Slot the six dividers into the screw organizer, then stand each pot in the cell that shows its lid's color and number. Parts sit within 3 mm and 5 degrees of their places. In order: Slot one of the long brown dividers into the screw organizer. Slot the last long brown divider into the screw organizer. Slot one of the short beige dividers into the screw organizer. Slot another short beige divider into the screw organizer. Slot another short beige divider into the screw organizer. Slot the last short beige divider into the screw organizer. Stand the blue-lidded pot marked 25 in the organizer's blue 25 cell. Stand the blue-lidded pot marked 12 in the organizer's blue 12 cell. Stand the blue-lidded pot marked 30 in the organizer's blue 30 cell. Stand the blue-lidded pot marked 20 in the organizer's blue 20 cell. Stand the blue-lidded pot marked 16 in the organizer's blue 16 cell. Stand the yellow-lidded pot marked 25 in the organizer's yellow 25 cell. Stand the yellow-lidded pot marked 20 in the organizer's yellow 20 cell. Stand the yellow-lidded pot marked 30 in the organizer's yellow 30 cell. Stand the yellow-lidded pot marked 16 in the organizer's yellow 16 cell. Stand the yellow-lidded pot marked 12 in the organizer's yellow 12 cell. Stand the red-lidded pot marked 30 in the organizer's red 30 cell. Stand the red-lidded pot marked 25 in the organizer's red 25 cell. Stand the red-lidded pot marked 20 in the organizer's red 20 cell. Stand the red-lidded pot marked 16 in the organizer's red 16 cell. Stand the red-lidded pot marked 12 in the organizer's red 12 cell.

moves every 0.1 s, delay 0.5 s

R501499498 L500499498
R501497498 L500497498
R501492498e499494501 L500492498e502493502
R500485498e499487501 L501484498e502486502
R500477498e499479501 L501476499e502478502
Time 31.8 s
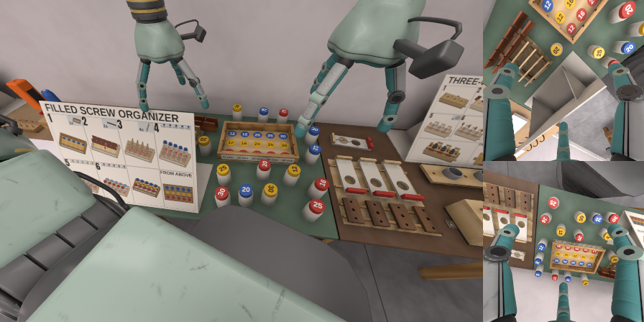C552 R539544308500600499409500542142t500418647i571541647m429541647e595499269 L457556343500600500591500458142t500582647i571459647m429459647e400492301

R500470498e498473500 L501469498e503473501
R500466498e498470500 L501466499e503470500
R501467499e498470500 L501467498e503470501
R501469499e499472501 L500469499e502471502
R501471499e500473501 L500470498e502472502
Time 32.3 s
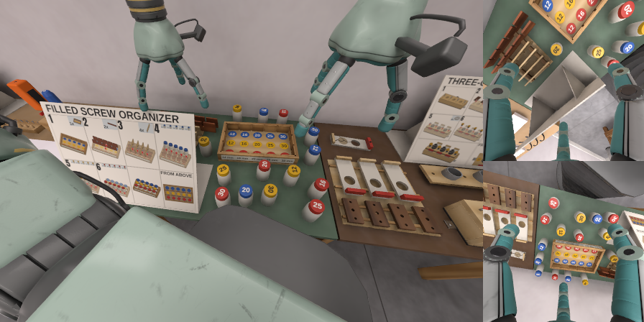C552 R539543308500600499409500542142t500418647i571541647m429541647e595499269 L457556343500600500591500458142t500582647i571459647m429459647e400492301

R500473498e500474502 L500472499e501473502
R500472498e500473501 L500471498e502472502
R500472498e500473501 L501471498e502472503
R501471498e500473501 L501471498e502472503
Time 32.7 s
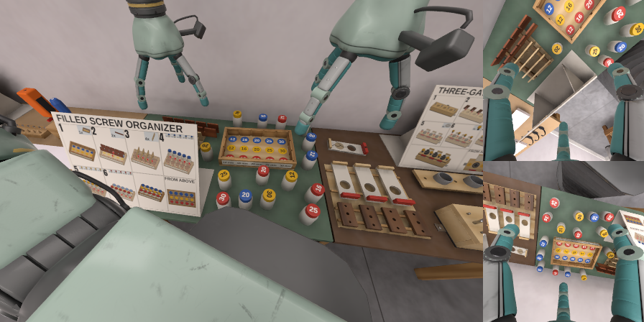C552 R539542308500600499409500542142t500418647i571541647m429541647e595498268 L457554343500600500591500458142t500582647i571459647m429459647e401491301

R501470498e500473501 L501470498e502472503
R501471498e500473501 L500471498e502472502
R501472498e500473502 L500471498e502472502
R500472498e500473502 L500471499e502472502
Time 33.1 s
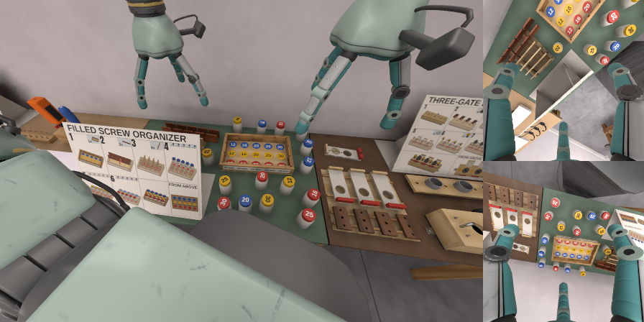C552 R539542308500600499409500542142t500418647i571541647m429541647e595498268 L457554343500600500591500458142t500582647i571459647m429459647e401491301

R500474498e501474502 L501473498e502473504
R500479498e502478504 L501478498e501476505
R501486498 L501486498e501484505
hold
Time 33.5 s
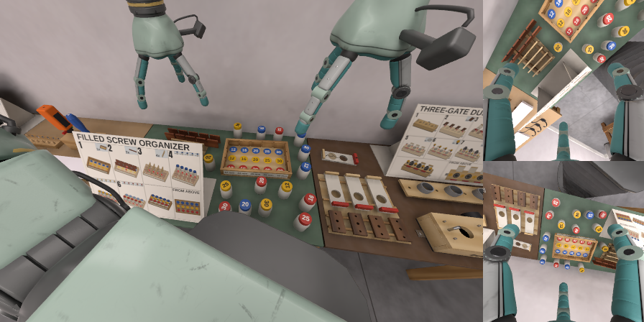C552 R539542308500600499409500542142t500418647i571541647m429541647e595498268 L457554343500600500591500458142t500582647i571459647m429459647e401491301

hold
hold
hold
R500498498
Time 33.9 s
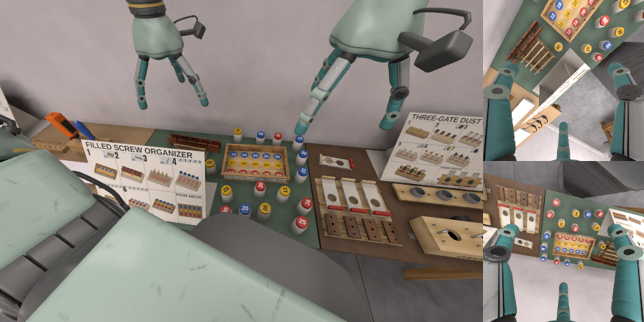C552 R539542308500600499409500542142t500418647i571541647m429541647e595497268 L457554343500600500591500458142t500582647i571459647m429459647e401491301

hold
hold
L499498499500499500500
L497498500501498499500
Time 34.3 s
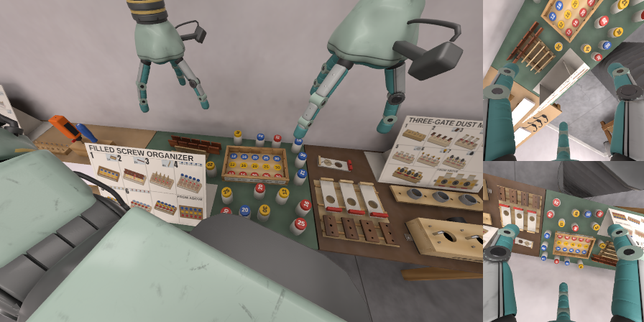C552 R539544308500600499409500542142t500418647i571541647m429541647e595499269 L457556343500600500591500458142t500582647i571459647m429459647e400492301

L493498502501495498500
L490497503501492497500e493502496
L485497505501489496500e491502493
L481496507501487495500e488504491
L477497508501484494500e484508490
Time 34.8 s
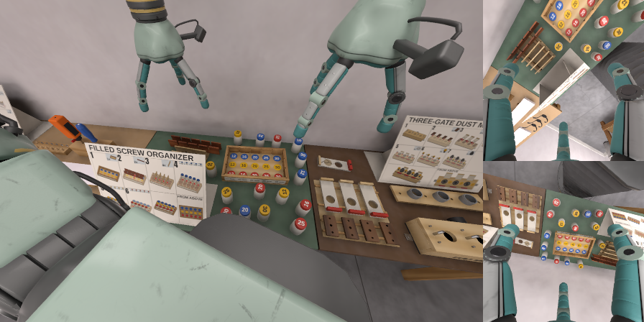C552 R539544308500600499409500542142t500418647i571541647m429541647e595499269 L457556343500600500591500459142t500582647i571459647m429459647e400492301

L473498510501481493500e482510489
L470500511500479492500e479512487
L466502511500477491500e477515486
L463504511499475489500e475519485
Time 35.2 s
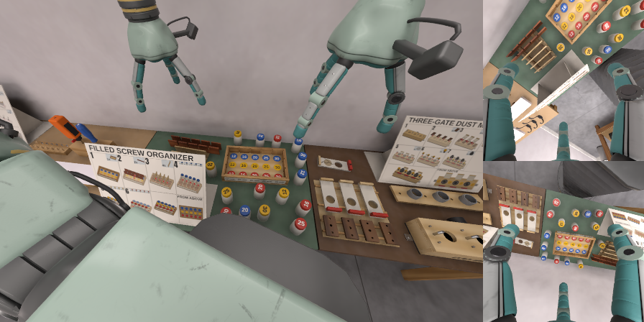C552 R539544308500600499409500542142t500418647i571541647m429541647e595499269 L454556344504600501594497467142t500582647i571459647m429459647e398493299

L461507511499473488500e474522485
L460511511498472487500e474526485
L460515511497471486500e474529487
L460520512496471486500e475532488
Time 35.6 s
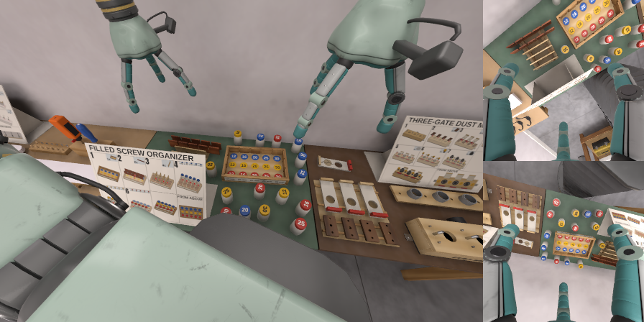C552 R539544308500600499409500542142t500418647i571541647m429541647e595499269 L445556348511599503598489486142t500582647i571459647m429459647e391497295

L462525512494470485500e476536491
L465530512493471484500
L469535511491471484500
L474539511490472484500e482544499
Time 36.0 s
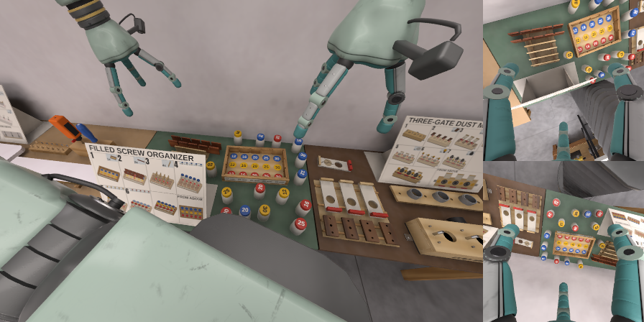C552 R539544308500600499409500542142t500418647i571541647m429541647e596500269 L435558352522597506597477512142t500582647i571459647m429459647e382503289

L479543512489473484500e485546503
L486546513488474484500e488549507
L493549514487476485500e493548513
L500550515486478486500e497546516
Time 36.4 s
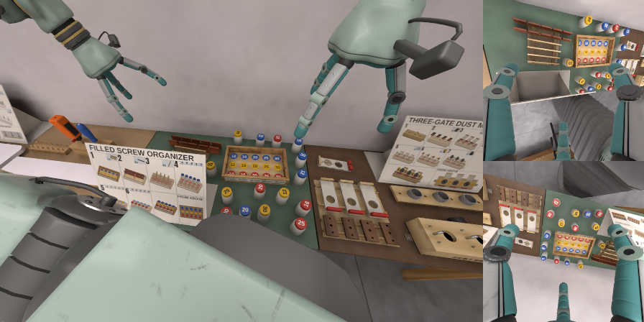C552 R539544308500600499409500542142t500418647i571541647m429541647e596499269 L422567357538592510580462547142t500582647i571459647m429459647e374515285

L506550516485480487500e501545520
L512549516485481489500e504543524
L517547517485483490500e507539527
L522544518485484492500e511534529
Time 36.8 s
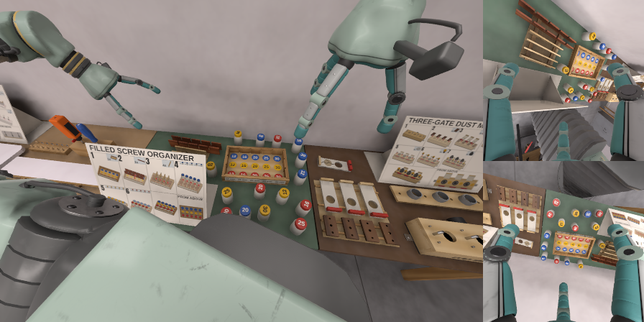C552 R539544308500600499409500542142t500418647i571541647m429541647e596500269 L415581361551585513554457572142t500582647i571459647m429459647e369529285

L525540518486486494500
L527537518486487496500
Re498500502 L527533518487488498500e519520532
L527528519488489499500e520515532
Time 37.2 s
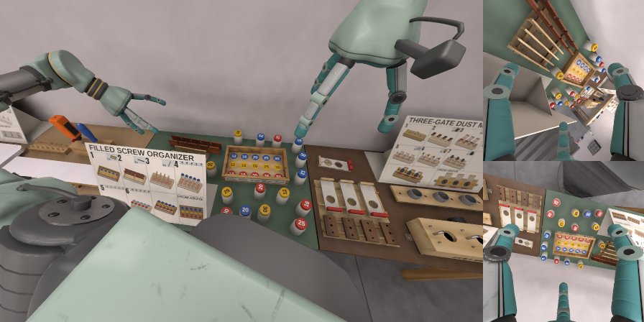C552 R539544308500600499409500542142t500418647i571541647m429541647e596499269 L416595366559580512533463587142t500582647i571459647m429459647e368542289

L527523520490490501500e521507532
L526519521491490502500e523505533
L522515520492491504500e522500529
L519511519493491505500e522498528
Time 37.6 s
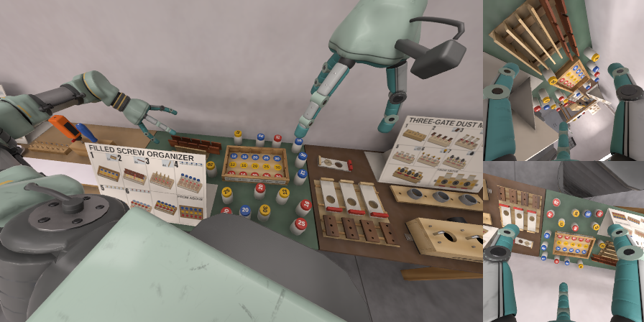C552 R539544308500600499409500542142t500418647i571541647m429541647e596499269 L424610373564576509514478597142t500582647i571459647m429459647e372552298

L516507518494492505500e521495525
L513503517496493505500e520492524
L510501516497493505500e518491520
L508498515498493506500e517490519
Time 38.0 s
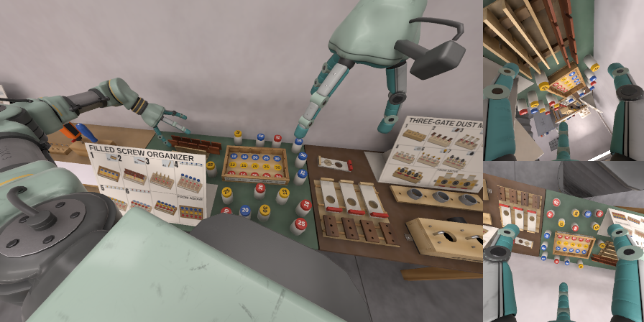C552 R539544308500600499409500542142t500418647i571541647m429541647e596499269 L432618380563577507503489599142t500582647i571459647m429459647e378556307

L506497514498494506500e516491517
Re499500501 L504496512499495505500e515491515
L502496511500495504500e513492512
L502495509500496503500e511494510
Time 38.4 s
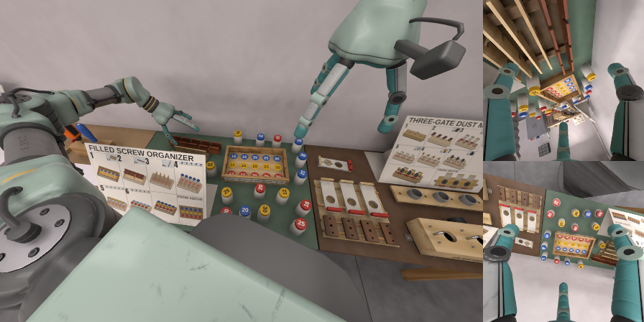C552 R539544308500600499409500542142t500418647i571541647m429541647e596499268 L437621386559581507495496600142t500582647i571459647m429459647e384555315

L501495507500497503500e510494508
L501495504500498502500
hold
hold
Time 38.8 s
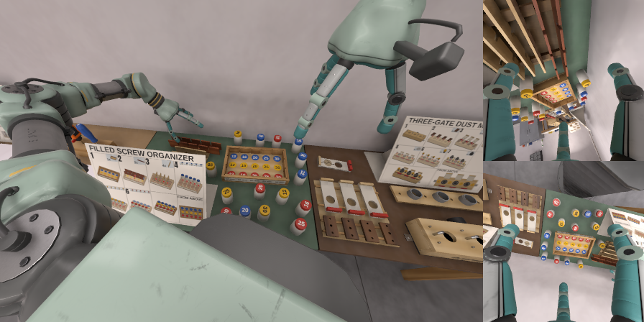C552 R539544308500600499409500542142t500418647i571541647m429541647e596499268 L439621391553584508488498599142t500582647i571459647m429459647e388552320

hold
hold
hold
L501498497
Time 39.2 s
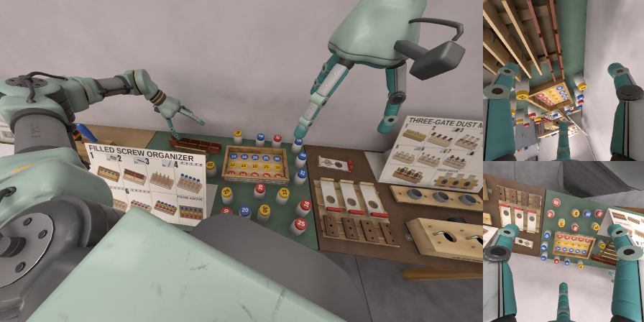C552 R539544308500600499409500542142t500418647i571541647m429541647e596499268 L439620394551586510485497599142t500582647i571459647m429459647e390549322

L501497496
hold
L501497497
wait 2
R502500497t500508500i493496500m507496500 L501498498500500501500t500492500i493504500m507504500
R504502496t500512500i490494500m510494500 L501498499500501502500t500488500i489506500m511506500
R508505493t500511500i490494500m510494500 L501499499500502504500t500489500i490506500m510506500
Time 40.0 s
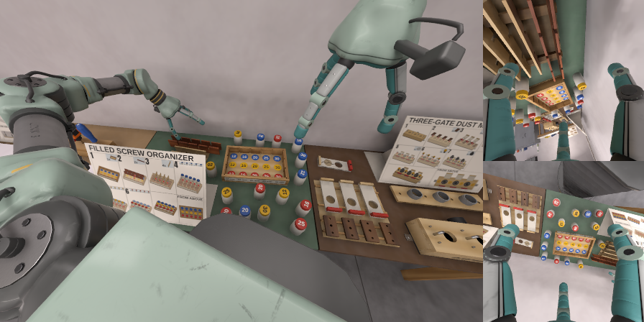C552 R539544308500600499409500542142t500418647i571541647m429541647e596499268 L439620393550586510485497599142t500582647i571459647m429459647e390549321

R511508491t500508499i491495499m509495499 L501500500500503505500t500491500i491505500m509505500
R514511488t500506500i491495500m509495500 L501502500499504507500t500494500i490506500m510506500
R516513487t500505500i491495500m509495500 L501504500499505507500t500495500i490506500m510506500
R517514487t500506500i490494500m510494500 L501506500499505508500t500495500i491506500m509505500
R517514487t500507500i490494500m510494500 L500507500500505508500t500493500i490506500m510506500
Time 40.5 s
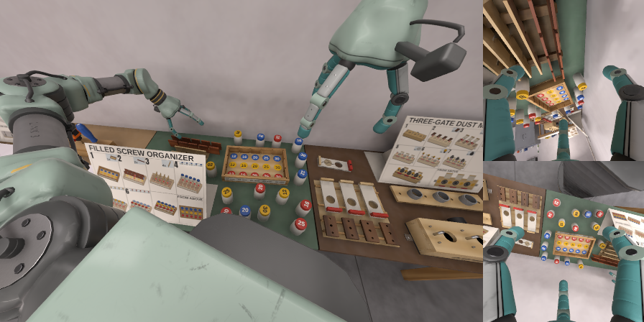C552 R540544308500600499409500542128t500428647i563536647m437536647e596499268 L439620393549586510485497599129t500572647i562464647m438464647e390549321

R517514486t500508500i490494500m510494500 L500507500500505508500t500492500i490506500m510506500
R517514486t500508500i490494500m510494500 L500506500500505508500t500492500i490505500m510506500
R517514486t500508500i490494500m510494500 L501506500500505507500t500492500i490506500m510506500
R517514486t500508500i490494500m510494500 L501506500500504507500t500491500i489506500m510506500
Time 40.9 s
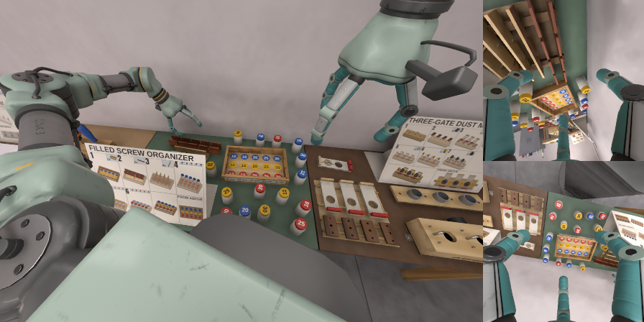C552 R544548305500600499409500542107t500435647i552530647m448530647e601502266 L439621394544590507490497599106t500564647i551470647m449470647e393548324

R517514486t500509500i490495500m510495500 L500506500500504507500t500491500i489506500m511506500
R517514486t500511500i495497500m505497500 L500506500500504507500t500489500i489506500m511506500
R517514486t500512500i496498500m504498500 L500506500500504507500t500488500i489506500m511506500
R517514486i499499500m501499500 L500507500501504507500t500488500i489506500m511506500
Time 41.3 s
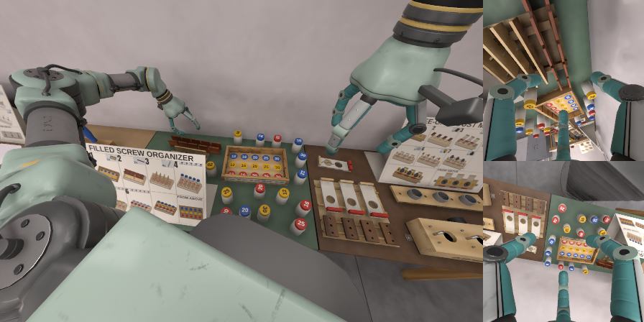C552 R549553301500600499409500542082t500445647i540523647m460523647e607505264 L438624394536593505496497600082t500555647i540477647m460477647e396547326

R517514486t500506499i489494497m511494497 L501507500501504506500t500487500i495503500m505503500
R517514487t500503500i499500500m501500500 L501507500501504506500t500487499i495503499m505503499e511504507
R517514487t500507499i493496498m507496498 L501506500501504506500t500492499e510507507
R517514486t500502500i504502501m496502501 L501506500501504506500t500494497i489507495m512507495e511505507
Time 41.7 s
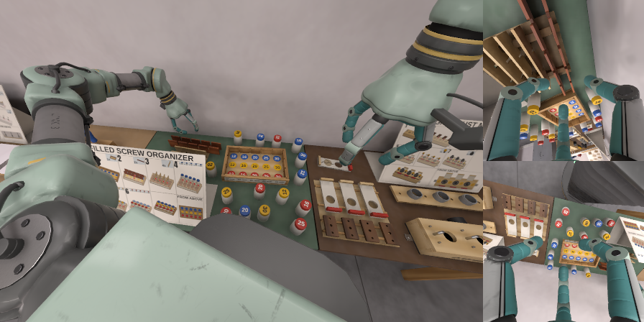C552 R554558297500600499409500542060t500457647i531518647m469518647e612509260 L438627395529596503500497600055t500543647i527484647m472484647e399547329

R517514486501500500500 L500507500500504506500t500497500i499501500m501501500
R518515486 L500506500500503506500t500497501
R518514486 L500506500501503505500
R517514486 L501506499501503505500t500497499i495502498m504502498
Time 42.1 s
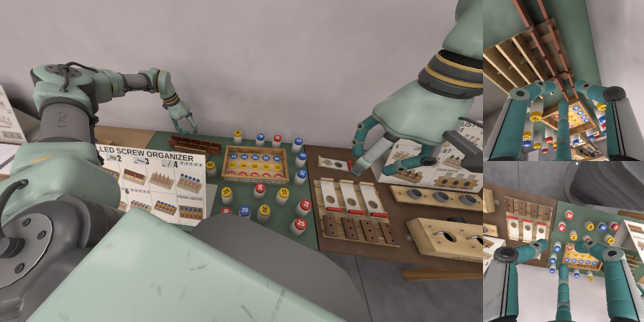C552 R559563294500600499409500542047t500465646i525515646m475515646e618513257 L438630395523597502505497600032t500527647i520489647m480488647e402547331

R517514486 L500507499501503505500t500499500i501499500m499499500
R517514486 L500507500501503505500
R517514487 L500507500501503505500
R517514487 L501506500501503504500i502499501
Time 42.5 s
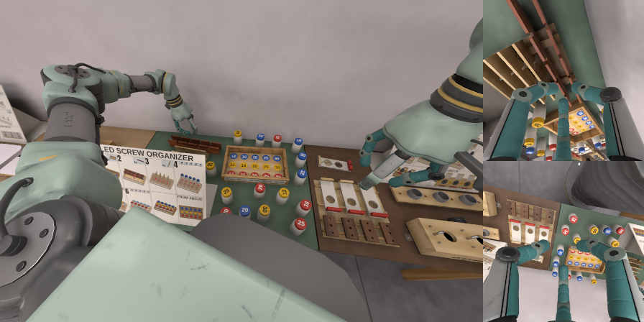C552 R564567290500600500409500542049t500467646i528516646m472516646e623516252 L437632396518598502509497600024t500523646i516491646m484491646e405548332

R517514487 L501506500501503504500
R517515486 L500506500501502504500
R517515486 L500507500501502504500
R517514486 L500507500501502503500
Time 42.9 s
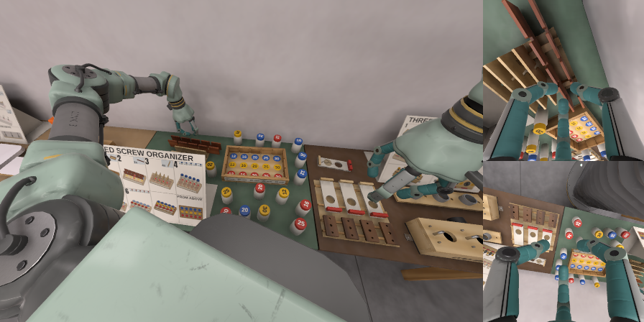C552 R570572286500600500409500542050t500467646i528516647m472516647e627520247 L437635397512599502513497599024t500521646i517490646m483490646e407549334

R516513487 L500507500501502503500
R515512488 L500506500501502503500
R512509491e504507490 L500506500500502503500e507511503
R508506493e504506492 L500506500500502503500
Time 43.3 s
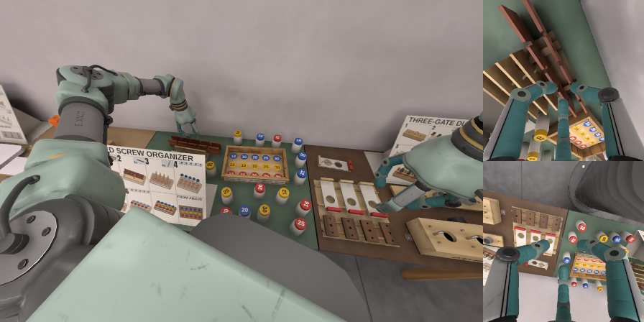C552 R575576283500600500409500542050t500467646i528516647m472516647e631524241 L437637397508600502516496599026t500521647i518489647m482490646e409550335

R504503495 L499507500
L499508500501501502500
L499507500
L500506500501501501500
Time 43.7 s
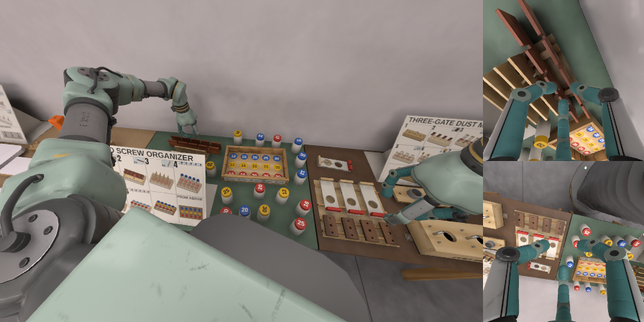C552 R580581279500600500409500542050t500467646i528516647m472516647e634528235 L437640398504600503518496598026t500521647i518489647m482490646e410551336

L500506500
L500505500
R501499499 L500504499
L501502499
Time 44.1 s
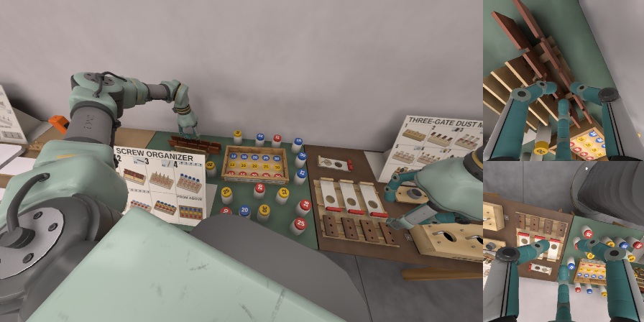C552 R582583278500600500409500542050t500467646i528516647m472516647e635529232 L436643398501600503520497598026t500521647i518489647m482490646e411554336

hold
hold
L500499498
hold
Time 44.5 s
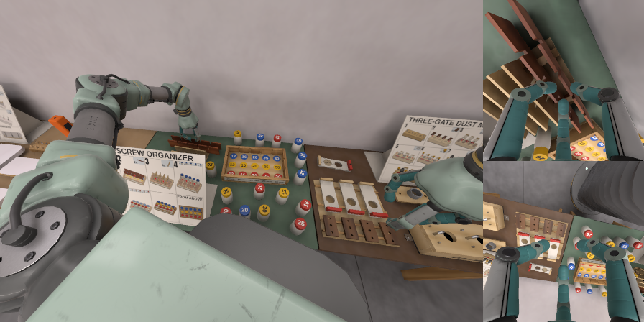C552 R582583278500600500409500542050t500467646i528516647m472516647e635529232 L436645399501600504521496598026t500521647i518489647m482490646e412555337

hold
hold
R500499498
R500498497
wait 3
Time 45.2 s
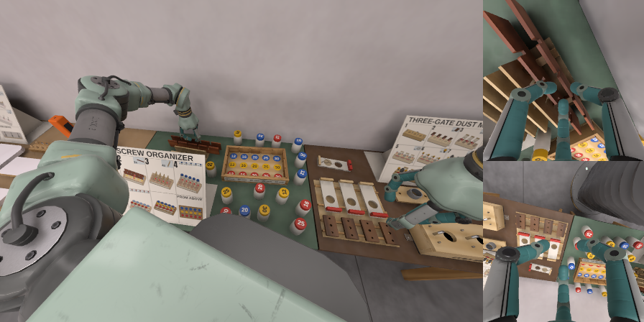C552 R582583278500600500409500542050t500467646i528516647m472516647e635529232 L436646399501600504521496598026t500521647i518489647m482490646e413556337

hold
L500504499t500495500i496503500m503502500
L500509500
L500514499t500495500i496503500m503502500
L500514499t500495500i495503500m504502500
L500510499t500495500i495502500
Lt500495500i495502500m504502500
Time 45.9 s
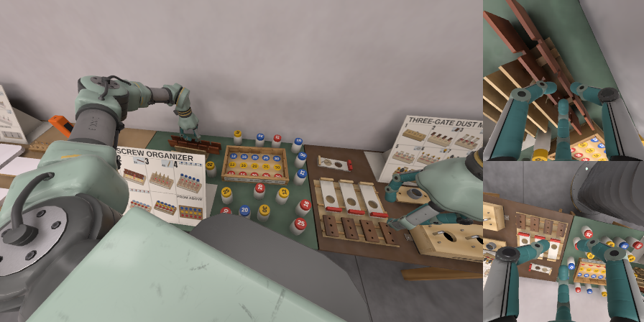C552 R582583278500600500409500542050t500467646i528516647m472516647e635529232 L436646399501600504521496598026t500521647i518489647m482490646e413556337

Lt500499500i499500500m504502501
Lm504502500
L501498498m504503500
L501496498t500500499m505504499
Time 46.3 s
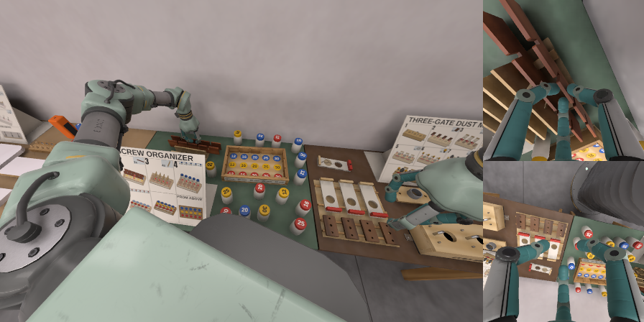C552 R582583278500600500409500542050t500467646i528516647m472516647e635529232 L436650399501600503521496598016t500515647i514492647m485492646e414559337

L500490498m505504500
L501480498m505504499
L505463496t500493497i492505496m507505495
L513449494500499501500t500482491i480512486m518512485
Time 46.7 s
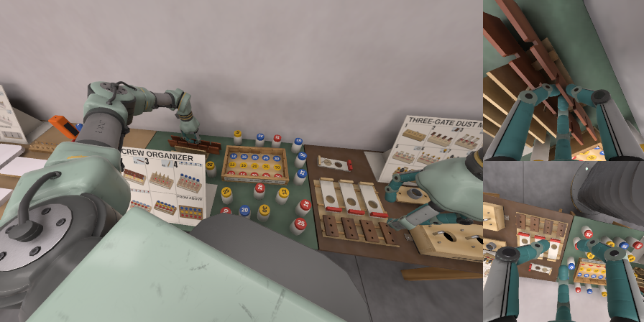C552 R582583278500600500409500542050t500467646i528516647m472516647e635529232 L436652399501600504521496598010t500513647i511493647m489493647e415560338

L529444488t500474484i471517476m527517475
L546450482500498501500t500473482i472517474m528518473
L562465476500497500500t500474483m528518473
L573480472500496500500t500475484i473517476e528482511
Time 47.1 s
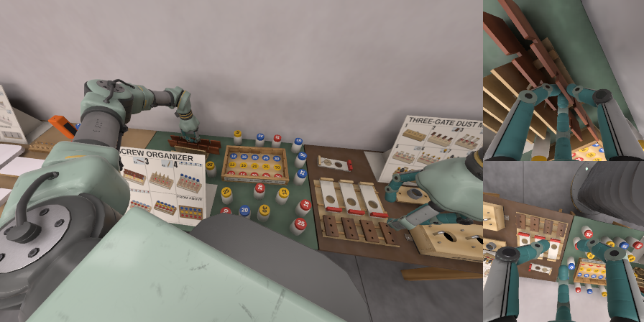C552 R582583278500600500409500542050t500467646i528516647m472516647e635529232 L436649399501600504521496598008t500515647i511493647m494495648e414558337

L579490470500496500500
L581496469500496500500
L582498469500496500500
L582499468500496500500
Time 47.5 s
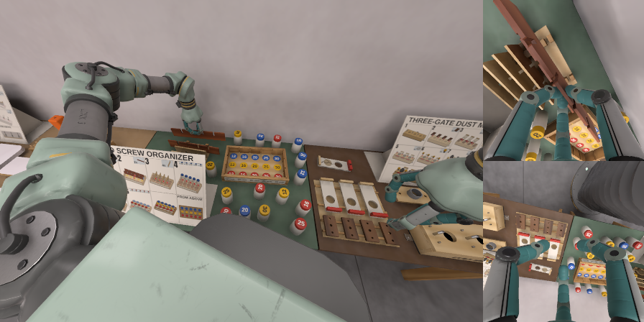C552 R582583278500600500409500542050t500467646i528516647m472516647e636529232 L444635397500600504520496598001t500511646i506495644m496496645e412549336

L582499468499496499500
L581499468499496499500
L577499470500496499500
L570500473500497500500
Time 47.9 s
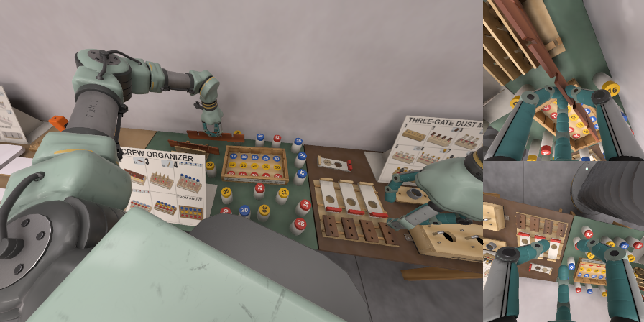C552 R582583278500600500409500542050t500467646i528516647m472516647e635529232 L470630387500600504515496599001t500511646i506495644m496496645e420544340

L555506479500497500500
L539513484
L521518490
L509517495
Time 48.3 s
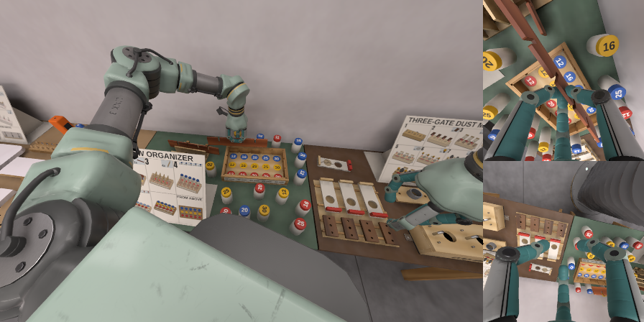C552 R582583278500600500409500542050t500467646i528516647m472516647e635529232 L496630378500600504510497599001t500511646i506495644m496496645e436543344

L502512498
hold
hold
L499499499
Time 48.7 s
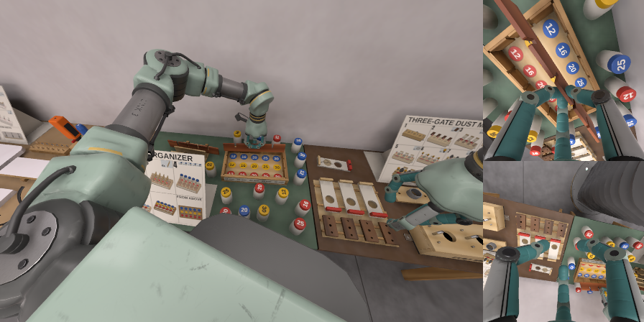C552 R582583278500600500409500542050t500467646i528516647m472516647e635529232 L513633372499600503508497600001t500511646i506495644m496496645e452546345

hold
hold
hold
hold
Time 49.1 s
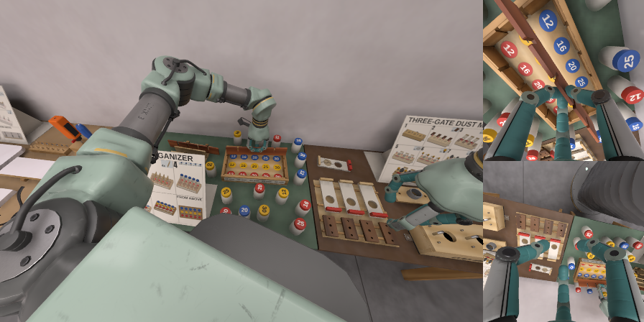C552 R582583277500600500409500542050t500467646i528516647m472516647e635529232 L515637371500600503507497600001t500511646i506495644m496496645e455549345

L497499500
hold
L497499500
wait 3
L500500499500500501500
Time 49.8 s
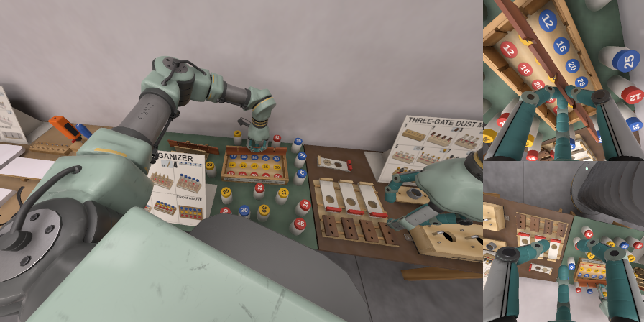C552 R582583277500600500409500542050t500467646i528516647m472516647e635529232 L515637371500600503507497600001t500511646i506495644m496496645e455549345

L500501499500501502500
L501503499499501503500
L501503499499501503500
L500503499499501503500
L500503499
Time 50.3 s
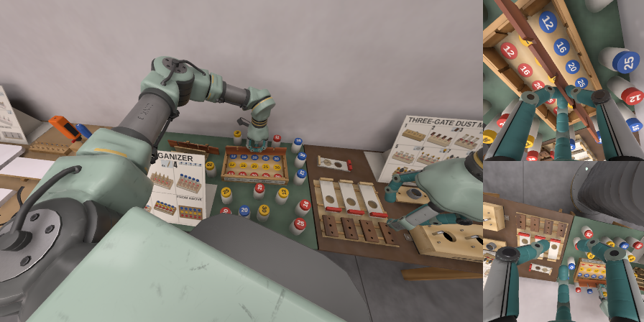C552 R582583277500600500409500542050t500467646i528516647m472516647e635529232 L515637372500600503507497600001t500511646i506495644m496496645e454549345

L499502499
L499502499
L498500499
hold
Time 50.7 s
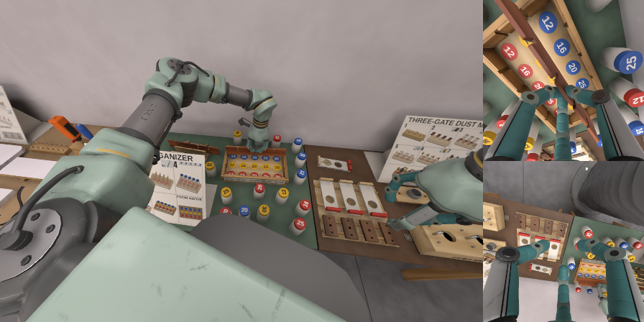C552 R582583277500600500409500542050t500467646i528516647m472516647e635529232 L515639372497600503508498600001t500511646i506495644m496496645e457550345

hold
L499501499
L499504499
L499506498
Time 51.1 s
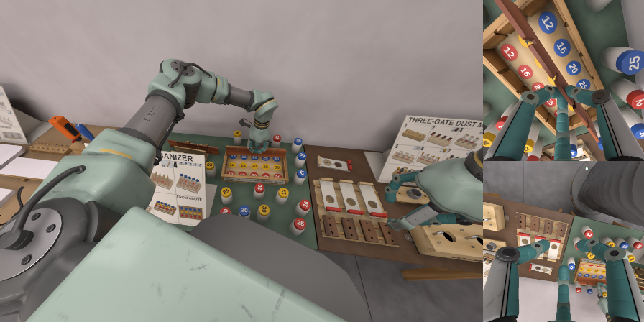C552 R582583277500600500409500542050t500467646i528516647m472516647e635529232 L515640372495600502509498600001t500511646i506495644m496496645e458550345

L499507499
L499506499
L499504499
L499502499
hold
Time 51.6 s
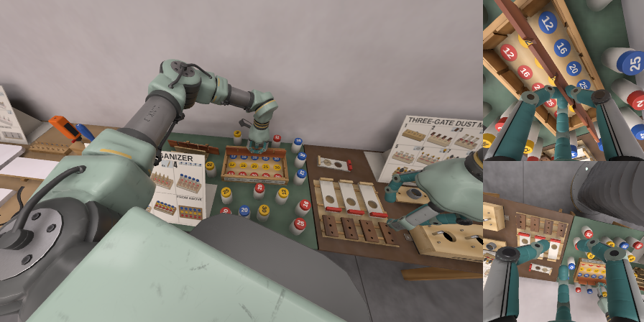C552 R582583277500600500409500542050t500467646i528516647m472516647e635529232 L515640372495600502509498600001t500511646i506495644m496496645e458551345

hold
hold
L499504498
L499510498
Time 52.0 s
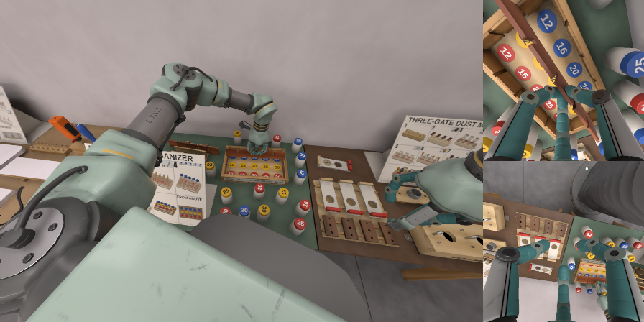C552 R582583277500600500409500542050t500467646i528516647m472516647e635529232 L515643372495600502509498600001t500511646i506495644m496496645e459553345

L499515499
L499517499
L499516499
L499513499
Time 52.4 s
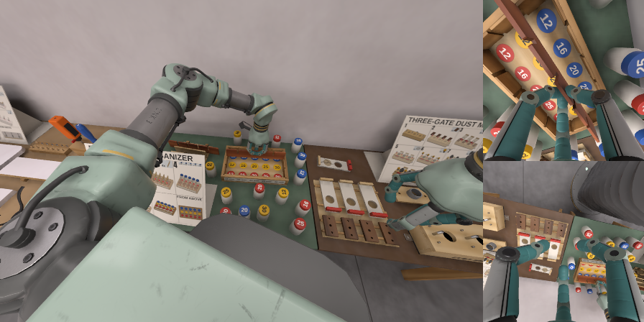C552 R582583277500600500409500542050t500467646i528516647m472516647e635529232 L515643372495600502509498600001t500511646i506495644m496496645e459553345

L499508499
L499505499
hold
hold
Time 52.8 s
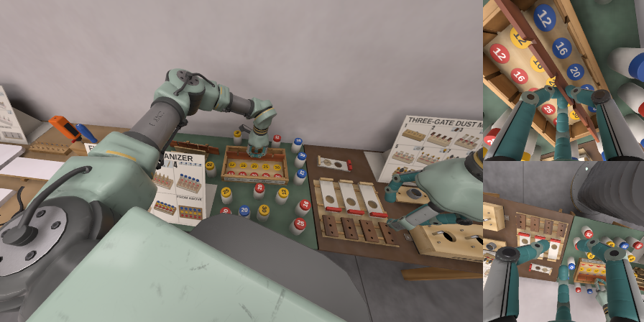C552 R582583277500600500409500542050t500467646i528516647m472516647e635529232 L515648372495600502509498600001t500511646i506495644m496496645e460556345

hold
Lt500487493i485509490m516510489
Lt500500501i499500500m501500500
L498498499t500501500i501499500m499499500
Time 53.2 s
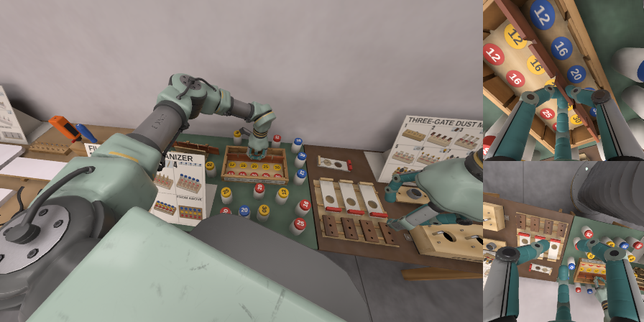C552 R582583277500600500409500542050t500467646i528516647m472516647e635529232 L515651372495600502509498600001t500511646i506495644m496496645e460558345

L498497499t500502500i502499500m498499500
L498491499t500503499i503499499m497499499
L498483499t500508500i507497500m490495500
L495470500t500508500i508497501m489495500
L489461501t500504501i507497502
L475462504500501499500m495499501
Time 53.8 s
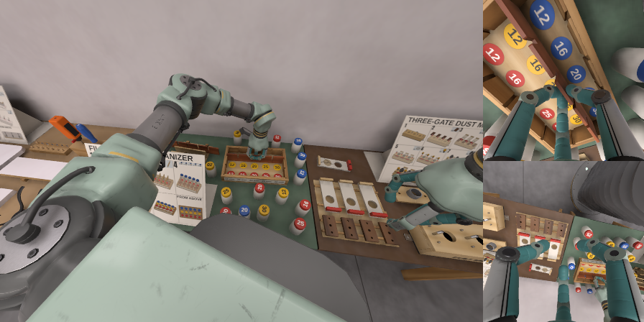C552 R582583278500600500409500542050t500467646i528516647m472516647e635529232 L515651372496600502509498600004t500513647i507494645m495494646e461559345

L459470508500502499500t500499500i503499501e464477501
L441482513500503499500
L430491516500503499500
L422496518500503499500
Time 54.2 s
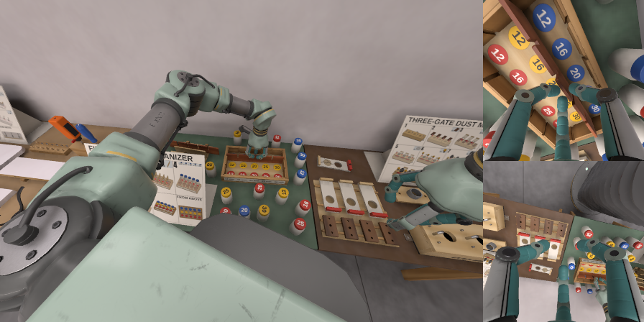C552 R582583277500600500409500542050t500467646i528516647m472516647e635529232 L515647372495600502509498600019t500520646i513491645m487491646e459556345

L420498518500503499500
L419498518501503499500
L419499517501503499500
L419499517500504499500
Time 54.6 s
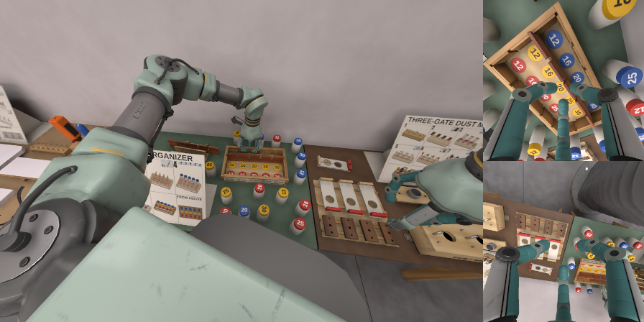C552 R582583277500600500409500542050t500467646i528516647m472516647e635529232 L504637374496600503511498599025t500521647i517490647m482490647e448548346

L420499518500504499500
L421501518500504499500
L424506517501503499500
L433515514
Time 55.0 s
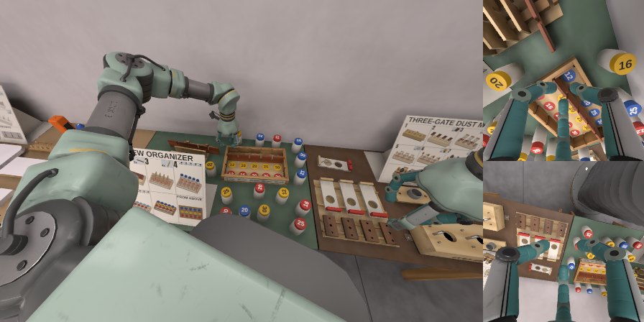C552 R582583277500600500409500542050t500467646i528516647m472516647e635529232 L480636380498600503514497599025t500521646i518490647m482490647e429546342

L446523511500502499500
L464525507
L480521504e503511501
L492512501
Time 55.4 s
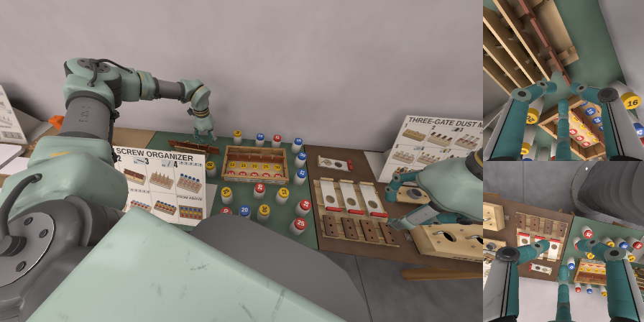C552 R582583278500600500409500542050t500467646i528516647m472516647e635529232 L455637386500600503518497598025t500521646i518490647m482490647e412547337

L498505499
hold
hold
hold
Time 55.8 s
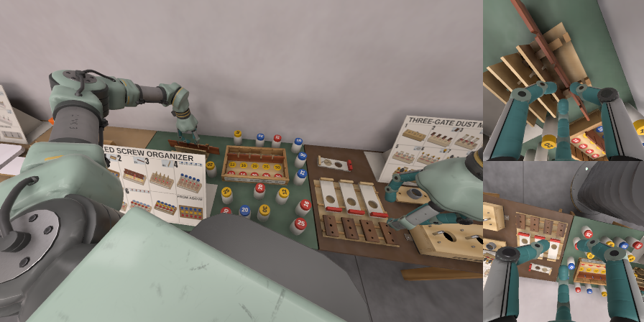C552 R582583278500600500409500542050t500467646i528516647m472516647e636529232 L436643390501600503520497598025t500521646i518490647m482490647e405552333

hold
hold
hold
L502498499
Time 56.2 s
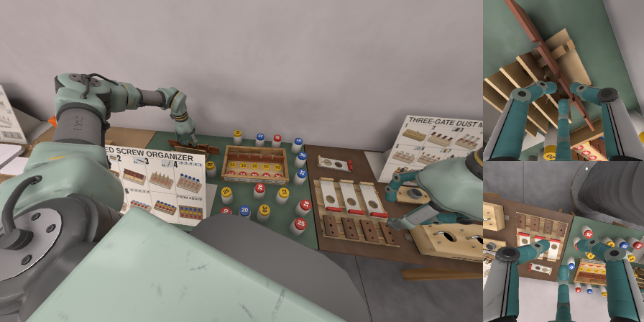C552 R582583278500600500409500542050t500467646i528516647m472516647e635529232 L434646391501600503521497598025t500521646i518490647m482490647e405553333

hold
R500499498 L502498498
hold
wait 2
L500503499t500496500i496502500m504502500
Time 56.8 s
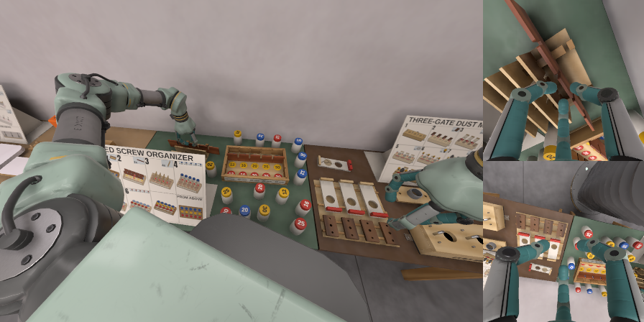C552 R582583278500600500409500542050t500467646i528516647m472516647e635529232 L434646391501600503521497598025t500521646i518490647m482490647e405553333

L500509498t500495500m504503500
L501513498t500495500i496503500m505503500
L501513498t500495500i495503500m505503500
L501510499t500495500m505503500
L500505499501500500500t500495500i495503500m505503500
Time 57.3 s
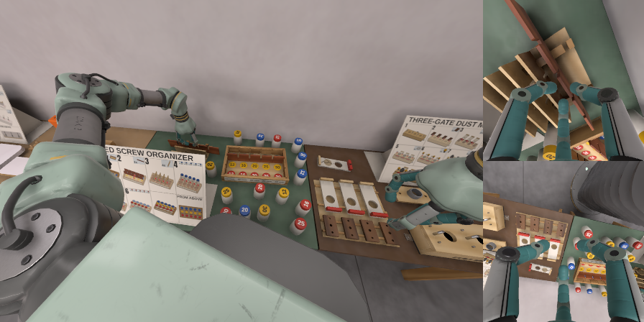C552 R582583278500600500409500542050t500467646i528516647m472516647e635529232 L434646391501600503521497598025t500520646i518490647m482490647e406553333

Lt500501500i495503500m505503500
L500499498t500501499i500500499m505504499
L500498498i501500499m506504499
L500496498t500492497i492505496m508505495
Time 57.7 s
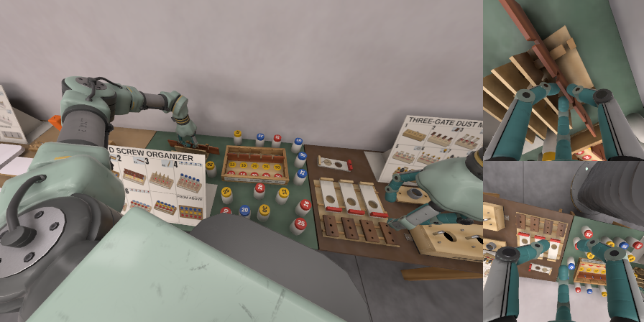C552 R582583278500600500409500542050t500467646i528516647m472516647e635529232 L434650391501600503521497598013t500514647i513493647m488493647e407555334

L500489499t500481491i479512487m519512485
L501479498t500473484i470518476m527517474
L506462496t500473483i470518473m529518472
L514448492e491478495
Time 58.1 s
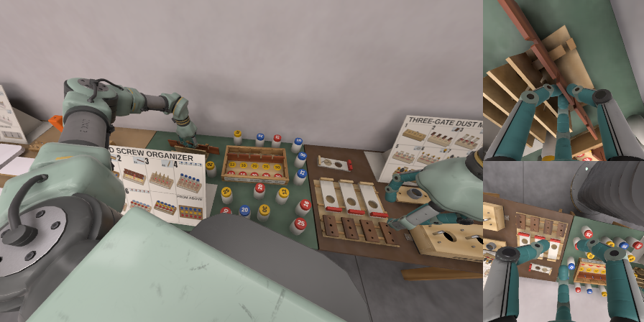C552 R582583278500600500409500542050t500467646i528516647m472516647e635529232 L434652391501600504521496598007t500515647i510494647m492495647e407556334

L530444485500499500500t500474483e495478497
L547450478500498500500e504480502
L563466472500496500500e517483509
L574480468500496500500
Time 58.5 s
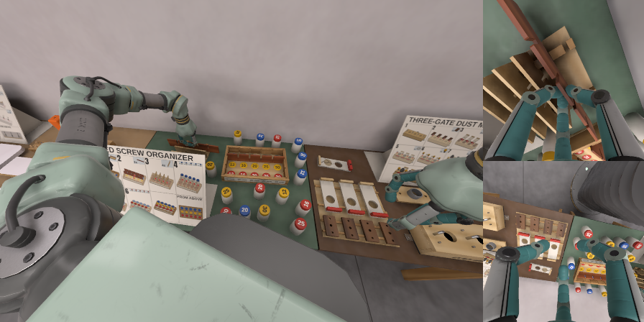C552 R582583278500600500409500542050t500467646i528516647m472516647e635529232 L435649391501600504521496598001t500512646i506496645m495496646e406555333

L579492465499496500500
L581497464499496500500
L581498463500496500500
L581498463500496500500
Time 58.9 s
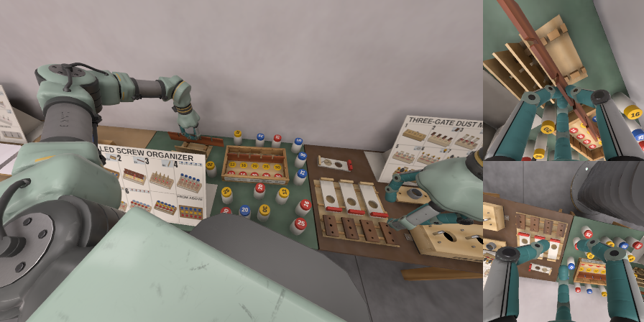C552 R582583278500600500409500542050t500467646i528516647m472516647e636529232 L444633387501600504519496598001t500511646i506495645m496496646e403548332

L581498463500496500500
L581499464500496500500
L578499465500496500500e567503514
L571500468500496499500e564504510
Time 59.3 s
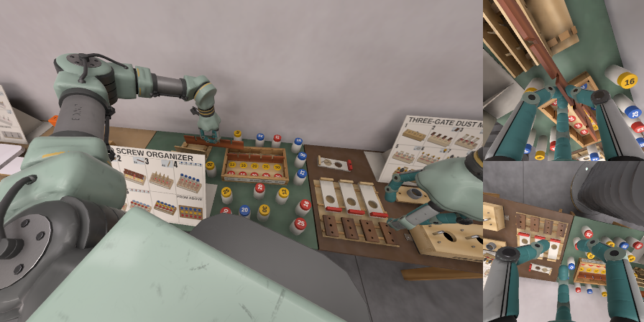C552 R582583278500600500409500542050t500467646i528516647m472516647e635529232 L469630377500600504515496599001t500511646i506495645m496496646e412544336

L556506474e552507506
L539513481500498499500
L522517488
L510517494
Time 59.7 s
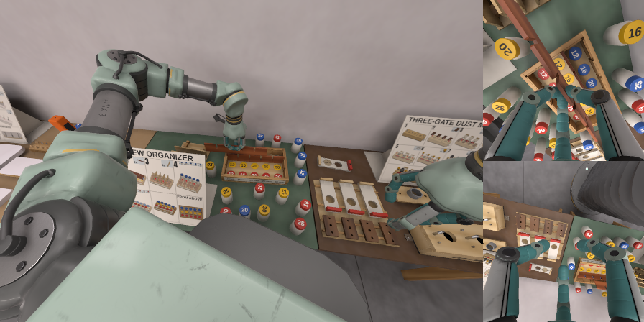C552 R582583278500600500409500542050t500467646i528516647m472516647e635529232 L491630367500600504511496599001t500511646i506495645m496496646e429545343

L502512497
L499506499
hold
hold
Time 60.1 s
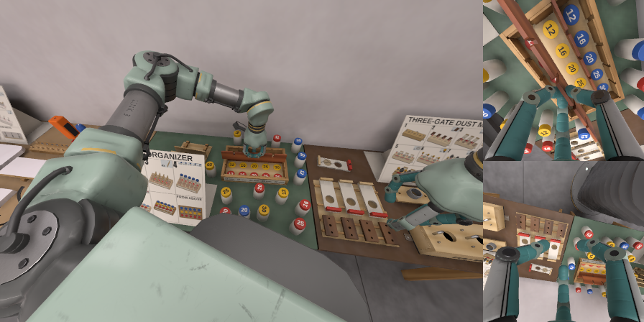C552 R582583277500600500409500542050t500467646i528516647m472516647e635529232 L512632358500600504507496600001t500511646i506495645m496496646e446546345

hold
hold
hold
L498499499
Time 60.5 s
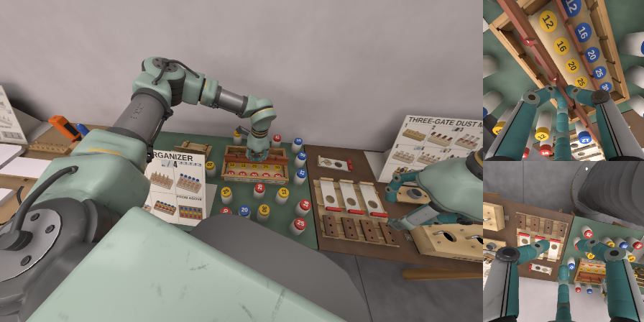C552 R582583277500600500409500542050t500467646i528516647m472516647e635529232 L514636357500600504507496600001t500511646i506495645m496496646e449549346

hold
L498499499
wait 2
L499503500499499501500
L499507500499499502500
L499511500
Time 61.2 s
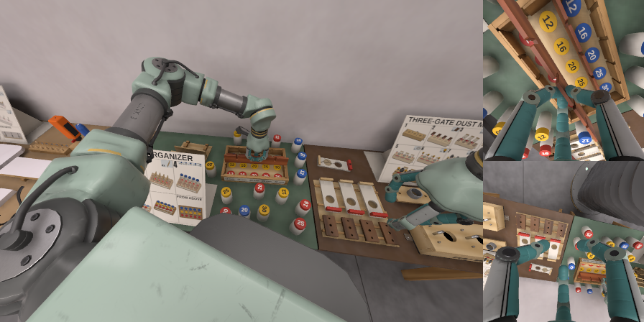C552 R582583277500600500409500542050t500467646i528516647m472516647e635529232 L514636357500600504507496600001t500511646i506495645m496496646e449549346

L499512500
L499511499
L499509499
L499506499500500500500
L500504499
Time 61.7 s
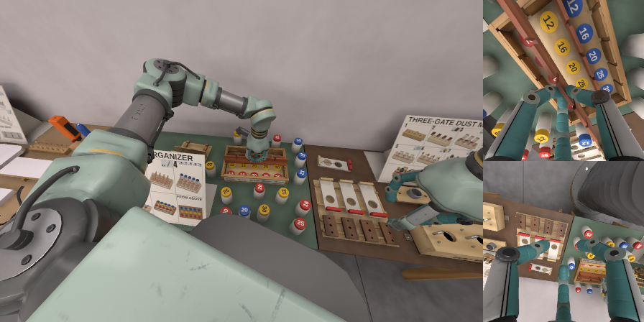C552 R582583277500600500409500542050t500467646i528516647m472516647e635529232 L514638358499600503507497600001t500511646i506495645m496496646e450550346

L500502499
hold
hold
L499499499
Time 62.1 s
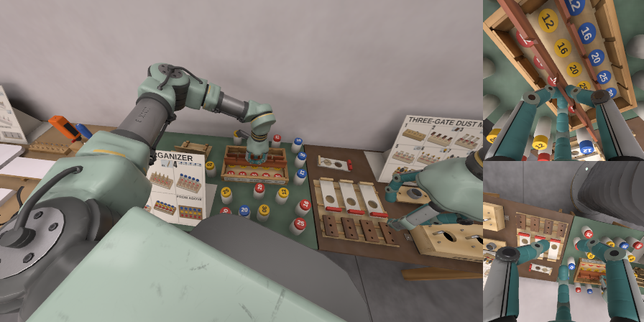C552 R582583277500600500409500542050t500467646i528516647m472516647e635529232 L513642358498600503506497600000t500511646i506495645m496496646e451553346

hold
hold
L499498498
L499497498
L500497497
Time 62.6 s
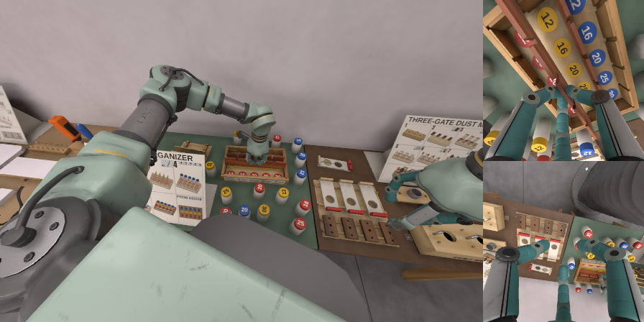C552 R582583277500600500409500542050t500467646i528516647m472516647e635529232 L514643358498600503506497600000t500511646i506495645m496496646e451554346

L501497498
L502498500
L501498501
L498499502
L496499501
L496499499
L497499496
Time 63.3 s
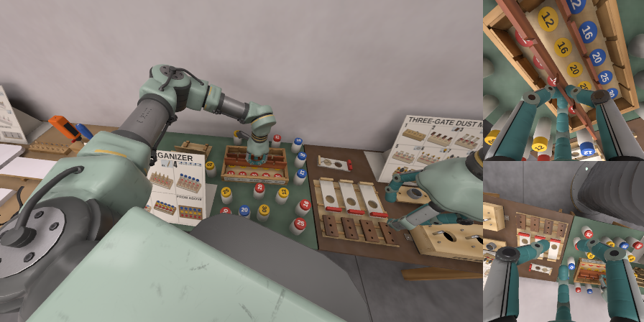C552 R582583277500600500409500542050t500467646i528516647m472516647e635529232 L514643357498600503506497600000t500511646i506495645m496496646e452553346

L500499495
L502499496
L502499499
L500500501
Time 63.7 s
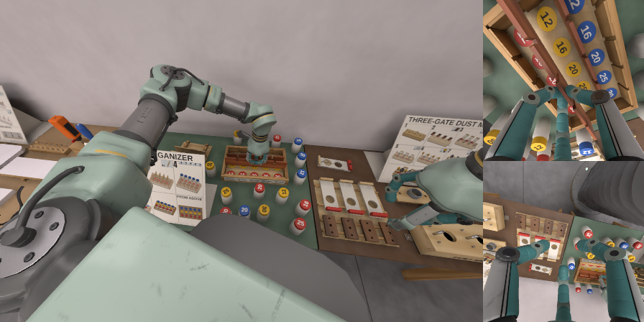C552 R582583277500600500409500542050t500467646i528516647m472516647e635529232 L514643358498600503506497600000t500511646i506495645m496495646e452553346

L498501501
hold
hold
hold
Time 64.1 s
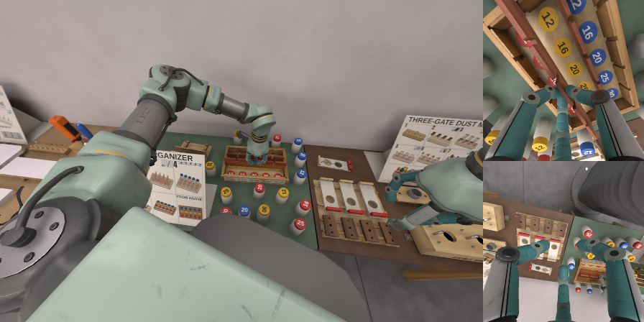C552 R582583277500600500409500542050t500467646i528516647m472516647e635529232 L514643357498600503506497600000t500511646i506495645m496496646e451553346

hold
L499499499
hold
hold
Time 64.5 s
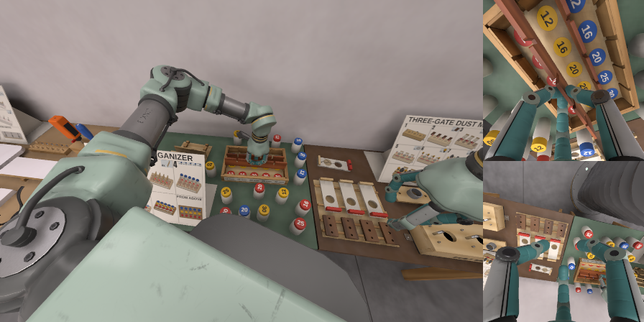C552 R582583277500600500409500542050t500467646i528516647m472516647e635529232 L514643358498600503506497600000t500511646i506495645m496496646e452554346

L498503499
L498508499500500499500
L498514499
L498516500
L499515500
L498513499
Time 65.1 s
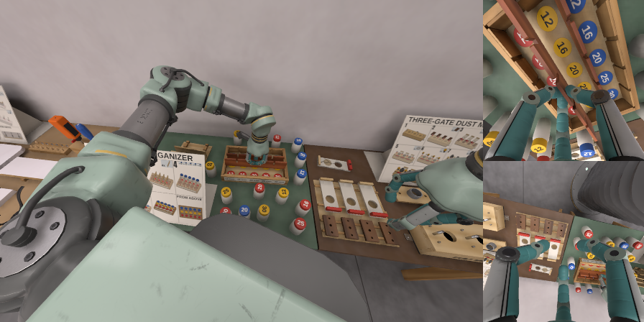C552 R582583277500600500409500542050t500467646i528516647m472516647e635529232 L514643358498600503506497600000t500511646i506495645m496495646e452554346

L499509499
L499505499
hold
hold
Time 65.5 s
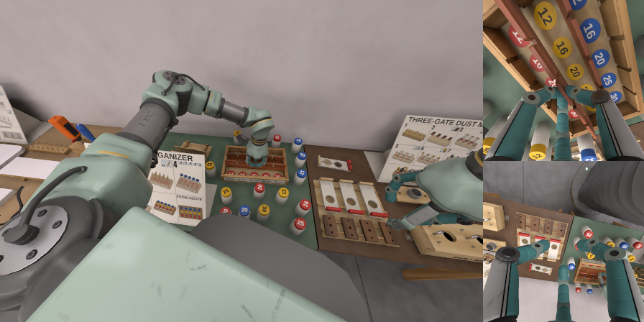C552 R582583277500600500409500542050t500467646i528516647m472516647e635529232 L514647358499600503506497600000t500511646i505495645m496496646e451557346

hold
hold
Lt500480488i477514482m523515481
L499499499t500493497i492505495m508505495
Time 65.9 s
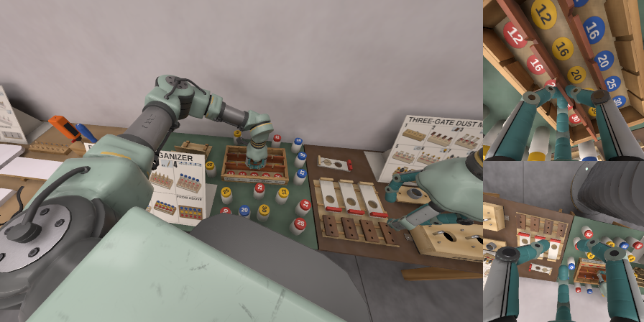C552 R582583277500600500409500542050t500467646i528516647m472516647e635529232 L514651358499600503506497600000t500511646i505495645m496496646e452559345

L499498499t500501500i501500500m499500500
L499497499t500502500i502499500m498499500
L499491499t500503500i502499500m498499500
L498483500t500503499i503498499m497498499
L495469501t500509499i508496500m490495500
L488460502t500507500i509496501m490496500
L474462506500501500500t500503501
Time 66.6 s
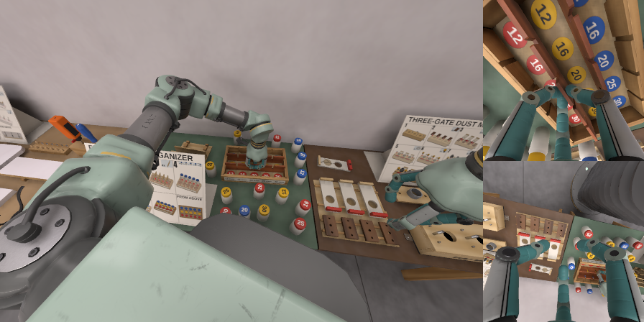C552 R582583278500600500409500542050t500467646i528516647m472516647e635529232 L514651358499600503506497600002t500512646i506495645m495495646e452559345

L458470511500502500500m496499501
L441483517500503500500
L430491521500504500500
L423496523500504500500i501500500m499500500e439492487
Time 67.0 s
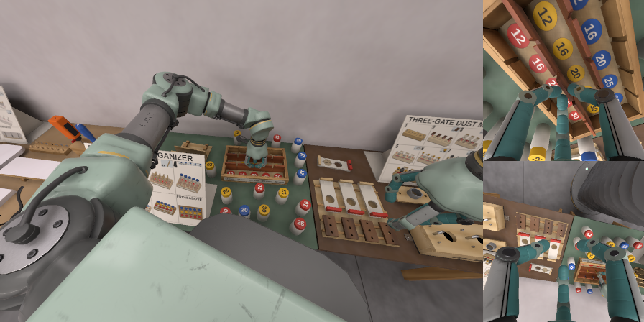C552 R582583277500600500409500542050t500467646i528516647m472516647e635529232 L513647358499600503506497600012t500518646i510493645m491492646e451557345

L420498523500504500500
L419498524500504500500
L420499523500504500500
L420498524500504500500
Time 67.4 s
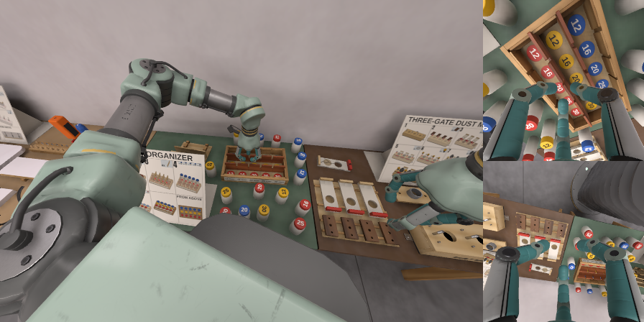C552 R582583277500600500409500542050t500467646i528516647m472516647e635529232 L505638360499600503507497600025t500521647i517490646m483490646e439549345

L420499523500504500500
L421501523501504500500
L424505522501504500500
L433514519501504500500
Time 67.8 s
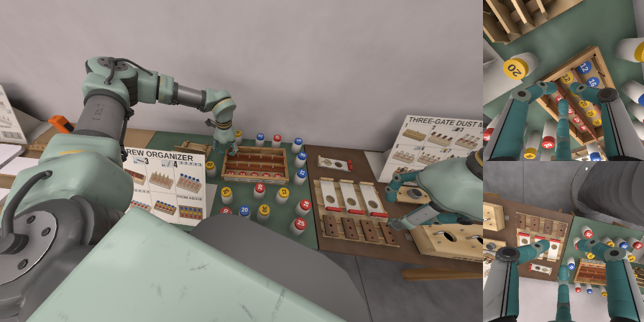C552 R582583277500600500409500542050t500467646i528516647m472516647e635529232 L478636368500600503512497599025t500521647i518490646m482490647e420547340

L446522515e488512491
L464524509e497511498
L480521505
L492513501
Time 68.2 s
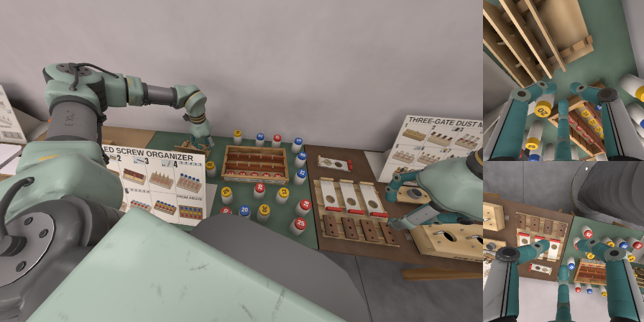C552 R582582278500600500409500542050t500467646i528516647m472516647e635529232 L453636376500600503517497599026t500521647i518490646m482490647e404548332

hold
hold
hold
L500498498500501500500
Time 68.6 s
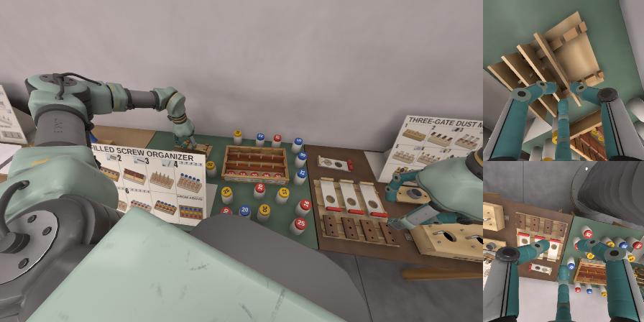C552 R582583278500600500409500542050t500467646i528516647m472516647e636529232 L435642382501600503520496598026t500521647i518490646m482490647e398551328

hold
hold
L500498499
hold
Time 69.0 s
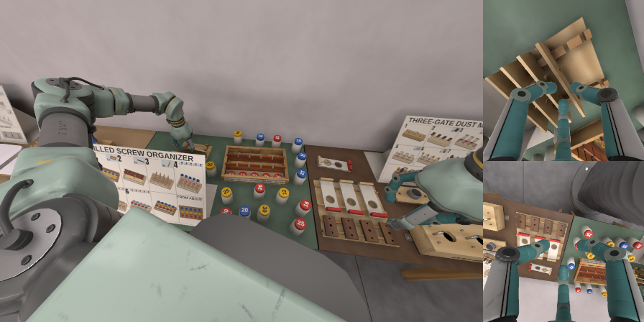C552 R582583278500600500409500542050t500467646i528516647m472516647e635529232 L432646383501600504520496598026t500521647i518490646m482490647e398553328

L500501499t500494500i496502500m505503500
L500505499
L501510499t500494500
L501512499t500494500i496502500m505503500
L501511498t500494500i496502500m505503500
L500507499t500494500i496502501m505503500
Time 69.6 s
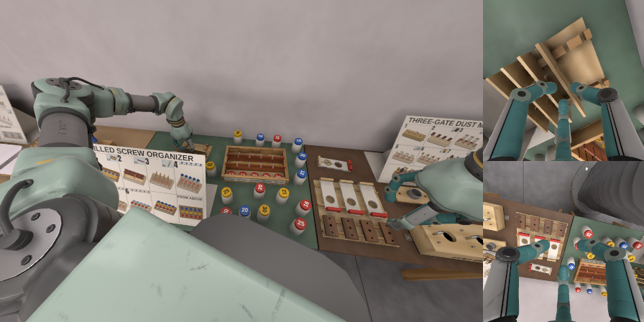C552 R582583278500600500409500542050t500467646i528516647m472516647e636529232 L432646383501600504521496598026t500521647i518490646m482490647e398553328

Lt500500499i496503500m500501499
Li496504500
L500499498i495504499
L500498498i495504499m499500500
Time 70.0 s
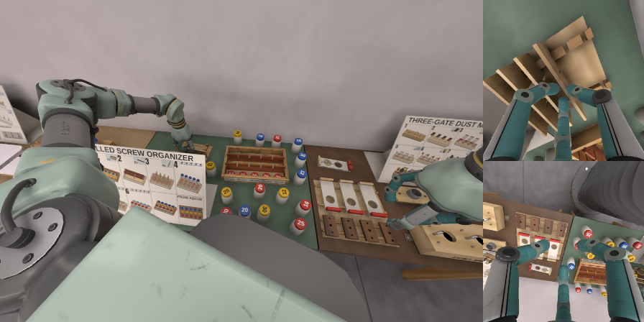C552 R582583278500600500409500542050t500467646i528516647m472516647e636529232 L432648383501600503521496598015t500514647i514492646m486492647e399554329

L500493498
L500485499t500488494i487509491m512507493
L504470498500502500500t500478488i476515480m524514483
L510453497500504500500t500472482i471519472m530518475
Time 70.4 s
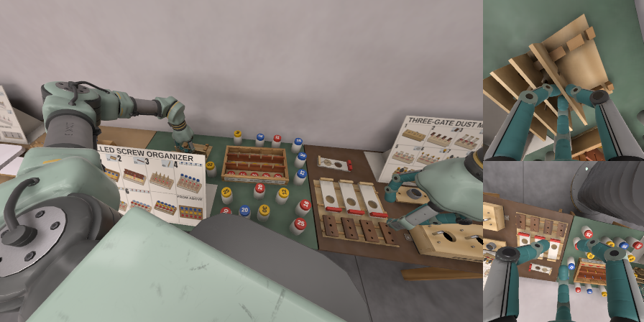C552 R582583278500600500409500542050t500467646i528516647m472516647e635529232 L432651383501600504521496598009t500513647i510493647m489493647e399555329

L525444494500510500500
L543446490500517500500i472519473
L562459486500525500500e524478515
L577475484500531500500e539481523
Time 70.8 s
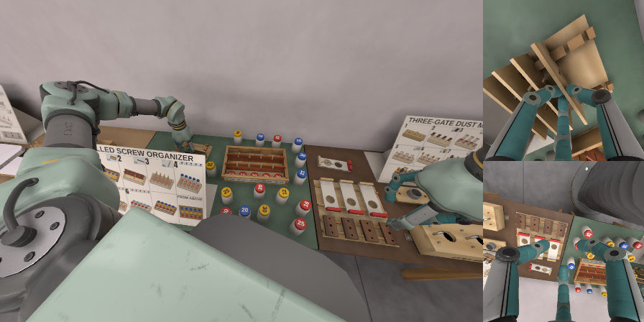C552 R582583278500600500409500542050t500467646i528516647m472516647e636529232 L432651383501600504521496598008t500514647i507495647m489493646e399555329

L585487483500534500500e550487528
L588494482500535500500
L589497482500535500500
L588498481500535500500
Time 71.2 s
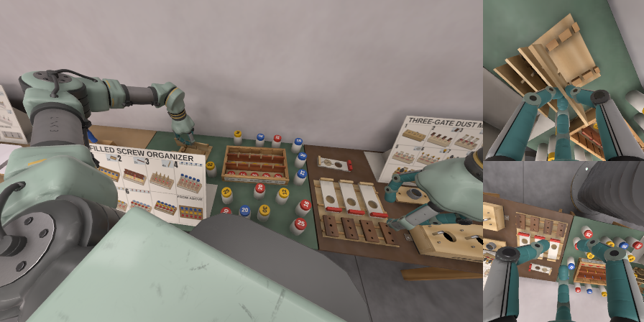C552 R582583278500600500409500542050t500467646i528516647m472516647e636529232 L438635382501600504529496596001t500511646i504495645m494495644e398548328

L589499481500536500500
L588499481500536500500
L589499481500536500500
L589499482500535499500
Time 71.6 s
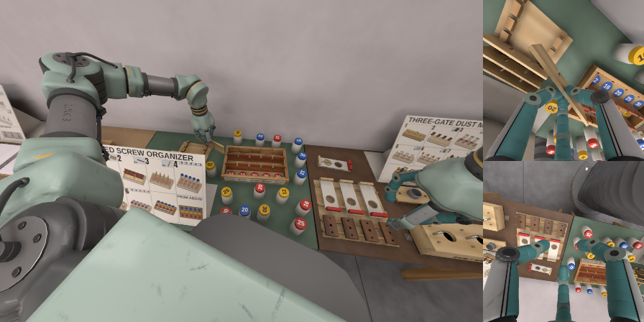C552 R582583278500600500409500542050t500467646i528516647m472516647e635529232 L463629377502600503560496580001t500511646i504495645m494495644e410543335

L587498482500535499500
L583499483500533499500
L571502485500529499500
L554509488500522499500
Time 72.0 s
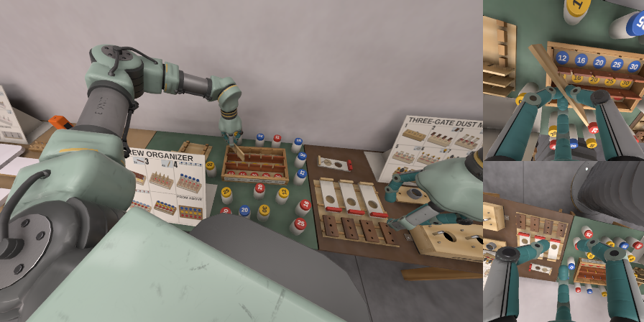C552 R582583278500600500409500542050t500467646i528516647m472516647e635529232 L491629372502600502586497550001t500511646i504495645m494495644e431542343

L533515491500514500500
L517518495
L505515498
L500509499501501499500
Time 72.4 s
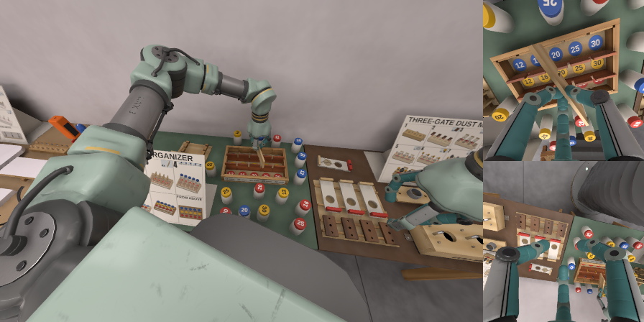C552 R582583277500600500409500542050t500467646i528516647m472516647e635529232 L519629367503600500599497514001t500511646i504495645m494495644e455544345

hold
hold
hold
L499499499
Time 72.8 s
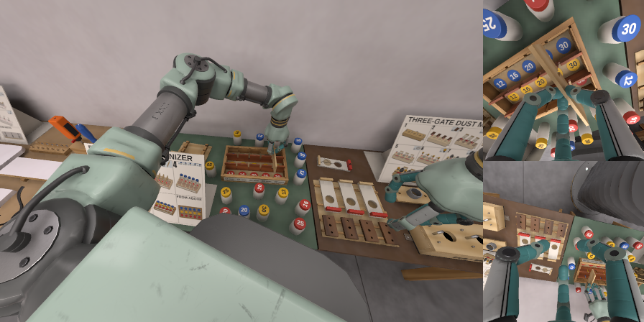C552 R582583277500600500409500542050t500467646i528516647m472516647e635529232 L533633364503600499600497494001t500511646i504495645m494495644e468548344

hold
L499499500500501500500
L499498501500502501500
L499499501
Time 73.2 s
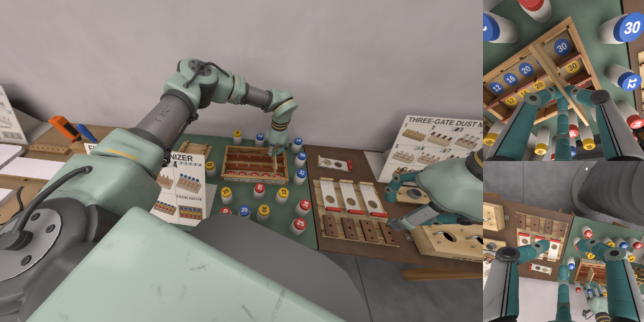C552 R582583277500600500409500542050t500467646i528516647m472516647e635529232 L534636364504600500600496493001t500511646i504495645m494495644e469549344

L499500501
L499501500500501500500
L499501499
hold
hold
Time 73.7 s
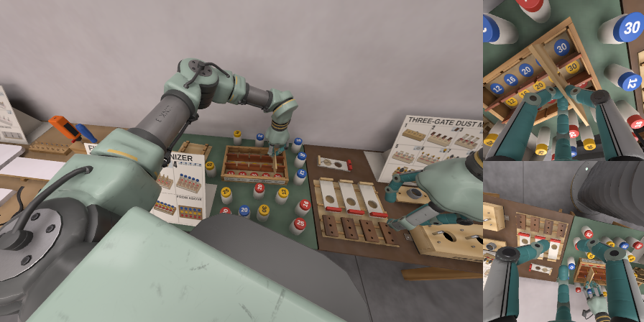C552 R582583277500600500409500542050t500467646i528516647m472516647e635529232 L534636364503600500600497492001t500511646i504495645m494495644e470549344

hold
L499501499
L498502499
L498504499
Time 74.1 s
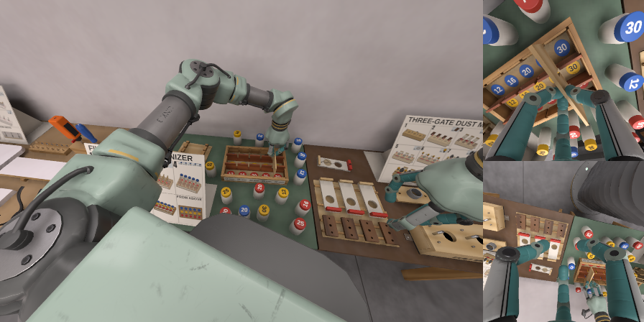C552 R582583277500600500409500542050t500467646i528516647m472516647e635529232 L534636365503600500600497491001t500511646i504495645m494495644e470550344

L498504499
L498507499
L499508499
L499509499
L499508499
L499506499
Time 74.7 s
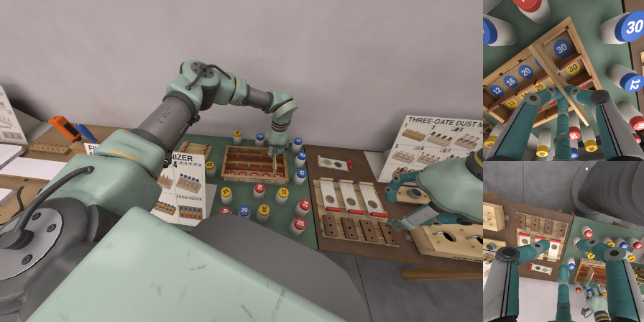C552 R582583277500600500409500542050t500467646i528516647m472516647e635529232 L534637365503600500600497491001t500511646i504495645m494495644e470551344

L499504499
L498502499
L498501499
hold
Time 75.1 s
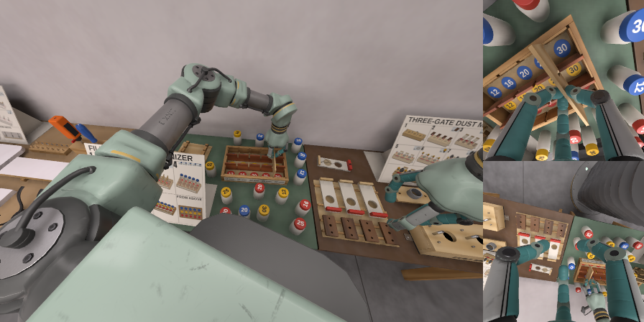C552 R582583277500600500409500542050t500467646i528516647m472516647e635529232 L534640365503600500600497491001t500511646i504495645m494495644e471552343

hold
hold
L498501499
L498504499
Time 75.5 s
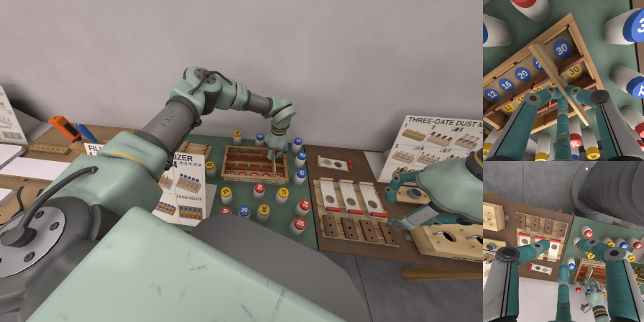C552 R582583277500600500409500542050t500467646i528516647m472516647e635529232 L534642365503600500600497491001t500511646i504495645m494495644e471554343

L498507499
L499507499
L499505499
L499503499
hold
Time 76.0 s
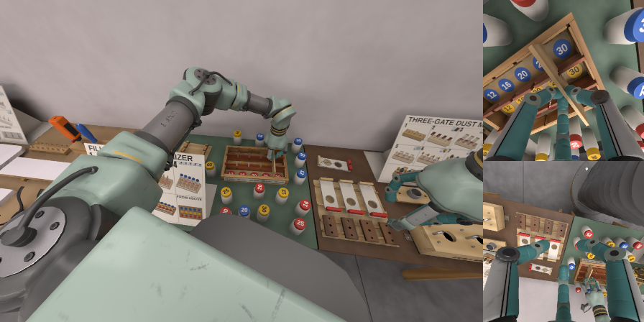C552 R582583277500600500409500542050t500467646i528516647m472516647e635529232 L534643365503600500600497491001t500511646i504495645m494495644e471554343

hold
hold
L498504499
L498509499
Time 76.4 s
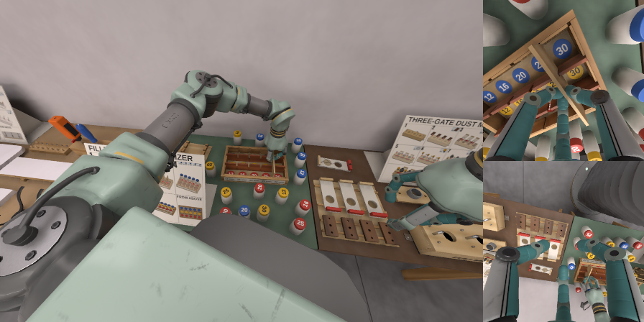C552 R582583277500600500409500542050t500467646i528516647m472516647e635529232 L534645365503600500600497491001t500511646i504495645m494495644e472556343

L498512499
L499512499
L499508499
L499505499
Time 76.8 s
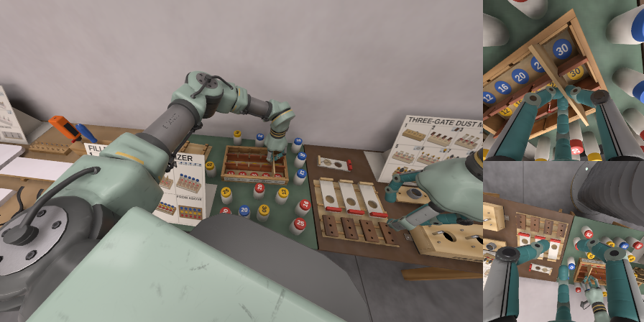C552 R582583277500600500409500542050t500467646i528516647m472516647e635529232 L534646365503600500600497491001t500511646i504495645m494495644e472556343

hold
hold
hold
hold
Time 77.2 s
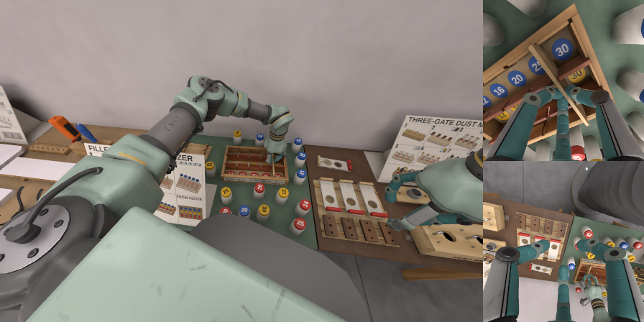C552 R582583277500600500409500542050t500467646i528516647m472516647e635529232 L534649365503600500600497491001t500511646i504495645m494495644e472559343

Lt500480488i478515481m521513484
L498499499t500493497i492506495m508505496
Lt500501500i501500500m499500500
L498497499t500502500i502499500m498499500
L499491499t500503499i503499499m497499499
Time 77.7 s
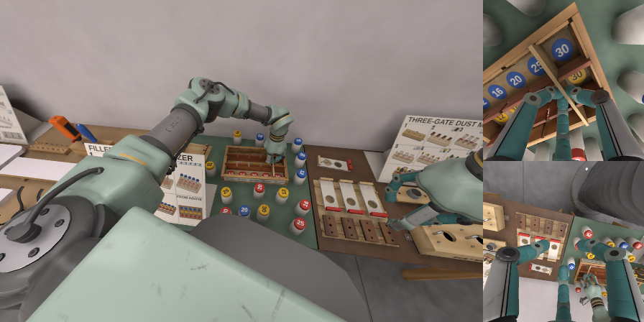C552 R582583277500600500409500542050t500467646i528516647m472516647e635529232 L534650365503600500600497491001t500511646i504495645m494495644e473560343

L498482499500499500500t500503499i504498499m497498499
L493469500500497500500t500508500i512495500m493497501
L485460501500494500500t500506500i512495501m493497502
L468464502500488500500i509497501m494497502
L451473503500482500500t500501500m496498501
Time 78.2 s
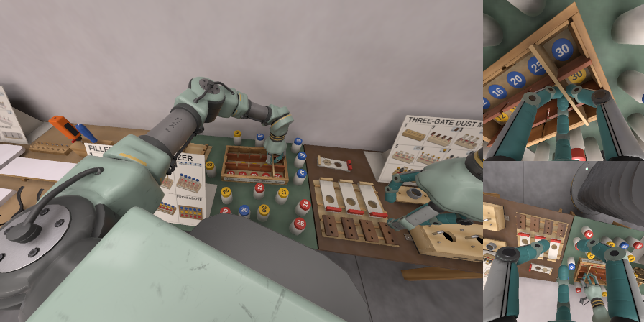C552 R582583278500600500409500542050t500467646i528516647m472516647e635529232 L534650365503600500600497491005t500514647i505494646m492494645e472560343

L433485505500475500500m497499501
L422493507500470500500
L416497507499467499500e426491498
L413498507499466499500e427495494
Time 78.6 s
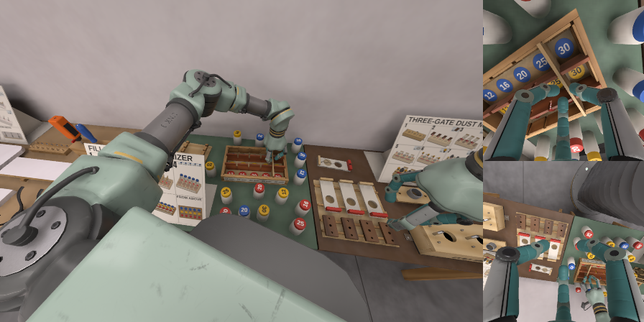C552 R582583277500600500409500542050t500467646i528516647m472516647e635529232 L532643365503600500600497494020t500520646i514490646m486491645e470554344

L413498507500465500500
L413499506500465500500
L413499506500465500500
L413499507500466500500
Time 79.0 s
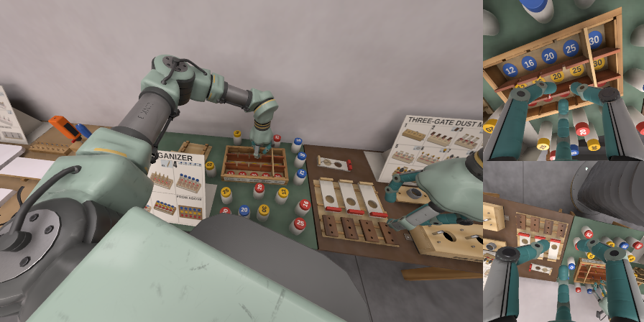C552 R582583277500600500409500542050t500467646i528516647m472516647e635529232 L515637367503600501598497517026t500521646i518489646m482490646e452548346

L413499507500466500500
L414499507500466500500
L414500507500466500500
L417503506500467501500
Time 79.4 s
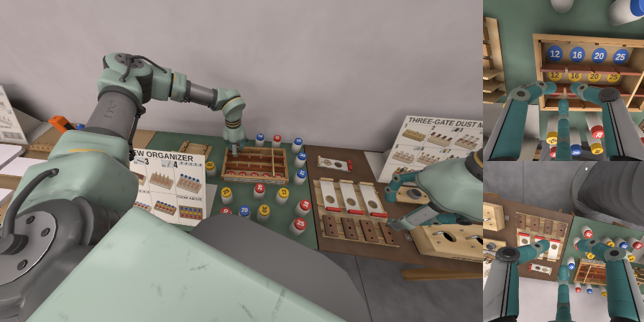C552 R582583277500600500409500542050t500467646i528516647m472516647e635529232 L488637369503600502585496552026t500521646i518489646m482490646e428546342

L426513505500471501500
L440522504500476501500
L460525503500483500500e490510493
L477521501
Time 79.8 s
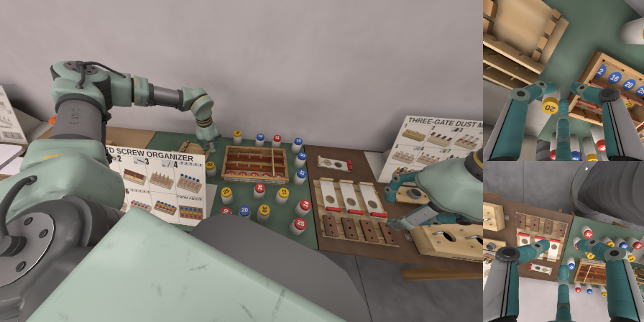C552 R582583278500600500409500542050t500467646i528516647m472516647e635529232 L461637372503600503560496580026t500521646i518489646m482490646e406547334

L490513500
hold
hold
hold
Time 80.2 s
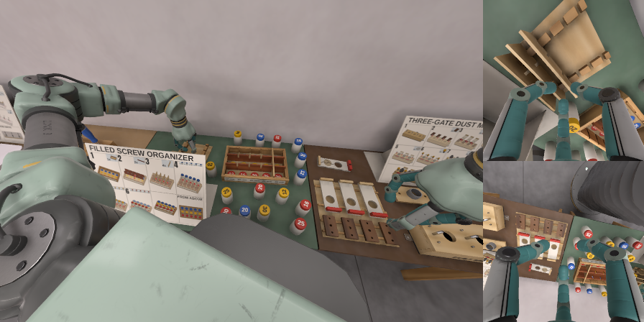C552 R582583278500600500409500542050t500467646i528516647m472516647e636529232 L437640374501600504530496595026t500521646i518489646m482490646e393551324

hold
hold
hold
hold
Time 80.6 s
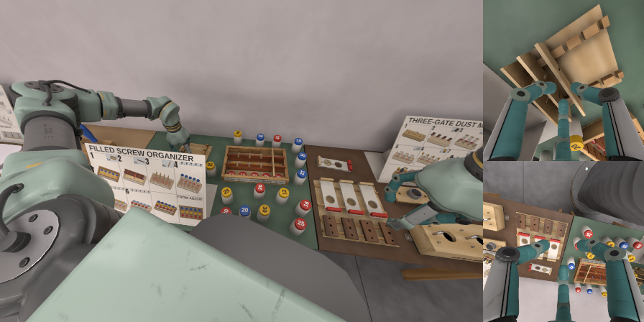C552 R582583278500600500409500542050t500467646i528516647m472516647e636529232 L430646374501600503522496598026t500521646i518489646m482490646e392552323

L502498499
hold
hold
L501498498
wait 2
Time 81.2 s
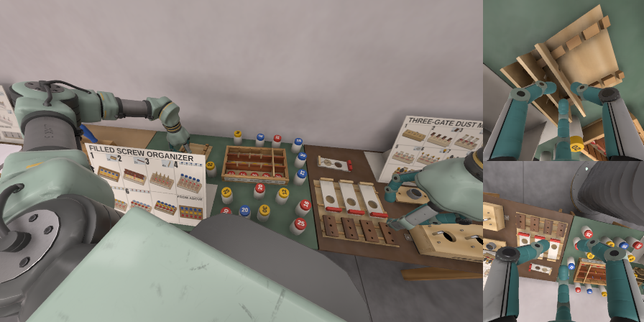C552 R582583278500600500409500542050t500467646i528516647m472516647e636529232 L430646374501600504522496598026t500521646i518489646m482490646e392552323

hold
L500503498500499500500t500496500i497502500m504502500
L500508498
L500512498t500496500i497502500m504502500
L500513499t500496500i496502500m504503500
L500509499t500496500m504502500
L501505499t500496500i496502500m504503500
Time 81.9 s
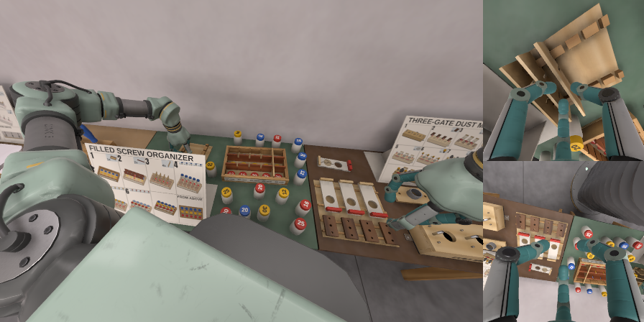C552 R582583278500600500409500542050t500467646i528516647m472516647e636529232 L431646374501600504522496598026t500521646i518489646m482490646e392552324

Lt500496500i496502500m505503500
Lt500498500i496502500
L500497498t500501500i496503500m499500500
L500495499i496503500m499500499
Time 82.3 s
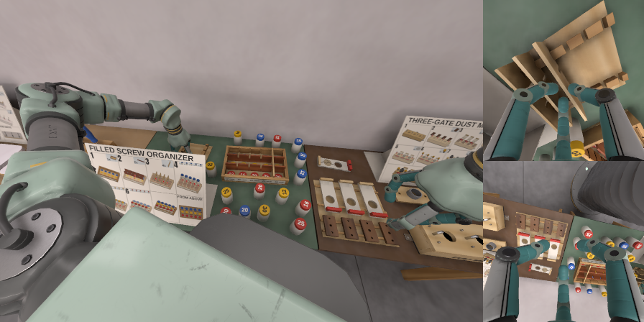C552 R582583278500600500409500542050t500467646i528516647m472516647e636529232 L431650374501600503521497598017t500517646i515491646m486492647e393554324

L500489499i496503500
L501479499t500498499i499501499m502502499
L507461498500503500500t500488494i488507491m514509492
L517447496500507501500t500478488i477514481m525515482
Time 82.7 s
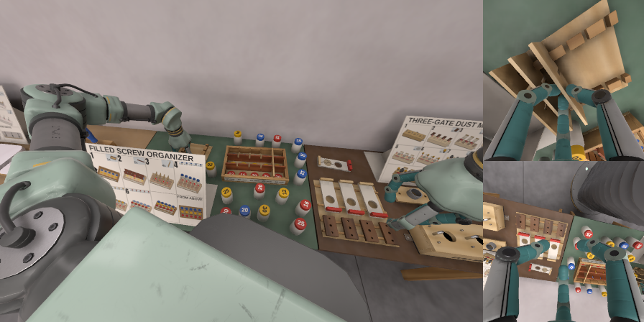C552 R582583278500600500409500542050t500467646i528516647m472516647e636529232 L431651374501600503521496598009t500513647i511493647m490494647e393555325

L536444494500516501500t500473483i472518474m530518474
L554451492500524500500e520477515
L572467491500533500500t500475484i473517475e536480526
L582482490500537500500e551484534
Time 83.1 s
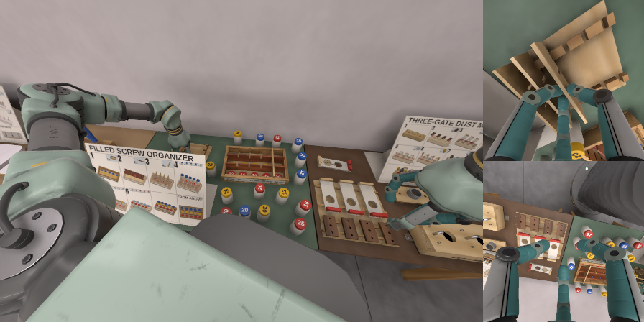C552 R582583278500600500409500542050t500467646i528516647m472516647e636529232 L431649374501600503521496598008t500515647i508495647m490494646e393554324

L588493489500540500500
L590497489500541500500
L590498488500542500500
L590498488500542500500
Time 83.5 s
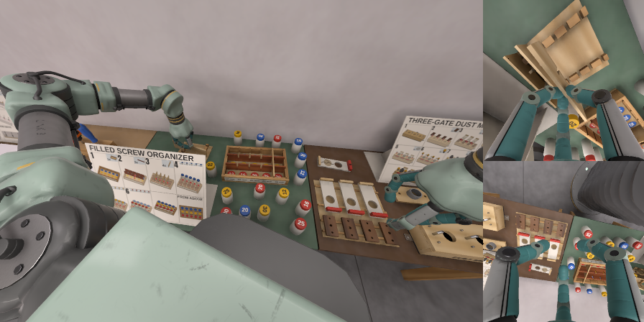C552 R582583278500600500409500542050t500467646i528516647m472516647e636529232 L437635374501600504530496595001t500512646i505496644m495496645e393548324

L590499488500542500500
L590498488500541499500
L587499488500539499500
L581500489500537499500
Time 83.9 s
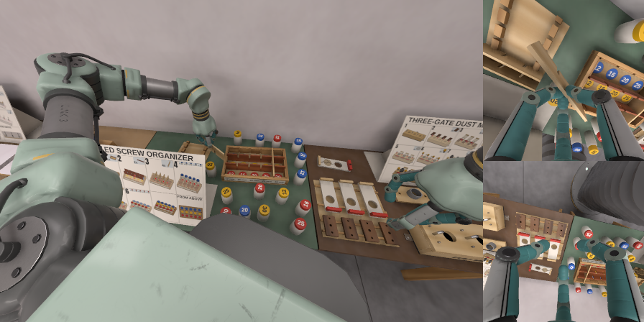C552 R582583278500600500409500542050t500467646i528516647m472516647e635529232 L466629371502600503569496572001t500512646i505496644m495496645e409543335

L565506491500530500500
L546512493500522500500
L526516496
L511517497500506499500
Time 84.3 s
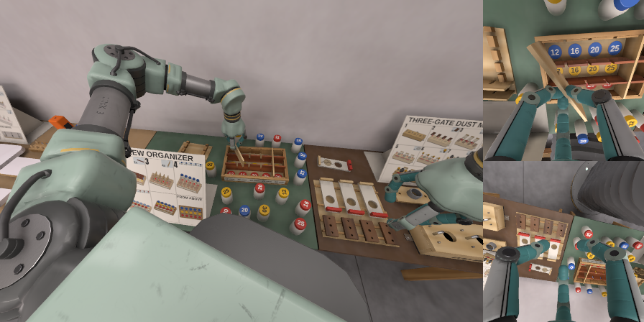C552 R582583278500600500409500542050t500467646i528516647m472516647e635529232 L494629368503600501594497533001t500512646i505496644m495496645e432542343

L502512499
L499507499
hold
hold
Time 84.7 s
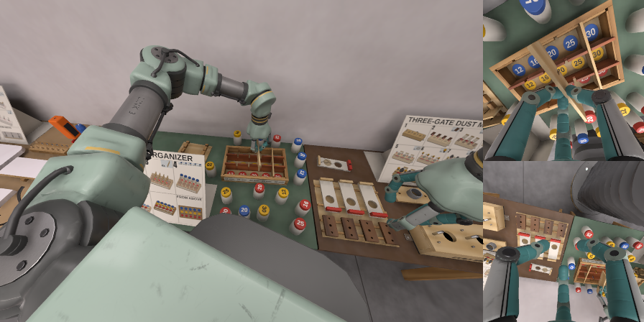C552 R582583277500600500409500542050t500467646i528516647m472516647e635529232 L517631365503600500600497498001t500512646i505496644m495496645e453544345

hold
hold
hold
L498499499
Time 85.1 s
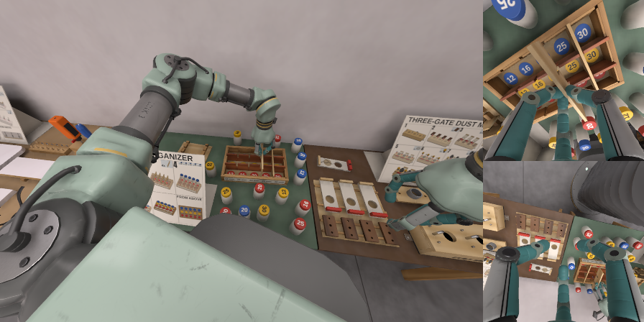C552 R582583277500600500409500542050t500467646i528516647m472516647e635529232 L520636365503600499600497493001t500512646i505496644m495496645e456548345

L497499499
hold
hold
hold
hold
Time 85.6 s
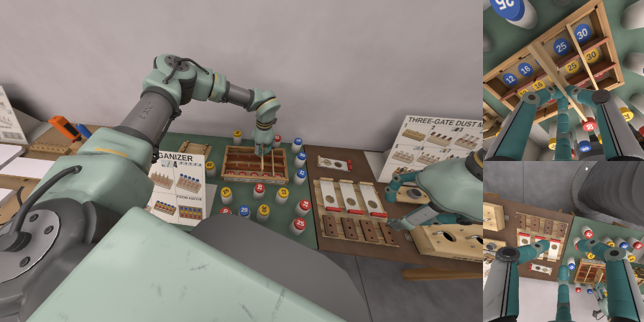C552 R582583277500600500409500542050t500467646i528516647m472516647e635529232 L520636365503600500600497493001t500512646i505496644m495496645e456548345

L499500501495500501500
L499502503490501502500
L500505502490501502500
L500506501
L499508499
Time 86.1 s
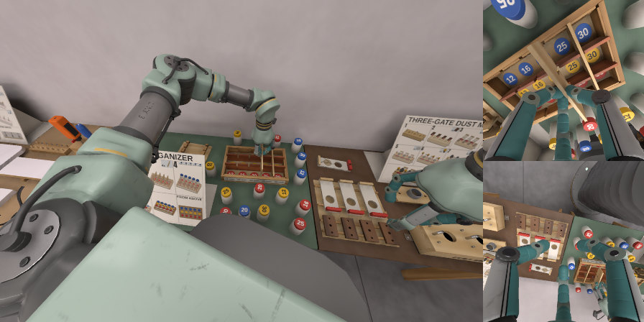C552 R582583277500600500409500542050t500467646i528516647m472516647e635529232 L520636365503600500600497493001t500512646i505496644m495496645e456548345

L499508499
L498509499
L498508499
L499507499
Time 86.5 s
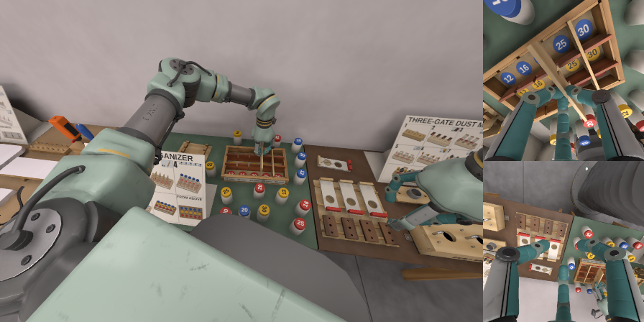C552 R582583277500600500409500542050t500467646i528516647m472516647e635529232 L520637366501600491600498492001t500512646i505496644m495496645e458550345

L499505499
hold
hold
hold
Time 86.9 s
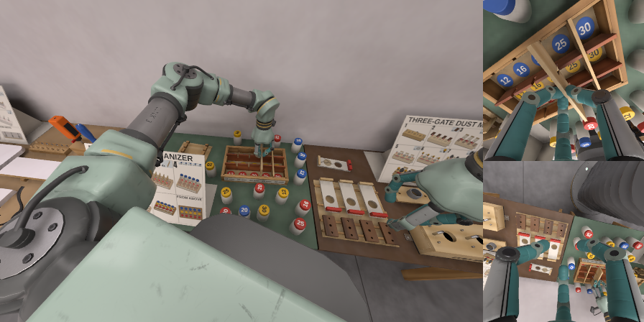C552 R582583277500600500409500542050t500467646i528516647m472516647e635529232 L520640366501599490600498492001t500512646i505496644m495496645e459552345

L500502499
L501500499
L501500498
L500500497
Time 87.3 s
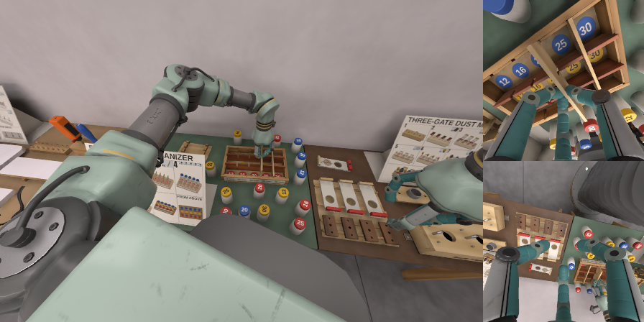C552 R582583278500600500409500542050t500467646i528516647m472516647e635529233 L520641366501600490600498492001t500512645i505496644m495496645e460553346

L498500497
L496498498
L496498499m527517475
L497498501
L500499502
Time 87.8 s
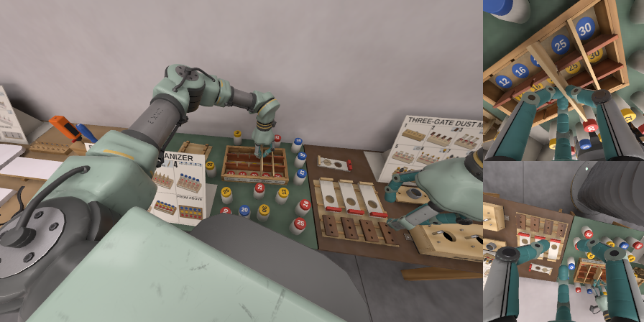C552 R582583278500600500409500542050t500467646i528516647m472516647e635529232 L520641366501599490600498492001t500512645i505495644m495496645e461553345

L502500501
L502500498
L501499496
L499500496
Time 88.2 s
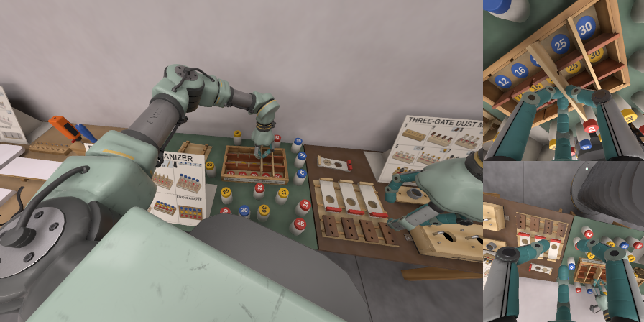C552 R582583277500600500409500542050t500467646i528516647m472516647e635529232 L520642365501599490600498492001t500512645i505496644m495496645e460553345

L497500498
L497501500
hold
hold
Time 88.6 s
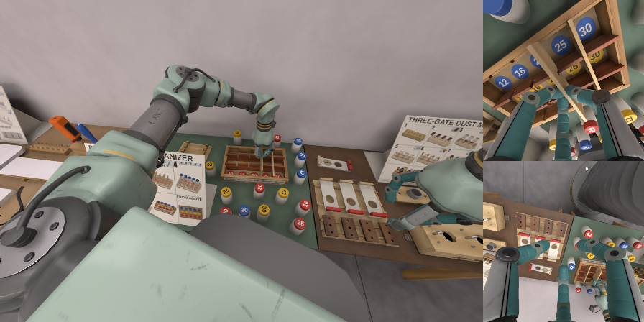C552 R582583277500600500409500542050t500467646i528516647m472516647e635529232 L520642366501599490600498492001t500512645i505495644m495496645e461554345

L499500499
hold
hold
hold
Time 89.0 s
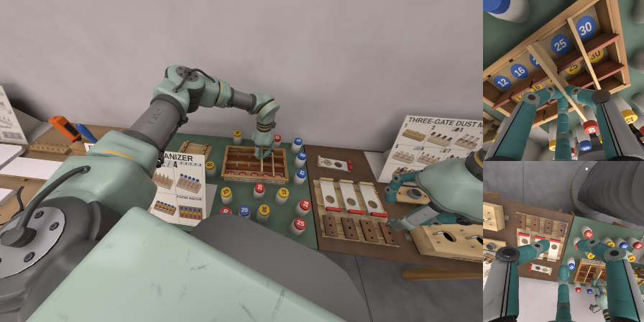C552 R582583277500600500409500542050t500467646i528516647m472516647e635529232 L520642365501599490600498492001t500511645i505496644m495496645e460554345

L498501499
L498503499
L498505499501500500500
L499505499
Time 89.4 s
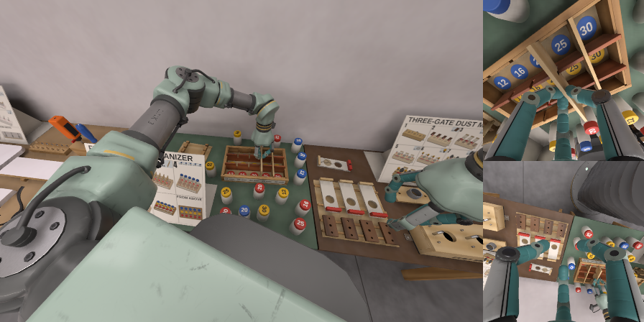C552 R582583277500600500409500542050t500467646i528516647m472516647e635529232 L520643366501599490600498492001t500511645i505496644m495496645e460554345

L499504499
L499503499
hold
L499500499
hold
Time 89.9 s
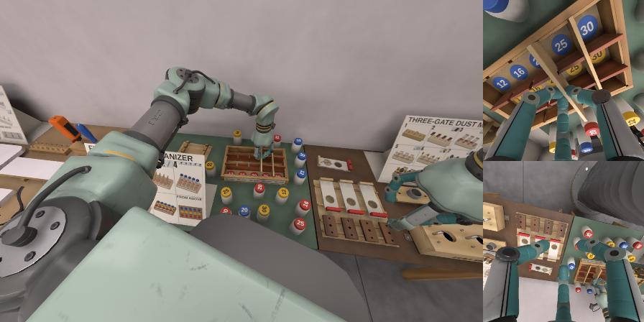C552 R582583277500600500409500542050t500467646i528516647m472516647e635529232 L520643366501599490600498492001t500511645i505496644m495496645e460555345

hold
L499504499
L499509499
L499512499
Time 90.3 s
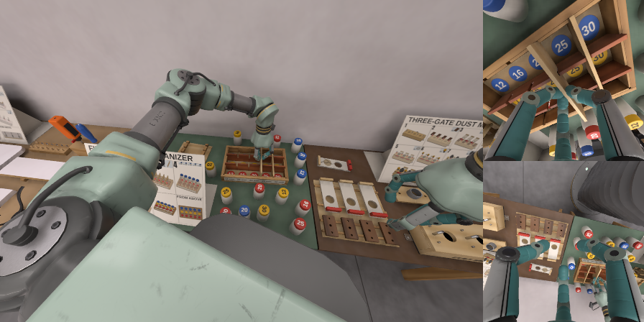C552 R582583277500600500409500542050t500467646i528516647m472516647e635529232 L520645366501600491600498492001t500511645i505496644m495496645e460556345

L499511499
L499508499
L499505499
hold
hold
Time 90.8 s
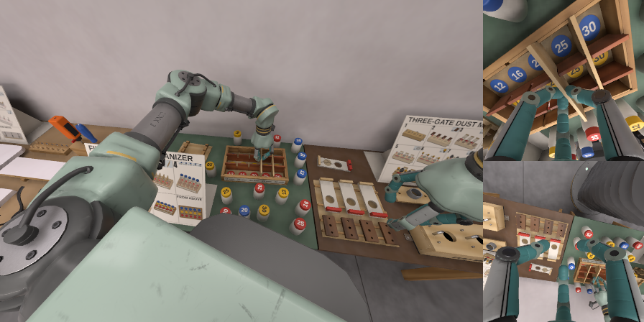C552 R582583277500600500409500542050t500467646i528516647m472516647e635529232 L520647366501600491600498492001t500511645i505496644m495496645e461557345

hold
hold
Lt500481489i479514482m522514482
L498500499t500493497i492505495m508505495
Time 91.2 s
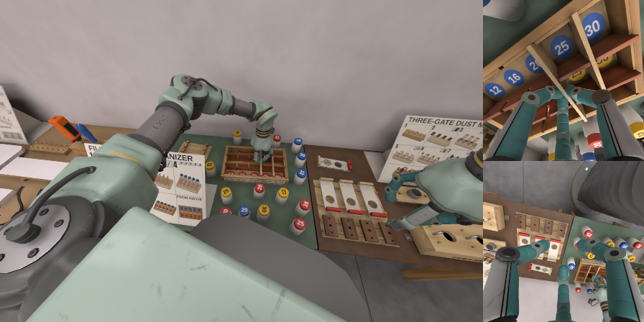C552 R582583277500600500409500542050t500467646i528516647m472516647e635529232 L520650366501600491600498492001t500511645i505496644m495496645e461559345

Lt500501500i501500500m499500500
L498498499t500502500i502499500m498499500
L498491499t500503500i503498500m498499500
L498482499t500503499i504498500m497498499
L493469499t500508500i509496501m492496501
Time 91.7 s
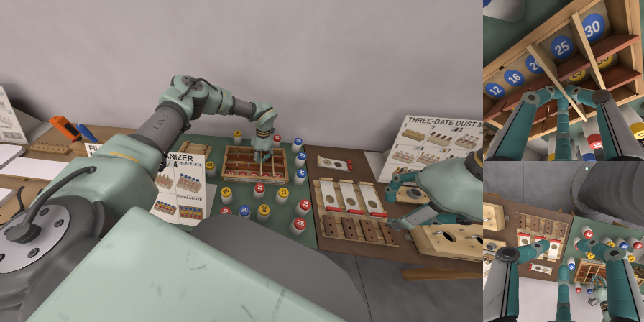C552 R582583278500600500409500542050t500467646i528516647m472516647e635529232 L520650366501600491600498492001t500512645i505496644m495496645e462559345

L485461498500499500500t500506500i509496501m491496501
L467464498500496500500t500503501
L450474499500493500500i505498501m496498501
L432486499500487500500
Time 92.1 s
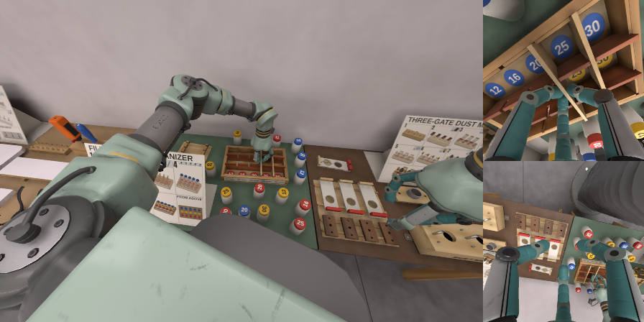C552 R582583278500600500409500542050t500467646i528516647m472516647e635529232 L520650366501600491600498492007t500515646i507494645m492494645e461559345

L421494500500482500500e429488493
L414497499501476500500e424493488
L412498499502471500500m499500500e422496482
L412499498502465500500e422498476
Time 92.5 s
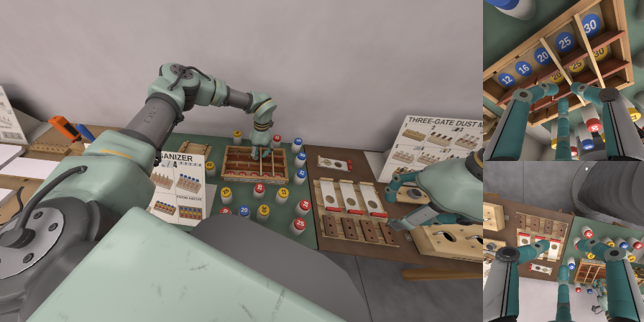C552 R582583277500600500409500542050t500467646i528516647m472516647e635529232 L516640366501600491600498493023t500522646i515490646m484491646e455551345

L412499498502460500500e425501471
L413499498503456501500
L413499498503452502500
L414500499503448502500
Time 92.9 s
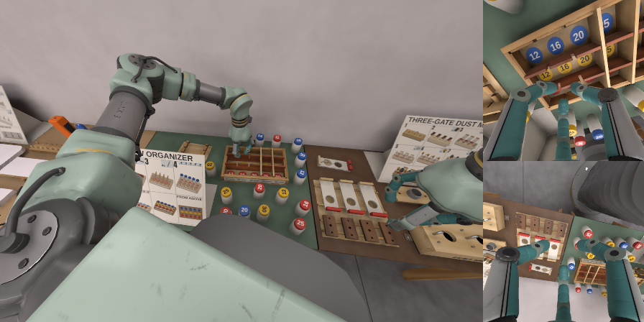C552 R582583277500600500409500542050t500467646i528516647m472516647e635529232 L494636366503600492599498510025t500521647i518489646m483490647e434547344

L416504499503446503500
L426513499502450503500
L439522498501457503500
L459525498501470502500
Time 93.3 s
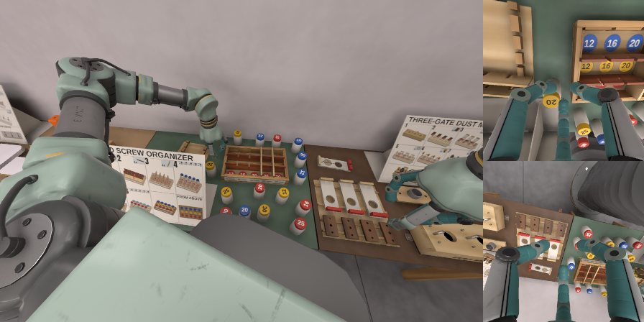C552 R582582278500600500409500542050t500467646i528516647m472516647e635529232 L466636366505600497587497549026t500521647i518489646m482490647e408546335

L476521499501482502500
L490513499501492501500
hold
hold
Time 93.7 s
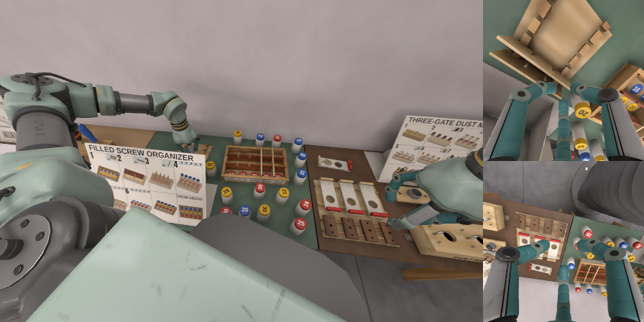C552 R582583278500600500409500542050t500467646i528516647m472516647e636529232 L443637366504600502553496585026t500521647i518489646m482490647e390549322

L500499498
hold
hold
hold
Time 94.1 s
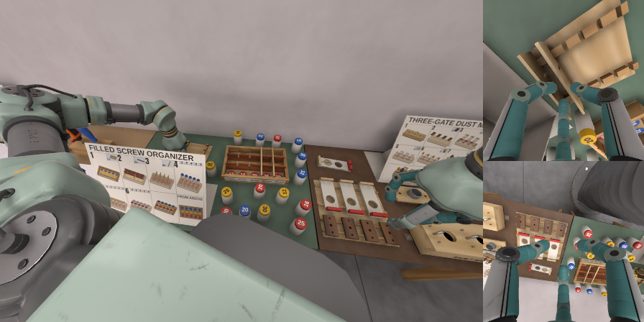C552 R582583278500600500409500542050t500467646i528516647m472516647e636529232 L429645366501600503521496598026t500521647i518489646m482490647e386552318

hold
L502498499
hold
L502498498
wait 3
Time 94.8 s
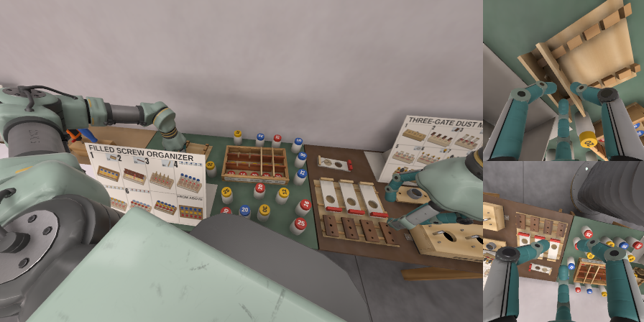C552 R582583278500600500409500542050t500467646i528516647m472516647e636529232 L429646366501600504521496598026t500521647i518489646m482490647e386553318

L500504499t500495500i497502500m504502500
L500509499
L501512499t500495500i496502500m504502500
L501512499t500495500i496502500m505502500
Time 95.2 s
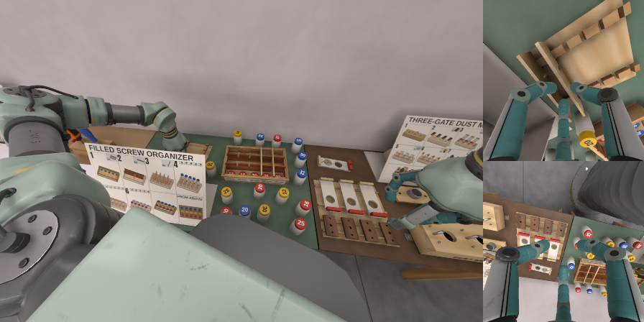C552 R582583278500600500409500542050t500467646i528516647m472516647e636529232 L429646366501600504521496598026t500521647i518489646m482490647e386553318

L501509499t500495500i496502500m504502500
L500505499t500495500i496503500m504503500
Li496503500m505503500
Lt500500499i500501500m505503500
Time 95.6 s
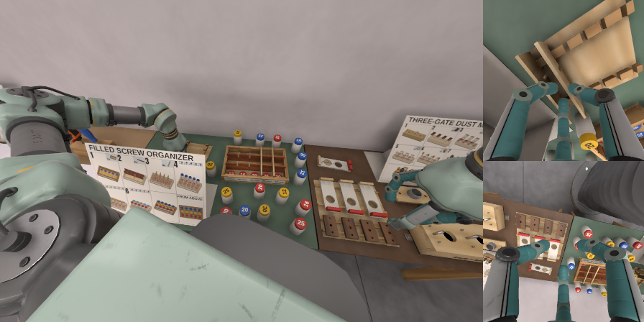C552 R582583278500600500409500542050t500467646i528516647m472516647e636529232 L429648366501600504521496598019t500517647i516491646m485491647e386553319

L500498498t500500499i501500500m505504499
L500496499m506505499
L500490499t500493497i493505496m507505495
L501482499t500482491i480512487m519512486
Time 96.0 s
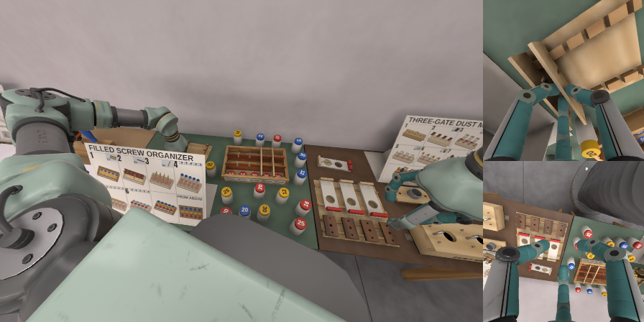C552 R582583278500600500409500542050t500467646i528516647m472516647e636529232 L429651366501600504521496598010t500512647i512493647m489493647e388554320

L505466499500503500500t500473484i471517477m527517475
L512451499500506500500t500472481i472517476m527519473
L527442498500514500500m526519474
L542443498500522500500t500474482i473517476m528519473
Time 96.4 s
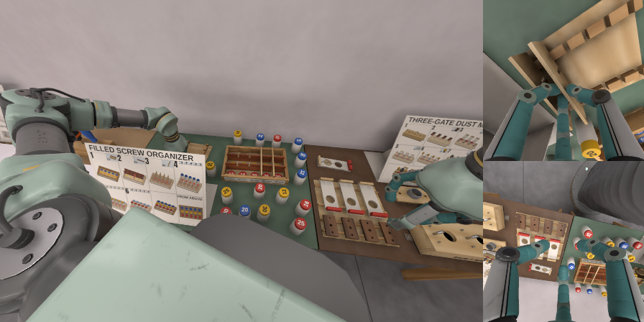C552 R582583278500600500409500542050t500467646i528516647m472516647e636529232 L429651366501600504521496598008t500514647i512493647m493495648e388554320

L559455498500531500500t500474483
L572469499500538501500
L580483498500542501500
L583492498500543500500
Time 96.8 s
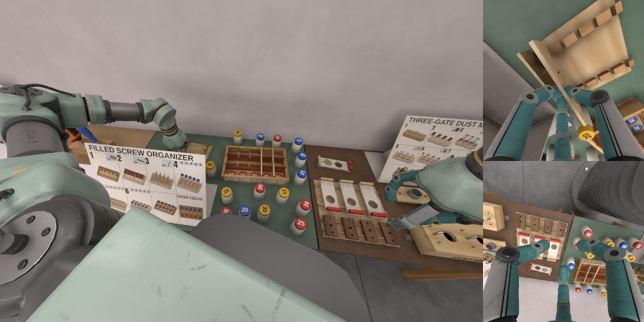C552 R582583278500600500409500542050t500467646i528516647m472516647e636529232 L431640366501600504524496597001t500511646i507495644m496495645e386552318

L583497497499544500500
L582498497500544500500
L583498497500544500500
L582498498500543499500
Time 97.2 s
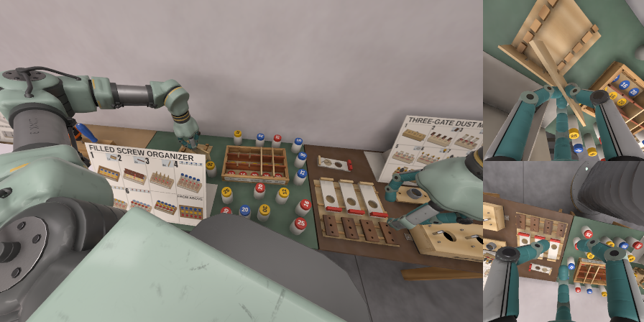C552 R582583278500600500409500542050t500467646i528516647m472516647e636529233 L449627366502600504555496584001t500510646i507495644m496495645e392546323

L577501498500541499500e574498522
L569505498500537499500
L553514498500528499500
L536523498500519499500
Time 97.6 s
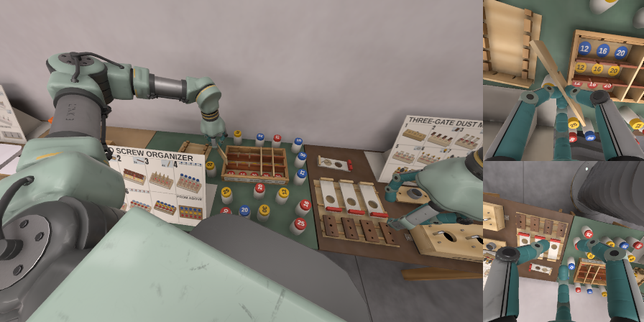C552 R582583278500600500409500542050t500467646i528516647m472516647e635529232 L475626366502600502587497549001t500510646i507495644m496495645e410544335

L519525499500511499500
L508521499
L501513499
hold
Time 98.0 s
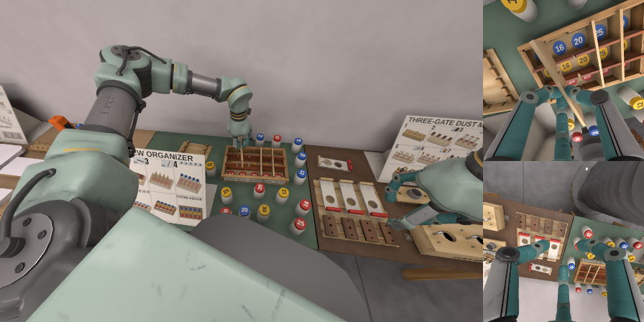C552 R582583278500600500409500542050t500467646i528516647m472516647e635529232 L499627366503600500600497506001t500510646i507495644m496495645e432543343

L499501499
hold
hold
hold
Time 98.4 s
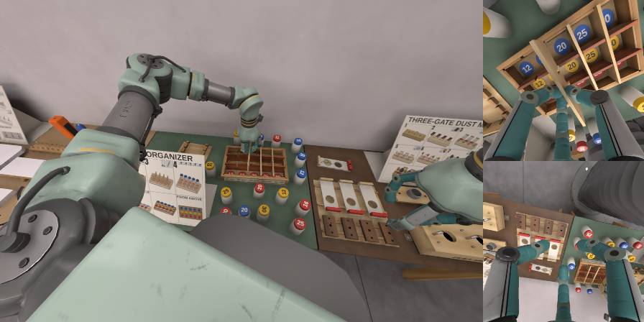C552 R582583277500600500409500542050t500467646i528516647m472516647e635529232 L506635366504600499600496493001t500510646i507495644m496495645e442547345

hold
L498499499
hold
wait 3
L500501498501498501500
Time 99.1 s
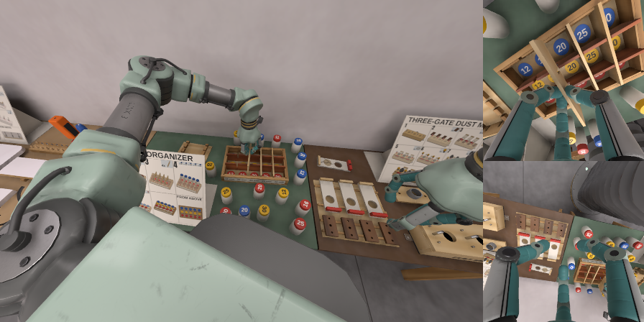C552 R582583277500600500409500542050t500467646i528516647m472516647e635529232 L506636366504600499600496493001t500510646i507495644m496495645e442548345

L500503498502496502500
L500505497502496502500
L500507498
L499508498
L499509499
L499509499
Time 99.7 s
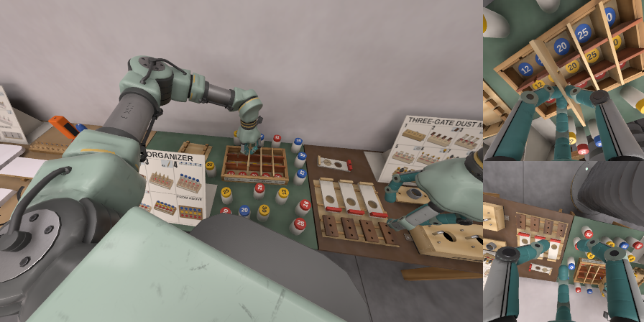C552 R582583277500600500409500542050t500467646i528516647m472516647e635529232 L506636366504600500600496493001t500510646i507495644m496495645e442549345

L499508499m527519473
L499506499
L499504499
L499504499
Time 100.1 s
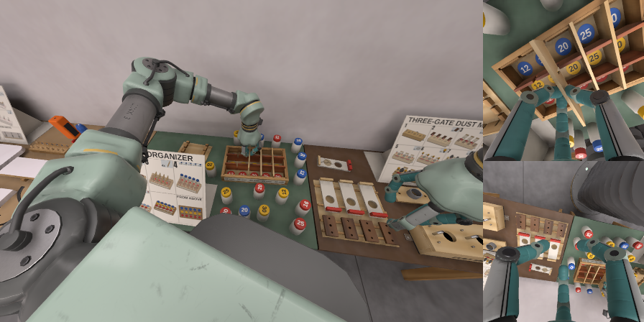C552 R582583277500600500409500542050t500467646i528516647m472516647e635529232 L506638366502600501600498497001t500510646i507495644m496495645e444550345

hold
hold
hold
hold
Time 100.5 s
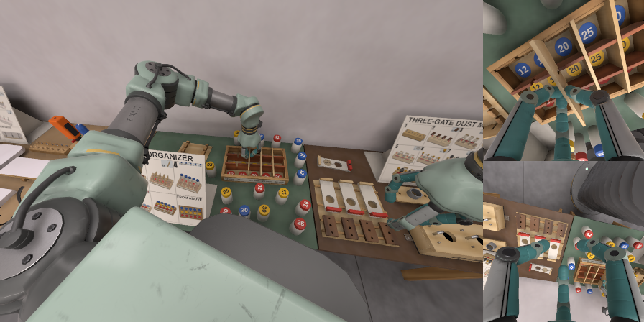C552 R582583277500600500409500542050t500467646i528516647m472516647e635529232 L506641366502600501600498497001t500510646i506495644m496495645e444551345

L500498498
L501497498
L501497499
L501497501
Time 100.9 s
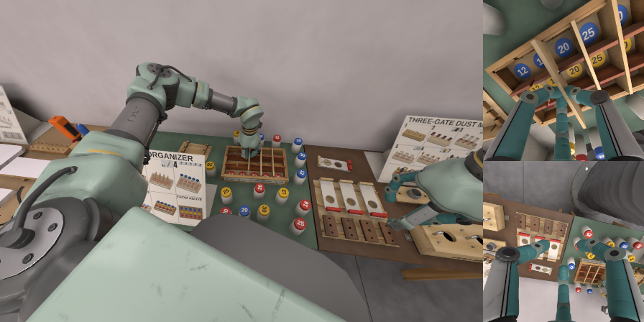C552 R582583277500600500409500542050t500467646i528516647m472516647e635529232 L506642366502600501600498497001t500510646i507495644m497495645e444552345

L499498502
L497498501
L496499498
L497499497
L499499496
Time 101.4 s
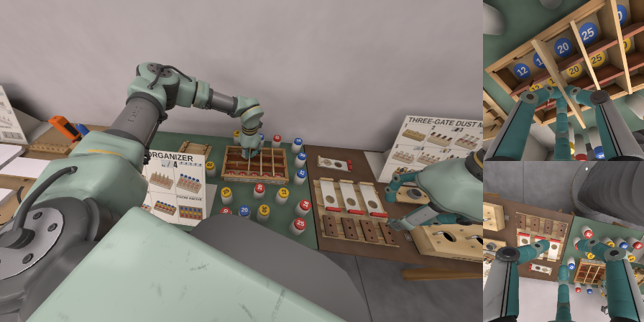C552 R582583277500600500409500542050t500467646i528516647m472516647e635529232 L506642366502600501600498497001t500510646i507495644m497495645e445552345

L502499497
L502499500
L502499502
L500499501
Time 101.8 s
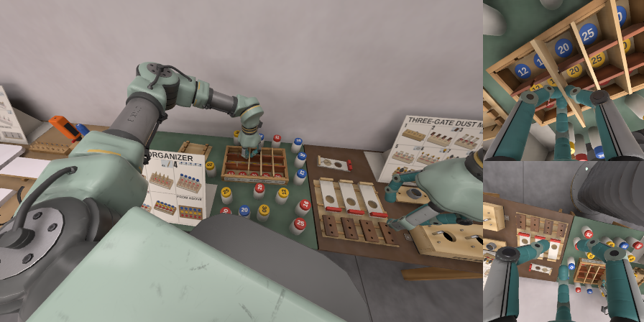C552 R582583277500600500409500542050t500467646i528516647m472516647e635529232 L506642366502600501600498497001t500510646i506495644m497495645e444552345

L498500499
hold
L497501498
L498501498
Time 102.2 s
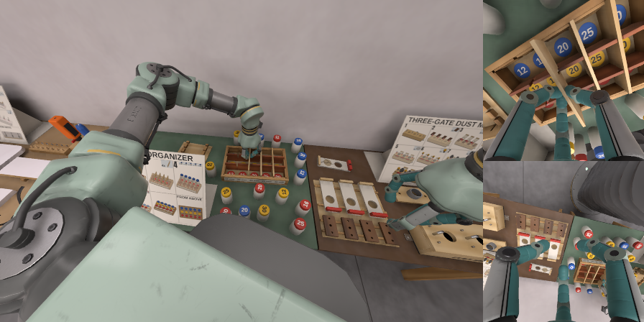C552 R582583277500600500409500542050t500467646i528516647m472516647e635529232 L507642366502600501600498497001t500510646i506495644m497495645e444552345

hold
hold
hold
L499500499501500500500
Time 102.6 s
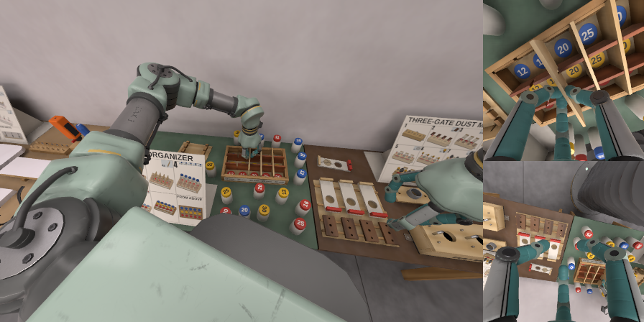C552 R582583278500600500409500542050t500467646i528516647m472516647e635529232 L506642366502600501600498497001t500510646i506495644m497495645e445552346

L499503499502499500500
L499505499
L499506499
L499504499
L499503499
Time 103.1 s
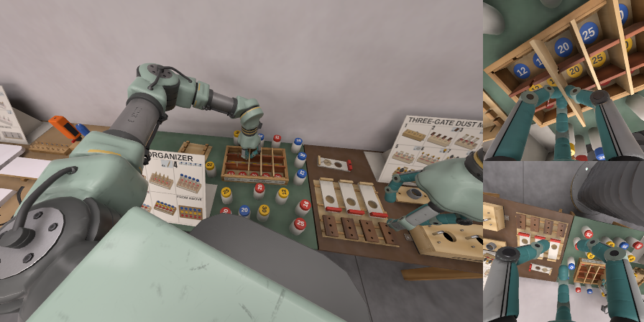C552 R582583277500600500409500542050t500467646i528516647m472516647e635529232 L506643366502600501600498497001t500510646i506495644m497495645e444553345

hold
hold
hold
hold
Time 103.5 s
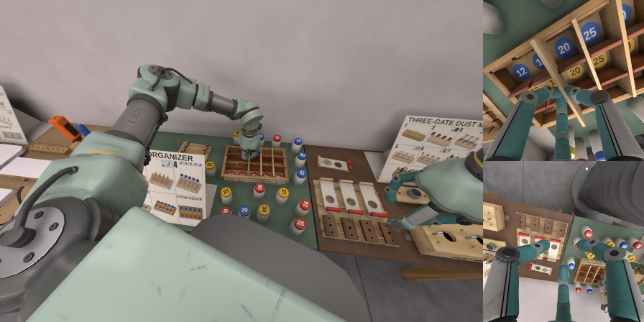C552 R582583277500600500409500542050t500467646i528516647m472516647e635529232 L506645366502600503600498498001t500510646i507495644m497495645e444553345

L499505499
L499510499
L499513499
L499511499
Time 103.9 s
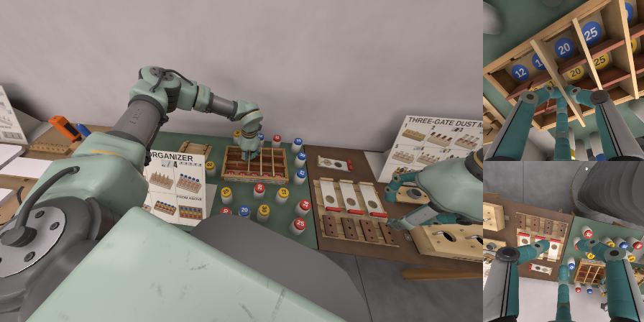C552 R582583277500600500409500542050t500467646i528516647m472516647e635529232 L506646366502600503600498498001t500510646i507495644m497495645e445554345

L499508499
L499505499
hold
hold
Lt500480488i478514483m522515481
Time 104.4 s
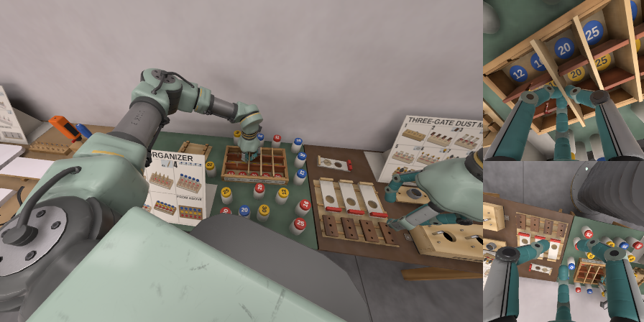C552 R582583277500600500409500542050t500467646i528516647m472516647e635529232 L506648366502600503600498498001t500510646i507495644m497495645e445556345

L499499499t500493497i492505496m508506495
Lt500501500i501500500m499500500
L499497499t500502500i502499500m498499500
L499490499t500503499i503498499m497498499
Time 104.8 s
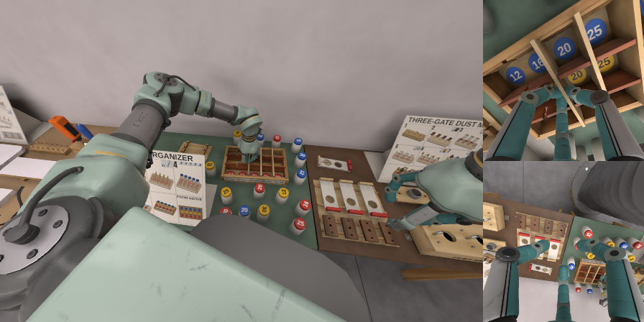C552 R582583277500600500409500542050t500467646i528516647m472516647e635529232 L506650366502600503600498498001t500510646i507495644m497495645e446557345

L498481499500499500500t500503499i503498499m497498499
L493468498500497500500t500508500i507497501m489495501
L485460497500492500500t500506500i507497502m489496501
L467464495499484500500i506498502m491498501
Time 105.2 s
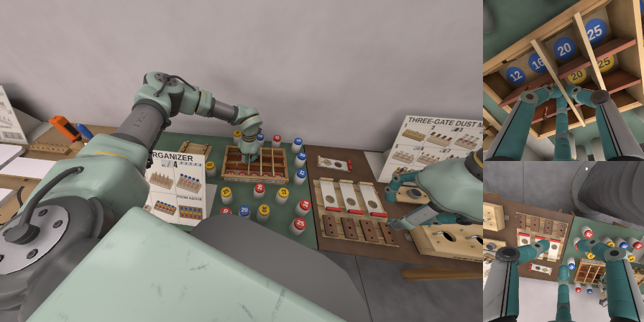C552 R582583278500600500409500542050t500467646i528516647m472516647e635529232 L506650366502600503600498498004t500513647i508494645m495494646e446557345

L449474494499475499500t500501500
L430486493499466499500i502499501m498500501
L419494492499460499500
L413497491499457499500
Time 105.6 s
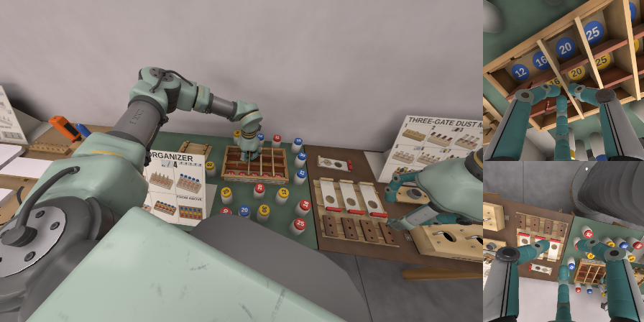C552 R582583277500600500409500542050t500467646i528516647m472516647e635529232 L506646366502600503600498499013t500517646i512492644m491492645e444555345

L412499490499456499500
L412499489500456499500
L412499489500456500500
L412500490500456500500
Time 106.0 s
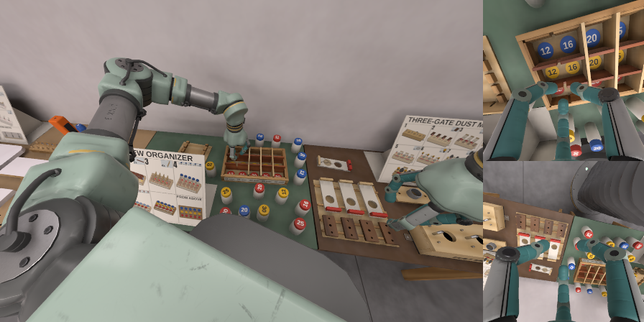C552 R582583277500600500409500542050t500467646i528516647m472516647e635529232 L489637364502600503596498527025t500521646i517490647m482489646e430549343

L414503490500458500500
L424512491500462500500
L437521492500469500500
L457525494500479500500
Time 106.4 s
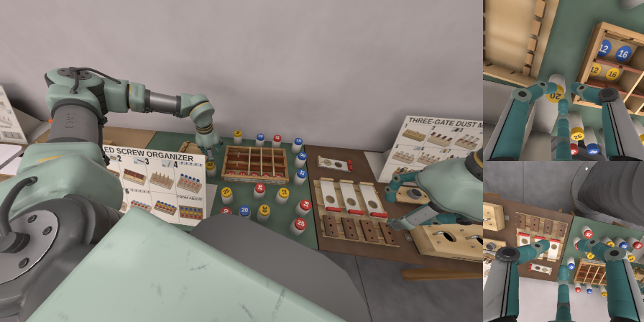C552 R582583278500600500409500542050t500467646i528516647m472516647e636529232 L462637361502600503573496568026t500521646i518490647m482489647e405550333

L475522496500487500500
L489514498
hold
hold
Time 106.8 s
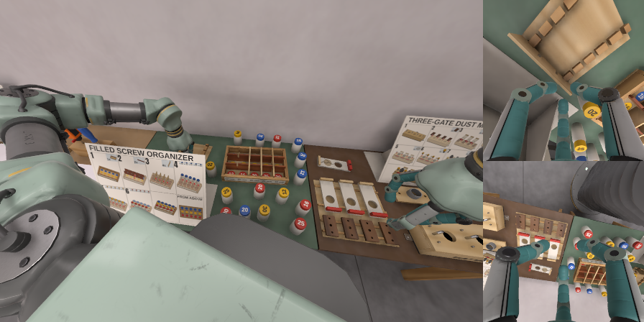C552 R582583278500600500409500542050t500467646i528516647m472516647e636529232 L436639359501600504536496593026t500521646i518490647m482489647e385552318

hold
hold
hold
L501499498
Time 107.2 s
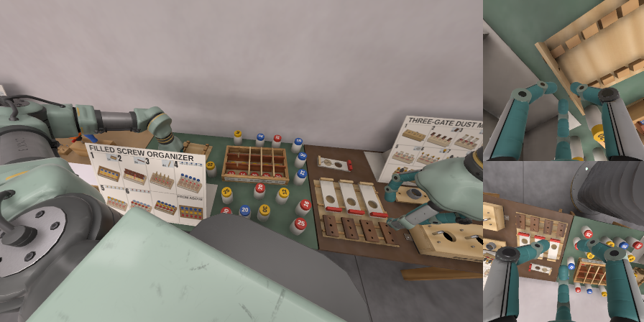C552 R582583278500600500409500542050t500467646i528516647m472516647e636529232 L427645358501600504521496598026t500521646i518490647m482489647e381555312

L502498498
hold
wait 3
L501504499t500495500i495503500m505503500e503497505
L501509499
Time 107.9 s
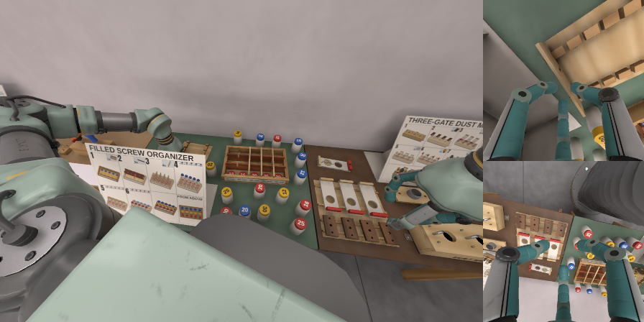C552 R582583278500600500409500542050t500467646i528516647m472516647e636529232 L427646358501600504521496598026t500521646i518490647m482489647e381555312

L501513499t500495500m505503500
L501512499t500495500i495503499m505503499
L500509499t500496500i495503500m505503500
L500505499t500495500m505503500
Lt500501500i501500500m504503500
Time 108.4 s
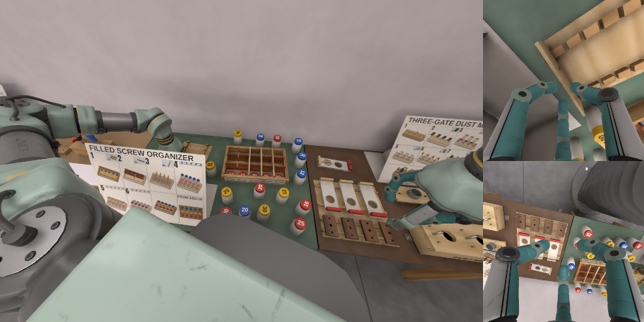C552 R582583278500600500409500542050t500467646i528516647m472516647e636529232 L427646358501600504521496598024t500520646i517490647m483490647e381555312

L500499498t500501500i501500500m505504500
Lm505504499
L500496499t500488495i487508493m512508492
L500490499t500478488i475515482m522514481
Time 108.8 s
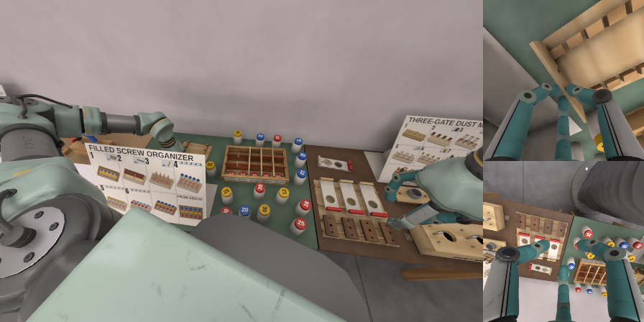C552 R582583278500600500409500542050t500467646i528516647m472516647e636529232 L428650358501600504521496598010t500514647i511493647m489493647e382555314

L501481499500501500500t500471481i468518472m529518471
L505465499500503500500t500473482
L512450500500507500500i471517474
L527442502500517500500t500474483
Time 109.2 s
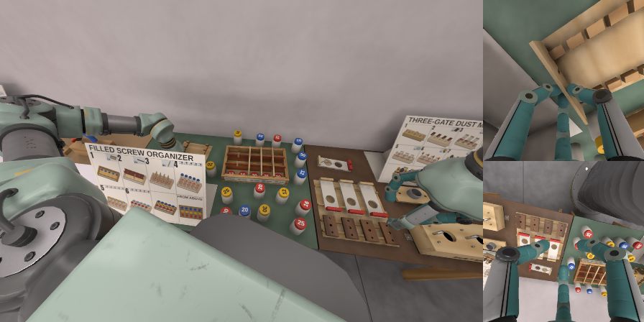C552 R582583278500600500409500542050t500467646i528516647m472516647e636529232 L428651358501600504521496598008t500515647i511494647m493495648e383555314

L544443505500527500500
L561456507500538500500
L573470509500545500500e548479545
L580484510500550501500e559482550
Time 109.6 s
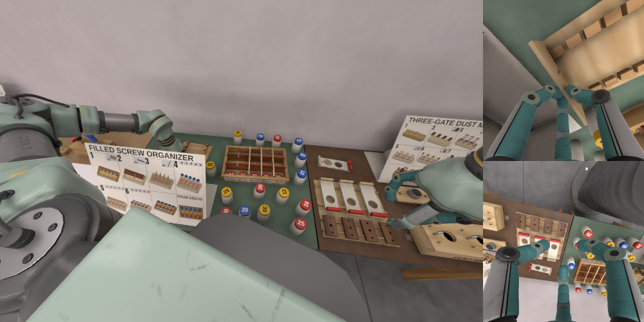C552 R582583278500600500409500542050t500467646i528516647m472516647e636529232 L428646358501600504522496598001t500512646i506496645m496496646e382554313

L583492510500552500500e566484549
L583496510500553500500
L582498509500552500500
L577500508500549500500
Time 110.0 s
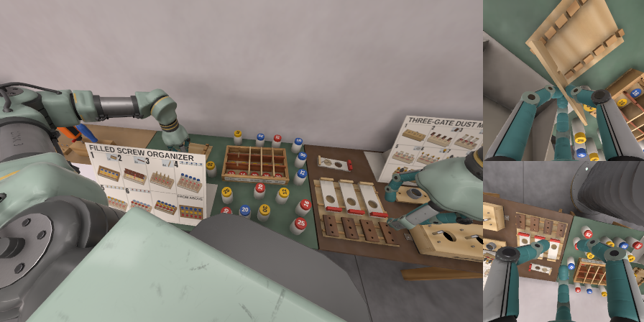C552 R582583278500600500409500542050t500467646i528516647m472516647e636529233 L439630360502600504544496589000t500512646i506496645m496496645e385550317

L571504508500544499500
L555514506500534499500
L538523504500524499500
L520525501
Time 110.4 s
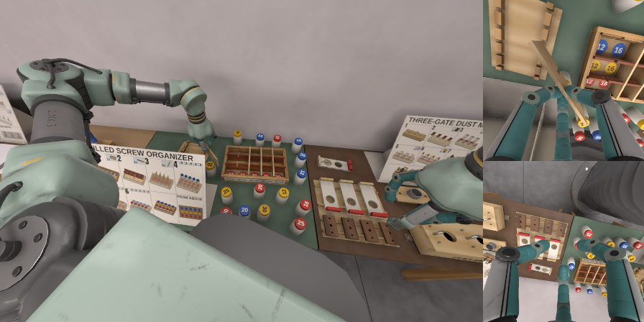C552 R582583278500600500409500542050t500467646i528516647m472516647e635529232 L464626363503600502585497552000t500512646i506496645m496496645e403544331

L508522500
L502513499501502499500
L499506499
hold
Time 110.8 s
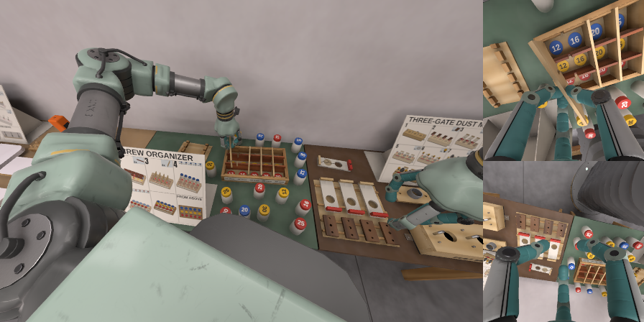C552 R582582278500600500409500542050t500467646i528516647m472516647e635529232 L487627366503600500600497505000t500512646i506496645m496496645e424543341

hold
hold
hold
hold
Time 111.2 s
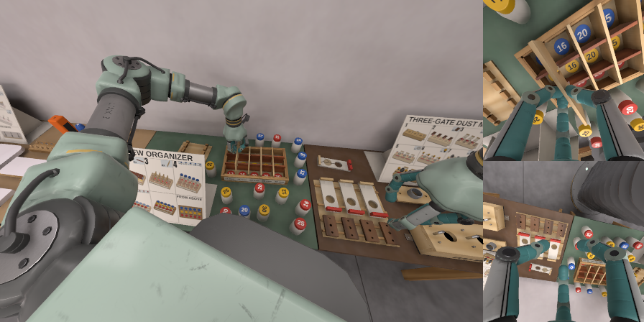C552 R582582277500600500409500542050t500467646i528516647m472516647e635529232 L492635367503600499600497494000t500512646i506496645m496496645e430548343

hold
L498499499
hold
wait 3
L500501498500500501500
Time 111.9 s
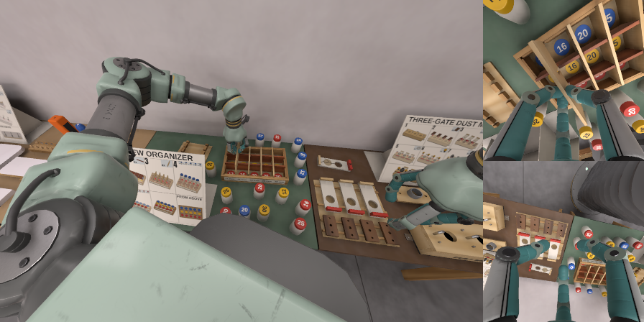C552 R582582278500600500409500542050t500467646i528516647m472516647e635529232 L492635367504600500600496493000t500512646i506496645m496496645e429548343

L500503497501499502500
L500506497
L500507498
L500508499
L500509499
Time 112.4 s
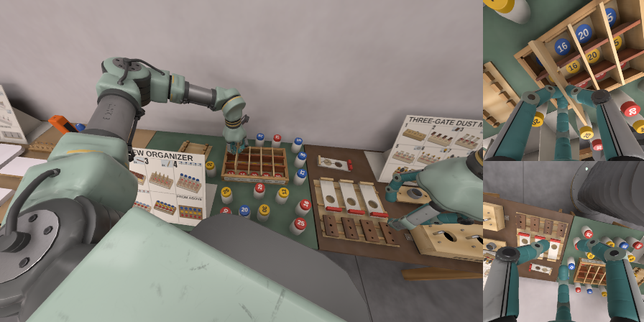C552 R582582278500600500409500542050t500467646i528516647m472516647e635529232 L492636367504600500600496493000t500512646i506496645m496496645e429548343

L500509499
L500509499
L500506499
L500504499
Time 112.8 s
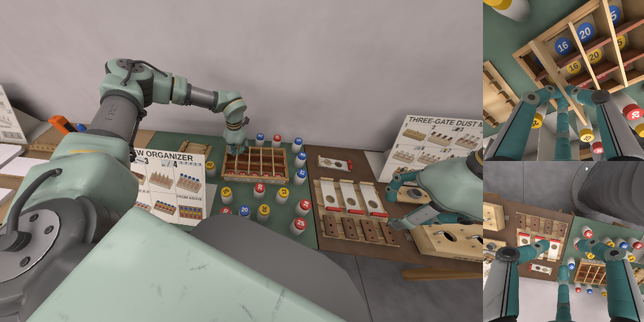C552 R582582278500600500409500542050t500467646i528516647m472516647e635529232 L492637367502600501600498494000t500512646i506496645m496496645e430549343

L499502498
L499501498
hold
hold
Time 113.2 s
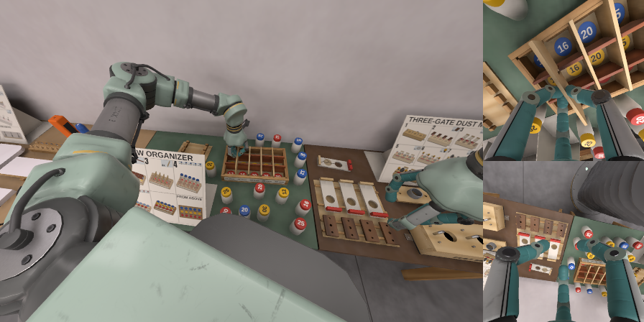C552 R582582277500600500409500542050t500467646i528516647m472516647e635529232 L492641367502600501600498494000t500512646i506496645m496496645e431551343

hold
L500501499
L500504499499500500500
L500506499
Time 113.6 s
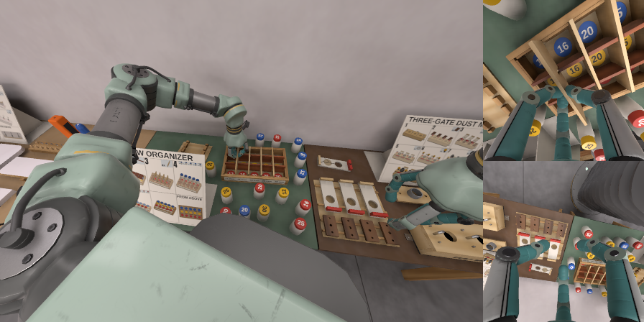C552 R582582277500600500409500542050t500467646i528516647m472516647e635529232 L492642367502600501600498494000t500512646i506496645m496496645e431552343

L499506499
L499505499
L499503499
hold
L500500499
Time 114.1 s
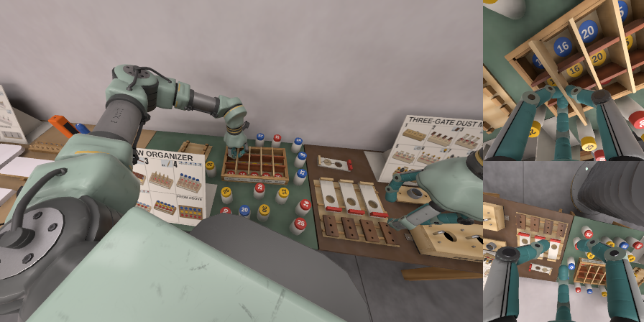C552 R582582278500600500409500542050t500467646i528516647m472516647e635529232 L492643367502600500600498494000t500512646i506496645m496496645e431553343

hold
hold
hold
L499504499
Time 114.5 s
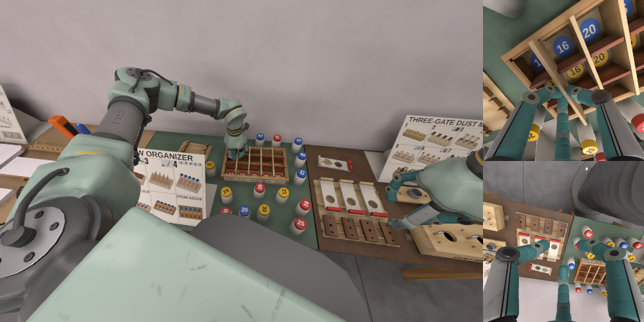C552 R582582277500600500409500542050t500467646i528516647m472516647e635529232 L492645367502600500600498494000t500512646i506496645m496496645e432554343

L499509499
L499512499
L500511499
L500508499
L500505499
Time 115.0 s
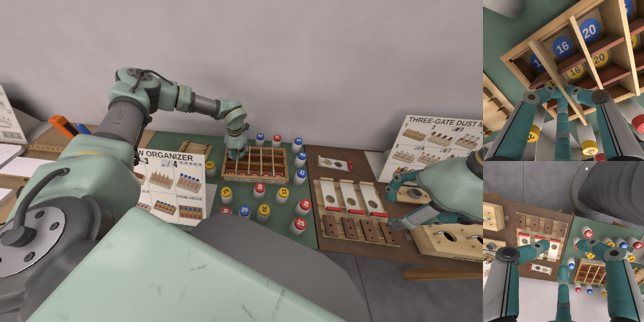C552 R582582277500600500409500542050t500467646i528516647m472516647e635529232 L492645367502600500600498494000t500512646i506496645m496496645e432554344

hold
L499500499
hold
hold
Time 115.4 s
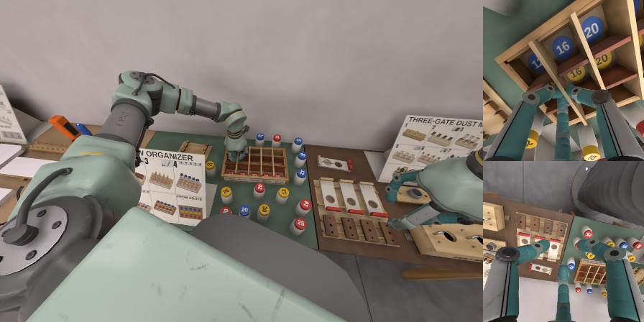C552 R582582278500600500409500542050t500467646i528516647m472516647e635529232 L492649367502600500600498494000t500512646i506496645m496496645e433556344

Lt500486493i484510489m516510488
L499499499t500499500i499500500m501500500
L499498499t500501500i501499500m499499500
L499497499t500502500i502499500m498499500
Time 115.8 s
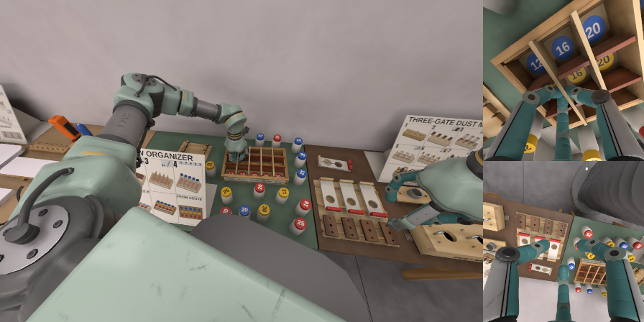C552 R582582278500600500409500542050t500467646i528516647m472516647e635529232 L492650367502600500600498494000t500512646i506496645m496496645e433557344

L499492499t500503499i503499499m497499499
L500484499t500508500i508496500m489495500
L502471501500503500500t500518500i515492501m481491500
L506462505501507501500t500518500i518490501m480490500
L514463515502516502500t500511500m486493501
L523471525503526503500i508496500
L534483536505538503500
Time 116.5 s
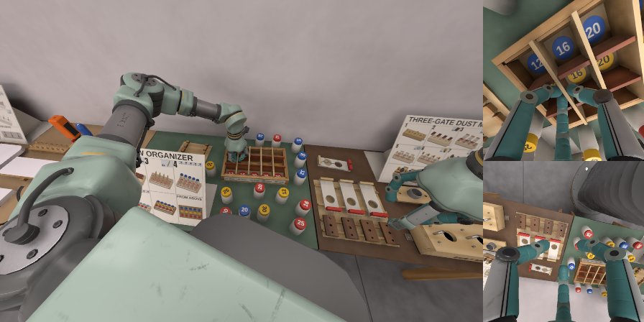C552 R582582278500600500409500542050t500467646i528516647m472516647e635529232 L492650367502600500600498494007t500515646i509494645m493494646e433557344

L542491545506547503500
L547497551507552502500i501500500m499500500
L548500553508554502500
L546505550508552500500
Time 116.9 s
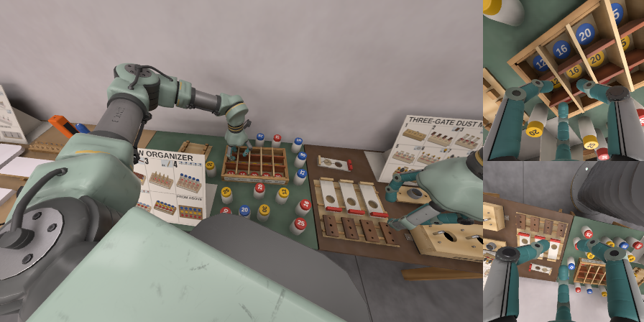C552 R582582277500600500409500542050t500467646i528516647m472516647e635529232 L493642368502600500600498490042t500532646i523486646m476486646e434551344

L541508544508548499500
L531508533506538499500
L520505523505527499500
L511501513504515499500
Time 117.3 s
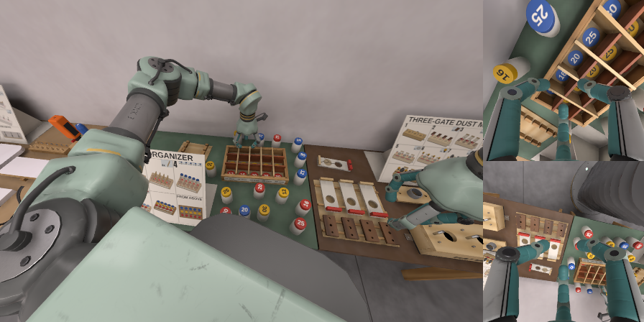C552 R582582278500600500409500542050t500467646i528516647m472516647e635529232 L505636382500600506584503446050t500534647i528483646m472484647e449549346

hold
L500499501501503500500
L498499499
hold
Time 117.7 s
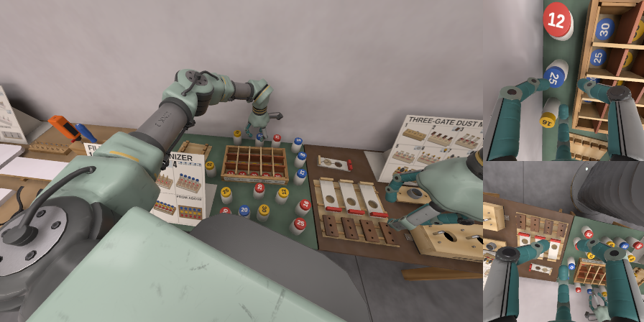C552 R582582277500600500409500542050t500467646i528516647m472516647e635529232 L519639397504599512545509411051t500534647i529483646m471484647e467557344

hold
hold
L498508498t500495500i496502500m505503500
L498516499
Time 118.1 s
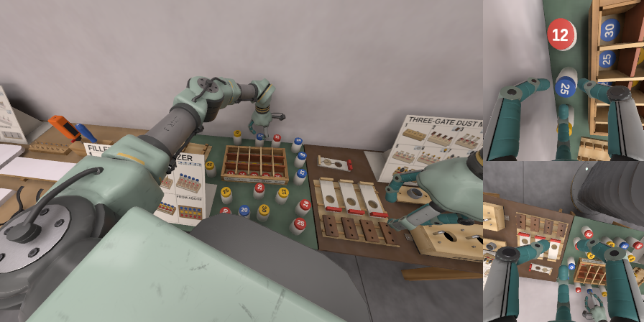C552 R582582277500600500409500542050t500467646i528516647m472516647e635529232 L522639401506599514533511406051t500534647i529483646m471484647e472559343

L498519499t500495500m505503500
L498515499t500495500i497502500m505503500
L498508498t500495500i497502501m505503500
L498504498t500495500i497502501m501500500
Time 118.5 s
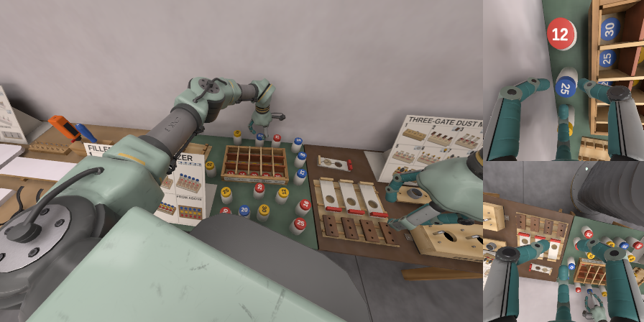C552 R582582277500600500409500542050t500467646i528516647m472516647e635529232 L522639401506599514532511406051t500534647i529483646m471484647e473560343

Lt500501500i496502500
L498502498i495503500
L498501498t500494498i493504497m508505497
L498499498t500483493i481511490m520512490
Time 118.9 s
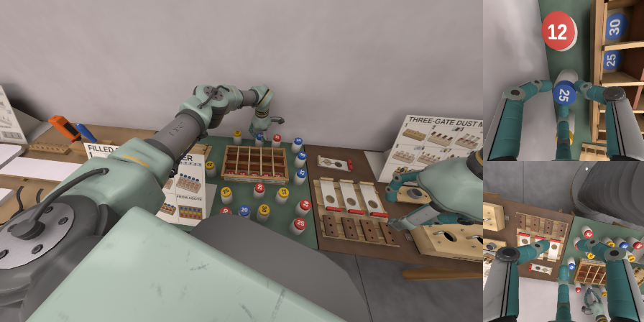C552 R582582277500600500409500542050t500467646i528516647m472516647e635529232 L522645401506599514532511406038t500527647i524486646m477487647e475564342

Lt500476490i474515484m528517484
L498496497t500479490i476514485m526515485
L498489497t500480491
L498479497501499499500t500480491i475514486m526516485
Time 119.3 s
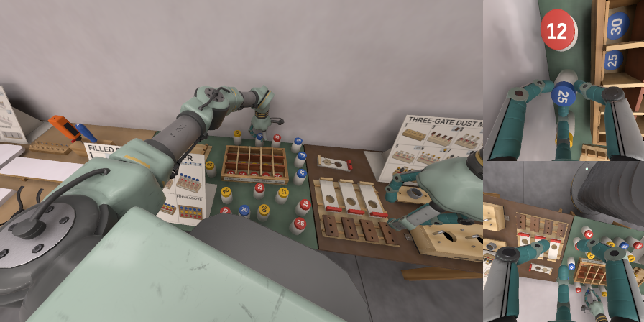C552 R582582277500600500409500542050t500467646i528516647m472516647e635529232 L522646402506599514532511406036t500527647i522488647m477486647e475565341

L497461497501496499500t500479490i475514485m527516484
L496445496500490499500
L494437492500477500500t500478489i474514484m528517483
L492438488500464500500t500475488i471516481m531518480
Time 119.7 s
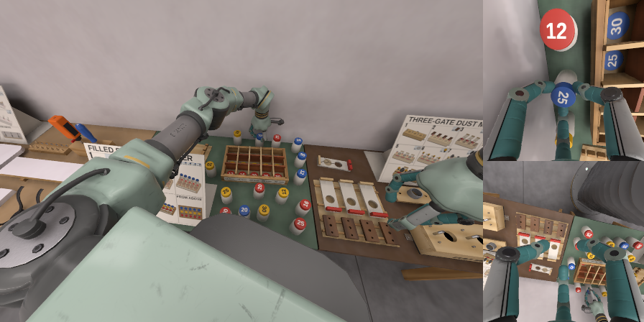C552 R582582277500600500409500542050t500467646i528516647m472516647e635529232 L522646401506599514532511406032t500524646i520489646m479487646e475565341

L491452485500451500500t500473486i468518478m533520477
L490467483500443500500m534520477
L490483482499438500500
L491491481500436500500
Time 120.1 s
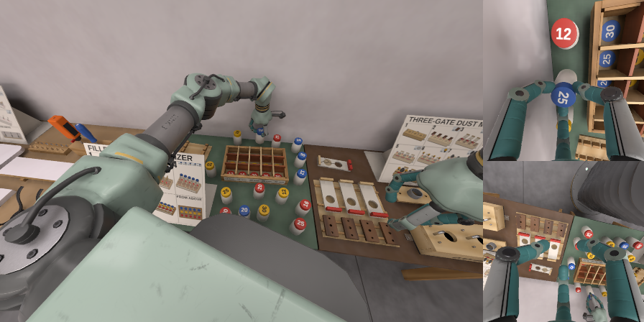C552 R582582277500600500409500542050t500467646i528516647m472516647e635529232 L522635401506599515538511408032t500524646i520489646m479487646e471557343

L493496480500435500500
L495498480500435500500
L498498480500435500500
L500498480500435500500
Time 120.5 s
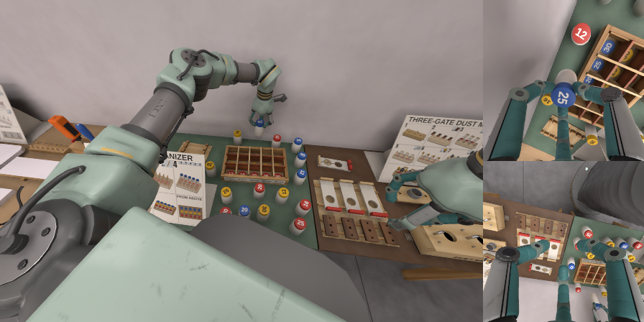C552 R582582277500600500409500542050t500467646i528516647m472516647e635529232 L519620397498599516578511439032t500524646i520489646m479487646e467544344

L503498480500435500500
L507498481500435500500
L510498483500435500500
L512499485500435500500
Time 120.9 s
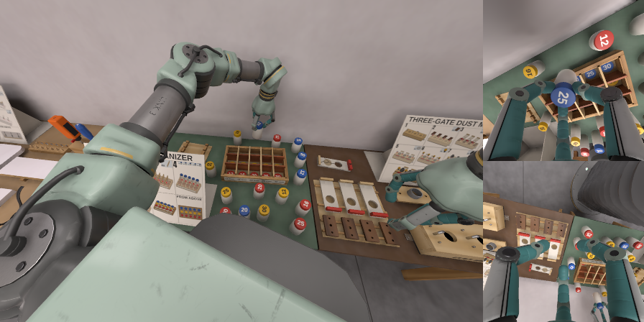C552 R582582277500600500409500542050t500467646i528516647m472516647e635529232 L517619391489599510599511504032t500524646i520489646m479487646e468542343

L513499486500435500500i468517478
L514498488500436500500
L515498489500436500500
L515498490500438500500
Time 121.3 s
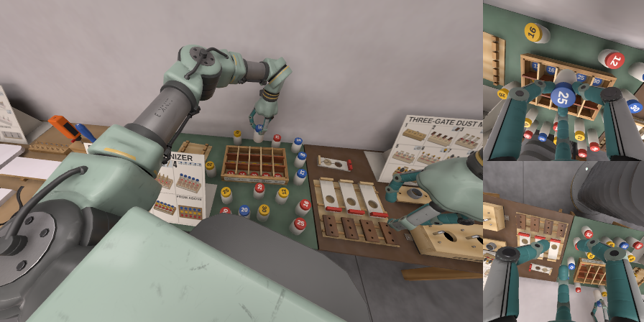C552 R582582277500600500409500542050t500467646i528516647m472516647e635529232 L518619386485599502578511561032t500524646i520489646m479487646e472543343

L513499492500444500500
L510500494500454500500
L506504495500469500500
L503507496500482500500
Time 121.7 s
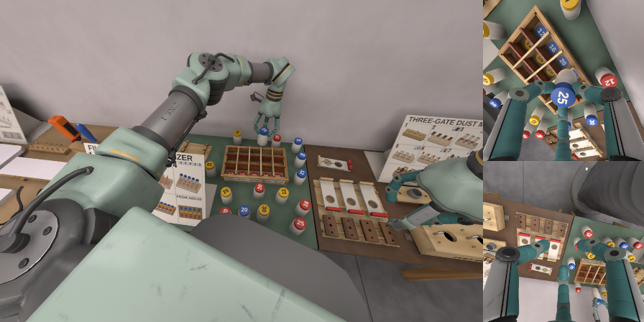C552 R582582277500600500409500542050t500467646i528516647m472516647e635529232 L523619381488599490511511599032t500524646i520489646m479487646e476546342

L500506497500491500500i467516479
hold
hold
hold
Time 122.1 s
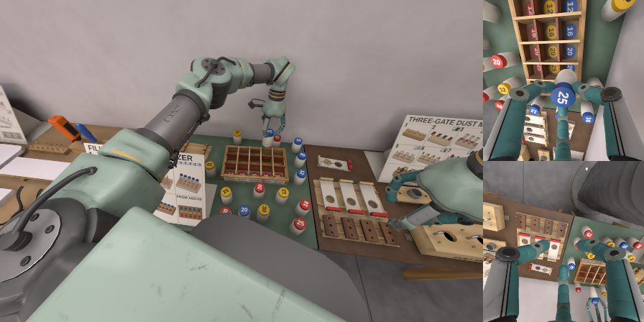C552 R582582277500600500409500542050t500467646i528516647m472516647e635529232 L528620379495599485454511588032t500524646i520489646m479487646e478548341

hold
hold
hold
L497498498
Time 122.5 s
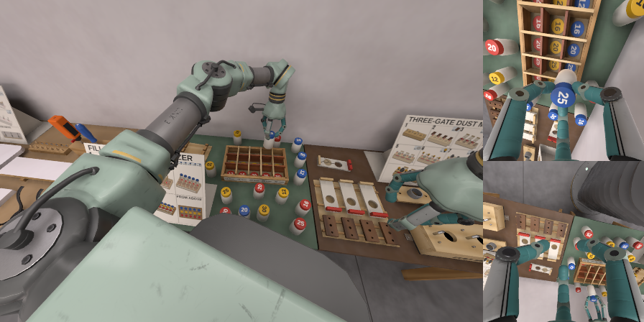C552 R582582277500600500409500542050t500467646i528516647m472516647e635529232 L529622379497599485444511582032t500524646i520488646m479487646e478550341

hold
L497498498
L497498498
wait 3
L498505497502499499500
L497512497503499498500
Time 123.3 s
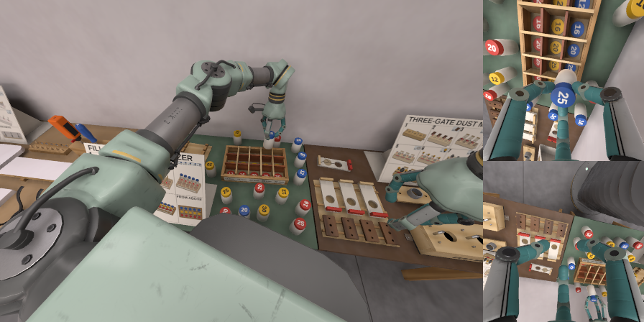C552 R582582277500600500409500542050t500467646i528516647m472516647e635529232 L529622379497599485444511582032t500524646i520488646m479487646e478550341

L497519497503499498500
L497522498
L498522498
L498520498
L499519498
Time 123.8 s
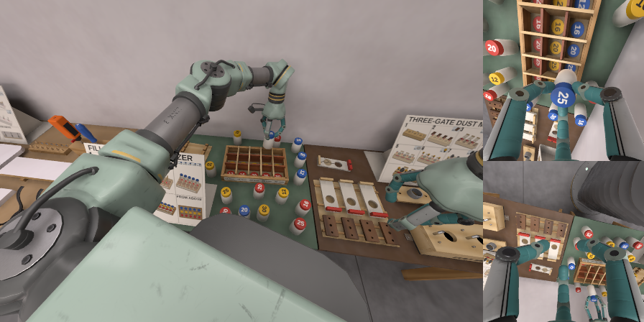C552 R582582277500600500409500542050t500467646i528516647m472516647e635529232 L529622379497599485444511582032t500523646i520488646m479487646e477550342

L498519498
L498521498t500473485i468516479m534520475
L498523498
L498522499
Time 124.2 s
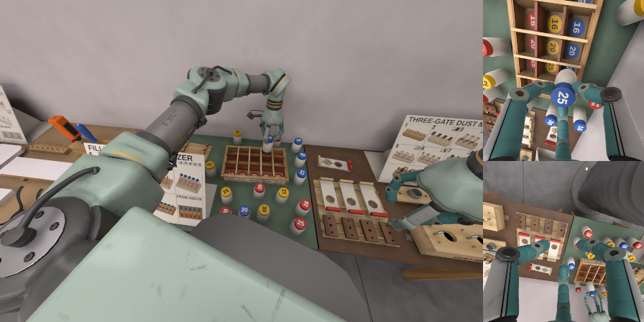C552 R582582277500600500409500542050t500467646i528516647m472516647e635529232 L528629379499599488443509582032t500523646i520488646m479487646e475553342

L499520498
L499514498
L498509498501500500500
hold
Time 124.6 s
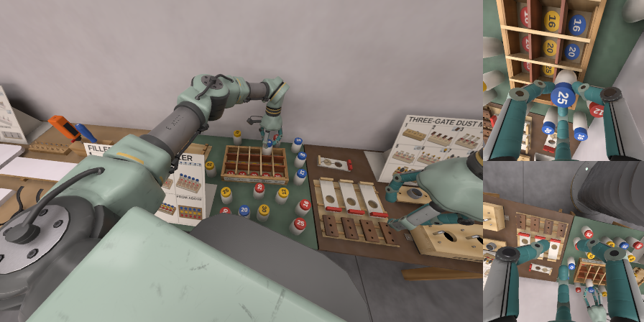C552 R582582277500600500409500542050t500467646i528516647m472516647e635529232 L528636378499599488443509582032t500523646i520488646m479487646e476558342

hold
hold
hold
L498500498t500486494i482509492m519511491
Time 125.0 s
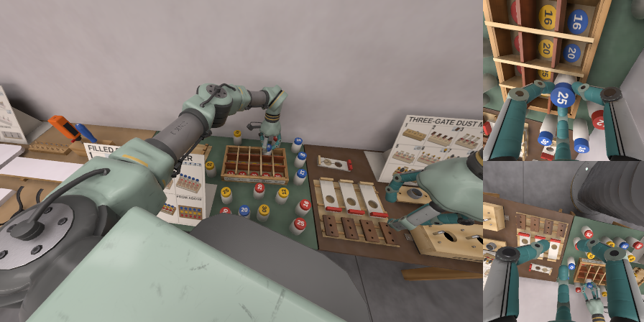C552 R582582277500600500409500542050t500467646i528516647m472516647e635529232 L528643378499599487443510582032t500523646i520488646m479486646e478563341

Lt500501500i499500500m501500500
Lt500501500i501499500m499499500
L498498498t500502500i502499500m498499500
L498493498t500503500i503498500m498499500
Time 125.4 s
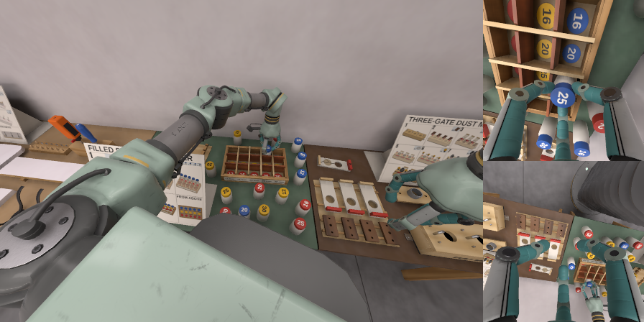C552 R582582277500600500409500542050t500467646i528516647m472516647e635529232 L528644379499599488443509582032t500523646i520488646m479486646e478564341

L499485498t500507500i507496500m494497500
L501473496500503500500t500507500
L506466491500508500500m496499500
L515470481501518500500i502499500
L526479470503529499500i501500500
L538489458504541498500
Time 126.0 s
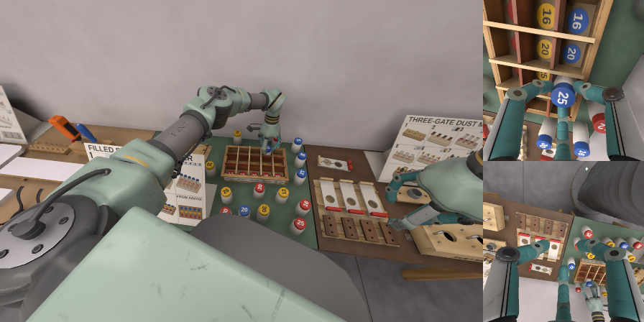C552 R582582277500600500409500542050t500467646i528516647m472516647e635529232 L528644379499599488443509582038t500527646i523486646m476485647e478564341

L547495449504549498500
L552499444504555497500
L553502443504557496500
L550509445503554496500
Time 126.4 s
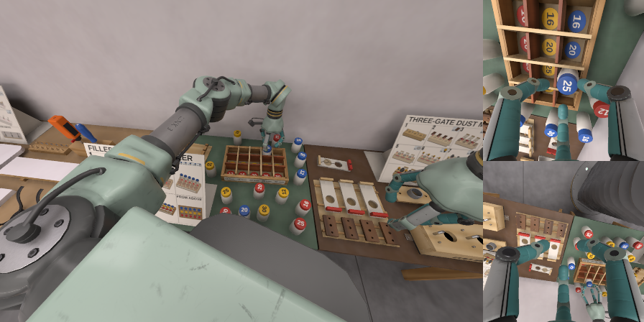C552 R582582277500600500409500542050t500467646i528516647m472516647e635529232 L530635377498599489449509586051t500533646i529483646m471483647e477557342

L545515451502549496500
L534516461501538496500
L523512473501527497500
L512506485501516498500
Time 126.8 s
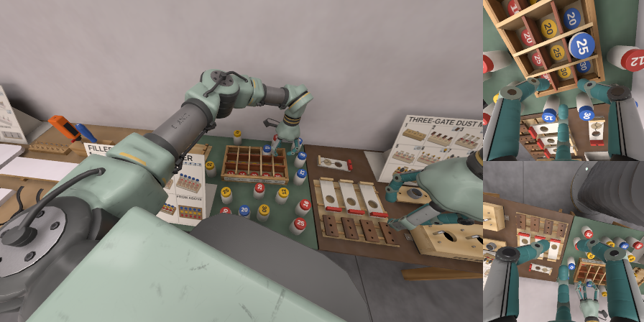C552 R582582277500600500409500542050t500467646i528516647m472516647e635529232 L544633363496600495495505600051t500534646i529483646m471483647e484554339

L505502492
hold
hold
hold
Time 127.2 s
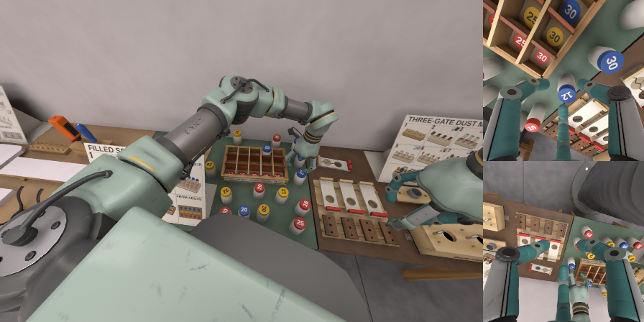C552 R582582277500600500409500542050t500467646i528516647m472516647e634529232 L558636349497600499545502590051t500534646i529483646m471483647e494555335

hold
hold
hold
L499498500
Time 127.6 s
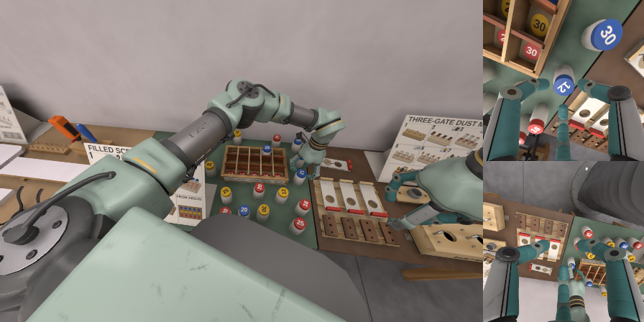C552 R581582278500600500409500542050t500467646i528516647m472516647e634529232 L563639344499600500561500579051t500534646i529483646m471483647e497556333

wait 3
L499508500t500497500i497502500m504503500
L499516500t500496500i496502500m505503500
L499520500i496502500
L499515500t500496500i496502500m505503499
L498509500500500499500t500496500i496502500m505503499
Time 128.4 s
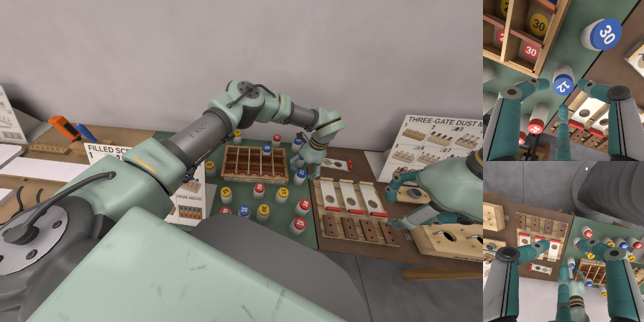C552 R582582278500600500409500542050t500467646i528516647m472516647e635529232 L563639344500600500561500579051t500534646i529483646m471483647e497556333

Lt500496500i496502500m504503500
L498502499t500496500i501500500m501501500
L498501499t500496500i501500500m499499500
Lt500496498i492505497m508504497
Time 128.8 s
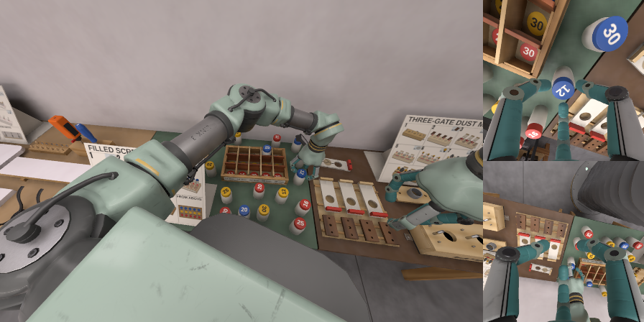C552 R582582278500600500409500542050t500467646i528516647m472516647e635529232 L563642344499600500561500580044t500530646i526485646m475485647e498559332

L498499499t500486494i479512490m521512489
L498498499t500477488i468518480m532519479
L498496499t500475487i467519478m533519477
L498490499i468518479m532518478
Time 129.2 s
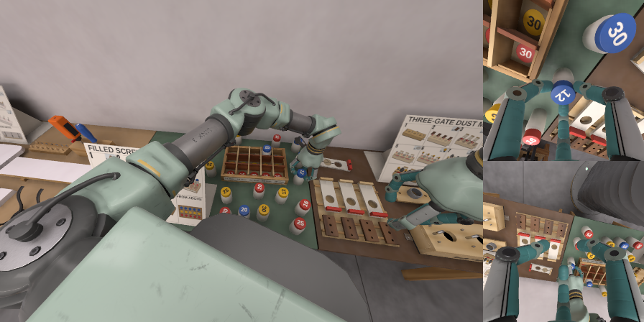C552 R581582278500600500409500542050t500467646i528516647m472516647e635529232 L563645345500600500561500579036t500526646i523486647m478488647e498561332

L498481500500499500500
L495465501500497500500
L488450504500492500500
L475440511500483500500
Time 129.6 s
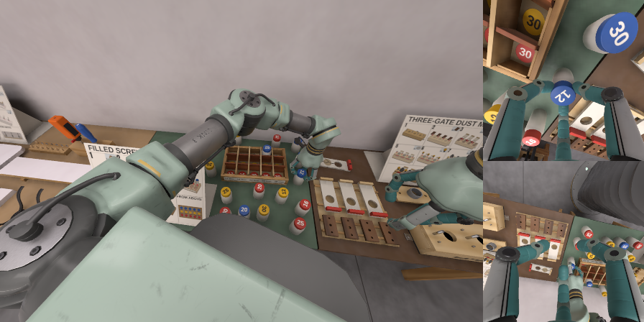C552 R582583278500600500409500542050t500467646i528516647m472516647e635529232 L563646344500600500561500579032t500524646i522487646m480489646e498561332

L459438518500472500500
L444449526500460500500
L433464531499452500500
L426480534499447500500
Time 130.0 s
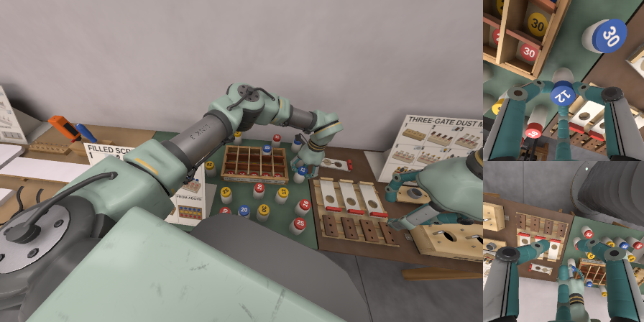C552 R581582277500600500409500542050t500467646i528516647m472516647e634529232 L563642345500600500560500580032t500524645i522488646m480489646e497558333

L424490535499445500500
L424496535500444500500
L424498535500444501500
L424498535500444501500
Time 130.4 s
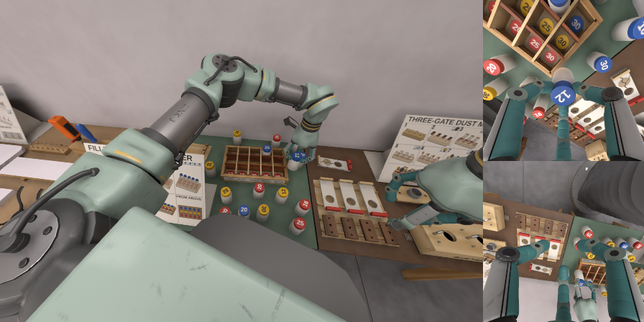C552 R581582278500600500409500542050t500467646i528516647m472516647e634529232 L550622351500600501532499595032t500524645i522488646m480489646e485545339

L424498535500445501500
L425498535500445500500
L427499534500447500500e449502495
L436499529500453500500i468517479m531519478
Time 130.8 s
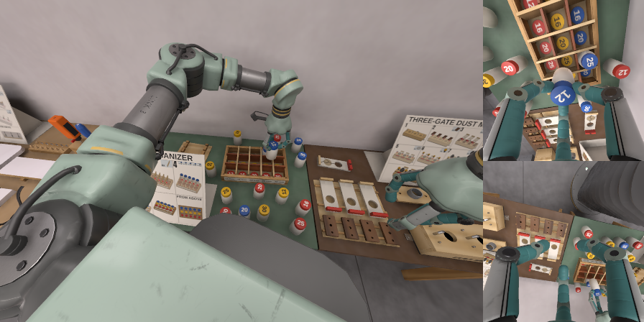C552 R582582277500600500409500542050t500467646i528516647m472516647e635529232 L527619362501600500473500596032t500524645i522488646m480489646e463542344

L448500523500462500500
L466503515500475500500
L481507508500486501500
L492506503
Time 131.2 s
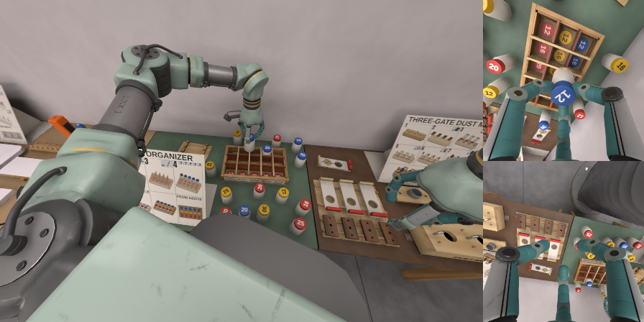C552 R582582277500600500409500542050t500467646i528516647m472516647e635529232 L504619373500600500422500563032t500524645i522488646m480489646e443543345

hold
L499500499
hold
hold
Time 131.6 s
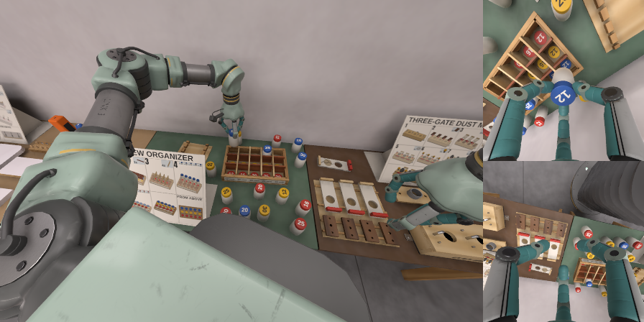C552 R582583277500600500409500542050t500467646i528516647m472516647e635529232 L488620381501600500404501528032t500524645i521487646m480489646e431544343

hold
hold
L501498498
hold
hold
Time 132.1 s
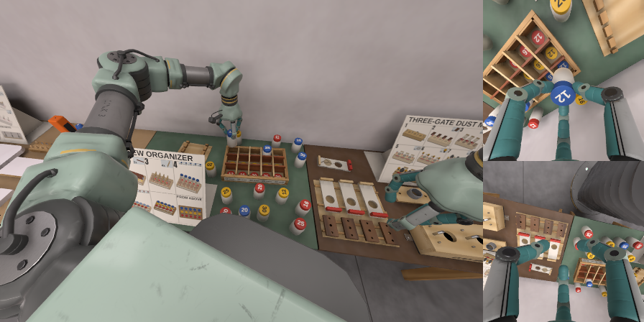C552 R582583277500600500409500542050t500467646i528516647m472516647e635529232 L487622381500600500403500525032t500524645i521487646m480489646e430545343

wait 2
L500505500
L500512500
L500519500
L500522500
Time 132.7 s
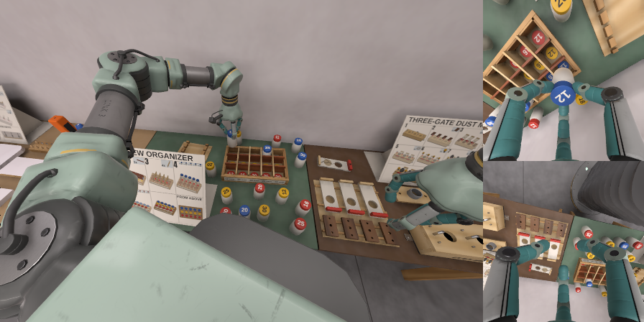C552 R582583277500600500409500542050t500467646i528516647m472516647e635529232 L487622381500600500403500525032t500524645i521487646m480489646e430545343

L500521499
L500519499
L500518499
L499519499
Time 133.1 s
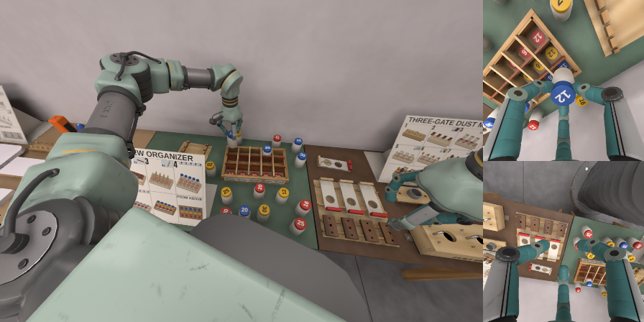C552 R582583277500600500409500542050t500467646i528516647m472516647e635529232 L487624382499600500403500525032t500524645i521487646m480489646e431546343

L499522498
L499524498
L500522498
L500519499
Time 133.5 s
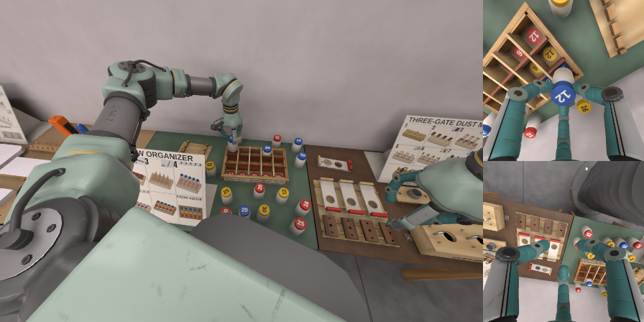C552 R582583277500600500409500542050t500467646i528516647m472516647e635529232 L487631382499600500403500525032t500524645i521487646m480489646e432550343

L500514499
L499509499
hold
L499501498
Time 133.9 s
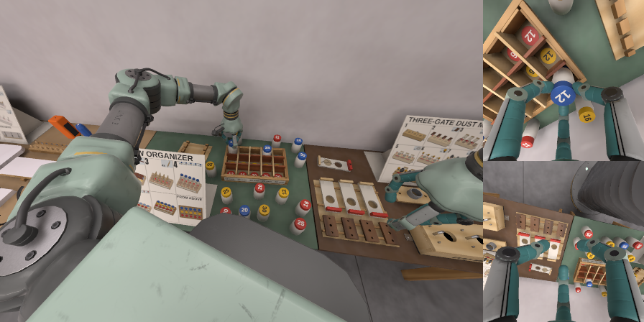C552 R582583277500600500409500542050t500467646i528516647m472516647e635529232 L487638382499600500403500525032t500524645i521487646m480489646e433555344

hold
hold
L500500499t500481491i475514486m525515485
Lt500493497i491505496m509506496
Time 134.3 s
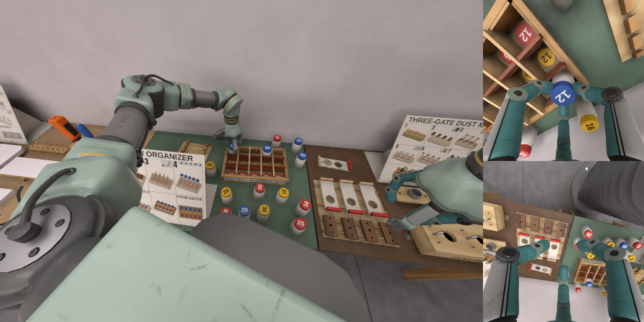C552 R582583277500600500409500542050t500467646i528516647m472516647e635529232 L487644382500600500403500525032t500524645i521487646m480489646e434558344

Lt500501500i501500500m499500500
L499498499t500502500i502499500m498499500
L499492499t500503500i502498500m498498500
L500482498500501500500t500503500i503498500m497498500
L502463494500505500500t500506500i505497500m493496500
L505446487500511500500m494496500
L512432474500523500500t500504501
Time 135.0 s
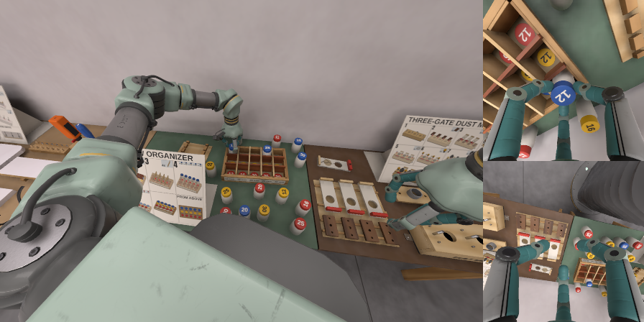C552 R582583278500600500409500542050t500467646i528516647m472516647e635529232 L487644382500600500403500525035t500526646i523487646m478488646e434559344

L519429460500536500500
L526439447500549500500
L530454438500558501500
L533473434500562501500e518473500
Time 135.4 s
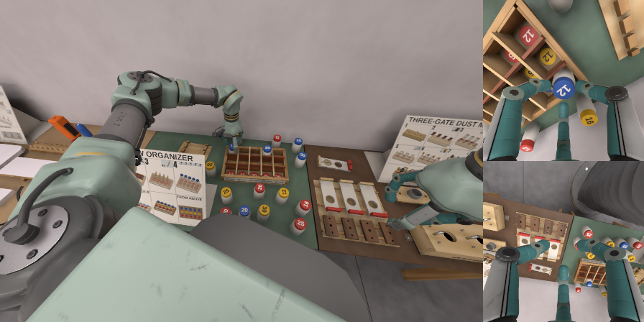C552 R582583277500600500409500542050t500467646i528516647m472516647e635529232 L488638381500600500404500527045t500531646i527484646m474485646e433556343

L534486432500564500500
L534494432499565500500
L533498431499565500500
L533499431499565500500
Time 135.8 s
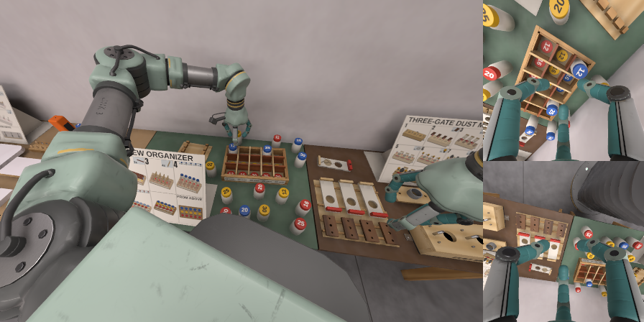C552 R582583277500600500409500542050t500467646i528516647m472516647e635529232 L494617369500600501422500562051t500533647i529483646m471483646e430543343

L533499431499564500500
L534499432499564500500
L533499432499564500500
L532499435499562500500
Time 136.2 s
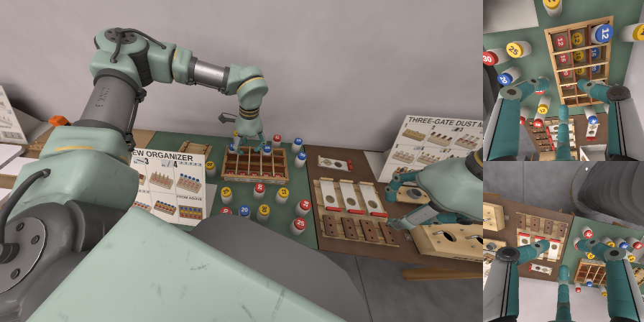C552 R582583278500600500409500542050t500467646i528516647m472516647e635529232 L505613349500600501481499598051t500533647i529483646m471483646e436535343

L529499440499557500500e556490491
L522499452499545500500
L515499466500532500500
L507499480500518499500
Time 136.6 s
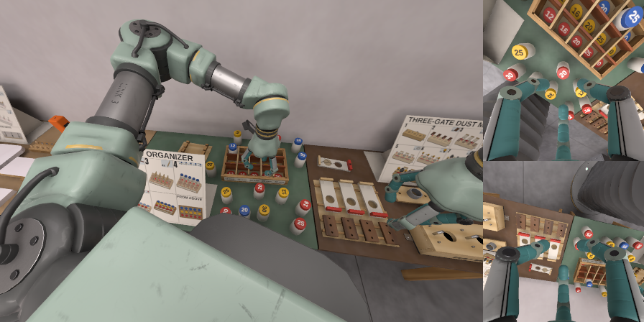C552 R582583278500600500409500542050t500467646i528516647m472516647e635529232 L516613327500600501549499587051t500533647i529483646m471483646e449532344

hold
L500499497
hold
hold
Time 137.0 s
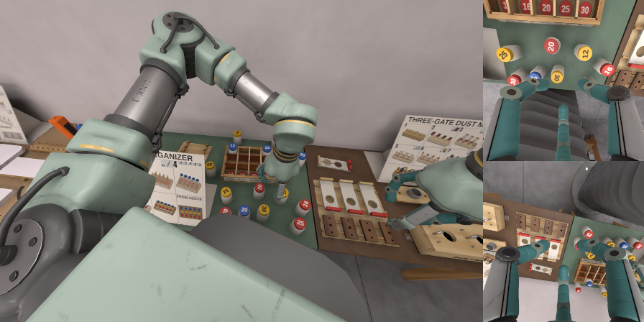C552 R582583278500600500409500542050t500467646i528516647m472516647e635529232 L525613311500600500588500548051t500533647i529483646m471483646e467529342

hold
hold
hold
L497499500
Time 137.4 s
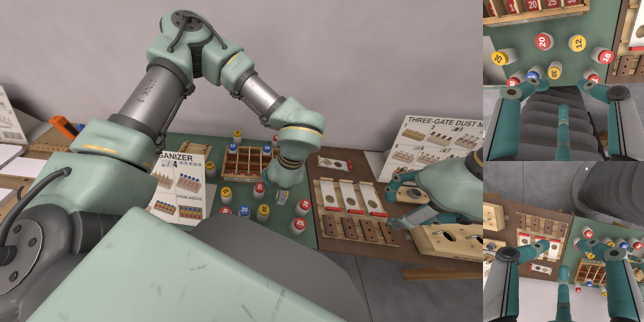C552 R582583278500600500409500542050t500467646i528516647m472516647e635529233 L527613306500600500594500534051t500533647i529483646m471483646e471528341

hold
hold
hold
hold
L499499499 B500500501
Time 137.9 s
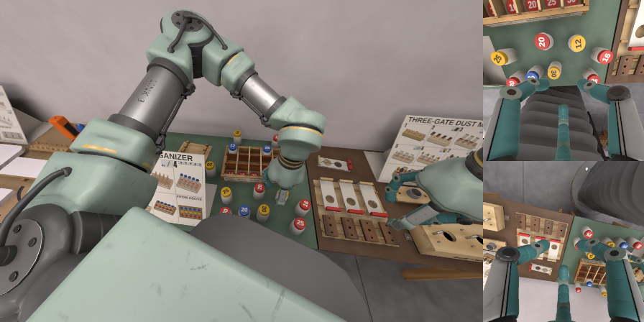C552 R582583278500600500409500542050t500467646i528516647m472516647e635529232 L527613306500600500594500534051t500533647i529483646m471483646e471528341

B501499510
B503498526
B505497544
B506496557
B506495564
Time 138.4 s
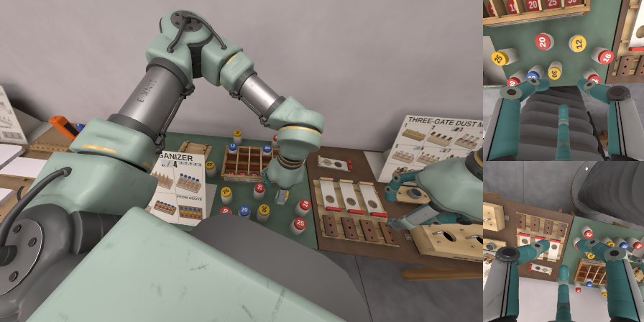C552 R582583278500600500409500542050t500467646i528516647m472516647e635529232 L527613306500600500594500534051t500533647i529483646m471483646e471528341

B507495565
B506496560
B505497549
B503498532
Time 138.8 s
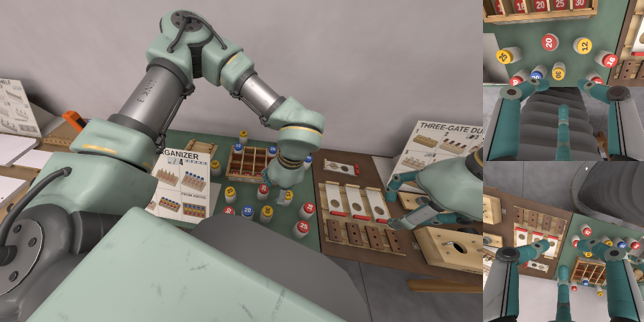C552 R582583278500600501409499542050t500467646i528516647m472516647e635529233 L527613307500600501594500534051t500533647i529483646m471483646e471529341

hold
hold
hold
hold
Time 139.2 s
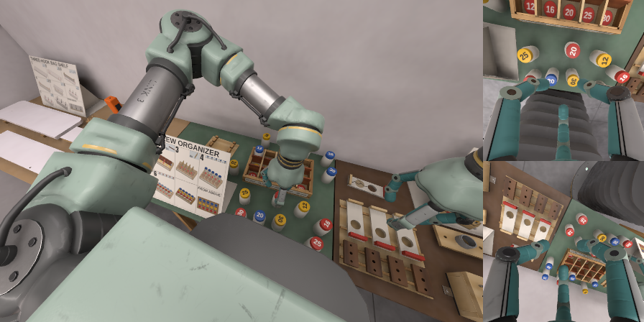C552 R582583278500600500409500542050t500467646i528516647m472516647e635529232 L527613306500600500594500534051t500533647i529483646m471483646e471528340

hold
hold
hold
hold
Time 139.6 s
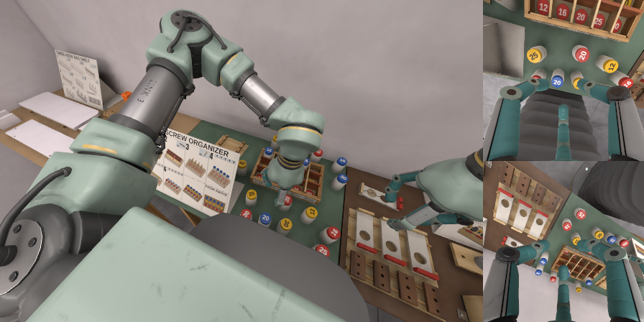C552 R582583277500600500409500542050t500467646i528516647m472516647e635529232 L527613306500600500594499534051t500533647i529483646m471483646e471528340

hold
R501511506 L494511493
R505524516 L490524486
R512540534 L482540477
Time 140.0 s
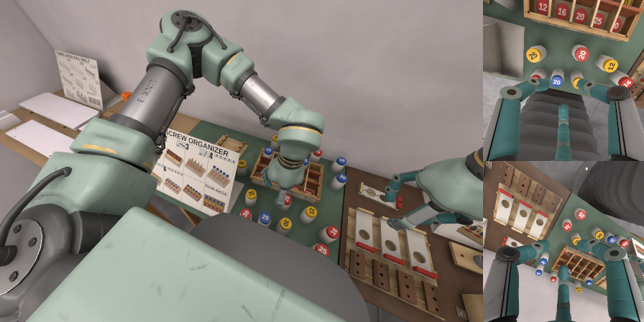C552 R582583278500600500409500542050t500467646i528516647m472516647e635529232 L527613306500600500594500534051t500533647i529483646m471483646e471528341

R519550551 L479549472
R524557566 L480553474
R528560574 L486550481
R530561579 L492540489
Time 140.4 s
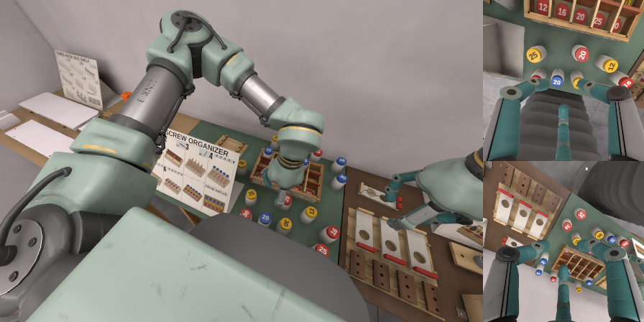C552 R582583278500600500409500542050t500467646i528516647m472516647e635529233 L527613306500600500594499534051t500533647i529483646m471483646e471529341

R531561580 L495528495
R531561580 L497516497
R530560577
R526558567
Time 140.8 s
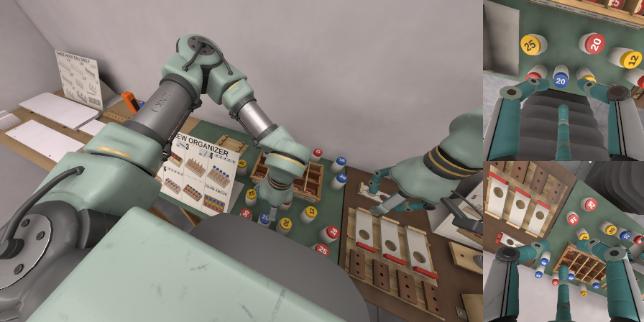C552 R587598292499600500409499542050t500467646i528516647m472516647e634537240 L521627299500600500594500534051t500533647i529483646m471483646e475540342

R521553554
R513542535
R507529519
R502515507501500499500
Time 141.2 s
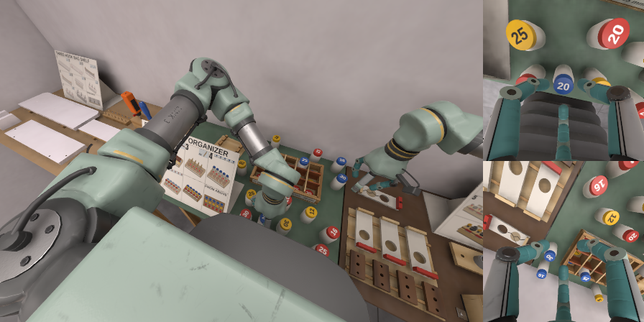C552 R596617317499600499409499542050t500467646i528516647m472516647e628548255 L520639296500600500594500534051t500533647i529483646m471483646e477549342

hold
hold
hold
L499499500
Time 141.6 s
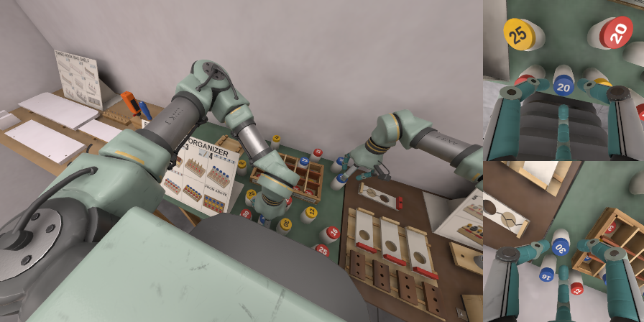C552 R604633334499600499409500542050t500467646i528516647m472516647e618559268 L519639296500600500594500534051t500533647i529483646m471483646e477550342

hold
hold
hold
R498497500
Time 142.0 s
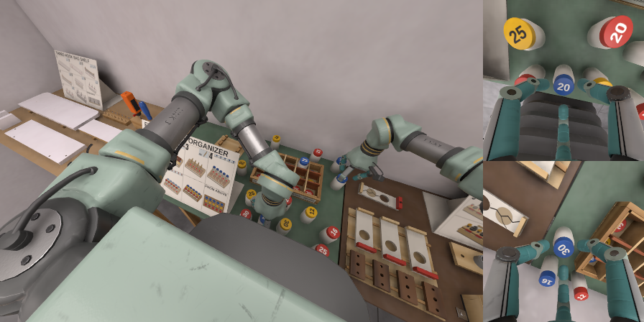C552 R605639338500600500409500542050t500467646i528516647m472516647e616562270 L519639296500600500594500534051t500533647i529483646m471483646e477550342

hold
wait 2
R498498499
hold
hold
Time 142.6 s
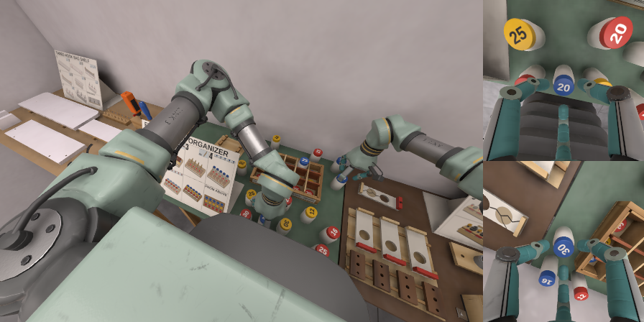C552 R605639338500600500409500542050t500467646i528516647m472516647e616562270 L520639296500600500594500534051t500533647i529483646m471483646e477550342

R498508500t500504500i496498500m504498500
R499516501
R499520501t500504500i496498500m504498500
R499516500t500504500i496497500m504497500
R499509499t500504500i496497500m504497500
R499504499t500504500i496497500m504497500
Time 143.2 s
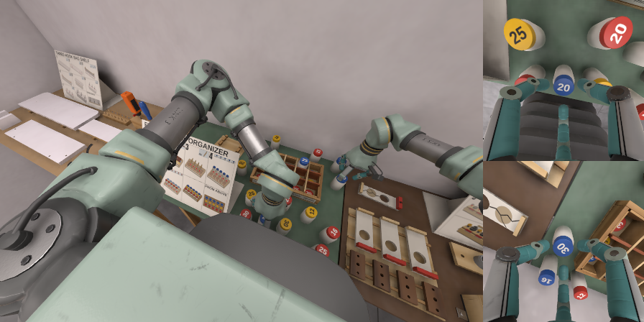C552 R605639338500600500409500542050t500467646i528516647m472516647e616562270 L519639296500600500594500534051t500533647i529483646m471483646e477550342

R499502498t500499500i500501500m504498500
Rm504498500
Rt500510496i487492494m512493494
R499499499t500519493i476486488m522488488
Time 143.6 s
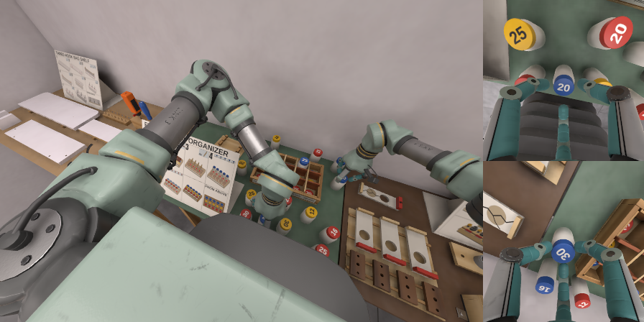C552 R605645339500600500409500542039t500472646i523513647m477513647e615565271 L519639296500600500594500534051t500533647i529483646m471483646e477550342

Ri477487488m520489488
R499496499t500519492i475486486m523487486
R498491499
R498483499
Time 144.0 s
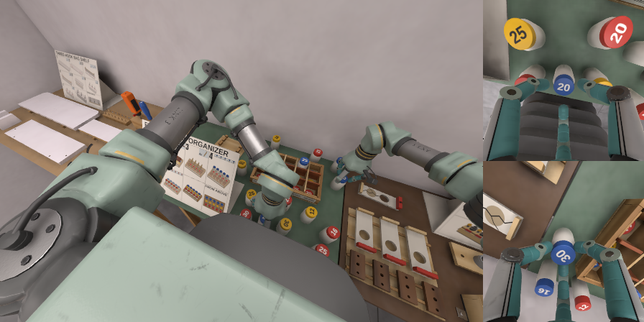C552 R605646339500600500409500542036t500472646i523514647m480511647e614566271 L520639296500600500594500534051t500533647i529483646m471483646e477550342

R496468501501499500500
R492454504500496500500
R481442512500491500500t500520491i474484485m524487485
R469439519500485500500t500523489i471483482m527485482
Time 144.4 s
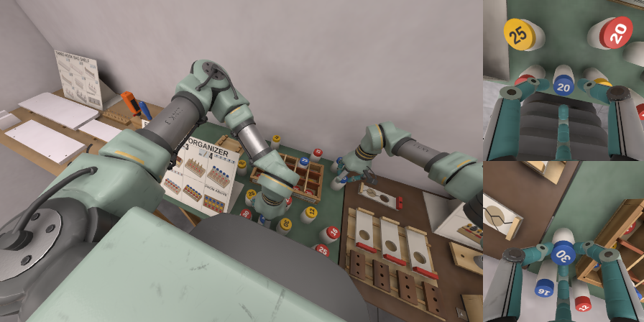C552 R605646338500600500409500542032t500475646i521513646m481510646e614566271 L519639296500600500594500534051t500533647i529483646m471483646e477550342

R456447528500478499500t500525487i469481479m530484479
R449460534500474499500t500526486i467480477m531483478
R451476532500475499500
R458489527500479500500t500526487
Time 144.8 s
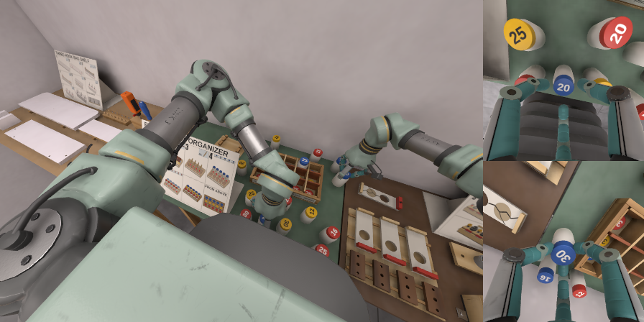C552 R604639339500600500409500541032t500475646i521513646m481510646e615562271 L519639296500600500594500534051t500533647i529483646m471483646e477550342

R473499517500486500500
R484505509
R494506502
hold
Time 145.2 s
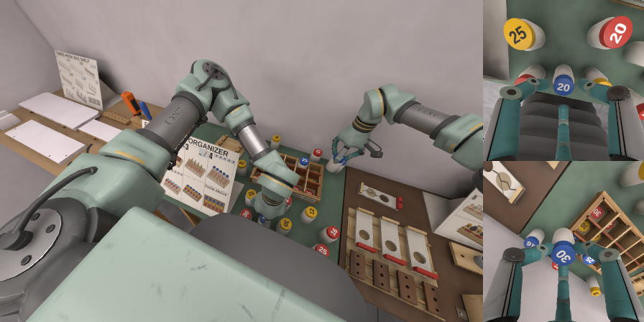C552 R591621348500600500402500518031t500475645i521513646m481510646e608551278 L519639296500600500594500534051t500533647i529483646m471483646e477550342

hold
hold
hold
hold
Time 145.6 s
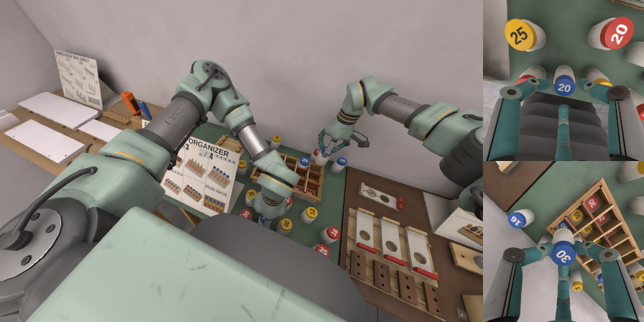C552 R583620354500600500400500503031t500475645i521513646m481511646e599551285 L520639296500600500594500534051t500533647i529483646m471483646e477550341

hold
hold
Rm531484478
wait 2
R499504499499499500500
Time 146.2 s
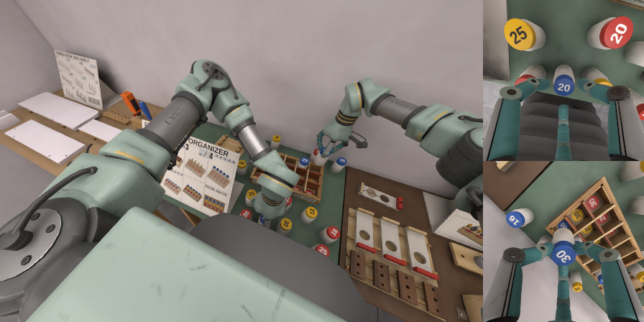C552 R582622354500600500400500503031t500475645i521513646m481511646e598551286 L520639296500600500594500534051t500533647i529483646m471483646e477550342

R498511500498499500500
R498518499
R498521499
R499521499
R499519499
R499518498
R499519498
R499521498
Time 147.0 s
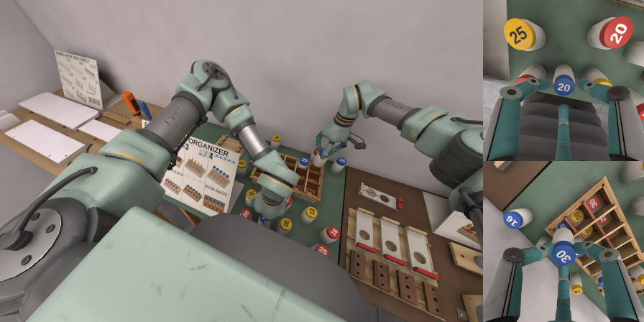C552 R582625355500600498400500502031t500475645i521513646m481511646e596553287 L520639296500600500594500534051t500533647i529483646m471483646e477550342

R499523498
R499522498
R499519498
R499514498
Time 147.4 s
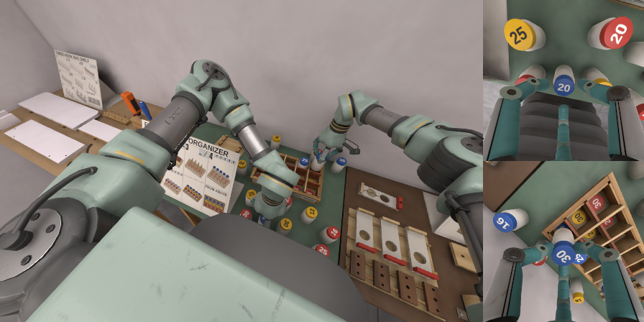C552 R582631355500600498400500502031t500475645i521513646m481511646e595558287 L520639296500600500594500534051t500533647i529483646m471483646e477550341

R500509498i467480477m531484479
hold
hold
hold
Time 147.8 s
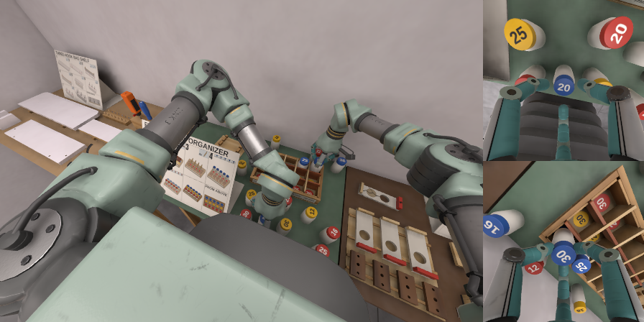C552 R582639355500600498400500502031t500475645i521513646m481511646e594563288 L520639296500600500594500534051t500533647i529483646m471483646e477550342

R499498498
hold
hold
R499499498t500513495i481489491m517492492 L500508499t500495500i497502500m503502500
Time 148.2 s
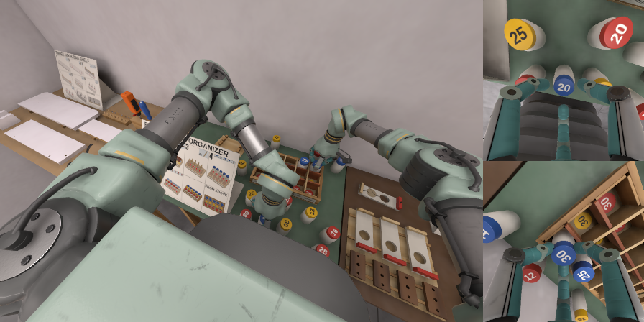C552 R582643355500600498400500502031t500475645i521513646m481511646e592566288 L520639296500600500594500534051t500533647i529483646m471483646e477550341

Rt500501500i499500500m501500500 L500516499
Rt500499500i501501500m499501500 L500519498t500495500i497502500m503502500
R499498498t500498500i502501500m498501500 L500515499500500500500t500495500i497502500m503502500
R499491498t500497500i502501500m497501500 L500510499t500495500i497502500m503502500
R500483497500499500500t500494500i505503500m492504500 Lt500495500i497502500m503502500
R506476496502498499500t500493500i505502500m492505500 L499502499t500501500i497502501m503502501
R515476494504496498500t500496500m494504500 L499501499t500502500i497502501m503502501
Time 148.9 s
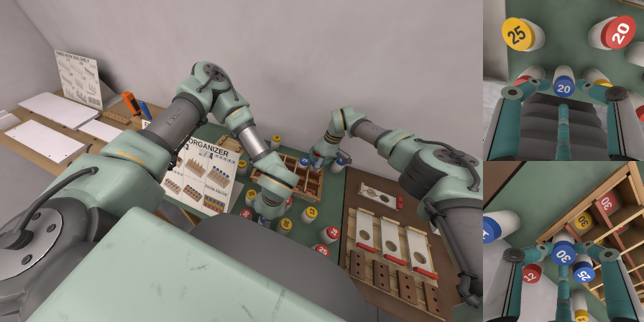C552 R582644355500600498400500502033t500475646i522513646m481511646e592566288 L520641296500600500594500534046t500530647i527484646m473484646e477551342

R534483494508494496500 L499500498t500495498i495503498m505503498
R553491496511491495500 Lt500483494i482510491m518510491
R567501504512490495500 L500498499t500474487i471516481m529516481
R570506512511491495500 L500496499t500472485i468518478m532518478
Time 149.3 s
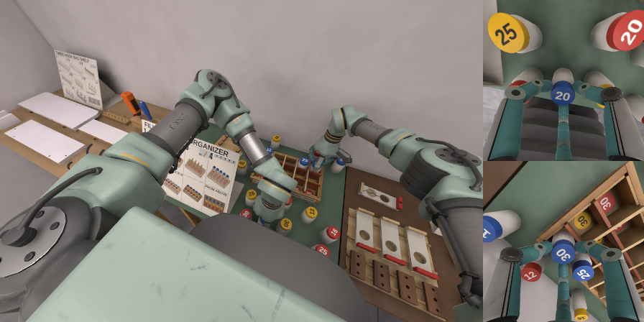C552 R582642355500600498400500502041t500470646i525515647m477513646e593565288 L520646296500600500594500534037t500524647i524486646m476486646e478555341

R557507516508494496500 L500489499
R541505515 L499480500t500474486
R521501510 L501463505e493468502
L504447512e489454501
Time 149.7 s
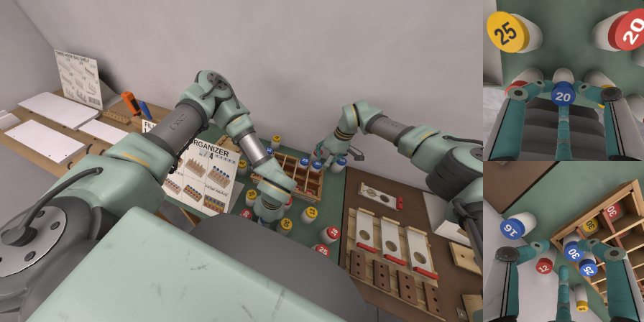C552 R591636354504600505400504496051t500466646i529517647m471517646e602560283 L520646296500600500594500534033t500524646i522488646m478488646e478555341

L514438527
L522438541
L531452557
L537468567
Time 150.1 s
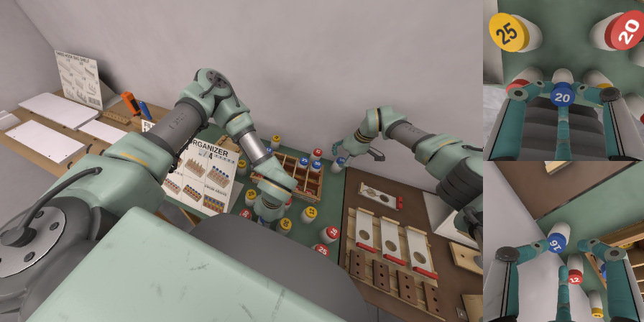C552 R610639359506599515401508488051t500466646i529517647m471517646e604563281 L520644296500600500594500534031t500522646i521488646m478487646e477554341

R499499499 L540483574
L540492576
L540496577500501500500
L539498576
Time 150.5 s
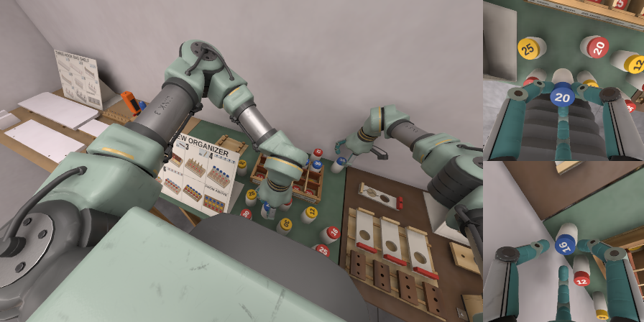C552 R613639361507598516401509488051t500466646i529517647m471517646e603564282 L523627303500600500594500534031t500522646i521488646m479487646e474538342

L539498574
L538498571
L534498563
L528500553
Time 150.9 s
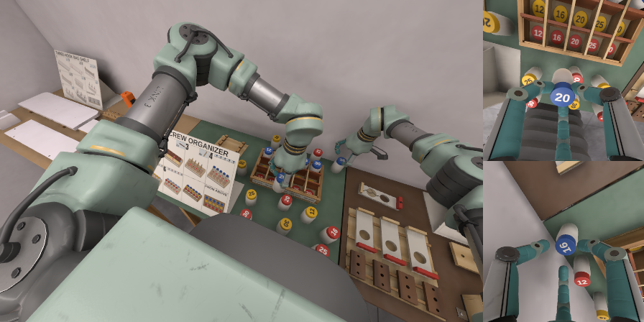C552 R613639361507598516401509488051t500466646i529517647m471517646e602564282 L534619322500600500594500534031t500522646i521488646m478487646e472533341

L518503537
L510507521
L503507509
L500504502i469517479
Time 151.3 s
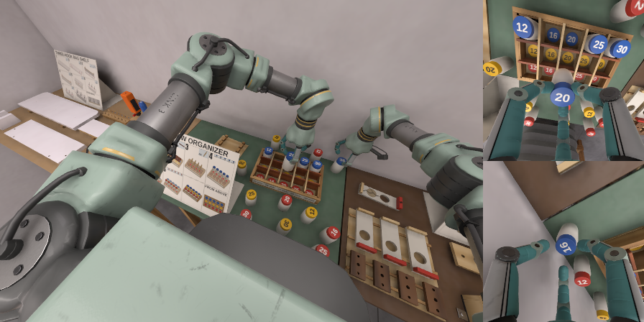C552 R613639361507598516401509488051t500466646i529517647m471517646e602564282 L548619349499600499594501534031t500522646i521488646m478487646e482537339

hold
hold
hold
hold
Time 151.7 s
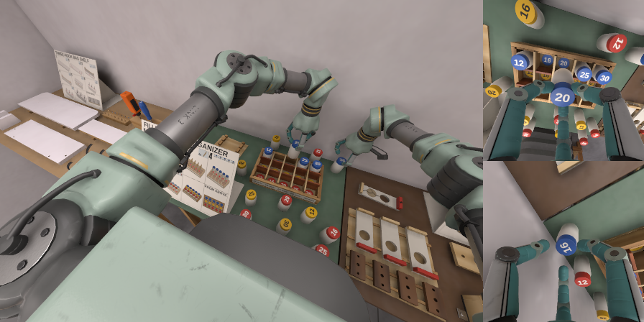C552 R612639361507598516401509488051t500466646i529517647m471517646e602564282 L555620364500600499594501533031t500522646i521488646m479487646e493544334

hold
R498498497 L498498497
R497498497
hold
hold
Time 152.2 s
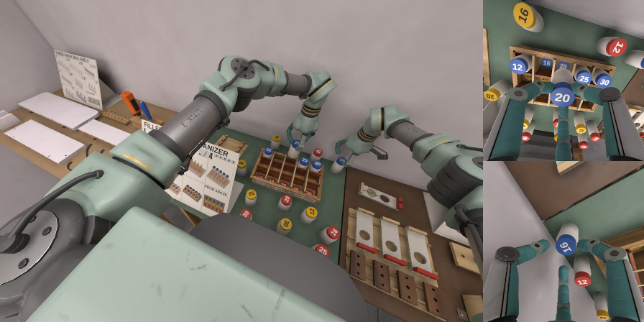C552 R613639361507598516401509488051t500466646i529517647m471517646e602564282 L556622365500600500594500533031t500522646i521487646m478487646e494545334

hold
R498498497 L498505499
L498511499501501499500
L498519499
L498522499
L498521499i469517480m532517479
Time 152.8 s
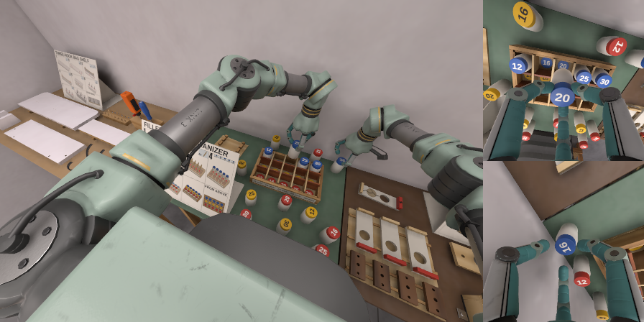C552 R612639361507598516401509488051t500466646i529517647m471517646e602564282 L556622364500600500594500533031t500522646i521487646m478487646e494545334

L498519498
L498518498
L498519498
L498522498
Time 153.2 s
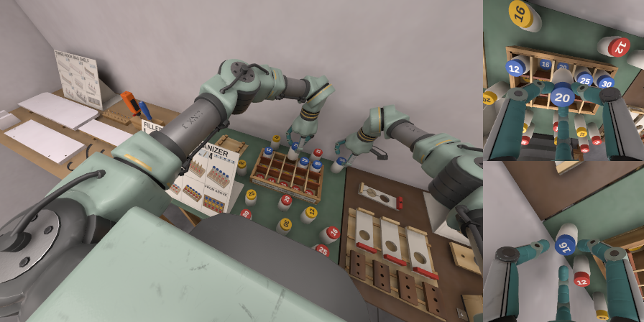C552 R612639360507598516401509488051t500466646i529517647m471517646e603564282 L556626365500600500595499533031t500522646i521487646m478487646e494547334

L498523498
L498523498
L498519498
L498514498
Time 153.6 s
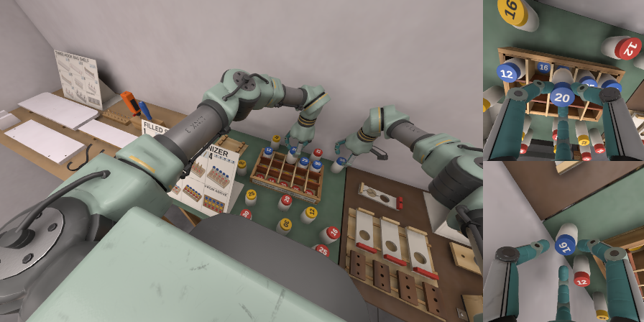C552 R612639360507598516401509488051t500466646i529517647m471517646e603564281 L556633365501600500595499532031t500521646i521487646m479487646e494552334

L498509498
hold
Li468516480
hold
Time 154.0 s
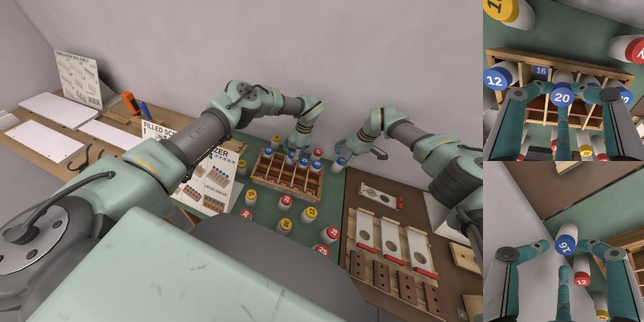C552 R612639360507598516401509488051t500466646i529517647m471517646e603564281 L556640365501600500595499532031t500521646i521487646m479487646e496557333

hold
R498507498t500504500i496497500m504498500 L498500498t500487494i483509492m518510492
R498516498 Lt500501500i500501500m501500500
R498519498t500504500i496497500 Lt500502500i501500500m499499500
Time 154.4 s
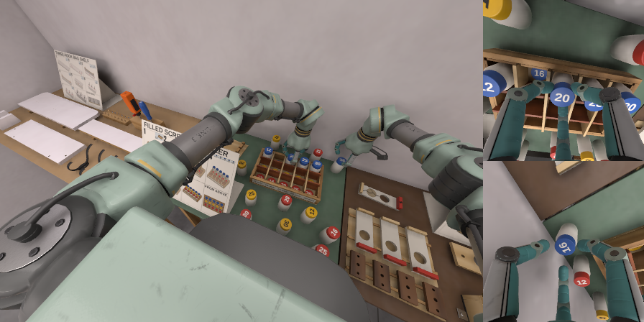C552 R612639360507598516401509488051t500466646i529517647m471517646e603564281 L556644365501600500595499532031t500521646i521487646m479487646e496560332

R499515498t500504500i495498500m504498500 L498498498t500502500i502499500m498499500
R499509498t500504500i495498500m504498500 L498492498t500503500i502498500m497498500
R498504498t500504501i495498500 L497484498t500508500i506496500m494497500
R498501498t500504501i499500500m504498501 L495473495500499500500t500509500i506497500
Rt500500499i498499499m501499500 L491467489t500506500i504498500m497499500
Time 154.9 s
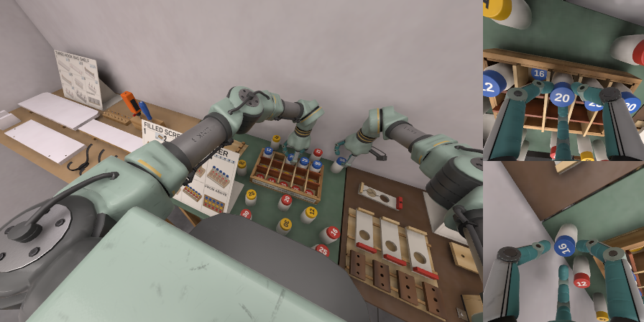C552 R612641361507598516401509488045t500469646i526515647m473516646e602565282 L556644365501600501595499532033t500522646i522487646m478486646e497561332

Rt500510495i486491493m513492494 L481471476500498500500
R498499497t500520490i474484484m525485485 L471481463500497500500
Rt500523489i471483482m528484482 L459491450500496500500
R498495497t500518492i477487487m523487487 L450495442499496500500
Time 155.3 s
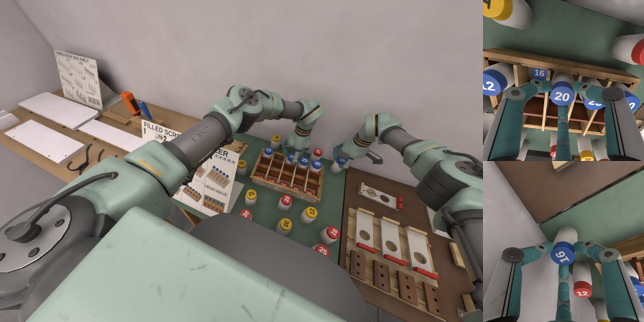C552 R612645361507598516401509488036t500473646i522513647m477514646e600568283 L556642365501600500595499532042t500527646i525485646m474484646e496559333

R498490497 L443497439499495500500
R498481498 L439498438499495501500
R495465498 L436502440499495501500
R488450499 L435506443499495501500
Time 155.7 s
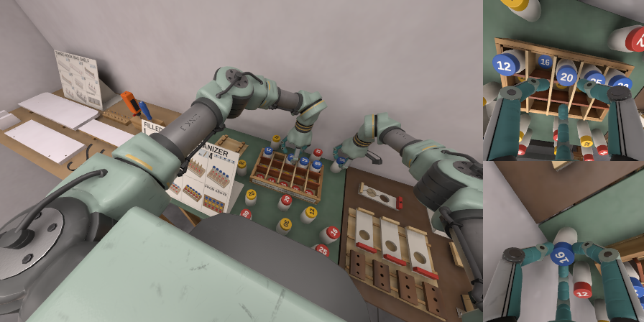C552 R612646361507598516401509488033t500475646i520512646m479512646e599569283 L552634359500600501594499534051t500533646i529483646m471483646e488550337

R474440501t500519491i476486486m524487486 L436512449499495500500
R458438503500499500500t500522489i473484483m527485483 L440516455499496500500
R440449505t500525488i470483481m530483481 L452514465499497500500
R428463507t500525487i469482479m531482479 L465509476
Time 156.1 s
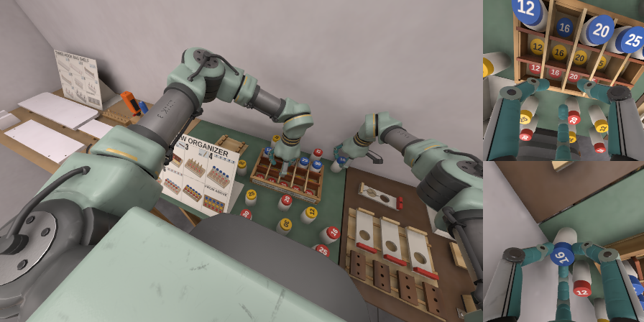C552 R612644360507599516401509488032t500475646i520511646m479512646e601567282 L536633341501600501592499539051t500533646i529483646m471483646e472543342

R421479508500499501500 L480503486
R419489508500499501500 L490500493499499501500
R419495508500498501500
R418498508
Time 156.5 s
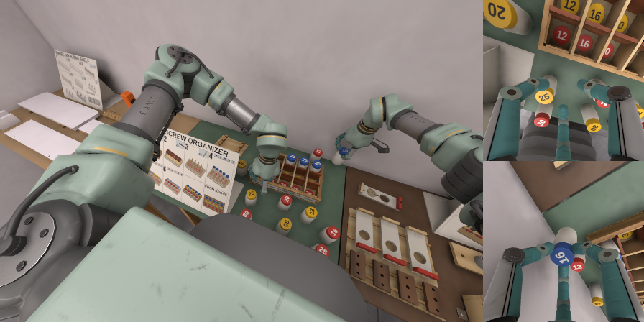C552 R606628362507598516401509488032t500475645i520511645m479512646e604557282 L516636325500600501590499544051t500533646i529483646m471483646e458544345

R419498508500498500500
R421498507500498500500
R432499506
R446500504
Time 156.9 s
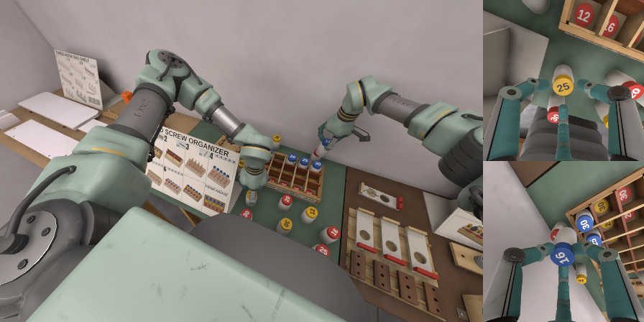C552 R583619364507598516401509487032t500476645i520512645m479512646e597550287 L508639319500600500589500545051t500533646i529483646m471483646e453546345

R465504502501499500500
R481507500
R493506499
hold
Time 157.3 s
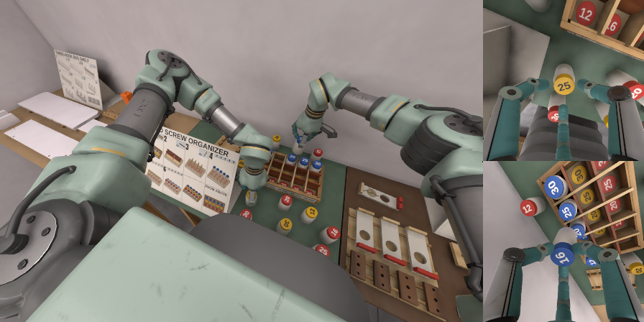C552 R558619367506599516402509485032t500476645i520512645m479512646e583550294 L508639318500600499589500546051t500533646i529483646m471483646e453546345

hold
hold
hold
hold
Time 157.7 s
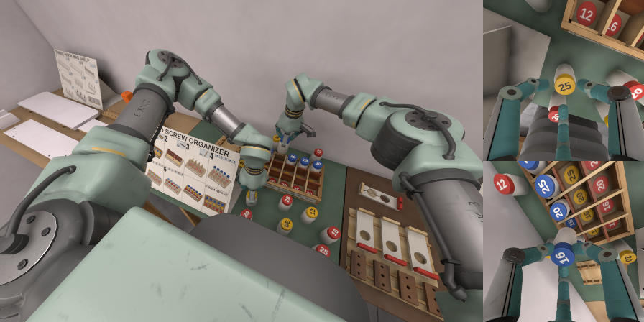C552 R544620369507598516402509484032t500476645i520512645m479512646e573551297 L508639319500600499589500546051t500533646i529483646m471483646e453546345

hold
R502498498 L502499499
R503498498
hold
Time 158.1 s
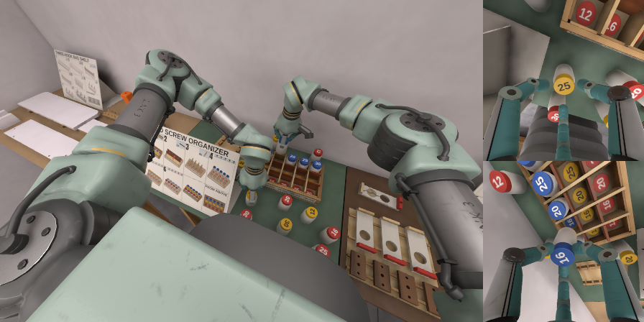C552 R543621369506598517402509484032t500476645i520512645m479512646e572552297 L508639319500600499589500546051t500533646i529483646m471483646e453546345

hold
hold
R501505497498500500500
R501511497496501500500
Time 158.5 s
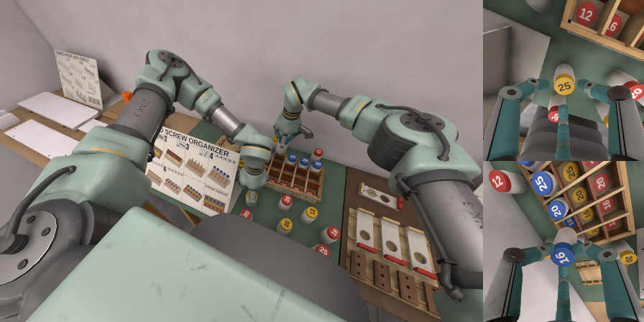C552 R543621369506598517402509484032t500476645i520512645m479512646e572552297 L508639319500600499589500546051t500533646i529483646m471483646e453546345

R501519497
R501521498
R500521498
R501519498
R501518498500500500500
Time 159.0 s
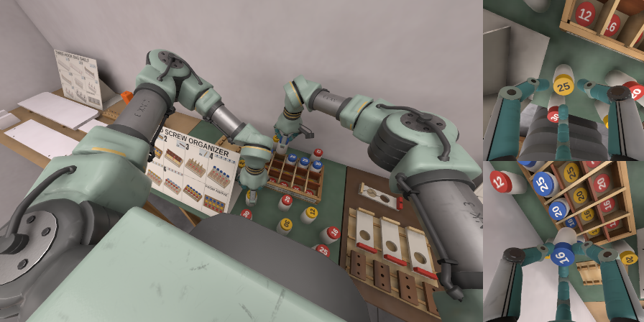C552 R543621369506598517402509484032t500476645i520512645m479512646e572552297 L508639319500600499589500546051t500533646i529483646m471483646e453546345

R501519498
R500521497
R500523497
R500522497
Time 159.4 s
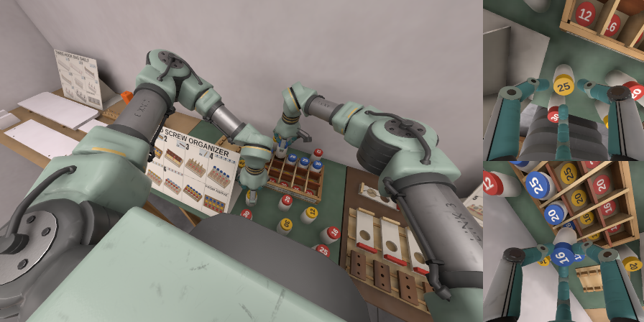C552 R543627369506599513402508484032t500476645i520512645m479512646e569557298 L508639319500600499589500546051t500533646i529483646m471483646e453546345

R501519497
R501514497
R501509497i470482480m532482478
hold
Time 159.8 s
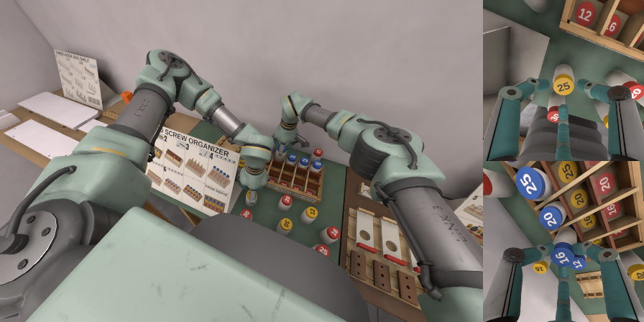C552 R544635369506599512402508484032t500476645i520512645m479512646e567561298 L508639319500600499589500546051t500533646i529483646m471483646e453546345

hold
hold
hold
R500499498t500513495i483490492m517490491 L501508499t500496500i497503500m504502500
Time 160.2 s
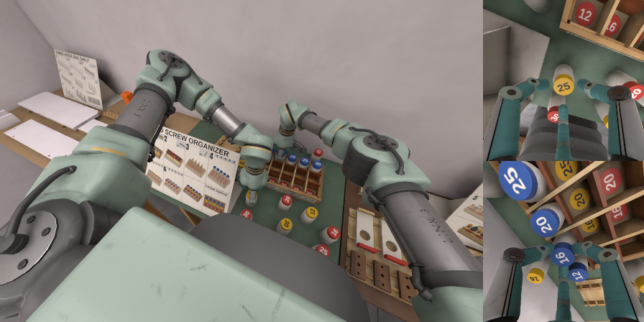C552 R544642369506599512402508484032t500476645i520512645m479512646e565566297 L508639319500600499589500546051t500533646i529483646m471483646e453546345

R500500498t500501500i499500500m501500500 L501516499
Rt500499500i501501500m499501500 L500520498i497502500m504502500
R500498497t500498500i502501500m498501500 L500516498t500497500i496502500m504503500e505511500
R500491497t500497500i502501500m497501500 L501510499t500497500
R501481496t500494500i506504500m495503500 Lt500497500i496502500m504503500
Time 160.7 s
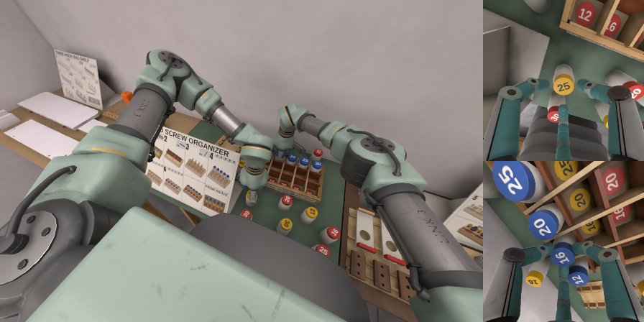C552 R544644369506599513402508484032t500476645i520511646m479513645e565567297 L508639319500600499589500546051t500533646i529483646m471483646e453546345

R504462492t500493500i506504500m495503500 L500502498t500497500i496502500m504502500
R509446485t500496500 Lt500497500m499500500
R517441472t500499501m498501501 Lt500501501i500500501m501500500
R526446458499500501500 Lt500491497i488507495m514508494
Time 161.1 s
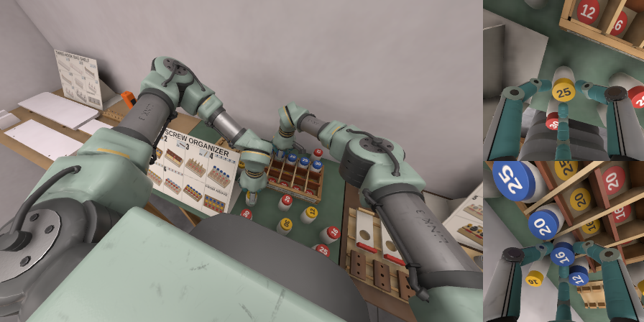C552 R544644369506599513402508484036t500473646i522513646m477514646e564567298 L508644319500600499589501546042t500529646i525485646m476485646e454550345

R535461443 L500499498t500481491i476514486m526515485
R543476433498500501500m499500500 L501497499i476514486m524514486
R547488426497500501500 L501492499i477513487m523513487
R548495423496500502500 L501484499
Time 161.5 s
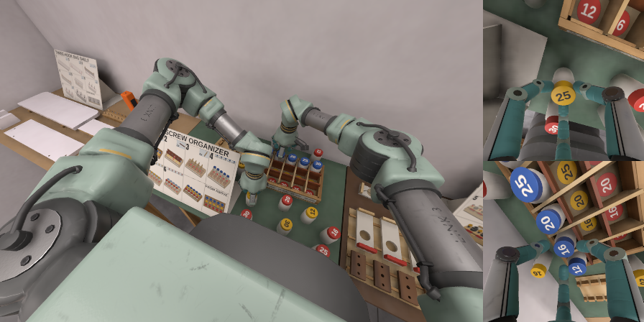C552 R544635368507599513402509484049t500466646i528516646m473516646e570561297 L509646319500600499589500546036t500526646i522487647m478487647e455550345

R548497422495500502500 L500470498
R548499422495500502500 L500454498
R548499422495500502500 L500439499t500480490i474515484m526515484
R548500423494500503500 L500428499t500477489i471516482m528517482
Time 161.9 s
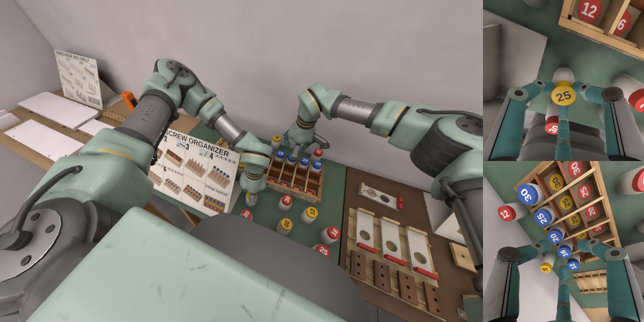C552 R554621353506599513402508484050t500467647i529517646m471517647e592549290 L508646319500600499589500546032t500525646i521488646m480488646e455550345

R547500425494500503500 L499423499t500475487i469518479m531519479e485446490
R544500430494500503500 L499421498e485445487
R535499443495500502500 L499422498e485447485
R525499458496500501500 L500424499e486451483
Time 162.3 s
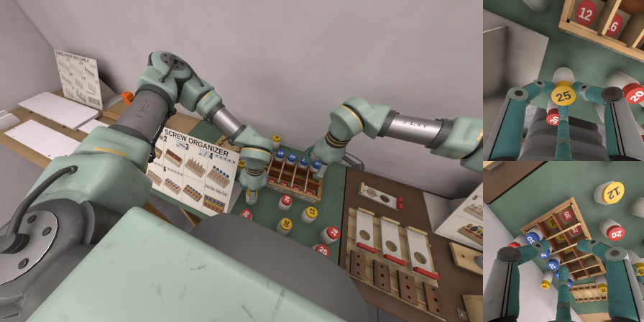C552 R569620330504599509401506484051t500467647i529517646m471517647e613546274 L508639319500600500589500546032t500524646i521488646m480488646e453545345

R514499475 L505433502500502500500
L512445506500504500500
L526463513500509500500
L542479520500515500500
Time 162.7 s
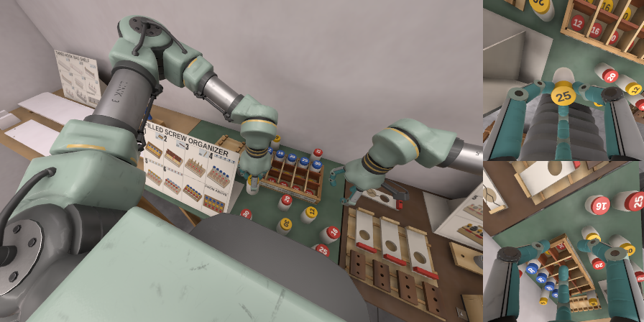C552 R584620307501600504401502484051t500467647i529517646m471517647e629546253 L508616319500600500589500546031t500524645i521488646m480488646e448529343

L558496527500520500500
L568510531500523500500
L573526534500524500500
L574538534501525499500
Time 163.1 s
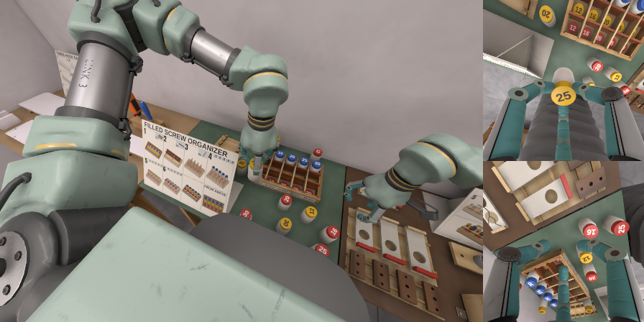C552 R591620296500600501401500484051t500467647i529517646m471517647e634546243 L510594320500600500590500544031t500524645i521488646m480488646e445515338

L573549535501525499500
L572555534501525499500
L563556530501522499500
L552553525501519499500
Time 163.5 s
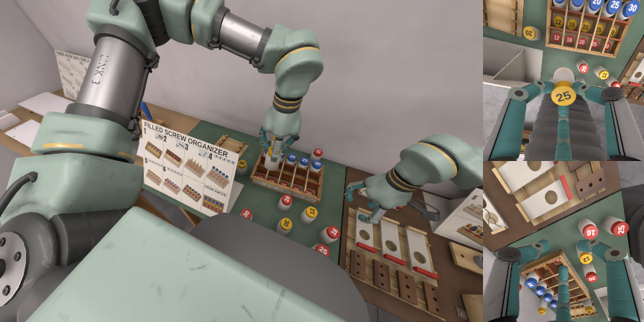C552 R591620296500600500401500484051t500467647i529517646m471517647e634546243 L526591328499600499596501527031t500524645i521488646m480488646e458513337

L535543517501513499500
L520531510501508499500
L508518505
hold
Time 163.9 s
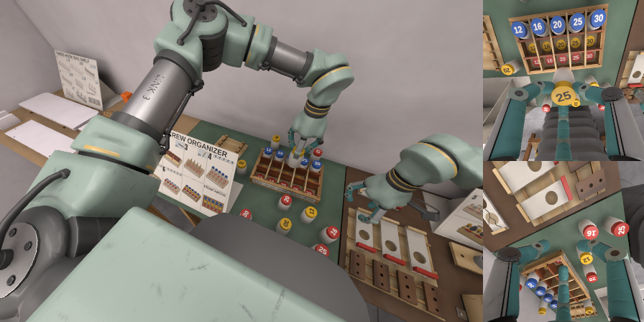C552 R591620296500600500401500484051t500467647i529517646m471517647e634546243 L546602338499600499600501504031t500524645i521488646m480488646e481525336

hold
hold
hold
hold
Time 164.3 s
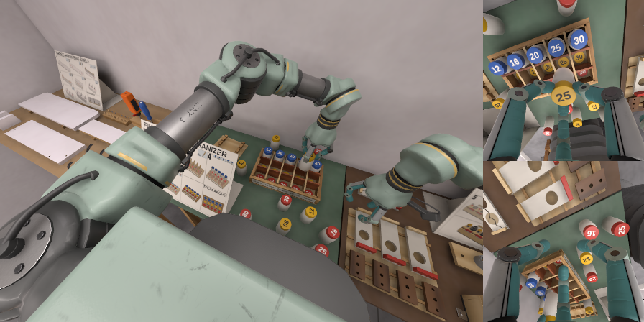C552 R590620296500600500401500484051t500467647i529517646m471517647e633546243 L562618345499600499599501484031t500524645i521488646m480488646e496540332

hold
L497498499
R497498500 L496498499
hold
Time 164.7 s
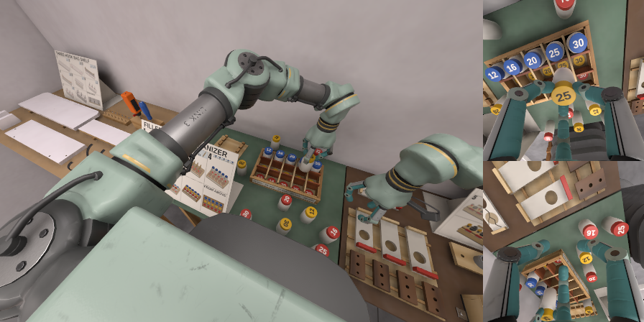C552 R590620296500600500401500484051t500467647i529517646m471517647e634546243 L564622346500600500598500482031t500524645i521488646m480488646e498542332

hold
R498499500
R498499500 L498498499
hold
hold
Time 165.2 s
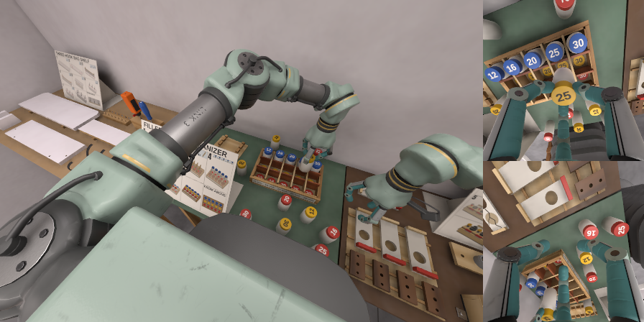C552 R590620296500600500401500484051t500467647i529517646m471517647e634546243 L564622346500600500598500482031t500524645i521488646m480488646e497542332

L498503499
L497509499i469519479m530519480
L497516499
L498521499500501499500
L498522499
L498520499
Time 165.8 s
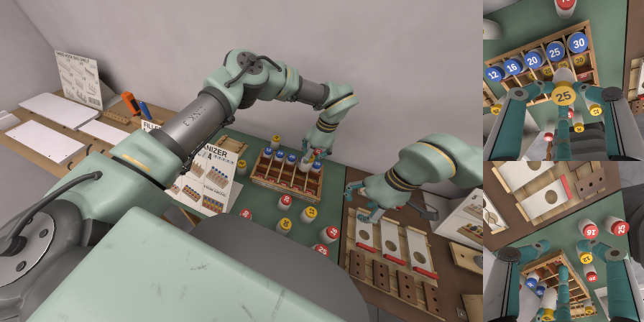C552 R590620296500600500401500484051t500467647i529517646m471517647e633546243 L564622347500600500598500482031t500524645i521488646m480488646e497541332

L498519499
L498518499
L498521499
L498523499
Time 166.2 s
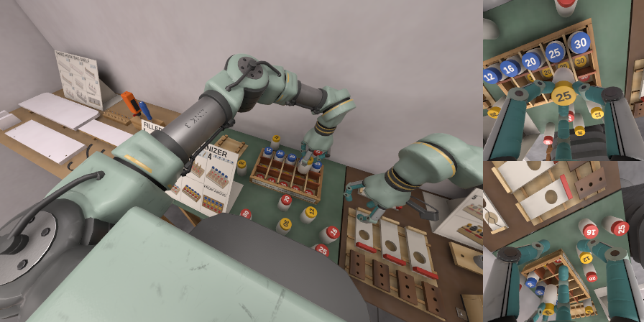C552 R590620296500600500401500484051t500467647i529517646m471517647e634546243 L564625347500600500598500482031t500524646i520488646m480489646e498544332

L498523499
L498520499
L498515499
L498510499
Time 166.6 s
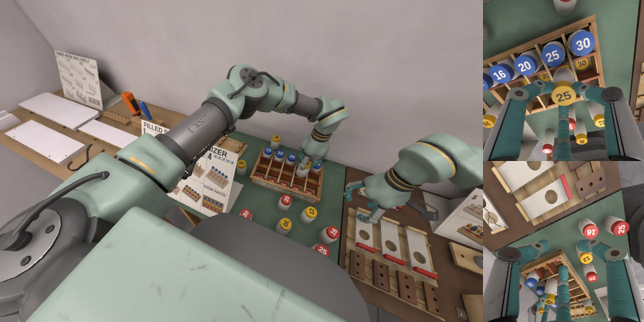C552 R590620296500600500401500484051t500467647i529517646m471517647e633546243 L564632347500600500598500481031t500524646i520488646m480489646e498549332

L498505499
hold
hold
hold
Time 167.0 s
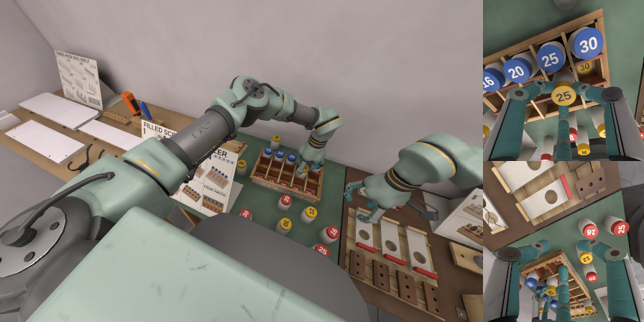C552 R590620296500600500401500484051t500467647i529517646m471517647e633546243 L564641347500600500598500481031t500524646i520488646m480489646e499555332

R492501498 L498499499t500477488i473518481m528517482
R483505498500498500500 L498500499t500489496i487509494m513508494
R466512496500496500500 Lt500501500i500500501m500500501
R450518495500494500500 L498498499t500502500i501499500m499499500
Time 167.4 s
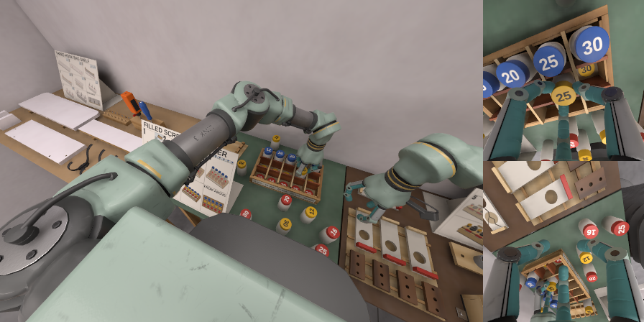C552 R590620296500600500401500484051t500467647i529517646m471517647e633546243 L563644347500600500598500481031t500524646i520488646m480489646e499557331

R435523494500493500500e478519545 L498492499t500502500i502498500m498499500
R425525493500492500500e469521554 L497484499t500503499i503498499m497498499
R420527492500491500500e461524559 L493474500500501500500t500506500i506496500m493496500
R418527491500491501500 L486467501500502500500
R422526490500491501500 L471472503500506500500
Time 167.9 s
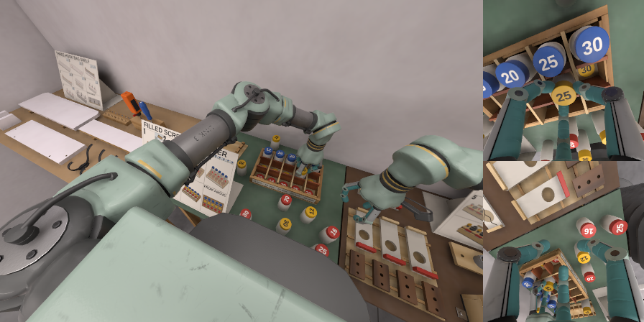C552 R586622296500600500402500482051t500467647i529517646m471517647e632547246 L564644347500600500598500481033t500525646i521488646m479488646e499557331

R429522491500492501500 L456481506500510500500
R444517493500494500500 L438491509500515500500
R460511495500496500500 L426496511500518500500
R477506497 L419497512500519500500
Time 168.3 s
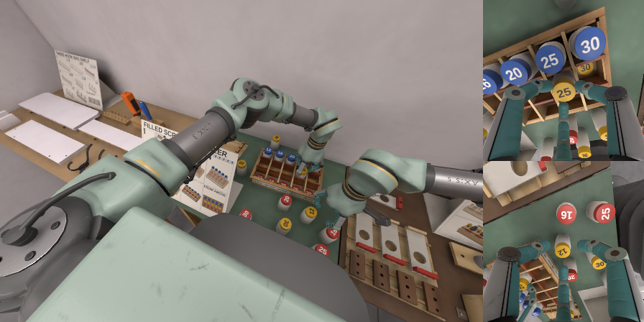C552 R568628294501600500403501475051t500467647i529517646m471517647e624553262 L563641347500600500598500481039t500529646i524486646m477487646e499554332

L417498512500520500500
L417499512500520501500
L418502511500520501500
L422509511500519501500
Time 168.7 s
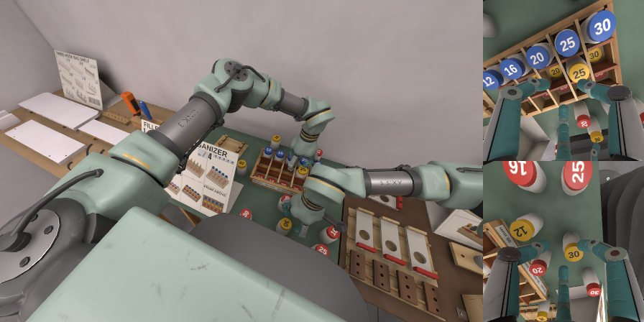C552 R543637291500600500406500465051t500467647i529517646m471517647e608562278 L552633348500600500596500472050t500533646i528483646m471484646e488547338

L429515509499517501500
L444516507500514500500
L460512505500510500500
L478506502500506500500
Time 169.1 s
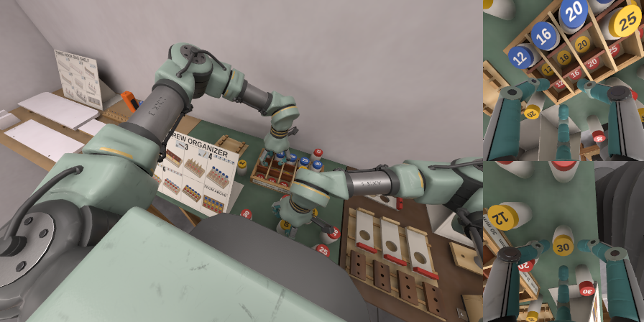C552 R537639291500600500407500464051t500467647i529517646m471517647e604564281 L527633352501600500588500452050t500533646i529483646m471484646e464542344

hold
hold
hold
hold
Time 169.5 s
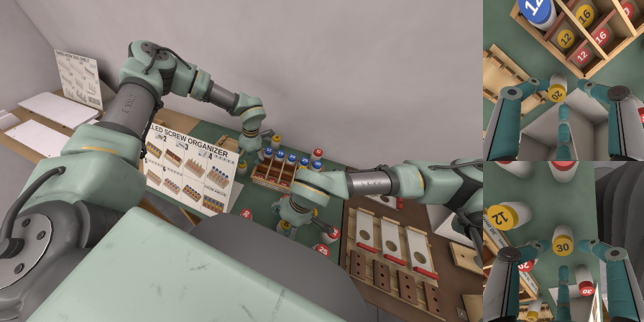C552 R537639291500600500407500464051t500467647i529517646m471517647e605564281 L504637356500600500577500436050t500533646i529483646m471484646e444542345

hold
hold
hold
L502499498
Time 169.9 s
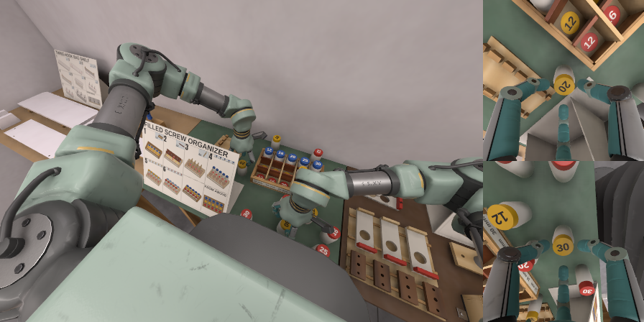C552 R538639291500600500407500464051t500467647i529517646m471517647e605564281 L499639357500600500573500432050t500533646i529483646m471484646e440542344

R501499498
hold
hold
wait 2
L500507498t500496500i496503500m504502500
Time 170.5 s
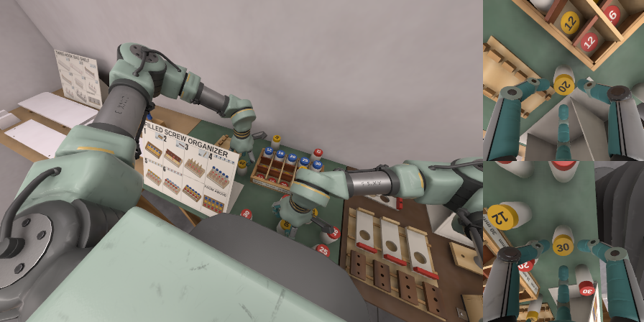C552 R538639291500600500407500464051t500467647i529517646m471517647e605564281 L499639357500600500573500432050t500533646i529483646m471484646e440542344

L500516498
L500519498
L500516499t500497500i496502500m504502500
L500509499t500497500i496502500m504502500
Lt500497500i496502500
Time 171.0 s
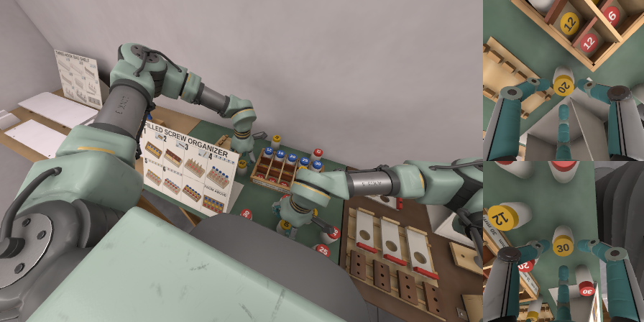C552 R538639291500600500407500464051t500467647i529517646m471517647e605564281 L499639357500600500573500432050t500533646i528483646m471484646e440543344

L500502498t500497500i496502500m504502500
Lt500497501i500499500m499500500
L500500498t500496499i493504498m506504498
Lt500486494i480512490m519511490
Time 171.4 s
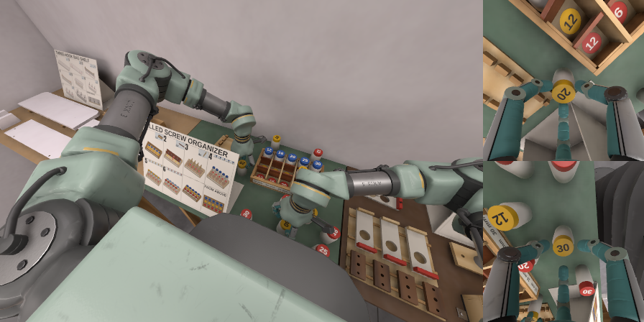C552 R538639291500600500407500464051t500467647i529517646m471517647e605564281 L499645357500600500573500432040t500528646i524486646m476486646e441546345

L500498499t500477488i469518480m531518481
L500496499t500475486i468519477m533518478
L500489499t500476487
L500479499500499500500m532517479e500485499
L503460498500495500500
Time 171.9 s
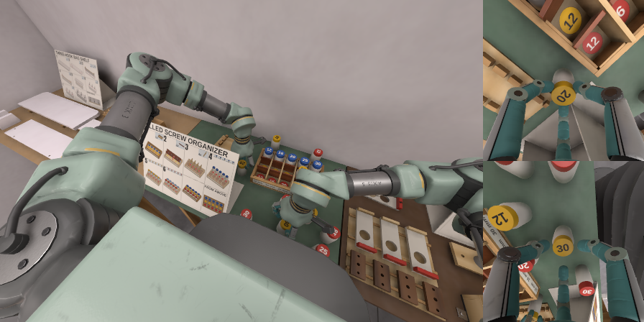C552 R538639291500600500407500464051t500467647i529517646m471517647e605564281 L499646357500600500573500432034t500525646i521487647m478487646e441547345

L507444497500489500500
L515436496500476500500
L523438496500462500500
L530453495500449501500
L535470495500441501500
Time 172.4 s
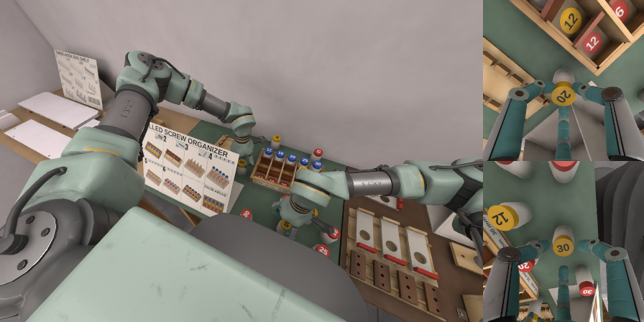C552 R538639290500600500407500464051t500467647i529517646m471517647e605564280 L499644357500600500574500432031t500524645i520488646m479488646e441546344

L537485494500436501500
L538493494500434500500
L538496494500434500500
L538497495500434500500
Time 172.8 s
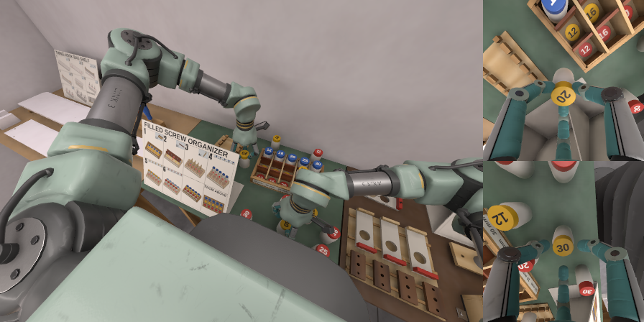C552 R538639291500600500407500464051t500467647i529517646m471517647e605564281 L502626356501600500586499449031t500524645i520488646m479488646e441535343

L538498494500434500500
L538499494501434500500e538509498
L538498494501433500500e538509497
L539498494501433500500e538508495
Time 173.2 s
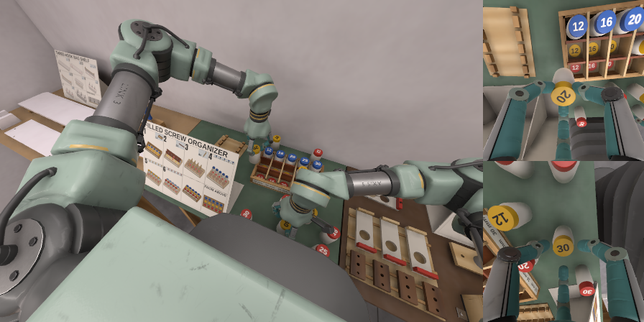C552 R538639291500600500407500464051t500467647i529517646m471517647e605564281 L513619355500600500599500513031t500523645i520488646m479488646e449533343

L539498494501433499500
L538499494500434499500
L538499494500434499500
L536498495500436500500
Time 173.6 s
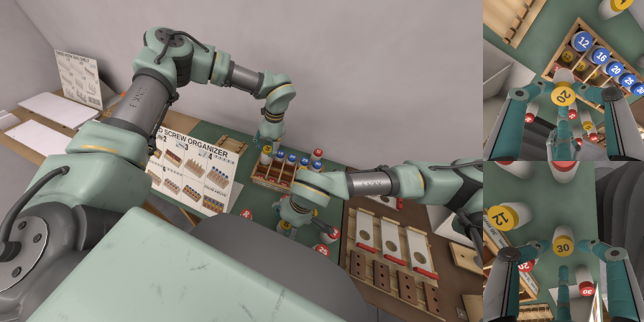C552 R538639290500600500407500464051t500467647i529517646m471517647e605564281 L525619354500600500566501575031t500523645i520488646m479488646e460536344

L532498495500442500500
L527500496500452500500
L518504496500467500500
L510506497500480500500
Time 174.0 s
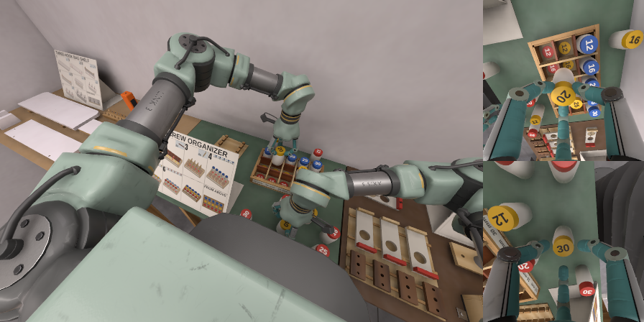C552 R538639290500600500407500464051t500467647i529517646m471517647e604564281 L538619353500600500499500600031t500523645i520488646m479488646e471538342

L504506498i468518477m532516479
L500503499
hold
hold
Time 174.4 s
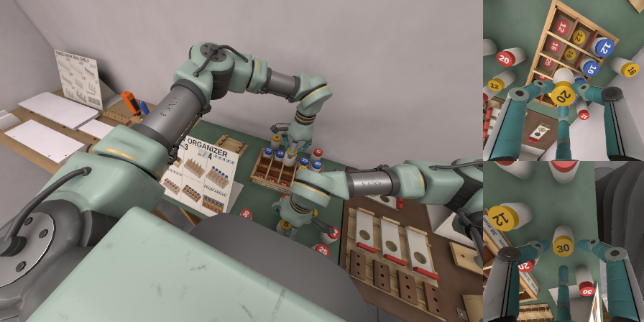C552 R537639290500600500407500464051t500467647i529517646m471517647e604564281 L548619352500600500438500579031t500523645i520488646m479488646e481541340

hold
hold
hold
L498498499
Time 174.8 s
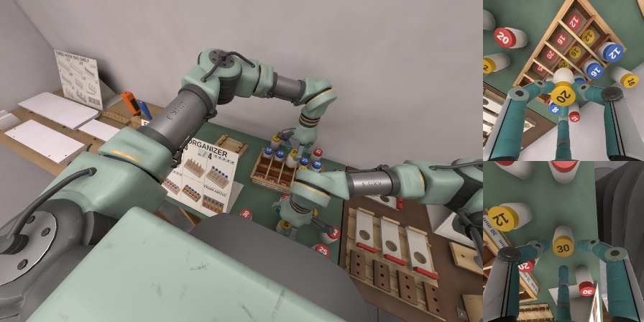C552 R537639290500600500407500464051t500467647i529517646m471517647e604564281 L551621352500600500426500567031t500523645i520488646m479488646e484543339

hold
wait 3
L499505499500499500500
L499512499499499500500
L499519499
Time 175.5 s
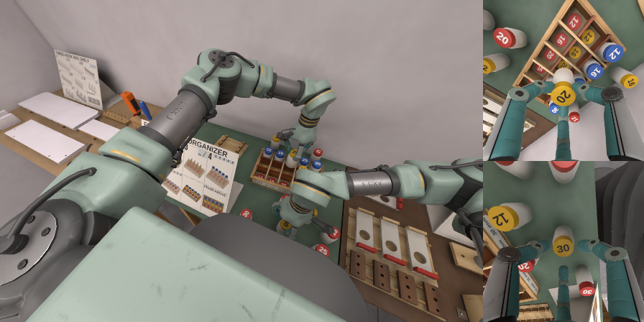C552 R537639290500600500407500464051t500467647i529517646m471517647e604564281 L551621352500600500426500567031t500523645i520488646m479488646e484543339

L499522499
L499521499
L499519499
L499518498
L499519498
L499522498
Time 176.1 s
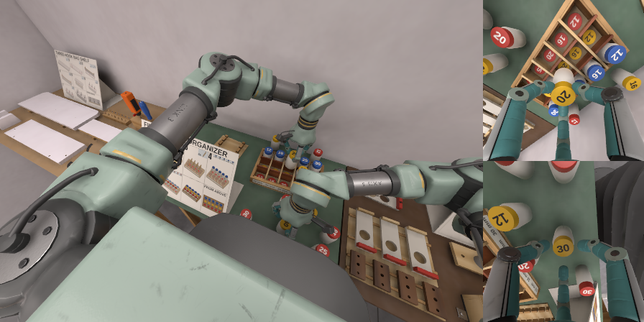C552 R537639291500600500407500464051t500467647i529517646m471517647e604564281 L551624352500600499425500566031t500523645i520488646m479488646e484546339

L499524499
L499522499
L499519499
L499514499
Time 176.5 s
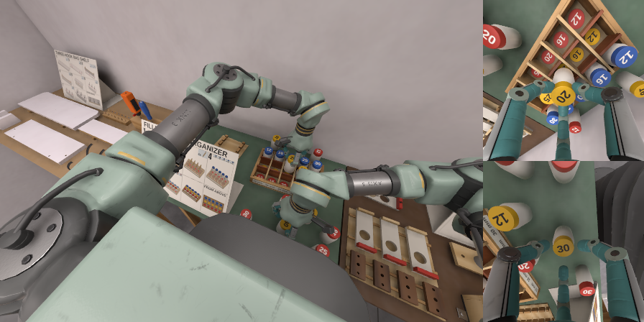C552 R537639290500600500407500464051t500467647i529517646m471517647e604564281 L551632352500600499425501566031t500523645i520488646m479488646e485550339

L499509499
hold
hold
L499499498
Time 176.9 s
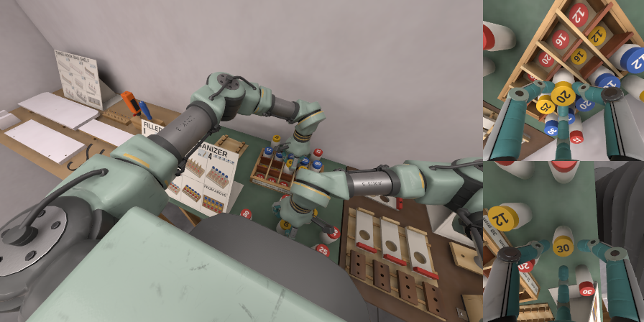C552 R537639290500600500407500464051t500467647i529517646m471517647e604564281 L551639352500600498425501566031t500523645i520488646m479488646e486556338

hold
Lt500477488i467518477m533515479
hold
R500503499t500506500i497498500m504497500 L499499499t500488495i482510491m518508492
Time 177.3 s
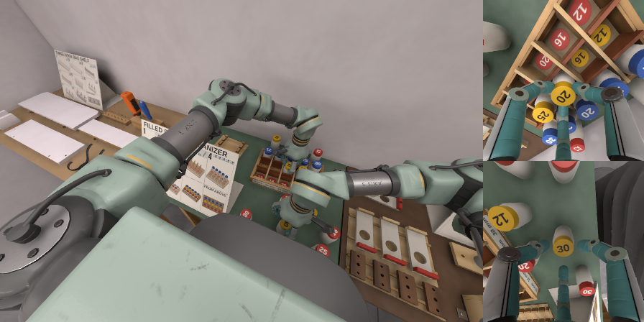C552 R537639290500600500407500464051t500467647i529517646m471517647e604564281 L551643352500600499425501566031t500523645i520488646m479488646e487558338

R500512499 L499500499t500501500i499500500m500501500
R500517499t500506500i497498500m504497500 Lt500502500i501499500m499500500
R500517499t500506500i497498500m505498500 Lt500502500i502499500m498499500
R500512499t500505500i497498500m505498500 L499495499t500503500i502498500m497498500
R499507499t500501500i497498501m505498500 L499486499t500506500i506496500m495497500
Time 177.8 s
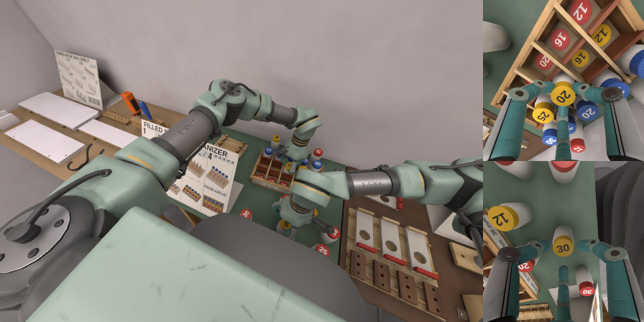C552 R537639290500600500407500464051t500467647i529517646m471517647e604564281 L551644352500600499425501566031t500523645i520488646m479487646e487559338

R499504499i497498501m500499500 L498476503501502500500t500507501i506496500m495497500
Rt500502499i499500500m502499499 L497467509503506500500t500504501i505498500
Rt500514495i487493494m514492494 L494469524507514499500t500502501i502499500
Rt500522490i477487487m524486487 L491478543512523498500
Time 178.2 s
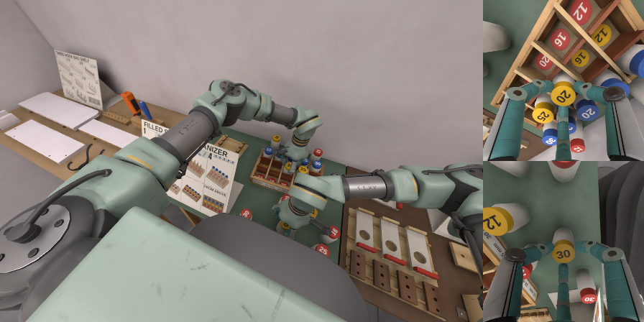C552 R538644291500600500407500464038t500475647i525514646m476514647e604567280 L551644352500600499425501566037t500526645i523487646m477486646e487559338

R499499499t500521490i476486486m525485486 L487489561516530496500
R499498499i477486487 L484495575517533495500
R499493499t500519491 L482501582516531494500
R499486499 L482506581513525495500
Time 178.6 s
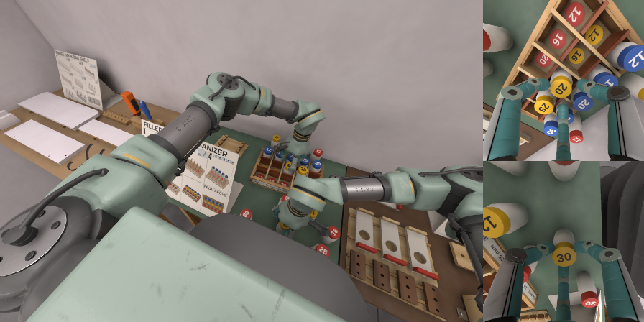C552 R538646291500600500407500464035t500476647i523513647m477513647e604569280 L551637353500600500427500569050t500533646i529483647m472484646e486555338

R501471502500497500500 L485511570510518496500
R505453506500493500500e507460501 L489515552506511497500
R514440517500483500500 L493514531
R526435531500470500500t500520490i476485486m525484485 L496510514
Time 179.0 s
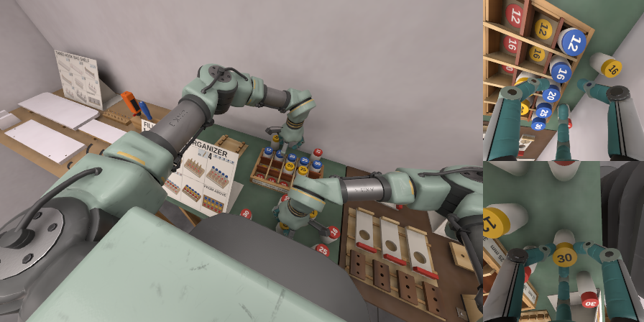C552 R538646291500600500407500464032t500478646i522513646m479513646e604569280 L548633370505599513448491585050t500533647i529483647m472483646e481551340

R535445543500458500500t500523488i473484483m528482482e516434486 L498504504
R542461552500450500500t500525486i470482480m531481479 L499500500501500500500
R544477556500446500500t500526486i469482479m532480478
R546488558500445500500
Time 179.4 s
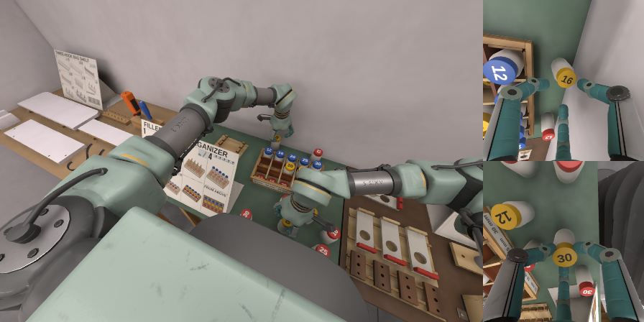C552 R539637292500600500408500460032t500478646i522513646m479513646e605564280 L543637395514596522469483594050t500533647i529483647m472483646e480558340

R547493559501444500500
R547496558501444500500
R546497557501445500500
R542498552501448499500
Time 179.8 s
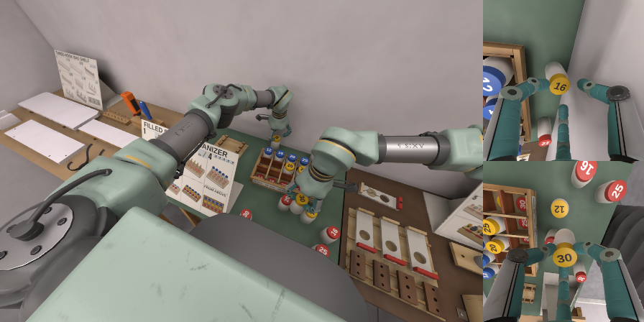C552 R549621305500600499434500425031t500479646i522513646m479513646e609544277 L543639398515596523470482594050t500533647i529483647m472483646e482562339

R538499547501453499500
R529501536501463499500
R519506523501475500500
R510507511501486500500
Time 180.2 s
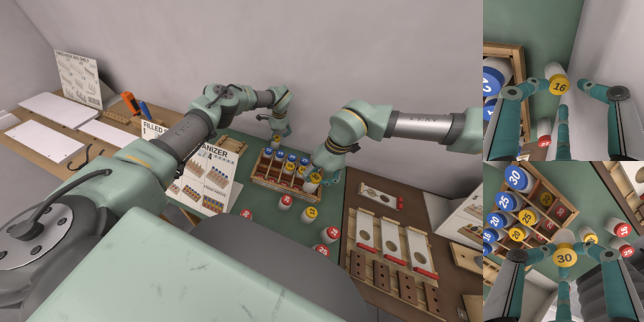C552 R564619324499600499488499401031t500479646i521513646m479513646e610537275 L543639398515596523470482594050t500533647i529483647m472483646e482562339

hold
hold
hold
hold
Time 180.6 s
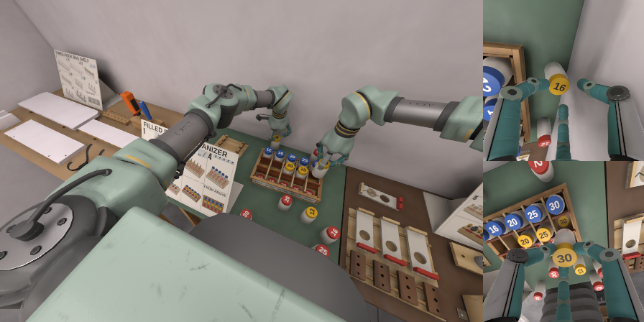C552 R575619339500600499536499407031t500479646i521513645m479513646e606538279 L543639398515596523470482594050t500533647i529483647m472483646e482562339

hold
hold
L498498496
L498498495
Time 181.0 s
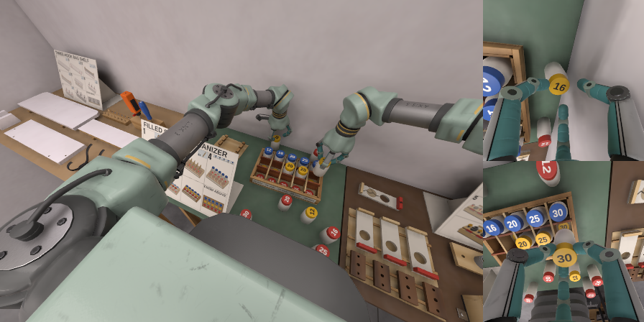C552 R577621341500600500544500410031t500479646i521513645m479513646e605540280 L543639398515596523470482594050t500533647i529483647m472483646e482562339

hold
hold
R499498499
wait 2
R499505499500499500500
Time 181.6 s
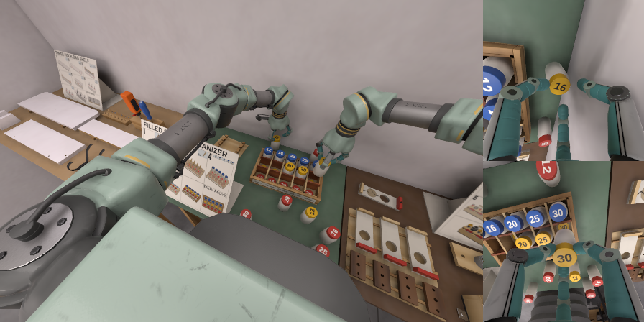C552 R577622341500600500544500410031t500479646i521513645m479513646e605540280 L542639397515596523470482594050t500533647i529483647m472483646e482562339

R498511500500498501500
R498518500
R499521499
R499521499
R500519498
R499518498
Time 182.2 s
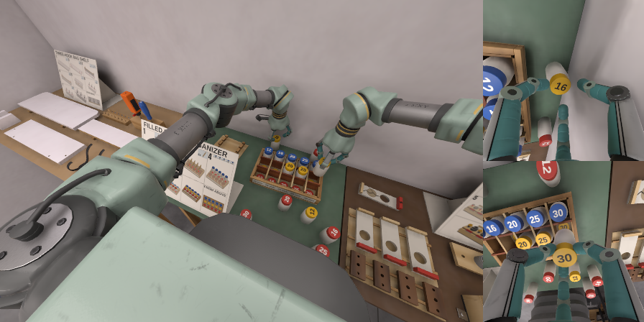C552 R577622341500600500544500410031t500479646i521513645m479513646e605540280 L542639397515596523470482594050t500533647i529483647m472483646e481561339

R500519498
R499522499
R499523499
R499522499
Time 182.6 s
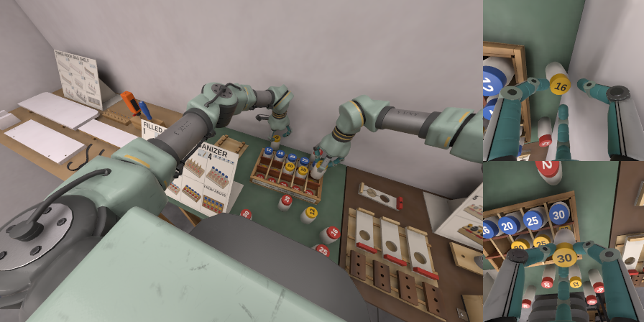C552 R577628342499600500545500411031t500479646i521513645m479513646e605544281 L542639397515596523470482594050t500533647i529483647m472483646e481561339

R499519499
R499514498
R499509498
hold
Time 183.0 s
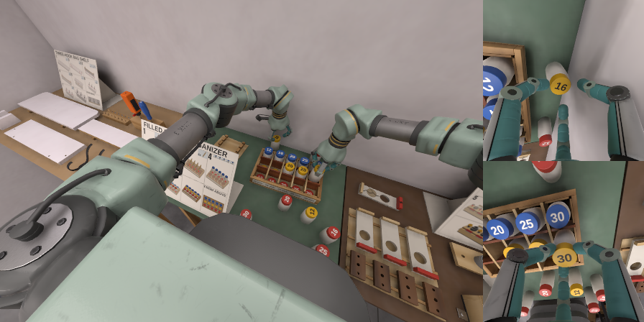C552 R577635341499600500545500411031t500479646i521513645m479513646e604549281 L542639397515596523470482594050t500533647i529483647m472483646e481561339

hold
hold
hold
R500499498t500514494i483490492m518489491 L498507498t500495500i496503500m503502501
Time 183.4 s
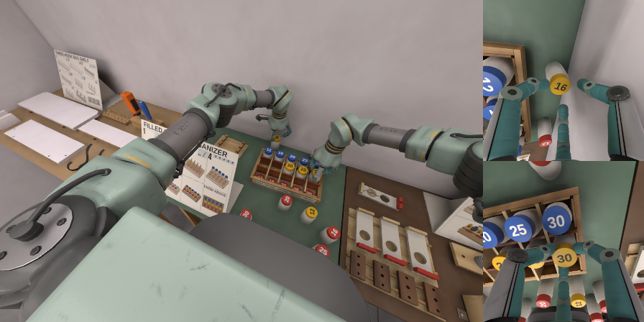C552 R577642341499600500545500411031t500479646i521513645m479513646e603554282 L542639397515596523470482594050t500533647i529483647m472483646e481561339

R500500498t500499500i499500500m501500500 L498515498
Rt500499500i501501500m499501500 L499519498t500495500i496503500m504502500
R499498499t500498500i502501500m498501500 L499515497t500495500i496502500m505503500
R499491498t500497500i502502500m497502500 L499509497t500495500i496502500m505503500
R499483498t500491500i506504500m494503500 Lt500495500i496502500m504503500
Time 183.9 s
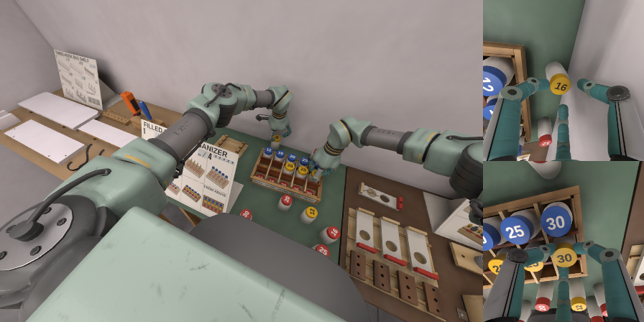C552 R577643342499600500545500411031t500479646i521513645m479513646e603555282 L542639397515596523470482594050t500533647i529483647m472483646e481561339

R497472493t500491500i507504500 L499501497t500499500i499500500m501501500
R494467486500501500500t500494500i504502500 L498501497t500489496i487507495m513508494
R489472470500502501500i501500500 L499500497t500479490i475514486m526515485
R484483453500502502500 Lt500472485i467519478m534519477
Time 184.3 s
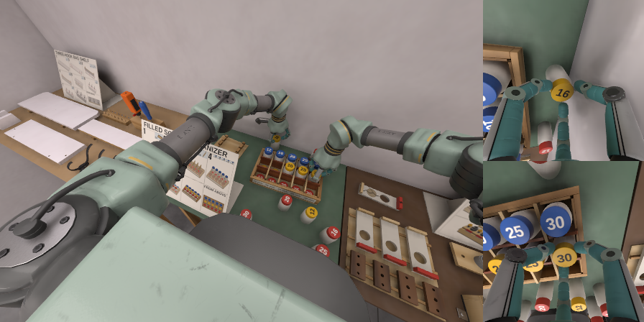C552 R577644342499600500545501411036t500476646i524514646m477514646e603555282 L543644398515596523470482594040t500527647i524486647m475486647e483565338

R478496436500503503500 L499498497
R475504427500503503500 L499497497
R473512424500504504500 L499491498
R474516428500504504500 L498481497t500477488i471517482m530518481
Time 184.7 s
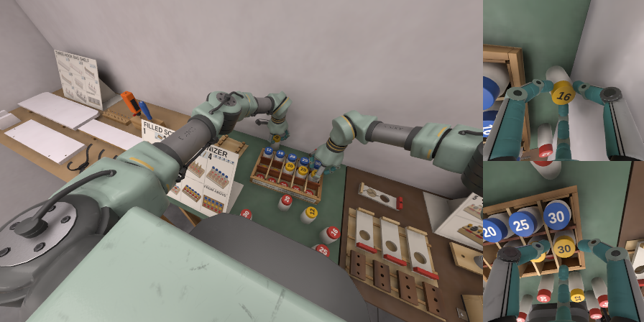C552 R576637340499600500545501411051t500467646i530518646m471517647e605550281 L543645398515596523470482594035t500525647i523487647m478487647e484566338

R479514442 L498462494501504500500t500483492i477513487m524515486
R484508458500502502500 L496445487500510500500
R490503475 L494436473500522500500t500481491i475514486m525515485
L492437458500535500500t500478489i472516483m528517482
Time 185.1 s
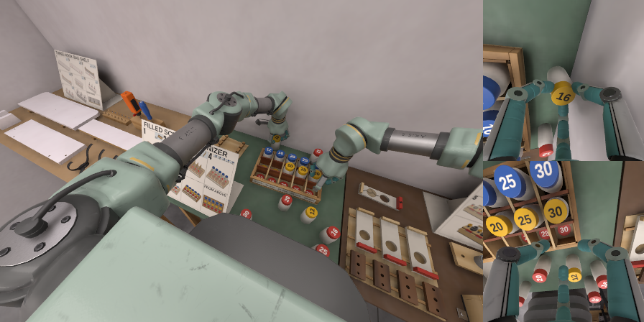C552 R572634327497600501543502410051t500467646i529517646m471517647e614546273 L543645398515596523470482594032t500523646i521488646m479487646e484566338

L490452444500547500500t500476487i469518480m531519479
R499499498 L489467435499555500500t500475486i468518478m532519477
L489483430499560500500i468518479
L490491431499560500500
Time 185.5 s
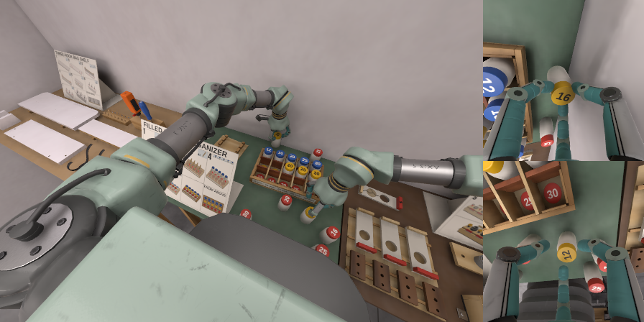C552 R564638304494600501539504408051t500467646i529517646m471517647e619549267 L542637396515596523473482595032t500523646i522488646m479487646e479559340

L492497438499554500500
L494499448499545499500
L496504464499531499500
L497507478499519500500
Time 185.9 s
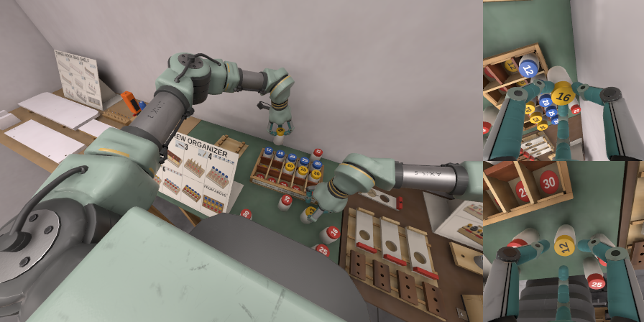C552 R563639301493600501539504408051t500467646i529517646m471517647e620550266 L541621382523596515516481597032t500522646i521488646m479487646e464546344

L498507490
hold
hold
L499499498
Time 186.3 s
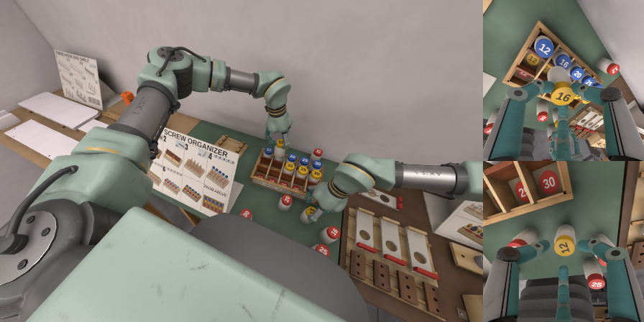C552 R563639301493600501539504408051t500467646i529517646m471517647e621550266 L538619362527596499568482571032t500522645i521488646m479487646e456544345

hold
hold
hold
hold
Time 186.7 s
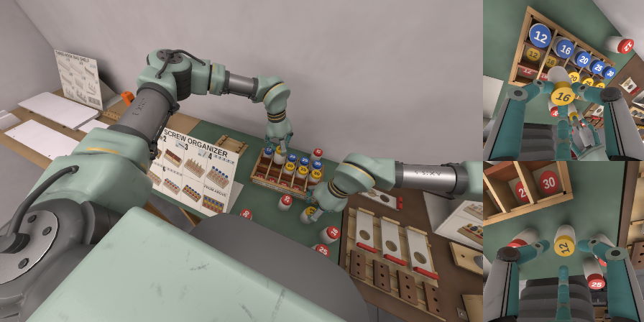C552 R563639301493600501539504408051t500467646i529517646m471517647e620550266 L538621356527596494579482559032t500522645i521488646m479487646e455545345

L500498500
hold
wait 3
L501505500501499503500
L502511500501499507500
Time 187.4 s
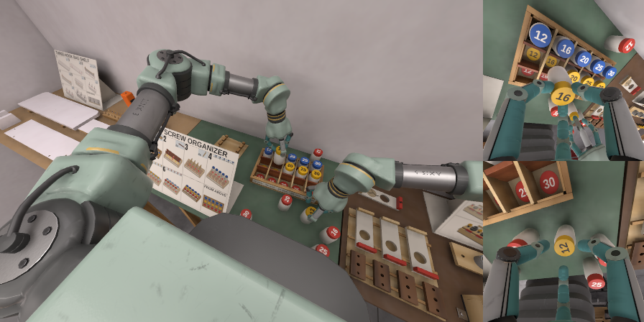C552 R563639301493600501539504408051t500467646i529517646m471517647e620550266 L538621356526596493579482559032t500522645i521488646m479487646e455545345

L502518500501499507500t500476487i467517478m532520477
L501521499
L499521499
L499519499
L498518499e507512500
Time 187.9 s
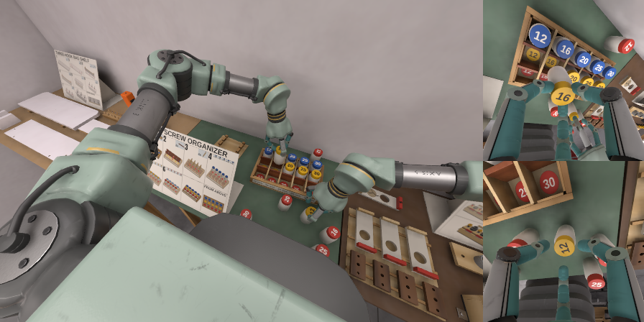C552 R563639301493600501539504408051t500467646i529517646m471517647e620550266 L538621357526596494579483559032t500522645i521488646m479487646e456545345

L499519499e507511500
L499521499
L499524498
L500523498
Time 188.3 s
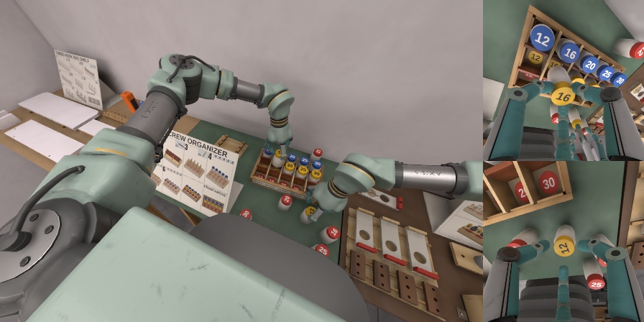C552 R563639301493600501539504408051t500467646i529517646m471517647e620550266 L538628357520598494579487560032t500522645i521487646m479487646e461548345

L500519499
L499514498
L499509498
hold
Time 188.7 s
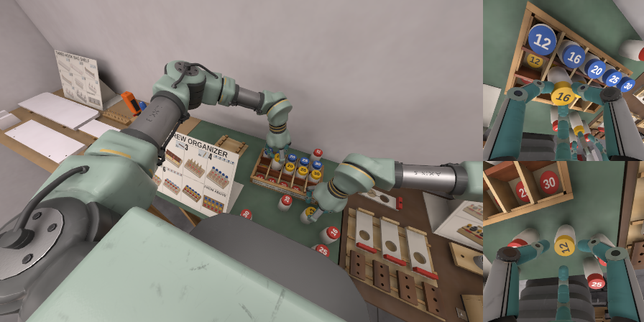C552 R563639301493600501539504408051t500467646i529517646m471517647e620550266 L538635357520598494579487560032t500522645i521487646m479487646e462551345

L499501499
hold
hold
R499508498t500504500i497498500m503498500 L499500499t500482491i474514485m525516485
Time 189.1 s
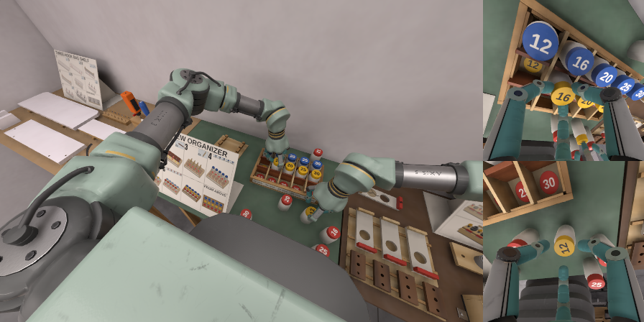C552 R563639301493600501539504408051t500467646i529517646m471517647e620550266 L538641357520598494579487560032t500522645i521487646m479487646e463556344

R499516498t500505500m504497500 Lt500494497i491505496m509506496
R499520498i497498500e497511504 Lt500501500i501500500m499500500
R499516499t500505500i497498500m504498500e496511504 L499498499t500502500i502499500m499499500
R499510500t500505500i497498500m504498500e497507503 L499492499t500503500i503498500m498498500
Rt500505500i497498500m504498500e499506501 L499486498t500503500i503498500m497498500
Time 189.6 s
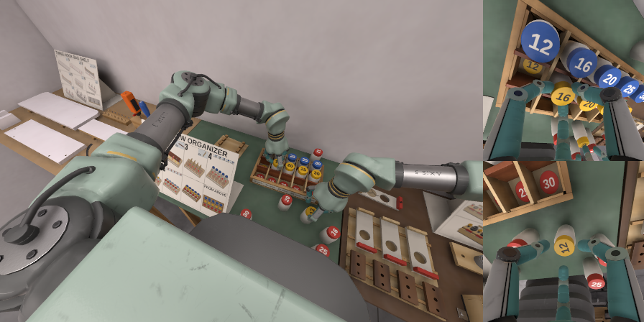C552 R563639301493600501539504408051t500467646i529517646m471517647e620550266 L538643357520598494579487560032t500522645i521487646m479487646e463557344

Rt500499500i497498500m504498500 L499479494t500507500i505497500m494497500
R500501498t500499500i497498500m502499500 L499478488500499500500m495498500
Rt500506498i494497498m507496497 L498482473500497501500t500505501m497499500
R500499499t500518493i481490491m519489490 L496489458500495501500
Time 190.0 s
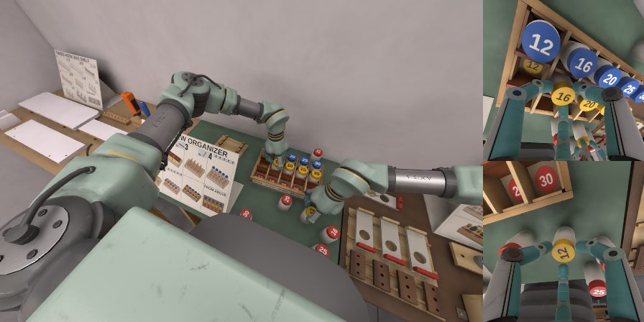C552 R563645301493600501539504408042t500472646i526515646m475514647e620554267 L538644357520598494579487560036t500525646i523486646m477486646e463557345

R499498499t500526487i471483481m530483480 L493495441501490502500
R499496499t500527486i468481479m532482478 L489498429501485503500
R499490499 L485498422501479505500
R499482499 L481498419500473506500
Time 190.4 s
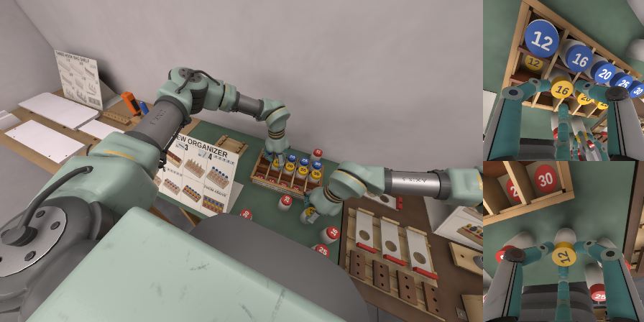C552 R563646301493600501539504408036t500474647i523513646m478513647e620555267 L538639356520598495579487560048t500531646i527484646m472483646e462554345

R497466502500503500500 L474498421499468507500
R494451508500507500500 L467499424499464508500
R486440522500517500500 L457499432498459509500
R477439535500527500500e479466520 L448499442497456509500
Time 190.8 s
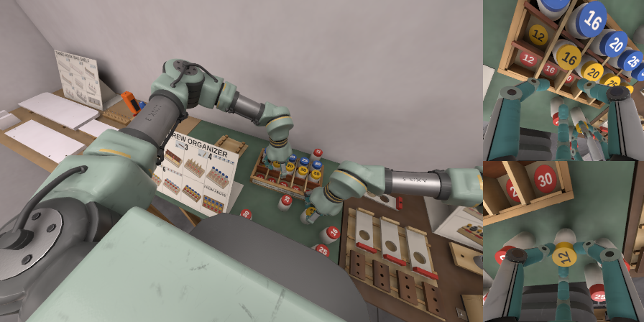C552 R563646301493600501539504408031t500478646i522513645m480512645e620555267 L537637341519598497574488567050t500533647i529483646m471483646e461550345

R467450550500539500500 L440502458496455509500
R460464560500547500500 L438506473495457508500
R456479566499552500500 L448508487495465506500
R454489569500554500500 L462507495496474505500
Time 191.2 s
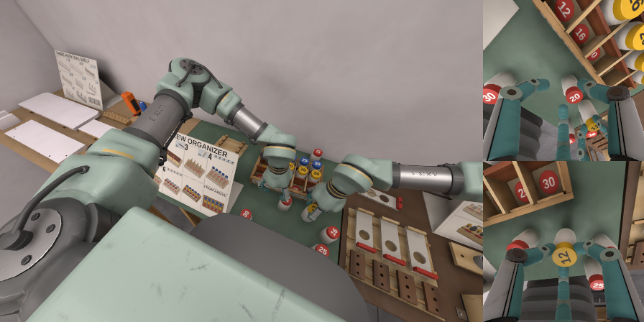C552 R562640302493600501538504407031t500478646i522513645m480512645e620550267 L531636319513599501554492584050t500533647i529483646m471483646e465550344

R454495569500554500500 L478504498498485503500
R455498568501554500500
R457498567501554500500
R459498564501552500500
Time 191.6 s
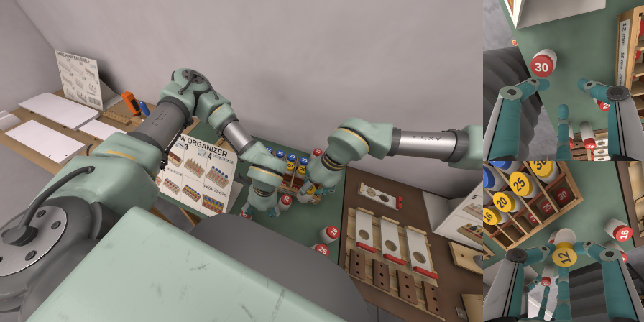C552 R554621316494600504501504400031t500478646i522513645m480512645e611541275 L512637301501600501505499600050t500533647i529483646m471483646e462556345

R464499556501546500500
R471500545502537500500i468482479
R481504529502525500500
R490507516502514500500
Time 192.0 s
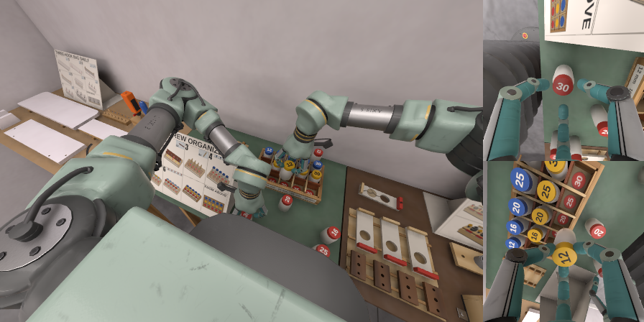C552 R540619338497600505445503416031t500478646i522513645m480512645e593544289 L503639299498600498483502598050t500533647i529483646m471483646e455561345

R497506506
R500503501501502500500
hold
Rm532483479
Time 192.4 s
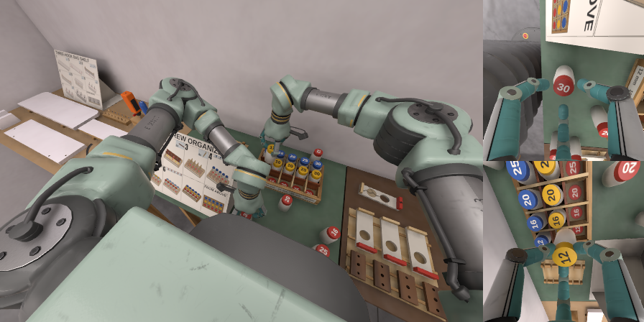C552 R529619355500600506413503451031t500478646i522513645m480512645e569548298 L503639299497600498482502598050t500533647i529483646m471483646e455561345

hold
hold
R501505499499500499500
R502511499497501499500
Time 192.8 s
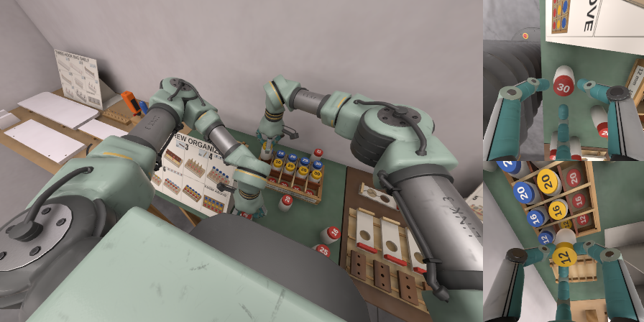C552 R525621362501600507406503467031t500478646i522513645m480512645e563551299 L503639299497600498482502598050t500533647i529483646m471483646e455561345

R502519499
R502521499
R501521498
R501519498
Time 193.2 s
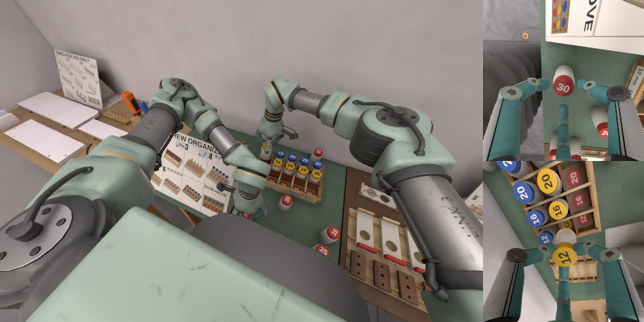C552 R525622362501600507406504467031t500478646i522513645m480512645e563551299 L503639299497600498482502598050t500533647i529483646m471483646e455561345

R501518497
R501519497
R500521497
R500523498
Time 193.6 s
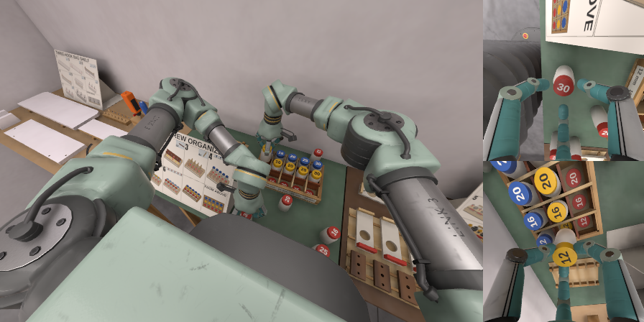C552 R525626362502600504406503467031t500478646i522513645m480512645e559554299 L503639299497600498482502598050t500533647i529483646m471483646e455561345

R501522498
R501519498
R501514498i467483478
R500509497
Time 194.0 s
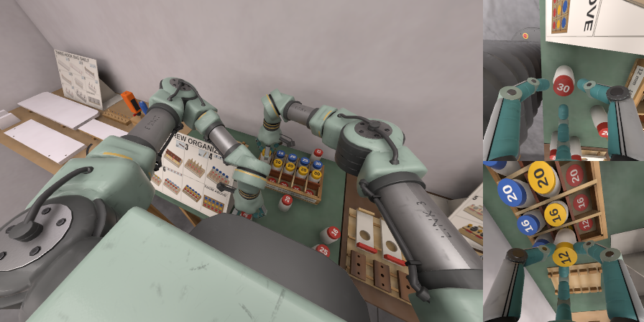C552 R526632362502600504405504468031t500478646i522513645m480512645e558559299 L503639299497600498482502598050t500533647i529483646m471483646e455561345

hold
hold
R501499497
hold
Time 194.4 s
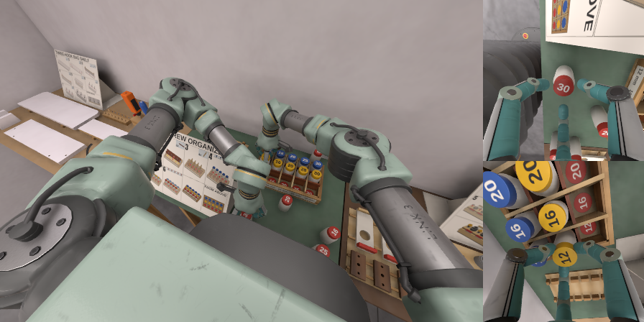C552 R526641362502600504406504467031t500478646i522513645m480512645e556564299 L503639299497600498482502598050t500533647i529483646m471483646e455561345

hold
hold
hold
Rm532484479
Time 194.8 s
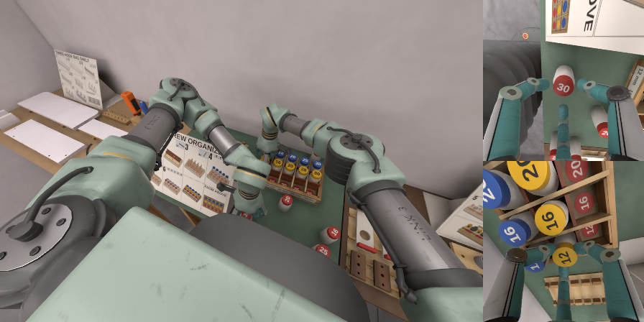C552 R526644362502600504406504467031t500478646i522514645m480512645e555566299 L503639299497600498482502598050t500533647i529483646m471483646e455561345

R501498497
hold
hold
R501498497
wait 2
R501499497t500519490i474486485m525487486 L500508498t500496500i497502500m503502500e499504500
Rt500507497i490495496m509495496 L500516498501500499500t500495500m504502500e499510499
Rt500499500i501500500m499500500 L500519498t500495500i497502500m504502500e499512499
R501497497t500498500i502501500m499501500 L500515498t500495500i497502500m504502500
R501491497t500497500i502501500m498501500 L500509499501500499500t500495500i497502500m504502500
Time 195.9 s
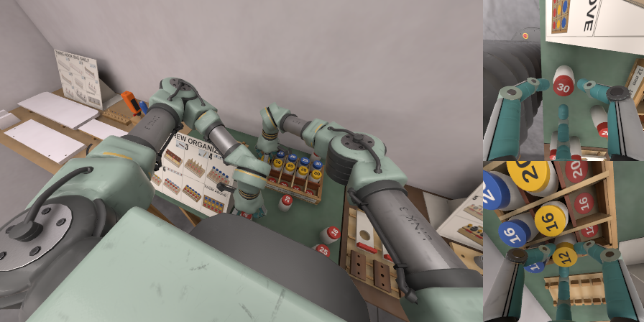C552 R526644362502600504405504467031t500479646i522514645m480513645e556566299 L503639299497600498482502598050t500533647i529483646m471483646e455561345

R501482497t500496500i503502500m497502500 L500505499t500495500i497502500m504502500
R503472492t500492500i506503500m494503500 Lt500499500i497502500m500501500
R506467485i505502500 L501501498t500501500i497502501m499500500
R512473469499501500500t500495501i502501501 Lt500495498i496503499m506504498
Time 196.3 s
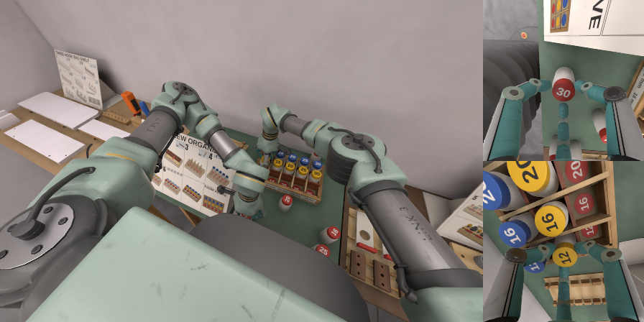C552 R526644362502600504406504467035t500477646i523514646m478513646e556566299 L503644299498600498482501598042t500528647i526485646m475485646e455563345

R518482453 L501499498t500484494i485509493m519510492
R525491437498502500500 Lt500478490i477513486m526515486
R530495426498503501500t500499500m499500501 L500497498
R532498420497504501500 L500491498
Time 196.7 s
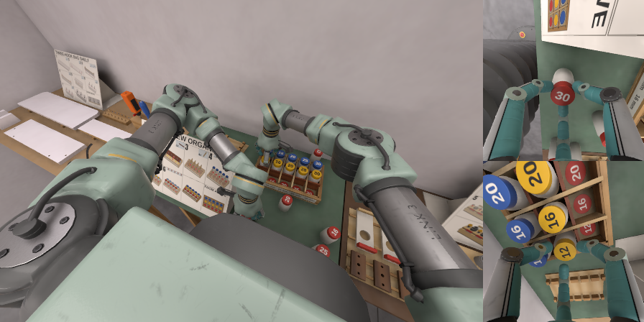C552 R526639361502600504406504467046t500470646i528517646m474516646e558563299 L503646299499600499482501598036t500525647i523487646m477486647e455565344

R533498417497505501500 L501482498
R532499416496506501500 L505465500500502500500
R533499416495507501500 L511449503500505500500
R533499416495508501500 L525439509500513500500
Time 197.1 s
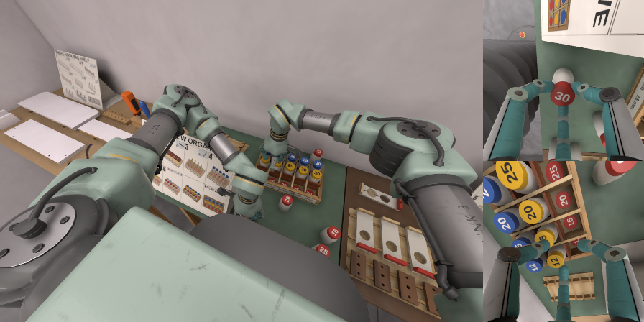C552 R531633350503600504405504468050t500467647i529517647m472517646e575556296 L503646299499600499482501598032t500523646i522488646m479487646e455565344

R534500416494508501500 L541438516500521500500t500478489i475515485m527516484e525442497
R534503416494509501500 L558450522500530500500t500476488i472517482m530518481
R533507417494509502500 L570465526500536500500t500473486i469518479m532519478
R531513420494510502500 L577480529500539500500
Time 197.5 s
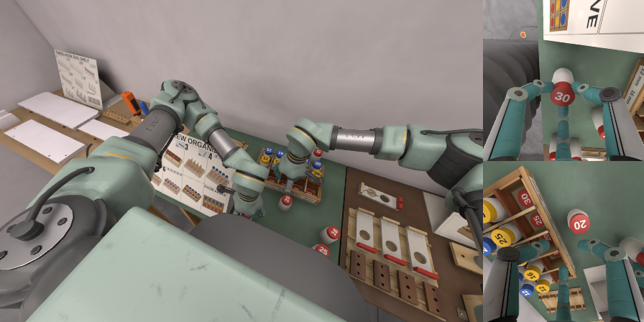C552 R542633322502600501404502474051t500466647i529517647m471517647e596554288 L503640299499600499483501599032t500523646i521488646m479487646e455562345

R529518426494510502500 L579489531500540500500
R523516440495508501500 L579495531500541500500t500474486
R516510457496506501500 L578497532500541499500
R508503475 L578498531500541499500
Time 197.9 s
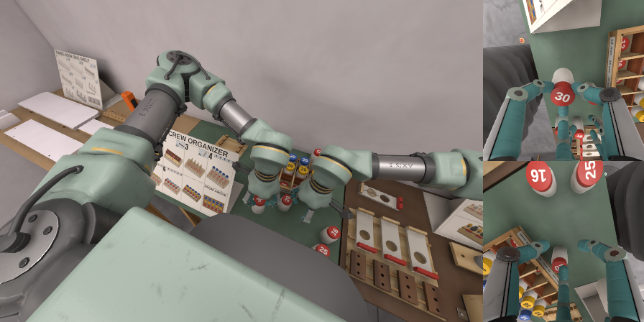C552 R553633296501600495402500483051t500466647i529517647m471517647e613554275 L516622305499600499506501600032t500522646i521488646m479487646e461545345

L575498532501540499500
L566499528501536499500
R499499498 L554500523501530499500
L537503515501521499500
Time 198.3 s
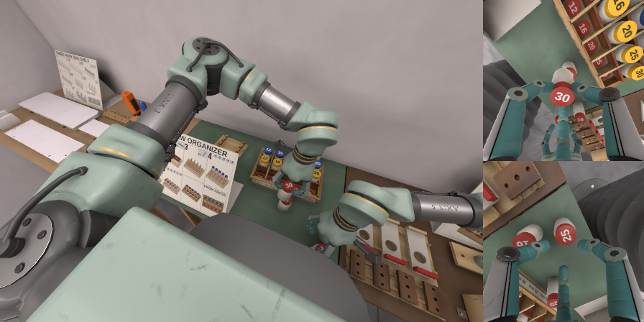C552 R562638274498599490400497493051t500466647i529517647m471517647e625560259 L541619315497600499548502588031t500522646i521488646m479487646e477538341

L520507509501513499500
L508506504
L501504501
hold
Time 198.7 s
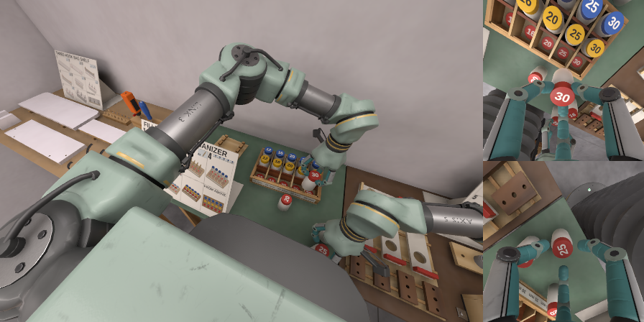C552 R563639270497599489400497495051t500466647i529517647m471517647e628561254 L564619325497600500579502561031t500522646i521488646m479487646e496539333

hold
hold
hold
hold
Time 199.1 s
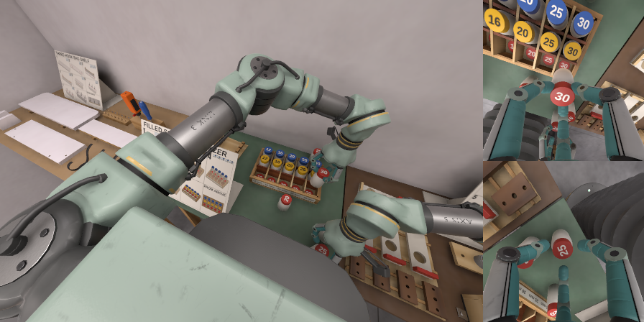C552 R563639270497599488400497495051t500466647i529517647m471517647e628561255 L572621328498600501588501548031t500522646i521488646m479487646e504542328

hold
R497499501
R496499501 L497498500
R496499501
hold
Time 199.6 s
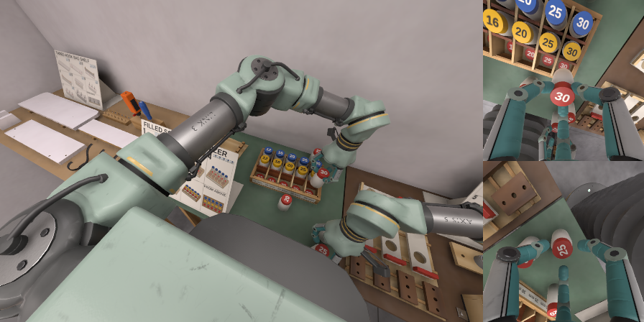C552 R563639270497599488400497495051t500466647i529517647m471517647e628561254 L572621328498600501588501548031t500522646i521488646m479487646e505543327

hold
hold
L499504500500499499500
L499511501500499498500
L499518501
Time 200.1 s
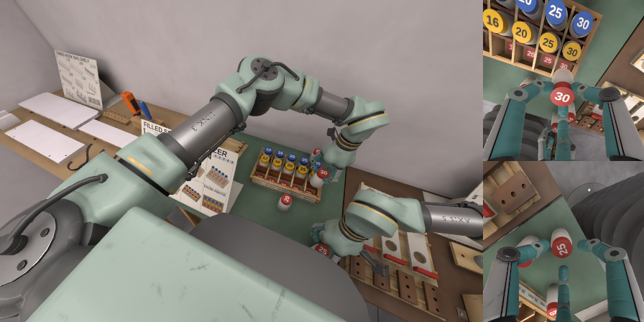C552 R563639270497599488400497495051t500466647i529517647m471517647e627561255 L572621328498600501588501548031t500522646i521488646m479487646e505543328

L498522500
L498521500
L498519499
L499518499
L499519499
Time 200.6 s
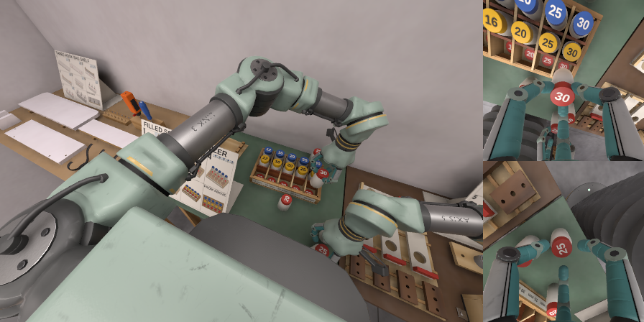C552 R563639270497599488400497495051t500466647i529517647m471517647e627561255 L572623329499600501587500549031t500522646i521488646m479487646e504544328

L499521499
L498523499
L498522499
L498519500
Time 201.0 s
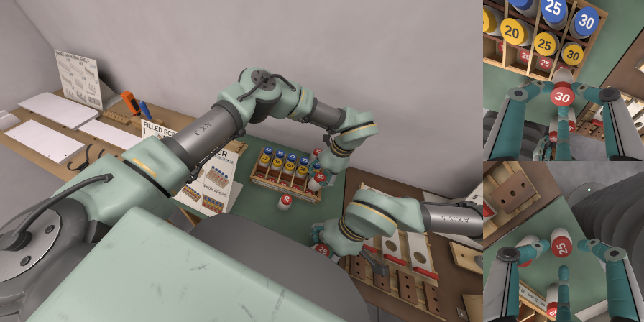C552 R563639270497599488400497495051t500466647i529517647m471517647e627561255 L572630329500600501587500549031t500522646i521488646m479487646e505549328

L498514499
L498509499
hold
hold
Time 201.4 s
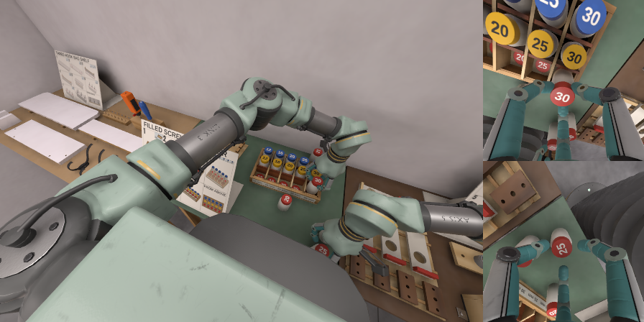C552 R563639270497599488400497495051t500466647i529517647m471517647e627561255 L572637329500600501587500549031t500522646i521488646m479487646e506554327

hold
hold
R499508499t500505500i495497500m505497500 L498499499t500486494i483510491m518510491
R500516499e499509499 L498500499t500500501i499500500m501500500
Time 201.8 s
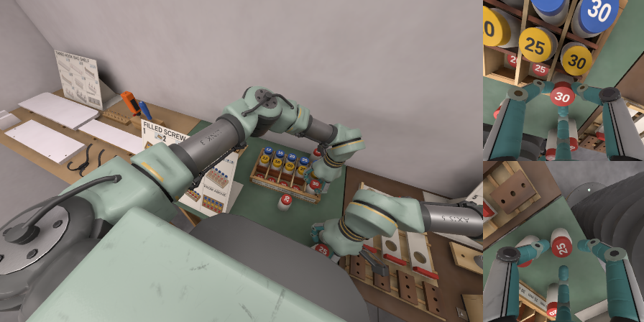C552 R563639270497599488400497495051t500466647i529517647m471517647e627561255 L572643329500600501587500549031t500522646i521488646m479487646e506558327

R500519499t500505500i495497500m505497500e498510500 Lt500501500i501499500m499499500
R500516499t500505500i495497500m505497500 L498498499t500503500i502499500m498499500
R499510500t500505500i495497500m505497500 L498492499t500503499i502499500m497499500
Rt500505500i495497500m505497500 L497483499t500509500i506497500m494497500
R499502500t500501500i498498499m502498499 L494465501500497500500t500508500i506496500
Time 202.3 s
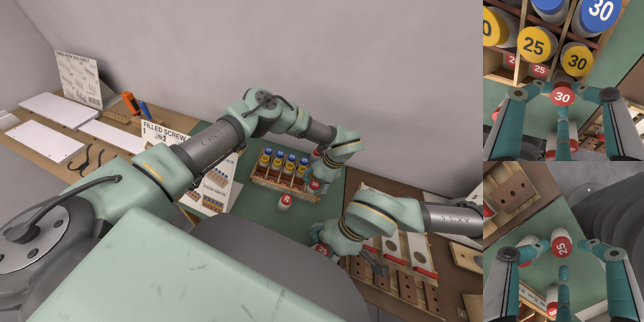C552 R563639270497599488400497495049t500467647i528517647m472517647e627562255 L572643329500600501587500549032t500522646i521487646m479487646e506558327

Rt500511496i485491493m515491493 L488451504499493500500i504498500m496498500
Rt500521490i473484484m526484484 L474443510499484500500
R498500499t500528485i466480476m534480477 L459445517499476500500
R498499499m533481477 L442458524500466500500
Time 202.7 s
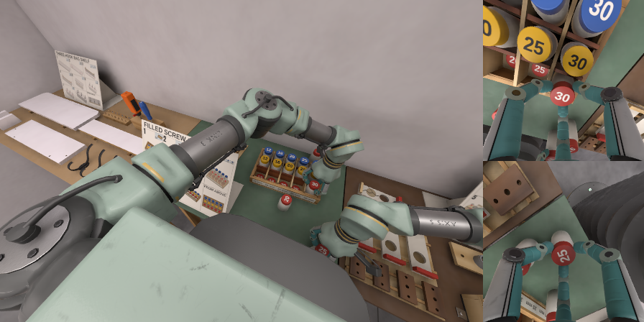C552 R563646270497599488400497495036t500474647i522513647m477513647e627565255 L572644329500600501587500549038t500526647i524486646m476486646e506558327

R498497499t500526486 L431473529500459500500
R498490499 L424486531500455500500
R498481500 L422493532499453500500
R498462506500499500500 L422496531499452500500
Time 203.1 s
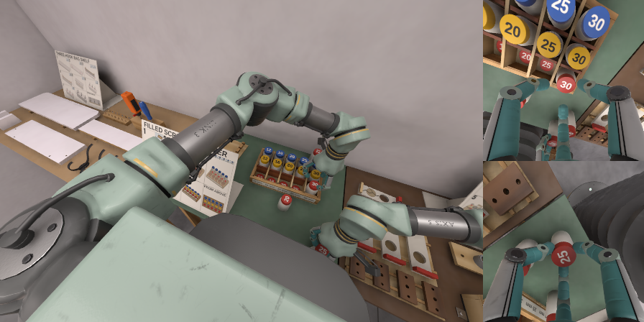C552 R563646270497599488400497495033t500476646i521512647m479512646e627565255 L569631330500600501584500554051t500533647i529483646m471483647e502549330

R498447513500497500500 L422498531499452500500
R497437530500494500500 L422499531500452500500
R496439547500490499500 L422499532500453500500
R494452566500488499500e476457534 L426499530500455500500
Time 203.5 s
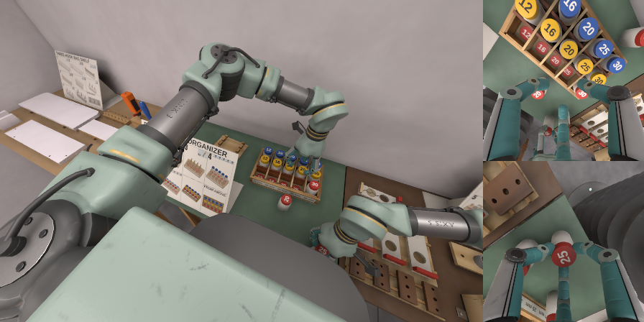C552 R563646270497599488400497495032t500476646i521512646m479512646e627565255 L550621338500600501556499583051t500534647i529483646m471483647e482540339

R493468577499487500500e470467539 L433499528500459500500
R493482584500487500500 L447500521499468501500
R494491586500488500500 L463499515500477501500
R495495586501490500500 L479499507500487501500
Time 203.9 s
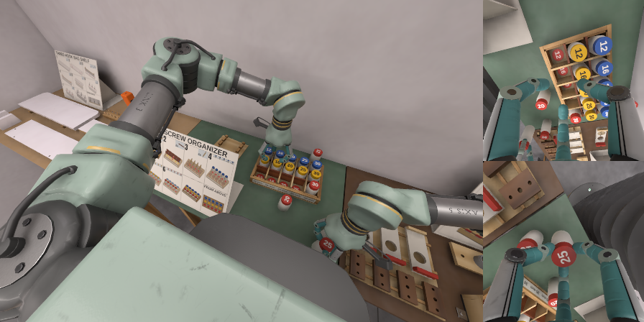C552 R563632274497599488400497492031t500476646i521512646m479512646e627556256 L526620349501600500507500600051t500534647i529483646m471483647e458540345

R495498582501492500500
R496499572501494500500
R497501559501496500500
R498504539
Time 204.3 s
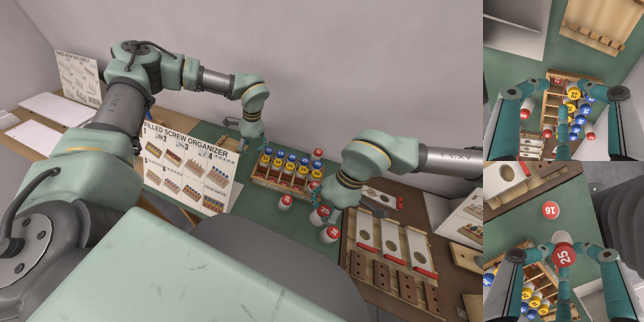C552 R562620296499599487402497479031t500476646i521512646m479512646e620544267 L505620358501600500461500592051t500534647i529483646m471483647e438541344

R499507522
R500507509 L501498498
hold
hold
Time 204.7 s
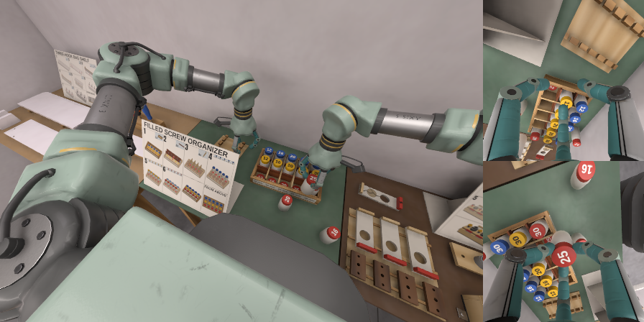C552 R560619323500599487405496469031t500476646i520512646m479512646e606542280 L499620360500600500451500587051t500534647i529483646m471483647e433541343

hold
hold
R500498498
hold
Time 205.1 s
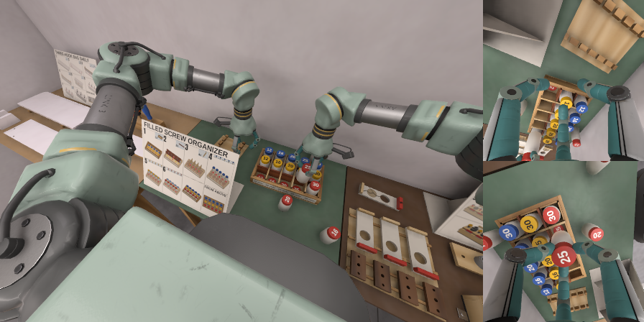C552 R559621333500599487405496468031t500476646i520512646m479512646e599544285 L499620359500600500451500587051t500534647i529483646m471483647e434541342

R501498497 L501499498
R502498497 L502499498
hold
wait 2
R500498498
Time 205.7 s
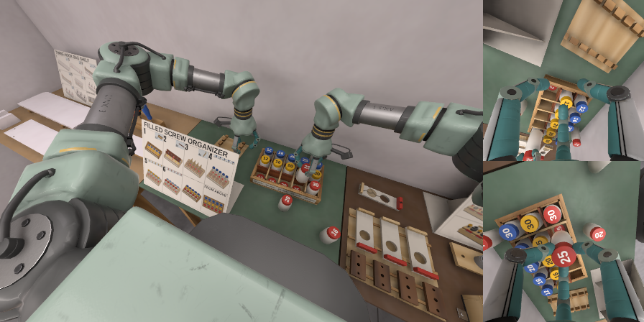C552 R559622334501599488405497468031t500476646i521512646m479512646e599545285 L499620360500600500451500587051t500534647i529483646m471483647e434541343

hold
R500499498
R500504498i467481476m532482478
R500511497501500500500
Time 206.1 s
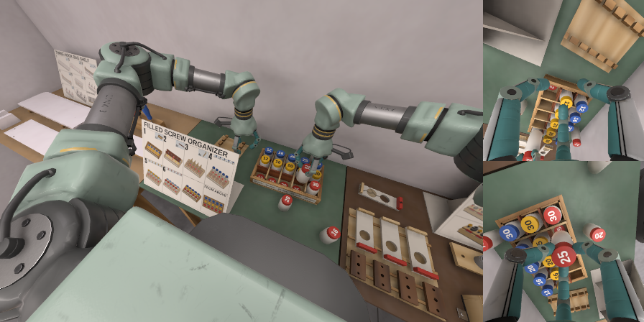C552 R559622333501599488405497468031t500476646i521512646m479512646e599545285 L500620360500600500451500587051t500534647i529483646m471483647e434541343

R500517497
R501521498
R501520498
R500519498
R500518498
R500519499
R501522498
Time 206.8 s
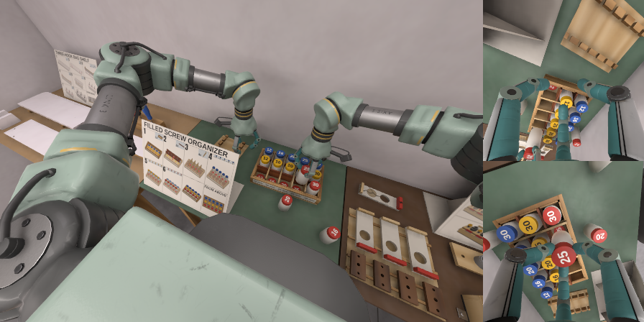C552 R559625333501599488405497468031t500476646i520513646m479512646e599547285 L500620360500600500451500587051t500534647i529483646m471483647e434541343

R501523498
R500523498
R500519499
R500514498
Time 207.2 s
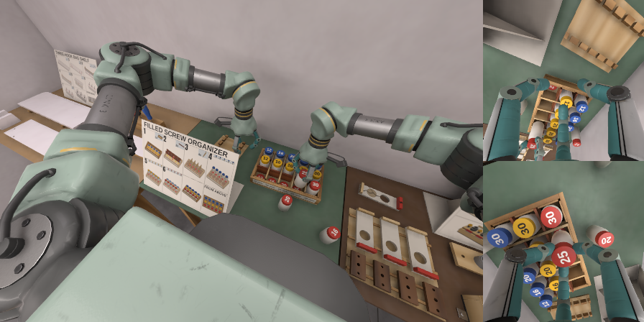C552 R559631333501599488405497468031t500476646i520513646m479512646e599551285 L500620360500600500451500587051t500534647i529483646m471483647e434541343

R500509498
hold
hold
hold
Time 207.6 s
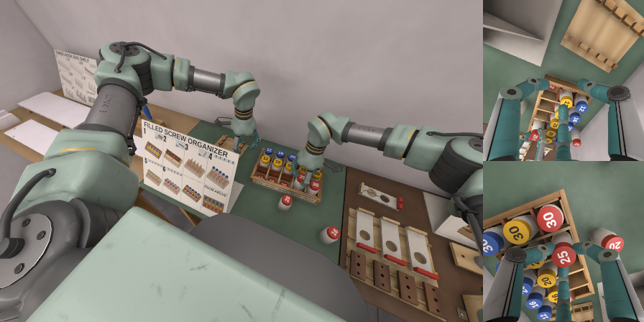C552 R559639333501599488405497468031t500476646i520513646m479512646e598556286 L500620360500600500451500587051t500534647i529483646m471483647e434541343

hold
R501500498t500514494i482489491m518490491 L505501497
Rt500499500i499500500m501500500 L510504495500501500500
Rt500499500i501501500m499501500 L521508490
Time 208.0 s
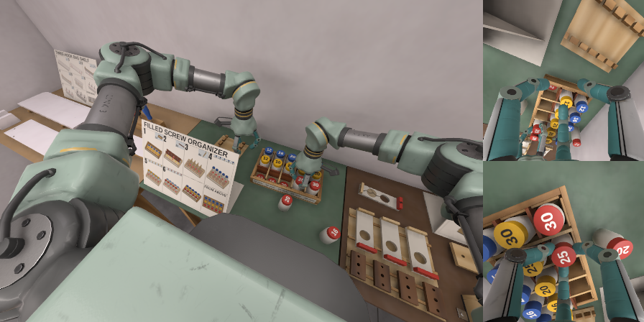C552 R559643333501599488405497468031t500476646i520513646m479512646e597559286 L500620359500600500451500587051t500534647i529483646m471483647e434541343

R501498499t500498500i502501500m498501500 L530510486500502500500
R501492499t500497500i502502500m497502500 L538512481500502500500
R501484498t500493500i506503500m494503500 L542513478500503500500
R502473494500499500500i506503500m494503500 L542513474500503500500
R503467487500497500500 L541513471500503500500
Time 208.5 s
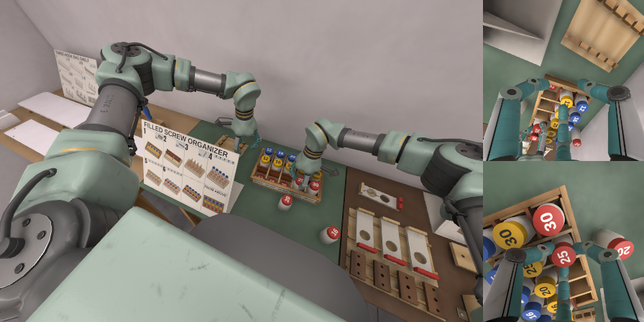C552 R559644333501599489405497468033t500475646i521513647m479513646e598560286 L501621359500600500451500587051t500534647i529483646m471483647e435541343

R508471473501490501500 L539512468500503500500
R513481457502482501500 L538513465500503500500
R520491441503471501500 L536513462500503499500
R525496429504461501500 L534513460500503499500
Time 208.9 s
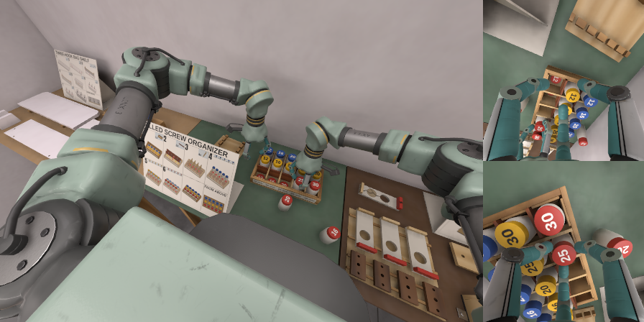C552 R559642333501599488405497468042t500471646i524515647m475515647e598558286 L511625355500600500453500588051t500534647i529483646m471483647e445544345

R527499422504453502500 L530513458500503499500
R526501420504448503500 L527512457500503500500
R524509423504447503500 L524513455501503500500
R522516431503449503500 L521512455500503500500
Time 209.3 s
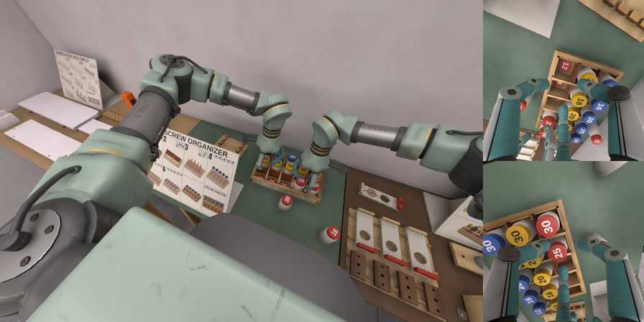C552 R561634327501599489408497460051t500467646i529517647m471517647e604552282 L524629346500600500456500590051t500534647i529483646m471483647e457548345

R517516445502459503500e524501462 L517512455500503500500
R511512461501470502500 L514509458500503500500
R505506478501482502500 L510506466
L505503476500502499500
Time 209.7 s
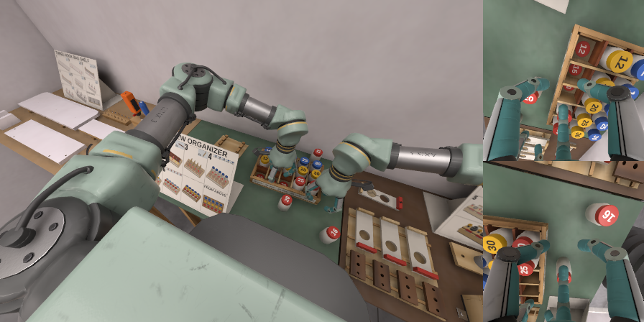C552 R570633305503600496436499423051t500467646i529517647m471517647e619547268 L534634333500600500459500591051t500534647i529483646m471483647e468552344

R499500496500497500500 L501501486
hold
L499499497
L499499499500500500500
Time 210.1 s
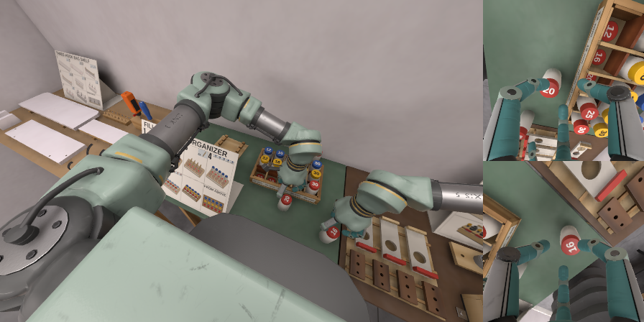C552 R576638287501600500480500402051t500467646i529517647m471517647e628547254 L540638320500600500462500593051t500534647i529483646m471483647e477556342

hold
hold
hold
hold
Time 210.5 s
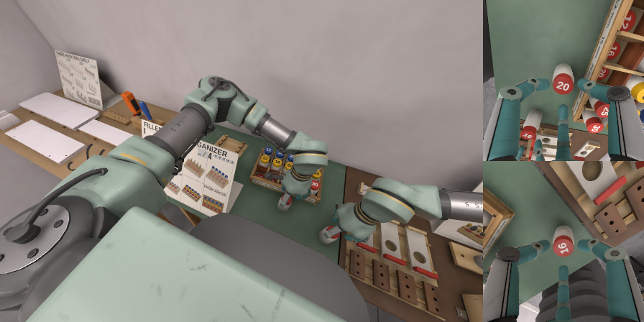C552 R577639284500600501488500401051t500467646i529517647m471517647e630547252 L542639314500600500464500593051t500534647i529483646m471483647e481558341

R498499501 L497498500
hold
hold
L498499500
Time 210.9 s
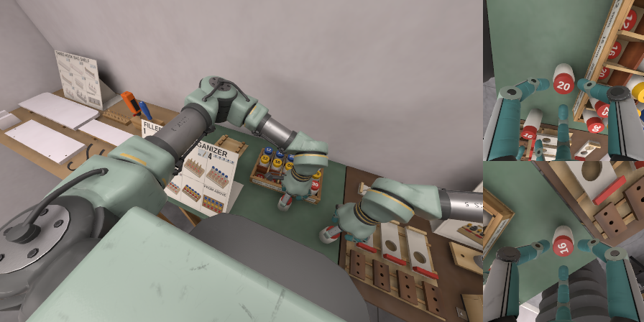C552 R577639284500600500488500401051t500467646i529517647m471517647e630547252 L542639314500600500464500593051t500534647i529483646m471483647e481558340

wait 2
L498508500t500495500i496502500m504503500
L497517500
L497520499t500495500m504503500e502513498
L498516499t500495500i496502500m504502500
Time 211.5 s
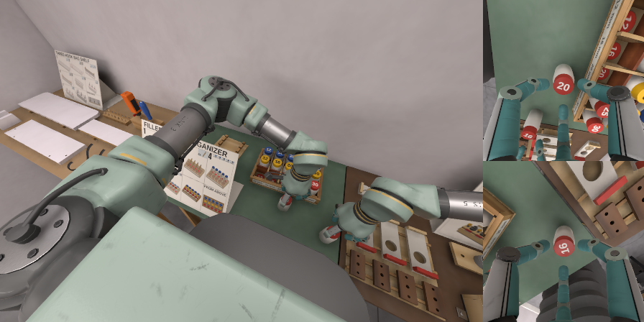C552 R577639284500600500488500401051t500467646i529517647m471517647e629547253 L542639314500600500464500593051t500534647i529483646m471483647e481557340

L499509499t500495500i496502500m504502500
L499505499t500495500i496502500m504502500
Lt500498500i496502500m504502500
L499501499t500496498i495503498m506503498
Lt500485493i482510491m518511490
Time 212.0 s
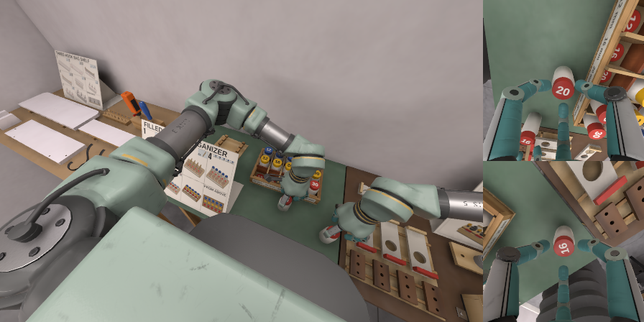C552 R577639284500600500488500401051t500467646i529517647m471517647e629547253 L542643314500600500464500593043t500529647i526485646m475485647e481560340

L498500499t500475487i471517482m529517481
L498499499t500473486i468519479m532519478
L498497499
L499491499t500479490i475515485m526514485
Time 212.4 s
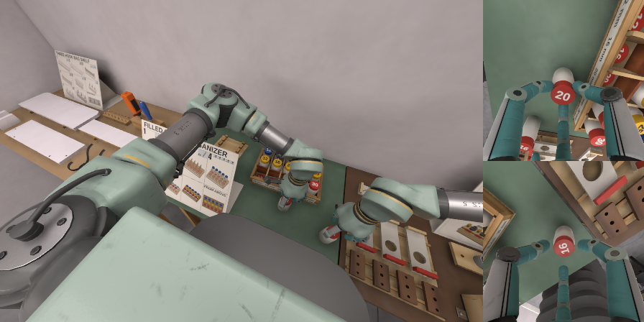C552 R577639284500600500488500401051t500467646i529517647m471517647e629547253 L542646314500600500464500593035t500525647i522487647m478487647e481562340

L499482499t500482492i478513488m523513488
L499466501500503500500
L499451504500508500500
L500441511500518500500t500480491i476515486m525514486
L502438517500530500500t500478489i473516483m528516483
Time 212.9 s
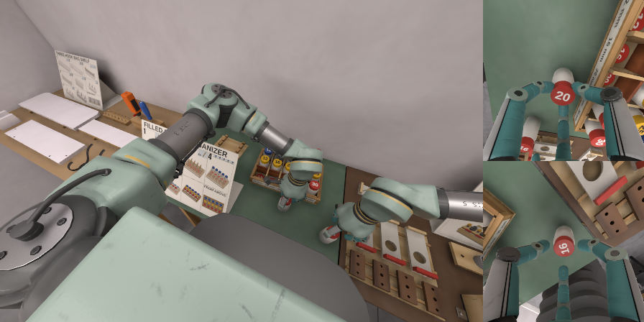C552 R577639284500600500488500401051t500467646i529517647m471517647e629547253 L541646314500600500464500593031t500523646i521488646m479488646e481562340

L503449525500542500500t500475487i470518480m530517480
L504463530500551500500t500474486i469518479m531518479
L504479533500556500500
L505489534500558500500
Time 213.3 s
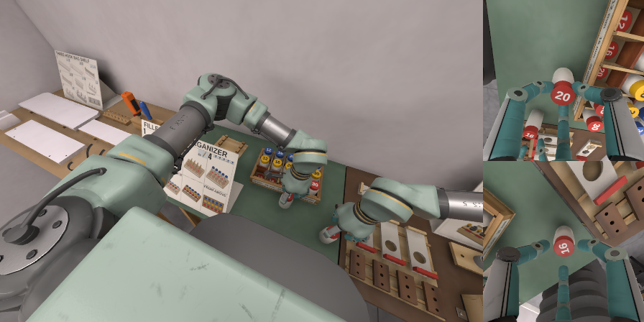C552 R577639284500600500488500401051t500467646i529517647m471517647e629547253 L542636315500600500468500595032t500523646i521488646m479488646e480556341

L505495534500558500500
L505497533500557500500
L503499529501550500500
L502500523501541499500
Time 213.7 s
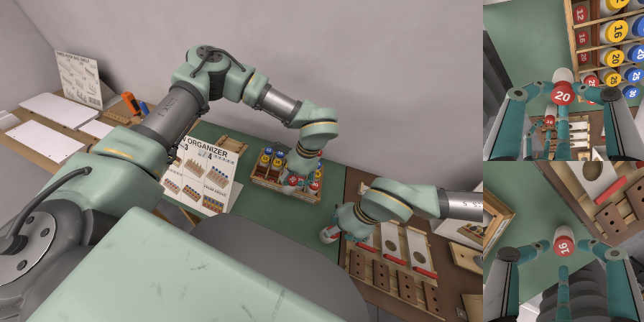C552 R577639284500600500488500401051t500467646i529517647m471517647e629547253 L543621323500600500512500599031t500523646i521488646m479488646e478542341

L501504515500527499500
L500507508500516499500
L499506503500507500500
hold
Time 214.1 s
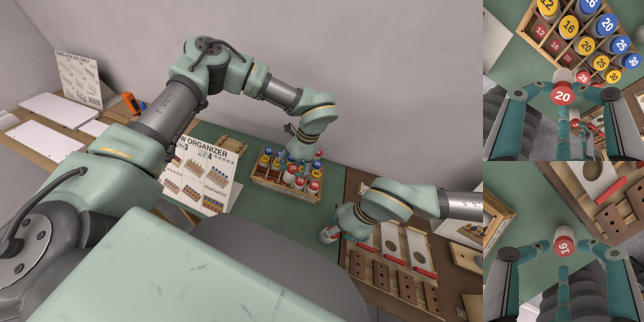C552 R577639284500600500488500401051t500467646i529517647m471517647e629547252 L545619333500600500568501573031t500523645i521487646m479488646e478538340

hold
hold
L499505499
L499512500501500499500
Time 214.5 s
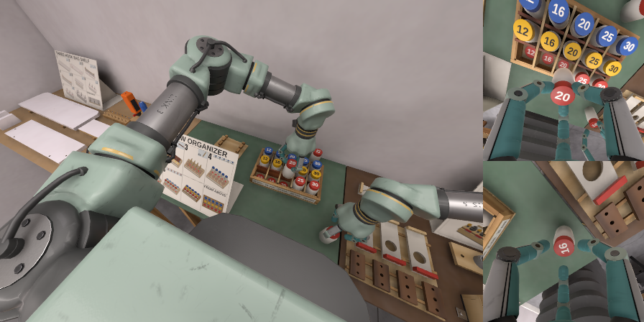C552 R577639284500600500488500401051t500467646i529517647m471517647e629547253 L546621338500600500587500550031t500523645i521487646m479488646e479538340

L499519500
L499522500t500475487i469520479m532517479
L499521499
L499519499
L499518499
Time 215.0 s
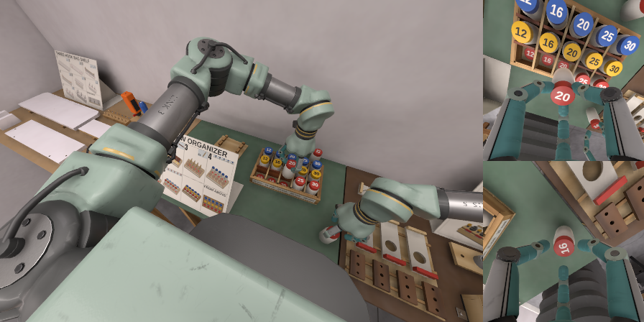C552 R577639284500600500488500401051t500467646i529517647m471517647e629547253 L546622339500600500587500549031t500523645i521487646m479488646e479539340

L498518499
L498521499
L498523499
L498523499
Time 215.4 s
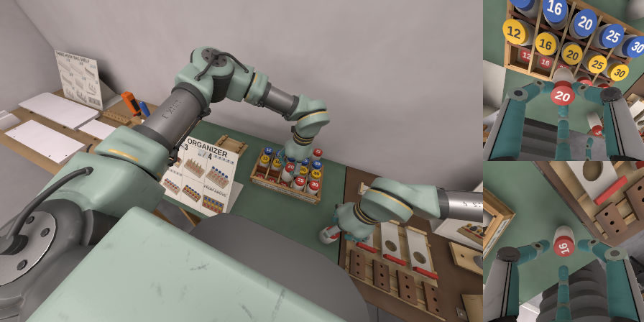C552 R577639284500600500488500401051t500467646i529517647m471517647e629547252 L546629339501600501587499549031t500523646i521488646m480488646e480544340

L498520499
L499514500
L499509499
L499504499
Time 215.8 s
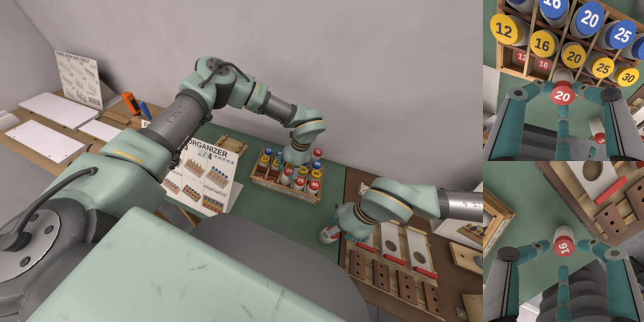C552 R577639284500600500488500401051t500467646i529517647m471517647e629547253 L546635339501600501587499549031t500523646i521488646m480488646e481548341

hold
hold
hold
hold
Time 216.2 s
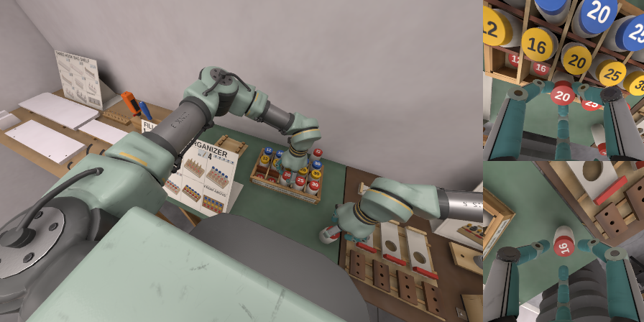C552 R577639284500600500488500401051t500467646i529517647m471517647e629547252 L546642339501600501587499549031t500523646i521488646m480488646e481553340

R498508499t500504500i495497500m504497500 L498500499t500487494i483510491m517510491
R498516499 Lt500499500i499500500m501500500
R498519498t500504500m504498500 Lt500501500i501499500m499499500
R499516499t500504500i495497500m505498500 L498498499t500502500i502499500m498499500
R499509500500500500500t500504500i495497500m504498500 L498493499t500503500i502499500m497498500
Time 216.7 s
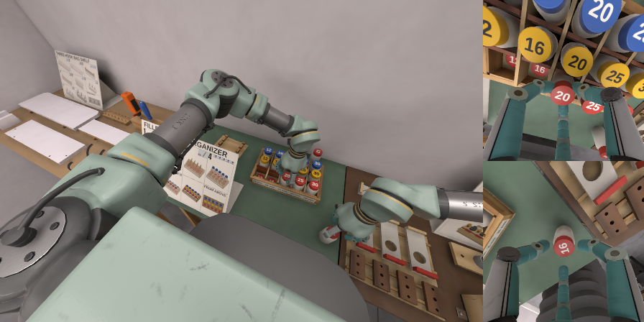C552 R577639284500600500488500401051t500467646i529517647m471517647e629547253 L546644339501600501587499549031t500523646i521488646m480488646e482554340

R499505500t500504500i495497500m504498500 L498483500t500507500i505497500m494497500
Rt500504500i499499500m504497500 L494466502t500508500i505497500m494497500
R498501499t500504499i493495497m507496498 L488450505t500505500
R498500499t500514494i479488489m519489490 L474443511
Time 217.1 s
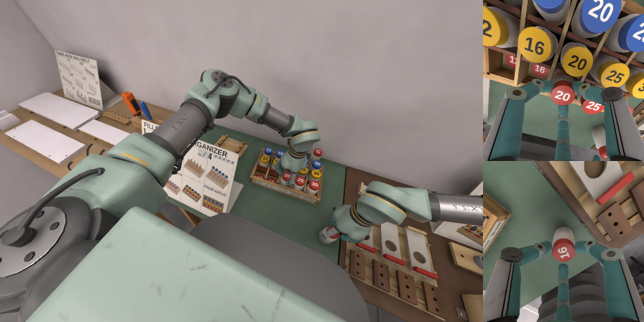C552 R576644284500600500488500401041t500471646i525515647m475514647e629550253 L546644339501600501587499549036t500525646i523487646m478487646e482554340

Rt500524488i468482479m530483480 L459446517
R498498499t500526486i466481476m532481477 L443459525
R498496499t500520490i473484483m526485484 L432474530499500501500
R498490499t500517492i476486486m523487487 L425487533
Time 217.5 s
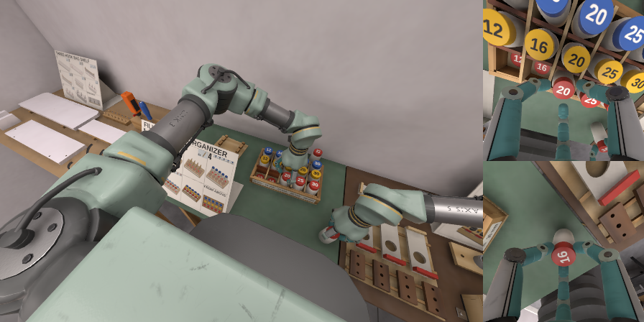C552 R577646284500600500487500401035t500475647i522513647m478513647e629552254 L545638339501600501587499549048t500533646i528484646m473484646e481551341

R498481500 L423494533
R496464504500502500500 L422497534
R492449509500505500500e497466502 L423498533
R483439522500512500500t500520490i473484483m526486484e488461514 L427499531
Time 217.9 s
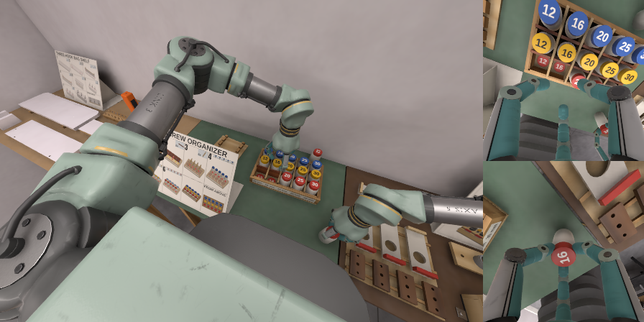C552 R576646284500600500488500401032t500476646i521512646m479512646e629552254 L535623344501600501587499549050t500533646i529484646m471483646e468539343

R473439535500519500500t500523488i470482480m529484481 L434499529
R462451550500526500500t500525486i467481477m532483478 L448499523e464499492
R455466559499531500500 L463499516
R451481565500534500500t500525487 L479499509
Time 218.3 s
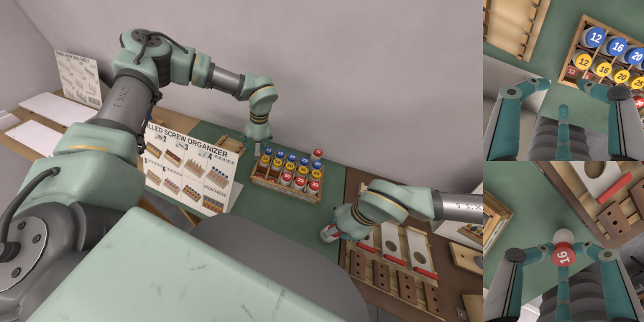C552 R576640285500600500487500401032t500476646i521512646m479512646e629549253 L509620356500600500587499549050t500533646i529484646m471483646e446536344

R450491567500535500500
R450496567501535501500
R450498566501535501500
R450498565501535501500
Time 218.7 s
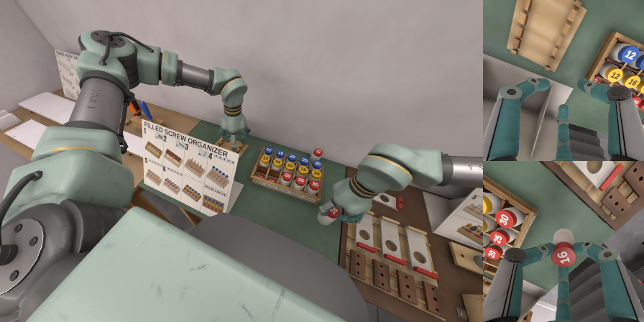C552 R570623294500600500470500405031t500476645i521512646m479512646e625538259 L491620364500600500587500548050t500533646i529484646m471483646e428536342

R452499563501534500500
R458499556501530500500 L500498498
R466500545501525500500
R478503530501517500500
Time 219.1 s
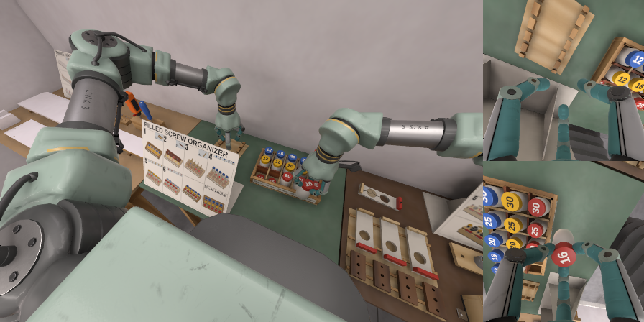C552 R552619317500600499434500425031t500477645i521512646m480512646e609539277 L486620366500600500587500548050t500533646i529484646m471483646e425535340

R488507516
hold
hold
R500500499
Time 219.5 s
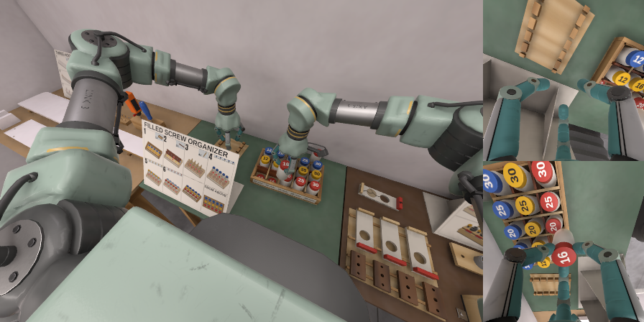C552 R538620337500600499411500454031t500477645i521512646m480512646e590543290 L486620366500600500587500548050t500533646i529484646m471483646e425535340

hold
hold
hold
hold
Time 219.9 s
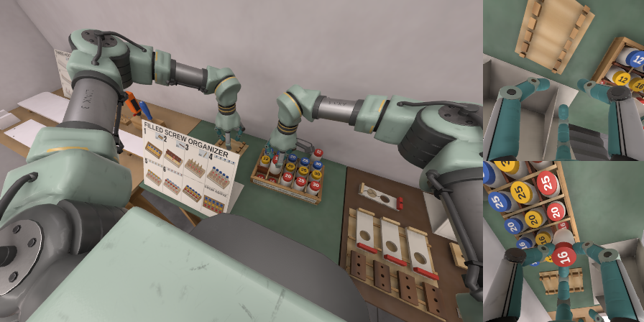C552 R533621343500600499407500464031t500477645i521512646m480512646e582546294 L486620366500600500587500549050t500533646i529484646m471483646e425535340

hold
R502498497 L502498497
R503498497
L502498497
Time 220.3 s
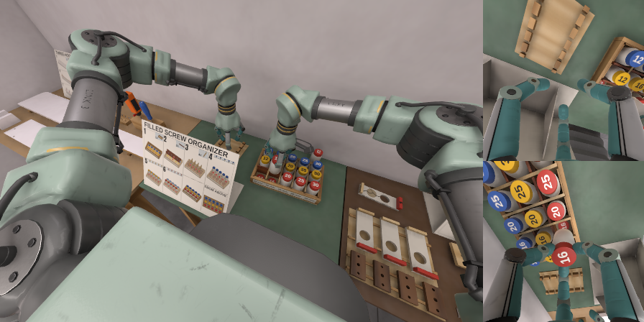C552 R533622344500600500407500464031t500477645i521512646m480512646e581547294 L486620366500600500587500548050t500533646i529484646m471483646e425535340

hold
hold
R500498498
hold
R500500498500501500500
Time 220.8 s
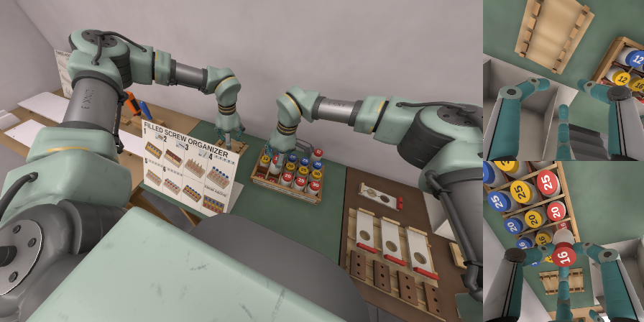C552 R533622343500600500407500464031t500477645i521512646m480512646e581547294 L486620366500600500587500549050t500533646i529484646m471483646e425535340

R500506498499501500500
R501513498
R501519498499501500500
R501522498
R501520498
R501519498
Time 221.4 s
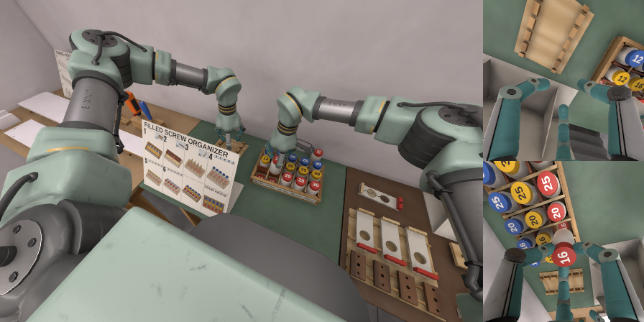C552 R533622343500600500407500464031t500477645i521512646m480512646e582547294 L486620366500600500587500549050t500533646i529484646m471483646e425535340

R500518498
R500520498
R500523498
R501523498
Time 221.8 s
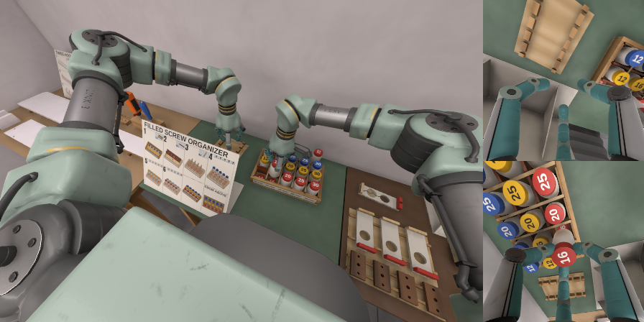C552 R534628343500600499406500465031t500477645i521512646m480512646e581550294 L486620366500600500587500549050t500533646i529484646m471483646e425535340

R501522498
R500517498
R500512498
R500507498
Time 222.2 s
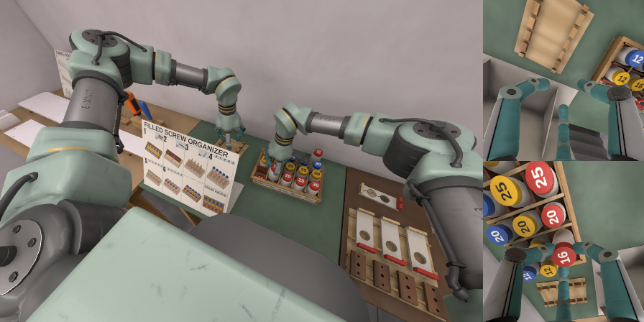C552 R533635343500600499406500465031t500477645i521512646m480512646e580555295 L486620366500600500587500548050t500533646i529484646m471483646e425535340

hold
hold
hold
hold
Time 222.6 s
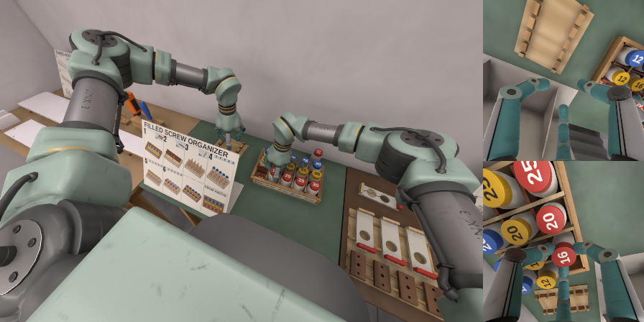C552 R534642343500600499406500465031t500477645i521512646m480512646e579560295 L486620366500600500587500549050t500533646i529484646m471483646e425535340

R501500498t500515493i478487488m521489489
Rt500503499i496498499m504498499
Rt500499500i501500500m499500500
R500498498t500498500i502501500m498501500
R500492499t500497500i502502500m497502500
R501484499t500494500i506504500m495503500
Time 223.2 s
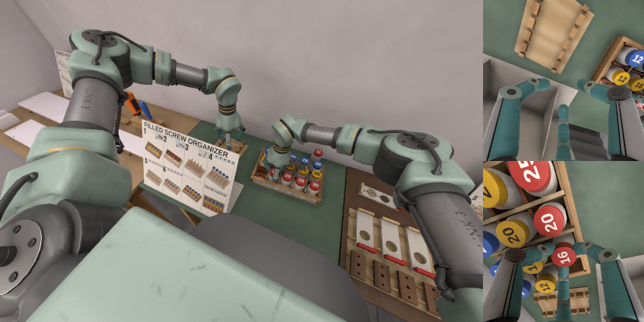C552 R534644343500600499406500465031t500477645i521512646m480512646e579561295 L486620366500600500587500549050t500533646i529484646m471483646e425535340

R504473502t500493500m494503500
R509467505502499500500t500495501
R521472514504497499500i502501500
R533481523506495497500i501500500
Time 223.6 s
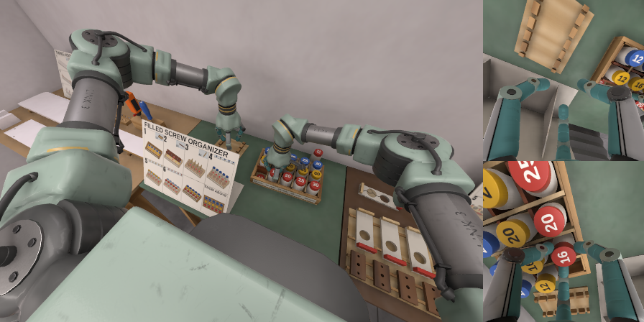C552 R534644343500600499406500465037t500474646i523514647m477513646e579562295 L486620366500600500587500549050t500533646i529484646m471483646e425535340

R548491532508493496500
R559495538510492496500
R568497540511491496500
R572498538512492496500
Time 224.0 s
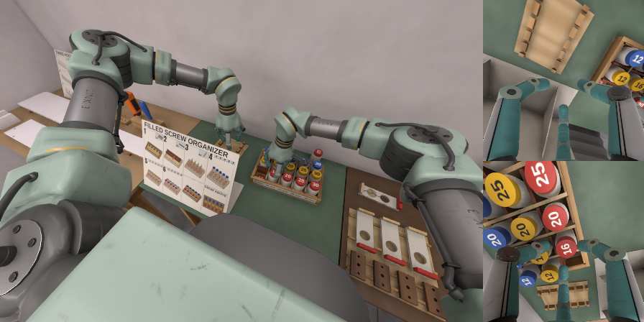C552 R535636345500600500406500465050t500467646i528517647m472516646e580557295 L486620366500600500587500549050t500533646i529484646m471483646e426535340

R575499535512492496500
R576500531511493496500
R572505526509494497500
R565511521507495498500
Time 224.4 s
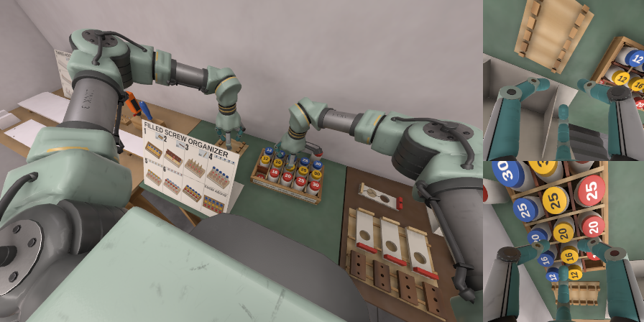C552 R550633356504600508409507458051t500467647i529517647m471517646e584554293 L486620366500600500587500549050t500533646i529484646m471483646e426535340

R551515514505496498500
R536515508504498499500
R520511503
hold
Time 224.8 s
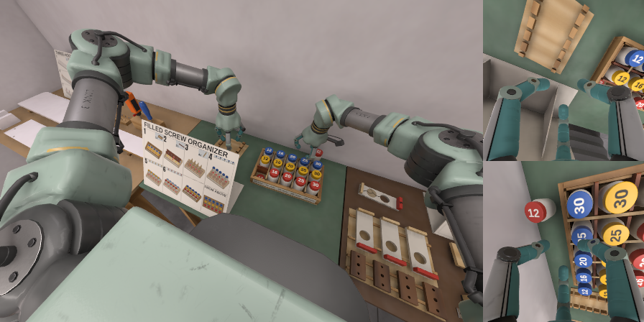C552 R573633368506598520414515452051t500467647i529517647m471517646e590556291 L486620366500600500587500549050t500533646i529484646m471483646e425535340

hold
hold
hold
hold
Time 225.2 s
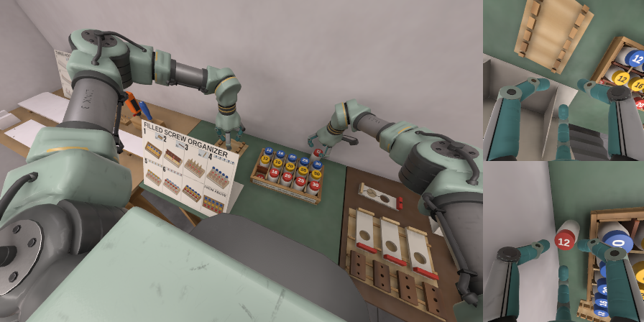C552 R588638373506596526416519449051t500467647i529517647m471517646e591562289 L486620366500600500587500549050t500533646i529484646m471483646e425535340

hold
hold
R499498496
hold
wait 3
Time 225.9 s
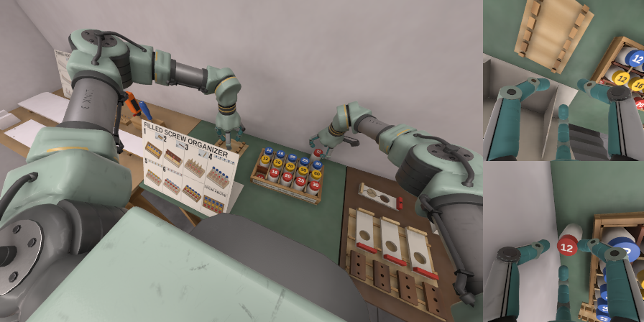C552 R590639374506596526416520449051t500467647i529517647m471517646e590564289 L486620366500600500587500549050t500533646i529484646m471483646e425535340

R501507497t500505500i495497500m504498500
R501515497
R501518497t500505500
R500515497t500505500i495497500m504498500
R500508497t500505500i495497500m504498500
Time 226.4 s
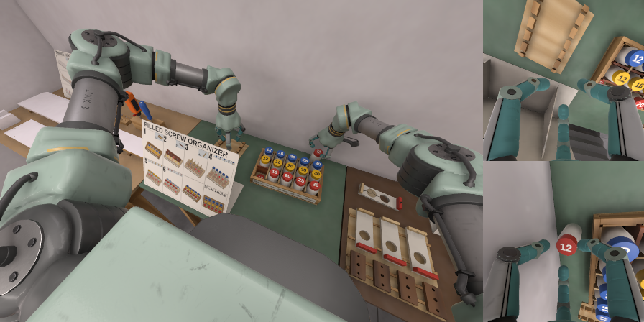C552 R590639374507596526416520449051t500467647i529517647m471517646e591564289 L486620366500600500587500549050t500533646i529484646m471483646e425535340

R499505497t500505500i499500500
Rt500500499m501499501
R499502496t500511496i487492494m512493495
Rt500521490i474484485m524486486
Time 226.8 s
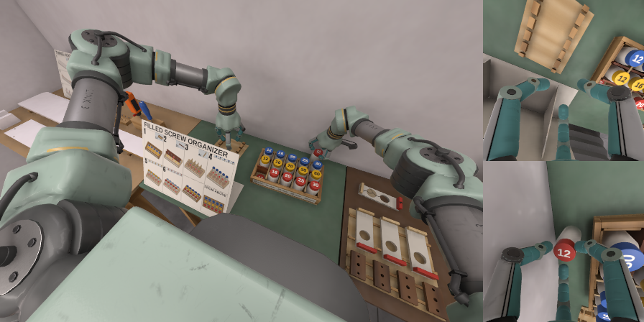C552 R590644374506596526416519449041t500472647i524514647m475515646e589566289 L486620366500600500587500549050t500533646i529484646m471483646e425535340

R500499497t500528485i466480477m533481478
R500498497m531482479
R500496497
R500491497i468480478
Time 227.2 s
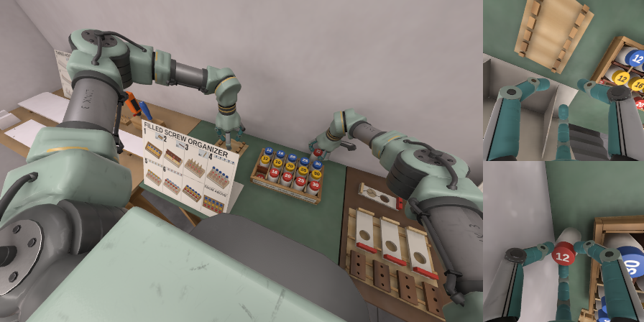C552 R590646374507596527416520449037t500474647i523514647m477514647e588568290 L486620366500600500587500549050t500533646i529484646m471483646e425535340

R500481497t500521490i474483484m525485485
R495463498501498500500t500518492i477485487m522486488
R488447497501496500500
R472437495501489500500t500520491i475484485m524485486
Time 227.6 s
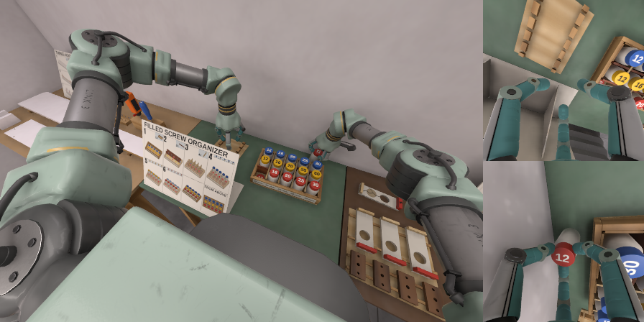C552 R590646374507596526416519449032t500477646i520513646m479513646e588568290 L486620366500600500587500549050t500533646i529484646m471483646e425535340

R456438491500481500500t500523489i472482482m527484483
R439450484500470500500t500525487i469481479m529482481
R429466479499460500500t500526486i468480478m531481479
R424481473499452500500
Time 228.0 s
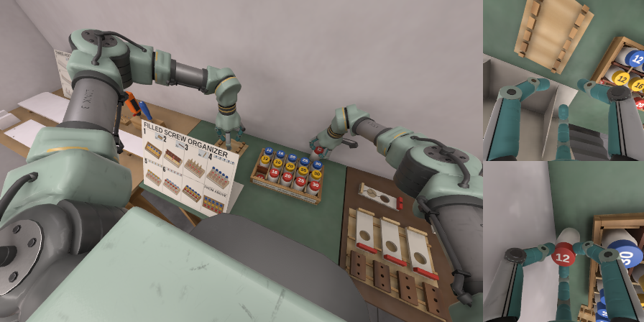C552 R589640374506596527416520449032t500477646i521513646m479513646e590565289 L486620366500600500587500548050t500533646i529484646m471483646e425535339

R423491470500446500500
R423496467500441500500
R424498465500438500500
R425498464500436500500
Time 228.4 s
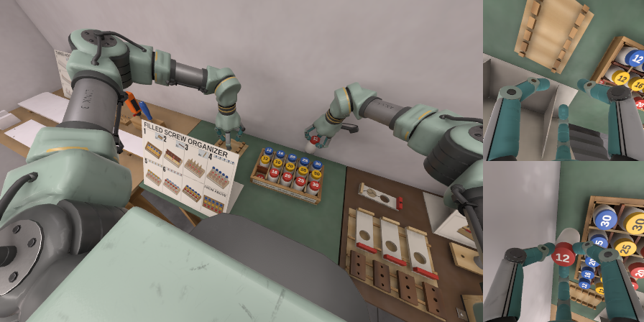C552 R575622371501596528430520432032t500477646i521512646m479513646e594552288 L486620366500600500587500549050t500533646i529484646m471483646e425535340

R428498464500436501500
R436499468499441501500
R449500473499451501500
R466503482500466500500
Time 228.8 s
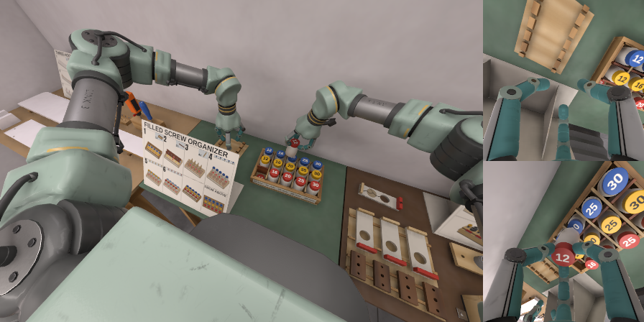C552 R550619362486596523480520404032t500477646i520512646m479513646e594548288 L486620366500600500587500549050t500533646i529484646m471483646e425535340

R481506488500480500500
R492506493
hold
R500501498500499501500
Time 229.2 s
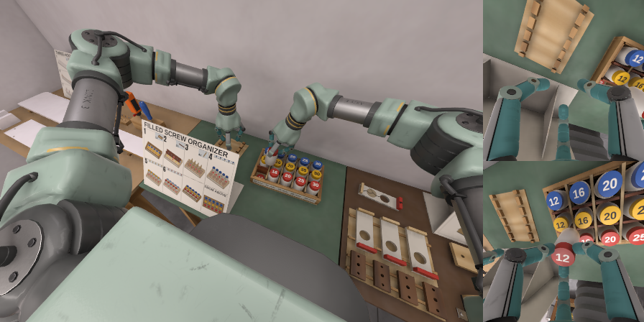C552 R528619352474596508544520413032t500477646i520512646m479513646e588548292 L486620366500600500587500549050t500533646i529484646m471483646e425535340

R500499498
hold
hold
R500504499501501497500
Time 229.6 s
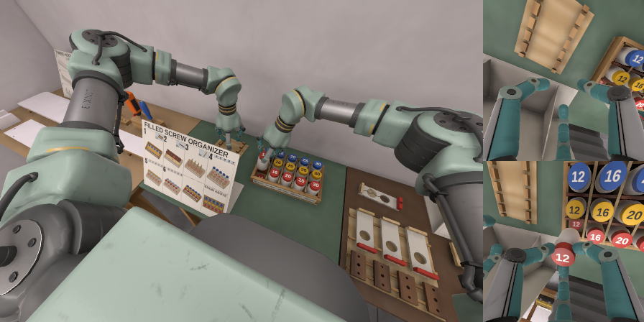C552 R521621348473596502564519425032t500477646i520512646m479513646e582549294 L486620366500600500587500549050t500533646i529484646m471483646e426535340

R500511499501501494500
R500518499501501494500
R500520499
R501520498500501498500
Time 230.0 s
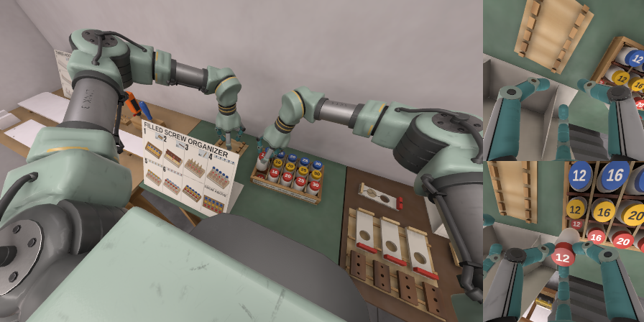C552 R521622348472596502564520426032t500477646i520512646m479513646e582550294 L486620366500600500587500549050t500533646i529484646m471483646e425535340

R500518498
R500518498
R500519498
R501522498
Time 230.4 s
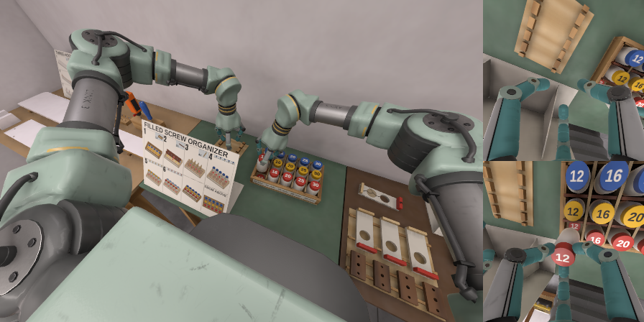C552 R521626348477597503564517425032t500477646i520512646m479513646e580551295 L486620366500600500587500549050t500533646i529484646m471483646e425535340

R501523498
R501523498
R500519498
R501514498
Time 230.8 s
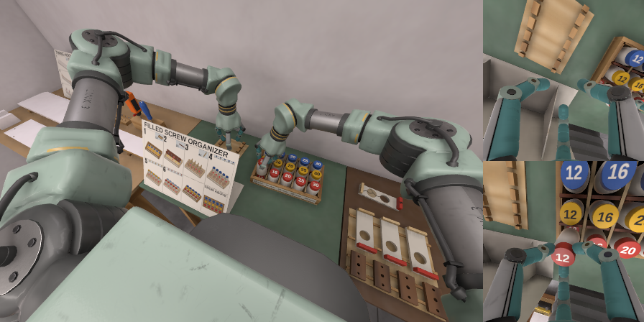C552 R521632348478598502564516425032t500477646i520512646m479513646e578555295 L486620366500600500587500549050t500533646i529484646m471483646e425535340

R500509498
hold
hold
hold
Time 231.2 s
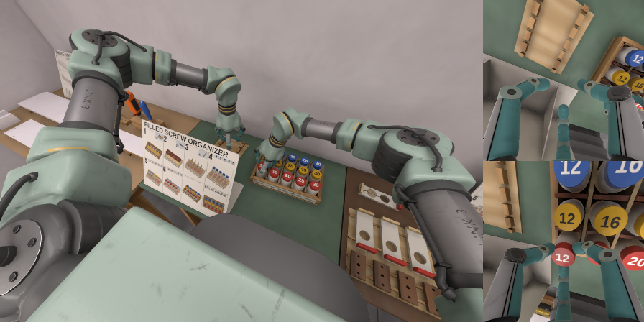C552 R521639348478598502564516425032t500477646i520512646m479513646e577560295 L486620366500600500587500548050t500533646i529484646m471483646e426535340

hold
R501498498
hold
R502498499
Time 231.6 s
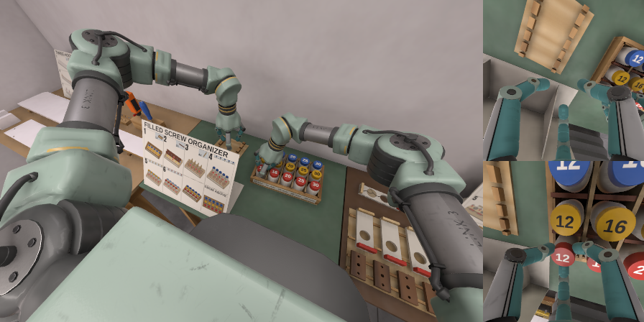C552 R521643348478598503564516425032t500477646i520512646m479513646e577563295 L486620366500600500587500549050t500533646i529484646m471483646e425535340

Rt500526487i469479478m530480479
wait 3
R501499498t500514494i483489491m517489491
Rt500501500i499500500m501500500
Rt500499500i501501500m499501500
R500498498t500498500i502501500m498501500
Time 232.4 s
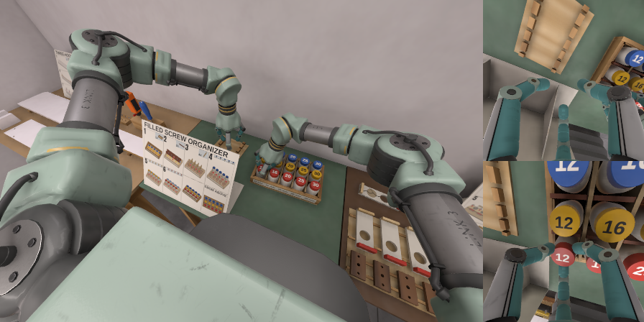C552 R521643349478598503564516425032t500476646i520512646m479513646e577563295 L486620366500600500587500549050t500533646i529484646m471483646e425535340

R500492498t500497500i503501500m497501500
R501482497t500494500i506503500m494503500
R505464495t500493500
R512448491t500495500
R527432484500500498500
R542424475500500496500
R558423467499500493500
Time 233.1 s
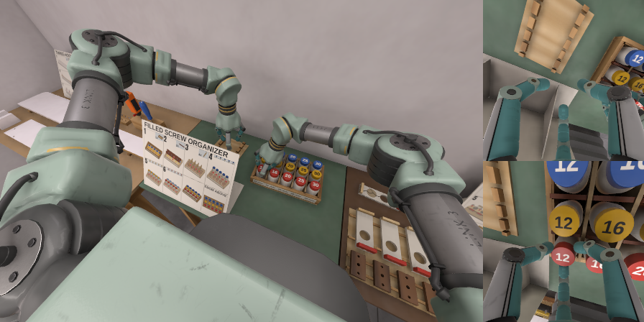C552 R521643349478598503564516425038t500474646i523514647m477514646e577563295 L486620366500600500587500549050t500533646i529484646m471483646e425535340

R567429461498500490500
R569445460498500488500
R564462462497500487500
R551479469497500488500
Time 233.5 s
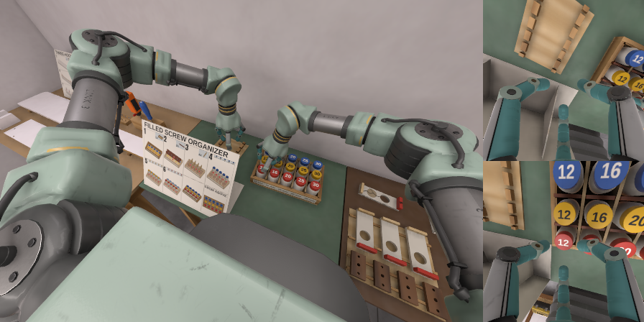C552 R524630347479598503564516425050t500467646i528517647m471517646e582553294 L486620366500600500587500549050t500533646i529484646m471483646e426535340

R537489478498500490500
R522496487
hold
hold
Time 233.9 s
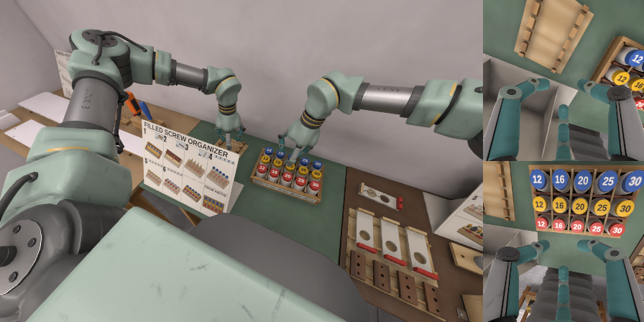C552 R543607337488599503565510425051t500467646i529517647m471517646e597533284 L486620366500600500587500548050t500533646i529484646m471483646e425535340

hold
hold
hold
hold
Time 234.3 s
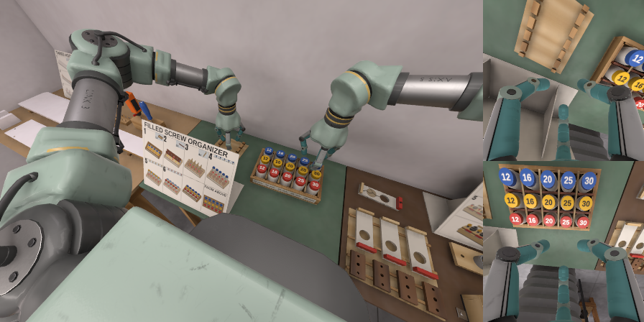C552 R557602330498600501565502424051t500467646i529517647m471517646e604526278 L486620366500600500587500549050t500533646i529484646m471483646e425535340

hold
hold
hold
hold
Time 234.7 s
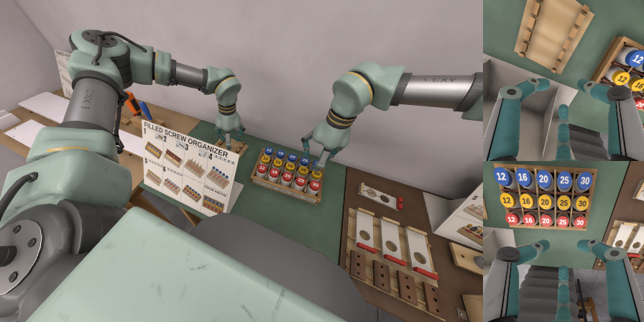C552 R559602329500600500565500424051t500467646i529517647m471517646e604525277 L486620366500600500587500549050t500533646i529484646m471483646e425535340

hold
hold
hold
hold
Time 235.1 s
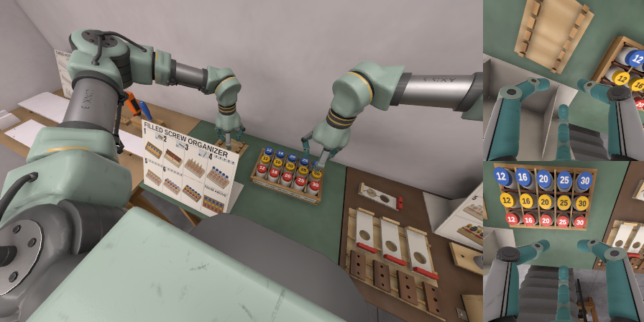C552 R558602329500600500565500424051t500467646i529517647m471517646e604525277 L486620366500600500587500549050t500533646i529484646m471483646e425535340

done
